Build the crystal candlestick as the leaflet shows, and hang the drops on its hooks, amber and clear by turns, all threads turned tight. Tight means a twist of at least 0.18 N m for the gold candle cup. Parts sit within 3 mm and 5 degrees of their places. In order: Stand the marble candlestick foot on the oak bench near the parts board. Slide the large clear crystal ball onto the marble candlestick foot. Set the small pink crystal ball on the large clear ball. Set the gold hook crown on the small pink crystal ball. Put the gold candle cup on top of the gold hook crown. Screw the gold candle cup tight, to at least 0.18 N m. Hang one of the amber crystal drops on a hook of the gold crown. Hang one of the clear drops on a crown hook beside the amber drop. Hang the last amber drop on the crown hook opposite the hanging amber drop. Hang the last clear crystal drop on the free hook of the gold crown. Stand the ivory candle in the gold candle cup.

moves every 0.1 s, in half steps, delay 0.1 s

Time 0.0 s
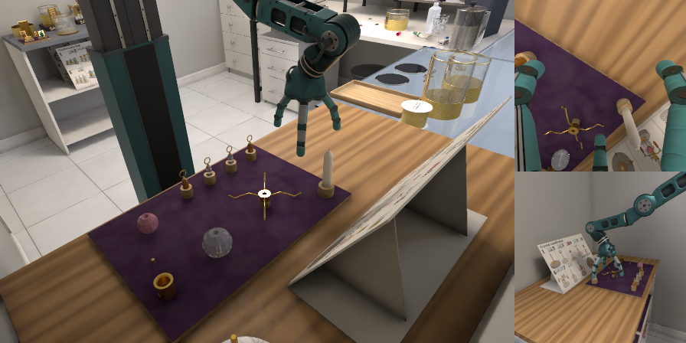C535 R522602431500600500574500433148t500416653i573542653m427542653e486519455

hold
R502498489497508498500t500506500i495497500m505497500
R507494471489522495500t500512500i490494500m510494500
R509490446479542491500t500511500i490494500m510494500
R510486427473560490500t500509500i491495500m509495500
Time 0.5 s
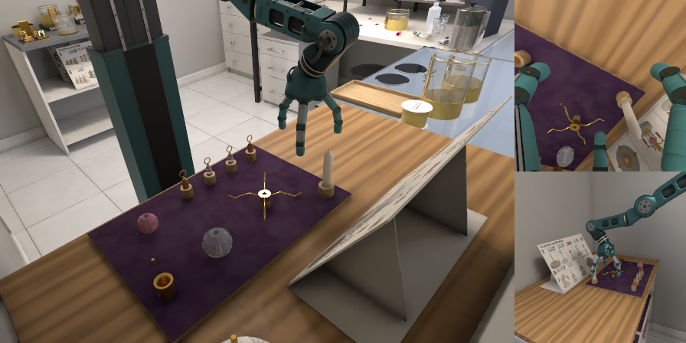C535 R524600425503600492562492422130t500427653i563537653m437537653e484521455

R503480416470572487500t500506500i491495500m509495500
R496476408469580485500t500505500i491495500m509495500
R479474412471584486500t500505500i491495500m509495500
R464472416474586488500t500507500i491495500m509495500
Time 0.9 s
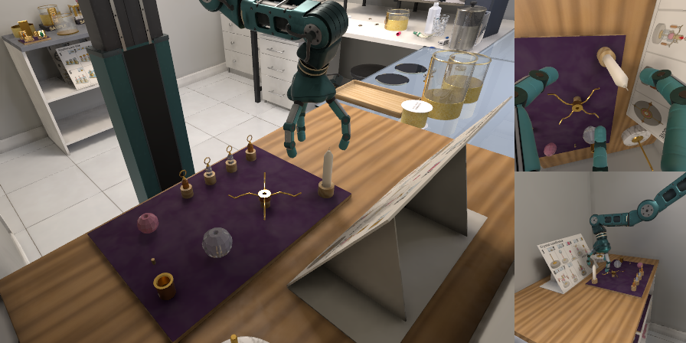C535 R523596405500595469509469405109t500434653i553531653m447531653e477526452

R453470423478588486500t500508500i490494500m510494500
R447466429482588483500t500508500i490494500m510494500
R445462435484588480500t500508500i490494500m510494500
R445458437487586477500t500508500i490494500m510494500
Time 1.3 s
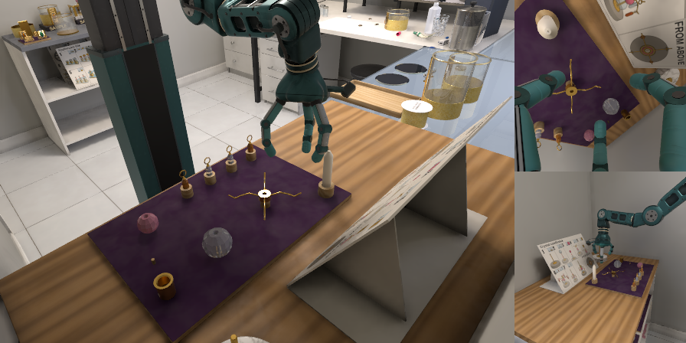C535 R511588389488591460447460425084t500444653i541524653m459524653e468531450

R447454443490586472500t500508500i489494500m511494500
R447452446490584467500t500509500i489494500m511494500
R448450449492584466500t500512500i489494500m511494500
R448448449494582462500t500512500i495497500m505497500
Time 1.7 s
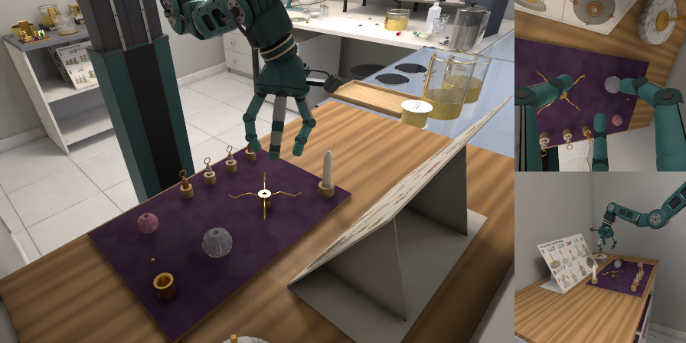C535 R501579379484592463409472469061t500454653i530517653m470517653e461534450

R447446450493580460500t500513499i496498499m504498499
R443444452493580457500t500506499i498499499m502499499
R442442454495578453500t500508497i487493495m513493495
R441442456494576451500t500502500i499499500m501499500
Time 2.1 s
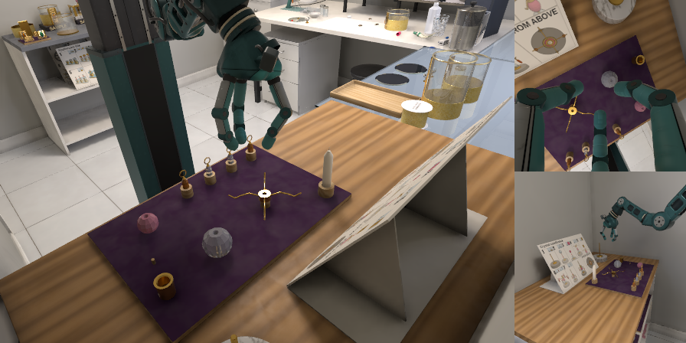C535 R488566367494594467406507534040t500468652i523513651m477513651e451538449

R441444459493570452500t500503501
R443450462494564455500
R452458471495550461500t500504499i495497498m505497498
R466468480495536471500t500502500i501501500m499501500
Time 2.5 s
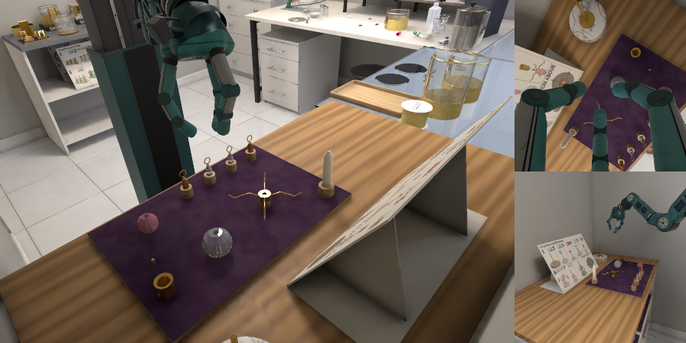C535 R477555359510592462439536571037t500471652i523513652m477513652e444540449

R479482488497522483500i502501501
hold
Rm498501501
hold
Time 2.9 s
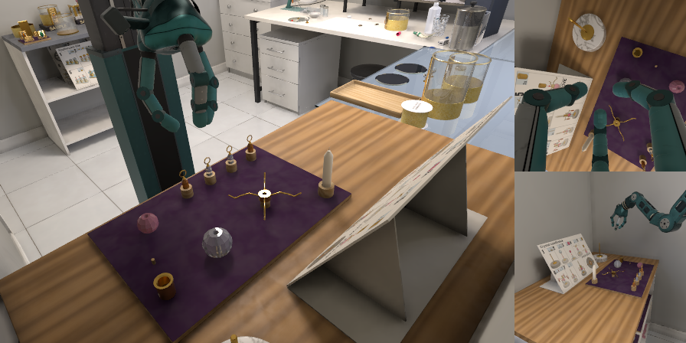C535 R474552357513591460449541576039t500472652i524514653m476514652e443540449

hold
B500500504
B500500514
B500500529
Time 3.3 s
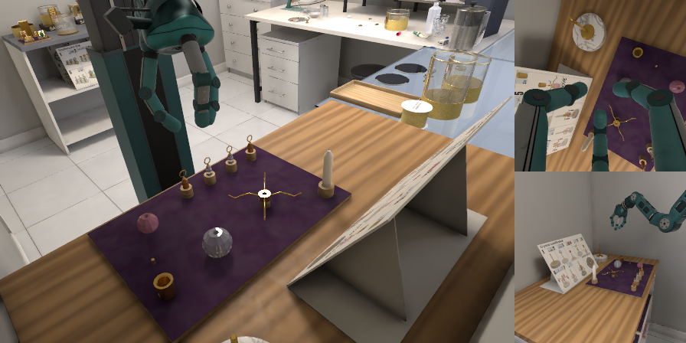C535 R476552358514591460447541575039t500472652i524514653m475514652e444540450

R504500501 B500500544
B500500556
B500500564
R503500503 B500500570
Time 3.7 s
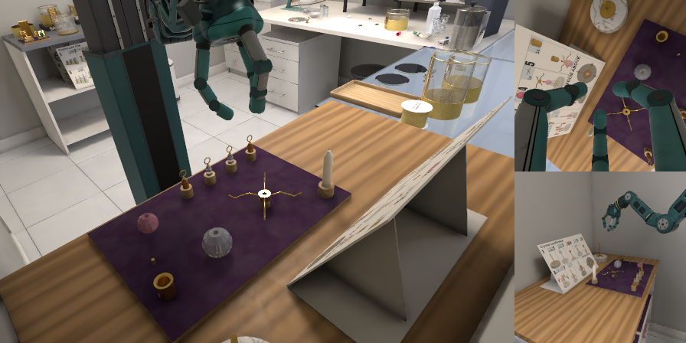C535 R500552370519591463436541566039t500472652i524514653m475514652e453540455

B500500574
B500500575
B500500573
B500500567
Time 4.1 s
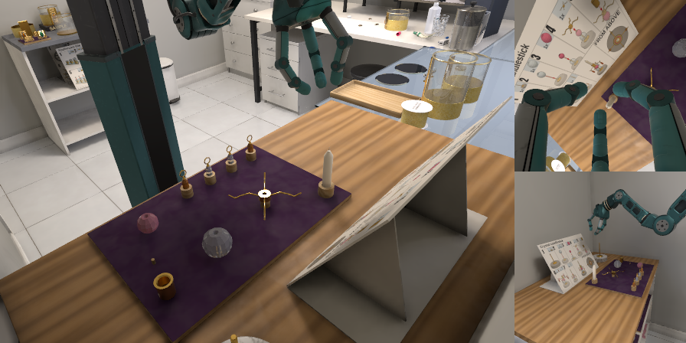C535 R529552392527591468424541550039t500472652i524514653m475514652e465540465

B500500559
B500500549
R497498499 B500500536
R496498497 B500500521
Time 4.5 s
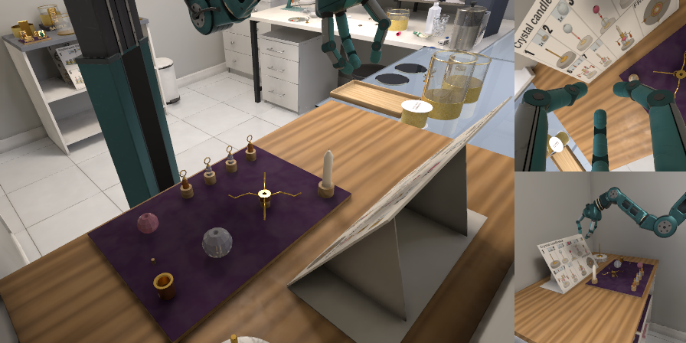C535 R546552411532591472417541538039t500472652i524514653m475514652e471540473

B499500508
R498500496 B492500501
R498500496 B480500499
B467500500
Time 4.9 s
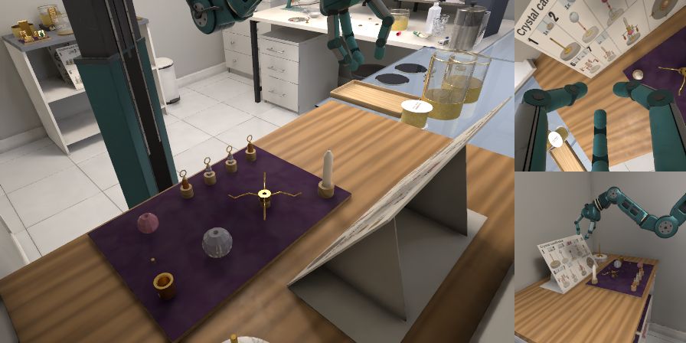C535 R544553412532591473416540537039t500472652i524514653m475514652e468540474

B456500501
B447500501
B441500501
B437500502
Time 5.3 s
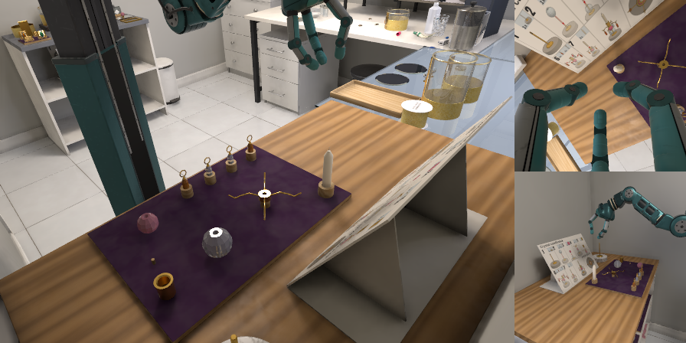C535 R522552417532591473416541537039t500472652i524514653m475514652e447540478

B435500502
B436500502
B440500502
B446500502
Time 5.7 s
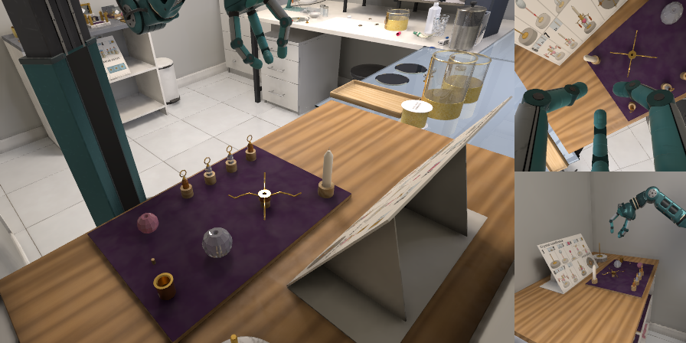C535 R496552422532591473416541536039t500472652i524514653m475514652e420540483

B454500501
B465500501
B478500500
hold
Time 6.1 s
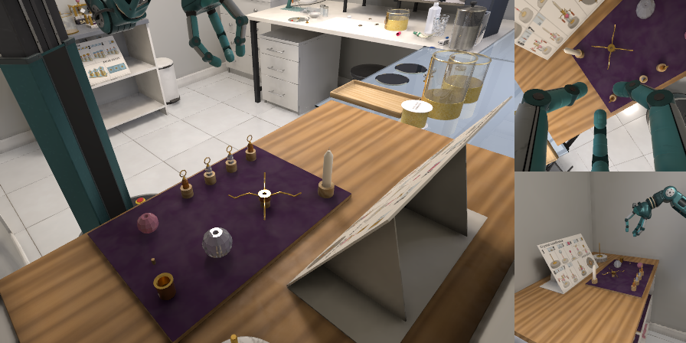C535 R480552426533590473416541536039t500472652i524514653m475514652e405540486

B503500494
B515500482
B527499468
R503504496 B538498454
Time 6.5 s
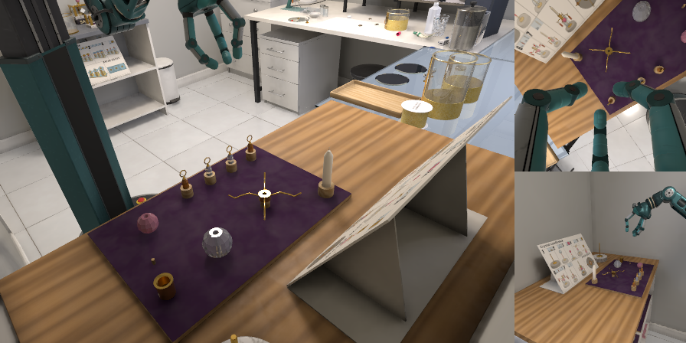C535 R481552421532590472417541539039t500472652i524514653m475514652e406540484

B546498444
R503504494 B553497437
B559496430
B563496425
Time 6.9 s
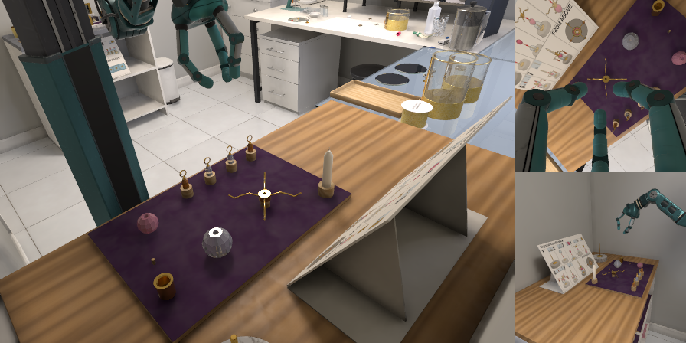C535 R480552389525591466427541554039t500472652i524514653m475514652e421540466

B564496424
B563495425
B559496429
B554496437
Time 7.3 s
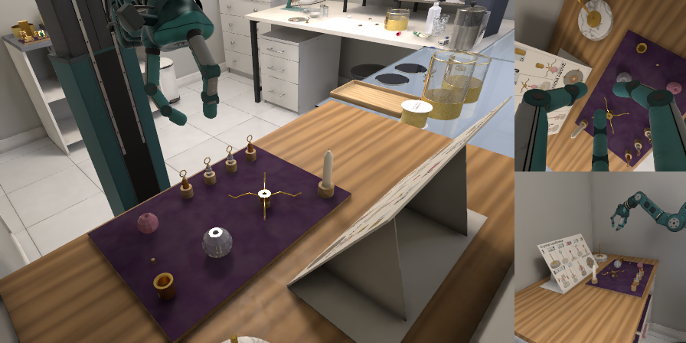C535 R473553355517591461441541569039t500472652i524514653m475514652e432540444

B546497446
B538498456
B527499470
R498496506 B516499482
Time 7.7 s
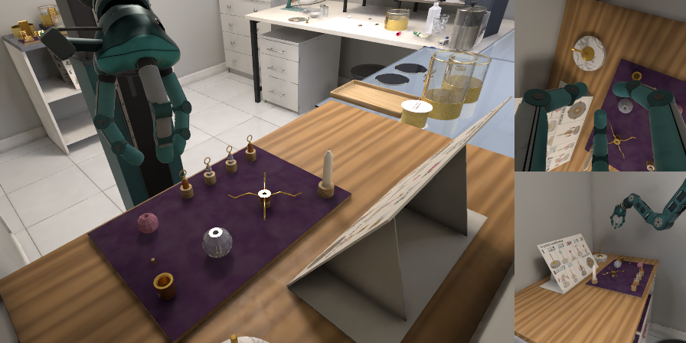C535 R465553335512591460451540577039t500472652i524514653m475514652e436540429

hold
R499496509
R499496506
hold
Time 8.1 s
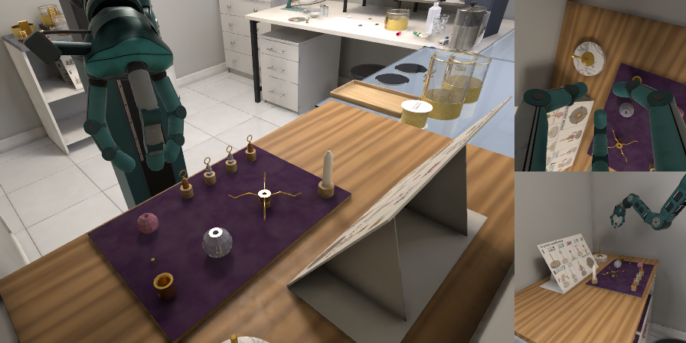C535 R465552335511591459451541577039t500472652i524514653m475514652e437540428

hold
hold
hold
hold
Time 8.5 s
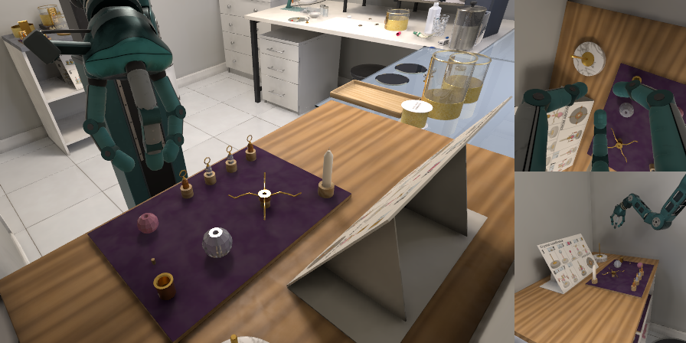C535 R465553334511591459451541577039t500472652i524514653m475514652e437540428

hold
R510488483500498500500 B500500500
R525478459
R541464436500496500500
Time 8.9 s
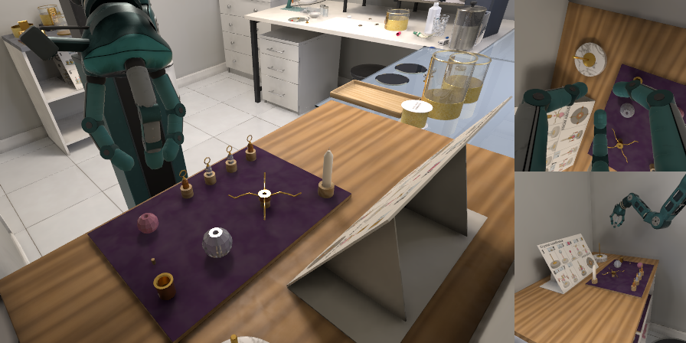C535 R467550331512591459451541577039t500472652i524514653m475514652e438537424

R549454422500494500500
R556442415500494500500
R561434415500494500500
R558430423
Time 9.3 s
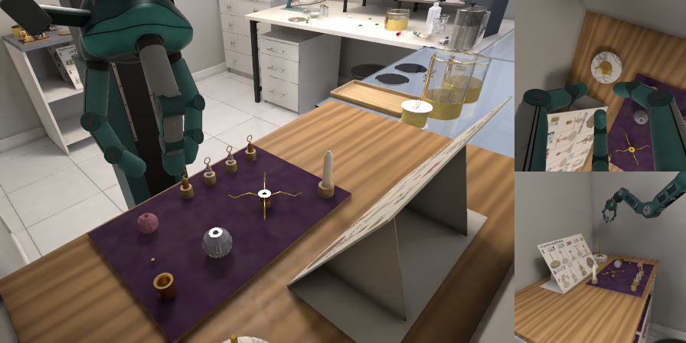C535 R479539313513591461447540575039t500472652i524514653m475514652e445518408

R553434436498496499500
R542446453
R528460470497498498500
R514478485
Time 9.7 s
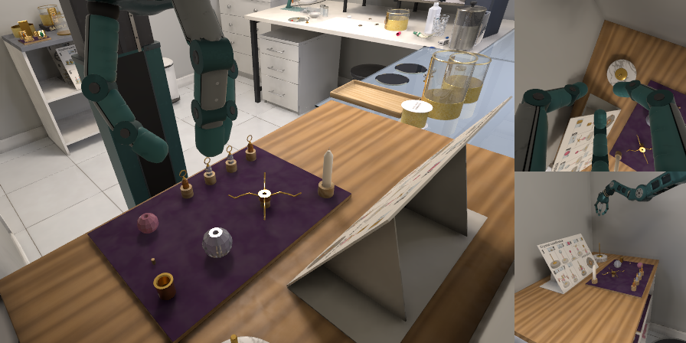C535 R488527303514591461446540574039t500472652i524514653m475514652e450498399

hold
hold
hold
R500502500
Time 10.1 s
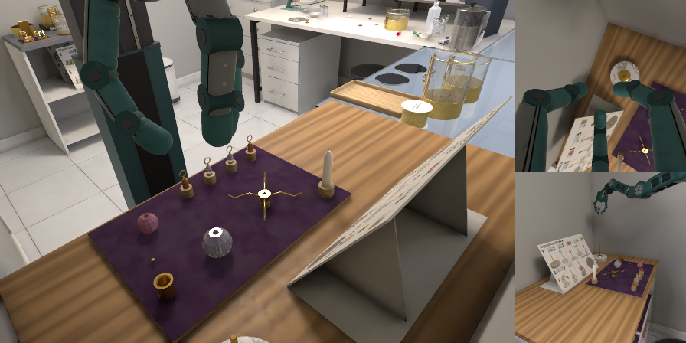C535 R488526302515591460446541574039t500472652i524514653m475514652e451497399

R500506500
R500514500e500514500
R499524502e500526500
R500534500e500534500
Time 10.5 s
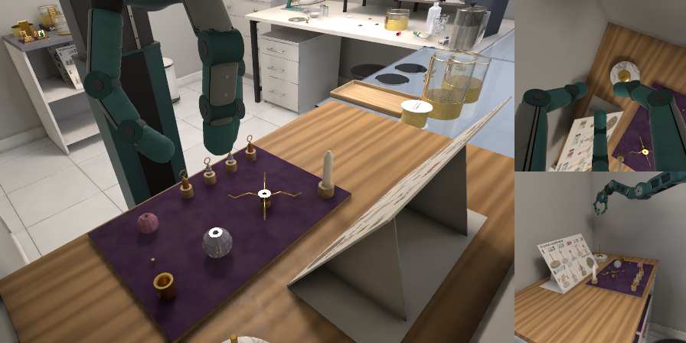C535 R488529302515591460446541574039t500472652i524514653m475514652e451498399

R500540500e500538500
R500548500e500542500
R500546500e500542500
R500542500e500540500
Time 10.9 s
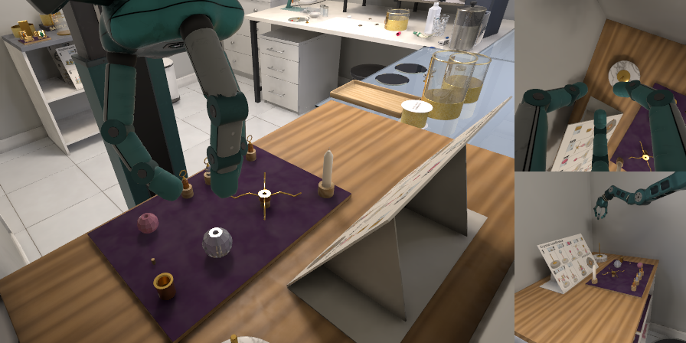C535 R488539302515591460446541574039t500472652i524514653m475514652e450509399

R500534500e500538500
R500536500e500538500
R500536500e500538500
R500540500e500540500
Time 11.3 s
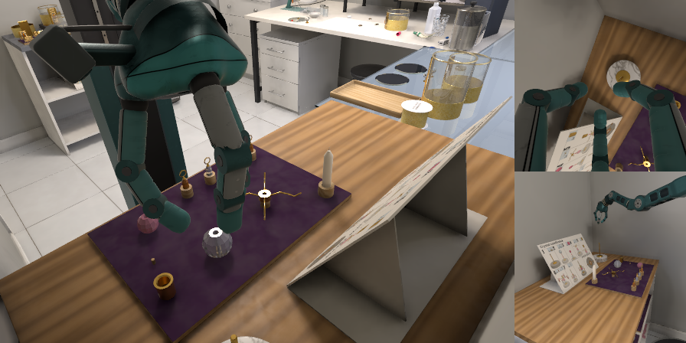C535 R488546302515591460446541574039t500472652i524514653m475514652e450515399

R500540500e500540500
R500540500e500540500
R500540500e500540500
R500540500e500540500
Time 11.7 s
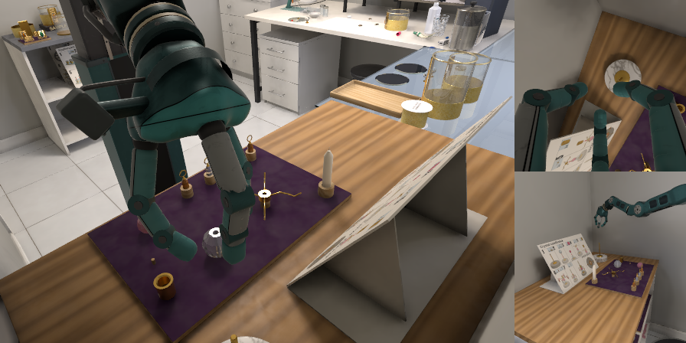C535 R488556302515591460446541574039t500472652i524514653m475514652e450525399

R500538500e500540500
R500540500e500540500
R500538500e500540500
R500544500e500542500
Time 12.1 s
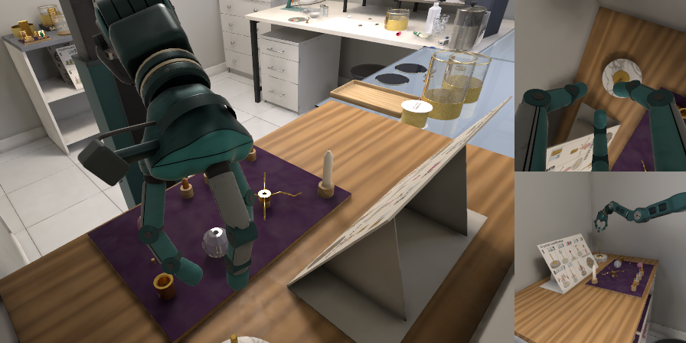C535 R488565302515591460446541574039t500472652i524514653m475514652e450534399

R500542500e500542500
R500542500e500542500
R500540500e500542500
R500542500e500542500
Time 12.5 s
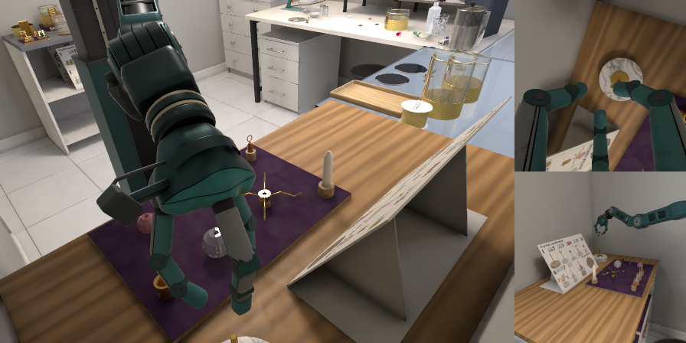C535 R488574302515591460446541574039t500472652i524514653m475514652e450543399

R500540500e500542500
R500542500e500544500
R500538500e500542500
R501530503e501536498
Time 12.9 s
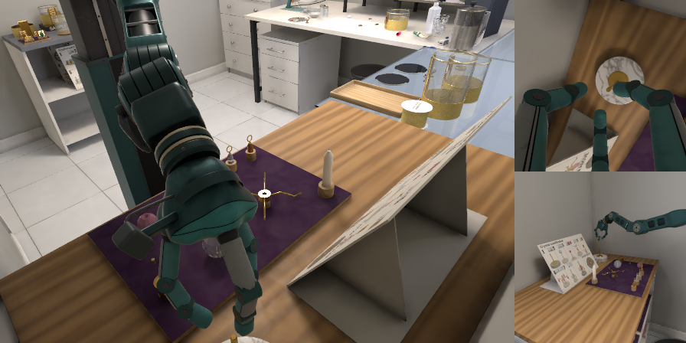C535 R488583302515591460446541574039t500472652i524514653m475514652e450552399

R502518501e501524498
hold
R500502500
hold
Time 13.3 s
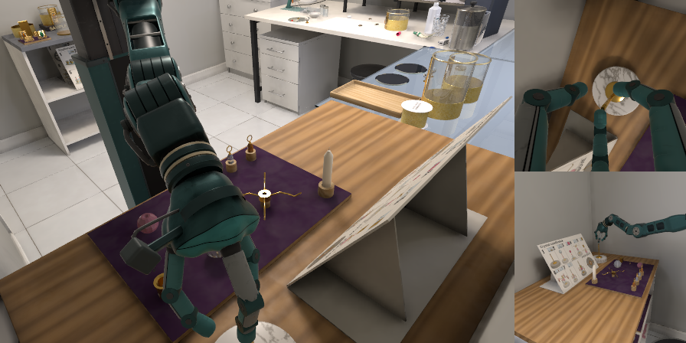C535 R488585302515590460446541574039t500472652i524514653m475514652e451555399

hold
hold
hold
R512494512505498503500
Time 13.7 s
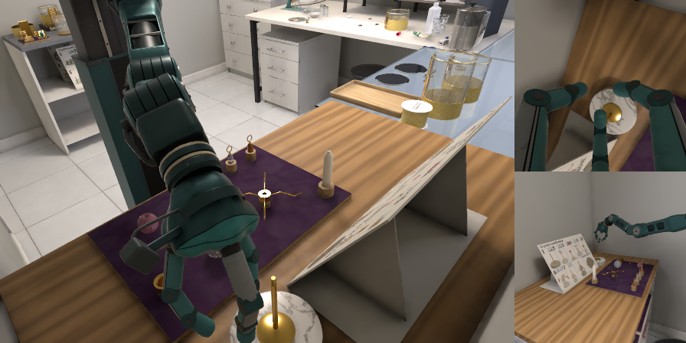C535 R488585302515591460446541574039t500472652i524514653m475514652e451555399

R524484526509494508500
R537476539515492509500
R543478549520490510500
R540490557524490510500
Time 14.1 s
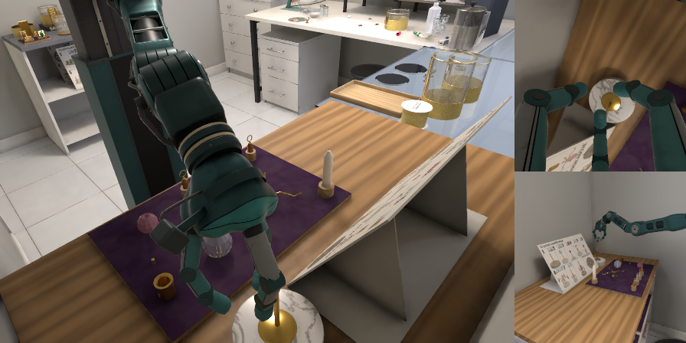C535 R495581310511595470440530574039t500472652i524514653m475514652e455550399

R530508558527492509500
R517520538520496505500
R504526516
R500518504
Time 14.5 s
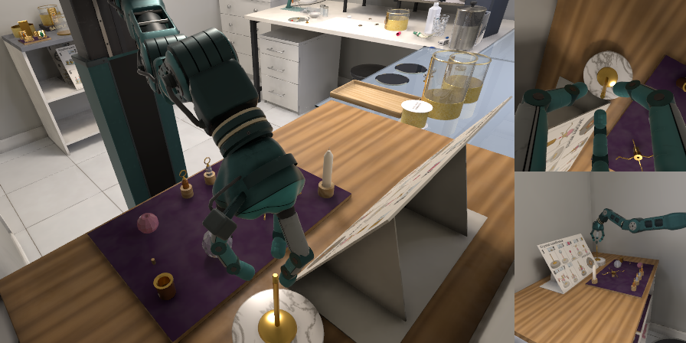C535 R499584318508598484436517575039t500472652i524514653m475514652e458548400

hold
hold
hold
R503512507t500505500i495497500m504497500
R506524513500498500500
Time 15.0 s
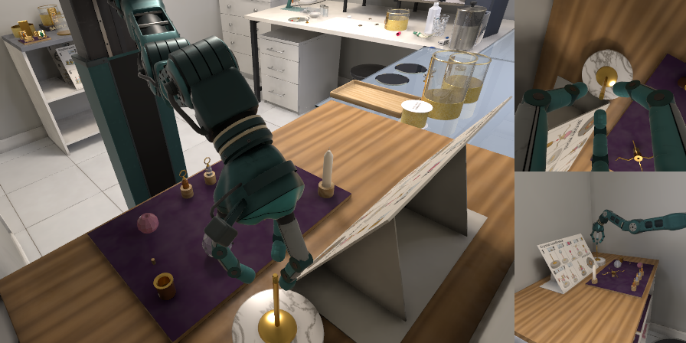C535 R499585319508598484436517575039t500472652i524514653m476514653e458550400

R510532515502496501500t500505500i495497500m504497500
R511534513t500503499i496498498m504498498
R506538509t500509496i488493494m512493494
R502538504t500502499i497498499m503498499
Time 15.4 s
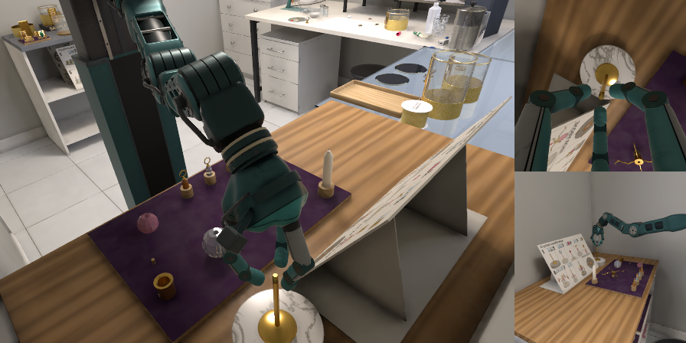C535 R501592322508599485435516574026t500479652i518510652m481511651e459555402

R500536500t500505498i493496497m507496497
R500532500t500508497i490494495m510494496
R500520500t500496502i505503503m495503503
Ri509505504
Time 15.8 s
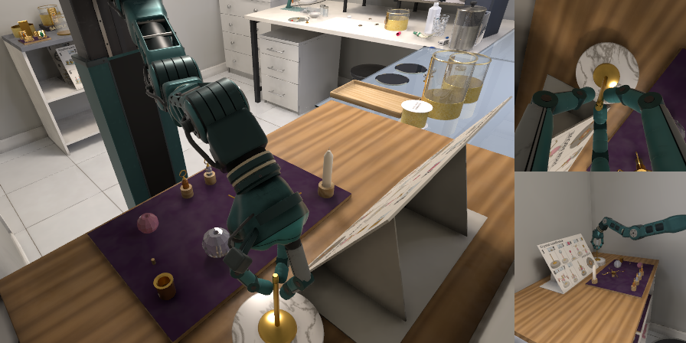C535 R501599322507599485435516574006t500487648i510506648m491505647e459558403

Ri511506505
Ri505503501
Rt500502500i498499500m502499500
Rt500504500i495497499m504498500
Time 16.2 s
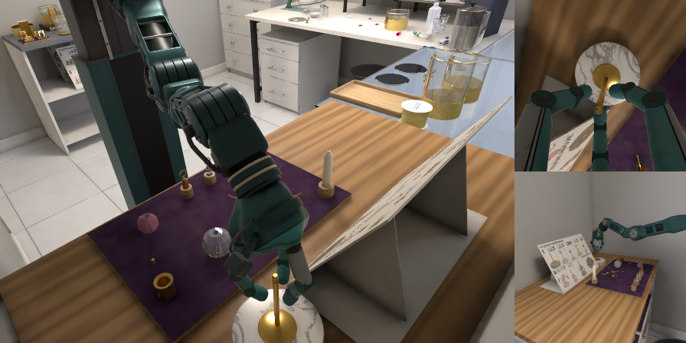C535 R501600322508599485435517574027t500479652i520511653m482511652e459558403

Rt500504500
Rt500504500i496498500m504498500
Rt500504500i496498500m504498500
Rt500504500i496498500m504498500
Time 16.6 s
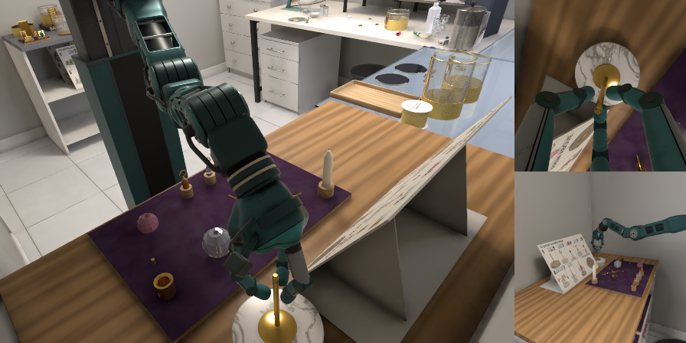C535 R501600322508599485435517574016t500484652i515508652m486508652e459558403

Rt500504500i496498500m504497500
Rt500504500i496498500m504497500
Rt500504500i501500500m505497500
Rm505497500
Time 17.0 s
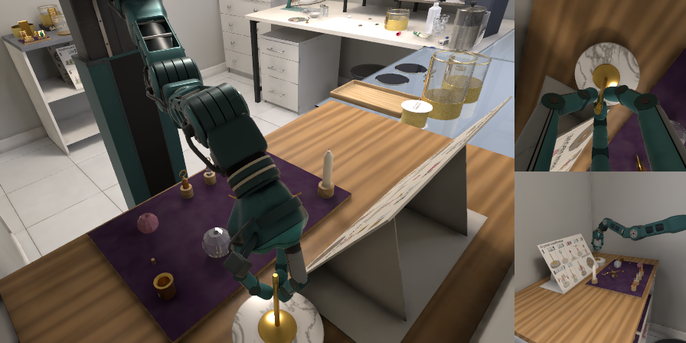C535 R501600322508599485435517574007t500488652i512507653m491505653e459558403

Rt500499500m505497500
Rt500510495i485491492m512493492
Rt500519488i473484481m522487481
Rt500521487i472484480m524486478
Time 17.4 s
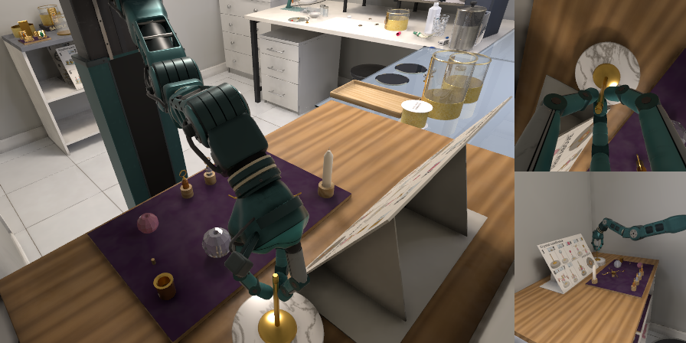C535 R501600322508599485435516574002t500490652i511506652m495503652e459558403

Rt500519488m522487481
Rt500521486i470483477m524486478
Rt500524484i467481473m527485475
Rt500526481i465480469m529483471
hold
Rt500526482m529484472
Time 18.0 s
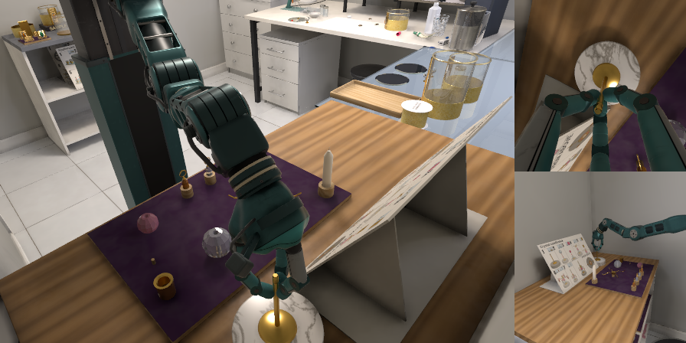C535 R501600322507599485435516574000t500492651i511506652m497502650e459558403

hold
Ri470483473
R493492496e498494499
R493480496t500501502i500500502m497502504e498484499
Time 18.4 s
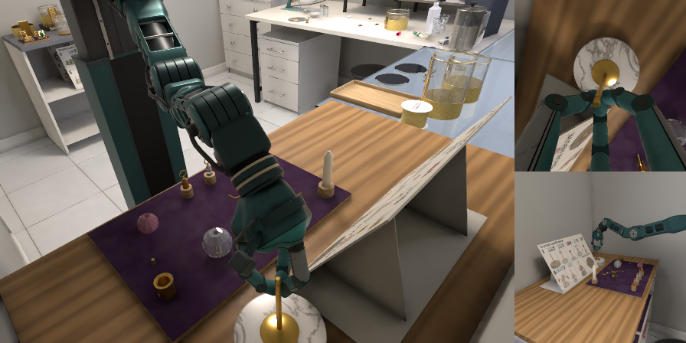C535 R502600323508599485435516574000t500492651i507504650m499501648e459558403

R494468494e498468499
R494456494t500504500i497498501e498460499
R493448496t500507496i493496496m504498498e499456497
R494450499t500519488i478487484m518490486e498460499
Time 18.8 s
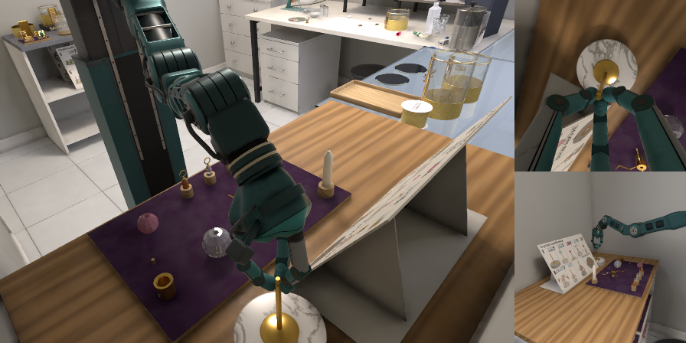C535 R502593322508599485435517574001t500489654i510506654m496502652e459550403

R494458499t500529480i467481471m529483473e498462499
R499464502t500530479i466480468m532481469e499464502
R502466501m533481468e502464501
R500512500i467481468e499502502
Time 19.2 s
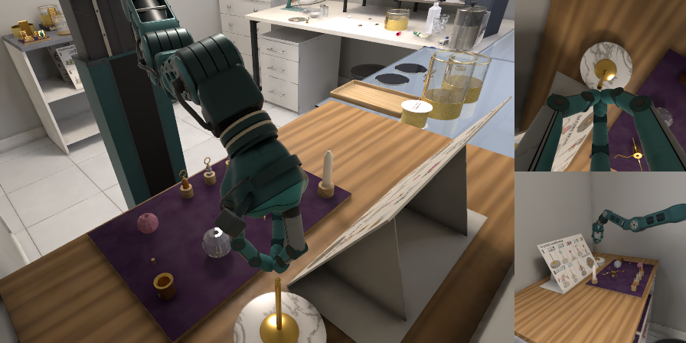C535 R501583322508598484435517574000t500493652i507504652m497502651e459542403

Re500526500
hold
R502492497m532481468
Rt500527479i468481468m532482468
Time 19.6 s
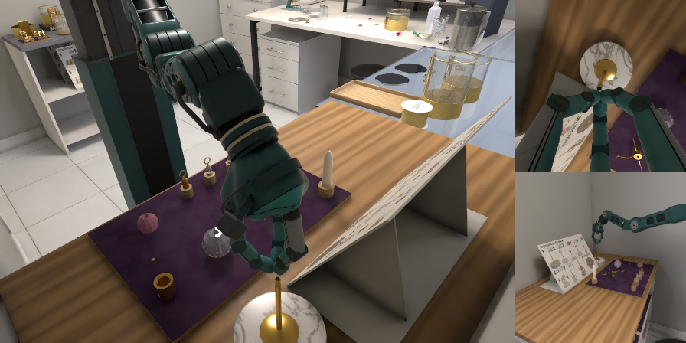C535 R501586322508599485435517574000t500493652i506504652m497502651e459545403

Rt500525481i470483471m529483471
Rt500512490i483490484m516491485
R500500500t500493498i503502497m495503498
Rt500484501i514508501m484510502
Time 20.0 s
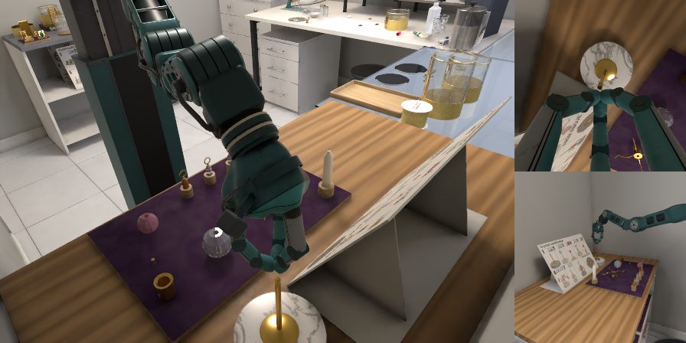C535 R501586322508599485435517574000t500492650i507504650m496502650e459545403

Rt500485502i514508503m483510504
Rt500491502i510506503m488507504
R501502498t500498501
R502506492i500500501m499500500
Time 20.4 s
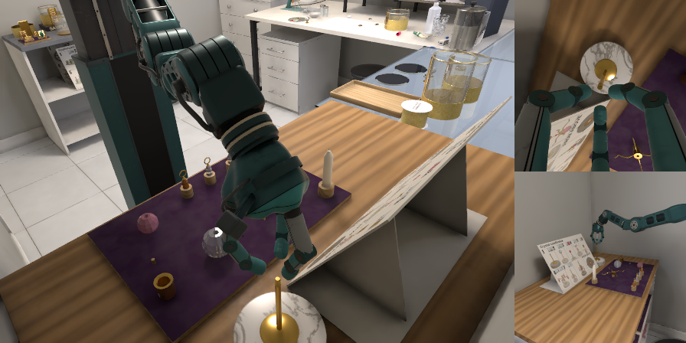C535 R501586322508599485435517574029t500477652i520511652m481511653e459545403

R505514489t500501500m501500500
R503526490t500501500i499499500
R502536497t500501500
R501540498t500501500m501499500
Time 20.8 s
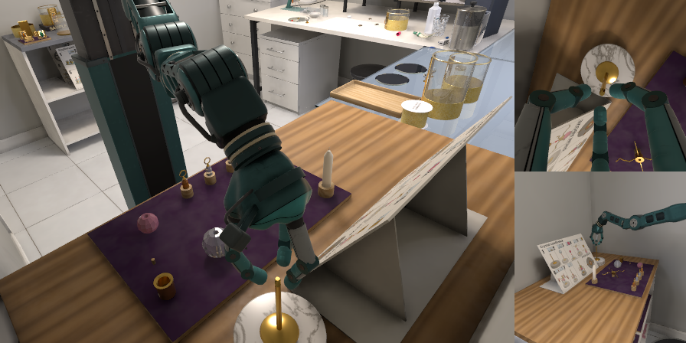C535 R502590320508599485435516574028t500478652i519511653m481511653e459542402

R500540500t500501500i499499500
R500534500
R500524500t500501500
R500512500
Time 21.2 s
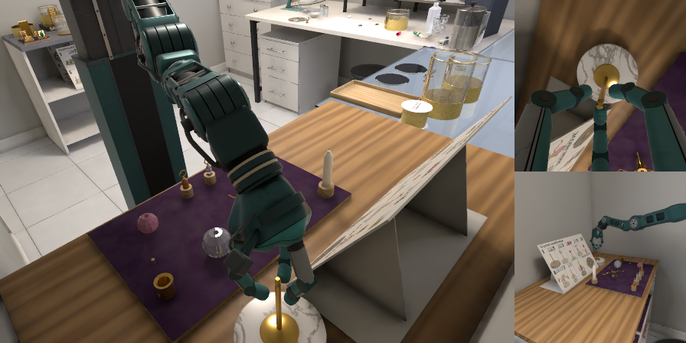C535 R502598320508599485435516574025t500479652i518511653m482511653e459543402

hold
hold
hold
Rt500504501i496498500m504498500
Rt500504500i495497500m505497500
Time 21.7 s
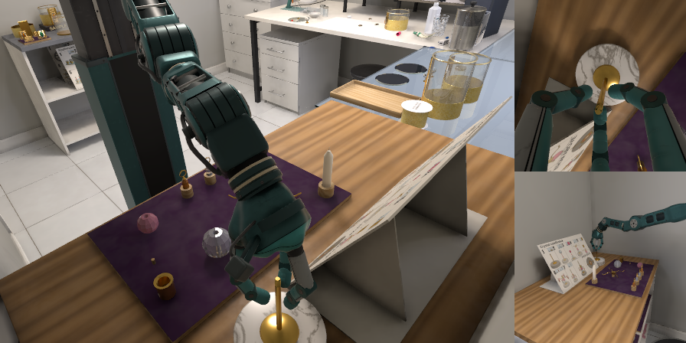C535 R502599320508599485435517574023t500480652i518510653m482510653e459543402

Rt500505500i495497500m505497500
Rt500506500i495497500m505497500
Ri495497500m505497500
Rt500505500i495497500m505497500
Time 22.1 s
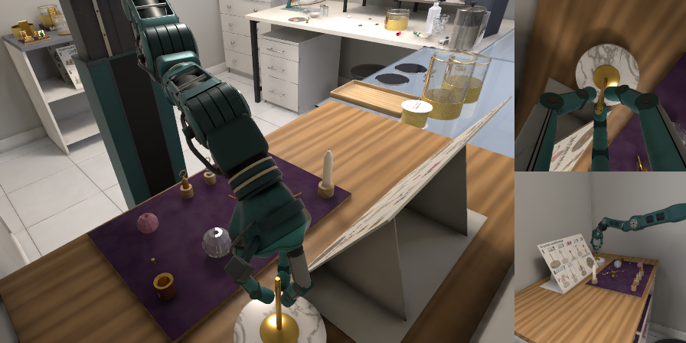C535 R502599320508599485435517574009t500487653i512507653m489507653e459543402

Rt500505500m505497500
Rt500505500i499500499m505497500
Rt500502498i495497497m504498497
Rt500506496i489494494m509495494
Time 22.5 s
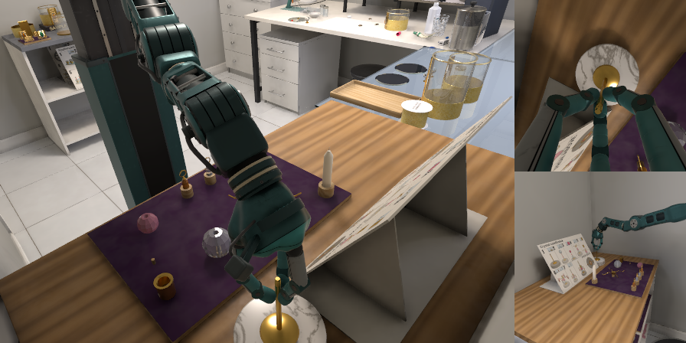C535 R502599320508599485435517574005t500490653i511506653m491505654e459543402

Rt500507495i487492493m511494493
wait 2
Rt500509495i487492492m512493492
Rt500513493i481489488m518490488
Rt500514492i480488486m519490487
hold
R500492500
R498488499
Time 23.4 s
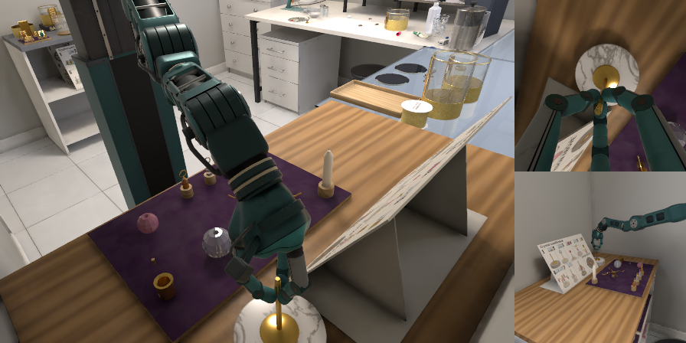C535 R502599320507599485435516574002t500491652i509505653m492504652e459543402

R498480499t500515491i479487485m520489486
R500472500t500517490i476486483m522488484
R500466500t500519488i474485480m524486481
R500462500t500519488i473484479m525486480
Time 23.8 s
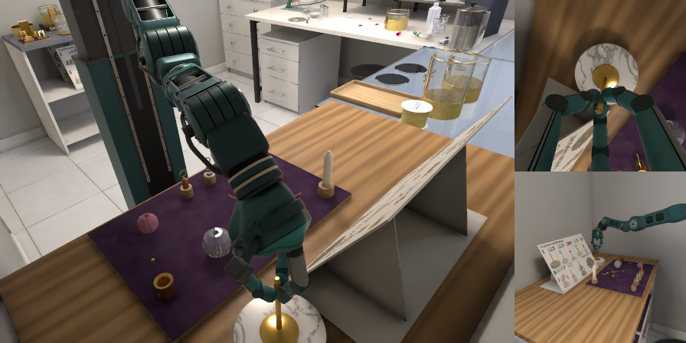C535 R502597320507599485435516574002t500492652i509505653m493504652e459543402

R497472501m525486480
R498478499m525486480
R499484502
hold
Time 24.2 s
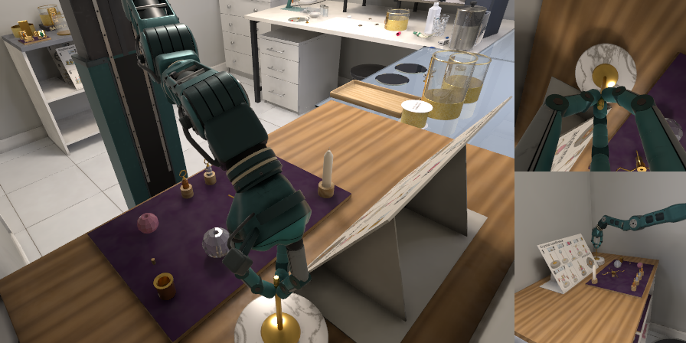C535 R502595319507599485435516574002t500492651i510506653m493504652e459543402

hold
hold
R500478504
R501468503e500482500
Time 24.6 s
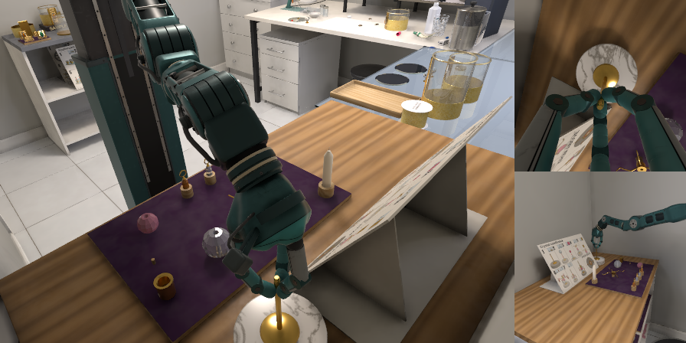C535 R502595319507599485435516574002t500492651i510506653m493504652e459543402

R499456502e501466498
R498436503e500458500
R497426505i472484478m526487480e500458500
R497432505m526487481e500456500
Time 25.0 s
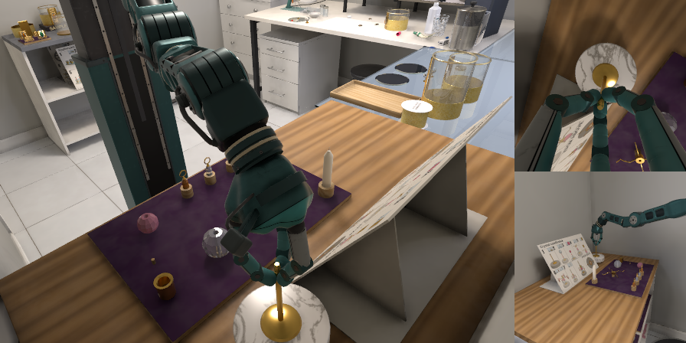C535 R502585319508599485435516574002t500492651i510506653m493504652e459535402

R497442505m525487481e500454500
R498446503m525487481e500454500
R499444502m526487481e501454498
R498446503m526487481e500458500
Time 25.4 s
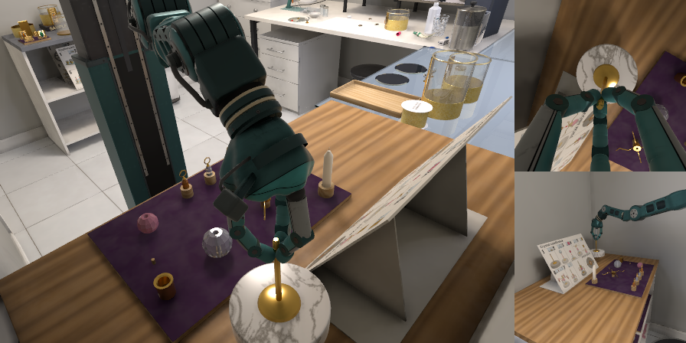C535 R502576319507599485435516574002t500492652i510506653m493504652e459526402

R498444503m526487481e500458500
R498448503m526487480e500458500
R498448503t501518489m526487480e500460500
R497450505t501518489m526488480e500462500
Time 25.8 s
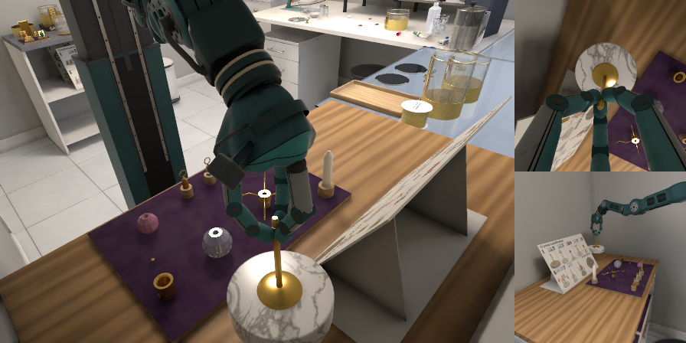C535 R502567319507599485435516574001t500492652i510506653m493504652e459518402

R498448503t501518489m526488480e500460500
R498450503t501518489m526488480e500460500
R500450504t501518489m526488480e500462500
R500450504t501518489m526488480e500462500
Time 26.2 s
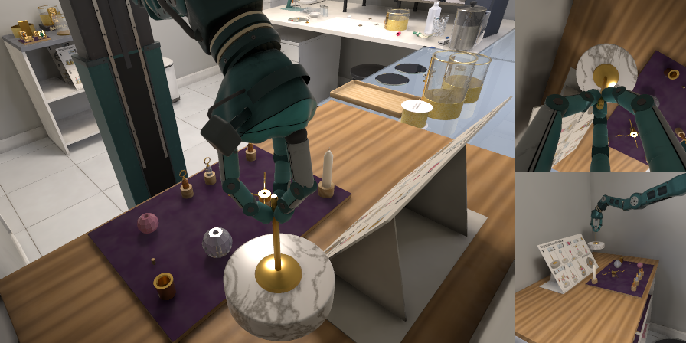C535 R502559319507599485435516574001t500492652i510506653m493504652e459510402

R497450505t501518489m526488480e500462500
R497452505t501518489m526488480e500460500
R497460505t501518489m526488480e500460500
R497472505t501518489m526488480
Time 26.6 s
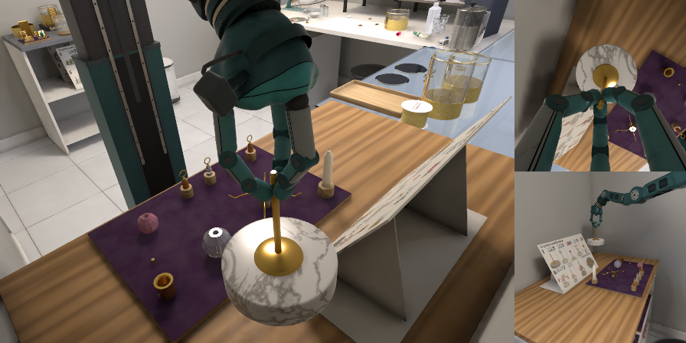C535 R502552319507599485435516574001t500492652i510506653m493504652e459501402

Rt501518489m526488480
Rt501518489m526488480
Rt501518489m526488480
Rt501518489i471483477m526488480
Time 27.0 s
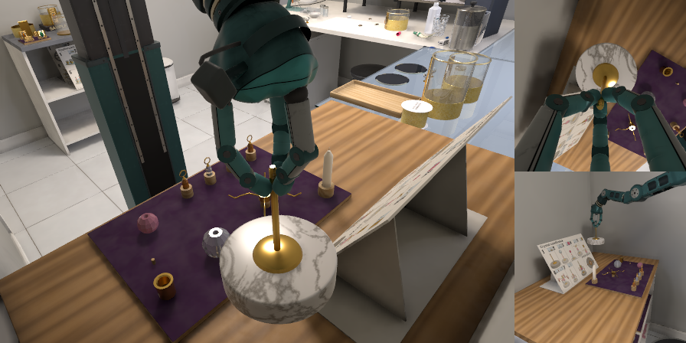C535 R502552319507599485435516574001t500492652i510506653m493504652e459501402

Rt501518489m526489480
R495478509499498502500t501518489m526489480
R489470514500494507500t501518489m526489480
R489464526503490511500t501518489m526489480
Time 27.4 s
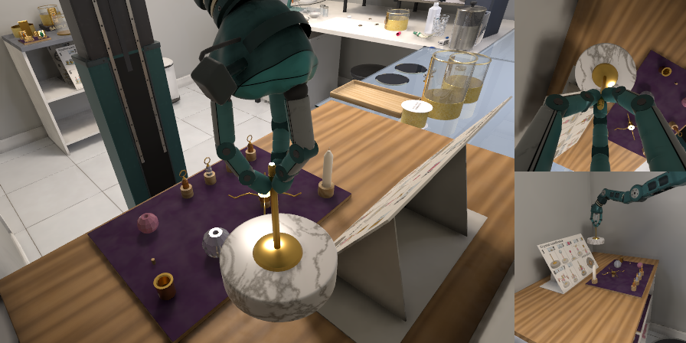C535 R501550320505599485433514573001t500492652i510506653m493504652e459501402

R495464544505488515500t501518489m526489480
R508468563508484514500t501518489m526489480
R526472577507480511500t501518489m526489480
R541476583508480507500t501518489m526489480
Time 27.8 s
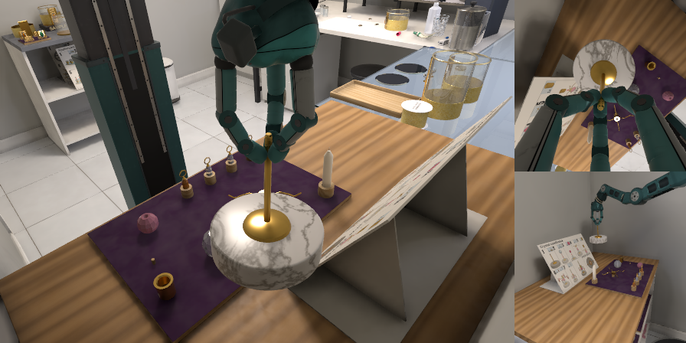C535 R502546331497599490424504565001t500492652i510505653m493504652e461507406

R552480583506480501500t501518489m526489480
R559486580505480499500t501518489m526489480
R562490580502482497500t501518489m526489480
R561490577501482494500t501518489m526489481
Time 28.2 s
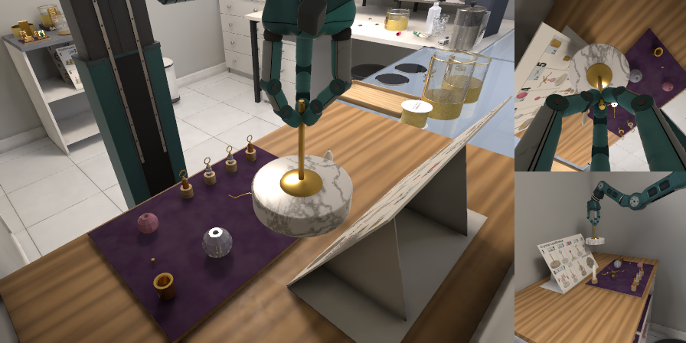C535 R515546348499600493416502554001t500492652i509505653m493504652e467514413

R558492577501482494500t501518489m526489481
R557492579502482492500t501518489m526489481
R556492581502484492500t501518489m526489481
R556492581501484491500t501518489m526489481
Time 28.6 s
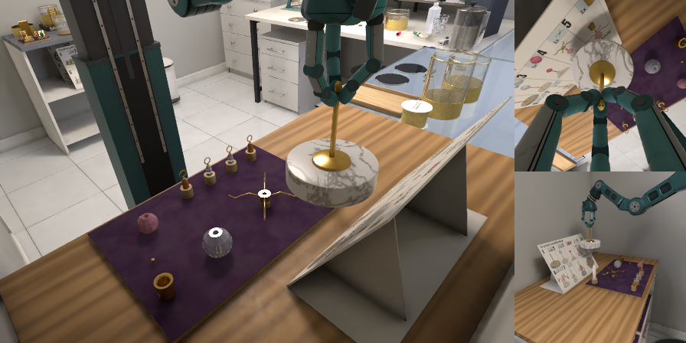C535 R528547364504600495410506543001t500492652i509505653m493504652e472520420

R556494581501482491500t501518489i471483476m526490480
R553496582501482491500t501518489m526490480
R551494582499484490500t501518489m526490481
R548496583499484490500t501518489m526490481
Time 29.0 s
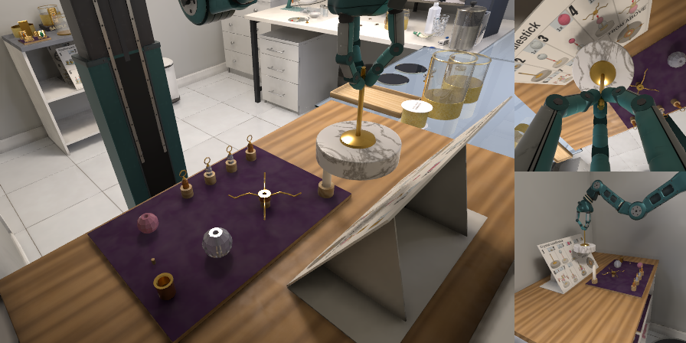C535 R540549381511599495406512531001t500492652i509505653m493504652e475526429

R544498585501482491500t501518489m526490481
R541500586501482491500t501518489m526490481
R540502588499484490500t501518489m526490481
R535508589498484492500t501518489m526490481
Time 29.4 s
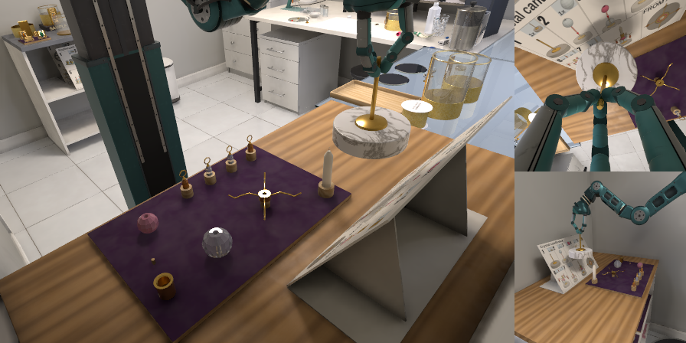C535 R550551399517598497403518519001t500492652i509505653m493504652e477531438

R529514588500482493500t501518489i471483477m526490481
R521522585500482496500t501518489m526490481
R510534583498482499500t501518489i471483476m526490481
R501544580497484501500t501518489m526490481
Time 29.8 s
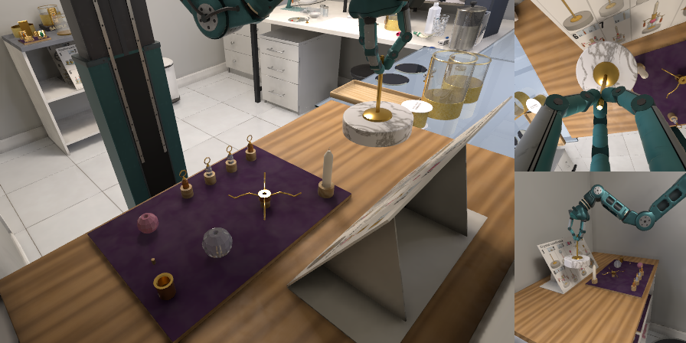C535 R556557415520598499402520508001t500492652i509505653m493504652e477536445

R493550573498484503500t501518489m526490481
R487552564498486503500t501518489m526490481
R483552555498486503500t501518489m526490481
R483550543495488504500t501518489m526490481
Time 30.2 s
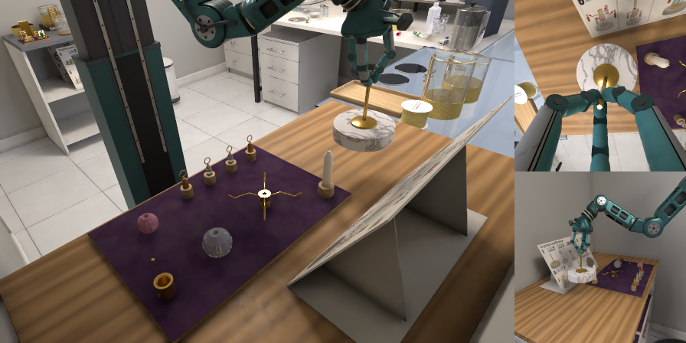C535 R555572431517599499402517495001t500492652i509505653m493504652e472544456

R485542533495490504500t501518489i471482476m526490481
R487532522496494502500t502518489m526490481
R490524513t502517489m526490481
R493512503t502517489m526490481
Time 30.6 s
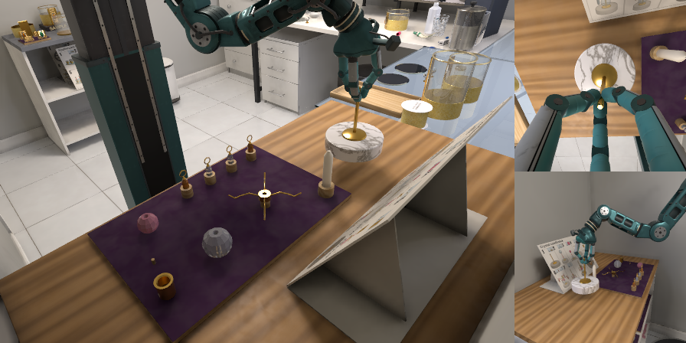C535 R553583436514599497402514490001t500492652i509505653m493504652e468548460

Rt502518489m526491481
R497488501t502518489i470482475m526491481
Rt502517489i470482475m526491481
Rt502517490i471482476m526491482
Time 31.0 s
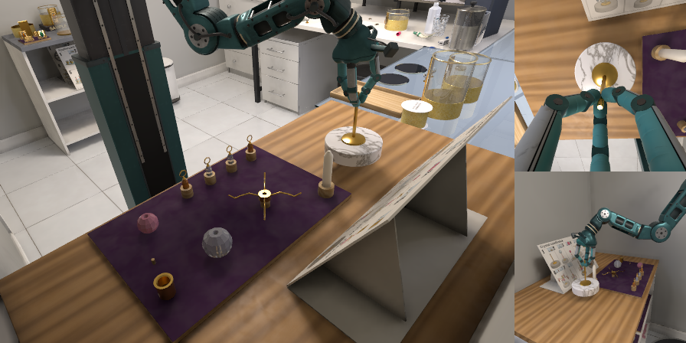C535 R552584436514599497402514490001t500492652i509505653m493504652e467548460

Rt502517490m526491482
Rt502517489i471482475m526491481
R493486500t502518489i470482475m526491482
R493484500t502518489i470482475m526491482
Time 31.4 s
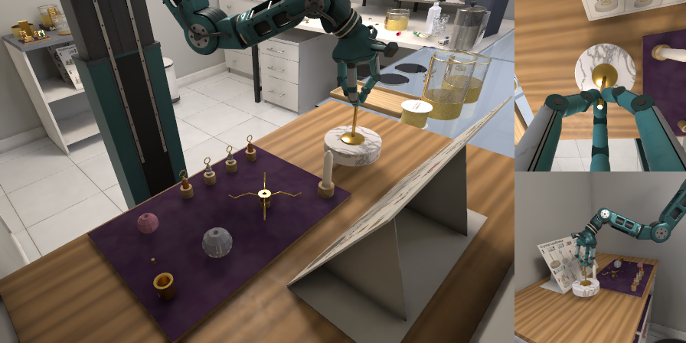C535 R552584436514599497402514490001t500491652i509505653m493504652e467548460

Rt502518489i471482475m526491482
Rt502517490i471482476m526491482
Rt502517490i471482476m526491482
Rt502518489i471482475m526491482
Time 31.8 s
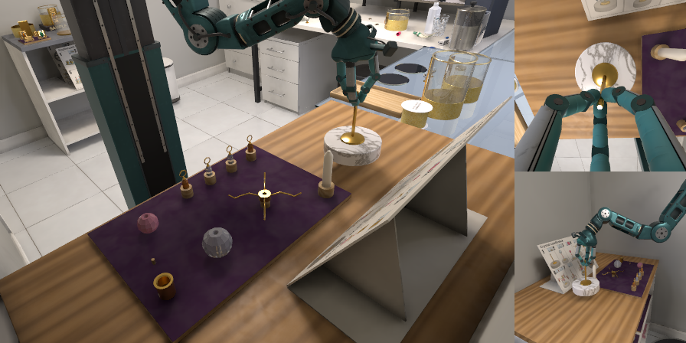C535 R552583436514599497402514490001t500491652i509505653m493504652e467548460

R497492501500500500500t502518489i470482475m526491482
R497498501t502518489i470482475m526491482
R497506501501500503500t502517489i471482475m526491482
R497512501502500504500t502517489m526491482
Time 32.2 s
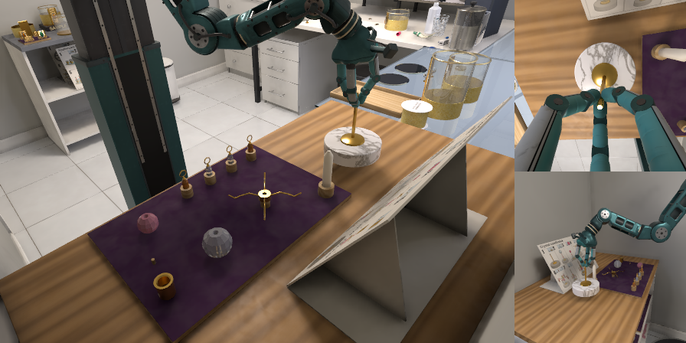C535 R552585436513599497401513490001t500491652i509505653m493504652e468548460

R498514499502500504500t502517489i471482475m526491482
R498516499501500503500t502517489i471482475m526491482
R498514499t502517489i471482475m526491482
R497514501500500500500t502517489i471482475m526491482
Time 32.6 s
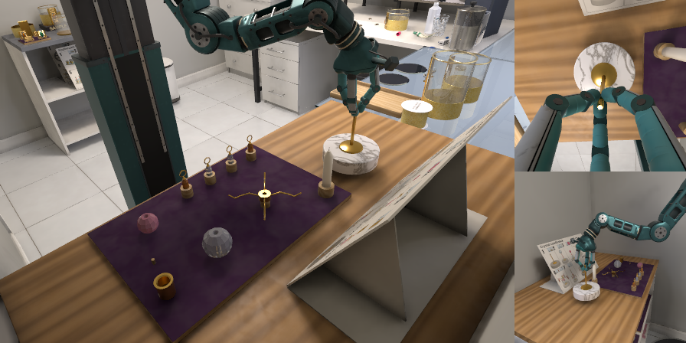C535 R552591436510599499401510490001t500492652i509505653m493504652e468547459

R496510502t502517489i471482475m526491482
R495506501t502517489i471482475m526491482
R497502501t502517489i471482475m526491482
R497498501t502517490i471482475m526491482
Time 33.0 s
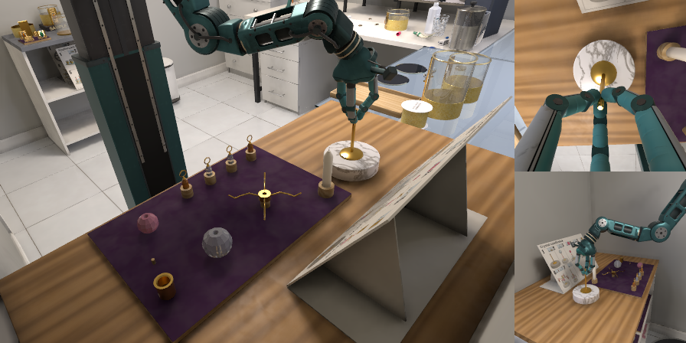C535 R552595436510599499401510490001t500492652i509505653m493504652e468548459

R497494501t502517490i471482475m526491482
Rt502517490i471482475m526491482
Rt502517489i471482475m526491482
Rt502517489i470482475m525492482
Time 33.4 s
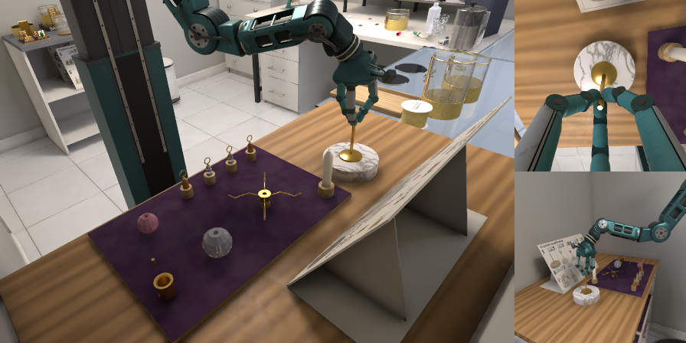C535 R552596435510599499401510490001t500491652i509505653m493504652e468548459

Rt502517489i470482475m525492482
Rt502517489i471482475m525492482
R496490502t502517489i471482475m526492482
R497492501t502517489i471482475m526492482
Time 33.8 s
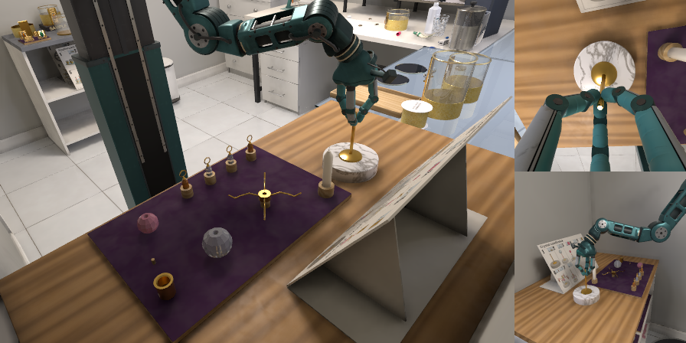C535 R552596436511599499401510490001t500491652i509505653m493504652e468548460

R497494501t502517489i471482475m525492482
Rt502517489i471482475m525492482
R496494500t502517490i471482476m525492483
R496496500t502517490i471482476m525492483
R496498500t502517490i471482476m525492483
R496490500t502517490i472482476m525492483
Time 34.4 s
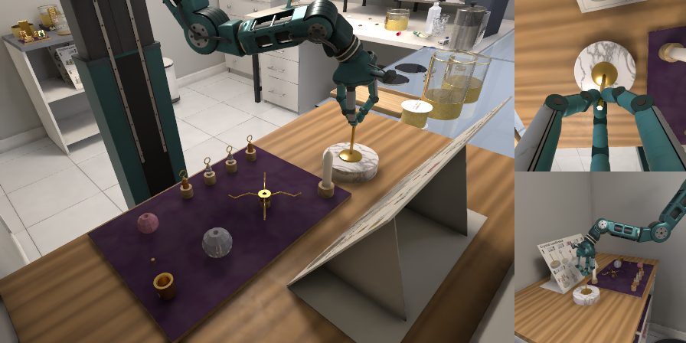C535 R553597436511599499401511490001t500491652i509505653m493504652e468548460

Rt502517490i472483477m525492483
Rt502517490i471482476m525492483
Rt502517490i471482475m525492483
Rt502517490i471482475m525492483
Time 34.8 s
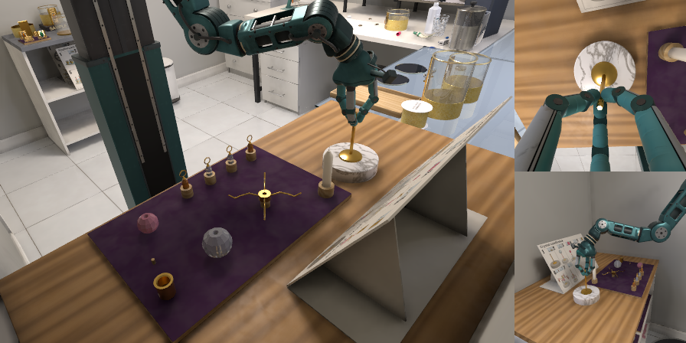C535 R552596436510599499401510490001t500491652i509505653m493504652e468548460

Rt502517490i471482476m525492483
R497488501t502517490i471482476m525492483
Rt502517490i471482476m525492483
R497490501t502517490i471482476m525492483
Rt502517490i471482476m525492483
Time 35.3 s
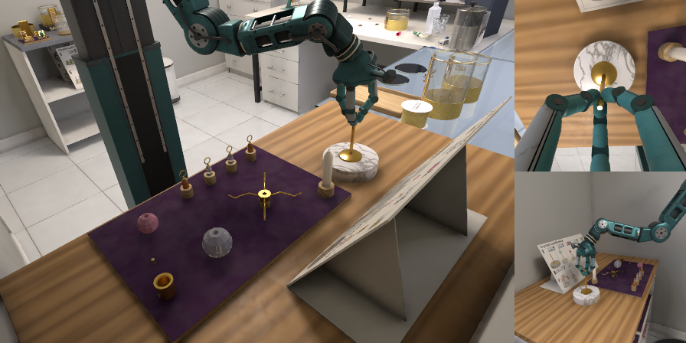C535 R552596436510599499401510490001t500491652i509505653m493504652e468548460

Rt502517490i471482476m525492483
Rt502517490i471482476m525492483
Rt502517490i471482476m525492483
Rt502517489i471482475m525492483
R497498501t502516491i474483479m522491486
Rt501507496i487492492m511497494
Rt500499500i500500501m500500501
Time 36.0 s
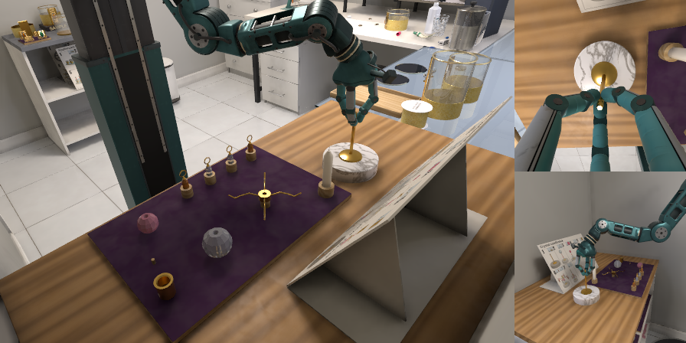C535 R552597436511599499401511490002t500491652i509505653m493504652e468548460

Rt500499500i501500500m499500500
Rt500499499i501501499m499501499
Rt500499500i501501499m499501499
Rt500497499i503502499m497502499
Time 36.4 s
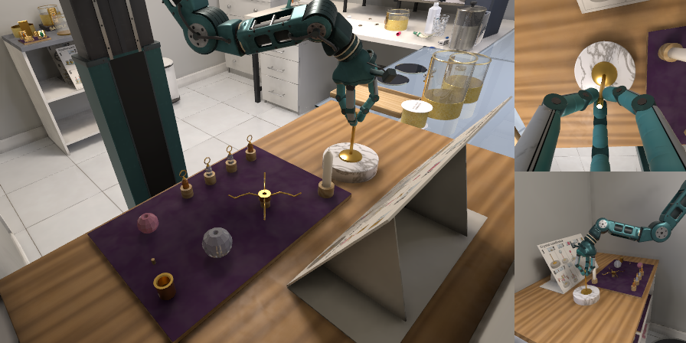C535 R552596436511599498401511490006t500488652i511506653m491505653e468548460

Rt500490500i507504500m491505500
Rt500486500i510506500m489506500
Rt500491500i508504500
hold
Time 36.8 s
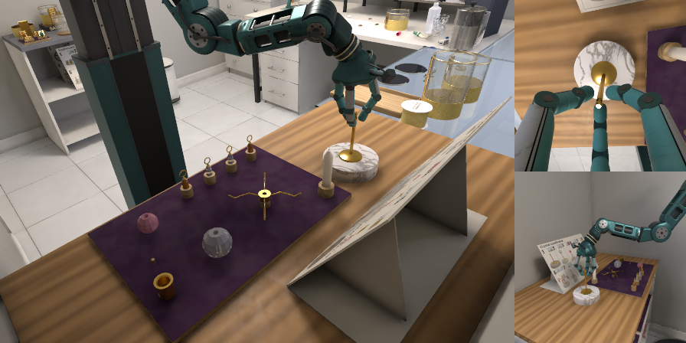C535 R552596436511599499401511490026t500477652i518511653m482510652e467548460

hold
hold
Rt500500501
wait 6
R503502499
hold
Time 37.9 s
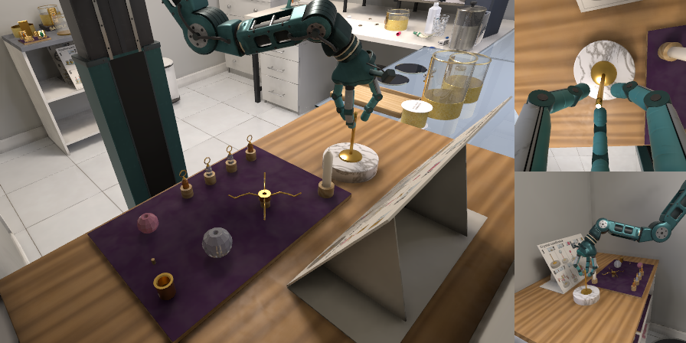C535 R552596436511599499401511490032t500476653i521512653m479512652e468548460

hold
hold
R498478499t500495500i504502500m495503500
R498454496t500489500i509505500m490506500
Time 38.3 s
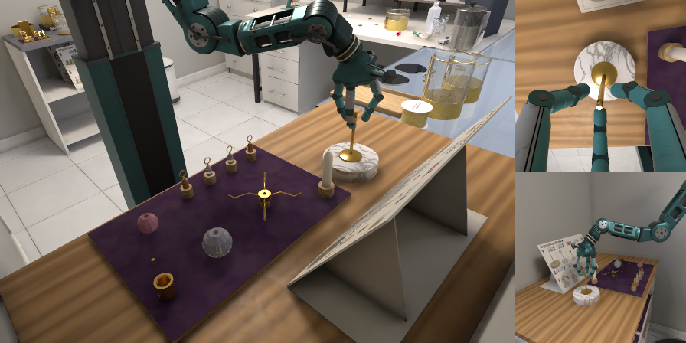C535 R552595436511599499401510490034t500475653i522513653m478513652e468548459

R495438490502502501500t500485500i513508500m486508500
R486440477505506503500t500483500i516509500m485509500
R466466444507514504500t500487500i512507500m488507500
R448496412507520504500m493504500
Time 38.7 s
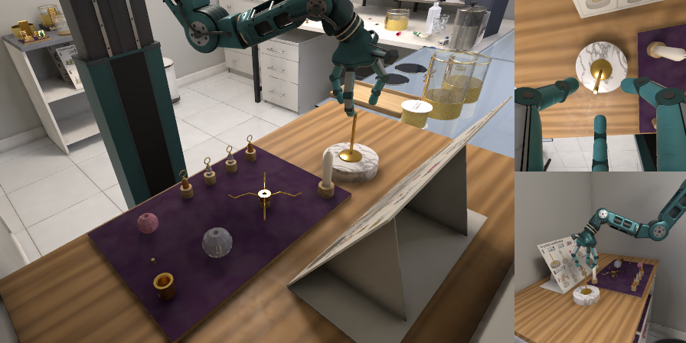C535 R549584430510600501401510495071t500455653i538522653m462522652e468546456

R434514397506524506500
R428518395503524507500
R426520399501524505500
R423522404500522504500
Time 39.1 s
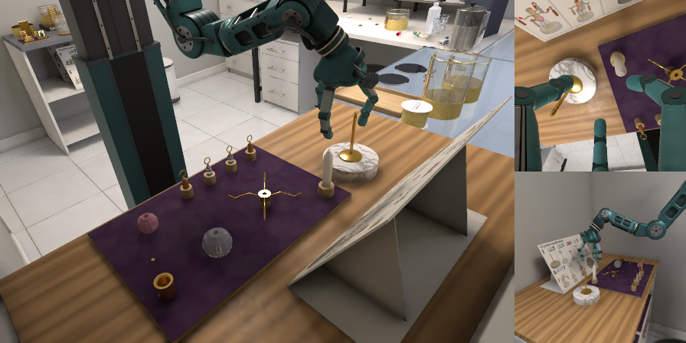C535 R534587408506600503401506513077t500453653i540523653m459523652e462547448

R416526411500522504500
R410528417500522504500
R406530420500522504500
R404530423499524506500
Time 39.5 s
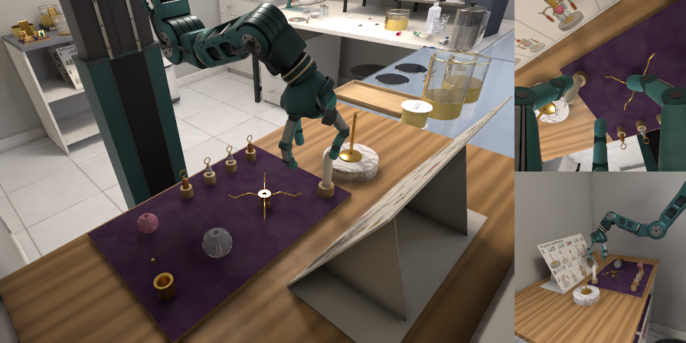C535 R515593389504600502404503529077t500452653i540523653m459523652e454549443

R401532428499524506500
R399532432500522504500
R397532435500522504500
R397530438498524503500
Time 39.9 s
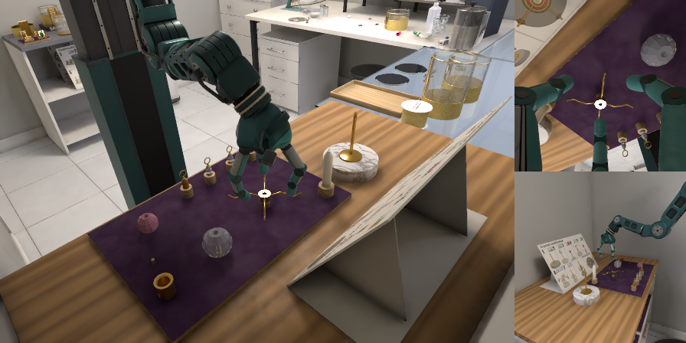C535 R493600374501600502411500545077t500452653i540523653m459523652e446549439

R403530444496524502500
R414530453496522502500
R443532470499516502500
R471532487499508502500
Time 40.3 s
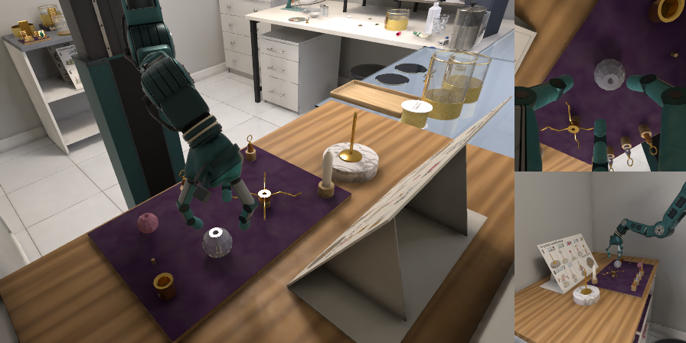C535 R475607364500600501419500558077t500452653i541523653m459523652e439550437

R491520495
hold
hold
hold
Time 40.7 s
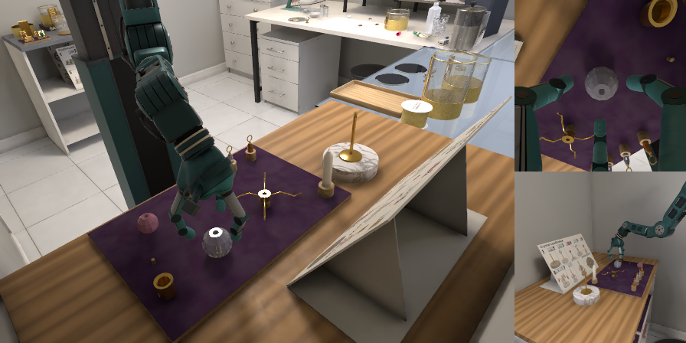C535 R474609364500600500419499559077t500452653i541523653m459523652e439550436

R499514502t500503500i497499500m502499500
R499528502t500503499i496498499m504498499
R501536503t500511498i487493498m513493498
R501536503t500501500i499499500m501500500
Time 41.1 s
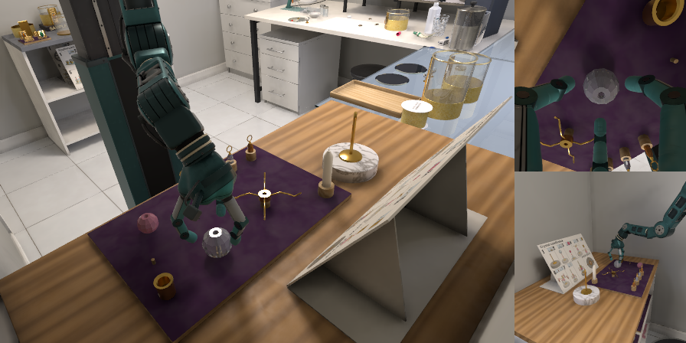C535 R474614364500600501419499559067t500457652i536521652m464521652e439550436

R501536503t500509499i491495499m509495499
R500530500t500497501i504503501m496502501
R500516500498502499500
Ri505503501
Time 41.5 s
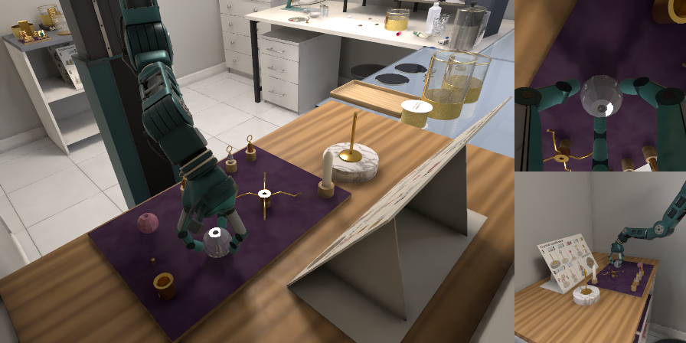C535 R474620364500600500420500560064t500459653i535520652m465520652e439549436

hold
hold
Rt500503500i497498500m502499500
Rt500505500i495497500m504498500
Rt500506500
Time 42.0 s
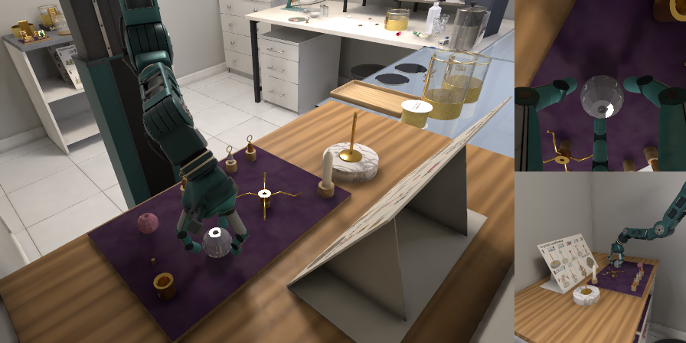C535 R474620364500600500420500560066t500459653i536521653m464521652e439550436

Rt500506500i495497500m504498500
Rt500506500i499499500m504498500
Rt500506499m504498500
Rt500501499m504498500
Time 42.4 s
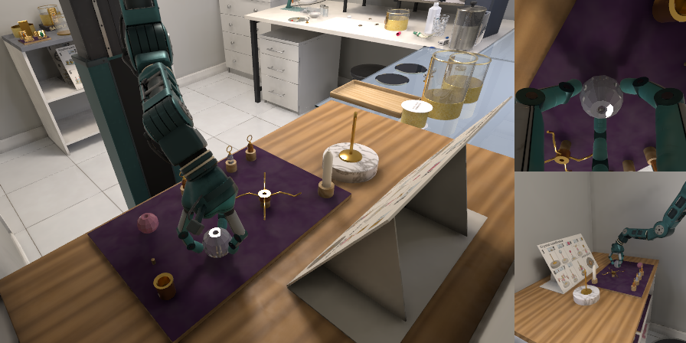C535 R474620364500600500420500560055t500466653i533519653m469518652e439550436

Rm504498500
R500500500t500502500i497499499m501500500
Rt500507498i491495497m506496498
Rt500513497i485491495m512493496
Rt500515495i482489493m516490493
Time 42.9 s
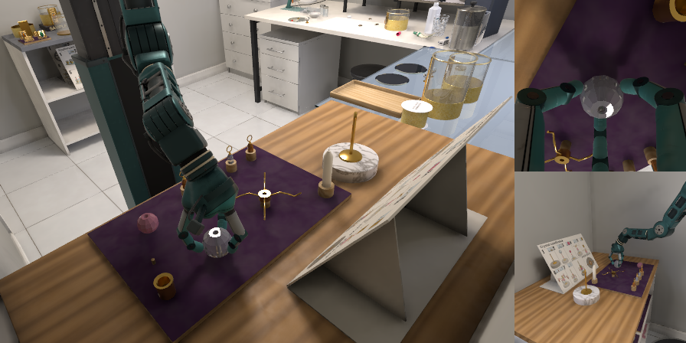C535 R474620364500600500420500560051t500468652i532518652m472516652e439549436

Rm516491494
Ri483490494
Ri483490494
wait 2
R500480500
R503460502500498500500
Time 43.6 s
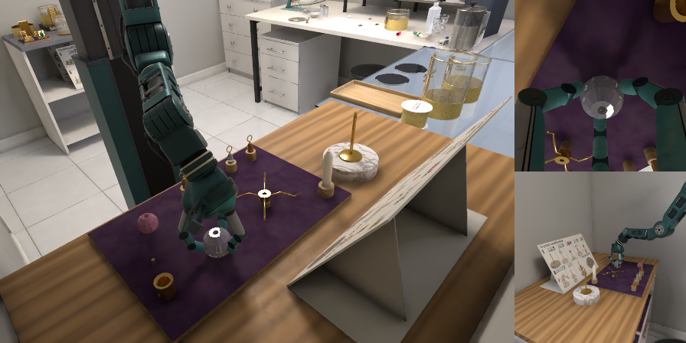C535 R474619364500600500420500560051t500468652i532518652m472516652e439550437

R524448507502488501500
R547446519502478501500
R576444530502472501500
R596444542502468501500
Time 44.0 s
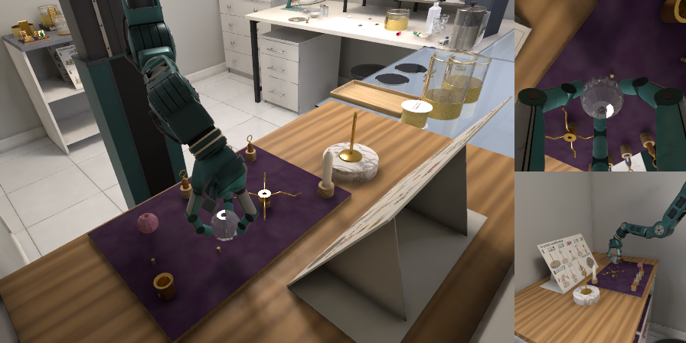C535 R483608368499600501412499548051t500468652i532518652m472516652e442549437

R605444550500466500500
R605444554499466497500
R601444557500466496500
R596442561502468497500
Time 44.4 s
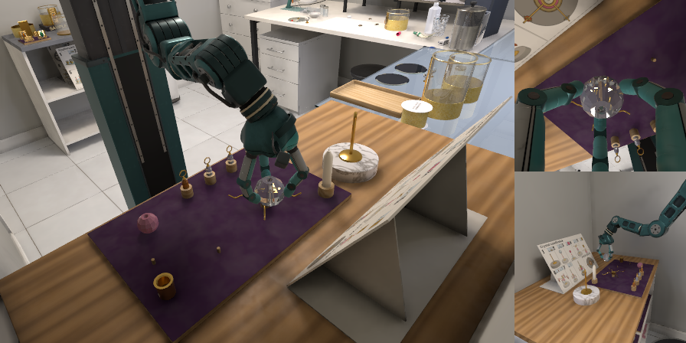C535 R503598378500600500404500528051t500468652i532518652m472516652e449548438

R593444566501468498500
R593444570499468497500
R591450578500468496500
R586454585502468497500
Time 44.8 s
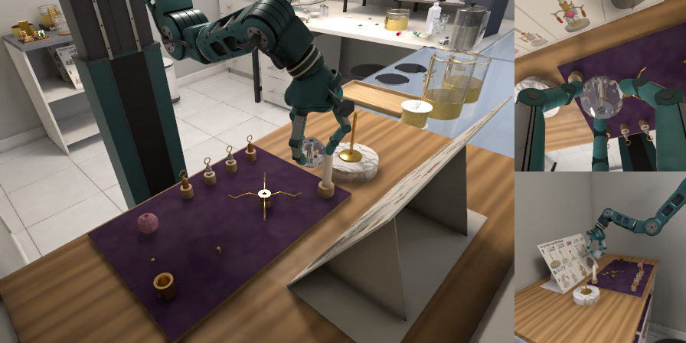C535 R523586392501600500400501504051t500468652i532518652m472516652e459544439

R578462592501468498500i484489495
R575466597501470498500i484489495m515490494
R570474604502470501500i484489495m515490494
R567478606502468501500i484489495m515490494
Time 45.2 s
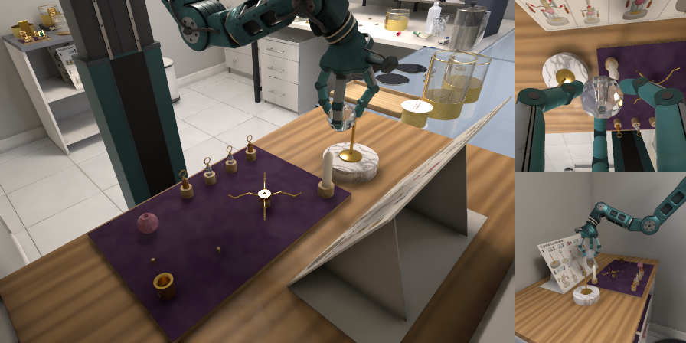C535 R540579412502600501402502481051t500468652i532518652m472516652e469542444

R557488602500468500500i484489494m515490494
R547496592499470502500i484489494m515490494
R529510564499478502500i484489494m515490494
R514522534499486502500i484489494m515490494
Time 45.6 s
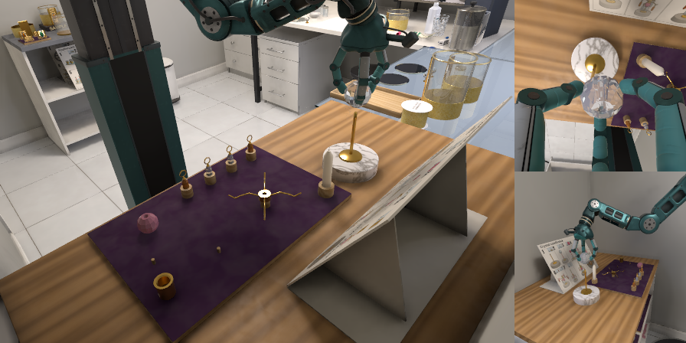C535 R552578434500600501409500458051t500468652i532518652m472516652e478538453

R503518514500494500500i484489494m515490494
Ri484489494m515490494
Ri484489494m515490494
Ri484489494m515490494
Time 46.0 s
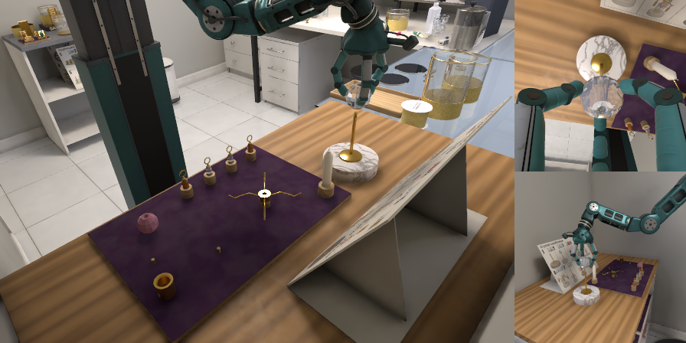C535 R553580436500600500410500456051t500468652i532518652m472516652e478539454

Ri484489494m515490494
R498502499i484489494m515490494
R498506499i484489494m515490494
R498510499i484489494m515490494
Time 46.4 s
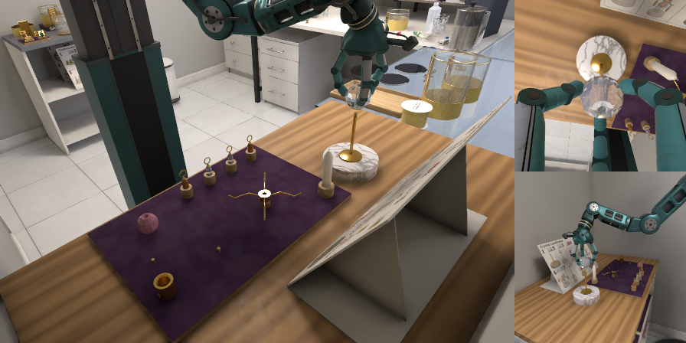C535 R553581436500600501410500456051t500468652i532518652m472516652e478539454

R498510499i484488494m515490494
R498510499i484488494m515490494
R500508500i484488494m515490494
R499508502i484488494m515490494
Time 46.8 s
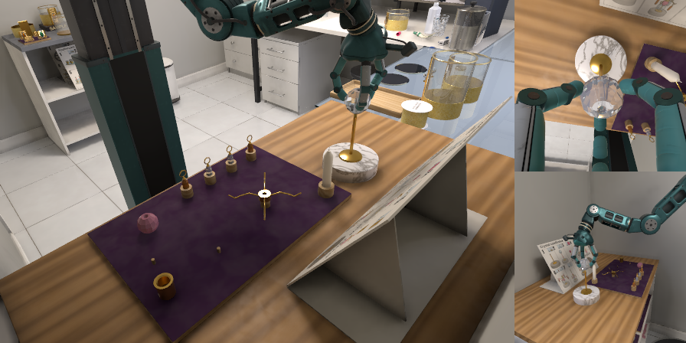C535 R553584436500600501410500456051t500468652i532518652m472516652e478539454

R499508502i484488494m515490494
R500510500i484488494m515490494
R500508500i484488494m515490494
R500504500i484488494m515490494
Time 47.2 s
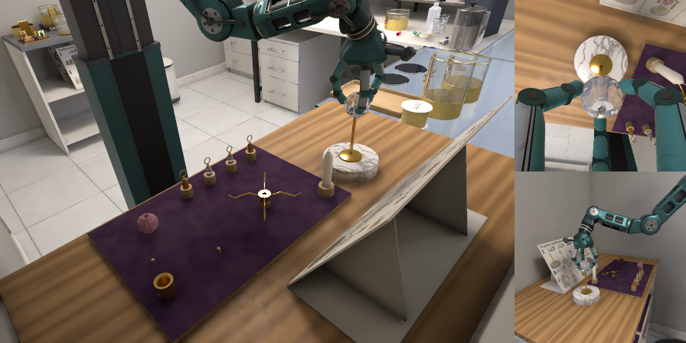C535 R553586436500600501410500456051t500468652i532518652m472516652e477540454

Ri484488494m515490494
Ri484488494m515490494
Ri484488494m515490494
R500500500i484488494m515490494
R500514500i484488494m515490494
R498532499i484488494m515490494
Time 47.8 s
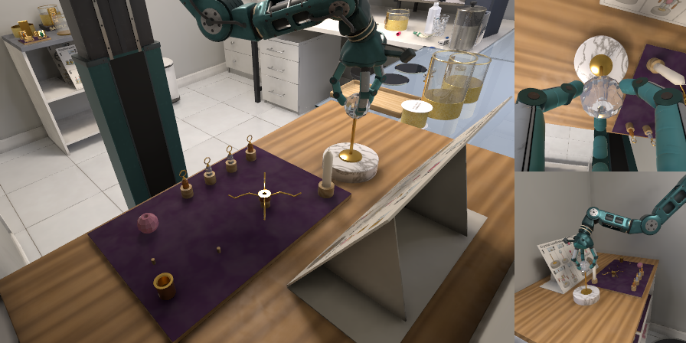C535 R553587436500600501410500456051t500468652i532518652m472516652e477540454

R498548499i484488494m515490494
R500556500i484488494m515490494
R500558500i484488494m515490494
R500558500i484488494m515490494
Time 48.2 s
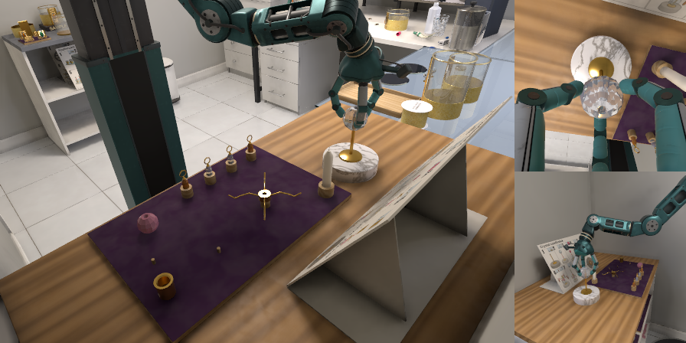C535 R553598436500600501410500456051t500468652i532518652m472516652e476540454

R500556500i485488494m515489493
R500552500i485488494m515489493
R500540500i484488494m515489494
R501528498i485488494m515489494
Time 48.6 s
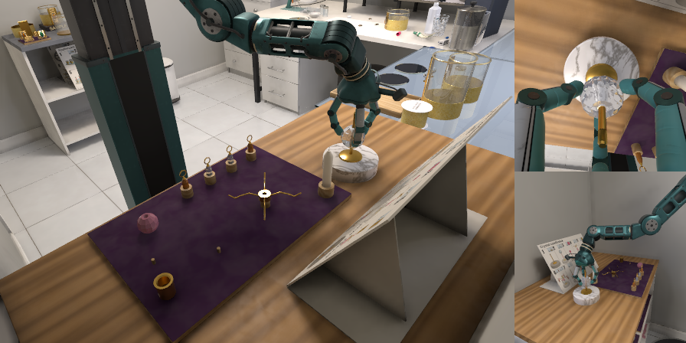C535 R553610436500600501410500456051t500468652i532518652m472516652e478539454

R501514498i485488494m515489494
Ri485488494m515489493
Ri485488494m515489493
Ri485488494m515489493
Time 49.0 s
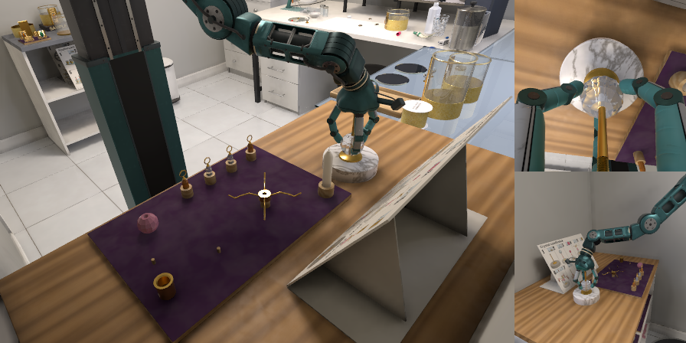C535 R553613436500600500410500456051t500468652i531518652m472516652e478539453

R500500500t500510497i488491496m511492496
Rt500503499i496497499m504497499
Rt500499500i501500500m499500500
Rt500499500i501501500
Rt500498500i501501500m499501500
Rt500498500i502501500m498501500
Rt500494500i504503500m495503500
Rt500492500i505503500m493504500
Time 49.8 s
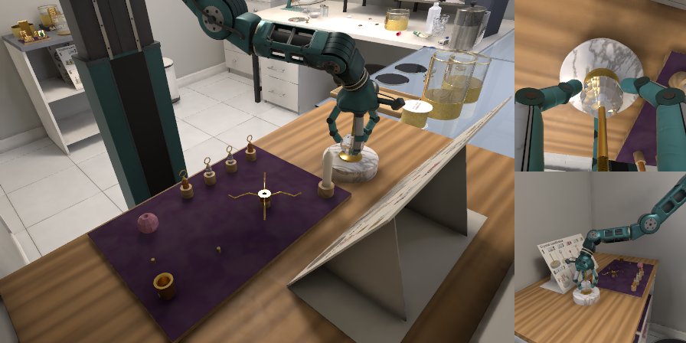C535 R553613436500600500410500456059t500463652i535520653m468518652e478539453

Ri503502500
hold
hold
hold
R498474499t500503500i497499500m502499500
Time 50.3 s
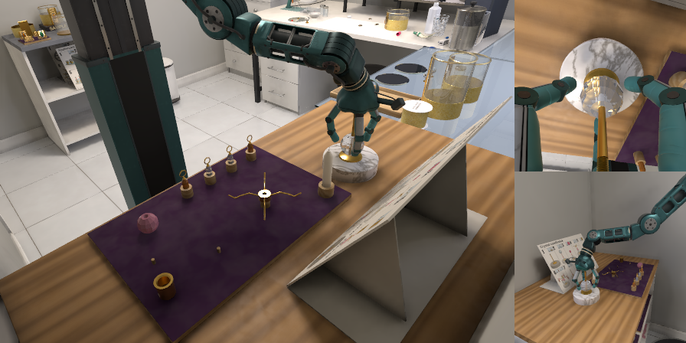C535 R553613436500600501410500456070t500457652i538522653m463522652e478539453

R498448499i495497499m504497499
R500428500t500502500i498499500m502499500
R500416500t500504499i495497499m505497499
R500410500t500501500i501500500m500500501
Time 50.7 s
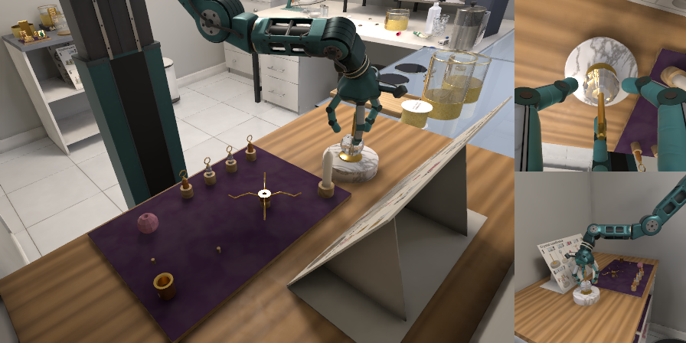C535 R553601436501600500410501456063t500459652i535520652m465520652e476541454

R495416492500502500500
R476438455504510498500t500498501
R452464417507516497500t500499500
R430488399505520499500
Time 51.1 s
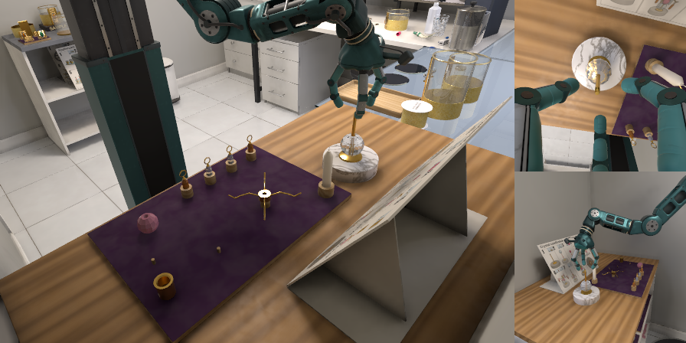C535 R549585430502600502408503460063t500460653i535520652m465520653e473541450

R416502400503520502500
R407510406502520504500
R403516413502520504500
R400520423501518503500
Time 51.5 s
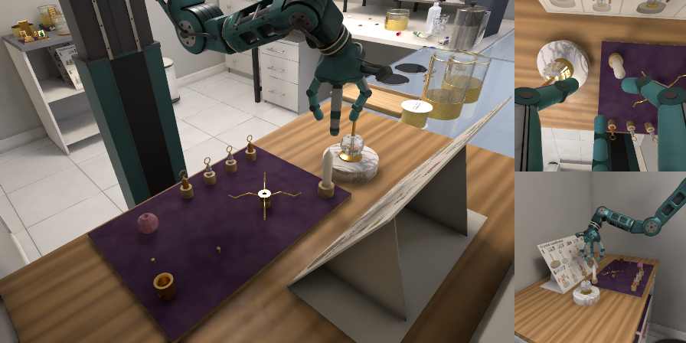C535 R531586409502600504403503474063t500460652i535520652m465520653e463545443

R394524428501518503500
R388528437501520505500
R387532443501522505500
R382534452501520503500
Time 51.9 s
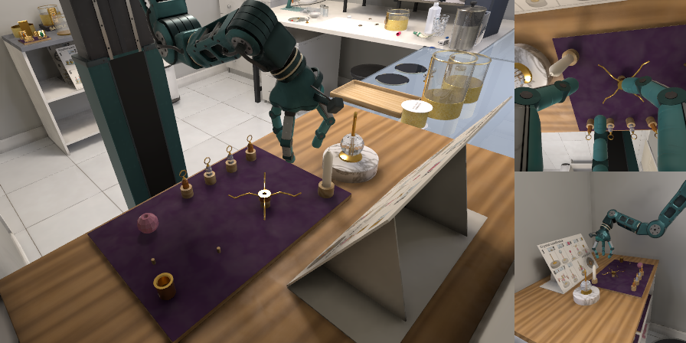C535 R508591394501600505401501489063t500460652i535520652m465520653e450549441

R380534458501520503500
R380534467500522504500
R378534470500524504500
R375532475498524503500
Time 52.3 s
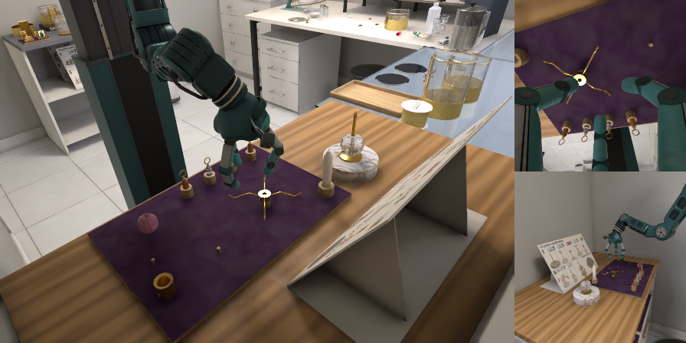C535 R482599386500600506400500505063t500460652i535520652m465520653e438553443

R374530480498524503500
R373528486498526503500
R375526490495528504500
R382526494493528503500
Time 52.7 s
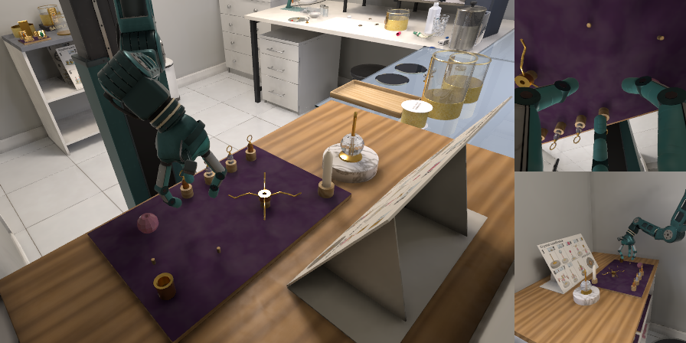C535 R455605381500600505403499524063t500460652i535520652m465520653e428556449

R393526498493526500500
R427528500496520500500
R465528500497512501500
R488520500
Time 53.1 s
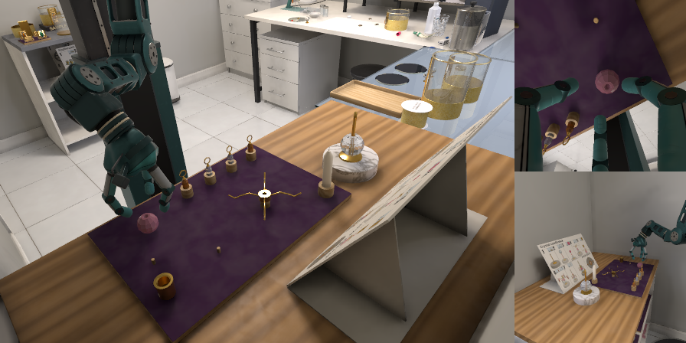C535 R436611381501600501408500540063t500460652i535520652m465520653e424558453

hold
hold
hold
R502512501m502499499
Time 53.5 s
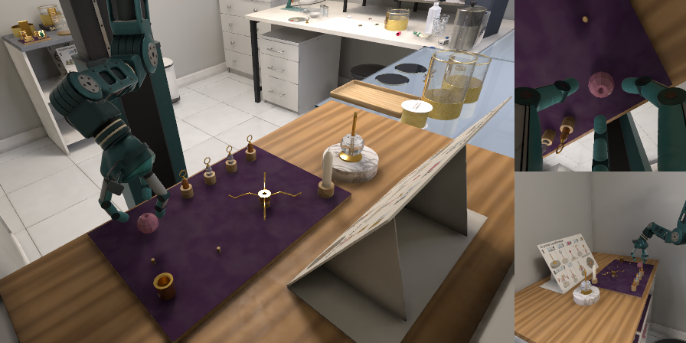C535 R435613381500600500409500541063t500460652i535520652m465520653e424558454

R502526501t500504499i495497499m506496498
R502532501t500502500i499499500m502499500
R502534501t500502500i497498500m503498500
R499532502t500507499i491495498m509495498
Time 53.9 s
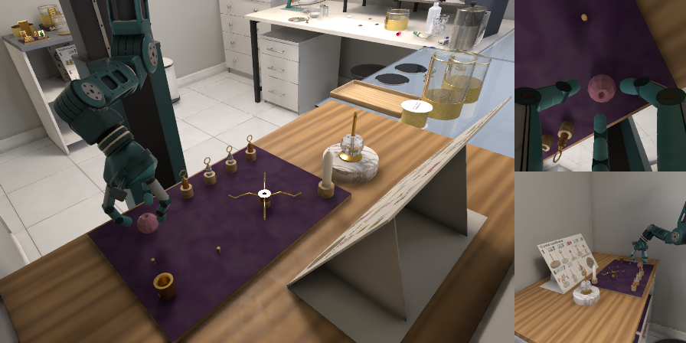C535 R435618381500600500409500541058t500462652i533519652m469518652e424558454

R499526502t500501500i498499500m502499500
R500514500i502501501m497502501
Rt500497501
R500500500
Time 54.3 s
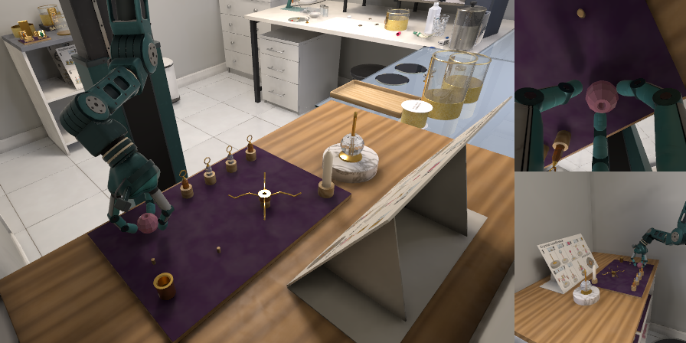C535 R435622381500600500409500541054t500464652i531518652m470517652e424558454

hold
Rt500502500i498499500m503498500
Rt500505500i496498500m505497500
Ri496498500
Rt500505500i496498500m505497500
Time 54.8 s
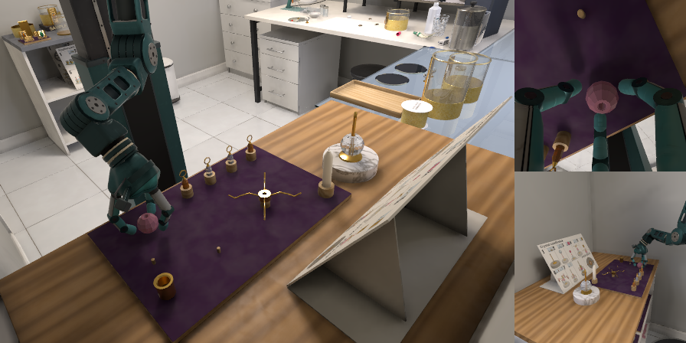C535 R435622381500600500409500541052t500465652i530518652m471517653e424558454

Rt500505500i496498500m505497500
Rt500505500i496498500m505497500
Rt500505500i500500499m505497500
Rt500505500m501500500
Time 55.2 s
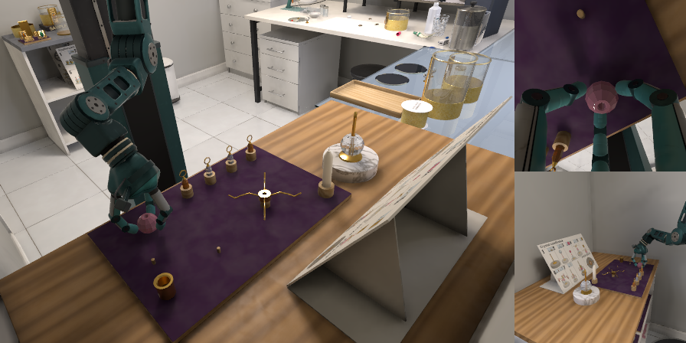C535 R435622381500600500409500541041t500472653i527516653m477514653e424558454

Rt500503499i494496498m505497498
Rt500506497i488493496m510494495
Rt500506497i487493496m511494495
Ri489494497
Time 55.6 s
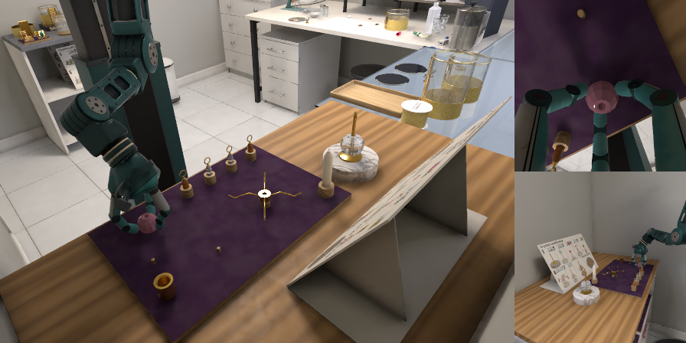C535 R435622381500600500409500541039t500473652i527515652m478513652e424558454

Rm510495496
Rt500508497i488493496m511494495
Rt500507497i489494496m510495496
R500496500m510495496
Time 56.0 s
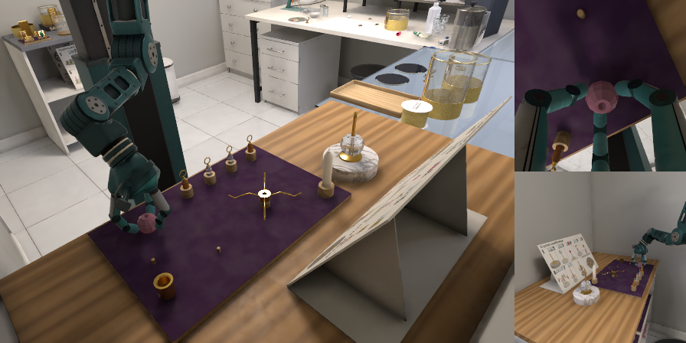C535 R435622381500600500409500541038t500473652i527515652m478513652e424558454

R500478500t500506498m509495496
R506460501500498500500t500507498i487493496m511495496
R534456506503486502500t500509497i486492495m512494495
R565460512506470501500t500510496i485491494m514493494
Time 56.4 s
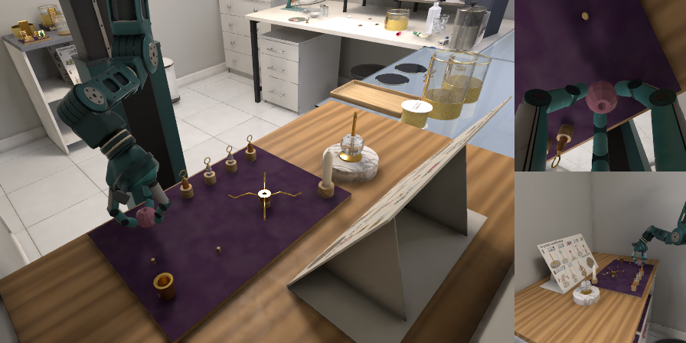C535 R436617382500600500408500539038t500473652i526515652m478513652e424558454

R597464517506460501500m514493494
R617466524507458500500m514493494
R624468531507458500500m514493494
R625468534507460497500
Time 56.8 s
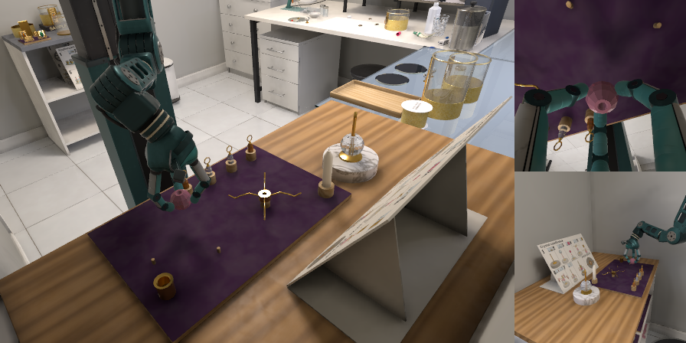C535 R461609387497600505400497507038t500474652i526515652m478513652e431556450

R623466540507462497500
R621466543505462496500m514494494
R620464545504464498500m514494495
R619464547502464497500m514494495
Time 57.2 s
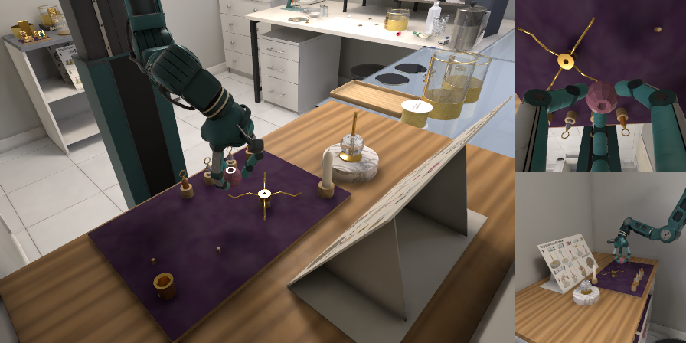C535 R487601396497600508402498479038t500474652i526515652m478513652e441554446

R615460549502466497500m514494495
R613460552502466497500m514494494
R613456557500466496500m514494494
R611456560500468496500m514494494
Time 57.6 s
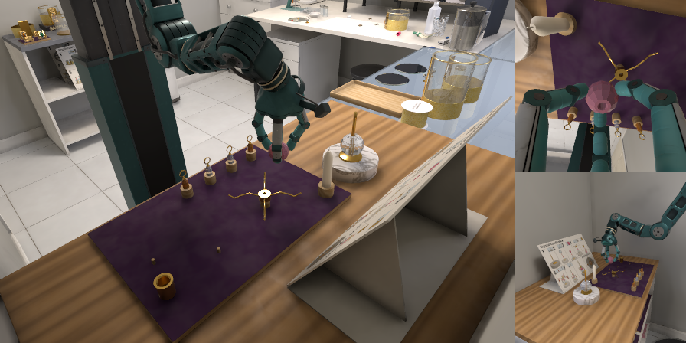C535 R512593407496600507411500455038t500474652i526515652m478513652e455548443

R607456563499468495500m514494494
R606456564499468495500m514494494
R603456569496470495500m514494494
R602458571496470495500m514494494
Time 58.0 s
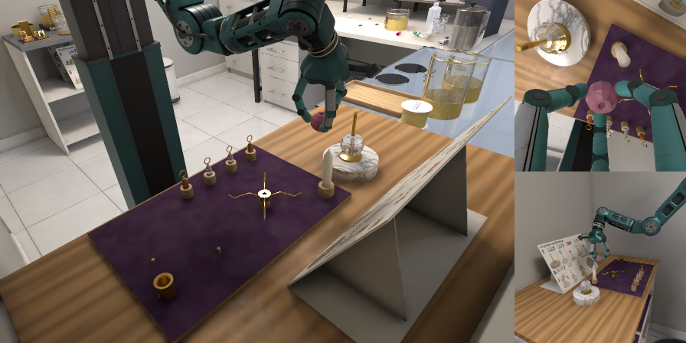C535 R534584421497600505424501435038t500474652i526515652m478513652e470541445

R595468571494468494500m514494494
R583480567494470494500m514494494
R555502548495478497500m514494494
R528518527497486498500m514494494
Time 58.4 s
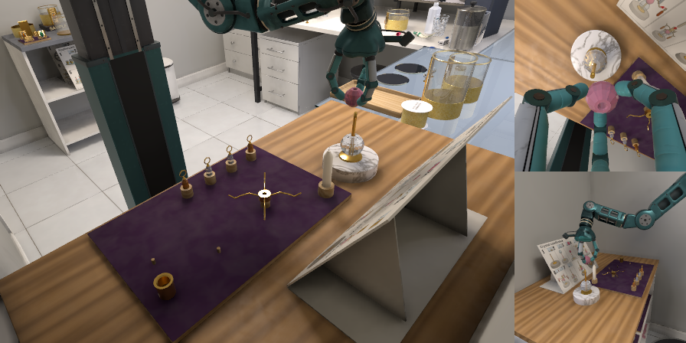C535 R552580435499600500439500421038t500474652i526515652m478513652e483533449

R508518510m514494494
Rm514494494
R498500499500500500500m514495494
Rm514495494
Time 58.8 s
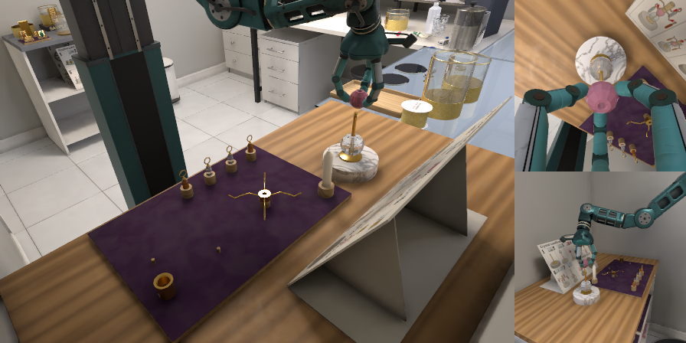C535 R553582436500600500441500419038t500474652i526515652m478513652e483532450

Rm514495494
Rm514495494
R498502499m514495494
R496508500i485491494m514495494
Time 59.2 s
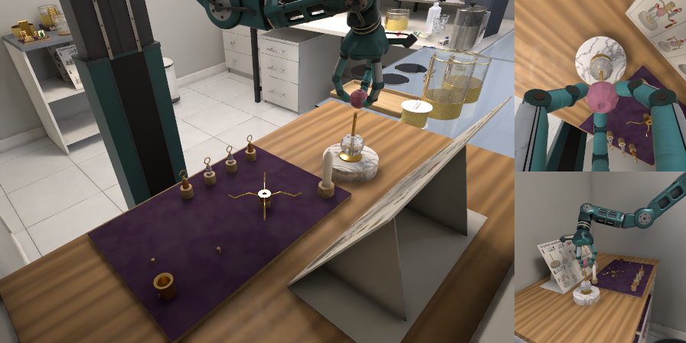C535 R553583436500600500441499419038t500474652i526515652m478513652e483532450

R496510500m514495494
R497510501m514495494
R500510500i485491494m514495494
R500512500m514495494
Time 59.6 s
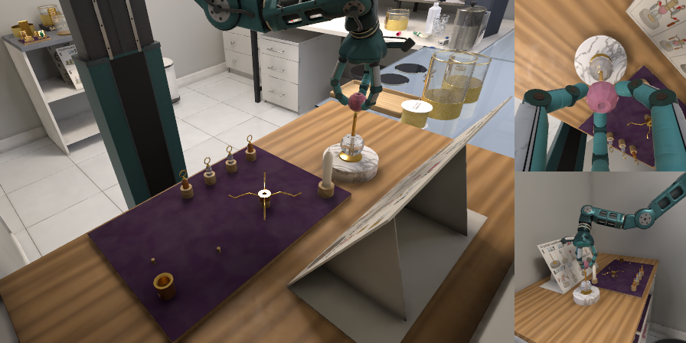C535 R552585436500600500441500419038t500474652i526515652m478513652e483533450

R500510500m514495494
R500510500m514495494
R500510500m514495494
R500510500i484491494m514495494
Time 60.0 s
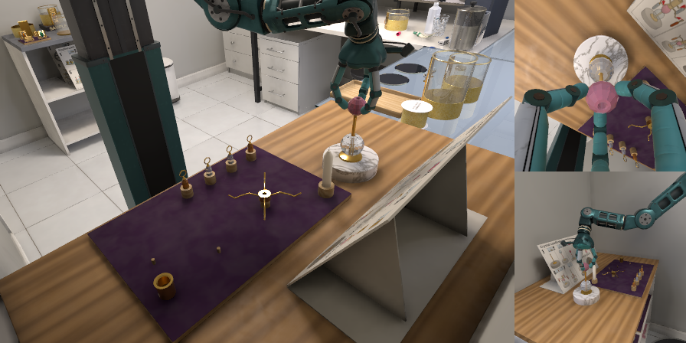C535 R552587436499600500441499419038t500474652i526515652m478513652e483533450

R500510500m514495494
R500512500m514495494
R500510500i485491494m514495494
R500510500i485491494m514495494
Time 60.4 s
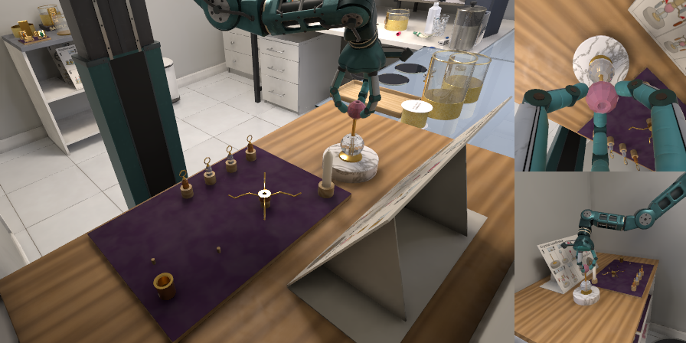C535 R552590436499600500441499419038t500474652i526515652m478513652e483533450

R500510500i485491494m514495494
R500512500i485491494m514496494
R500510500i485491494m514496494
R500510500i485491494m514496494
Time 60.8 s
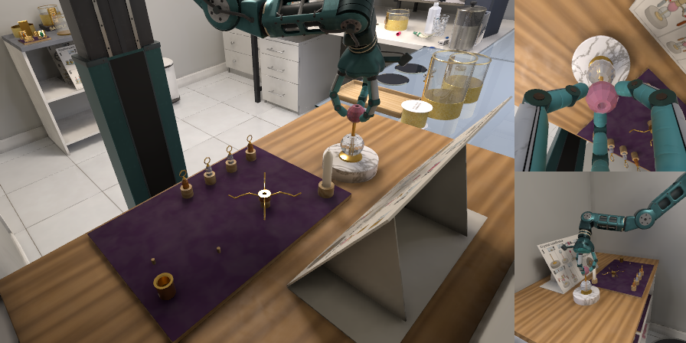C535 R552592436499600500441499419038t500474652i526515652m478513652e482533450

R500510500i485491494m514496495
R500510500i485491494m514496495
R500510500i485491494m514496495
R500510500i485491494m514496495
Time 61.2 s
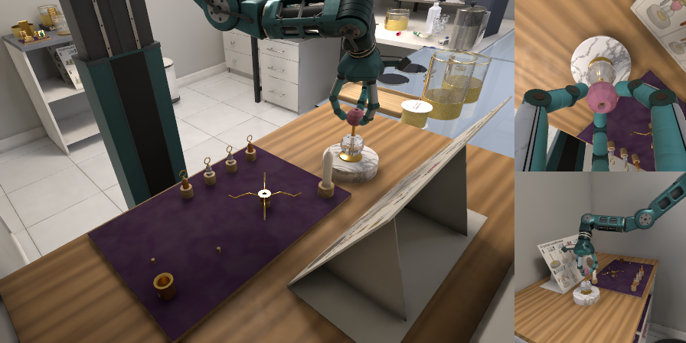C535 R552595436500600500441499419038t500474652i526515652m478513652e483533450

R500510500m514496494
R500510500t501509497i484491493m514496494
R500510500m515496494
R500510500i485491494m514496495
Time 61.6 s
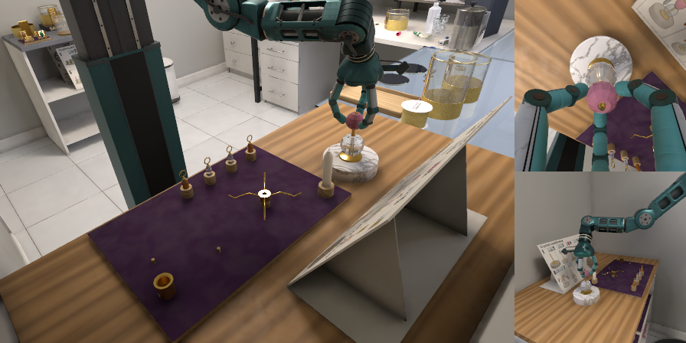C535 R552597436500600500441499419038t500474652i526515652m478513652e483533450

R500510500m514496495
R500512500i485491494m514496495
R500510500i485491494m514496495
R500510500i485491494m514496495
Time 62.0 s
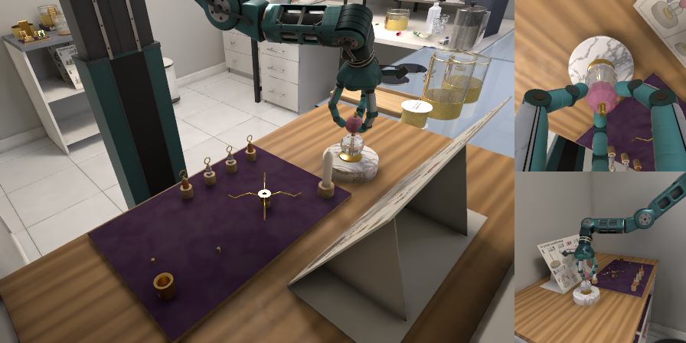C535 R552599436499600500441499419038t500474652i526515652m478513652e483533450

R500510500i485491494m514496495
R500510500i485491494m514496495
Ri485491494m514496495
Ri485491494m514496495
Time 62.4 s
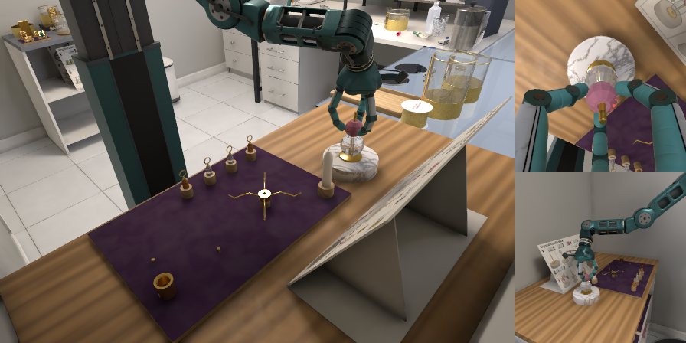C535 R552601436500600500441499419038t500474652i526515652m478513652e483532450

Ri485491494m514496495
Ri485491494m514496495
Rt500507498i489493496m511497496
Rt500502499i496498499m504499499
Rt500499500i501500500m499500500
Rt500499500m499501500
Rt500498500i501501500m498501500
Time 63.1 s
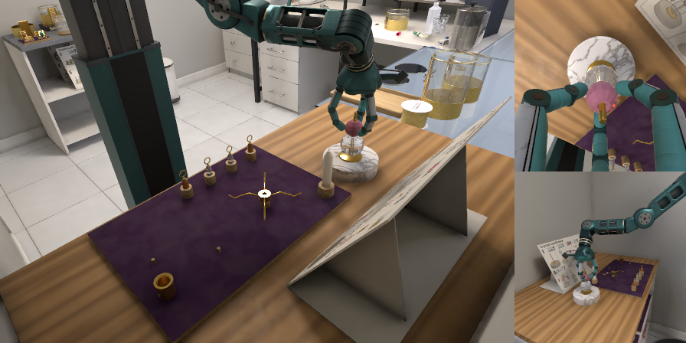C535 R552601436500600500441499419041t500472652i528516653m477513653e483532450

Rt500498500i502501500m498501500
Rt500494500i505503500m494504500
Rt500494500m493504500
Rt500495500i502501500
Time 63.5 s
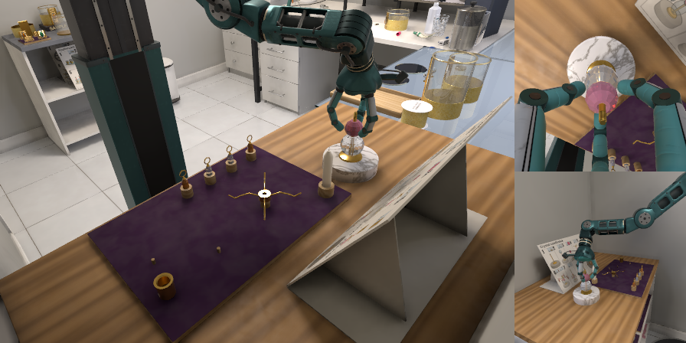C535 R552602436500600500441499419052t500466652i532518653m471516653e483532450

hold
hold
hold
R500476500t500501500i499499500m501500500
R500448500t500503500i495497499m505497499
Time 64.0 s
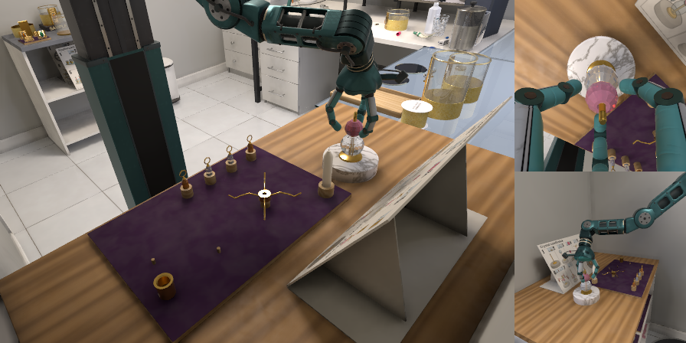C535 R552601436499600500441499419056t500464652i532518653m469518653e483533450

R495426497502500501500t500502500i498499500m502499500
R482418491505498503500t500502500i497498499m503498499
R451436465509500505500t500506499i492495498m508495498
R416466438510502506500t500501500i498499500m502499500
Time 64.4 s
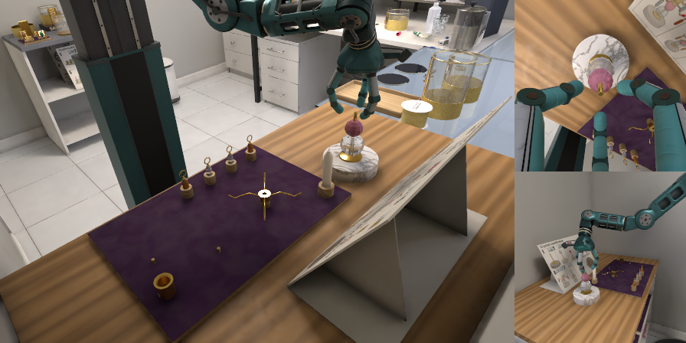C535 R550585435499600502442501419048t500467652i528516652m472516652e480534448

R399496420508504507500t500505499i494497499m506497499
R395518415505506508500t500498500i503502501m496502501
R395536418501510505500t500498501
R398548424498512503500t500497501
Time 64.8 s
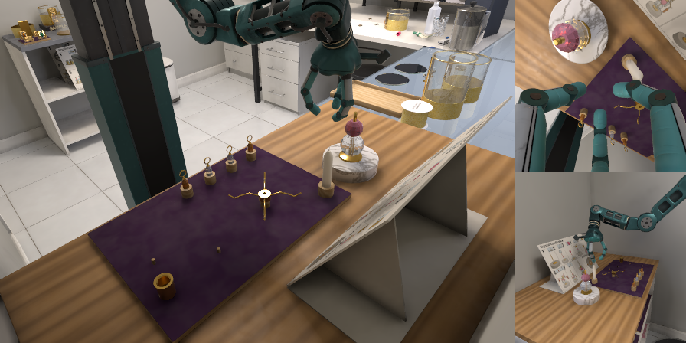C535 R532585420496600506439502421039t500471652i524514651m476514651e471539442

R401560433496512500500
R404570439494512499500
R410574448493510496500
R423572458491510495500
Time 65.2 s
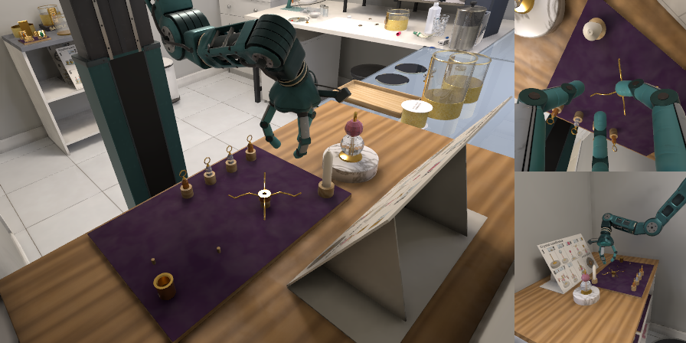C535 R508599404497600504432501427047t500468652i527516652m472516652e454547440

R449564476493508496500
R476550490495504497500
R493528496
hold
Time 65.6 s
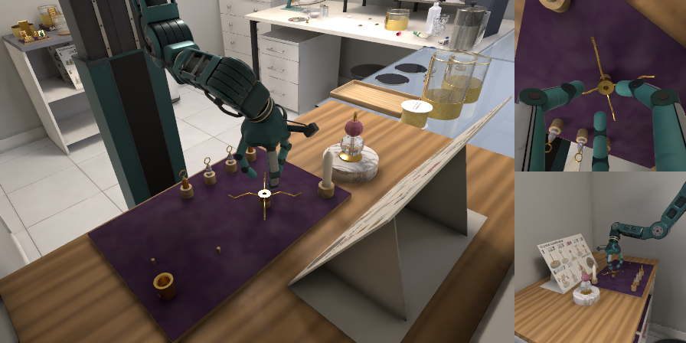C535 R498611399500600500428500430047t500468652i527516652m472516652e449550441

hold
hold
R499518502t500501500i499500500m501499500
R499538502t500504499i496498499m504498499
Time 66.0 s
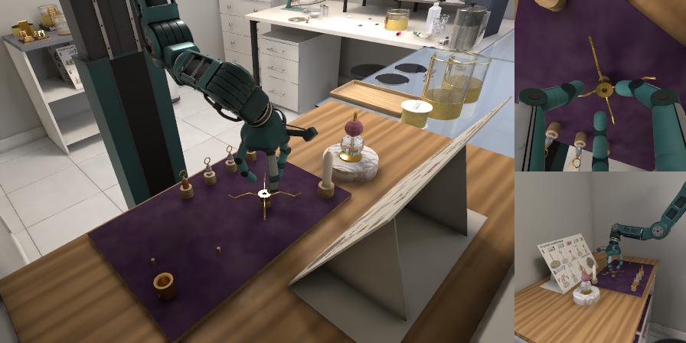C535 R499612399500600500428500430047t500468652i527516652m472516652e449550441

R499544502t500501500i499500500m501499500
R500538500
R500524500
hold
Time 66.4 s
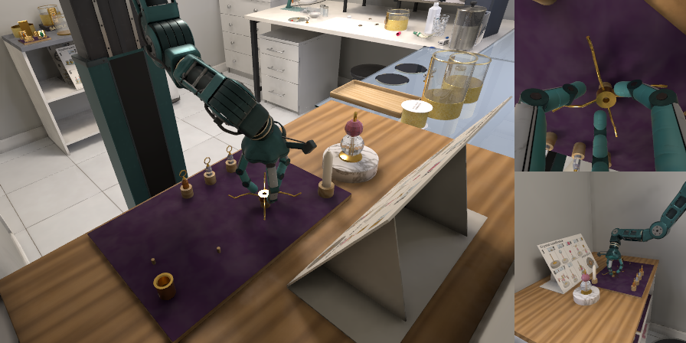C535 R498621399500600500428500430043t500469652i526515652m474515652e450549440

hold
hold
Rt500503500i498499500m502499500
Rt500505500i497498500m503498500
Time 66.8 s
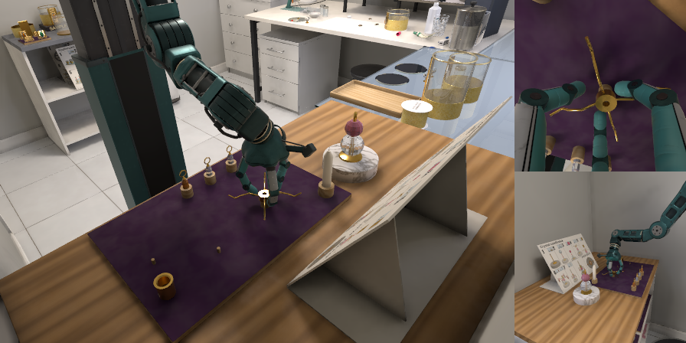C535 R498621399500600500428500430044t500469652i526515652m474515652e450549440

Rt500505500
Rt500505500i497498500m503498500
Rt500505500i497498500m503498500
Rt500505500i497498500m503498500
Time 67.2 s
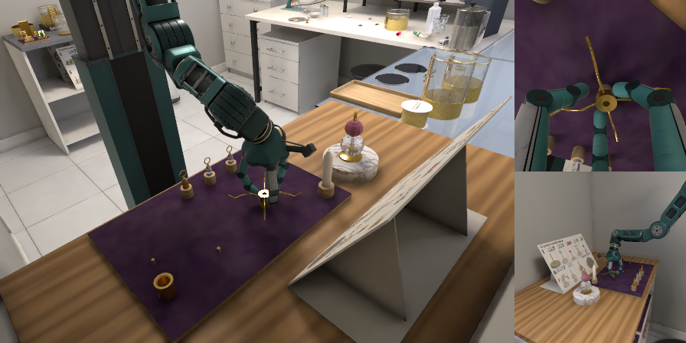C535 R498621399500600500428500430034t500476652i523513652m477513652e450549440

Rt500505500i497498500m503498500
Rt500505500i501500500m503498500
Rt500505500m504498500
Rt500505500m499500500
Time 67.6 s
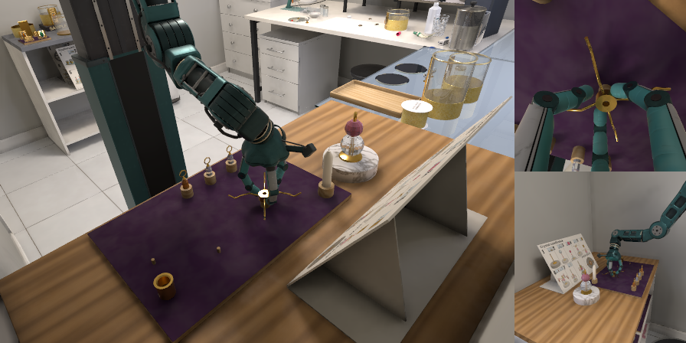C535 R498621399500600500428500430027t500482652i522513652m480511652e450549440

Rt500505500
Rt500505500
Rt500505500
Rt500501500i499499500m501499500
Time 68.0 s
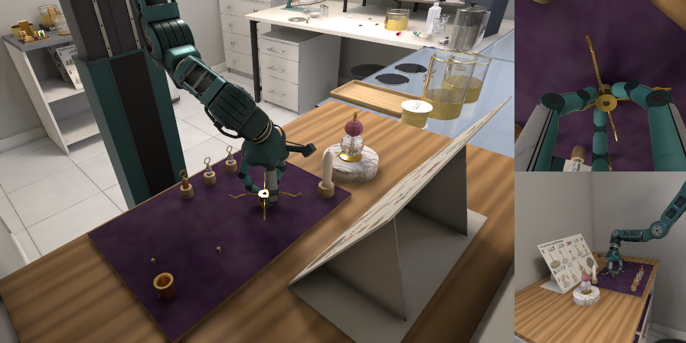C535 R498621399500600500428500430025t500488653i523513652m479512652e450549441

Rt500504498i494497498m506496498
Rt500504497i492495497m508495497
Ri494496497m506496497
Rt500504497i493496497m507496497
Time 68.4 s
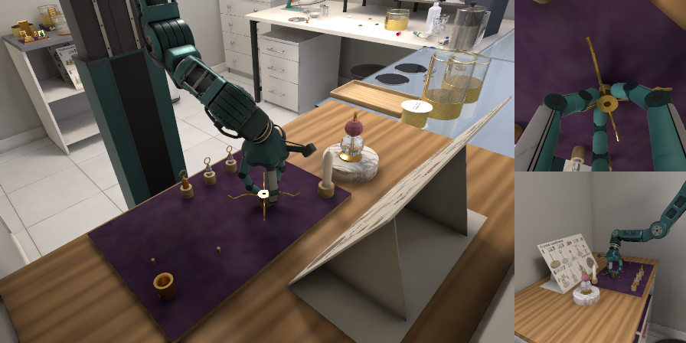C535 R498621399500600500429500430021t500490652i521512652m481511652e450549440

Rt500505497i492495496m508495496
hold
hold
R500480500i491495497m509495496
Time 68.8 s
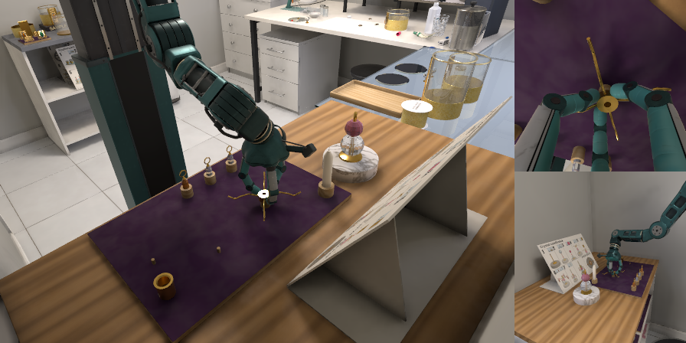C535 R498621399500600500429500430020t500490651i521512651m481511652e450549440

R503460499t500505498m509494496
R515442498500502500500i491494496
R532432494503504499500m510494495
R555422491503506499500t500506497i490494495m512493494
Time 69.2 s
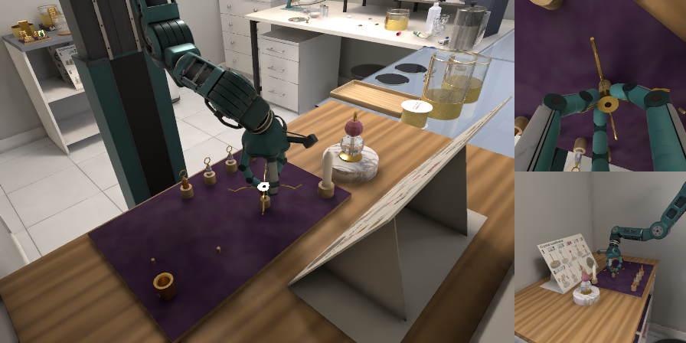C535 R500612399500600500428500431019t500491651i520512652m481511652e451548440

R571416494501506498500i489493495m513492494
R583414506
R586418520499502497500
R590434541499500497500
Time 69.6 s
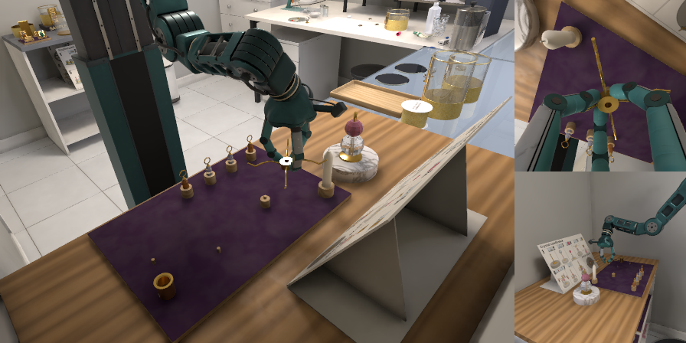C535 R516594399501600501426502433019t500491651i520511651m481511652e461542437

R590450559501498498500m513492493
R590466576502496501500m513492493
R587478583
R582484589500496500500
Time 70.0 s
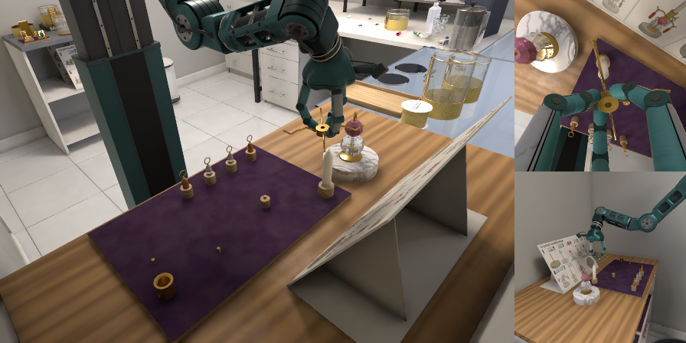C535 R535584412501600501427502432019t500491651i520511651m481511652e472538441

R575486592500496500500
R564492591500496500500
R554500580497498501500
R535514554
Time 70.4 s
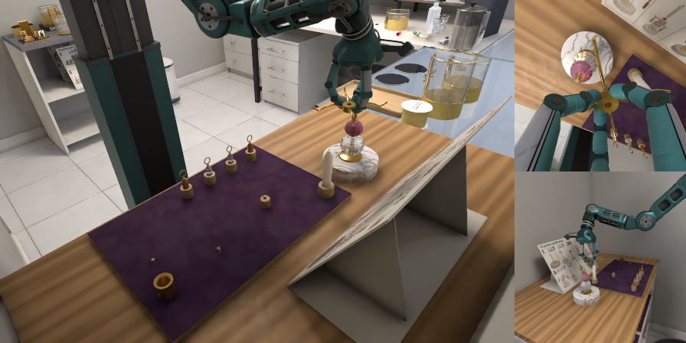C535 R550582431500600501428501430019t500491651i520511651m481511652e480535450

R517522529
R504518509
hold
Rm513491493
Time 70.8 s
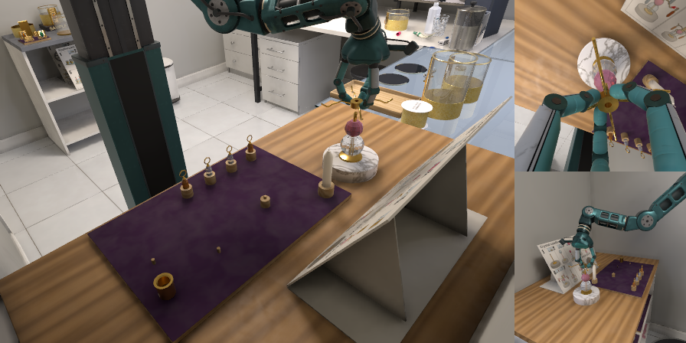C535 R554586437500600500428500430019t500491651i520511651m481511652e481535452

Rm513491493
R500500500m513491493
R502504501498500503500m513491493
R502508501497500505500t500505498m513491493
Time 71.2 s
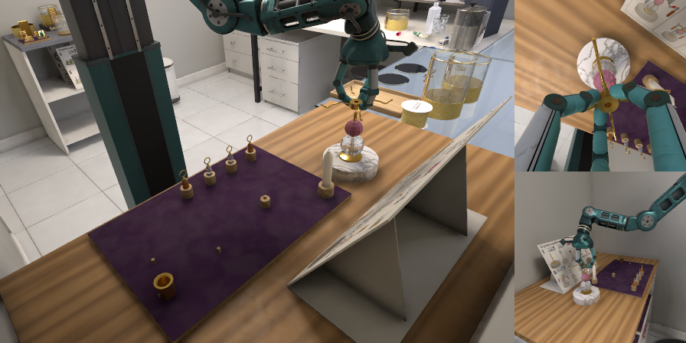C535 R554586437500600500428500430019t500491651i520511651m481511652e482535452

R503510502495500504500m513491493
R503510502496500502500m513491493
R502508501m513491493
R500510500m513491493
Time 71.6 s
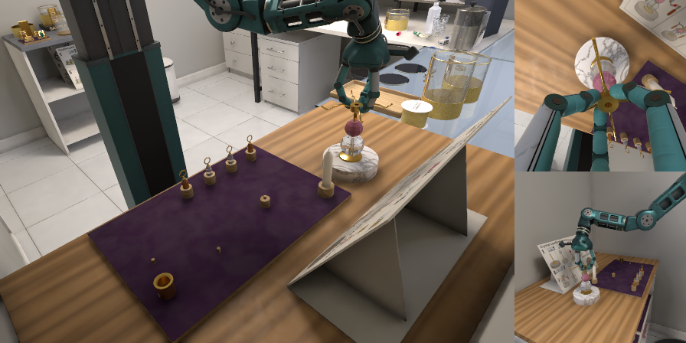C535 R555588437497600497428496430019t500491651i520511651m482511652e483534452

R500510500m513491493
R500510500m513491493
R499510502m513491493
R497512501m513491493
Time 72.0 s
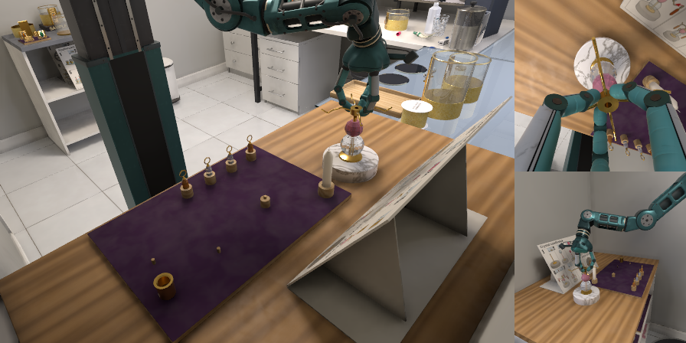C535 R555590437497600497428496430019t500491651i520511651m482511652e483534452

R500510500m513490493
R500510500m513490493
R500510500m513490493
R500512500m513490493
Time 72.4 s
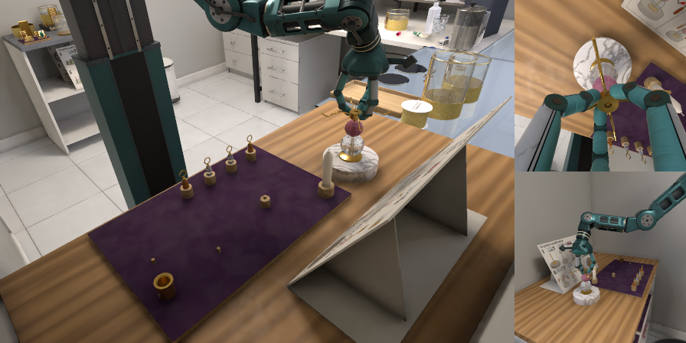C535 R554593437497600497428496430019t500491651i520511651m482511652e483534452

R500510500m513490493
R500508500m513490493
Rm513490493
Rt499504498m513490493
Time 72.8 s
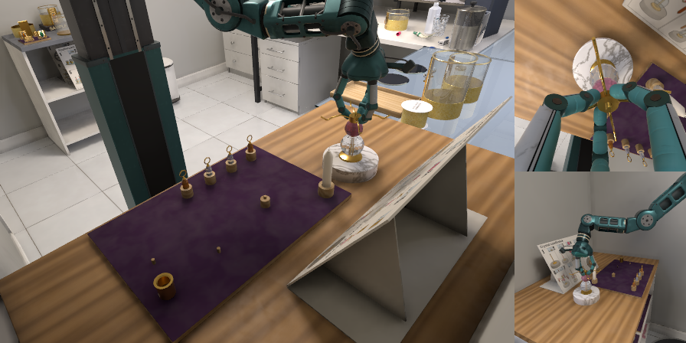C535 R554595437497600497428496430018t500491651i520511651m482511652e483534452

Rm513490493
Rm513490493
R500504500t500503498i491495496m510492495
Rt500501500i497498499m503497499
Rt500499500i501500500m499500500
Rt500499500i501501500
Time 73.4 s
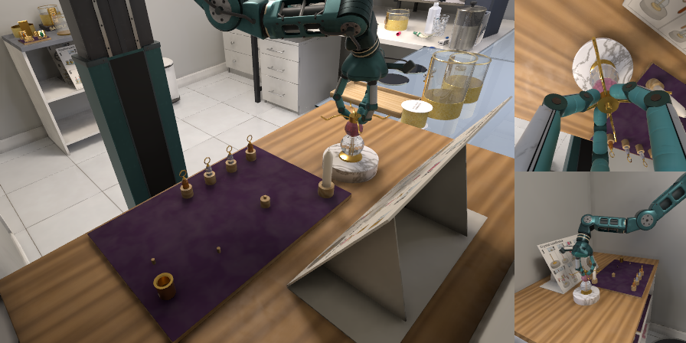C535 R554595437497600497428496430020t500491652i520512652m481511652e483534452

Rt500498500i501501500m499501500
Rt500497500i502501500m498501500
Rt500492500i505503500m495503500
Rt500482501i510506501m490506500
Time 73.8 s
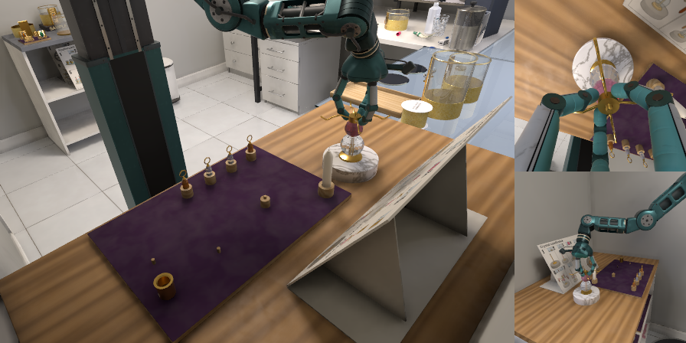C535 R554596438497600497428496430025t500488651i523513652m479512652e483534452

Rt500483501
Ri505503500m495503500
Ri501500500m500500501
Rt500498500i498499500m503498500
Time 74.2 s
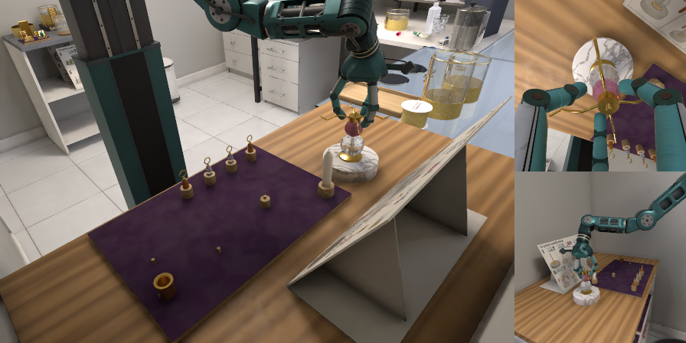C535 R554596437497600497428496430050t500470652i531518652m470517652e483534452

Ri496498500
hold
hold
hold
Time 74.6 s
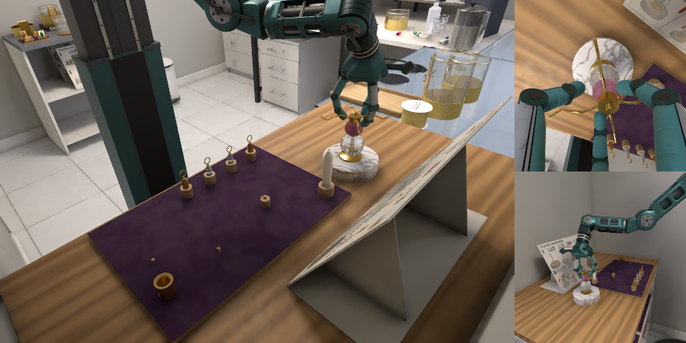C535 R554596437497600497428496430046t500469652i528516652m473516652e483534452

R500478500t500497500i502501500m497502500
R499458497500502500500
R496446484503512502500m498501500
R487446464507524504500
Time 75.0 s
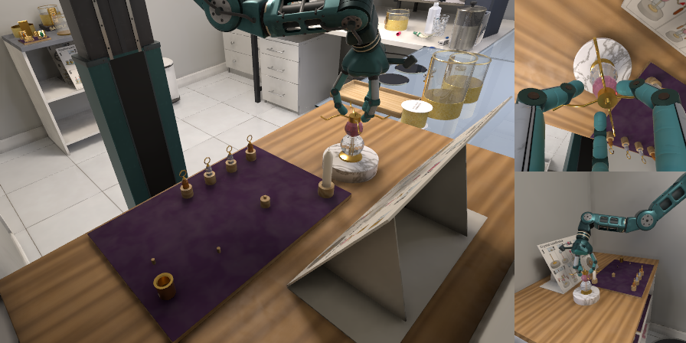C535 R554590437497600497427496431051t500466652i529517652m471517652e482534452

R470460430509538505500
R450484402508546507500
R435504388505548508500
R429516389503548507500
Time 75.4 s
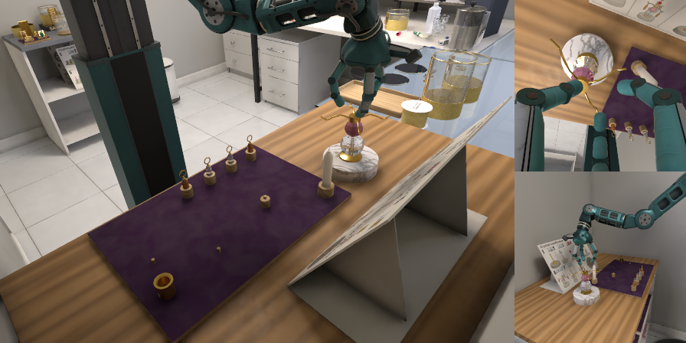C535 R547583421493600505411496455051t500466652i529517652m470517652e478534443

R424524393501546505500
R421528398499546506500
R418532404497544505500
R414532406497544505500
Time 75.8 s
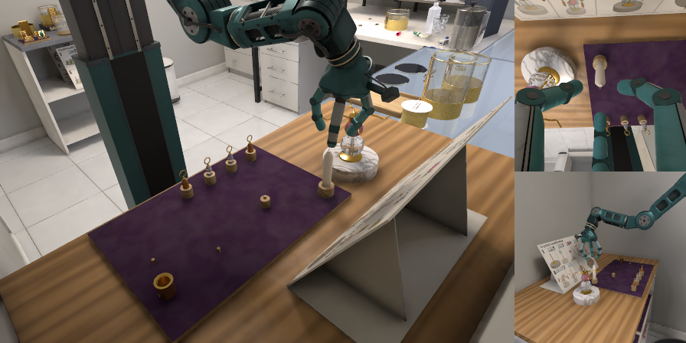C535 R530589398491599508401492488051t500466652i529517652m470517652e468537435

R411532408497544505500
R410532410496544502500
R405530414495544501500
R401528417492544502500
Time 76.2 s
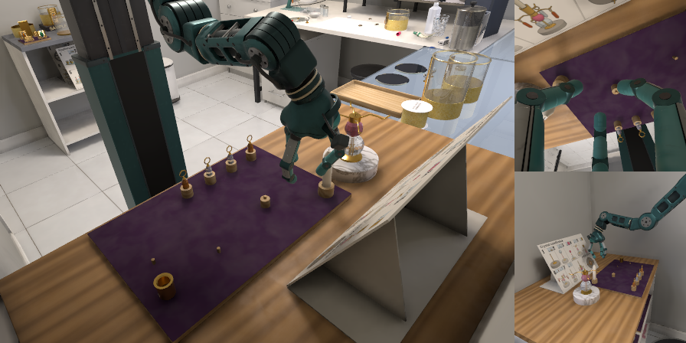C535 R511595379492599509403490521051t500466652i529517652m470517652e458539430

R399526420492544502500
R397526423493544500500
R395524427491544499500
R391522429490544501500
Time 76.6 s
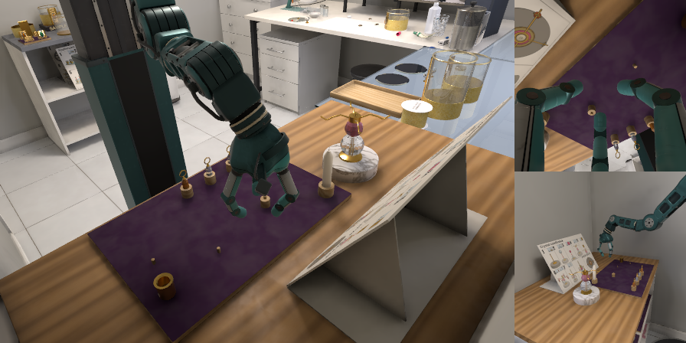C535 R489601362494600507415492552051t500466652i529517652m470517652e448541426

R389520433488544500500
R388520437488546497500
R393520445487546494500
R406520450487544494500
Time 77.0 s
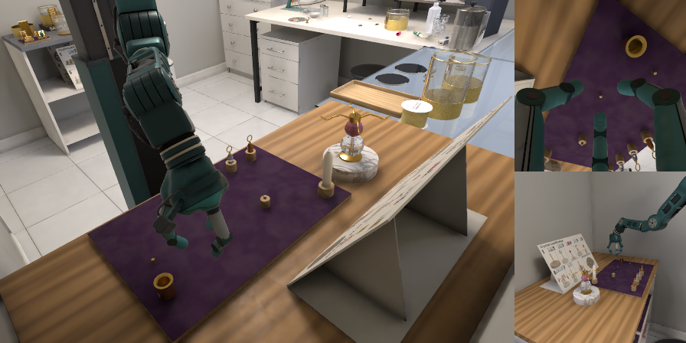C535 R465606347498600501437498578051t500466652i529517652m470517652e438542424

R437526469490534497500
R468528483493520496500
R490520494497508498500
hold
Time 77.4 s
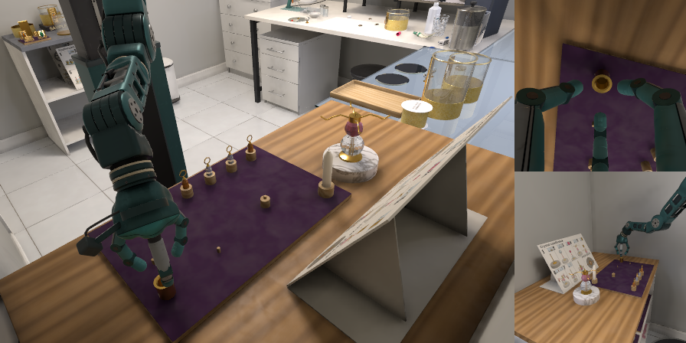C535 R453611341501600495455505589051t500466652i530517652m470517652e434542424

hold
hold
R502518501t500503500i498499500m502499500
R502538501t500502499
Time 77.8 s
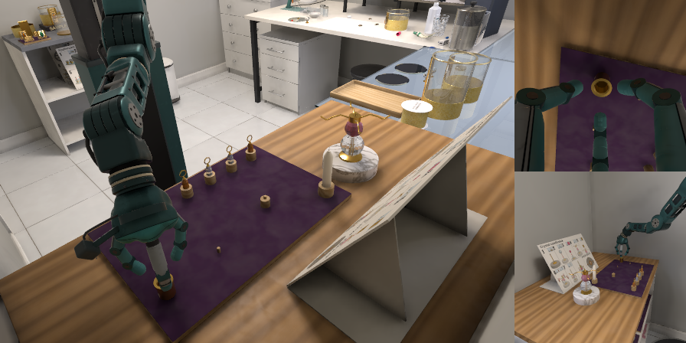C535 R453611341501600495455505589051t500466652i530517652m470517652e434542424

R502544501t500506498i493496498m507496498
R502540501t500500501i500500501m501500500
R500524500t500503500i496498499m504498499
Rt500500501i501500501m499501501
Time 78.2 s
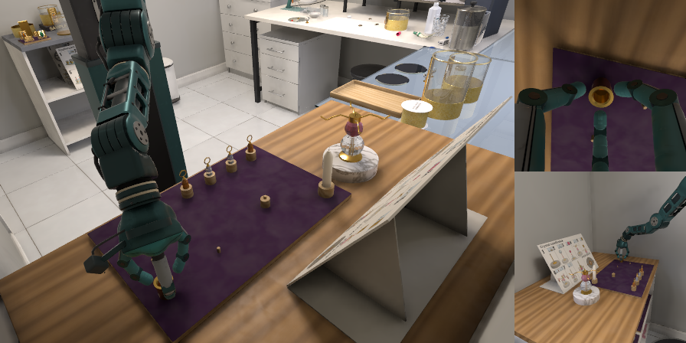C535 R454620341501600495455505589043t500469652i526515652m474515652e435539420

Rt500503499i496498499m503498499
Rt500499501i501501501m499501501
Rt500502501i499499501m501499501
Rt500504501i497498501m502499501
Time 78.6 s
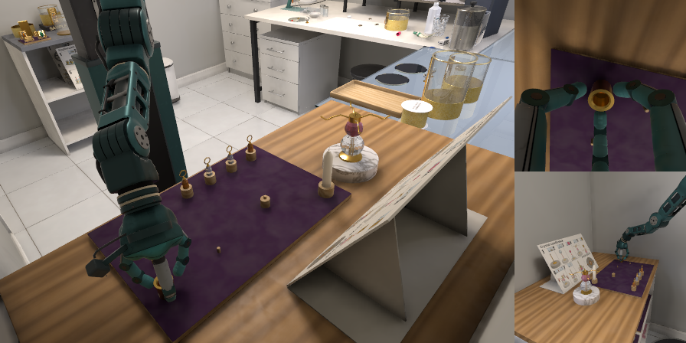C535 R454621341501600495455505589041t500470652i525514652m475514652e435539420

Rt500506500i496497500m504498500
Rt500506500i495497500m505497500
Rt500506500i495497500
Rt500506500i499499500m504498500
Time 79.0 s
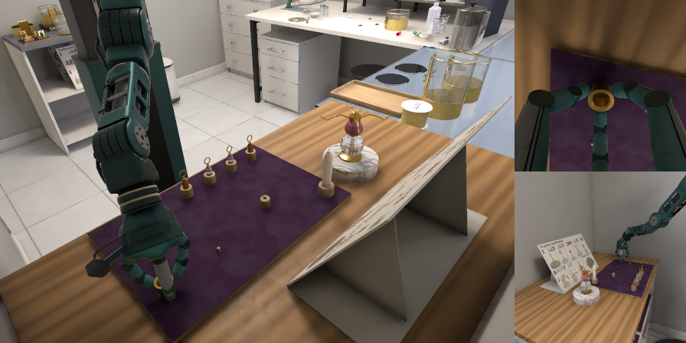C535 R454621341501600495455505589031t500477653i521512653m479512653e435539420

Rt500501499m505497500
hold
Rt500504498i496498498m501499499
Rt500509497i491495496m505497497
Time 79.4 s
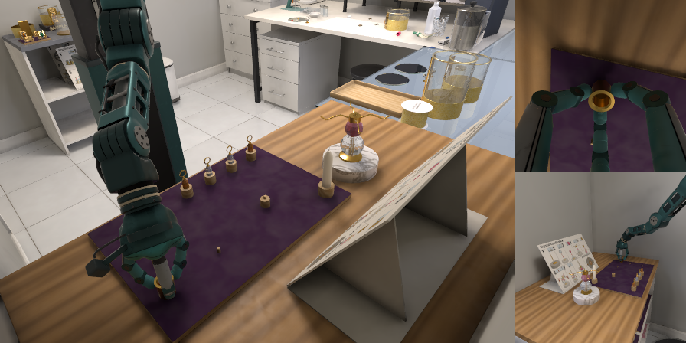C535 R454621341501600495455505589028t500478653i521512653m482510653e435539420

Rt500513496i486492494m510494494
Rt500513495i484490493m514492493
hold
hold
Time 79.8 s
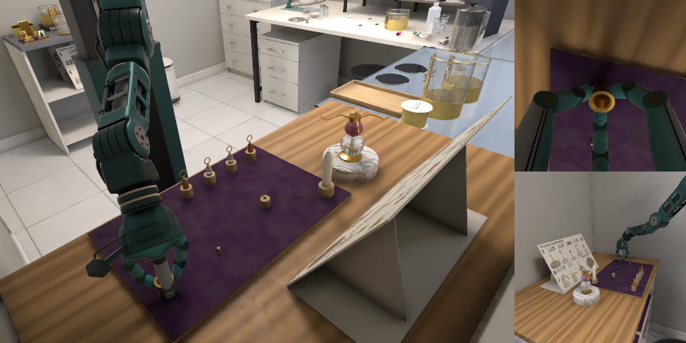C535 R454621341501600495455505589025t500480653i520512653m483510652e435539420

R500494500
R500482500e500482500
R500468500e501464498
R501460498e501456498
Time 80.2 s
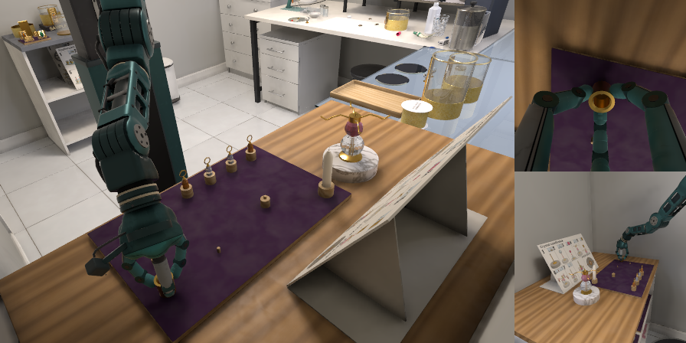C535 R454618341501600495455505589025t500480653i520512653m483510652e435536420

R499466502e500466500
R500480500e500478500
R500494500e500492500
hold
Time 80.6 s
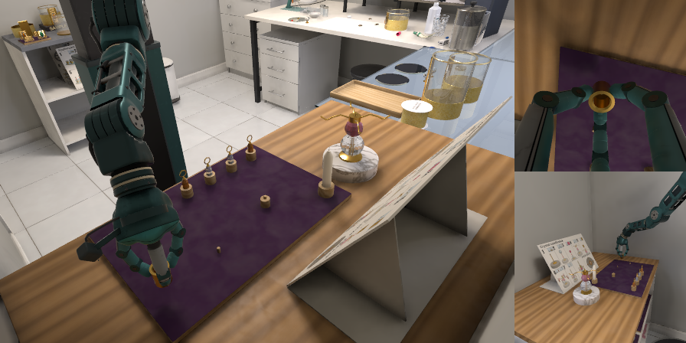C535 R454612341501600495455505589025t500480653i520512653m483510652e435531420

hold
hold
R502482501499496502500
R503466502497490505500
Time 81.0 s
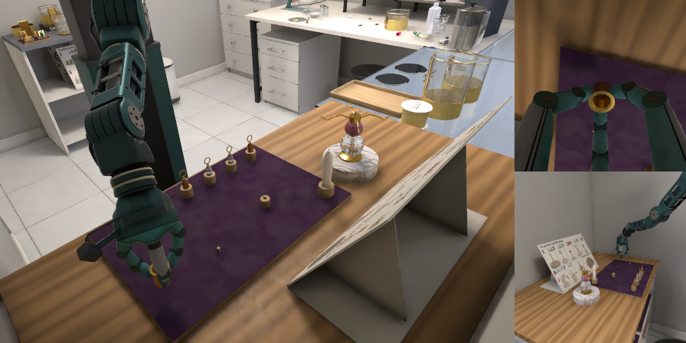C535 R454612341501600495455505589025t500480653i520512653m483510652e435531420

R511472505491474515500
R521488508486458527500
R529496510483448532500
R535498512482444534500
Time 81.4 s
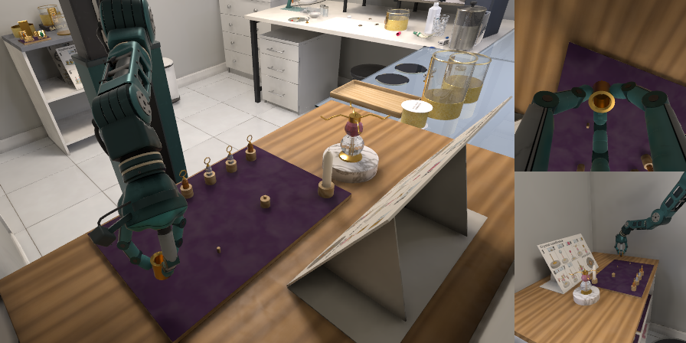C535 R456607342489598486435504576025t500480653i520512653m483510652e438536427

R539498512482442534500
R542496516482442534500
R542494519483440532500
R544496520481440531500
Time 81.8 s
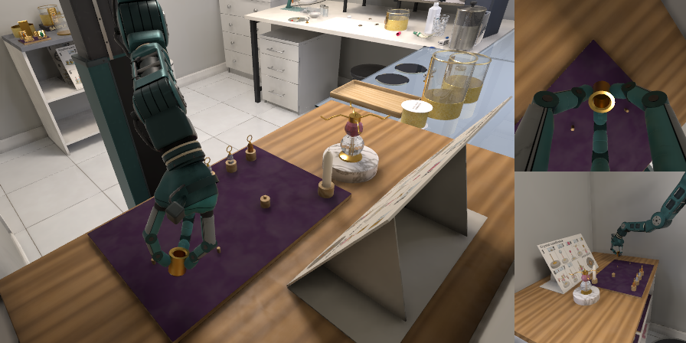C535 R463607344476592468412494547025t500480653i520511653m483510652e441538432

R546496521481442531500
R548496522481442531500
R549494523481440531500
R548494525479440531500
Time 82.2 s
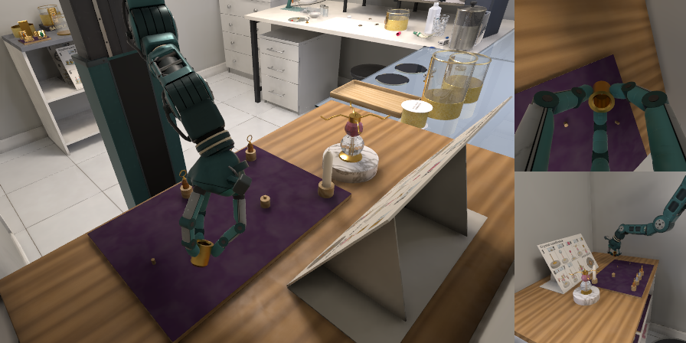C535 R474605348476578442404473503025t500480653i520511653m483510652e443543441

R548492525479442531500
R549492527480442530500
R551490528480440530500
R550490530480440530500
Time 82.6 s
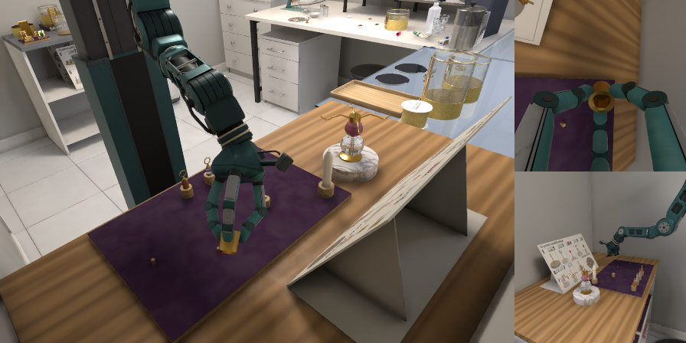C535 R485603353490563423419450469025t500480653i520511653m483510652e443546448

R548490529478442529500
R547490531477442530500
R548490534477442530500
R549488535477442530500
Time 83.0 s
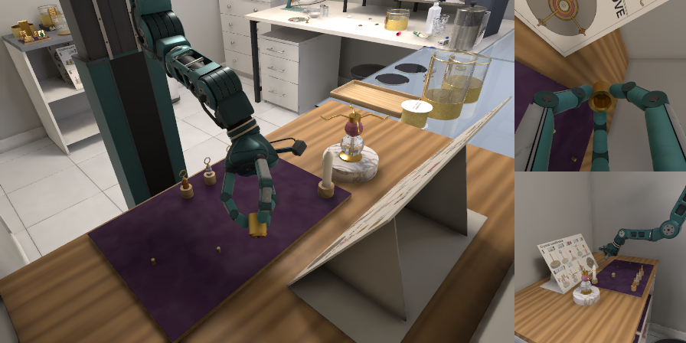C535 R497601360513550414452428450025t500480653i520511653m483510652e442548454

R549488535476442528500
R548486534476440528500
R546486535475440529500
R546486535475442529500
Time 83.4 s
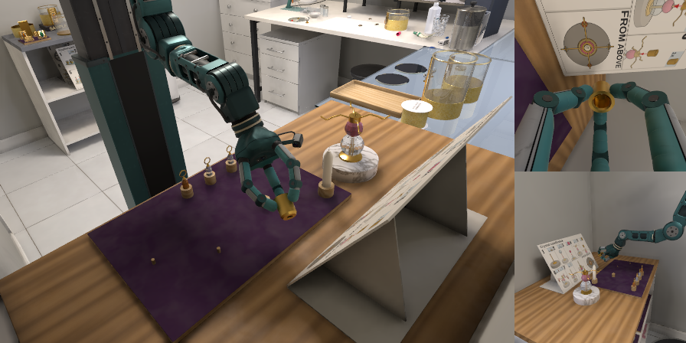C535 R508598367541541418491413452025t500480653i520511653m483510652e442549457

R547486538475442529500
R546484540473442528500
R543484540474442527500i485490492
R543482540474442527500
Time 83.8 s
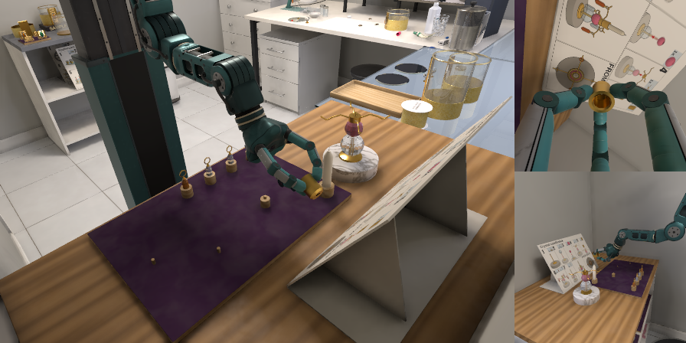C535 R518595376565538434527407474025t500480653i520511653m483510652e442549458

R543482540473442528500
R543482540473442528500
R542482542473440526500
R540480543473440526500
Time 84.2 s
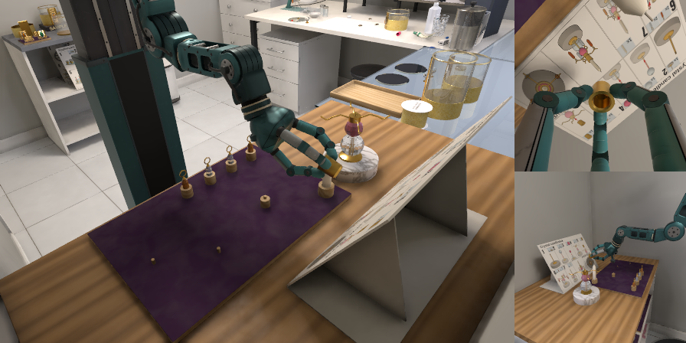C535 R528591386580543458550414508025t500480653i520511653m483510652e444548458

R539480544473442526500
R539480544472442527500
R536478545473442526500i485490492m513492493
R534478544473442526500i485490492m513492493
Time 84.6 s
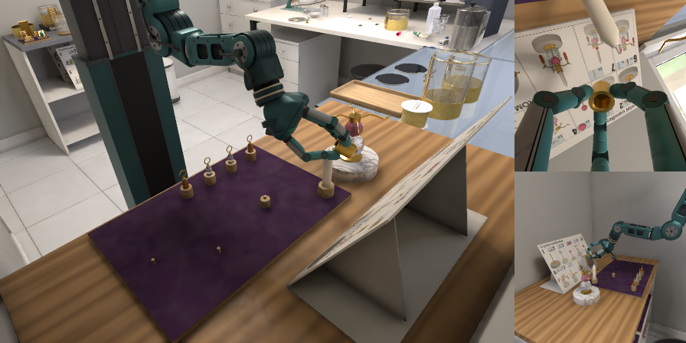C535 R536587396583553485553430548025t500480653i520511653m483510652e449547457

R533480546471442525500i485490492m513492493
R532480547471442525500i485490492m513492493
R529478548471440525500i485490492m513492493
R527478549471440525500i485490492m513492493
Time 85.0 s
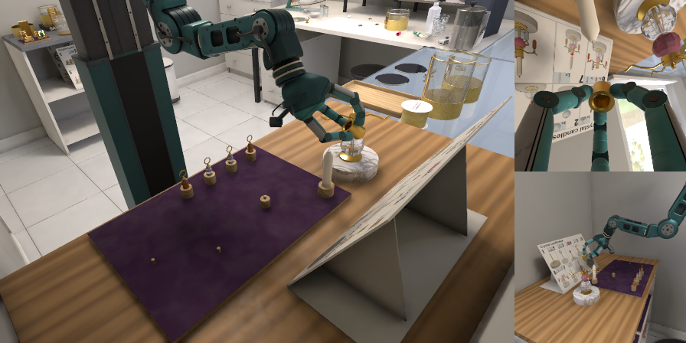C535 R543583406574567507536452580025t500480653i520511653m483510652e455545456

R527480549472442523500i485490492m513492493
R525482548472442523500i485490492m513492493
R522482548471442525500i485490492m513492493
R519482549471442525500i485490492m513492493
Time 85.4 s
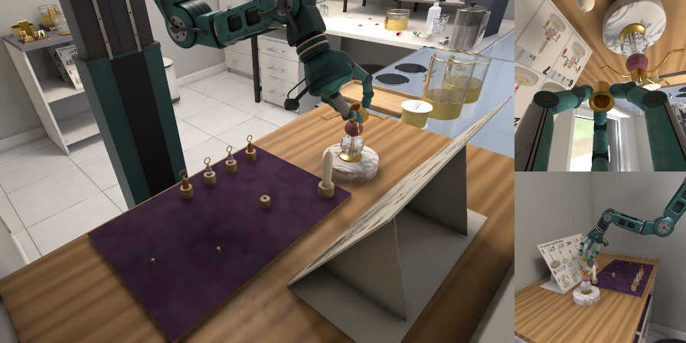C535 R548580417554582519503475597025t500480653i520511653m483510652e462542456

R518484548471440525500i485490492m513492493
R515484544470440522500i485490492m513492493
R514484543470442522500i485490492m513492493
R513484541469442524500i485490492m513492493
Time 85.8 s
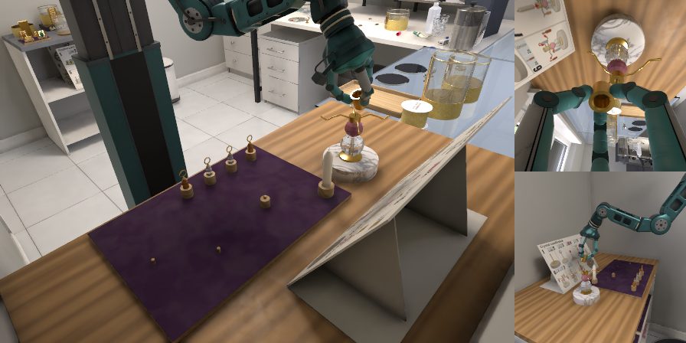C535 R551577427530594518463494593025t500480653i520511653m483510652e469538459

R512486538471442525500i485490492m513492493
R510488534472444523500i485490492m513492493
R507498527474450519500i485490492m513492493
R505512519478460517500i485490492m513492493
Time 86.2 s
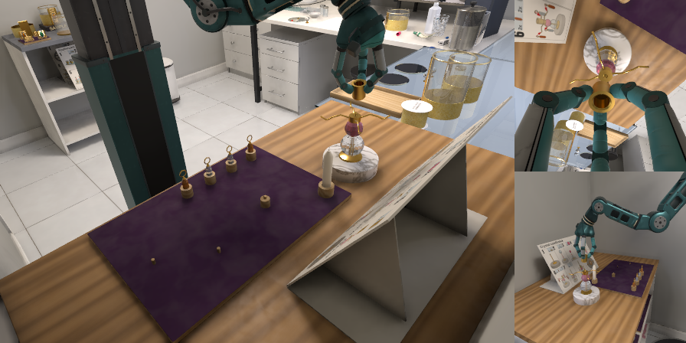C535 R553574434508600505429502570025t500480653i520511653m483510652e475536463

R502528508488478509500i485490492m513492493
R499538502496492502500i485490492m513492493
R498530499i485490492m513492493
Ri485489492m513492493
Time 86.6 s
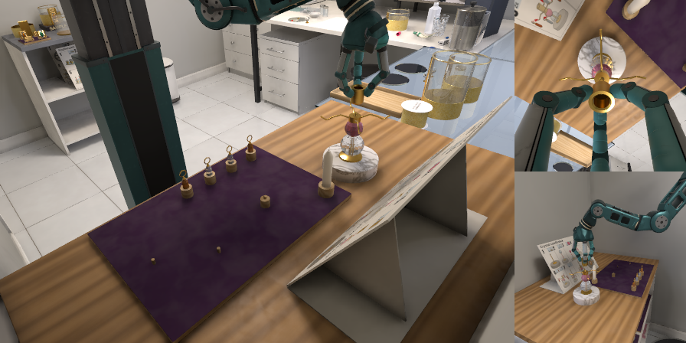C535 R553580436502600497419503559025t500480653i520511653m483510652e475536464

Ri485489492m513492493
Ri486489492m513492493
Ri486489492m513492493
R500504500i486489492m513492493
R500508500i486489492m513492493
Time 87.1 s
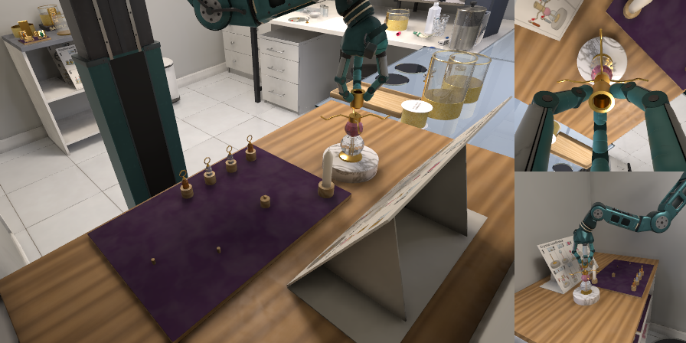C535 R553581436502600498419503559025t500480653i520511653m483510652e475536464

R500512500501500503500i486489492m513492493
R500512500i486489492m513492493
R501510498i486489492m513492493
R500510500i486489492m513492493
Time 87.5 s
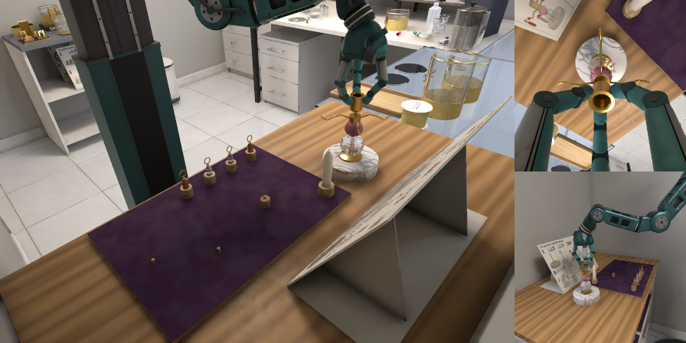C535 R553583436501600498419502559025t500480653i520511653m483510652e475536464

R500510500i486489492m513491493
R500510500i486489492m513491493
Ri486489493m513491493
R499502502i486489492m513492493
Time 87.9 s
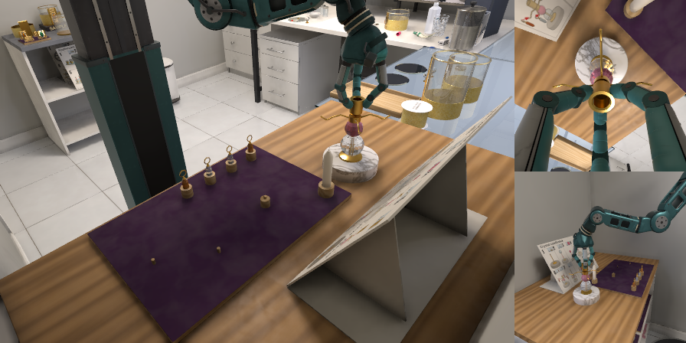C535 R553585436501600498419502559025t500480653i520512653m483510652e475536464

Ri486489492m513491493
Ri486489492m513491493
R499502502500502500500t500513494i484488491m514490492
R499502502500518500500t500516493i481486489m517489490
R499502502500538500500i481486489m518489490
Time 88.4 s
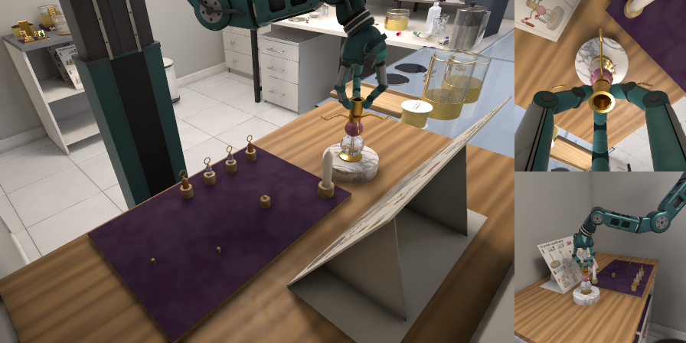C535 R553586436501600498420502561025t500480653i520511652m483510652e475536464

R499502502500554500500i481486489m518489490
R499502502500564500500i481486489m518489490
R501502503502570501500i481486489m518489490
R501502503501572503500i481486490m518489490
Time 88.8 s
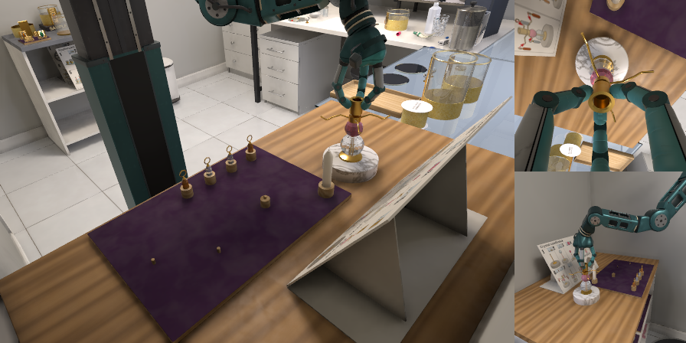C535 R553586435501600498451503587024t500480653i520511652m483510652e480532466

R501502503499572502500i481486490m517489490
R500502504500570500500i481486490m517489490
R500502504500570500500i481486489m517489490
R500502504502568501500i481486490m517489490
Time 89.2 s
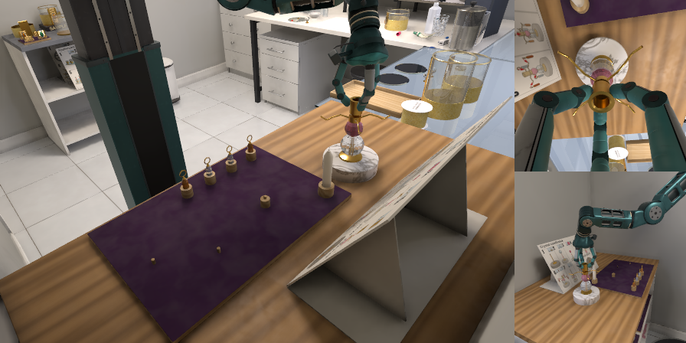C535 R553586435500600498501502600024t500480653i519511652m483510652e490522466

R500502504502560501500i481486490m517489490
R501502505502550501500i481486490m517489490
R501502505499530502500i481486489m517488489
Ri481486489m517488490
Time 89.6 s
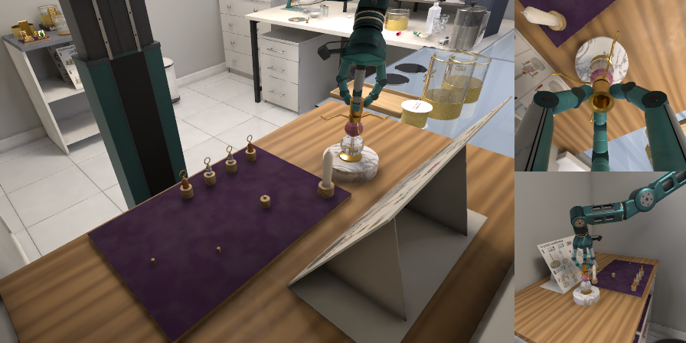C535 R553586435498600498540502592024t500480653i519511653m483510652e499508464

Ri481486489m517488490
R501502505503500499500i482486489m517488490
Ri482486489m517488489
Ri482486489m517488489
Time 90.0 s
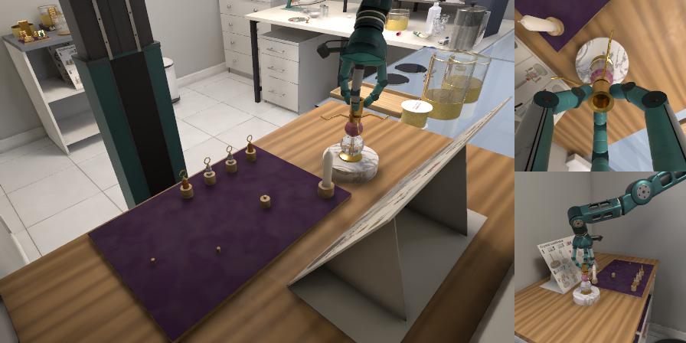C535 R553586435498600498542502591024t500480653i519511652m483510652e500507463

R502500501500500500500i482486490m517488490
Ri482486489m517488490
Ri482486489m517488490
R501500503i482486489m517488490
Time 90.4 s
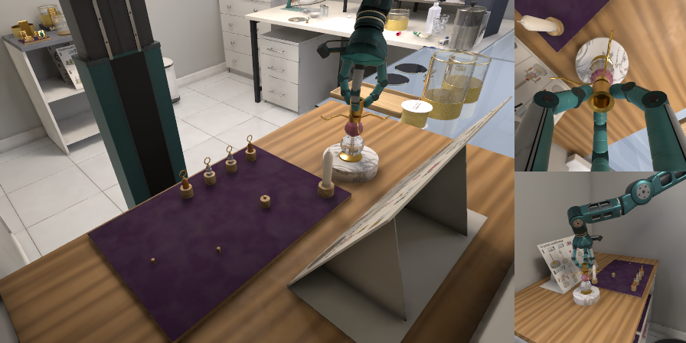C535 R553586435498600498542503591024t500480653i519511653m483510652e500507463

R500500500500500500500i482486489m517488490
Ri482486489m517488489
Ri482485489m517488489
Ri482485489m517488489
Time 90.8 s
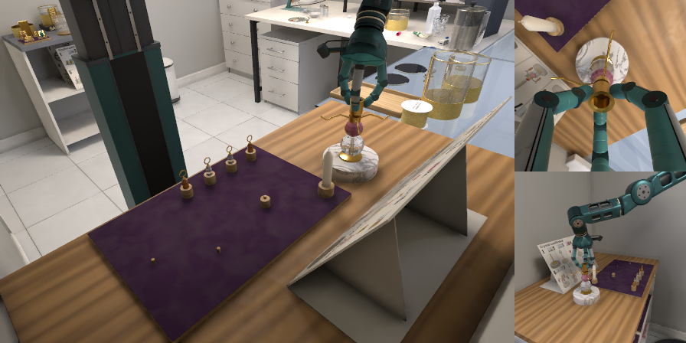C535 R553586435498600498542503591024t500480653i520511653m483510652e500507463

Ri482485489m517488489
Rt500508497i490492496m509494496
Rt500499500i499500500m501500500
Ri501500500m499500500
Rt500499500i501501500m499501500
Rt500499499i501501499m499501499
Rt500498499i502501499m498501499
Rt500493499i505503499m495503500
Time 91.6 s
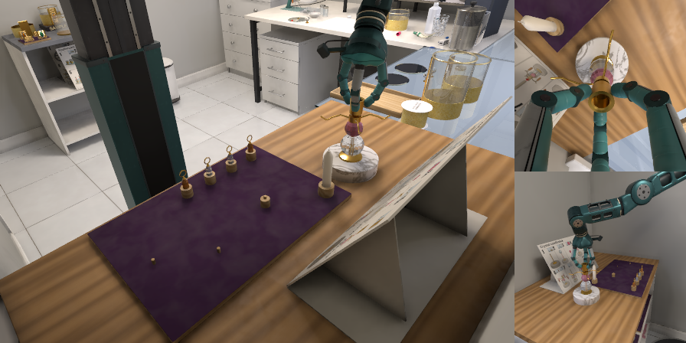C535 R553586435498600498542503591030t500477652i522513653m481511652e500507463

Rt500494500i504502500
Rt500497500i501501500
hold
R500500500503492499500
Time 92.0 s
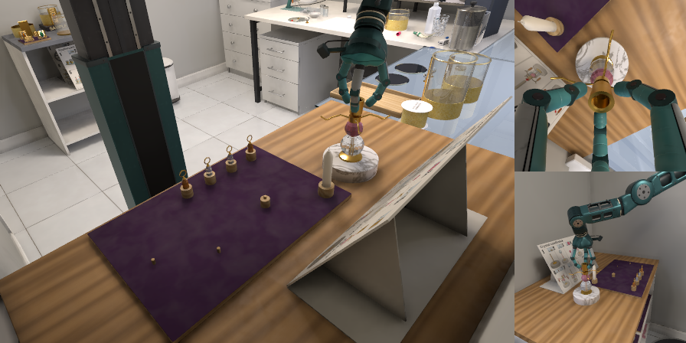C535 R553586435498600498542503591039t500472652i525514652m476514652e500507463

R501502503505476499500
R499502502505464499500
R499500502507452497500
R500500500518434497500
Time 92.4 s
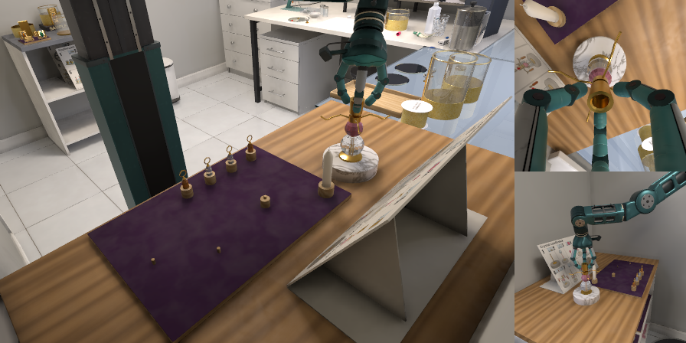C535 R553586436499600502518498598039t500472652i525514652m476514652e492519464

R499502497526416499500
R501500494528406503500
R503500495525406506500
R504500498517406506500
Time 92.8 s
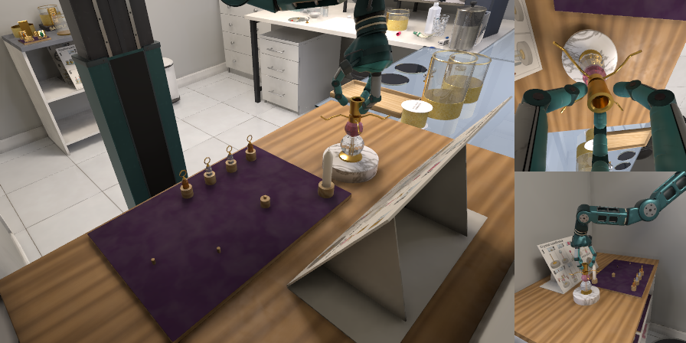C535 R553586436490598518456479587039t500472652i525514652m476514652e488523459

R503502499507412504500
R503500502502428501500
R501498503501448498500
R500498500501472498500
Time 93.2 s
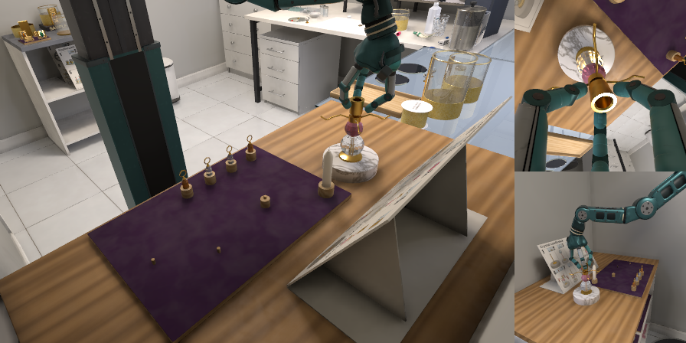C535 R554586436479597513418475552039t500472652i525514652m476514652e488522457

hold
hold
hold
Rt500503500i497498500m503499500
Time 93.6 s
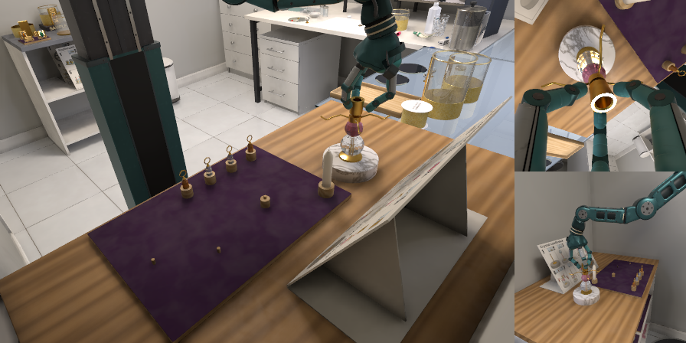C535 R553586435479597512416475548039t500472652i525514652m476514652e488522457

Rt500504500i496498500m503498500
Rt500504500i496498500m503498500
Rt500504500i501500500m504498500
Rt500504500
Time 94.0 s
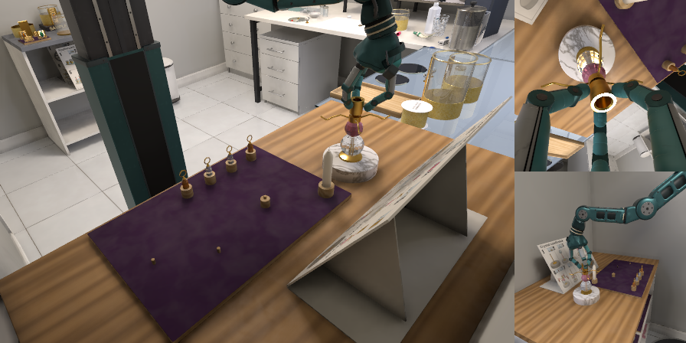C535 R553586436479597512416475548032t500476652i522513653m479512652e488522457

Rt500504500m504498500
Rt500502500m504498500
Ri497499499m502499499
Rt500506497i491495497m507496496
R498500499t500511495i485491494m513492493
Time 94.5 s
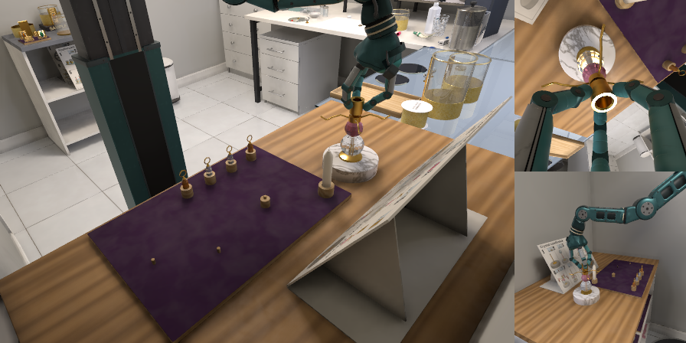C535 R554586436479597512416475548028t500479652i522513652m482510652e488522457

R498500499500510500500i487492494
R498500499500538500500i488493495m512493494
R497500498499568502500
R496500500499592502500m512493494
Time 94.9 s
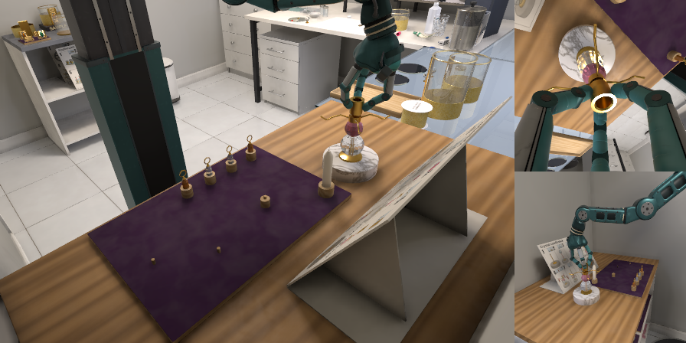C535 R553586435483597518431475569026t500480652i521512652m483510652e488522457

R494500499500606500500t500511495i486492494m514491493
R493500500500610500500t500513494i484491492m515490491
R493500503501612503500t500514493i483490491m516490490
R494500506501612503500m517490490
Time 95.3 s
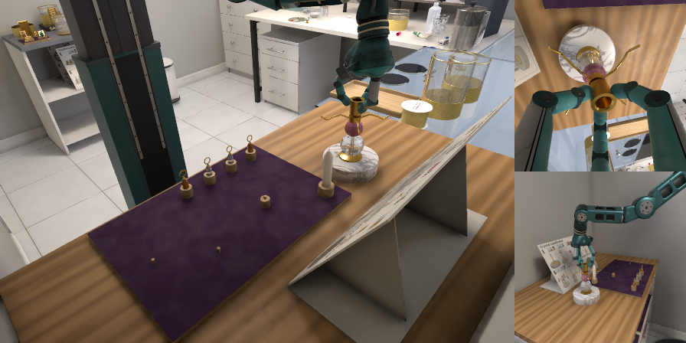C535 R553586435501597525501475597025t500480652i521512652m483510651e490520457

R494498506500610500500m516490491
R495498509500610500500t500514494m516490491
R497500510502610501500
R498500511503610502500
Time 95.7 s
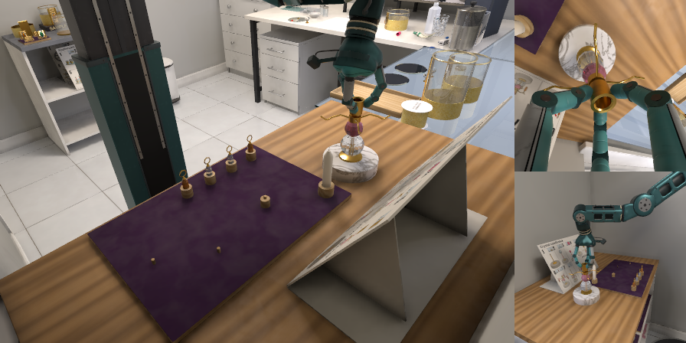C535 R553586435519597516571475566025t500480652i521512651m483510651e492517457

R500498512502610501500i484490492m516489491
R503498511502612501500m516489491
R503498511503612499500i484490492m516489490
R505498510504610498500i484490492m516489490
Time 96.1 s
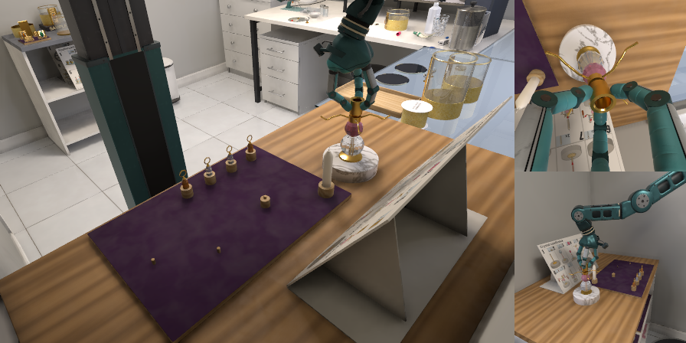C535 R552586435524597497597476492025t500480652i520512651m483510652e493515455

R507500511502610497500i485490492m516489490
R508498510501610498500i485490492m516488490
R509498508502610497500i485490492m516488490
R512500507502610497500i484490492m516488490
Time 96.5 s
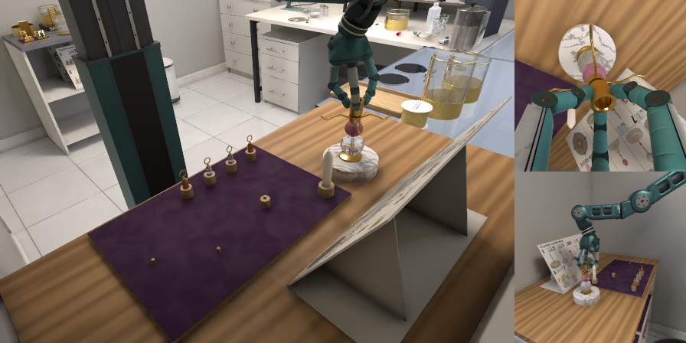C535 R552586435516597481568475431025t500480652i521512651m483510652e493515455

R513498506502612497500i484490492m516488490
R512498503502612497500i485490492m516488490
R513498501500610496500i484490492m516487490
R512498500499610497500i484490492m516487490
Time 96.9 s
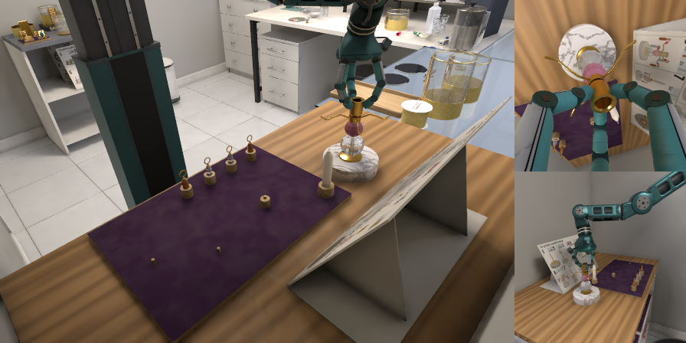C535 R552586436495597475487475404025t500481652i521512651m483510652e491517454

R510498499499612497500i484490492m516487490
R509498496498612496500i484490492m516487490
R508500495498610496500i484490492m516487490
R506500494499610497500i484490492m516487490
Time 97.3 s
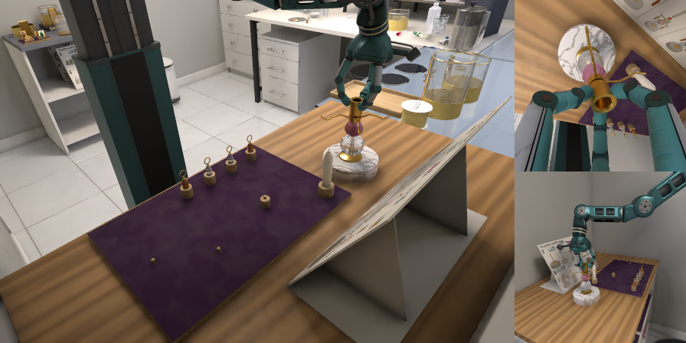C535 R553586436479597486421475445025t500481652i521512652m483510652e489521455

R504498493498604499500i484490492m516487490
R503500495498590499500i484490492m516487490
R502500497498568499500i484490492m516487490
R501498498498536499500i484490492m516487490
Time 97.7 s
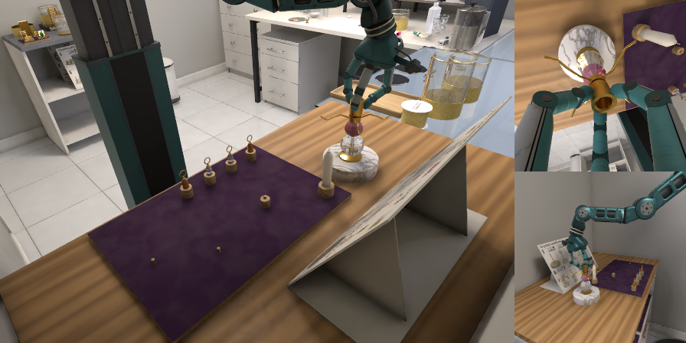C535 R553586436476597502403475505025t500481652i521512652m483510652e488522456

Ri484490492m516487490
Ri484490492m516487490
Ri484490492m516486490
Rt500509496i489493495m510491494
Rt500502499i497498499m503498499
Rt500499500i501500500m499500500
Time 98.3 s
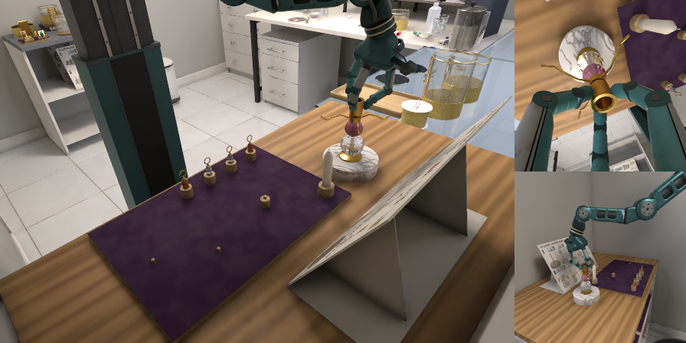C535 R553586436476597502403476510029t500480652i522513652m481511652e488523457

Rt500499500i501501500m499501500
Rt500498500i501501500m499501500
Rt500498500i502501500m499501500
Rt500497500i503502500m498501499
Ri501501500m498501499
Rt500498500i499500500
Rt500497500m498501500
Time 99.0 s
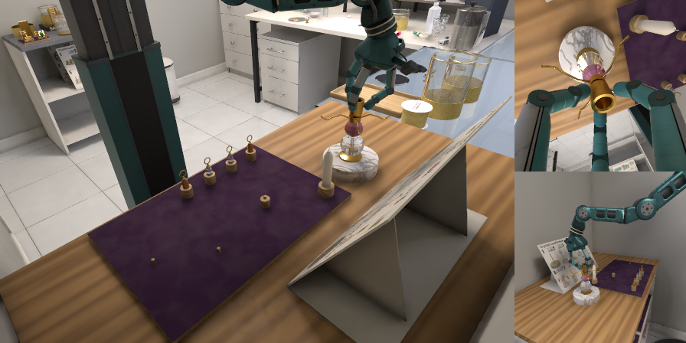C535 R553586436476597502403476509035t500476652i525514652m478512652e488522456

R500500500500492500500t500497500m498501501
R499500502502462501500
R499500502502432501500t500498500
R499500502500408500500
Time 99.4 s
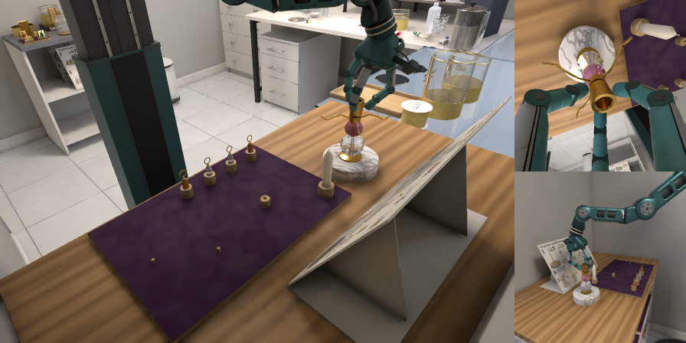C535 R553586436475597498404475491037t500473652i524514652m476514652e488522456

R496500502500394500500
R496500502500388500500
R497500501500388500500i501500500
R497500501502390501500
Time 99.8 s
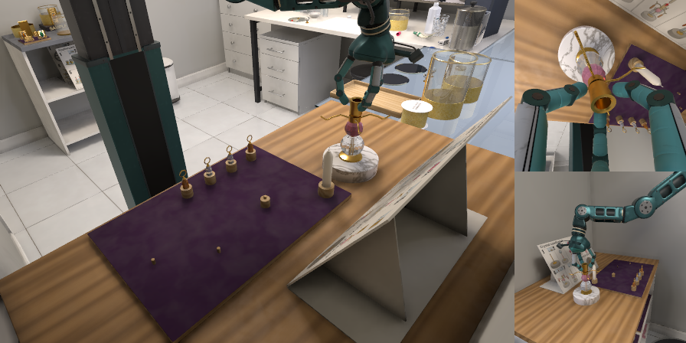C535 R553586436484597481437475426038t500472652i524514652m476514652e489520455

R497498501502390501500
R497500501502388501500
R497500501500388500500
R496498500500388500500
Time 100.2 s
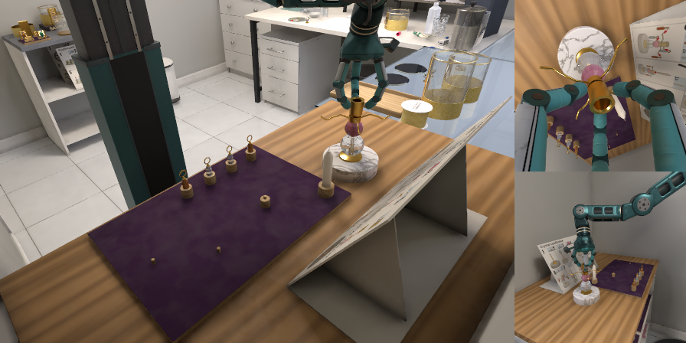C535 R553586436503597475511475404039t500472652i524514652m476514652e492517454

R496500500502388501500
R498500499502390501500
R499498497500390500500
R498500496500388500500
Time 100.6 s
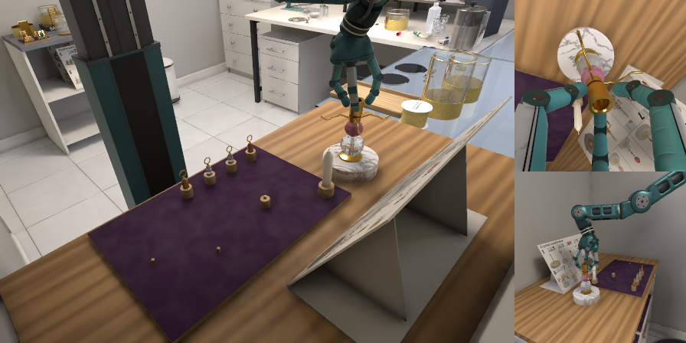C535 R553586436520597486578475443039t500472652i524514652m476514652e493515455

R498500499499388502500
R500498500499388502500
R501498498500388500500
R501500498500388500500
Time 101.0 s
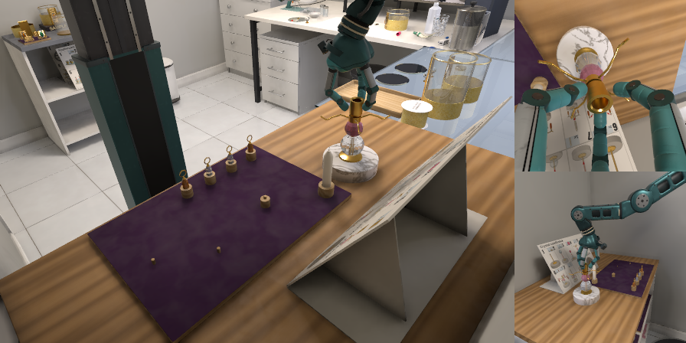C535 R553586436524597505595475519039t500472652i524514652m476514652e493515456

R501500498500388500500
R503500499500388500500
R504500498500390500500
R503500499500390500500
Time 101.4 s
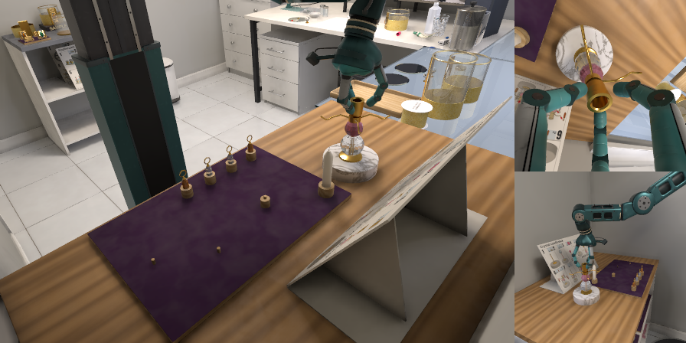C535 R553586436513597522550475583039t500472652i524514652m476514652e492518457

R503500499498388499500
R502500501498388499500
R502500501500390500500
R503500502501392498500
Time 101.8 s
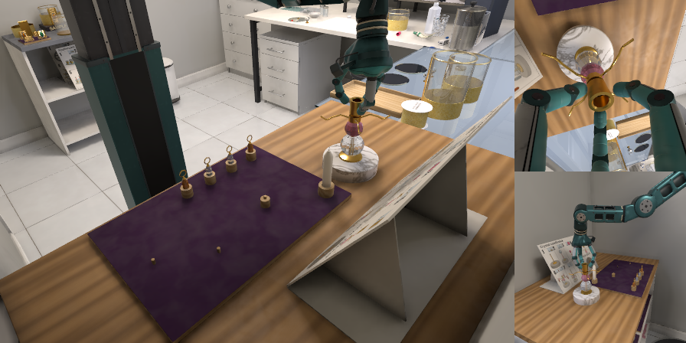C535 R553586436492597524474475593039t500472652i524514652m476514652e489521457

R502500501501398498500
R502500501500414500500
R501500498500438500500
R500500500501468498500
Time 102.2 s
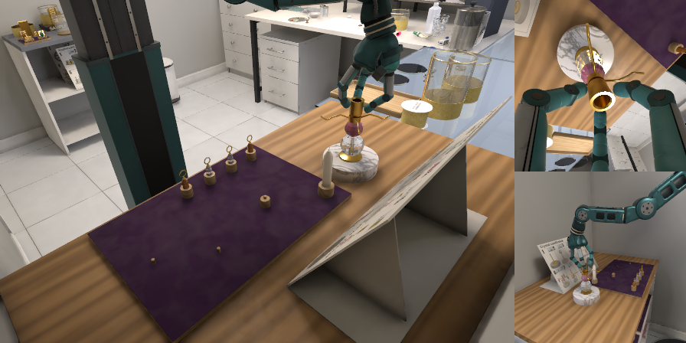C535 R553586436479597514421475555039t500472652i524514652m476514652e488522457

hold
hold
hold
Rt500503500i497498500m503498500
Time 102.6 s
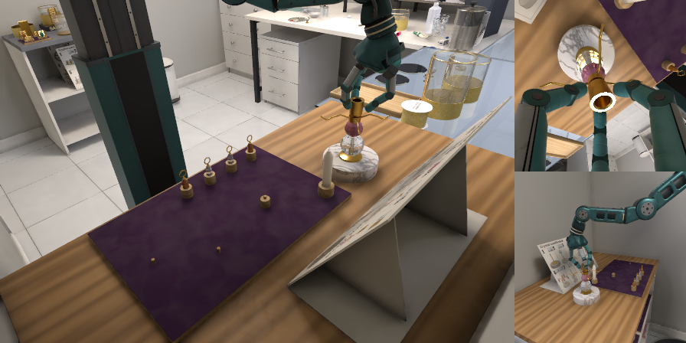C535 R553586436479597513416475548039t500472652i524514652m476514652e488522457

Rt500504500i496498500m504498500
Ri496498500m504498500
Rt500504500i496498500m504497500
Rt500504500i501500500m504498500
Rt500504501m504497500
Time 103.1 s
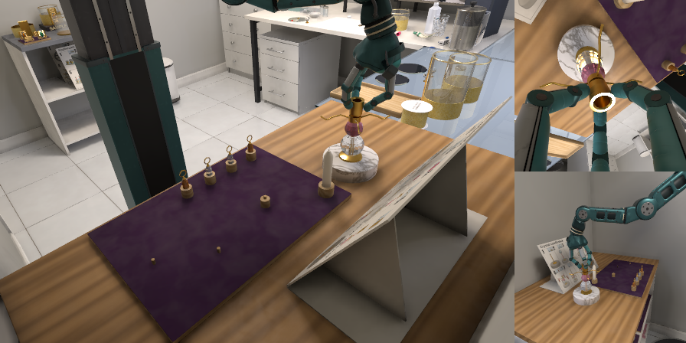C535 R553586436478597513416475548029t500477652i521512653m481511653e488522457

Rt500501500i498499499m501499499
R500500500t500505497i490494496m508496496
Rt500509495i485492494m513493493
Rt500510495i485492493m513492493
R500498500500510500500i487492494
R498498499500538500500
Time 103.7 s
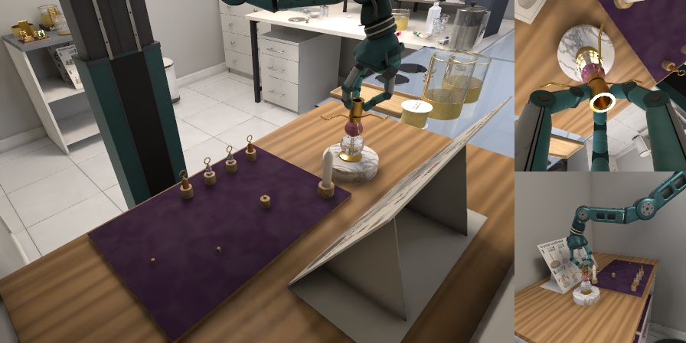C535 R553586436479597513416475549026t500479651i520512652m483510652e488522457

R498498499500568500500
R497498498499592502500
R496498500499606502500t500510496i485491493m514492493
R496498500499610502500t500512495i484490492m516490491
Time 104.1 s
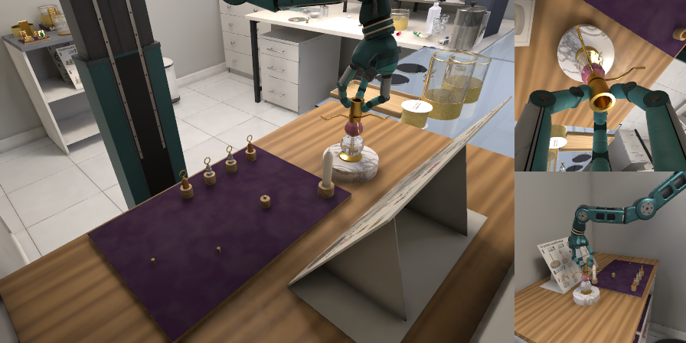C535 R553586435488597522453475585026t500479652i520512652m483510652e489521457

R495498501500610500500t500514494i482489491m517489490
R493498503500612500500m517489490
R495498504499612502500m517489490
R496498507501610503500m517489490
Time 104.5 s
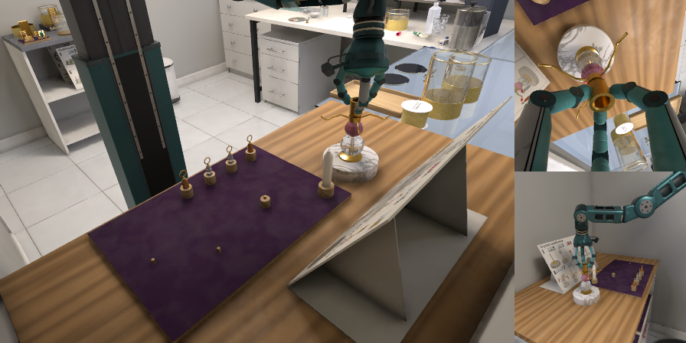C535 R553586435509597523530475592025t500479652i519511652m483510652e491519457

R496498507502610501500
R498498508502610501500m517489490
R498498508502610501500m517488490
R499498509502612501500m517488490
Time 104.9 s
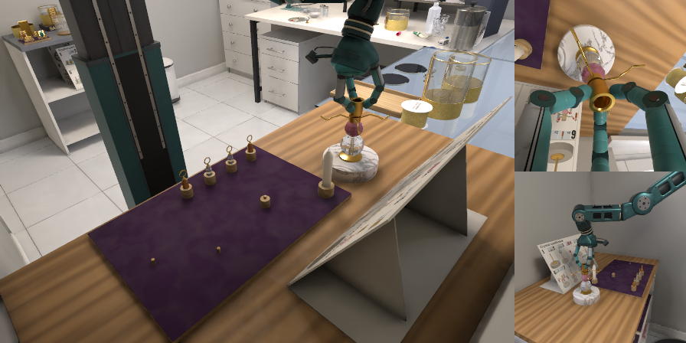C535 R553586435522597510588476541025t500479652i519511652m483510652e493516456

R501498510503612499500m517488490
R503498511503610499500m517488490
R504498509501610498500m517488490
R505498510501610498500m517488490
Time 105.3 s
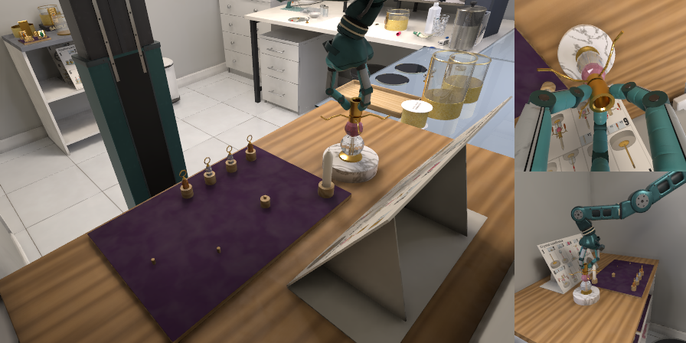C535 R552586435523597492593475473025t500479652i519511652m483510652e493515455

R506498509501610498500m517487490
R508498507502610497500m517487490
R508498507502612497500m517487489
R509498505502612497500m517487489
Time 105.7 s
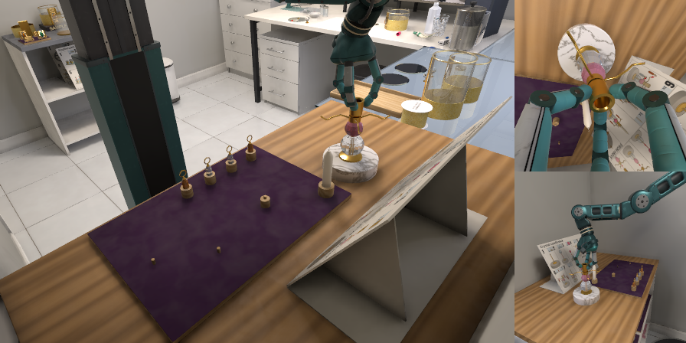C535 R552586436508597476535475410025t500479652i519511652m483510652e492516454

R510498503502610497500m517487489
R510498503499610497500m517487489
R509498501499612497500m517486489
R507498500499612497500m517486490
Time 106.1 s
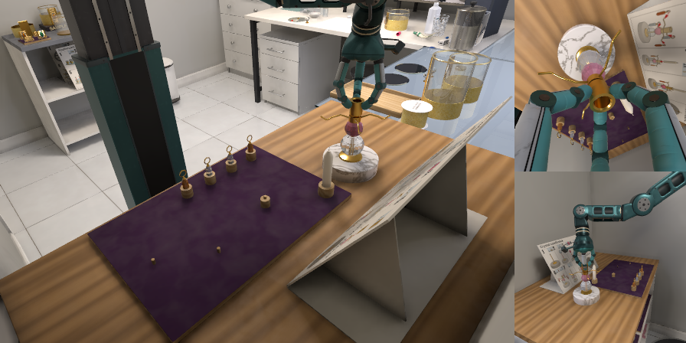C535 R552586436488597477458474413025t500479651i520511652m483510652e490519455

R508498498499610497500m517486489
R507498497498610499500m517486489
R505498496498604499500m517486489
R504498498497590498500m516486489
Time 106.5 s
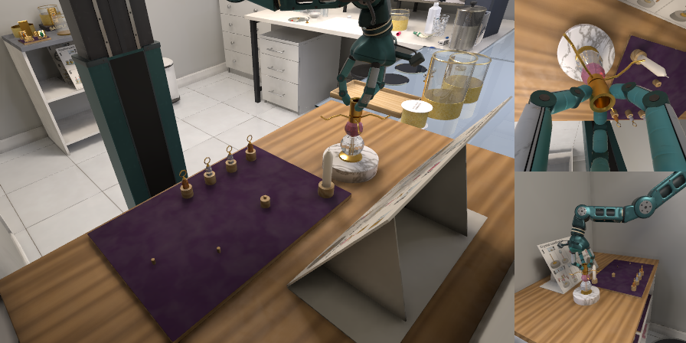C535 R553586436475597493408474470025t500479652i520511652m483510652e488521456

R504498498497568498500m516486489
R503498499498538499500i482489490m516486489
Ri482489490m516486489
Ri482489490m516486489
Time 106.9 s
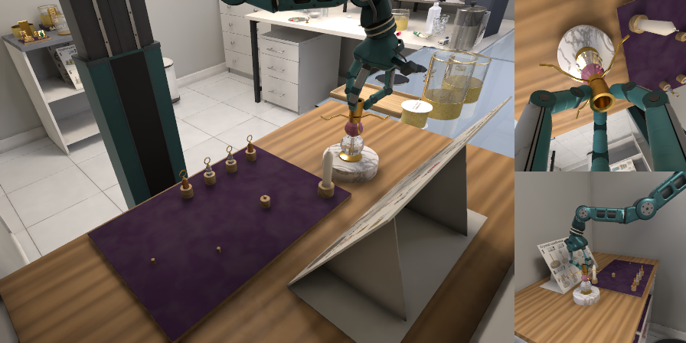C535 R553586436475597502404475510025t500479651i520511652m483510652e488522456

R503498499500498500500i482489490m516486490
Rt500509496i488493494m511490494
Rt500502499i497498499m503498499
Rt500499500i501500500m499500500
Rt500498500m499501500
Rt500498500i501501500m499501500
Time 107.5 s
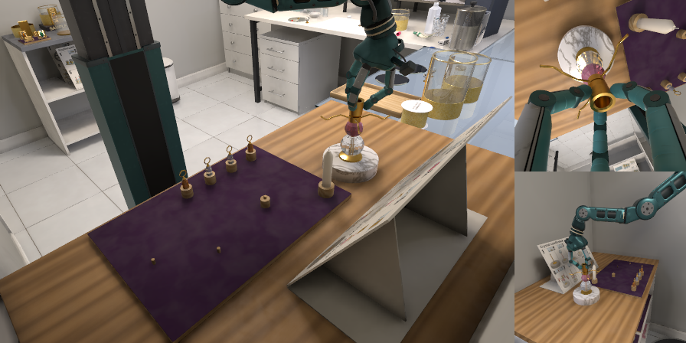C535 R553586436475597502404475510029t500478652i521512653m481511653e488522456

Rt500497500i502501499m499501499
Ri503502499m498501499
Ri502501500
hold
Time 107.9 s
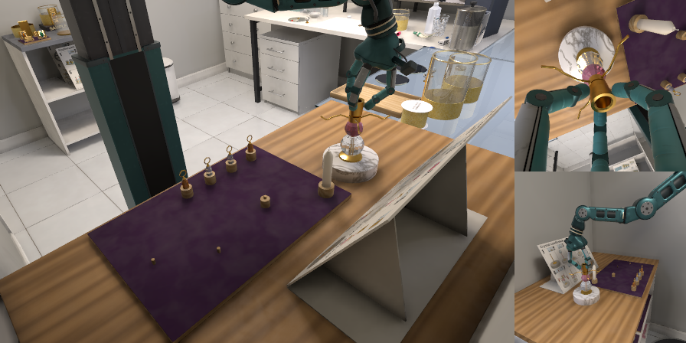C535 R553586436475597502404475510035t500475652i524514652m479512652e488522456

Rt500499500m497501500
R499500502500490500500t500498500
R498500503500462500500t500498501
R498500503500432500500
R499500502500408500500
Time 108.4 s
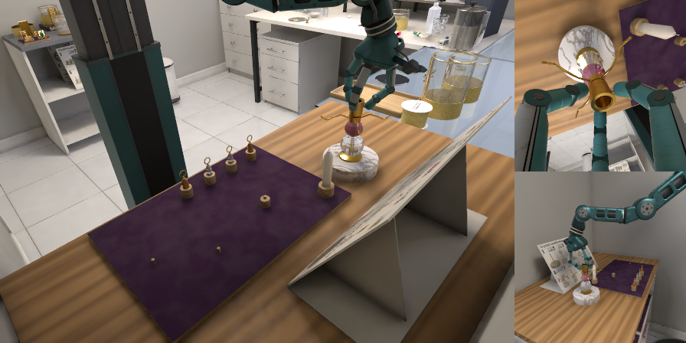C535 R553586436475597498404475492038t500473652i524514653m477514652e488522456

R499500502502394501500
R499500502502388501500
R497500501500388500500
R497500501500388500500
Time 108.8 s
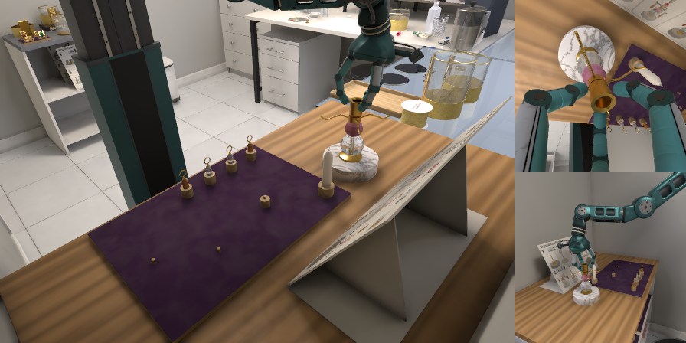C535 R553586436483597481437475426038t500473653i524514653m476514652e489520455

R497498501502390501500
R497498501502390501500
R496500500502388501500
R497500498500388500500
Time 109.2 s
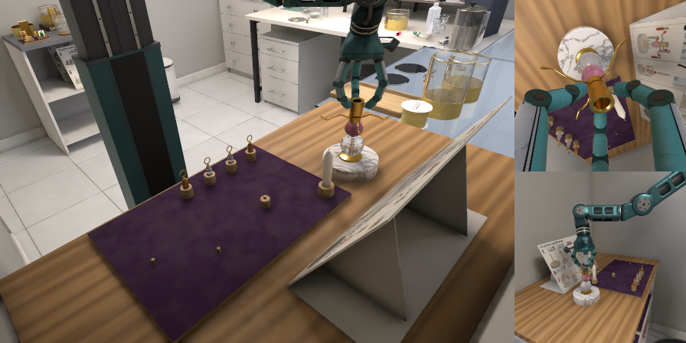C535 R553586436503597475511475404038t500473653i524514653m476514652e492517454

R497500498500388500500
R497500498502388501500
R498498499502390501500
R498498499500390500500
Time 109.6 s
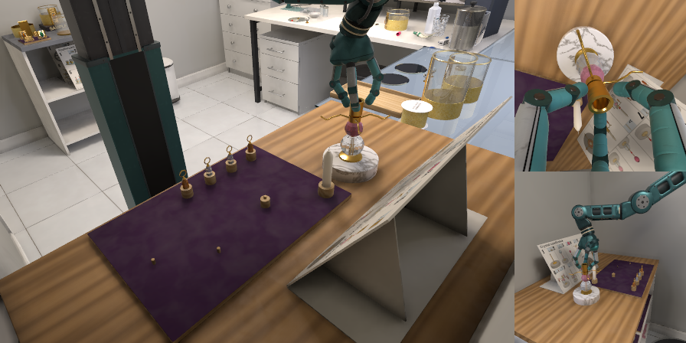C535 R553586436520597486578475443038t500473653i524514653m476514652e493515454

R498500499499388502500
R501500498499388502500
R502498497500388500500
R501500498500388500500
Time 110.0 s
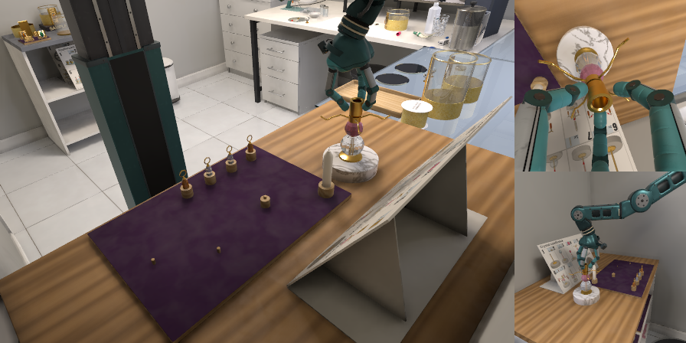C535 R553586436524597505595475519038t500473653i524514653m476514652e493515455

R501500498500388500500
R503500499500388500500
R503500499498390499500
R503500499498390499500
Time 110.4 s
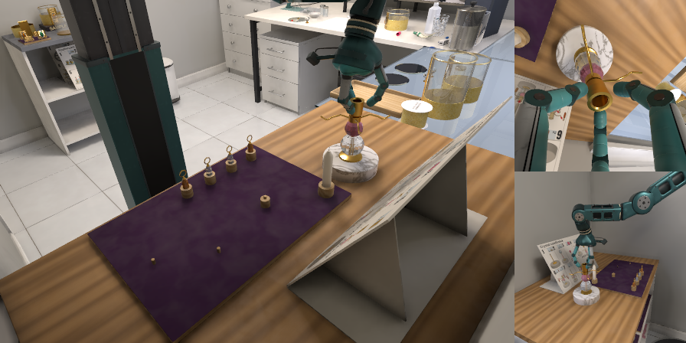C535 R553586435513597522550475583038t500473653i524514653m476514652e492518457

R503500499500388500500
R503500499500388500500
R502500501500390500500
R503500502501392498500
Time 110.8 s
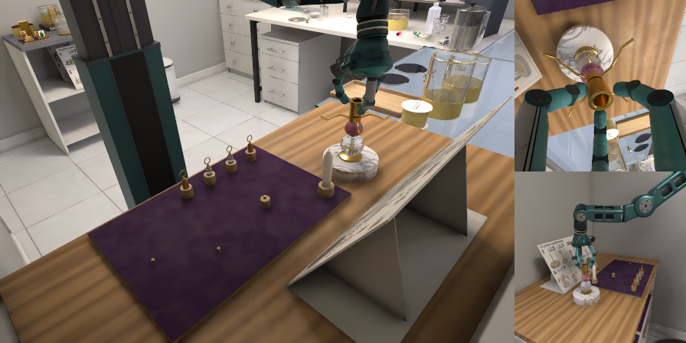C535 R553586436492597524474475593038t500473653i524514653m476514652e490520457

R503500502501398498500
R500500500498414499500
R500500500498438499500
R500500500501468498500
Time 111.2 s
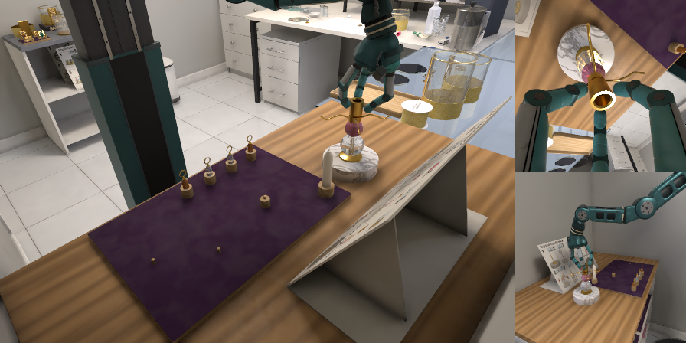C535 R553586436479597513420475555038t500473653i524514653m476514652e488522457

hold
hold
hold
Rt500504500i496498500m503499501
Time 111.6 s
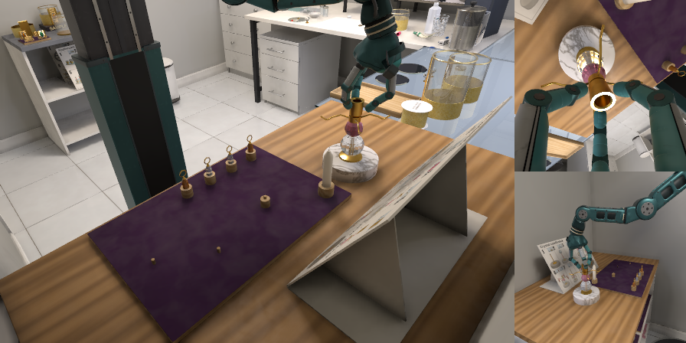C535 R553586435479597512416475548038t500473653i524514653m476514652e488522457

Rt500505500i495497500m504498501
Rt500505500m504498500
Rt500505500i499500500m505497500
Rt500503500m505497500
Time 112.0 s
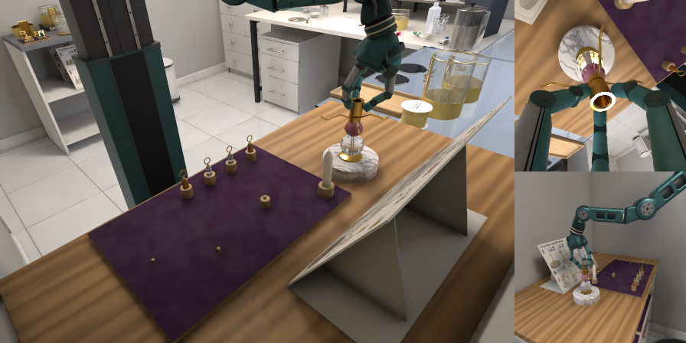C535 R553586435479597512416475548030t500477653i522512653m480512653e488522457

Rt500500499m505497500
Rt500505498i493496497m505497497
Rt500511496i486492494m511494494
R500500500500510500500t500513495i484490492m513493492
R498500499500538500500i485491493
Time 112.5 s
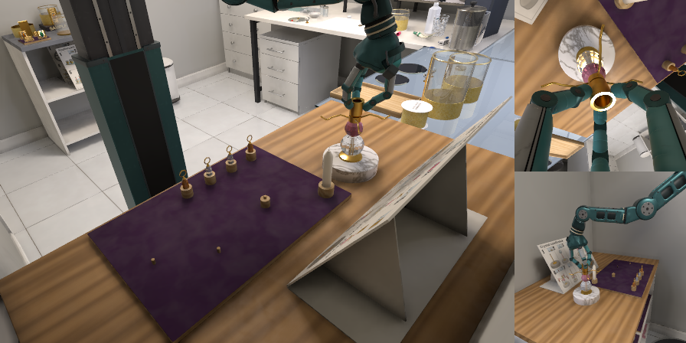C535 R553586436479597513417475550026t500479652i521512653m483510652e488522457

R497500498499568502500i485491493m513493493
R496500500499592502500t500512495i485491493m514492493
R496498500500606500500t500513494i483490491m516491491
R495500501500610500500t500515493i481489490m517490490
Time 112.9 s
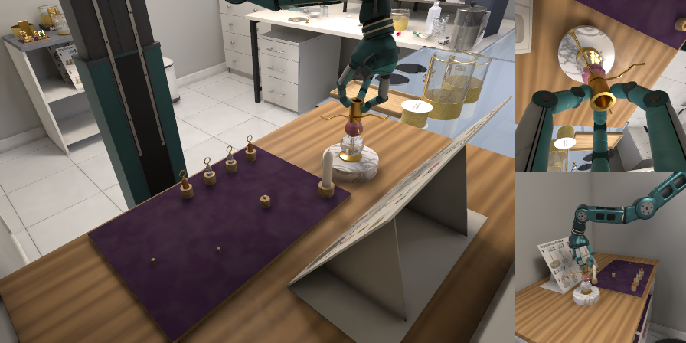C535 R553586435491597523462476589026t500479652i520512652m483510652e489521457

R493500503502610501500t500516493i480488490m518490490
R495498504502610501500
R496498507501612503500i481488490
R496498507501612503500i481488490
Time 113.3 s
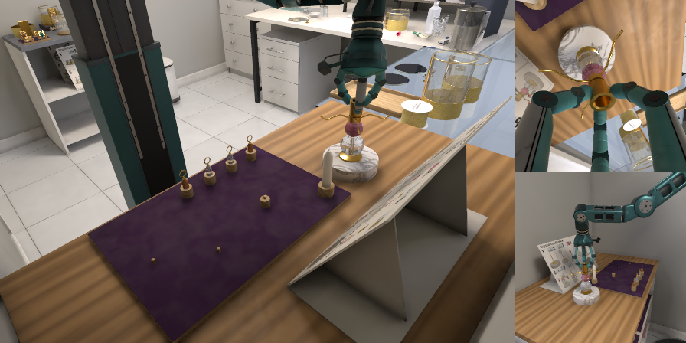C535 R553586435508597523530475592025t500480652i520512652m483510652e490520457

R498498508502610501500
R499498509502610501500
R501498510502612501500
R501498510503610499500
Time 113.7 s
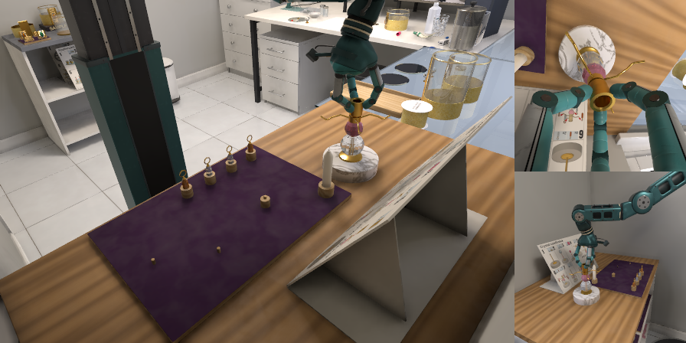C535 R552586435523597507592476532025t500479652i520511652m483510652e493515456

R503498511501610498500
R505498510501610498500
R506498509503610499500
R508498510504610498500
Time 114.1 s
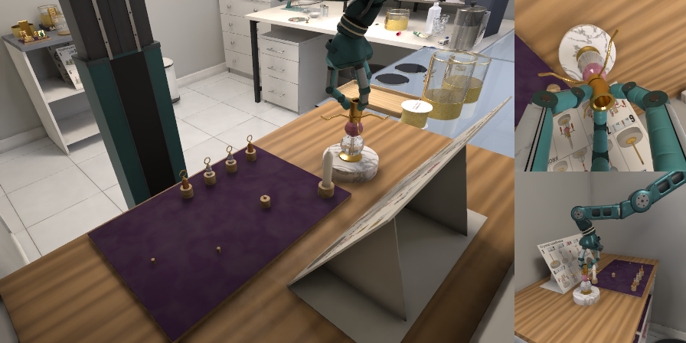C535 R552586435521597487586476455025t500480652i520511652m483510652e494514455

R509498508502612497500
R510498506500612496500
R511498505500610496500
R510498503502610497500
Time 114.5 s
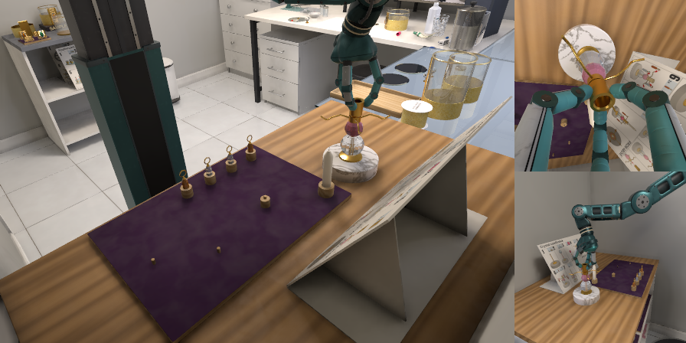C535 R552586436505597475526475407025t500480652i520511652m483510652e492516454

R511498502502612497500
R512500500499612497500
R510498499499610497500
R508498498499610497500
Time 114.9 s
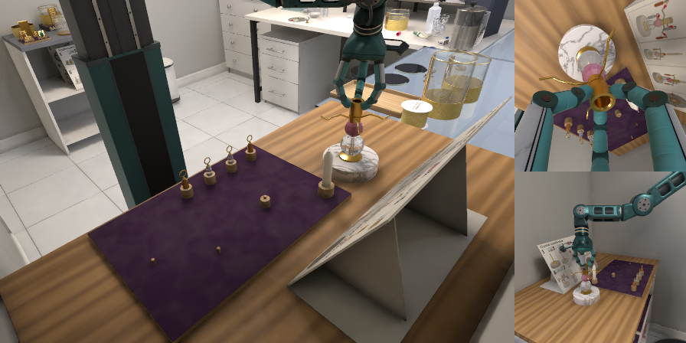C535 R553586436486597479450475417025t500480652i520512652m483510652e490519455

R507500497498610499500i481488490m519489489
R505500496498610499500
R505498496498606499500
R502498497498590499500
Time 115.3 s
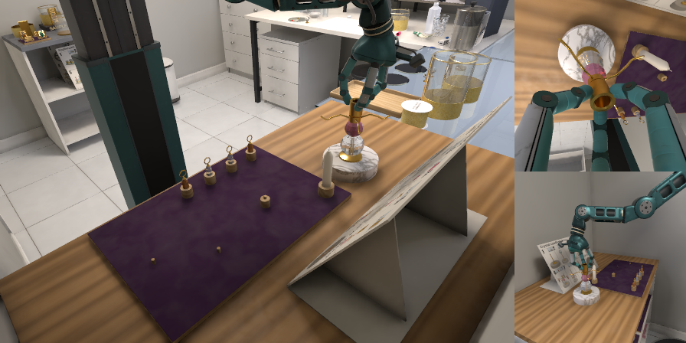C535 R553586436475597496405475479025t500480652i520512652m483510652e488521456

R502500497498568499500
R501500498498536499500
hold
hold
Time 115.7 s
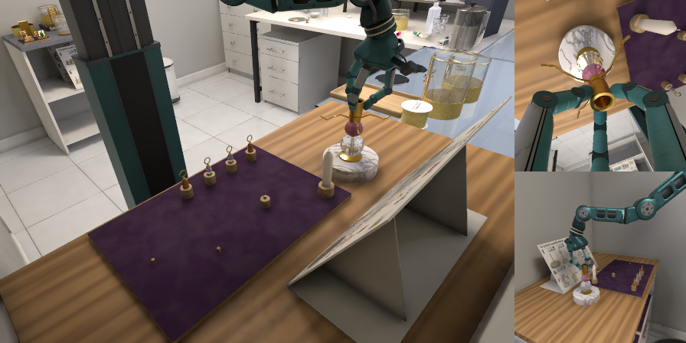C535 R553586436476597503403476510025t500480652i520512653m483510652e487523456

R502498501499500502500t500513494i483489491m517490490
Rt500506497i492495496m508495496
Rt500499500i500500501m500500501
Rt500499500i501500500m499501500
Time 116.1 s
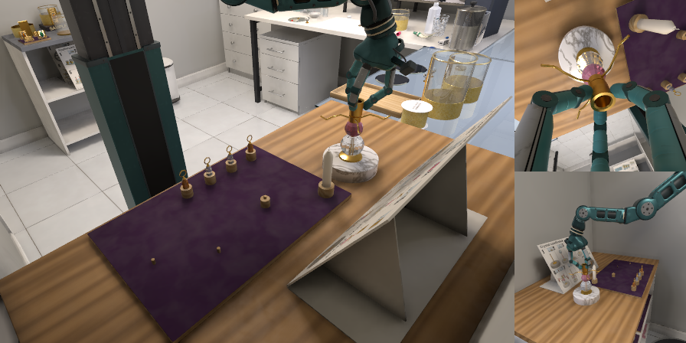C535 R553586436476597502404476510027t500479652i521512653m482510653e488522457

R500500500t500499500i501501500m499501500
Rt500498500i501501499m499501499
Rt500496500i503502499m497502499
Rt500495500i504502499m495503499
Rt500496500i502501500m496502500
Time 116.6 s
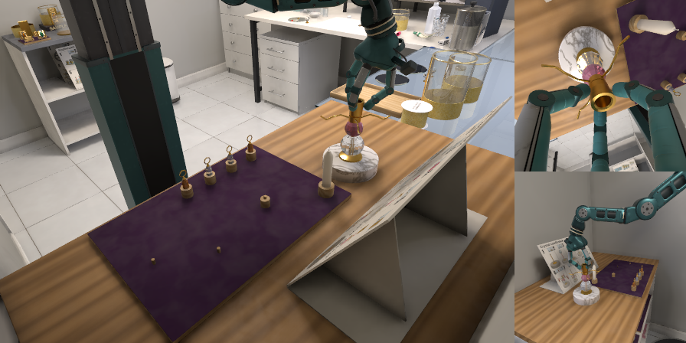C535 R553586436475597502404475510036t500475653i525514652m478513652e488522457

Ri499500500
hold
R500500500502476501500
R499500502502444501500
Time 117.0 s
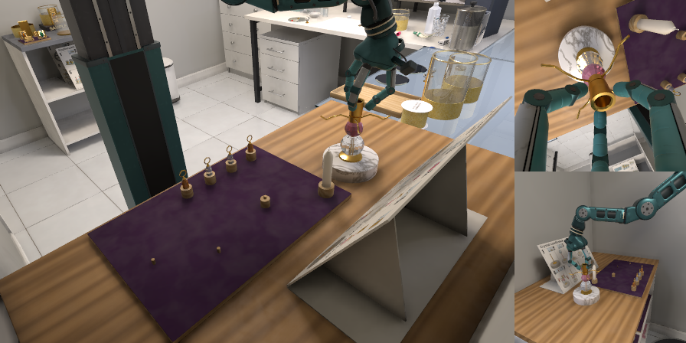C535 R553586436475597502403475508039t500473653i524514652m476514652e488522457

R499498502500416500500
R498500503500398500500
R498500503500390500500
R498500503502388501500
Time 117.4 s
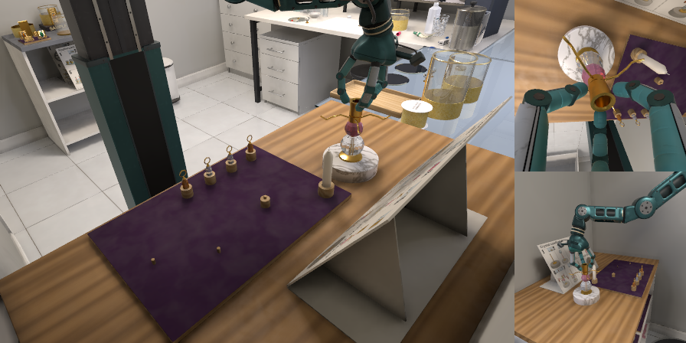C535 R553586436480597484424475440038t500473653i524514652m476514652e489521456

R497500501502388501500
R498498499503388499500
R496500500503388499500
R496500500500388500500
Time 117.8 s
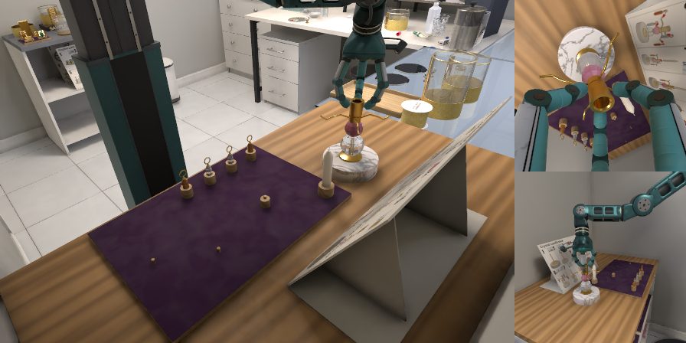C535 R553586436498597475493475403038t500473653i524514652m476514652e491518454

R497498498500388500500
R498498499500388500500
R498498499502388501500
R498500499501390503500
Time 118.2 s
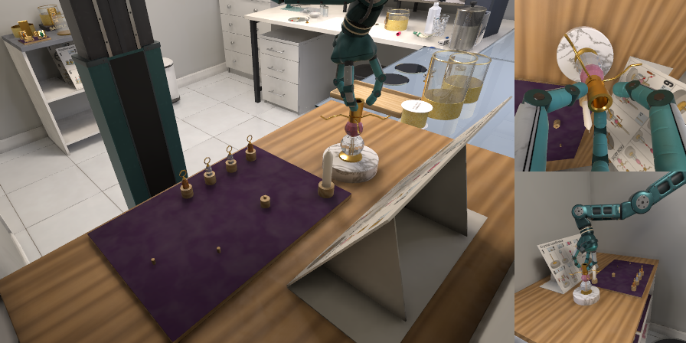C535 R553586436517597482567475430038t500473653i524514652m476514652e493515454

R498498499499404502500
R498500499500424500500
R500500500500452500500
hold
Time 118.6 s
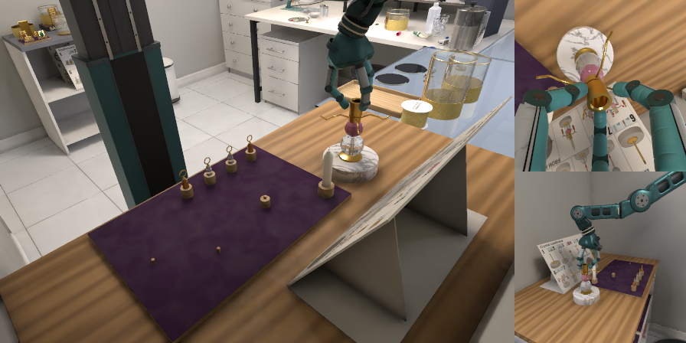C535 R553586436524597494594476476038t500473653i524514652m476514652e494514455

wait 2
R500500500500500500500
Rt500501500m501499500
Rt500505500i496498500m504498500
hold
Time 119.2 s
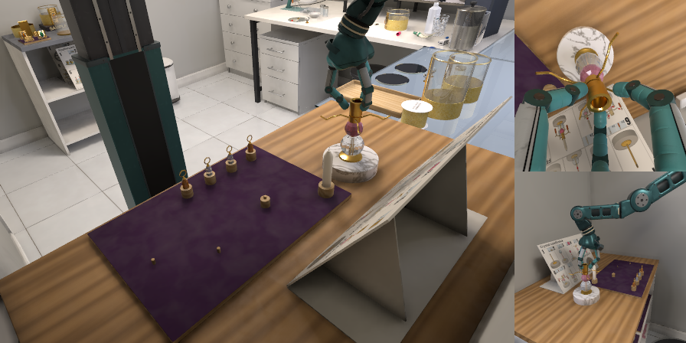C535 R553586436524597494594476478036t500474653i523513652m477513652e494514455

Rt500505500i496498500m504497500
Rt500499500i496498500m504497500
Rt500499500i496498500m501500500
Ri496498500
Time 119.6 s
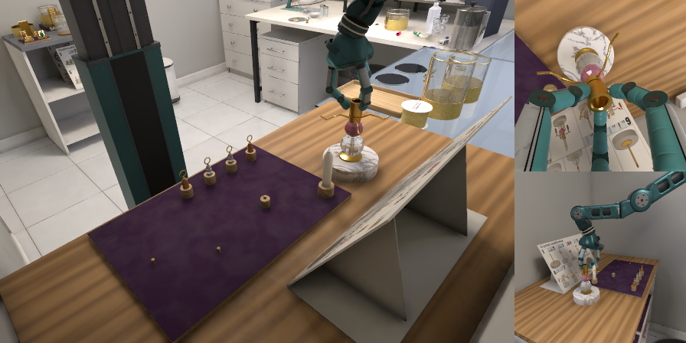C535 R553586436524597494594476478030t500475653i518511653m480512653e494514455

Rt500502499i499500500m502499499
Rt500507497i494497497m509495496
Rt500512496i488493494m515491493
Rt500512495i487493493m516491492
R501498503500522500500t500511496m515491493
R501498503500554500500
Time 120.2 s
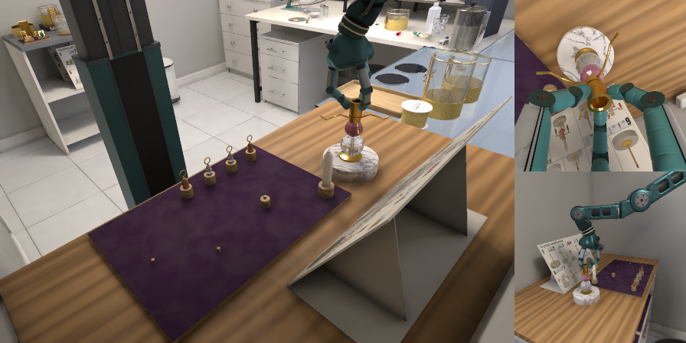C535 R553586436523597493593476472026t500477652i517510652m481511652e494514455

R502498504500580500500
R502498504500596500500
R502498504501600498500
R502498504501594498500
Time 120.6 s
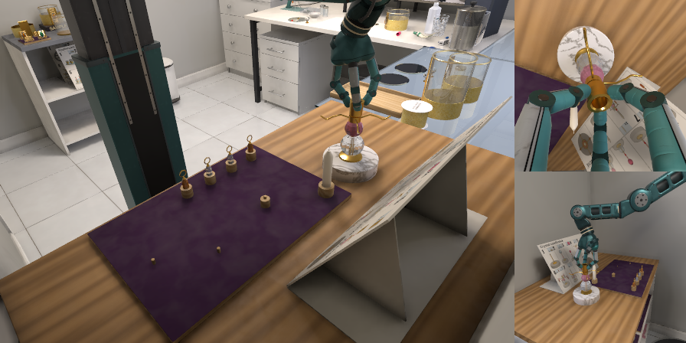C535 R553586436515597481564476427026t500477652i517510652m481511653e494514454

R502498504500586500500t500511496i486493493m517490492
R502498504500578500500t500513494i484491491m519489490
R502498504498568499500t500514494i482490490m520488489
R502498504499560497500i482490490m521488488
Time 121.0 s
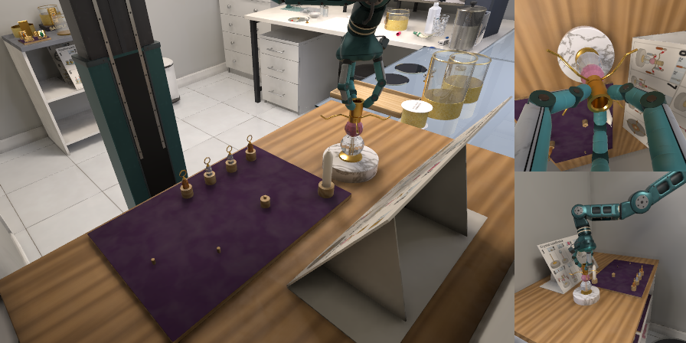C535 R553586436500597475505475403026t500478652i517510652m481511653e492516454

R502498504499556497500i482490490
R499498502500496500500i482491490
Ri484492491
hold
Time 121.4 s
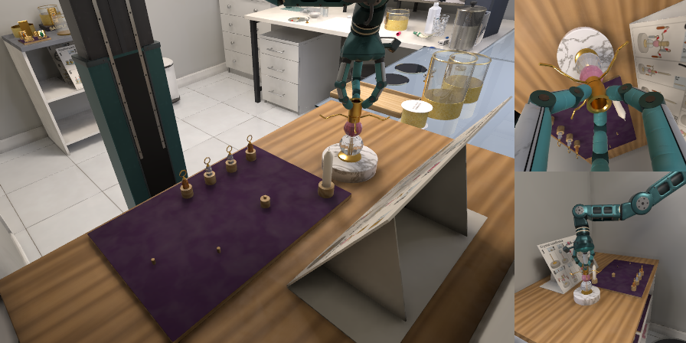C535 R553586436498597476495476403025t500478652i515509651m479512653e491517454

Ri484492491m522487488
Ri484493491
Ri484493491
R501500503498514499500i484493491
R501498503498532499500i484493491
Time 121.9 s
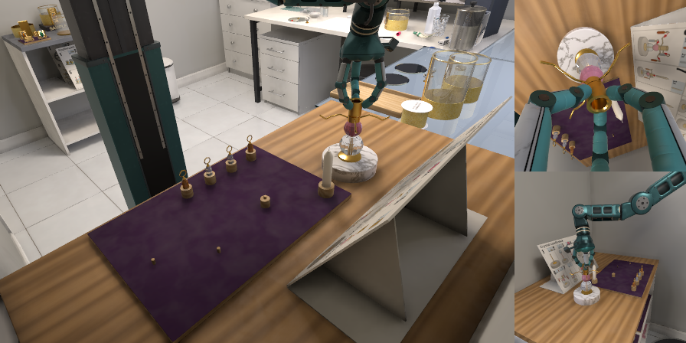C535 R553586436497597476492476403025t500478652i515509651m479512653e491517454

R501498503500542500500i484494491
R501500503500546500500i484494491
R502498504498548499500i484494491
R502498504498548499500i484494492
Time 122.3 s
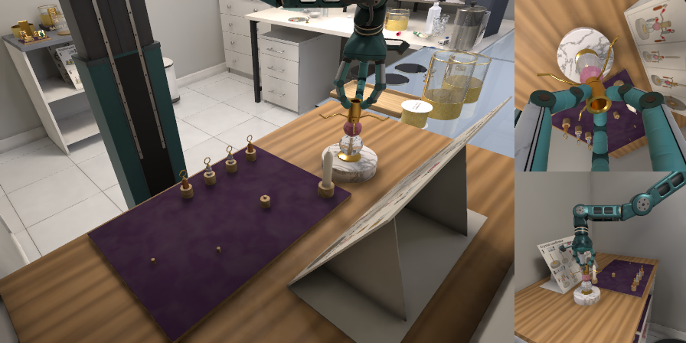C535 R553586435490597478465476409025t500479652i515509651m479512653e491518454

R502498504498548499500t499513494i485495492m523486487
R503498502498548499500t499513494i485496493m523486487
R506500501498548499500t499514494i486496493m523486487
R508500498498546499500t499515494i487497494m523486487
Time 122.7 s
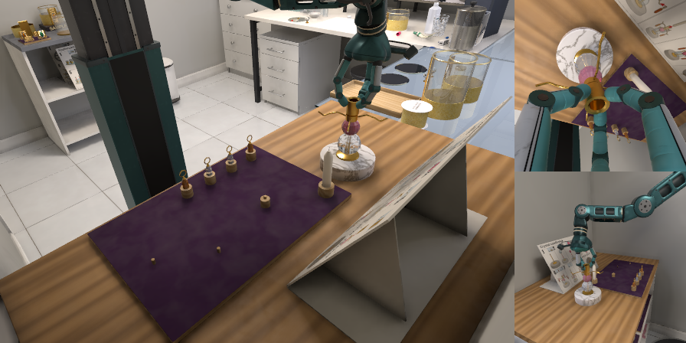C535 R552586436482597483434476429024t500477652i512507650m478513654e489520455

R508500498498532499500t499515494i490499496m524485487
Rt499514494i492501497m524484486
R508498498t499514494i493502497m524484486
Rt499514494i493502498m524483486
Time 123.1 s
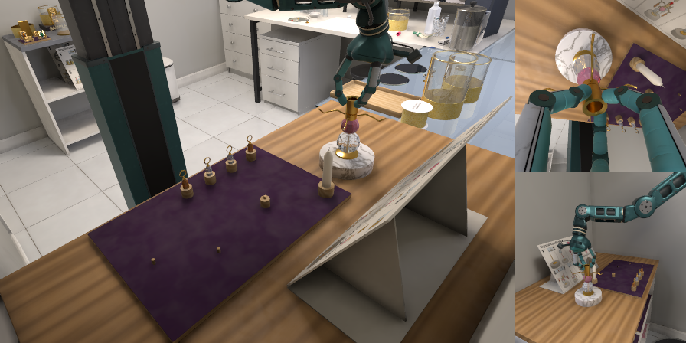C535 R552586437480597486425476439023t500478652i510506649m477513654e489521455

Rt499514494i493502498m524483486
R503502499500500500500t499514494i493502498m524483486
Rt499514494i494503498m524482485
Rt499514494i494503498m524482485
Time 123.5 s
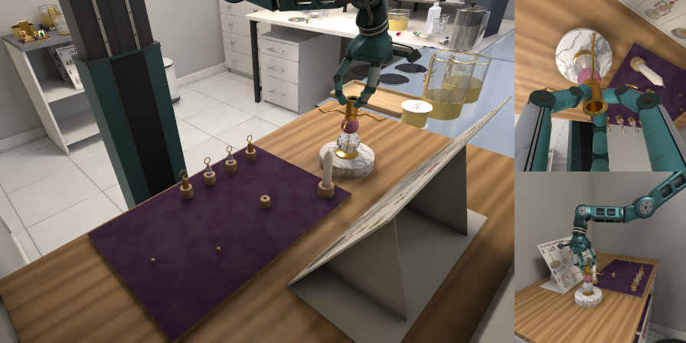C535 R552586437480597487425476439023t500478652i510506649m477513654e488521455

Rt499514494i494503498m524482485
Rt499513494i496501499m523483486
Rt499506498i497502500m511491495
Rt500499500i499500500m500500501
Ri501500500m499500500
Rt500498500i502501500m499500500
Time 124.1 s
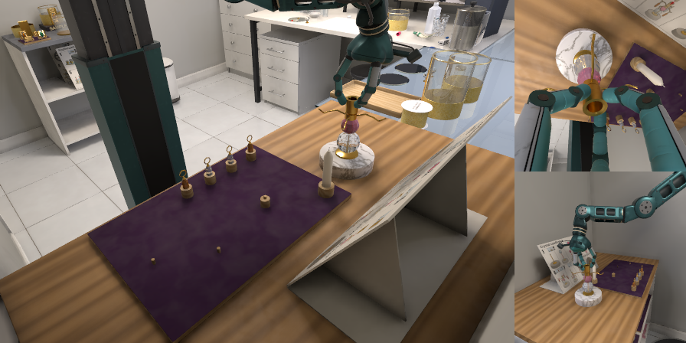C535 R552586437480597487425476439026t500477652i511506650m475515655e488521455

R501502498t500498500i503501500m500500499
Rt500496500i503502500m499500499
Rt500491500i513507501m496503498
Rt500486500i518511502m491505497
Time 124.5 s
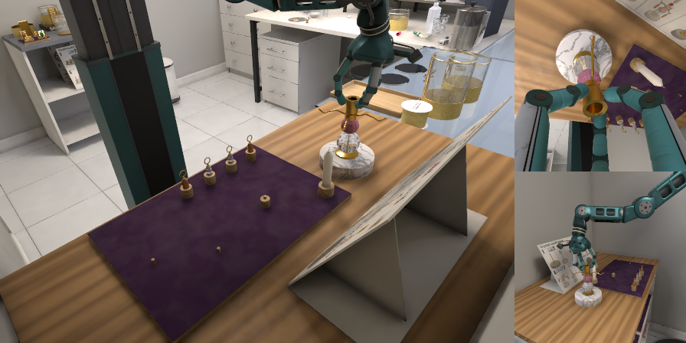C535 R553586436480597487425476439035t500472652i516509650m472516654e488521455

Rt500490500i516509502m491505497
Ri510506501m496502499
Ri505503501m500500501
hold
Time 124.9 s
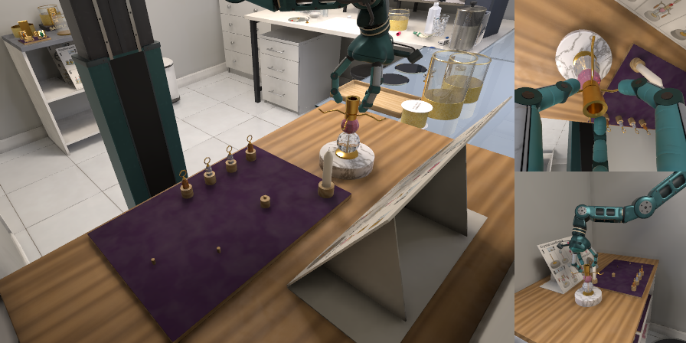C535 R553586436480597486425476439060t500462652i532519652m466520652e488521455

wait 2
R500498504498500499500t500503500i497498500m503498500
R499496509t500508500i496498500m505497500
R497496512t500506500i496498500
R496498514t500504500i496498500m505497500
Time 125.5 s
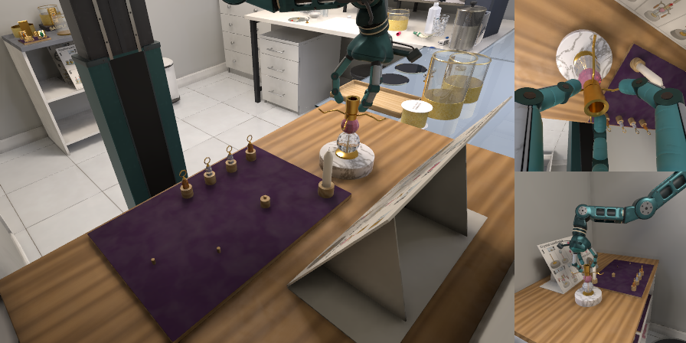C535 R553586437481597486425476439054t500465652i531518652m469518653e488522456

Rt500504500i496498500m505497500
R498500503t500500501i499500500m501499500
Rt500504499i494497498m506497498
Rt500501500i498499500m502499500
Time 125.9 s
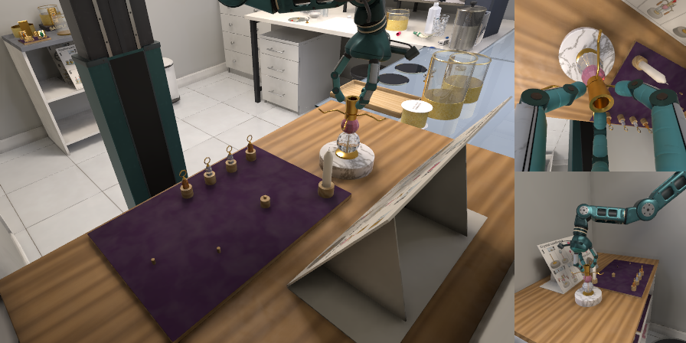C535 R552586439481597486425476439044t500470653i527515652m474515653e487523457

Rt500504499i496498499m505497499
Rt500501501i500500501m500500501
Rt500504501i497498501m504498501
Rt500504501m499500501
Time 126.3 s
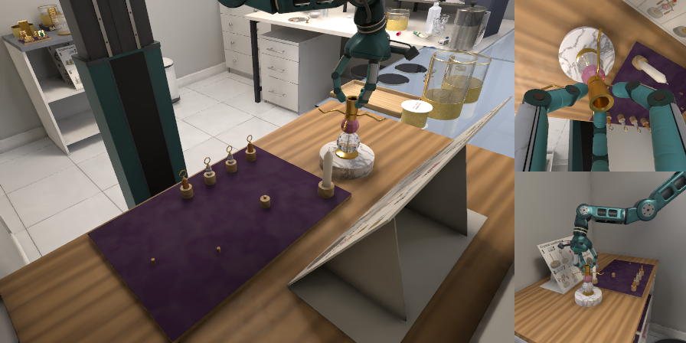C535 R552586439481597486425476439036t500474653i523513652m477513653e487523457

Rt500506500i496498500m499500500
Rt500506500i495497500
Rt500506500i495497500
Rt500501500i495497500
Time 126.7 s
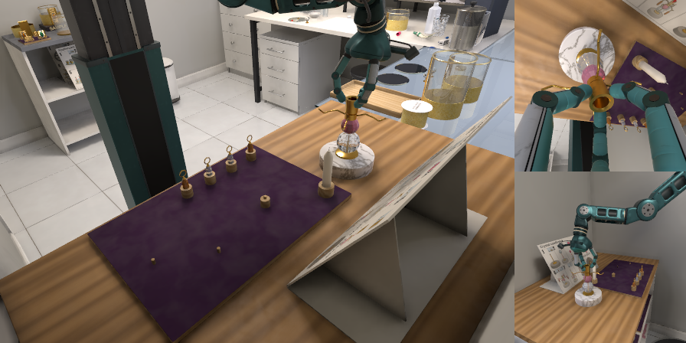C535 R552586439481597486425476439029t500480654i519511653m476514653e487523457

Rt500506497i494497497m507496497
Rt500511494i487493493m514492494
Rt500512494i486492492m515491494
R500502500m513492495
R497504501498502499500
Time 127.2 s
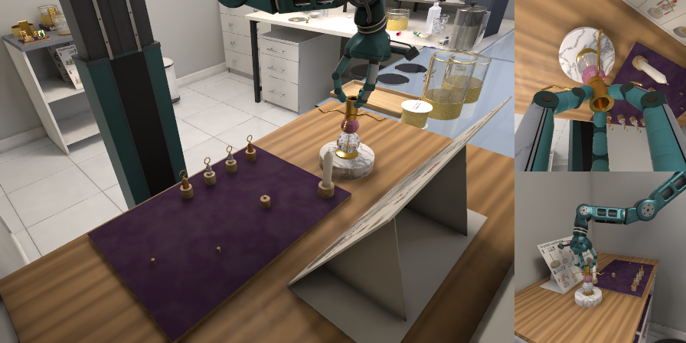C535 R552586439481597486425476439026t500481652i518510652m478512652e487523457

R497504501498512499500
R500504500499522502500t500512495i486492492m514492494
R500504500501528503500t500513494i484490491m515491493
R498504499500530500500t500514493i482489490m517490491
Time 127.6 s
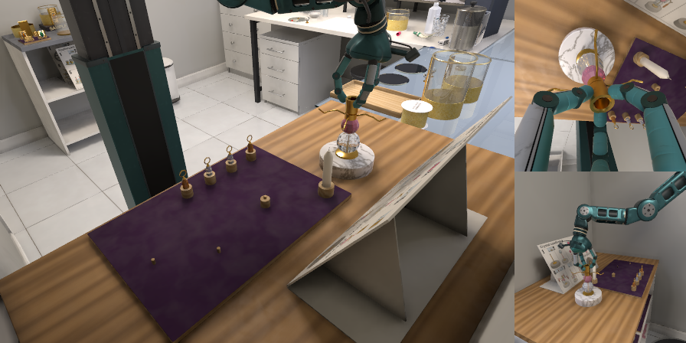C535 R552586439479597488417475449026t500481652i518510652m478512652e487523457

R498502499500530500500t500515493i482489489m519489490
R497502501500532500500t500514494i482489490
R497502501500530500500t500513494
R495500501500528500500
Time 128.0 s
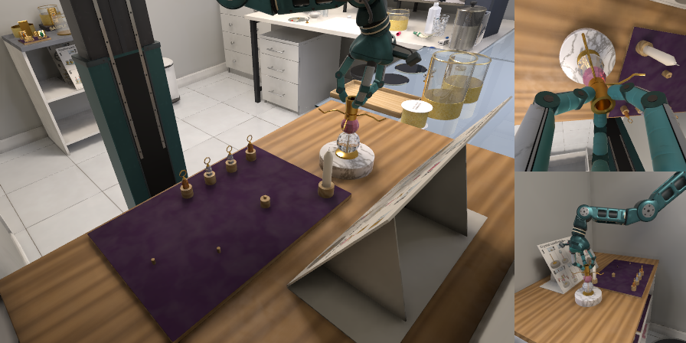C535 R553586439477597492408476468024t500484651i517510651m478513652e486524457

R495500501500518500500
Rt500511495m521488489
hold
hold
R499498502500500500500
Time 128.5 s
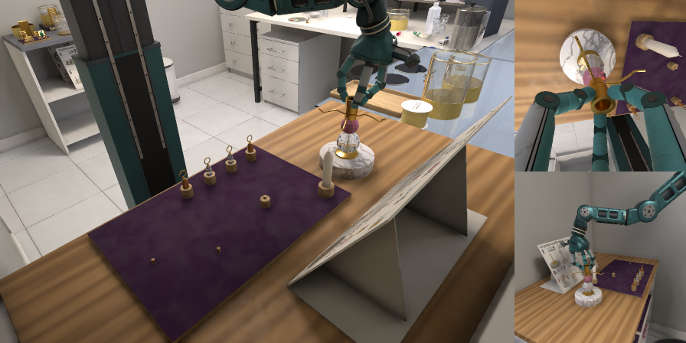C535 R552586439477597494406476474024t500484651i517510651m478513652e486525458

hold
hold
Rt500510495i482491490m521489489
R499500502500500500500i482491490m521489489
Ri482491490m521489489
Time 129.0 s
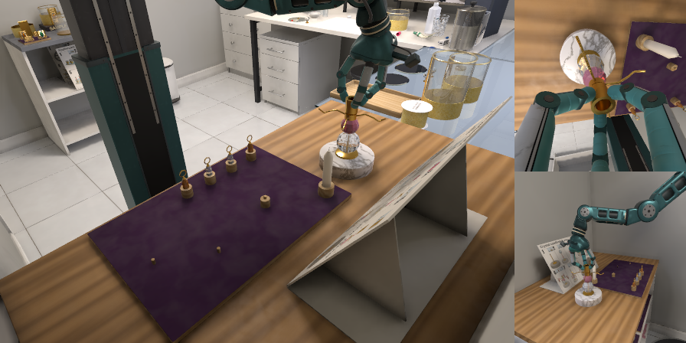C535 R553586439477597494407476473024t500484651i517510651m477513652e486524458

Ri482491490m522489489
Ri482491491m522489489
Rt500507497i487494494m516492493
Rt500502499i496498498m505498498
Rt500499500i501500500m499500500
Rt500499500
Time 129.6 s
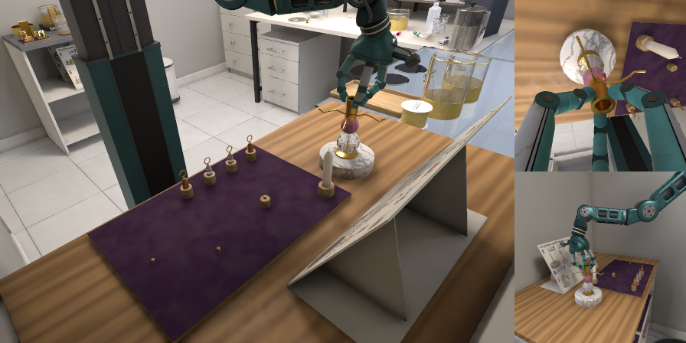C535 R553586439477597494407477473027t500483651i518511652m476514653e486524458

Rt500498500i501501500m499501500
Rt500498500i501501500m498501500
Rt500491500i505503500m495503500
R500498500t500489501i507504500
Rm498501500
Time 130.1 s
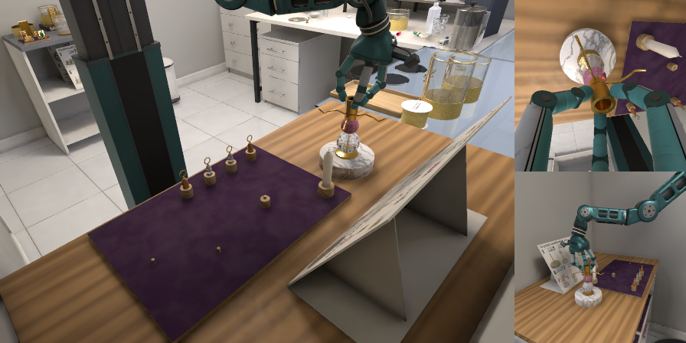C535 R552586439477597494407476473037t500477651i522513652m473516653e486525458

Ri503502501m502499500
hold
Rt500499500
hold
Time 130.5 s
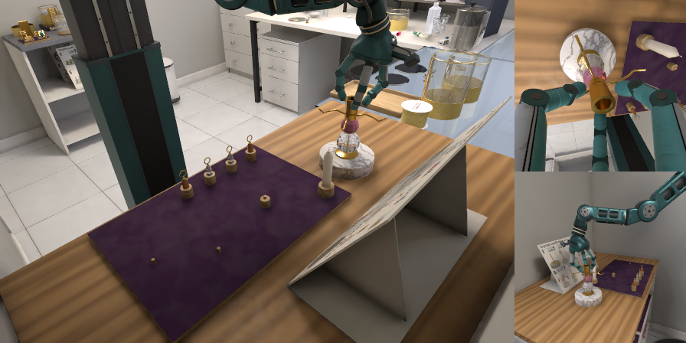C535 R552586439477597494407476473044t500470652i527515653m474515653e486524458

hold
R500480500500502500500i499499499m501499499
R499458502t500504499i494496498m506497498
R499442502t500501501i498499500m501499500
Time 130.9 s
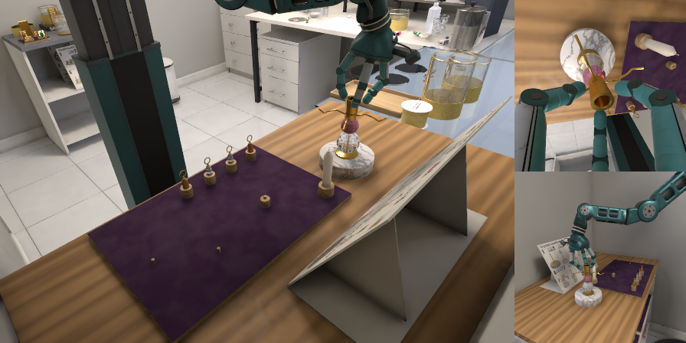C535 R552582439477597494406477474041t500471652i525514652m475514652e486525458

R496440500497496501500t500503500i495497499m505497499
R487454483487470506500t500500501i501501501m499501501
R471478463475442511500
R454500444470426515500t500499500
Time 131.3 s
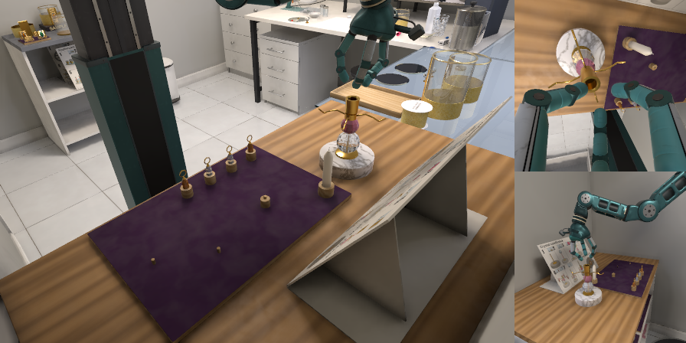C535 R549572435477595480415470457037t500472653i523513652m477513652e486525458

R442516430470418519500
R433530422470416522500
R424542421472414523500
R418554427477414526500
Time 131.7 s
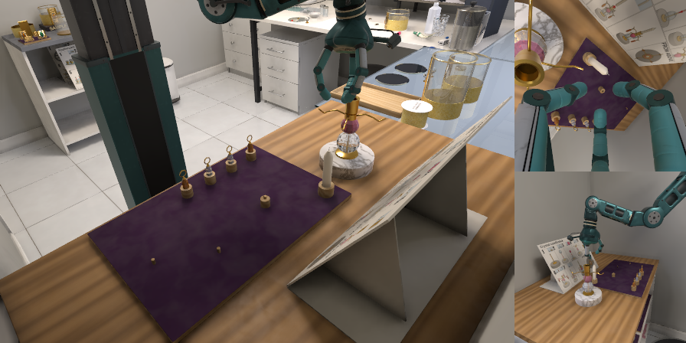C535 R536578418487585448458448426039t500472652i524514653m476514653e475534458

R414562434481414528500
R409564442482414529500
R405564449485412528500
R399558458491412530500
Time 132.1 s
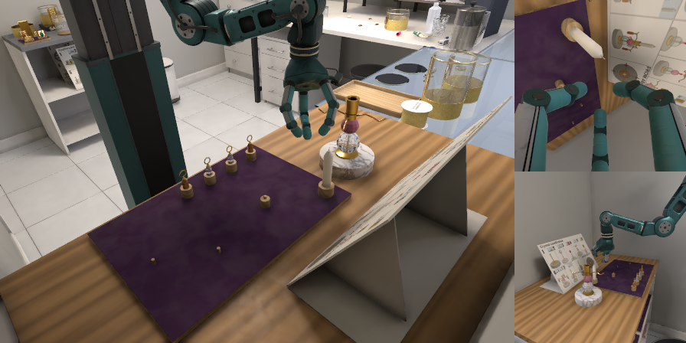C535 R517591405509576436520436426039t500472652i524514653m476514653e457545460

R393552468495414532500
R389542479498414534500
R384534491503414537500
R380522502507416539500
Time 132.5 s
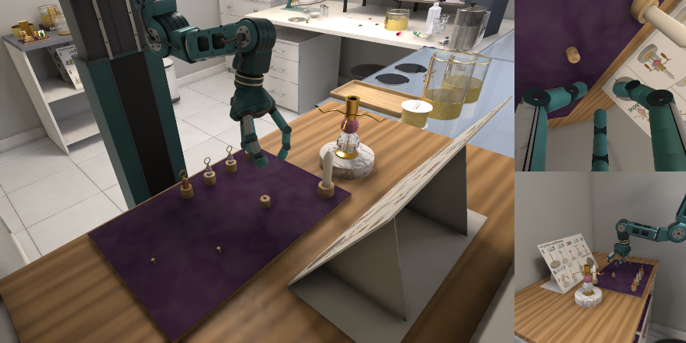C535 R493601400528581448573447457039t500472652i524514653m476514653e440551465

R379512511510418541500
R383500520515420544500
R387490525520422547500
R394480529524424550500
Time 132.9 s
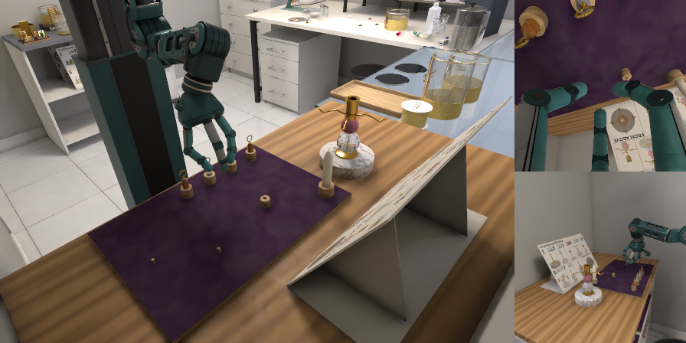C535 R467602405524594475597476506039t500472652i524514653m476514653e430552471

R405478529525428548500
R432488524523440540500
R458506515517454529500
R481526507511474516500
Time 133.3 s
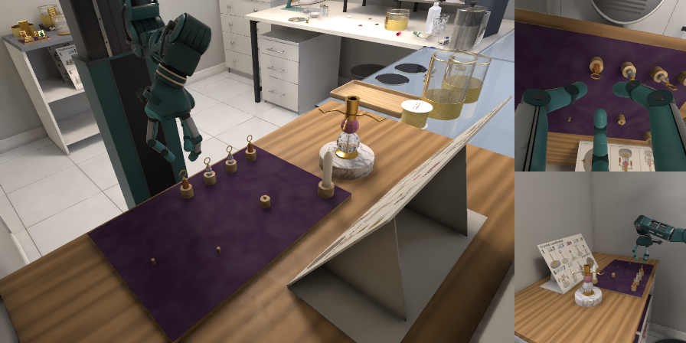C535 R451600411502600498589499546039t500472652i524514653m476514653e428553473

R495536501
R500526500
hold
hold
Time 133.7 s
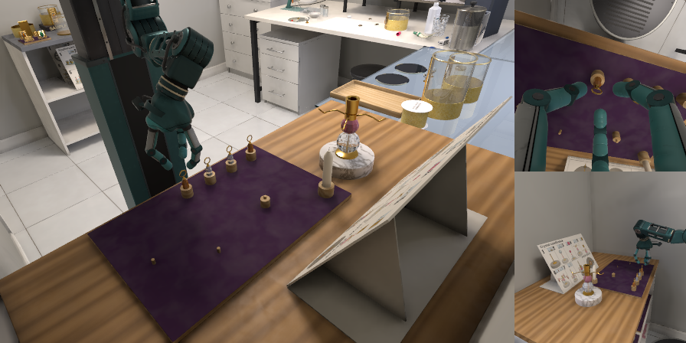C535 R450605411500600500587500550039t500472652i524514653m476514653e428553474

hold
R502518497t500505500i495497500m505497500
R503536495
R501544494500498500500t500505500
R502546492t500503499i496498498m504498498
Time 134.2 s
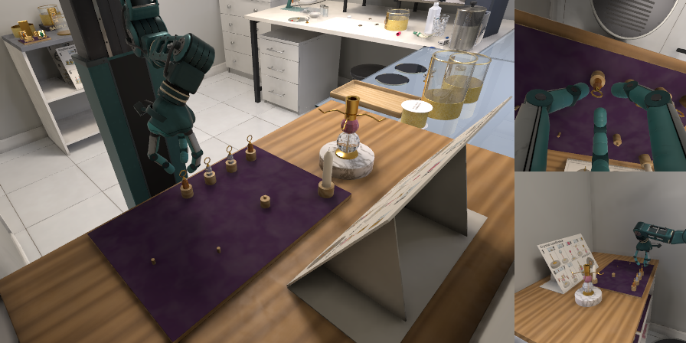C535 R450610411500600500587500550030t500476652i520512653m480512653e428553473

R503544495t500507497i491495496m509495496
R501538498t500501500i500500501m500500501
R500524500i502501501m498501501
Ri504502502
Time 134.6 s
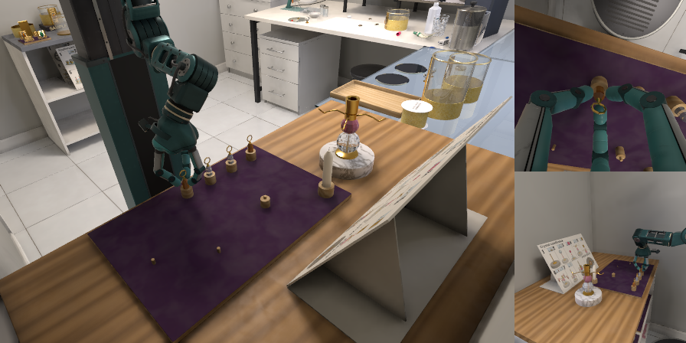C535 R451618410500600500586500550019t500481651i515509651m485509651e429553472

hold
hold
Rt500504500i496498500m503498500
hold
Rt500504500i495497500
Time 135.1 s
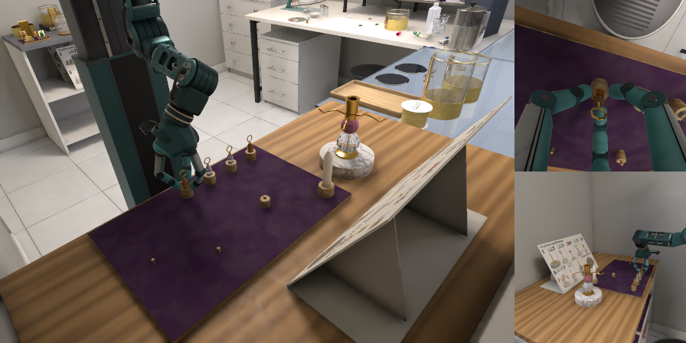C535 R451619410500600500586500550022t500481652i517510653m483510652e428553472

Rt500504500i495497500m504498500
Rt500504500i495497500
Rt500504500i495497499m504498500
Rt500499500i499500499m504498500
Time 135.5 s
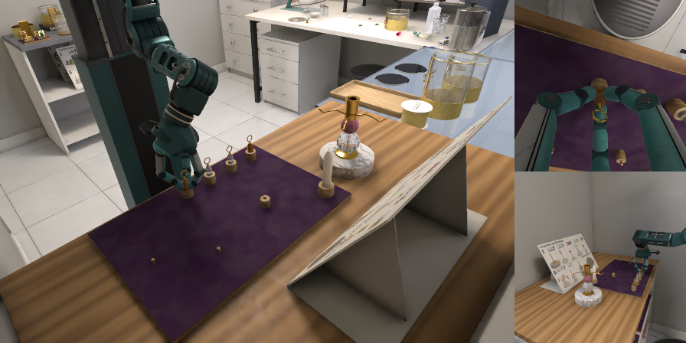C535 R451619410500600500586500550013t500485652i512507653m486508652e428553472

Rt500502499i497498498m502499499
Rt500505497i493496496m506497496
Rt500507497i491495496m506496496
hold
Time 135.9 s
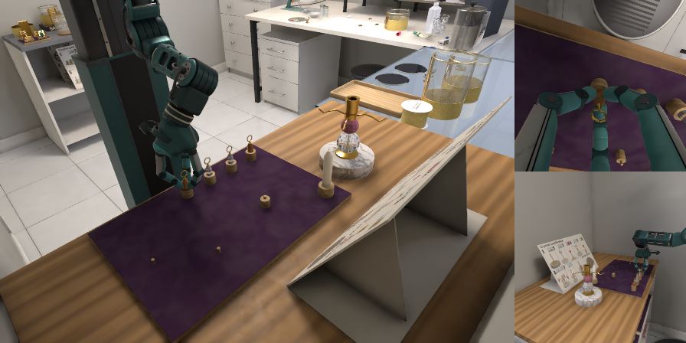C535 R451619410500600500586500550011t500485652i511507652m488507652e428553472

hold
R500478500
R502458501
R514450497500492500500
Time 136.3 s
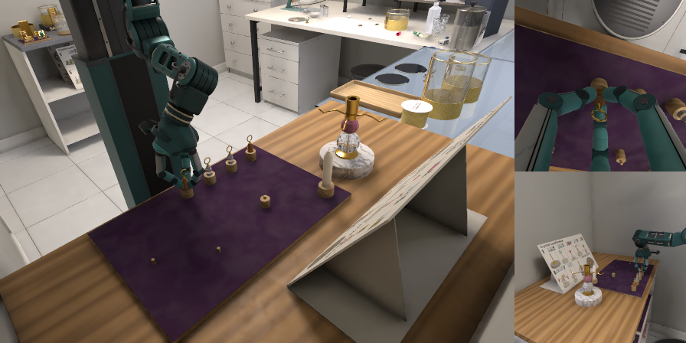C535 R451616410500600500586500550010t500486652i511506652m488507652e428553473

R532452489499482502500
R565456481500470500500
R596460476499460497500
R614462478499458497500
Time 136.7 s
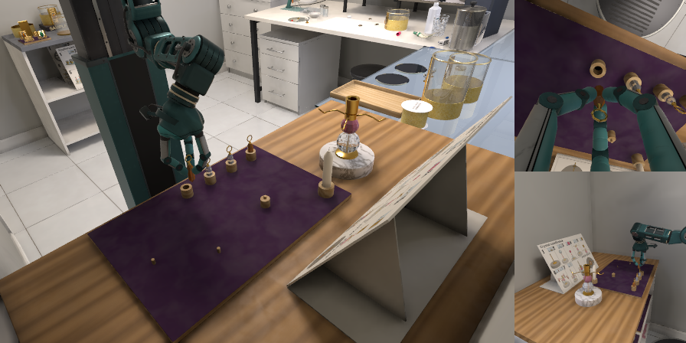C535 R458607408500600499579501561010t500486652i511506652m488507652e431552470

R620462484499458495500
R623460490499458495500m507496496
R623458498497460493500
R623456505497462493500i493495496m506496497
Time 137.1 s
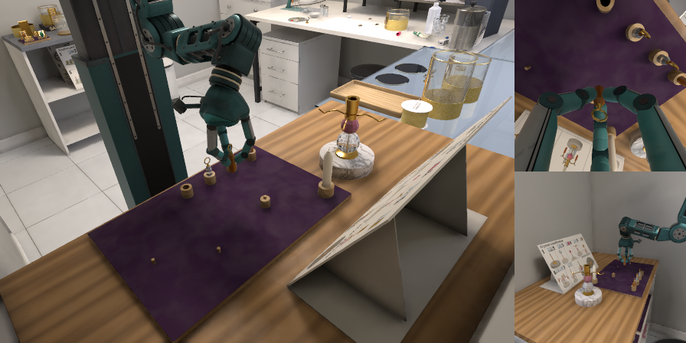C535 R486598404503600498553500585010t500486652i511506652m488507652e446549461

R622456511498462492500i492495496m506496497
R621456517497462493500i493495496m506496497
R618456525497462493500i492495496m506495497
R617456531497462493500i493495496m506496497
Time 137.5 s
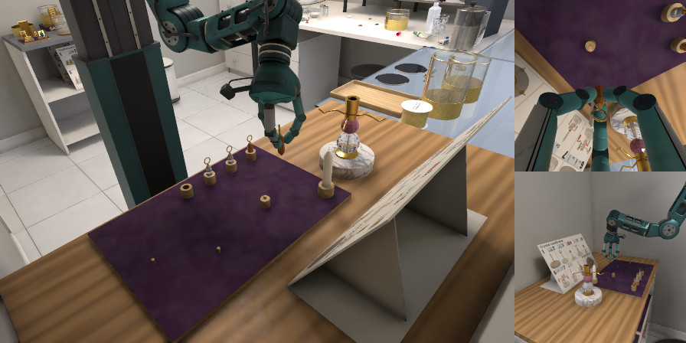C535 R513588407507600498528500596010t500486652i511506652m488507652e459543458

R615458537497462493500t500506497i493495495m506495496
R616460544497462493500i493495496m506496497
R613464552495462492500m506496497
R608470561495460492500i492494496m507495496
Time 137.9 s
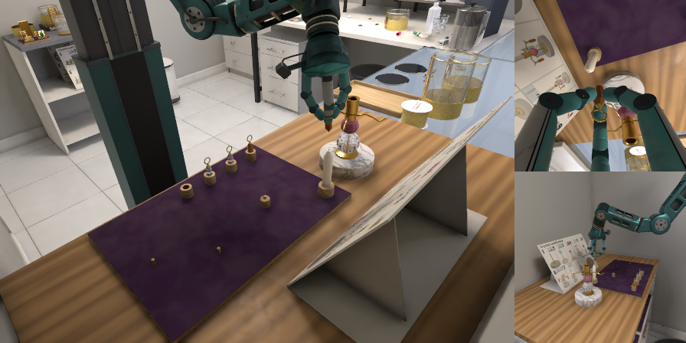C535 R538579415512599498499502600010t500486652i511506652m488507652e473536459

R604476572497460493500t500507497i491493495m508494496
R594486585498458496500t500508496i490493494m509494495
R582496596498458499500i490493494m509494495
R564512607499458502500i490493494m509494495
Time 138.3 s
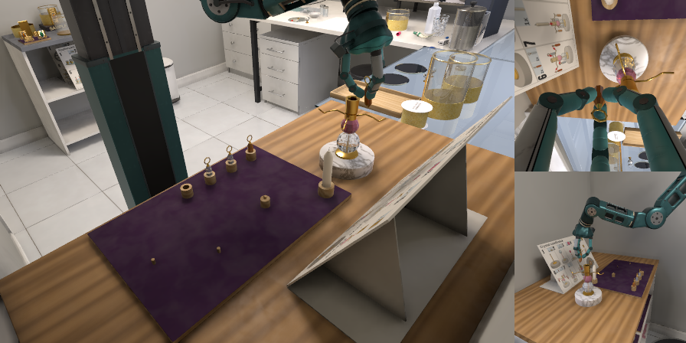C535 R559576432515599500469505595010t500486652i510506652m488507652e483530465

R547526615500458504500i490493495m509494495
R527542617499458509500i490493495m509494495
R511554609498458511500i490493494m509493494
R490572578496460514500i490493494m509493495
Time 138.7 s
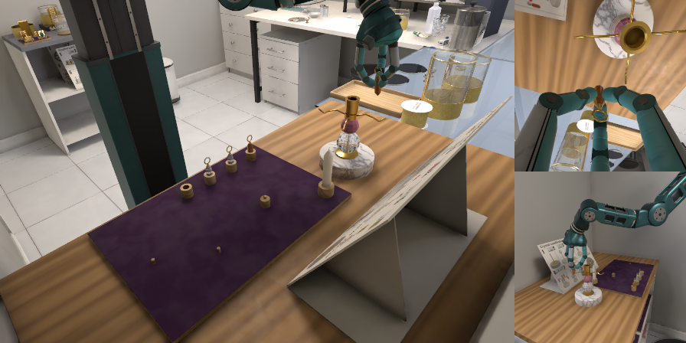C535 R568582456509600503441503581010t500486652i510506653m488507652e487527474

R476582544494464513500i490493494m509493495
R474568508495476509500i490493494m509493495
R479546485498488503500i491493494m509493495
R490522482i491493494m509493495
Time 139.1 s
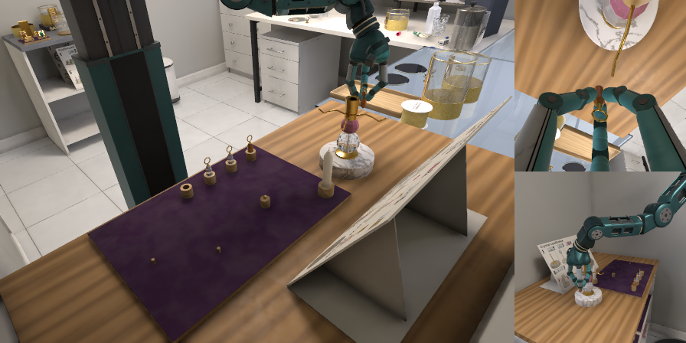C535 R564597464500600500425500566010t500486652i510506652m488507652e485529476

Rt500505498i494495496m505495497
Ri494494496m505495497
Ri494494496m505495497
R498500499i494494496m505495496
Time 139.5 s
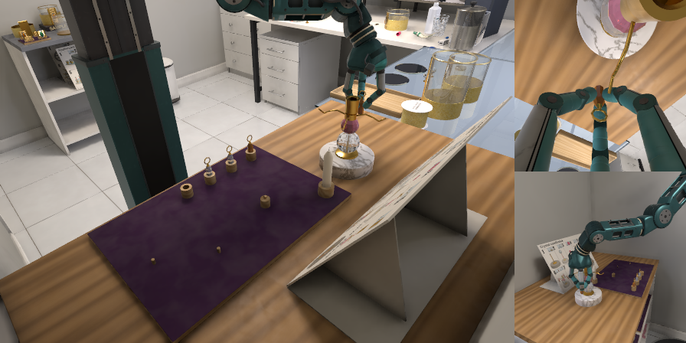C535 R563599462500600500424500565010t500486652i511506652m488507652e484529475

R494504494500498500500i494494496m505495496
R490508489500496500500i494494497m505495497
R488508488500496500500i494494496m505495497
R489508487500496500500i494494496m505495497
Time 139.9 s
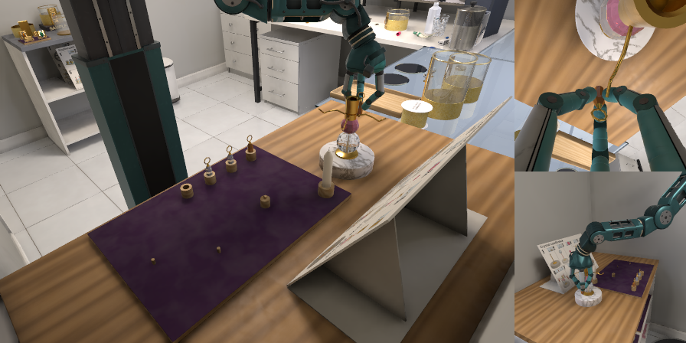C535 R561600461500600500423500564010t500486652i511506652m488507651e482531475

R490508485t500506497i494494496m505495497
R492506483i494494496m505495497
R493506484i494494496m505495497
R493508484i494494496m505495497
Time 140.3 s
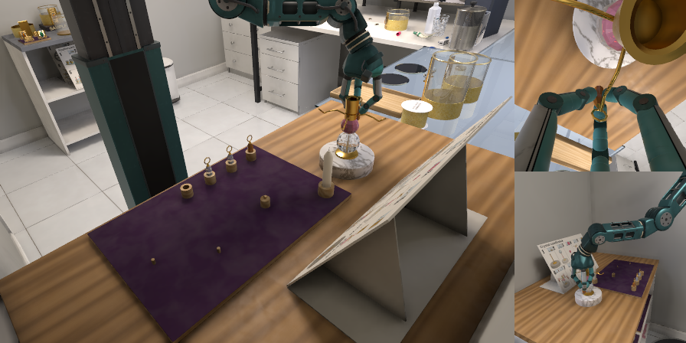C535 R559602458500600500422500563010t500486652i511506652m488507651e481533473

R492510483i494494496m505495497
R490510485i494494496m505495497
R495512490i494494496m505495497
R499512495i494494496m505495497
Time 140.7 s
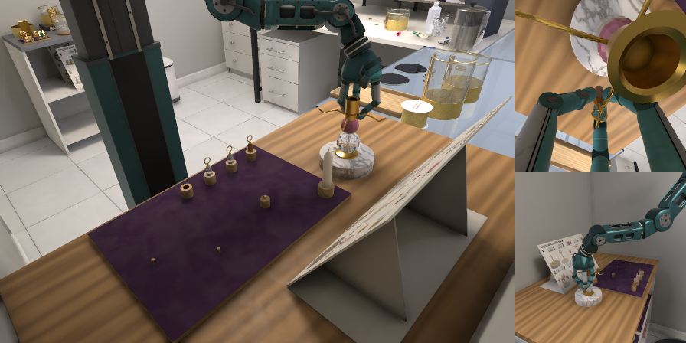C535 R558604455500600500422500563010t500486652i511506652m488507651e480533472

Ri494494496m505495497
Ri493494496m506494497
R497504501t500507497i492493495m507494496
Rt500508497i491492495m508493496
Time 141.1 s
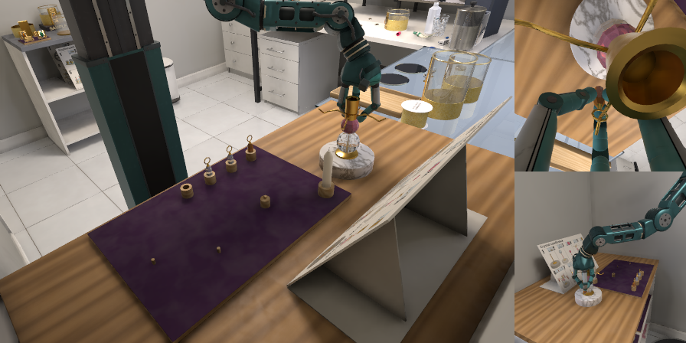C535 R558605454500600500422500563010t500486652i511506652m488507651e480533471

Rt500506498i493494496m506494497
Rt500502499i498498499m502498499
Rt500499500i501500500m499500500
Rt500498500i501501500m499501500
Rt500498500i502501500m498501500
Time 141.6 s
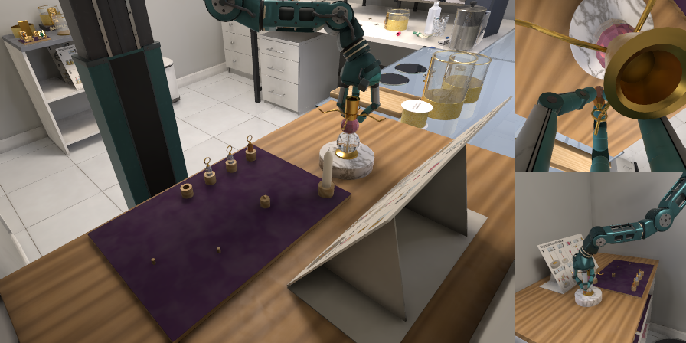C535 R558605454500600500422500563012t500485652i512507653m487508652e480533471

Rt500498500i502501500m498501500
Rt500495500i506504500m495503500
R500500500t500489500i511507500m490506500
Rt500488500i512507500m489506501
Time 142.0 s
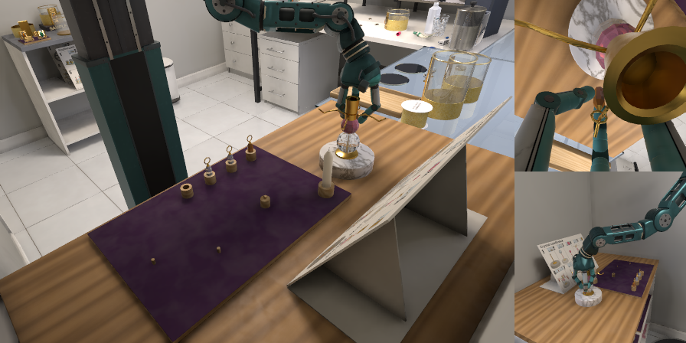C535 R558605454500600500422500563021t500480652i515509652m483510652e480533471

hold
hold
hold
hold
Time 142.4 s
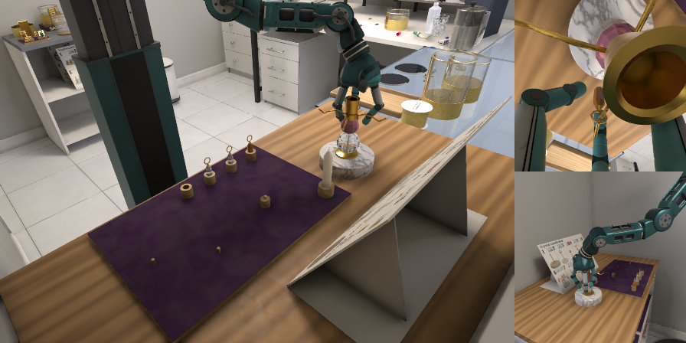C535 R558605454500600500422500563043t500470652i526515652m474515653e480533471

hold
R500476500t500501500i498499499m502499499
R500450500t500505499i493496498m507496498
R500428500t500501500i499499500m502499500
R495418501500502500500t500504499i496497499m505497499
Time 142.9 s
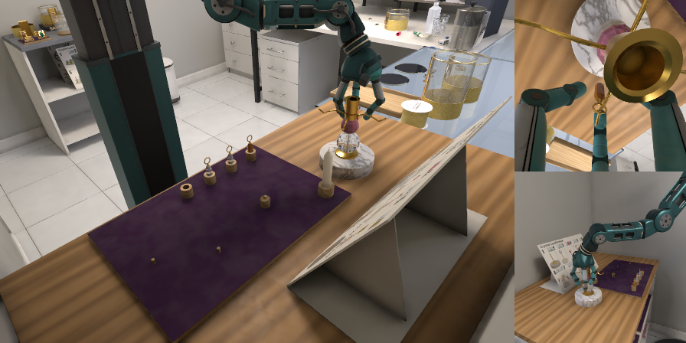C535 R558598454500600500422500563036t500473652i522513651m478513651e478534472

R476410502500502496500t500499501i503501501m497501501
R453410500502504489500
R423432481500506488500
R398462459500508493500t500499500
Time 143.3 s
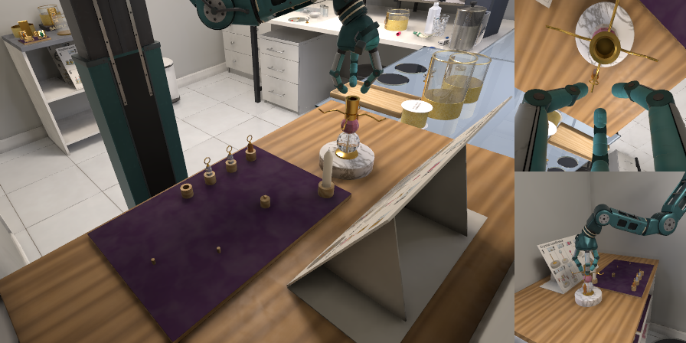C535 R553582454505600500423504564037t500473652i523513652m477513652e472539472

R386498449501510498500
R383526450501510503500
R382544456500510504500
R383550462501510505500
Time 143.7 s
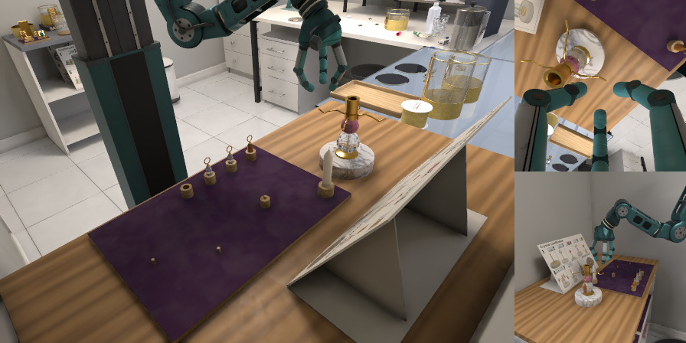C535 R527580444508600500428506570039t500472652i524514652m476514652e447550471

R384552467500512507500
R384550472500512507500
R381548477500512507500
R380548481500512507500
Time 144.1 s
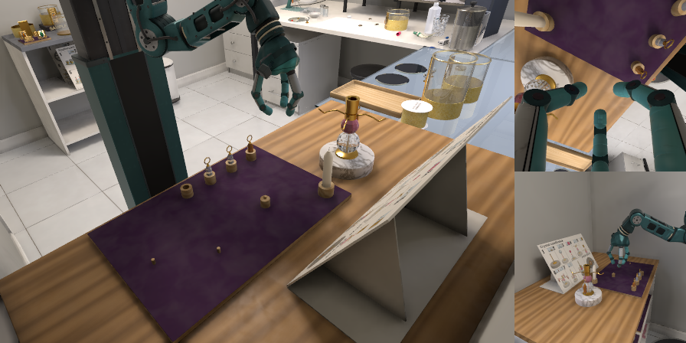C535 R502591437504600500434503576040t500472652i524514652m476514652e427553476

R386546487499514506500
R396542491499514506500
R426542495500510504500
R462540498499506502500
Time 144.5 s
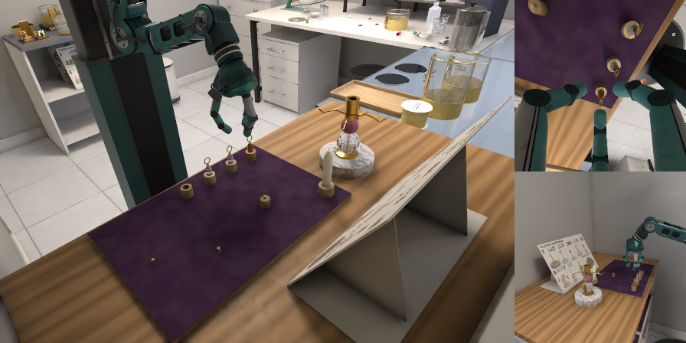C535 R478600435500600500442500581040t500472652i524514652m476514652e413551485

R487528499
hold
hold
hold
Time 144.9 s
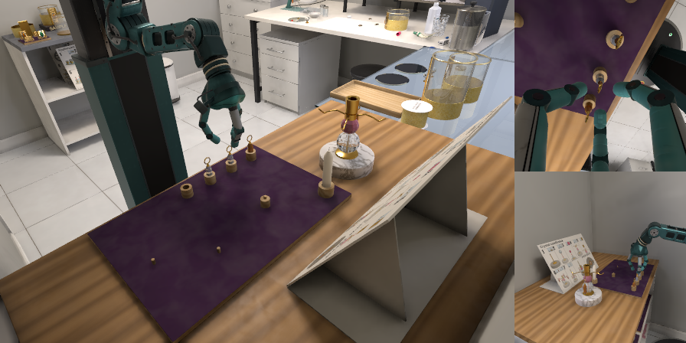C535 R476605434500600500443500582040t500472652i524514652m476514652e411551487

R500516500t500502500i499499500m501499500
R500536500t500505500i496498500m504498500
R501546498t500505500
R501546498t500504500i496498500m504498500
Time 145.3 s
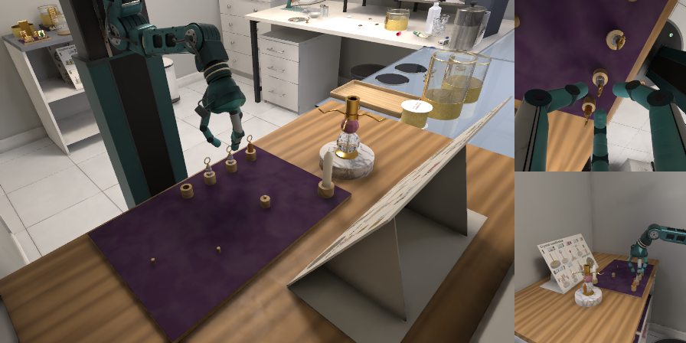C535 R475610434500600500443500582034t500475652i522513652m478513652e411551486

R500544500t500502499i497498499m503498499
R500538500t500506498i493496497m507496497
R500522500t500501500i499500500m501500500
Rt500503499i497498499m503498499
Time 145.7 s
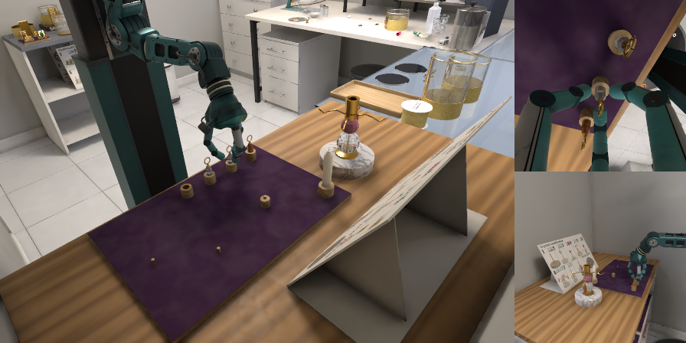C535 R476619434500600500443500582022t500480651i517510651m483510651e412551486

Rt500498501i502501502m498501502
hold
Rt500500501i500500501m500500501
Rt500504500i496498500m504498500
Rt500504500
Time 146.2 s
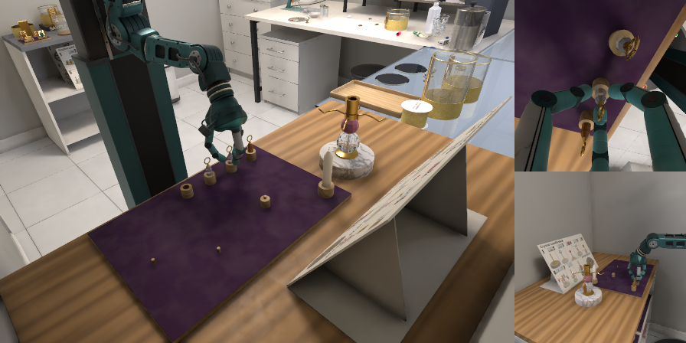C535 R476619434500600499443500582022t500480652i517510652m483510652e412551486

Rt500504500i496498500m504498500
Rt500504500i496498500m504498500
Rt500504500i496498500m504498500
Rt500504500i496498500m504497500
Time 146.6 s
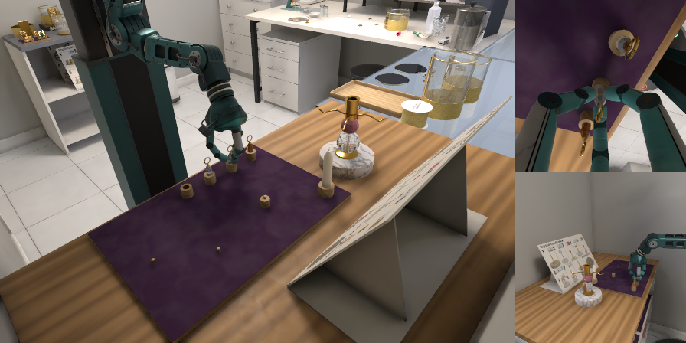C535 R476619434500600499443500582013t500485652i513508653m487507653e412551486

Rt500501500i498499499m502499499
Rt500504498i494497497m506497497
Rt500507496i490494494m509495494
Rt500508495i489493493m511494493
Rt500508496
Ri490494494m510494494
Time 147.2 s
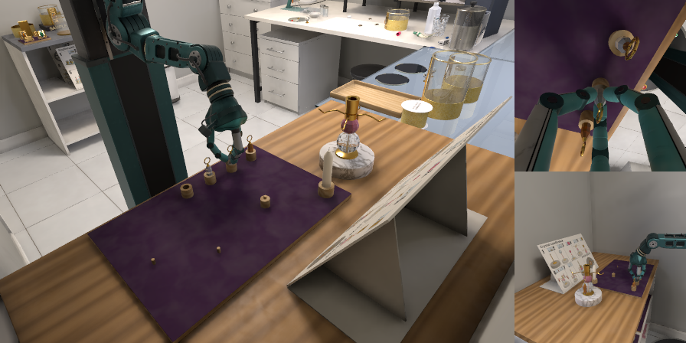C535 R476619434500600499443500582010t500486652i512507652m489507652e412551486

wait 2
R500480500
R501458498
R509448494
R523446488498500499500t500506497i492495496m508495496
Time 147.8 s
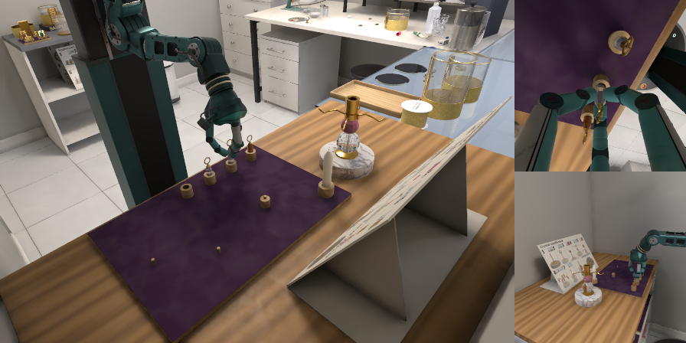C535 R476612434500600499443501582010t500486652i512507652m489507652e412551486

R554446477495498497500t500505498i493496497m507496497
R582446468494494494500
R602448463495492492500
R611452464495492492500
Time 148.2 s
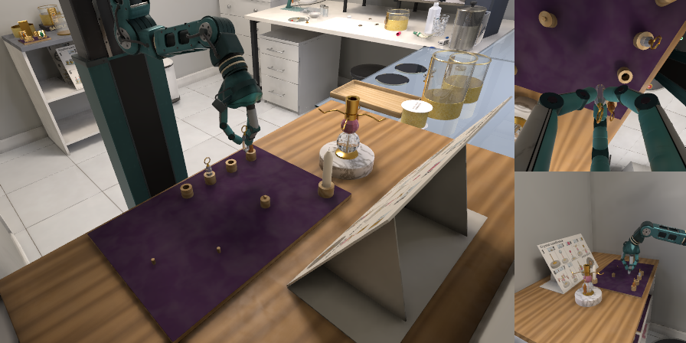C535 R492600427504600495441506580011t500486652i512507652m488507652e423553478

R614454466495494492500
R613454468497494493500
R613452468497494493500
R615454469495492492500
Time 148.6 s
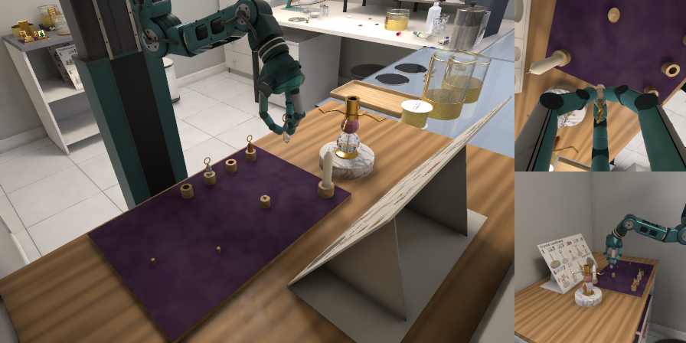C535 R516590420509599493437511577011t500486652i512507652m488507652e443550467

R616458467494492494500t500506497i491495495m509495495
R617462468495492497500t500507496i490494494m510494494
R621470475497492498500t500508496
R621482485500490500500m510494494
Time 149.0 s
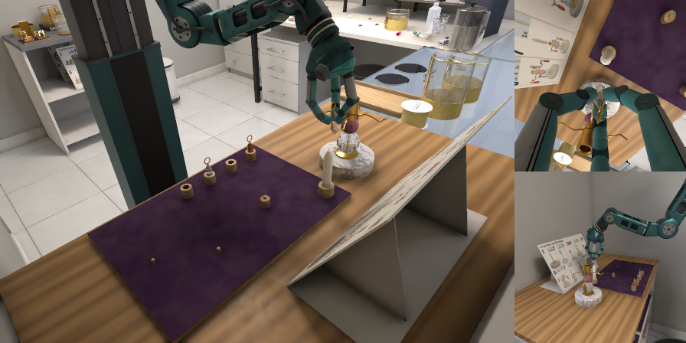C535 R542583414511599491433515573010t500486652i512507652m489507652e465541459

R619492504502488501500
R613500522503486502500
R602504543504484505500
R587506557506482506500
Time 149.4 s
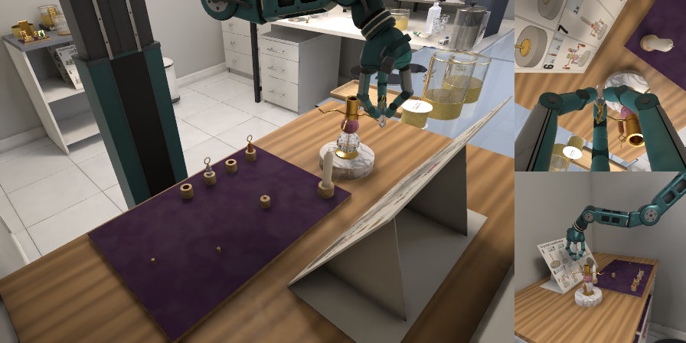C535 R563582416509599494427511567010t500486652i512507652m489507652e481529455

R559508557505486503500
R534510549504490500500
R512510531503494502500t500506497i492495495m508495495
R503504511t500505498i494496497m506496497
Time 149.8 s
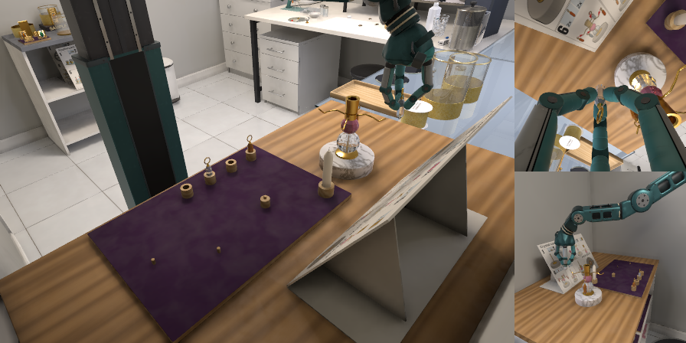C535 R575584428506600498420506560010t500486652i512507652m489507652e495513457

Ri494496497m507496497
Ri493496497
R500500500m507495496
hold
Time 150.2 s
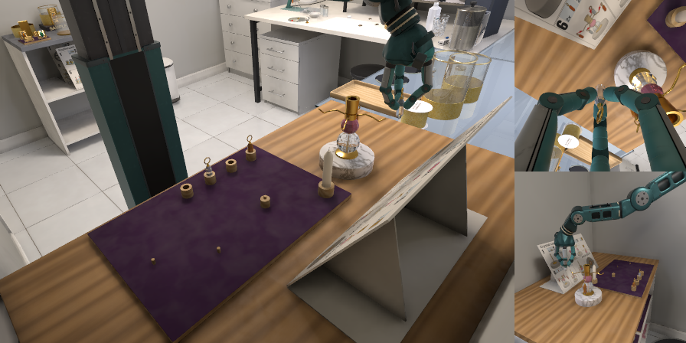C535 R575584428506600498420506560011t500486652i512507652m488507652e495513457

R500502500
R500514500e497520501
R500530500e495540501
R497548501500500500500e497550501
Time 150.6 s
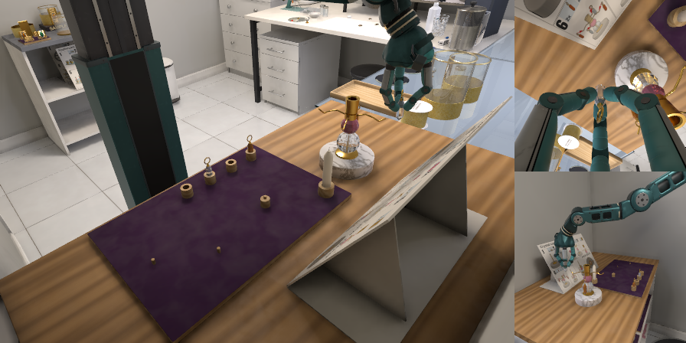C535 R575587428506600498420506560010t500486652i512507652m488507652e495517457

R501550498e500542500
R500550500e501540498
R500540500e500542500
R500526500e497540501
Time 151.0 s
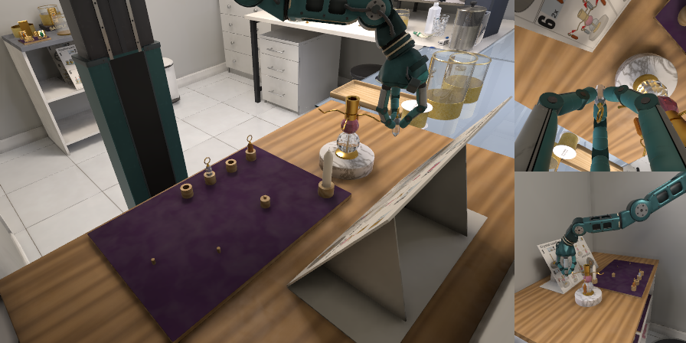C535 R575598428506600498420506560010t500486652i512507652m488507652e495526457

R500510500e497522501
Re500504500
hold
hold
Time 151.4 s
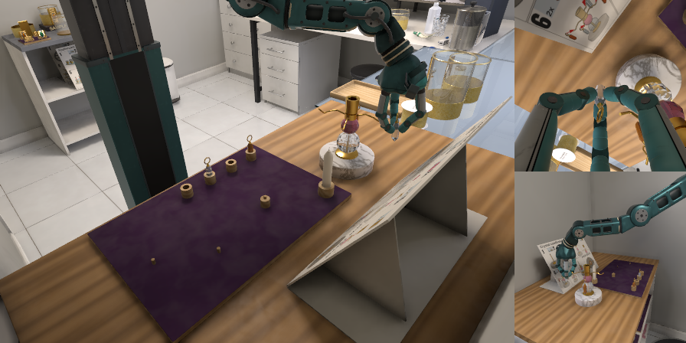C535 R575599428506600498420506560010t500486652i512507652m488507652e495529457

hold
R495504504
R489508507500498500500
R483510508
R483508508
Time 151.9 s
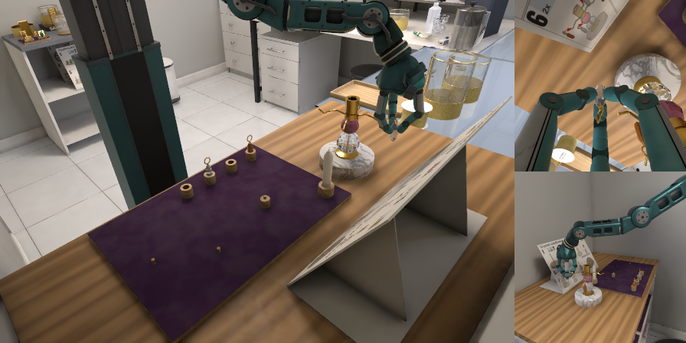C535 R573600429506600498420506559010t500486652i512507652m488507652e492533458

R483508508
R483506508
R483508508
R483508508
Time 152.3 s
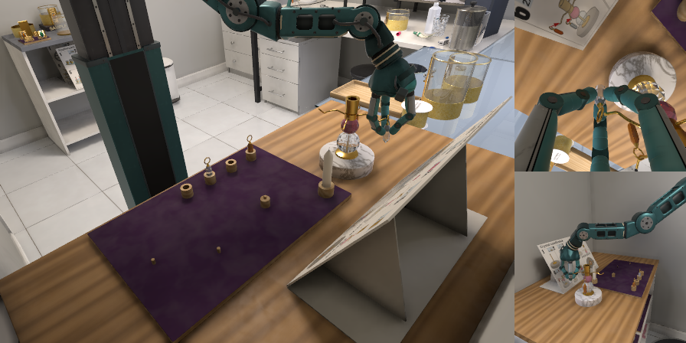C535 R570601431506600498420506559010t500486652i512507652m488507652e488538460

R484510507
R485510505i493495496m506495497
R488512504
R493512503
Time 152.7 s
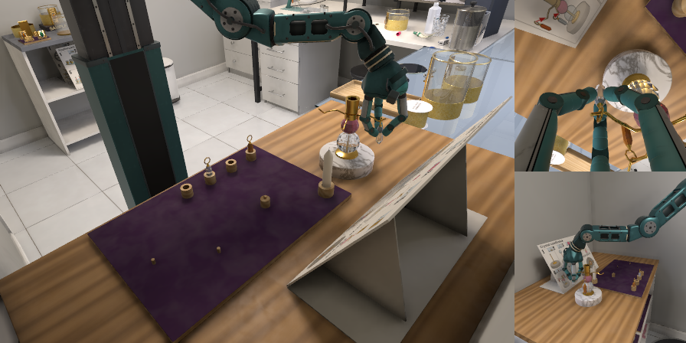C535 R566603432506600498420506559011t500486652i512507652m488507652e485542461

R499508502i493495496m507495496
hold
R500506500t500506497i492494495m508494495
Rt500507497i491493495m509494495
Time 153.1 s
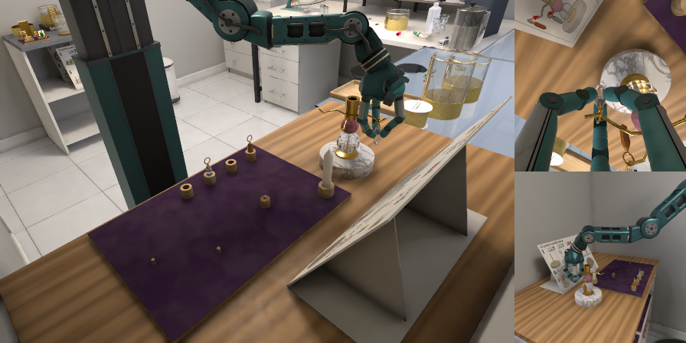C535 R566604432507600498420507559010t500486652i512507652m489507652e485542461

R500500500t500508496i490493494m509493494
R500500500i490493495m509493495
Ri491493495m509493495
Ri490493495m509493495
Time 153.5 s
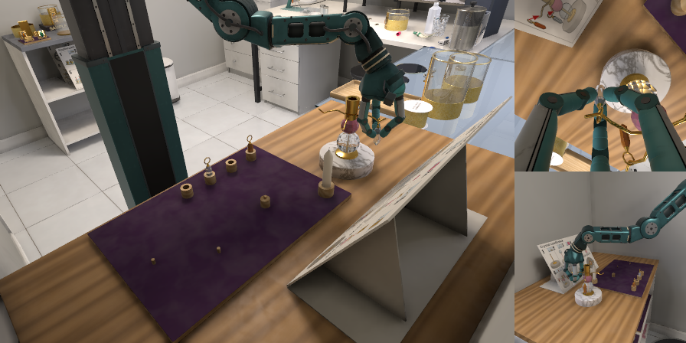C535 R566604432506600498420506559010t500487652i512507652m489507652e485542461

Ri490493494m509493495
Rt500505498i494495497m506495497
Rt500501499i499499499m502499499
Rt500499500i501500500m499500500
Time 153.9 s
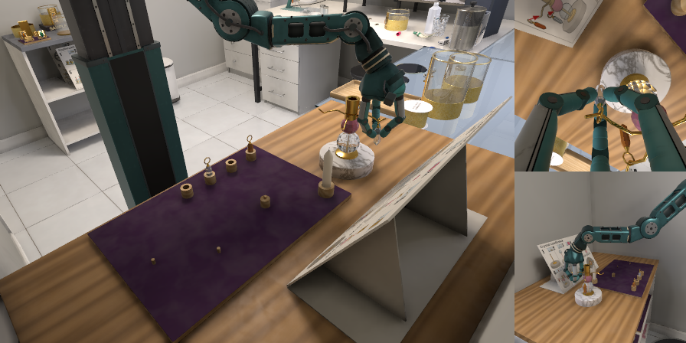C535 R566604432506600498420506559010t500486652i512507652m488507652e485542461

Rt500499500i501501500m499501500
Rt500498500i502501500m498501500
Rt500497500i502501500m498501500
Rt500493500i506504500m494504500
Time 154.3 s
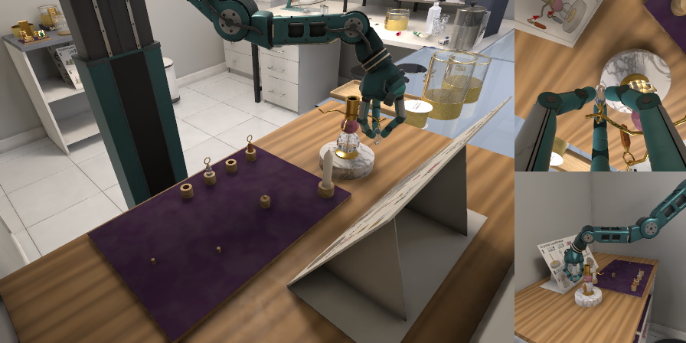C535 R566604432506600498420506559015t500484652i514508652m487508652e485542461

Rt500488500i511506500m489506500
Rt500489500i511506500m489506500
hold
hold
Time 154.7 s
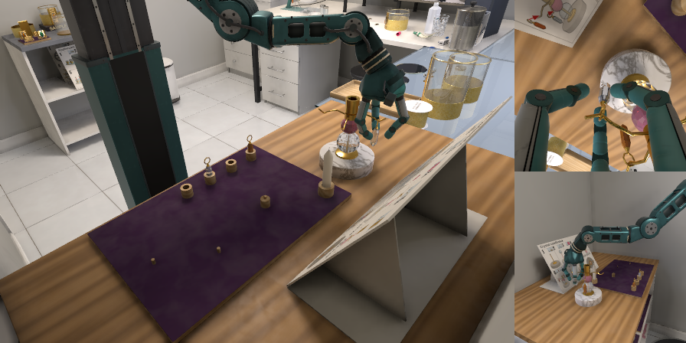C535 R566604432506600498420506559038t500472652i524514652m476514652e485542461

hold
Rt500499500
hold
hold
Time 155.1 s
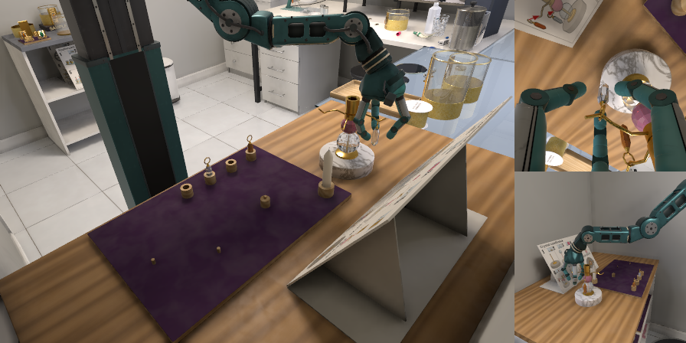C535 R566604432506600498420506559043t500470652i526515652m474515652e485542461

hold
R500478500t500502500i498499500m501499500
R500454500i496498499m504498499
R500432500t500501500i499499500m501499500
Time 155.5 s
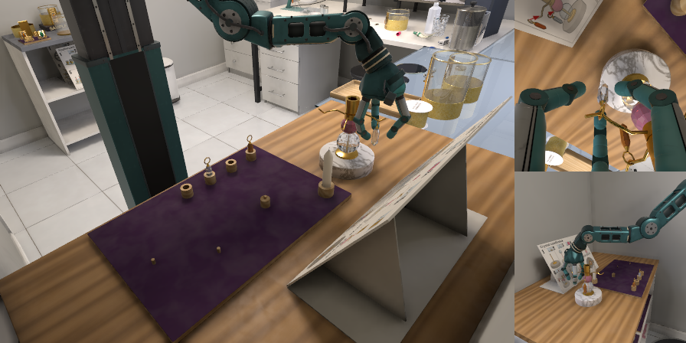C535 R566601432506600498420506559042t500471652i525515652m475515652e485542461

R496420500t500501500i498499499m503498499
R480406498499502497500t500500501i501500501m499500501
R458406496499504495500
R425430508501506498500
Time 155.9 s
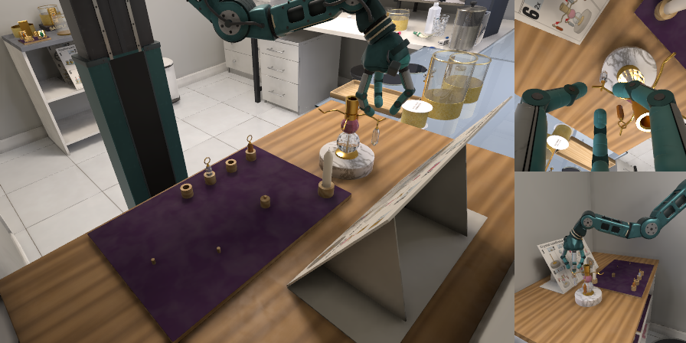C535 R564583432509600497420508560039t500472652i524514652m476514652e482545461

R398460522503506502500
R382496529503504507500
R380524528502504508500
R382544524502504508500
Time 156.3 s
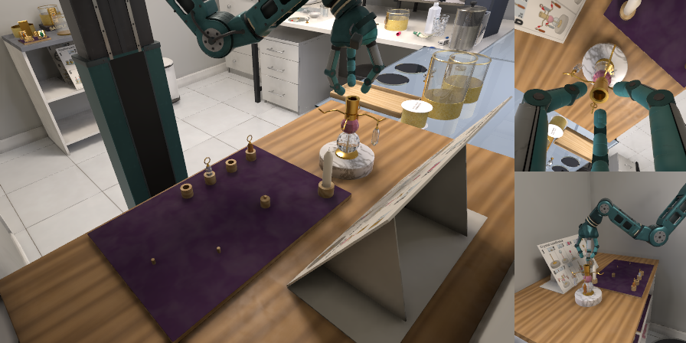C535 R542577436508600498422507563040t500472653i525514653m476514653e467556465

R384554521502504508500
R385558519502502508500
R385560519502502508500
R385558519
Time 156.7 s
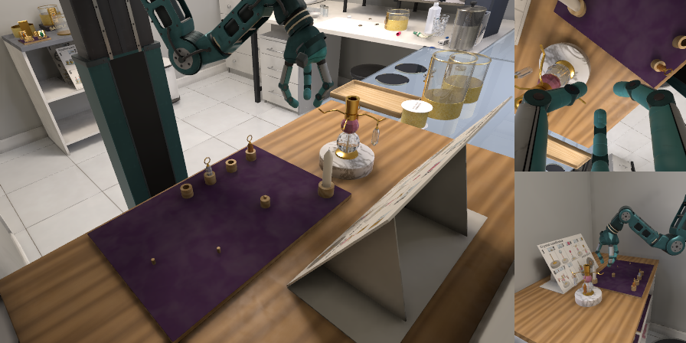C535 R517588441503600499424503565040t500472653i525514653m476514653e445565471

R388554519501502505500
R395552518
R410548518
R439544512501500503500
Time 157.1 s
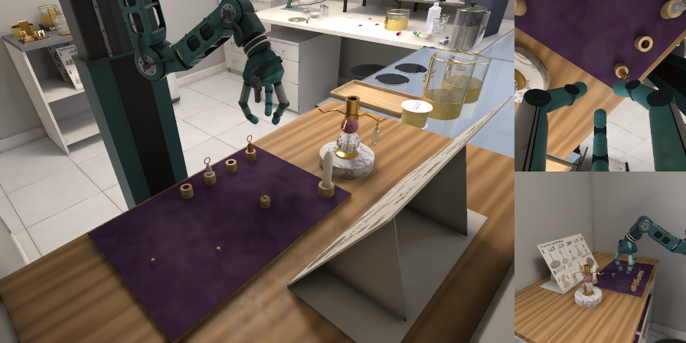C535 R494599445501600500424501565040t500472653i525514653m476514653e421568478

R471538506
R492524502
hold
hold
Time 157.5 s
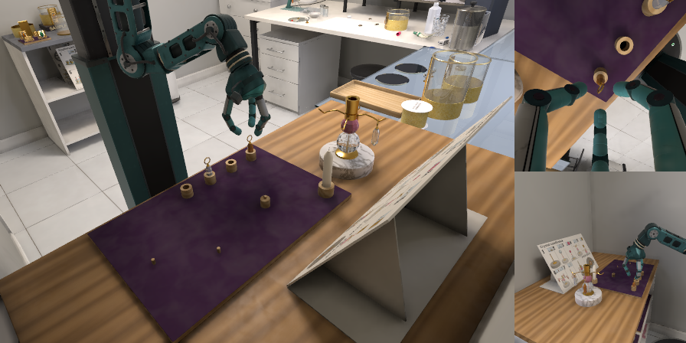C535 R488605446500600500424500566040t500472653i525514653m476514653e416567480

hold
R498518499t500504500i497498500m503498500
R500536500t500506500i495497500m505497500
R499546502t500503499i497498499m503498499
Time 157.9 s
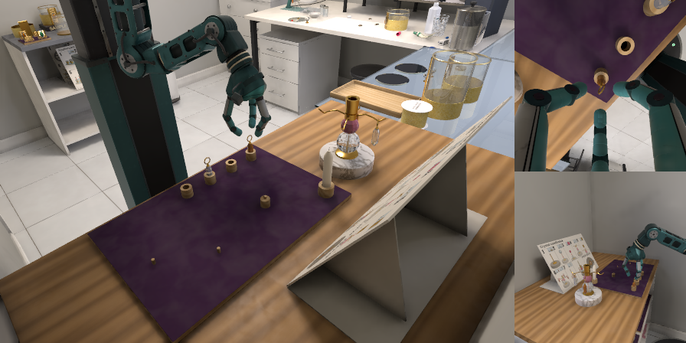C535 R488608446500600500424500565036t500474653i523513653m477513653e415567481

R500546500t500505499i494496498m506496498
R500542500t500502500i498499500m502499500
R500536500t500503499i496498499m504498499
R500522500t500506498i493496497m507496497
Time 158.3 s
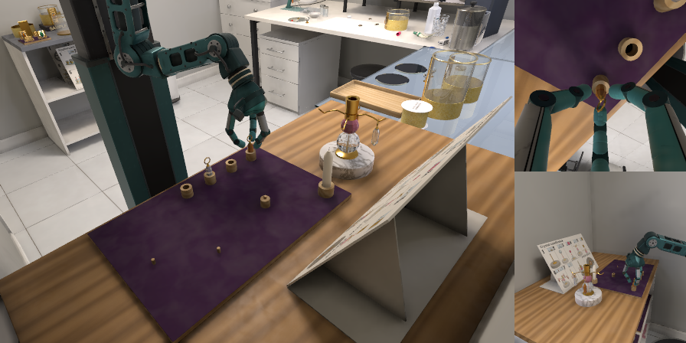C535 R488617446499600500424499565026t500478652i518511652m482511652e414567481

Rt500499500i501500500m499501500
R500500500t500498501
hold
Ri502501501m498501501
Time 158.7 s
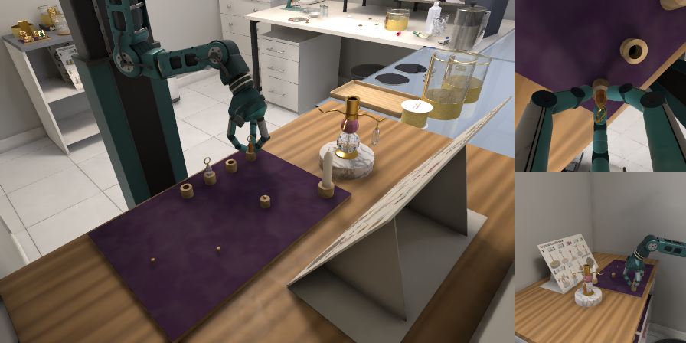C535 R488619446500600500424500566025t500479652i518510652m482510652e414567481

Rt500502501i499499501m501499501
Rt500504500i497498500m503498500
Rt500505500i496498500m504498500
Rt500506500i495497500m505497500
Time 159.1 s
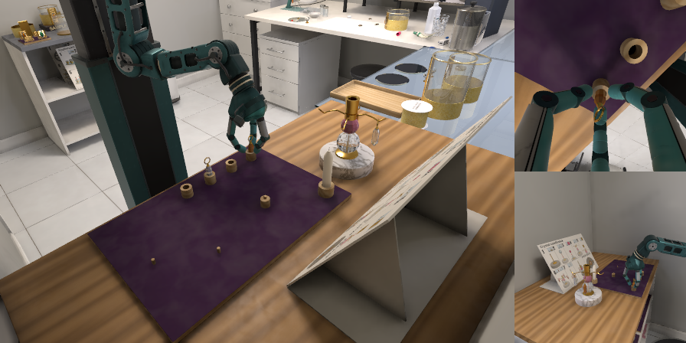C535 R488619446500600500424500565023t500481653i518510653m482510653e414567481

Rt500505500
Rt500505500i496497500m504497500
Rt500505500i495497500m505497500
Rt500501499i498499499m502499499
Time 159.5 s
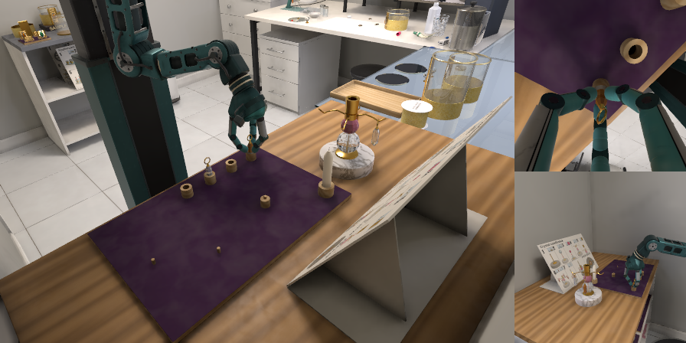C535 R488619446500600500424500565012t500487653i513508653m487508653e414567481

Rt500504497i494496496m506497496
Rt500508495i490494493m510494493
Rt500509495i488493493m511494493
Rm510494494
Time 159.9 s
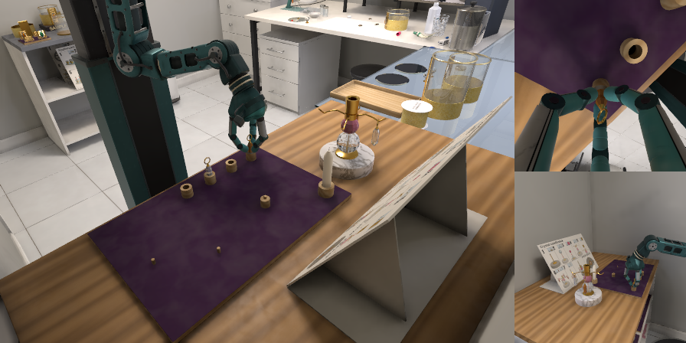C535 R488619446500600500424500565010t500488652i512507652m488507652e414567481

Rt500508496m510494495
hold
hold
R500480500
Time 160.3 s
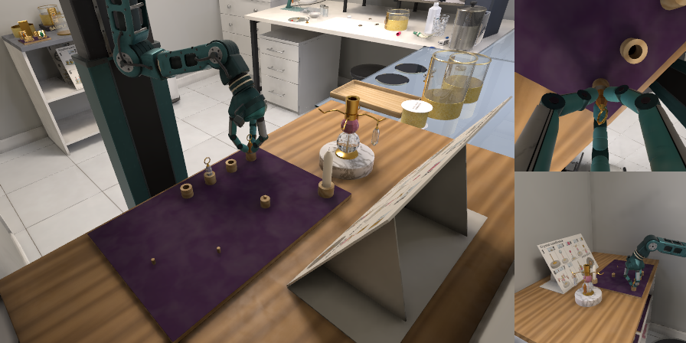C535 R488619446500600500424500565010t500488652i512507652m488507652e414567481

R501458498
R512448491501508498500
R529450483504518498500
R558452465503528495500
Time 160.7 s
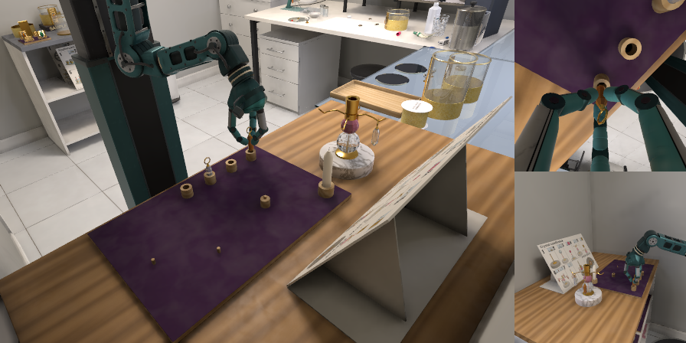C535 R490611445501600500427500568010t500488652i512507652m488507652e418568480

R585450449501536494500
R598448438501540494500
R602448436501542494500
R600446435501544494500
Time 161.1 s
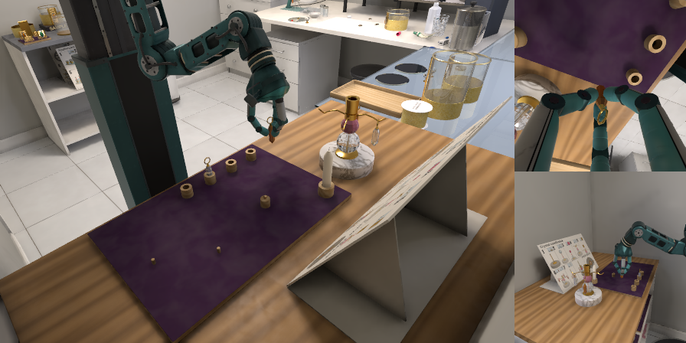C535 R508600434506600502448502585010t500488652i512507652m488507652e442566470

R599444434501546494500
R598446431502550497500
R598454431503556499500
R589470437503562502500
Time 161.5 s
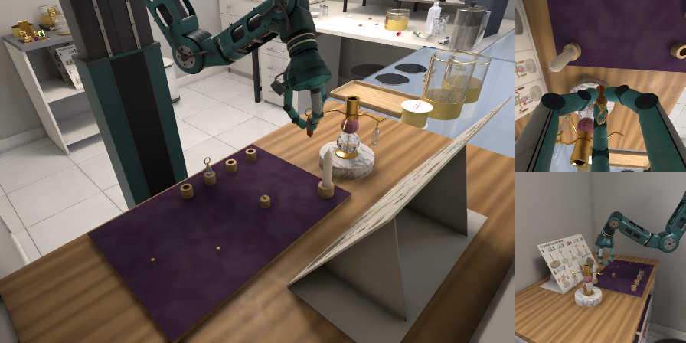C535 R529589420509600501481501598010t500488652i512507652m488507652e468554459

R572490450504566505500
R533528480502560508500
R499562509502550513500
R489564526500530512500
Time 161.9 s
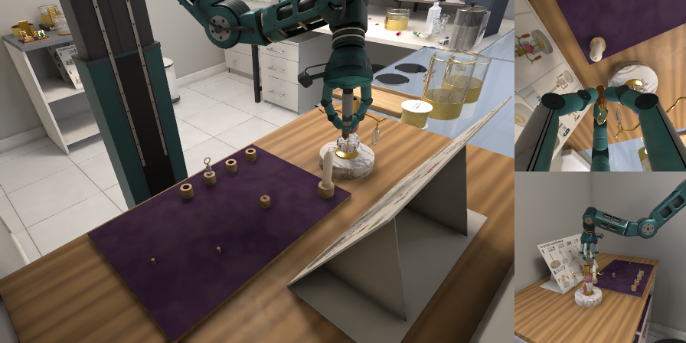C535 R541591412504600501526498597010t500488652i512507652m488507652e483541454

R498544527499514506500
R503524518
hold
hold
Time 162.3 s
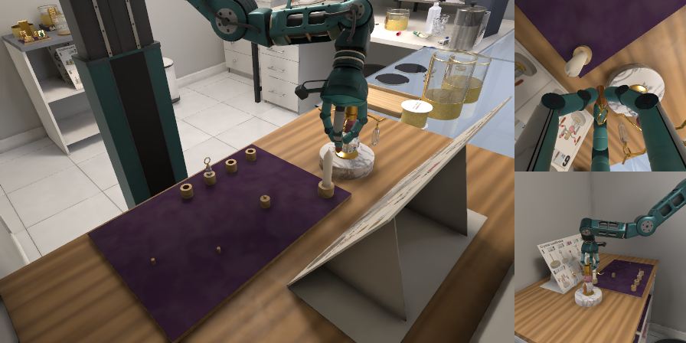C535 R540599416500600500536500593010t500488652i512507652m488507652e485540455

R497500501
R497500501
hold
hold
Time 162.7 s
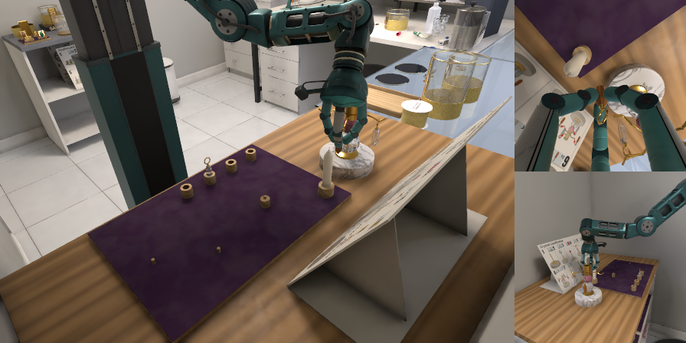C535 R540599416500600500536500593010t500488652i512507652m488507652e484541455

R502506504
R504512509
R507512516
R507508519
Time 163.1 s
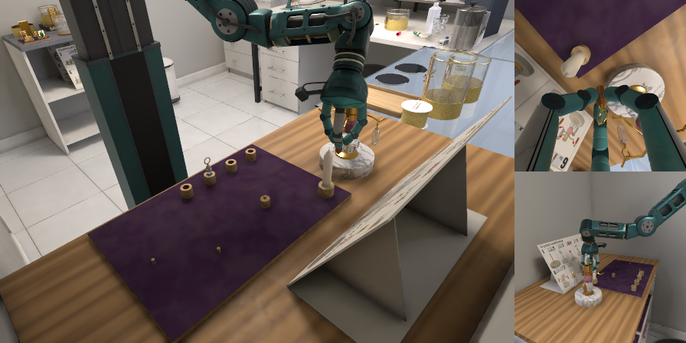C535 R541601417500600500536500593010t500488652i512507652m488507652e485540456

R509508520
R507508519
R508508517
R508510514
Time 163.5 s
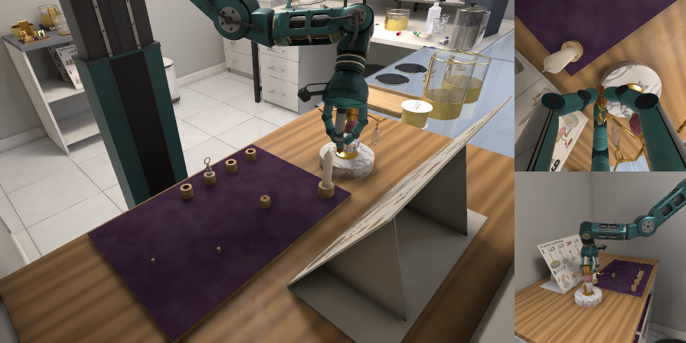C535 R542602421500600500536500593010t500488652i512507652m488507652e486540458

R505512510
R505512508
R502508504
hold
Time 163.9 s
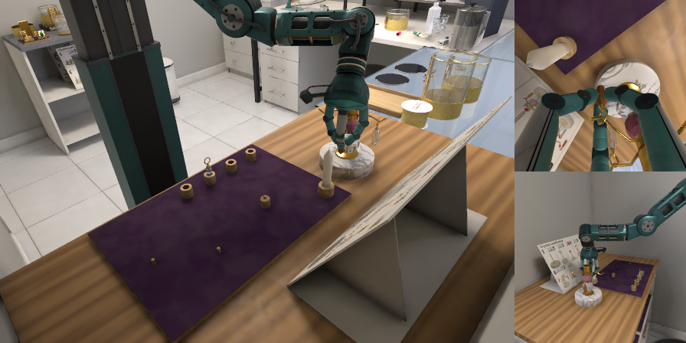C535 R544605424500600500536500593009t500488652i512507652m488507652e487539459

hold
hold
Rt500505498i491494495m508496496
Rt500502500i497498499m503499499
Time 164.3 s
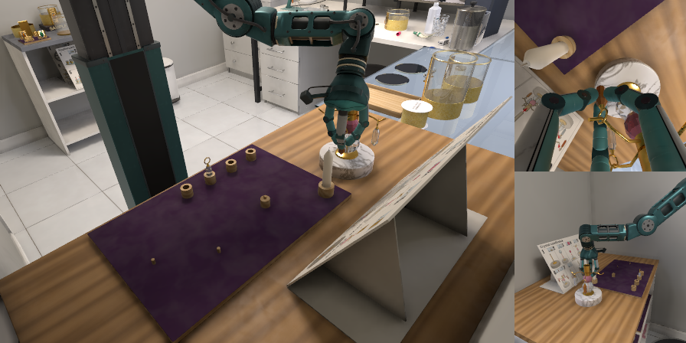C535 R544605424500600500536500593010t500488652i512507652m488507652e487539459

Rt500499500i501500500m499500500
Ri501501500m499501500
Rt500498500i501501500m498501500
R500502500t500498500i502501500m498501500
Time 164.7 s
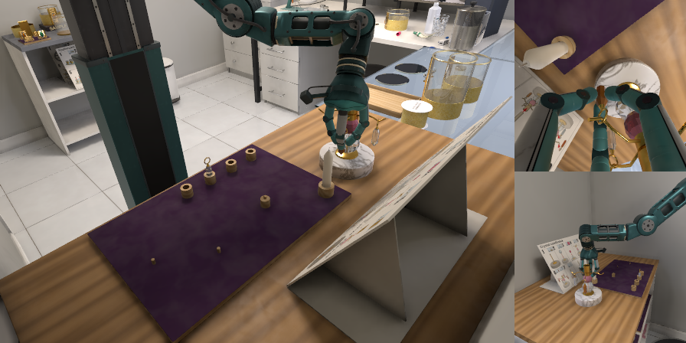C535 R544605424500600500536500593014t500486652i514508653m486508652e487539459

Rt500494500i505503500m495503500
Rt500488500i509505500m491505500
Rt500486500i511506500m489506500
hold
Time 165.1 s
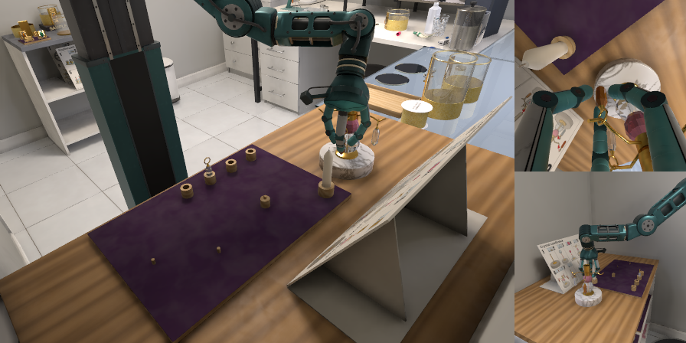C535 R543605424500600500536500593033t500475652i522512653m479512652e487539459

hold
hold
hold
hold
R500476500t500501499i497498499m502499499
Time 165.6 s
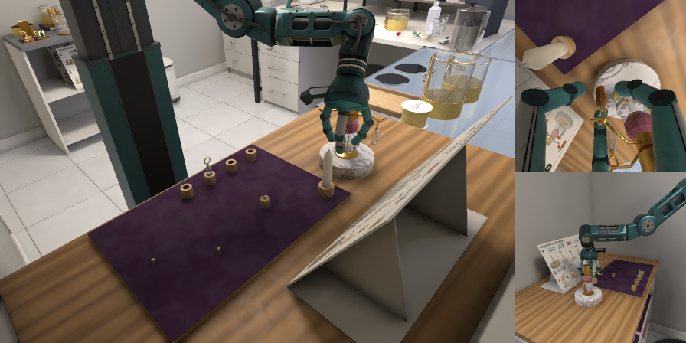C535 R544605424500600500536500593043t500470652i526515653m474515652e487539459

R500450500t500505499i493496498m506496498
R498428499t500501500i498499500m501499500
R491420499501498498500t500503500i496498499m504498499
R460434490502492497500t500499501i503501501m498501501
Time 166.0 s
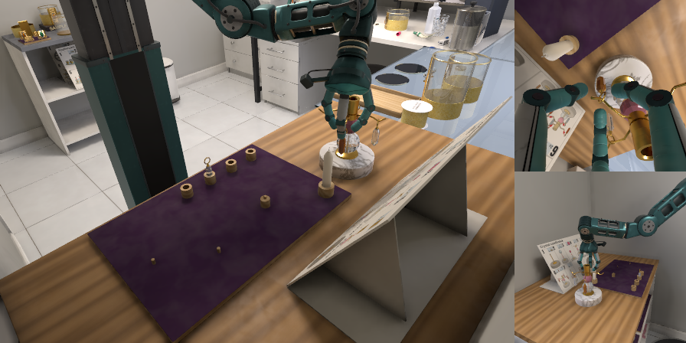C535 R543591424501600500535500594036t500473652i522513652m477513651e486540459

R423456484505486496500
R394486482507484497500
R378512485503484499500
R369530488502484501500
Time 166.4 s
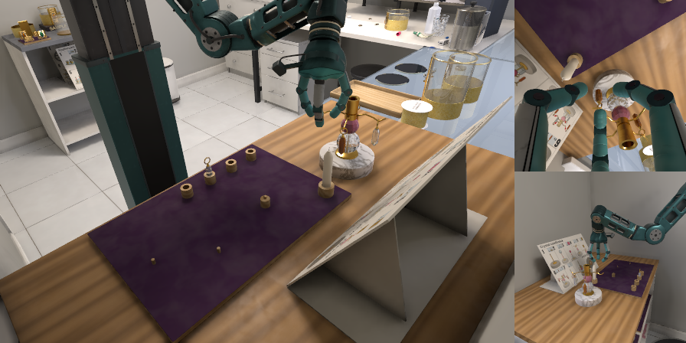C535 R523587420504600503525496597039t500472652i524514652m476514652e469554459

R371536492501484503500
R371536497500486504500
R372532499500488504500
R371530504498488503500
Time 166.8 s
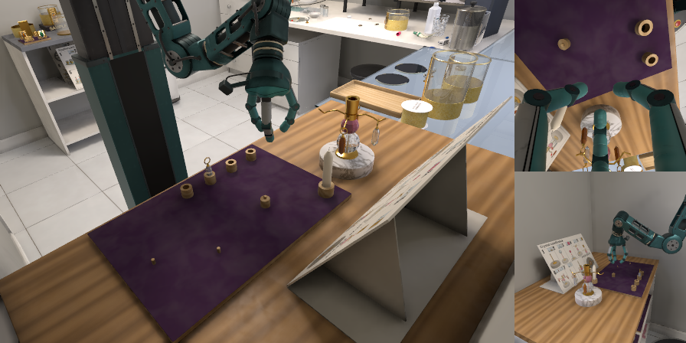C535 R495594419502600503515496599039t500472652i524514652m476514652e446565465

R372528507498486503500
R376528511496486502500
R387528513496486502500
R418530511496490502500
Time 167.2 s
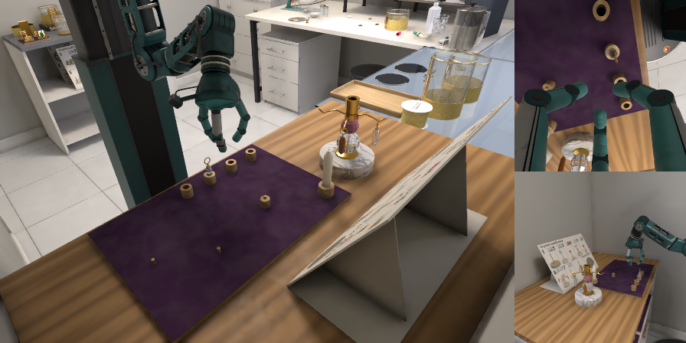C535 R469600421500600502504498600039t500472652i524514652m476514652e424568478

R456534506497494501500
R485528502497496501500
hold
R501504498
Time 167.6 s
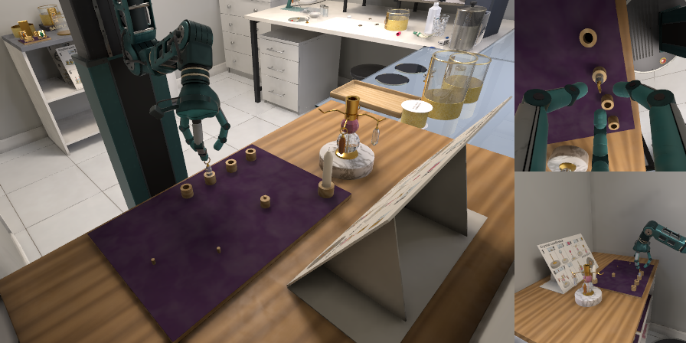C535 R463605422500600500501500600039t500472652i524514652m476514652e418567484

hold
Rt500501500i499500500
R500512500t500505500i496498500m504498500
R500530500
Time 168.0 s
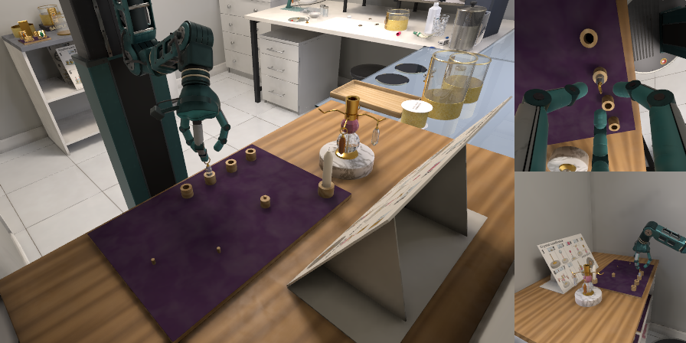C535 R463605422500600500501500600038t500473652i524514652m476514652e418567484

R500542500t500504500i496498500
R500546500i498499499
R500544500t500505498i494496497m506497498
R500540500t500501500i499499500m501499500
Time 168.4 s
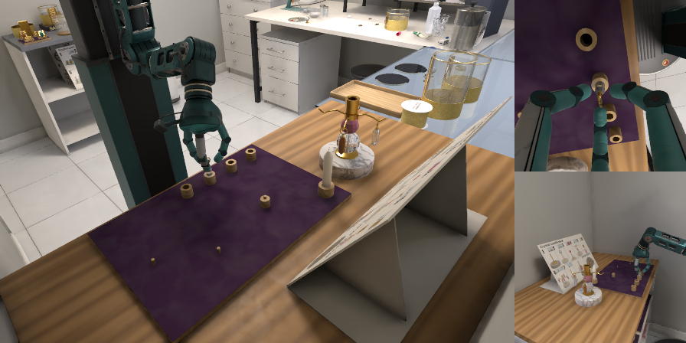C535 R463616422500600500501500600027t500479652i519511651m481511652e417567485

R500528500t500502499i497499499m502499499
Rt500498501i503502502m498501501
R500502500i501501501m499501501
hold
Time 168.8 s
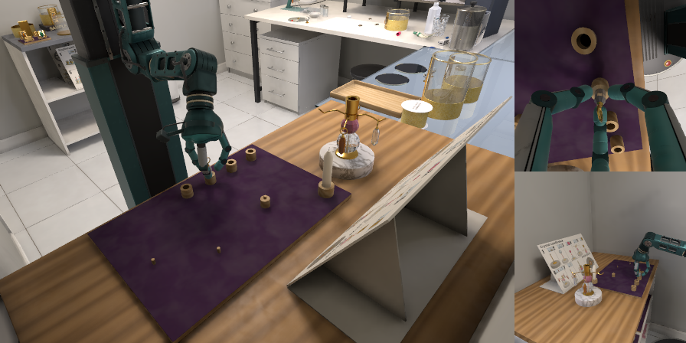C535 R463619422500600500501500600027t500478652i519511652m481511652e416567486

Rt500501500
Rt500505500i496498500m504498500
hold
Rt500505500i496498500m504498500
Rt500505500i496498500m504498500
Rt500505500i496498500m504498500
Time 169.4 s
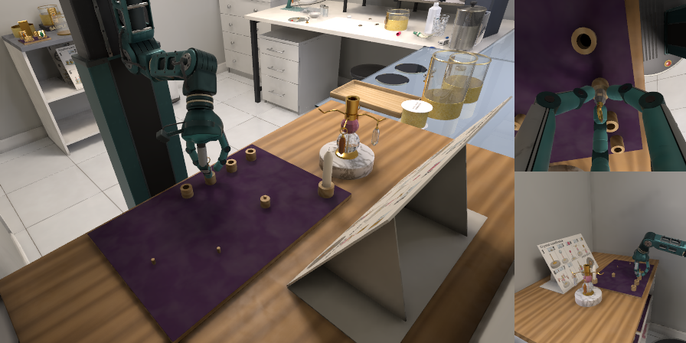C535 R463619422500600500501500600018t500483652i516509652m484509652e416567486

Rt500505500i496498500m504498500
Rt500499500i500500499m504497500
Ri500500499m504497500
Rt500503499i497498499m502499499
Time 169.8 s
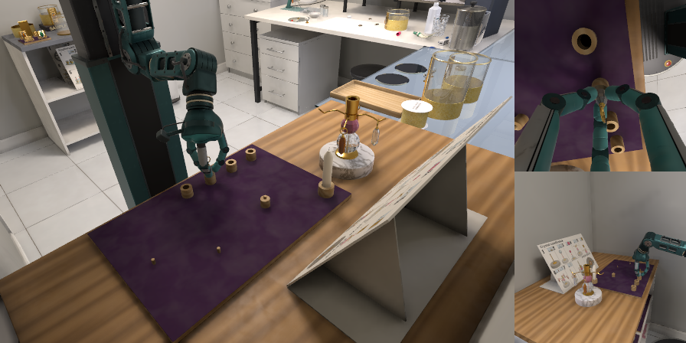C535 R463619422500600500501500600013t500486653i514508653m488507653e416567486

Rt500508497i492495497m505497496
Rt500509496i490494495m507496495
hold
Rt500507497i490495495m507496496
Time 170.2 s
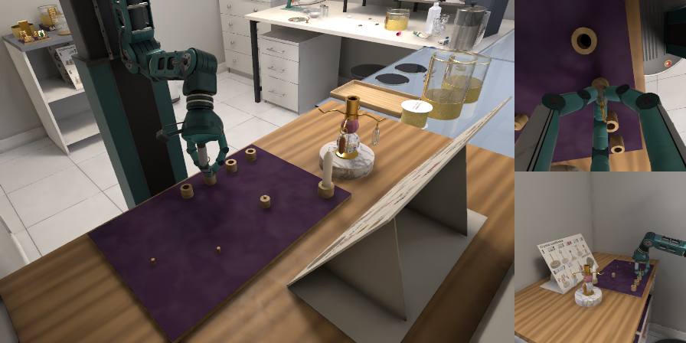C535 R463619422500600500501500600010t500487652i513508653m490506652e416567486

Rt500507497
Ri490495495
Rt500508497i490495495m508496496
Ri489494495
R500484500
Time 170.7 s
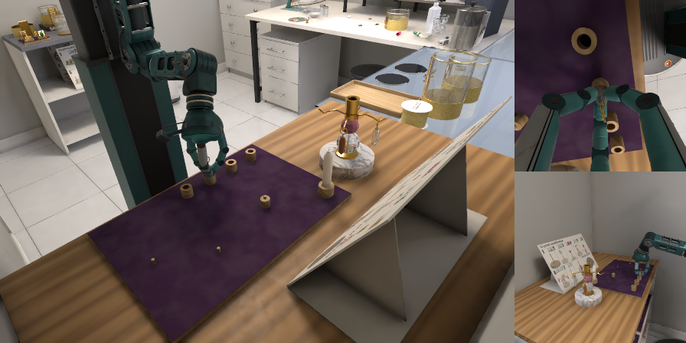C535 R463619422500600500501500600010t500487653i513508652m490506652e416567486

R500466500t500508496i488494494
R510454503500498500500t500509496i488494494m508496496
R524450507499494502500i488494494m509496496
R554458519501488503500i487494493m509495495
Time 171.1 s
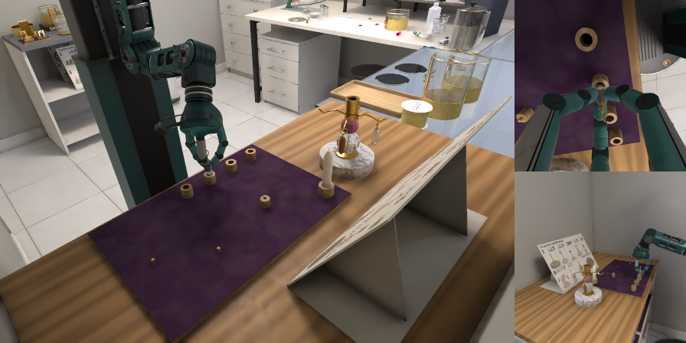C535 R464612422500600499500501600010t500488653i513508653m490506652e418567484

R586468531503482502500i487494493
R608476542504480500500t500509495i486494493
R615478549504480498500t500510495i486494493m510495495
R616478556504480498500i486494493m510495495
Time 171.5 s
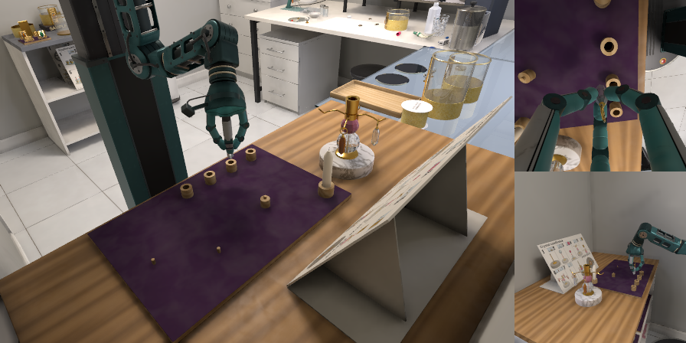C535 R480606428499600500489500599009t500488653i513508653m490506652e424568477

R614476560504480498500i486494493m510495495
R610474562502482497500i486494493m509496495
R609474564501482498500i486494493m509496495
R605476559501484498500i486494493m509496495
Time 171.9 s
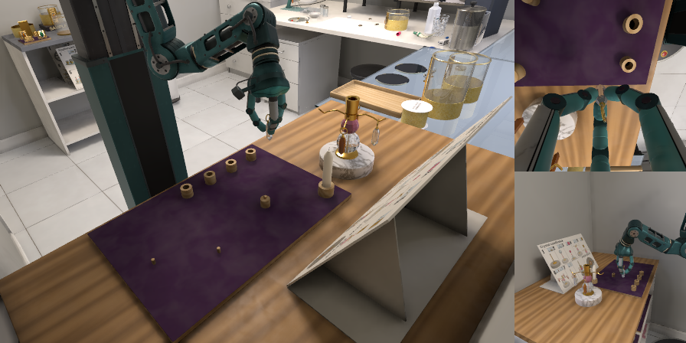C535 R507600442500600501473499596009t500488653i513508653m490506652e445566473

R598478550498486499500i486494492m509496495
R578492529498492499500i486495492m509496495
R552510506i486495492m509496495
R526514495i486495493m509496495
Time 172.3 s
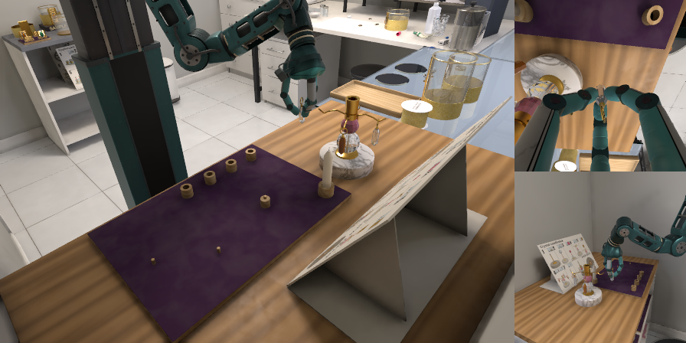C535 R526597451499600500465500594009t500488653i513508652m490506652e459561473

Ri485495493m509496495
Ri485495493m509496495
R498500499i485495493m509496495
R500500500498498499500i485495493m509496496
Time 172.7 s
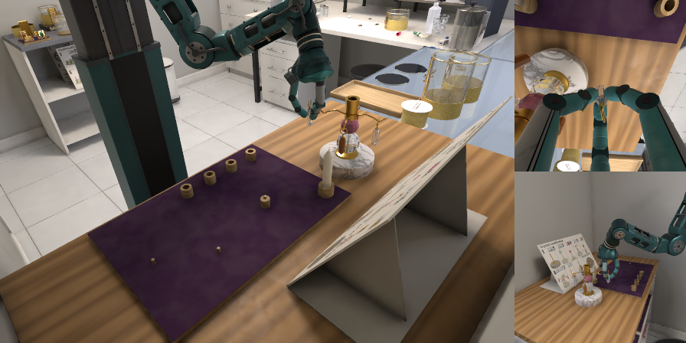C535 R528599450500600501466499594009t500488653i513508652m490506652e459561473

R504504498500496500500i485495493m509496496
R509508494500494500500i485495492m509496495
R513508489500494500500i485495492m510496495
R515508490500496500500i485495492m510496495
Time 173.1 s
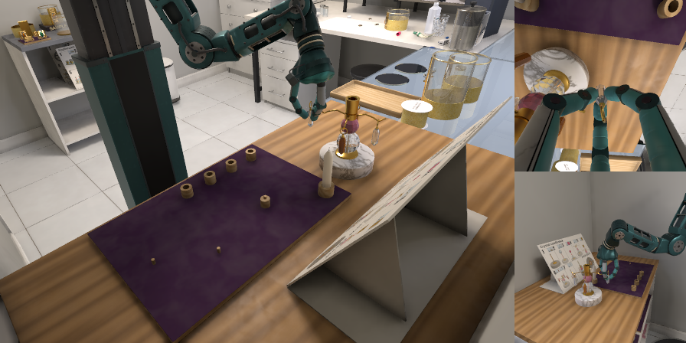C535 R529600450500600500463500593009t500488653i513508652m490506652e460561473

R517508492500496500500i485495492m509496495
R516508493i485495492m509496495
R516506493i485495492m510496495
R516506493i485496492m510496495
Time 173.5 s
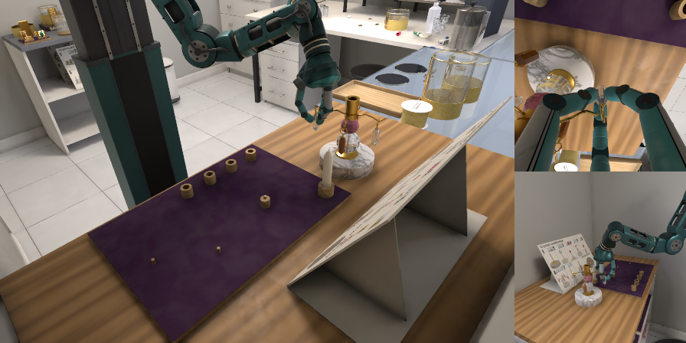C535 R533602448500600500460500592009t500488653i513508652m490506652e462559472

R517508492i485496492m510496495
R517510492i485496492m510497495
R511512493i485496493m510497495
R507512497i485496493m510497495
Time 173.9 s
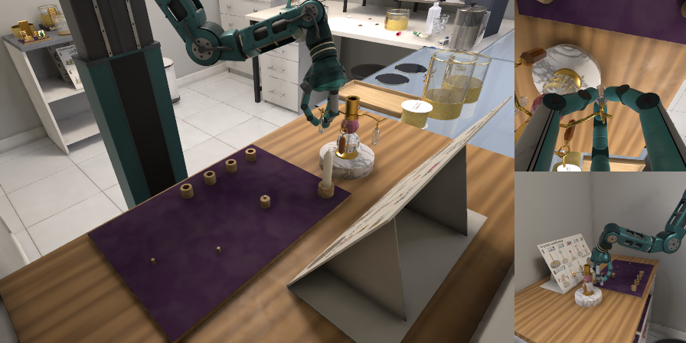C535 R536604446500600500460500592009t500488653i513508652m490506652e465558471

R503508499i485496493m510497495
Ri484496492m510497495
Ri484496493m510497496
Ri484496493m510497496
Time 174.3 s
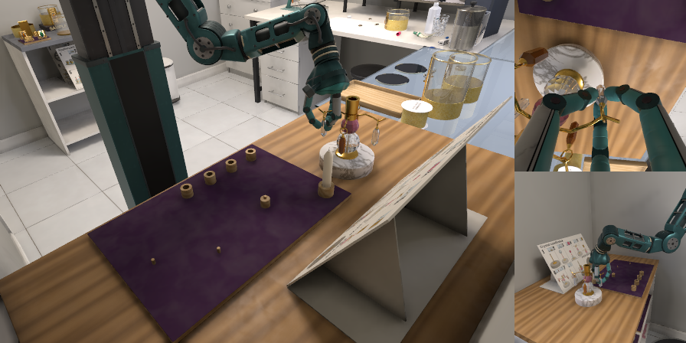C535 R537605446500600500460500592009t500488653i513508652m490506652e465558471

Rt500508496i486496494m509497496
Rt500504498i493498497m504499498
Rt500499500i500500499m500500499
Ri501501500m499501500
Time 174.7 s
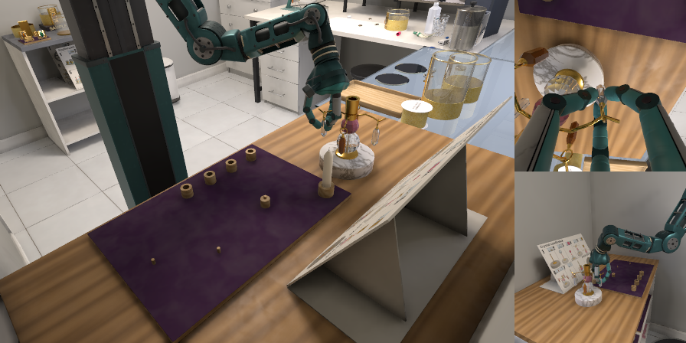C535 R537605446500600500460500592010t500487653i513508652m489506652e465558471

Rt500498500i501501500m499501500
Rt500498500i502501500m498501500
R500502500t500496500i503502500m496502500
Rt500490500i508505500m491505500
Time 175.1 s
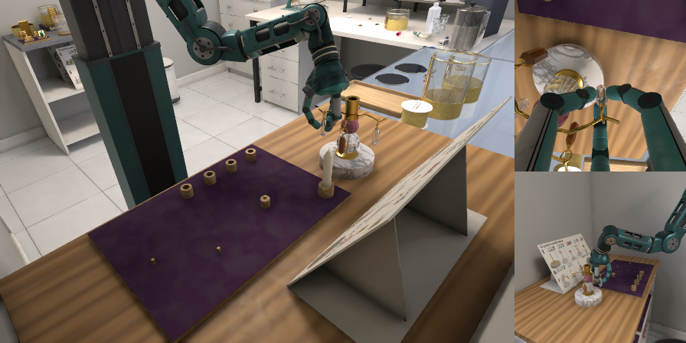C535 R537605446500600500460500592015t500485653i516509652m488507652e465558471

Rt500486499i512507500m487507500
Ri509505500
Rt500494500i504502500
hold
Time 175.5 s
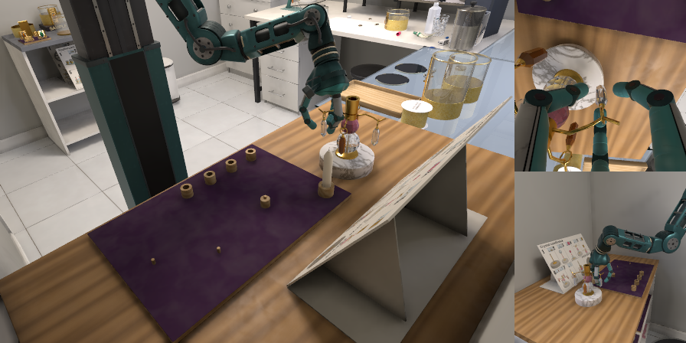C535 R537605446500600500460500592041t500471652i526515652m476514652e465558471

hold
hold
R500474500t500501500
R500448500
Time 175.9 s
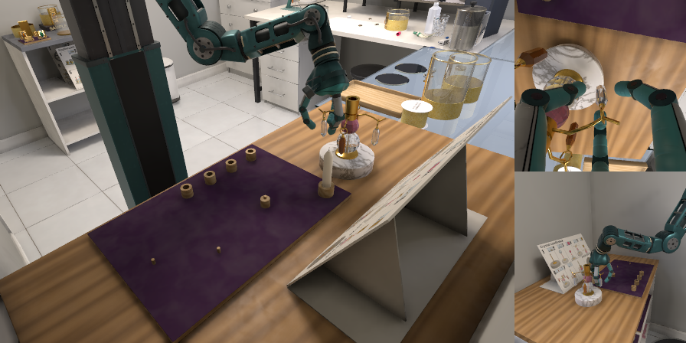C535 R537603446500600500461500592043t500470653i526515652m474515652e465558471

R499426497
R495418490503502499500
R482428452504510500500
R471448412506518501500
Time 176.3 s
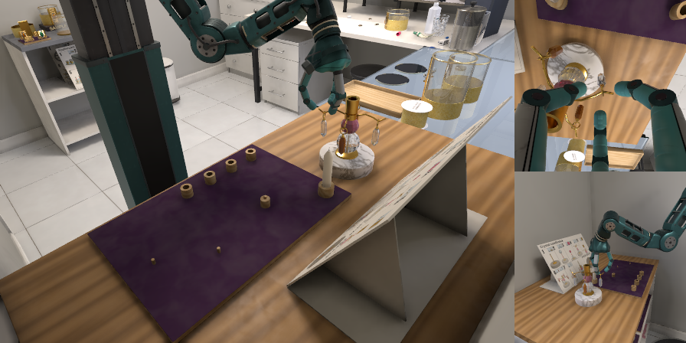C535 R535587442501600501463499593042t500471653i526515652m474515652e469556469

R477476383503524502500
R490500370497526501500
R501516374496524500500
R505524391496522500500
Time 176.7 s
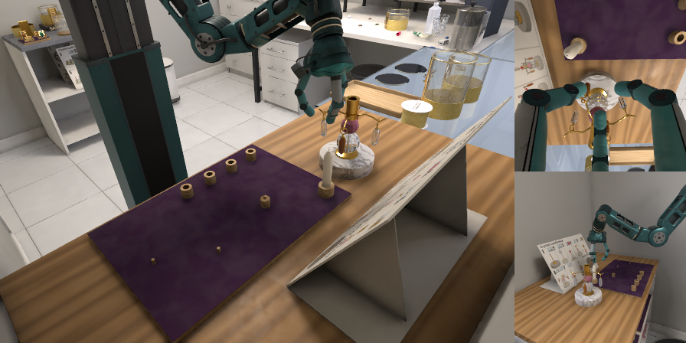C535 R532586416501600502480498598042t500471653i526515652m474515652e472551457

R506532429495516501500
R502538466497510501500
R501526491
R500510500
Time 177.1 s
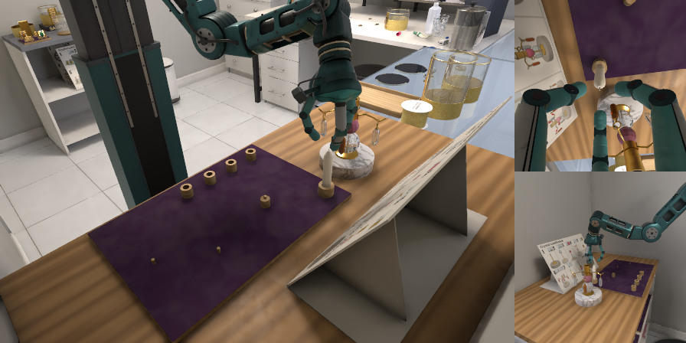C535 R533592406500600501489499599042t500471653i526515652m474515652e473549452

hold
hold
R502518501t500503500i498499500m502499500
R500534500t500504500i496498500m503498500
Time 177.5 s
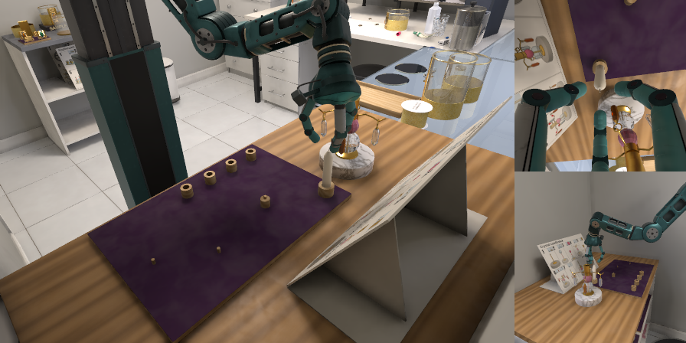C535 R533594406500600500489500599041t500472653i526515652m475515652e473549453

R500544500t500501500i499499500m501500500
R500544500t500504499i495497499m504498499
R500544500t500501500i498499500m501499500
R500536500t500502499i498499499m502499499
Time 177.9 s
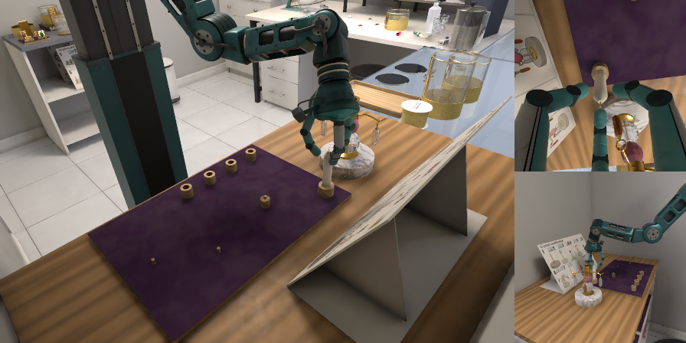C535 R533603406500600501489499599033t500476652i521512652m478513652e472550453

R500522500t500499501i500500501m500500501
hold
hold
hold
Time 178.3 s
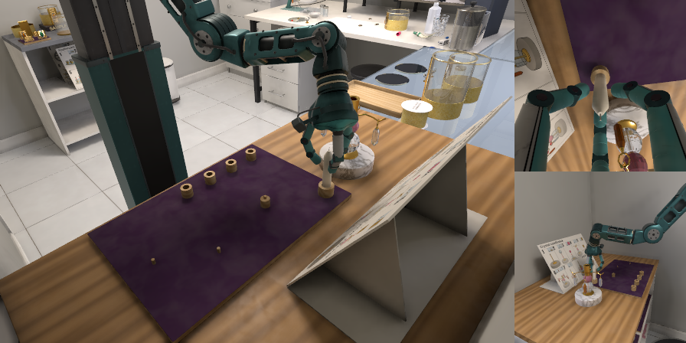C535 R533606406500600501489500599034t500475653i522512653m478513653e472550453

Rt500504500i497498500m502499500
Rt500507500i495497500m504497500
Ri495497500
Rt500507499i495497499m505497500
Rt500506500i495497500m505497500
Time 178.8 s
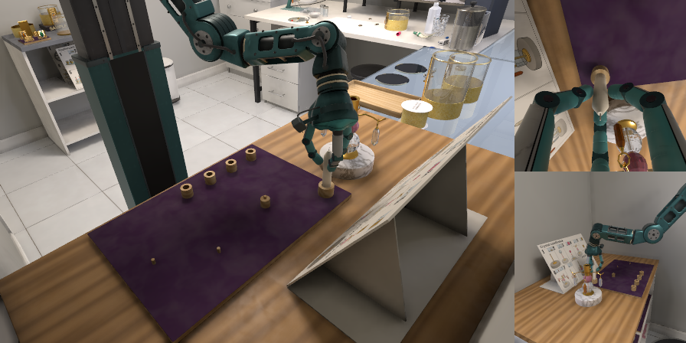C535 R533606406500600501489500599022t500482653i517510653m482510653e472550453

Rt500506500i495497500m505497500
Rt500501500i498499500m505497500
Rt500504497i495497496m505497497
Rt500508495i489494493m510494494
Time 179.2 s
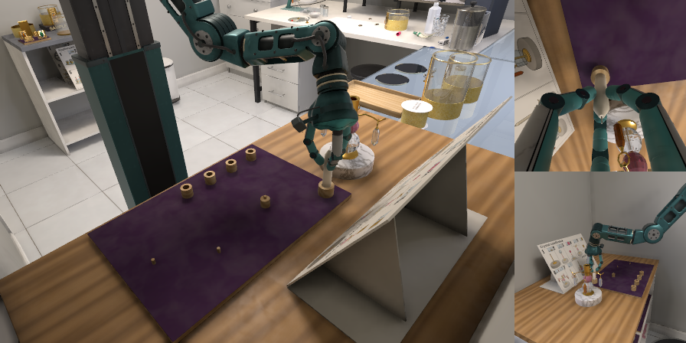C535 R533606406500600501489500599016t500485653i515508653m485509653e472550453

Rt500510495i487493493m512493493
Rt500508497i490494495m509495495
hold
hold
R500480500m510494495
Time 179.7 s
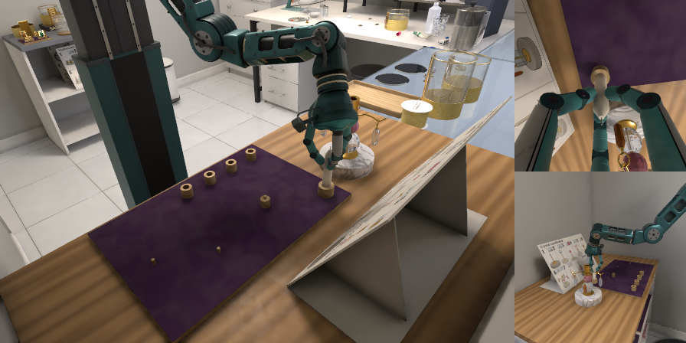C535 R533606406500600501489500599015t500486652i514508652m485509652e472550453

R502462501
R504450500
R506442501t500508496
R519428507498496499500
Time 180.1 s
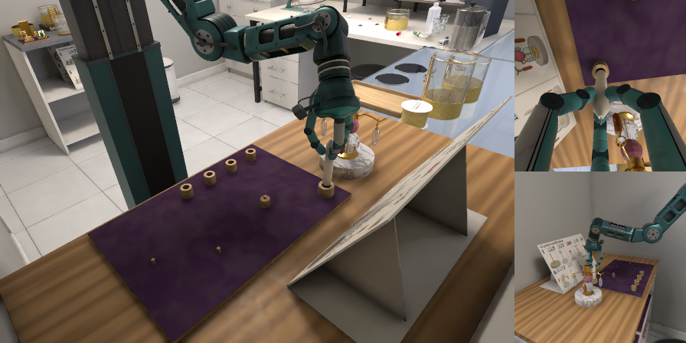C535 R534596406500600500489500599015t500486652i514508652m485509652e473549453

R534416514497494498500i489494494m511494494
R546404521497494498500t500509496
R548400529497492498500
R546404547499488497500m511493494
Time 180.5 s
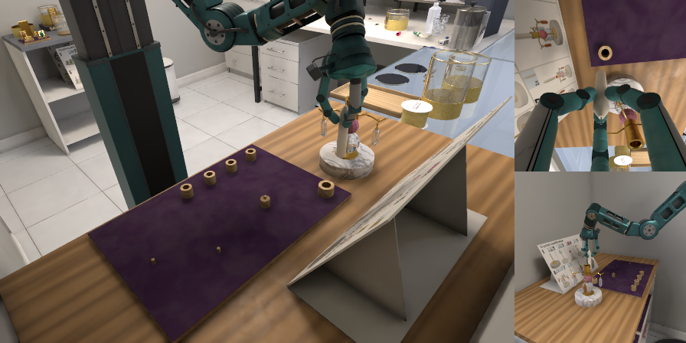C535 R542576410503600498484503599014t500486652i514508652m485509652e481543453

R542410563501486498500
R535420577503484499500
R529432588502484501500
R519452591502482504500
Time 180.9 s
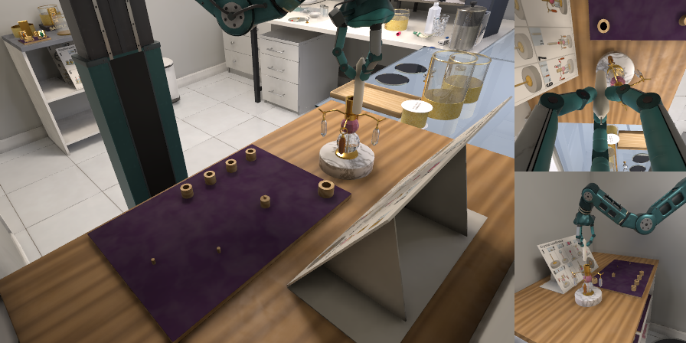C535 R550559426504600499473502596014t500486652i514508652m485509652e489537459

R512472584502482504500t500509495i488493493
R504502559502488504500t500510495m513493493
R500520528501494505500
R499520509
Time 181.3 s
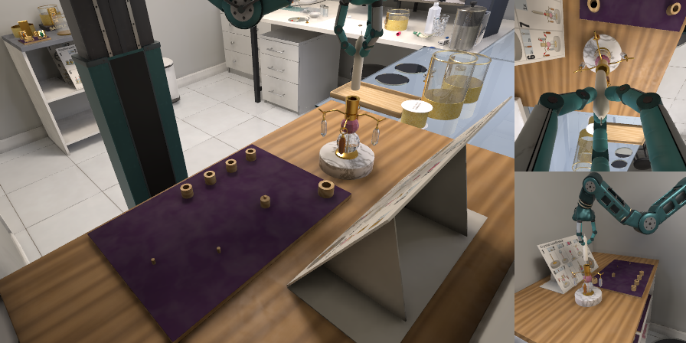C535 R551558439500600500464500593014t500486652i514508652m485509652e491537465

R500508500502498501500i487492493
hold
hold
hold
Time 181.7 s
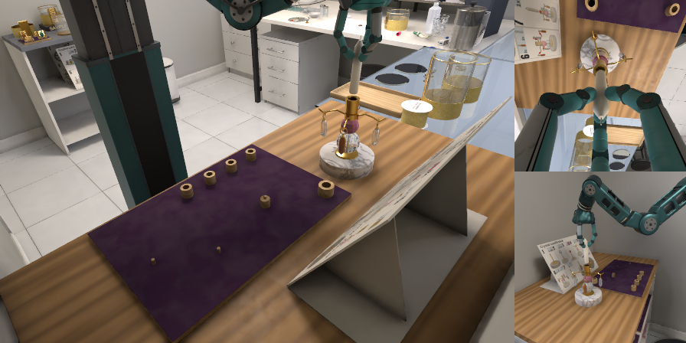C535 R551559439500600500463500593014t500486652i514508652m485509652e490537465

R498504499501500498500
R499508497
R498510496502500497500
R498510496
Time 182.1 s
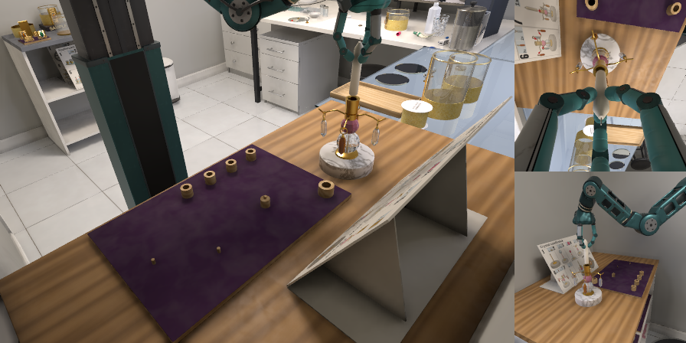C535 R551560439501600501463499593014t500486652i514508652m485509652e489538465

R498510499501500498500
R500512500
R500512500
R500510500
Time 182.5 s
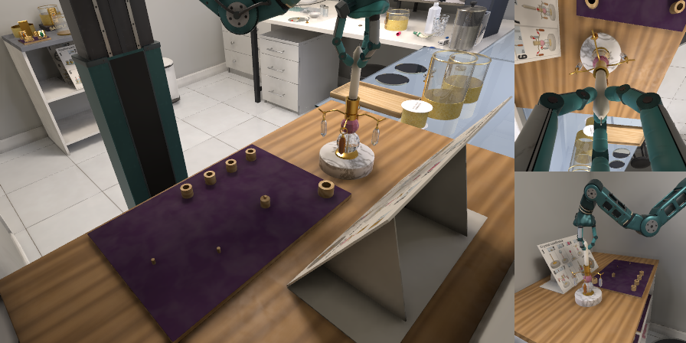C535 R551563439502600502463499593014t500486652i514508652m485509652e488539465

R500510500
R500510500
R500510500
R500510500
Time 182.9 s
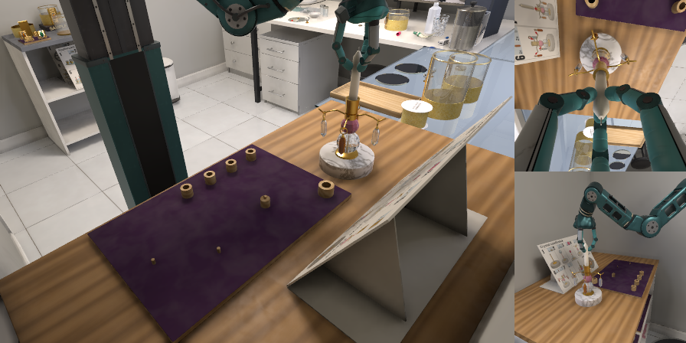C535 R551565439502600502463499593014t500486652i514508652m485509652e487540465

R500512500
R499512502
R499512502
R500510500
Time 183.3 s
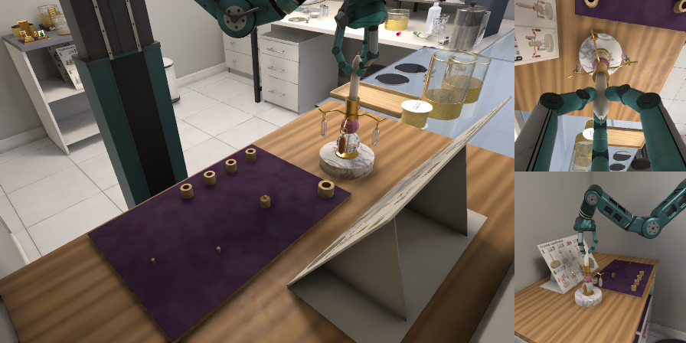C535 R551568439502600502463499593014t500486652i514508652m485509652e486541465

hold
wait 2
R500504500t500508496i491494495m510494494
Rt500503499i497498499m504498499
Rt500499500i501500500m499500500
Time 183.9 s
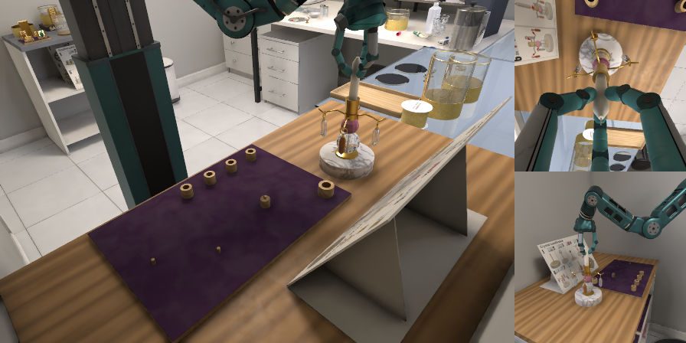C535 R551568439502600502463499593015t500486652i514508652m485509652e486541465

Rt500499500m499501500
Rt500498500i501501500m498501500
Rt500498500i502501500m498501500
Rt500493500i505503500m495503500
Rt500491500i507504500m494503500
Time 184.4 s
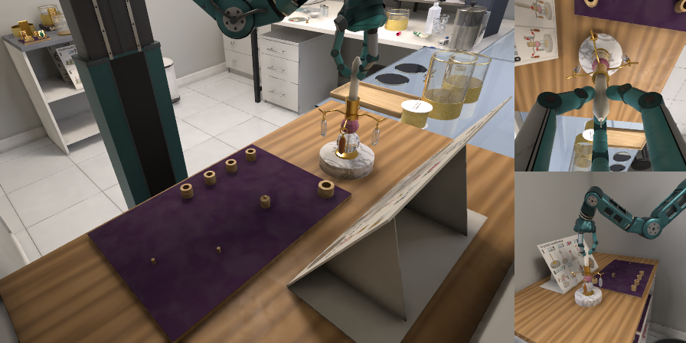C535 R551568439502600502463499593020t500483652i516509652m482510652e486542465

Rt500493500i505503500m497502500
hold
hold
hold
R500480500
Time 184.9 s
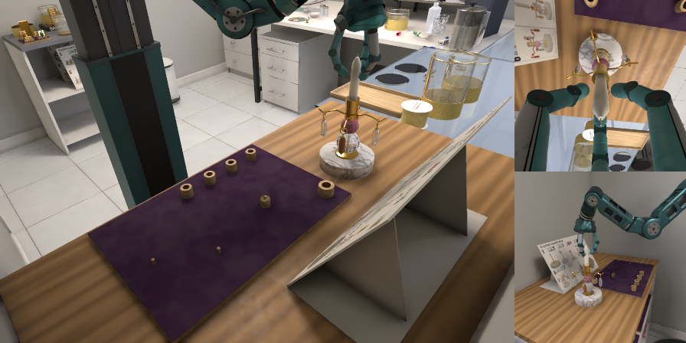C535 R551568439502600502463499593033t500475652i522513652m478513652e486542465

R500458500
R498436499
R496428491
R488436458499500497500
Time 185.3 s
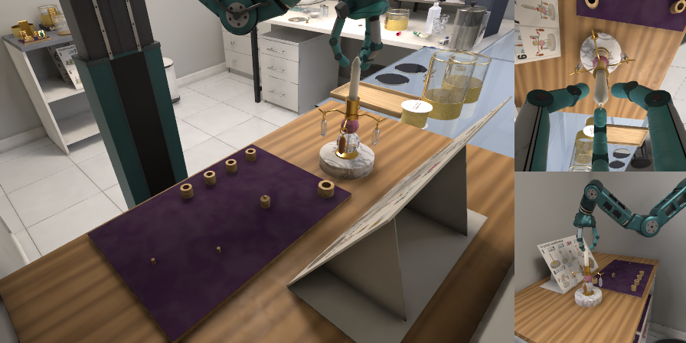C535 R551558439502600502463499593033t500475652i522513652m478513652e490537464

R474454423498500496500
R456478403
R446498397
R437508399
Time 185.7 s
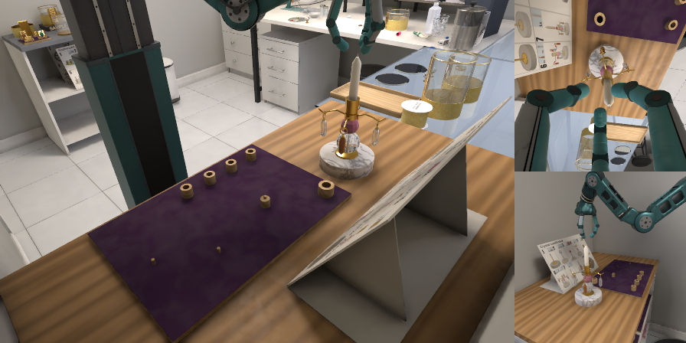C535 R544550422504600501463501593033t500475652i522513652m478513652e487537453

R433510406501500503500
R436508417
R441508427501500503500
R453506446
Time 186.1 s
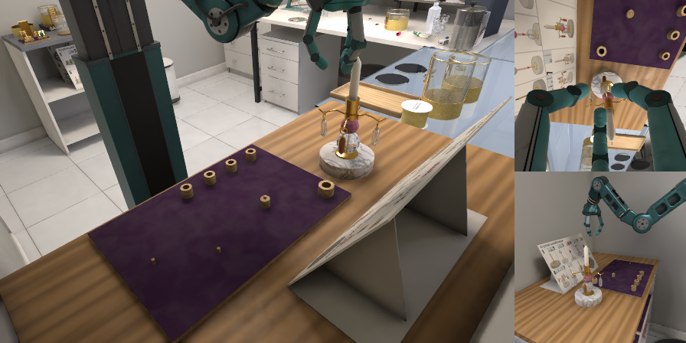C535 R531552403503600501463500593033t500475652i522513652m478513652e480539443

R468502464
R485500482
R496500495
hold
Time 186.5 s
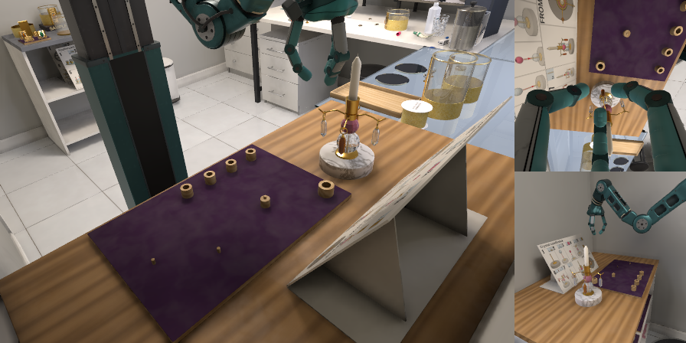C535 R525553396502600502463499593033t500475652i522513652m478512652e477540440

hold
R517498515501502498500t500497500i503501500m497502500
R538494530502502497500t500495500i504503500m495503500
R562486552500504496500
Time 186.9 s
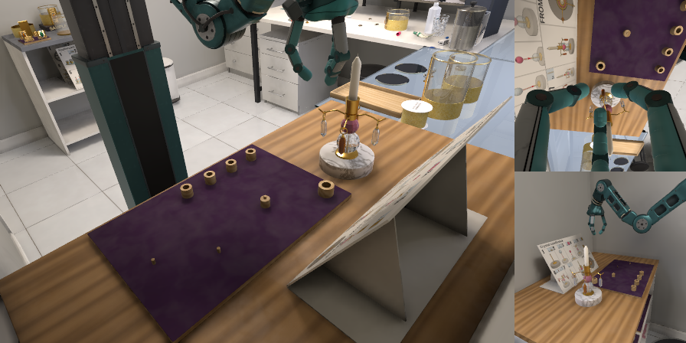C535 R527553398503600502464499593036t500473652i523513652m477513652e479539441

R581482570500506493500
R592484584501506491500
R591484588501506491500
R588486593498508492500
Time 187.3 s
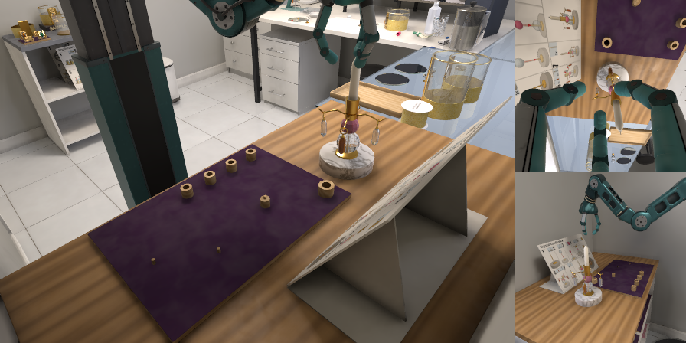C535 R544549413508600502467500594044t500470652i526515652m473515652e489533451

R586492597496510491500
R580504603495510492500
R568520604493510496500
R541554598491510504500
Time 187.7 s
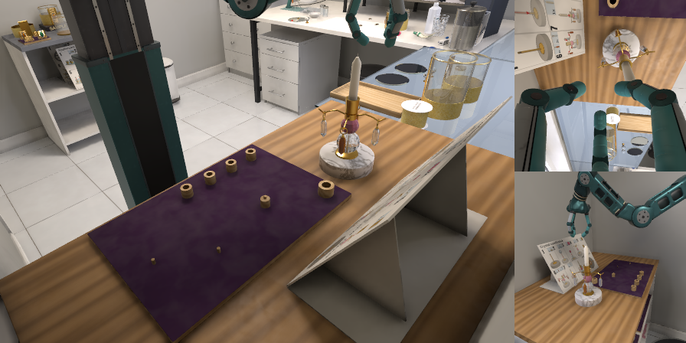C535 R562549434513599499474505596044t500470652i526515652m473515652e497528465

R515584584489510507500
R491606565489510510500
R475614548491508511500
R469612532491506511500
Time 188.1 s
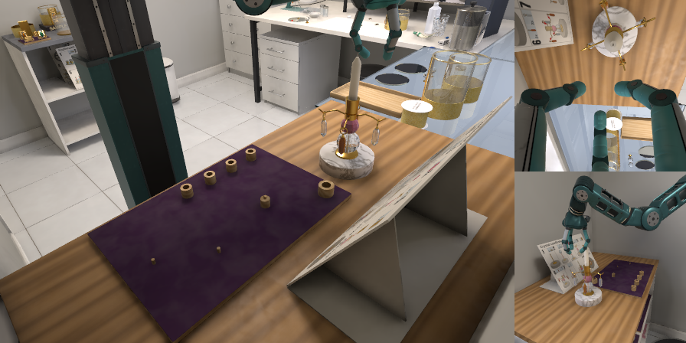C535 R564567451506599490481511598044t500470652i526515652m473515652e494534476

R469604524491504506500
R480580514495502504500
R488556504
R496528500500500500500
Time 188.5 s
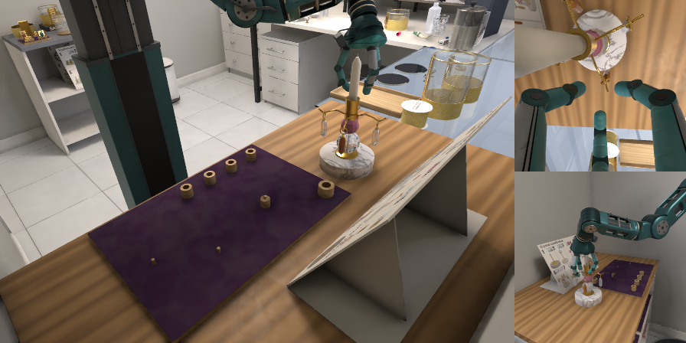C535 R559587455501599485483515597044t500470652i526515652m473515652e489539479

R498510499
hold
hold
R500514500
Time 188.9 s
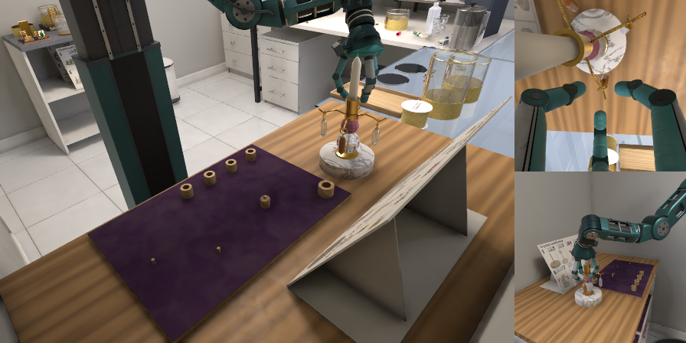C535 R559590455501599485483515597044t500470652i526515652m473515652e489540479

R500530500
R498538499
R500536500
R500536500
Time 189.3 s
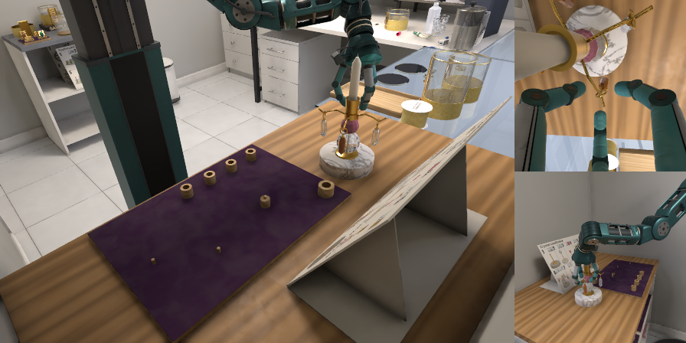C535 R558597455501599485483515597044t500470652i526515652m473515652e489540479

R500536500
R500534500
R500530500
R500518500
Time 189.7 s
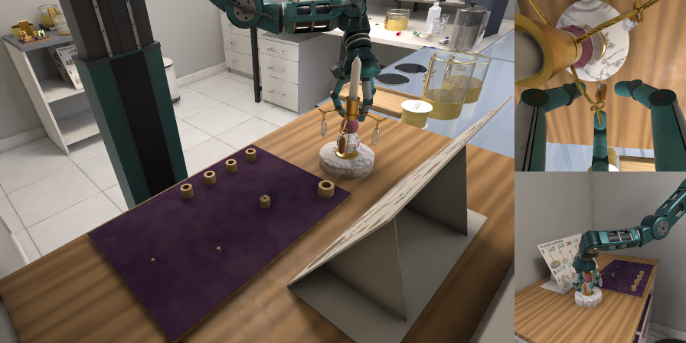C535 R559604455501599485483515597044t500470652i526515652m473515652e490539479

hold
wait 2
Rt500505500i496498500m504498500
hold
Rt500505500i496498500m504498500
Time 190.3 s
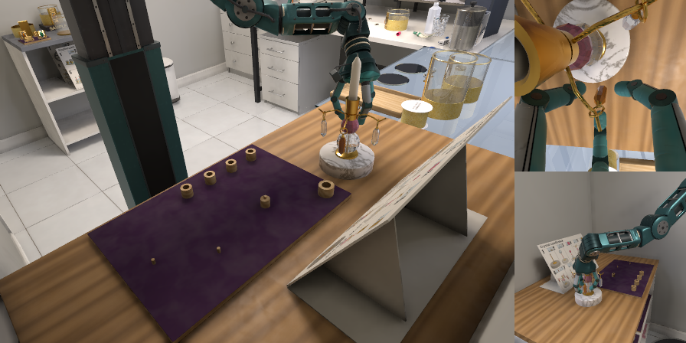C535 R558605455501599485483515597040t500472653i524514652m475514652e490539479

Rt500505500i496498500m504498500
Rt500505500i496498500m504498500
Rt500505500i496498500m504498500
Rt500505500i496498500m504497500
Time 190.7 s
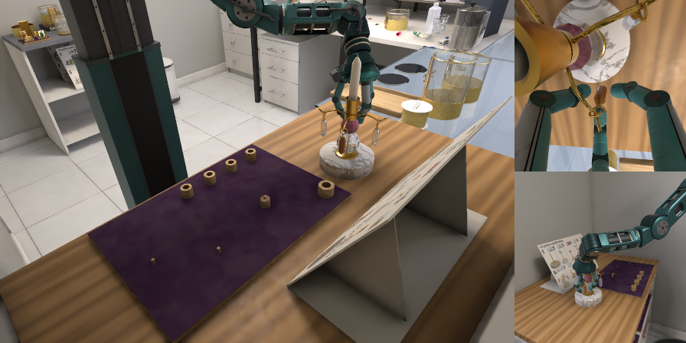C535 R558605455501599485483515597028t500479652i520511652m480512652e490539479

Rt500505500i496498500m504497500
Rt500505500i496498500m504497500
Rt500505500i496498500m504497500
Rt500505500i496497500m505497500
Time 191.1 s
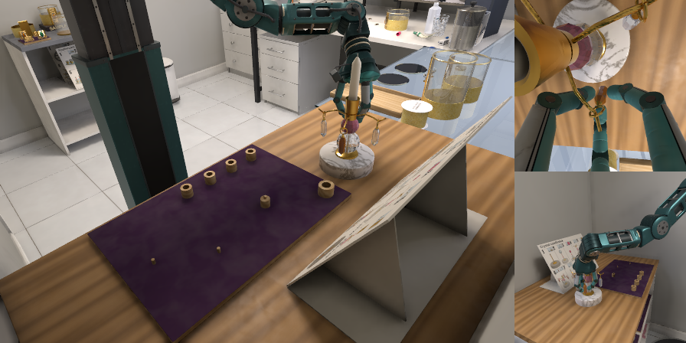C535 R558605455501599485483515597017t500485653i516509653m484509653e490539479

Rt500505500i496497500m505497500
Rt500501500i499499500m501499500
Rt500504498i495497497m505497497
Rt500507495i491495494m509495494
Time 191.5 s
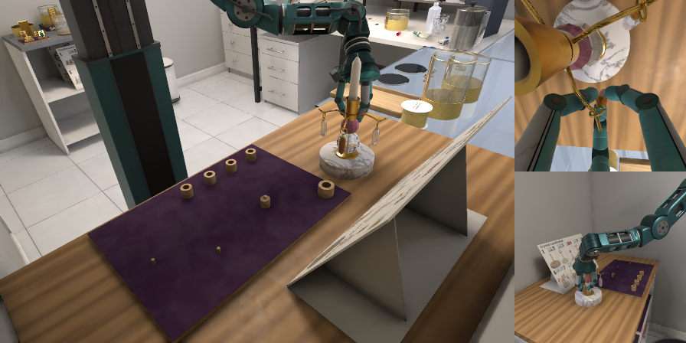C535 R558605455501599485483515597012t500487653i514508653m487508653e490539479

Rt500507496i491495495
Rt500506497
hold
hold
R500498500
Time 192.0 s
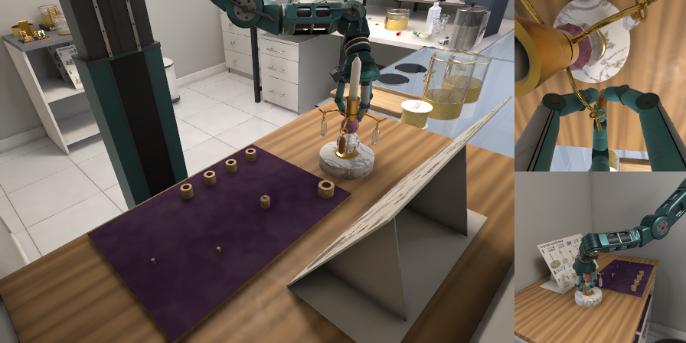C535 R558605455501599485483515597010t500489652i513507652m487507652e490539479

R500496500
hold
R499498497
hold
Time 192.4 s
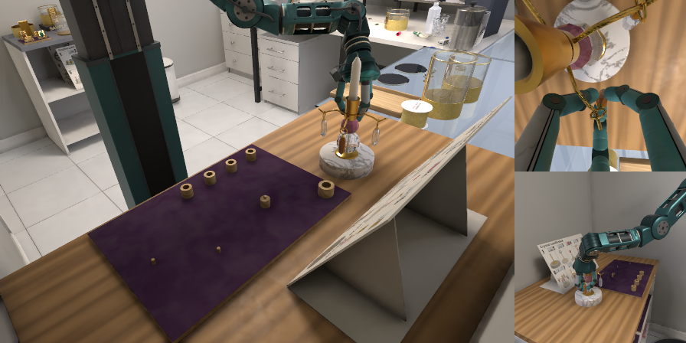C535 R558604455501599485483515597010t500489652i513507652m487507652e489539479

R499500497
R498502499
hold
R500502500
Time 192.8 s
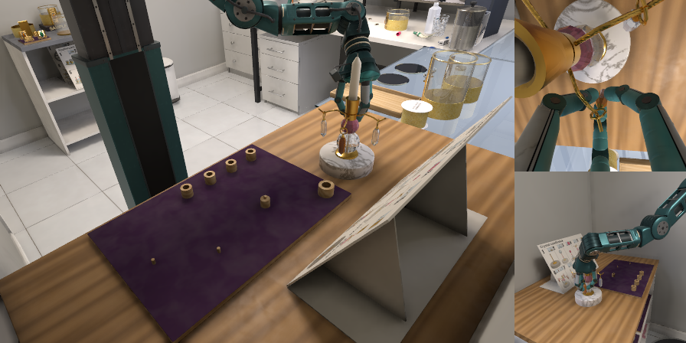C535 R558605454501599485483515597010t500489652i513507652m487507652e489539479

R500504500
hold
hold
R500498500
R499498497
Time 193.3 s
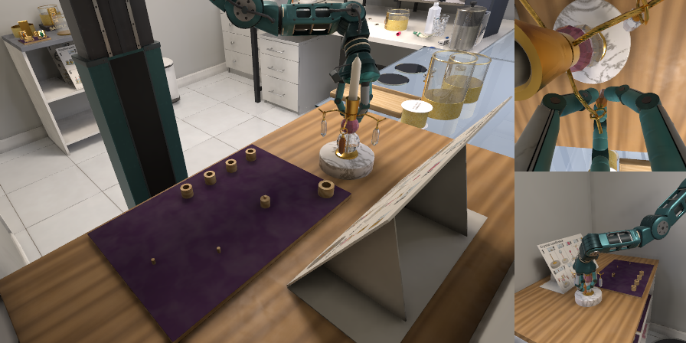C535 R558605454501599485483515597010t500489652i513507652m487507652e489539479

R499498497
R498498496
R498500496
hold
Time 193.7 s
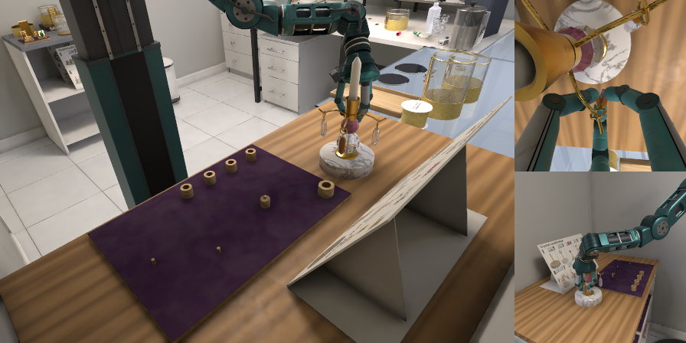C535 R558605454501599485483515597010t500489652i513507652m487507652e489540478

R498504499
R500504500
hold
hold
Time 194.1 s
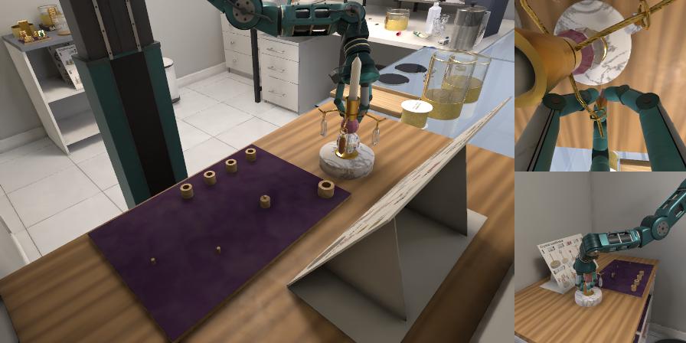C535 R558605454501599485483515597010t500489652i513507652m487507652e489540478

Rt500504498i494497497m506497497
Rt500501499i498499499m502499499
Rt500499500i501500500m499500500
Rt500499500i501501500m499501500
Rt500498500i502501500m498501500
Rt500498500i502501500m498501500
Rt500493500i505503500m495503500
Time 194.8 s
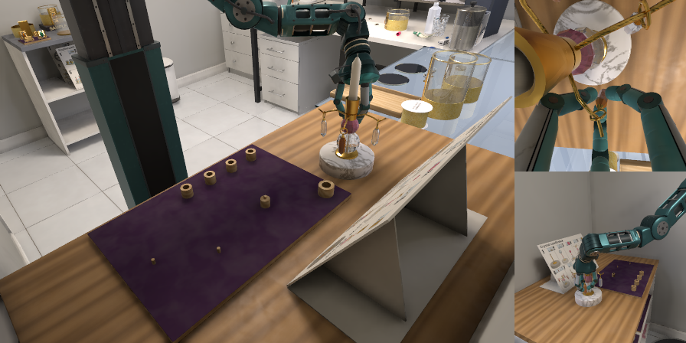C535 R558605454501599485483515597015t500486652i515509652m485509652e489540478

Rt500488500i509505500m491505500
Rt500486500i511506500m489506500
Rt500490500i507504500m493504500
Ri504502500m496502500
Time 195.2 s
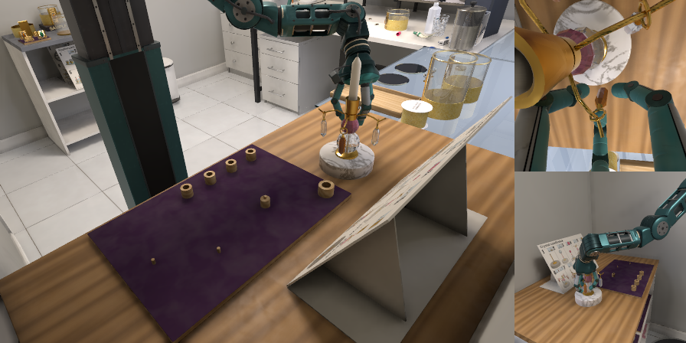C535 R558605454501599485483515597038t500473652i524514652m476514652e489540478

hold
hold
hold
R500480500
R500456500
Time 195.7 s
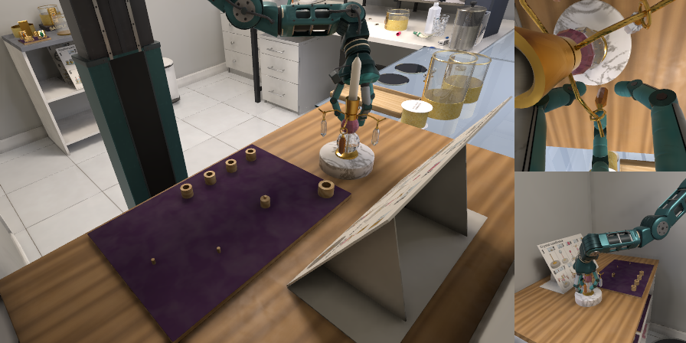C535 R558604454501599485483515597043t500470652i526515652m474515652e489540478

R500436500
R499428506
R498432534497500501500
R496446565
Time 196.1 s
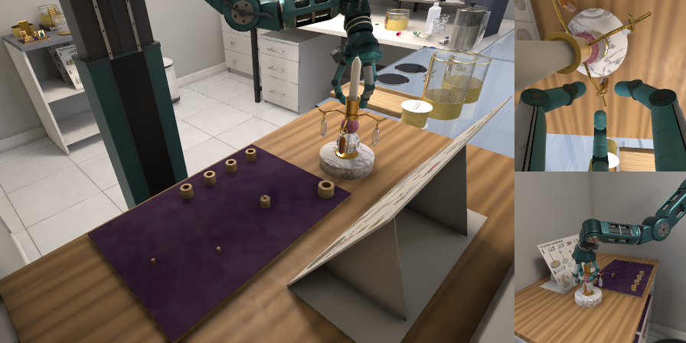C535 R558590456502599484483516597043t500470652i526515652m474515652e488541480

R488462593
R476476605
R471486602
R469490589
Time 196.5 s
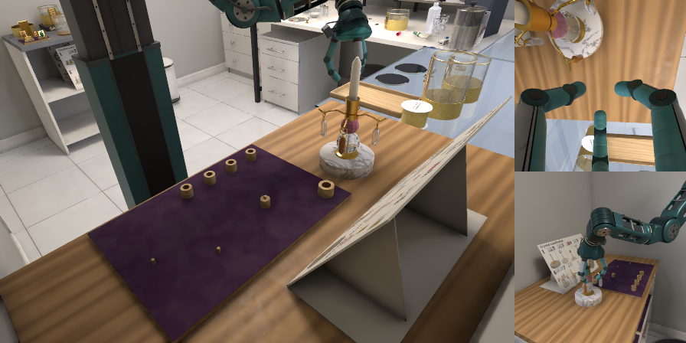C535 R554584477502599483483517597043t500470652i526515652m474515652e486541490

R477492565502500501500
R485496545
R494498522
R498500508502500501500
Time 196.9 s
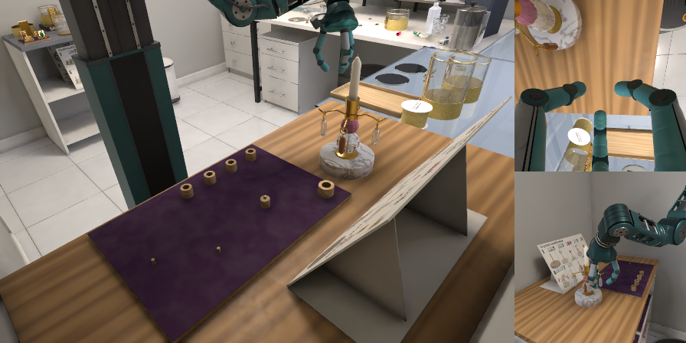C535 R550582488501599484483516597043t500470652i526515652m474515652e484542495

hold
hold
hold
hold
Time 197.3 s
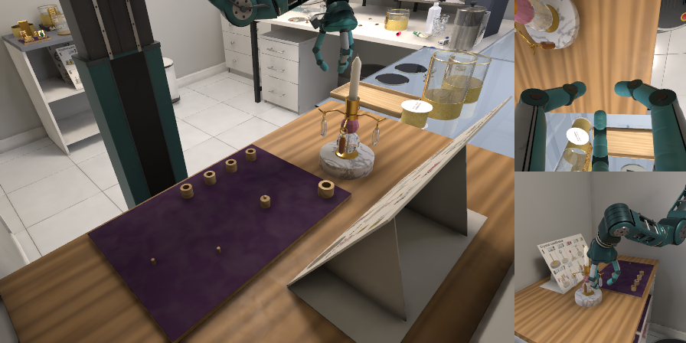C535 R550583488501599485483515597043t500470652i526515652m474515652e484542495

hold
hold
hold
hold
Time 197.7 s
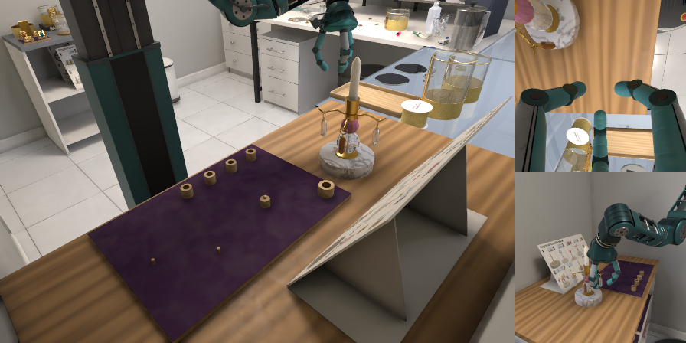C535 R550583488501599485483515597043t500470652i526515652m474515652e484542495

hold
hold
hold
hold
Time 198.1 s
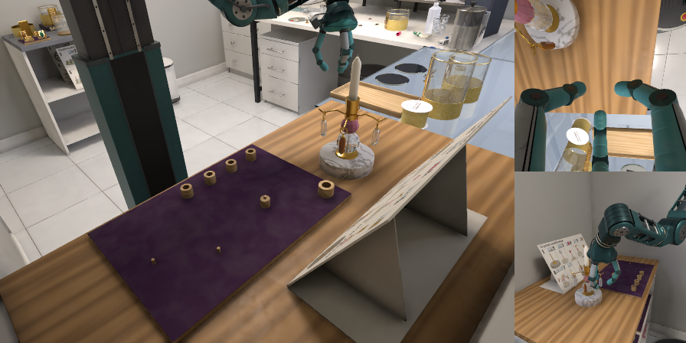C535 R550583488501599485483515597043t500470652i526515652m474515652e484542495

done
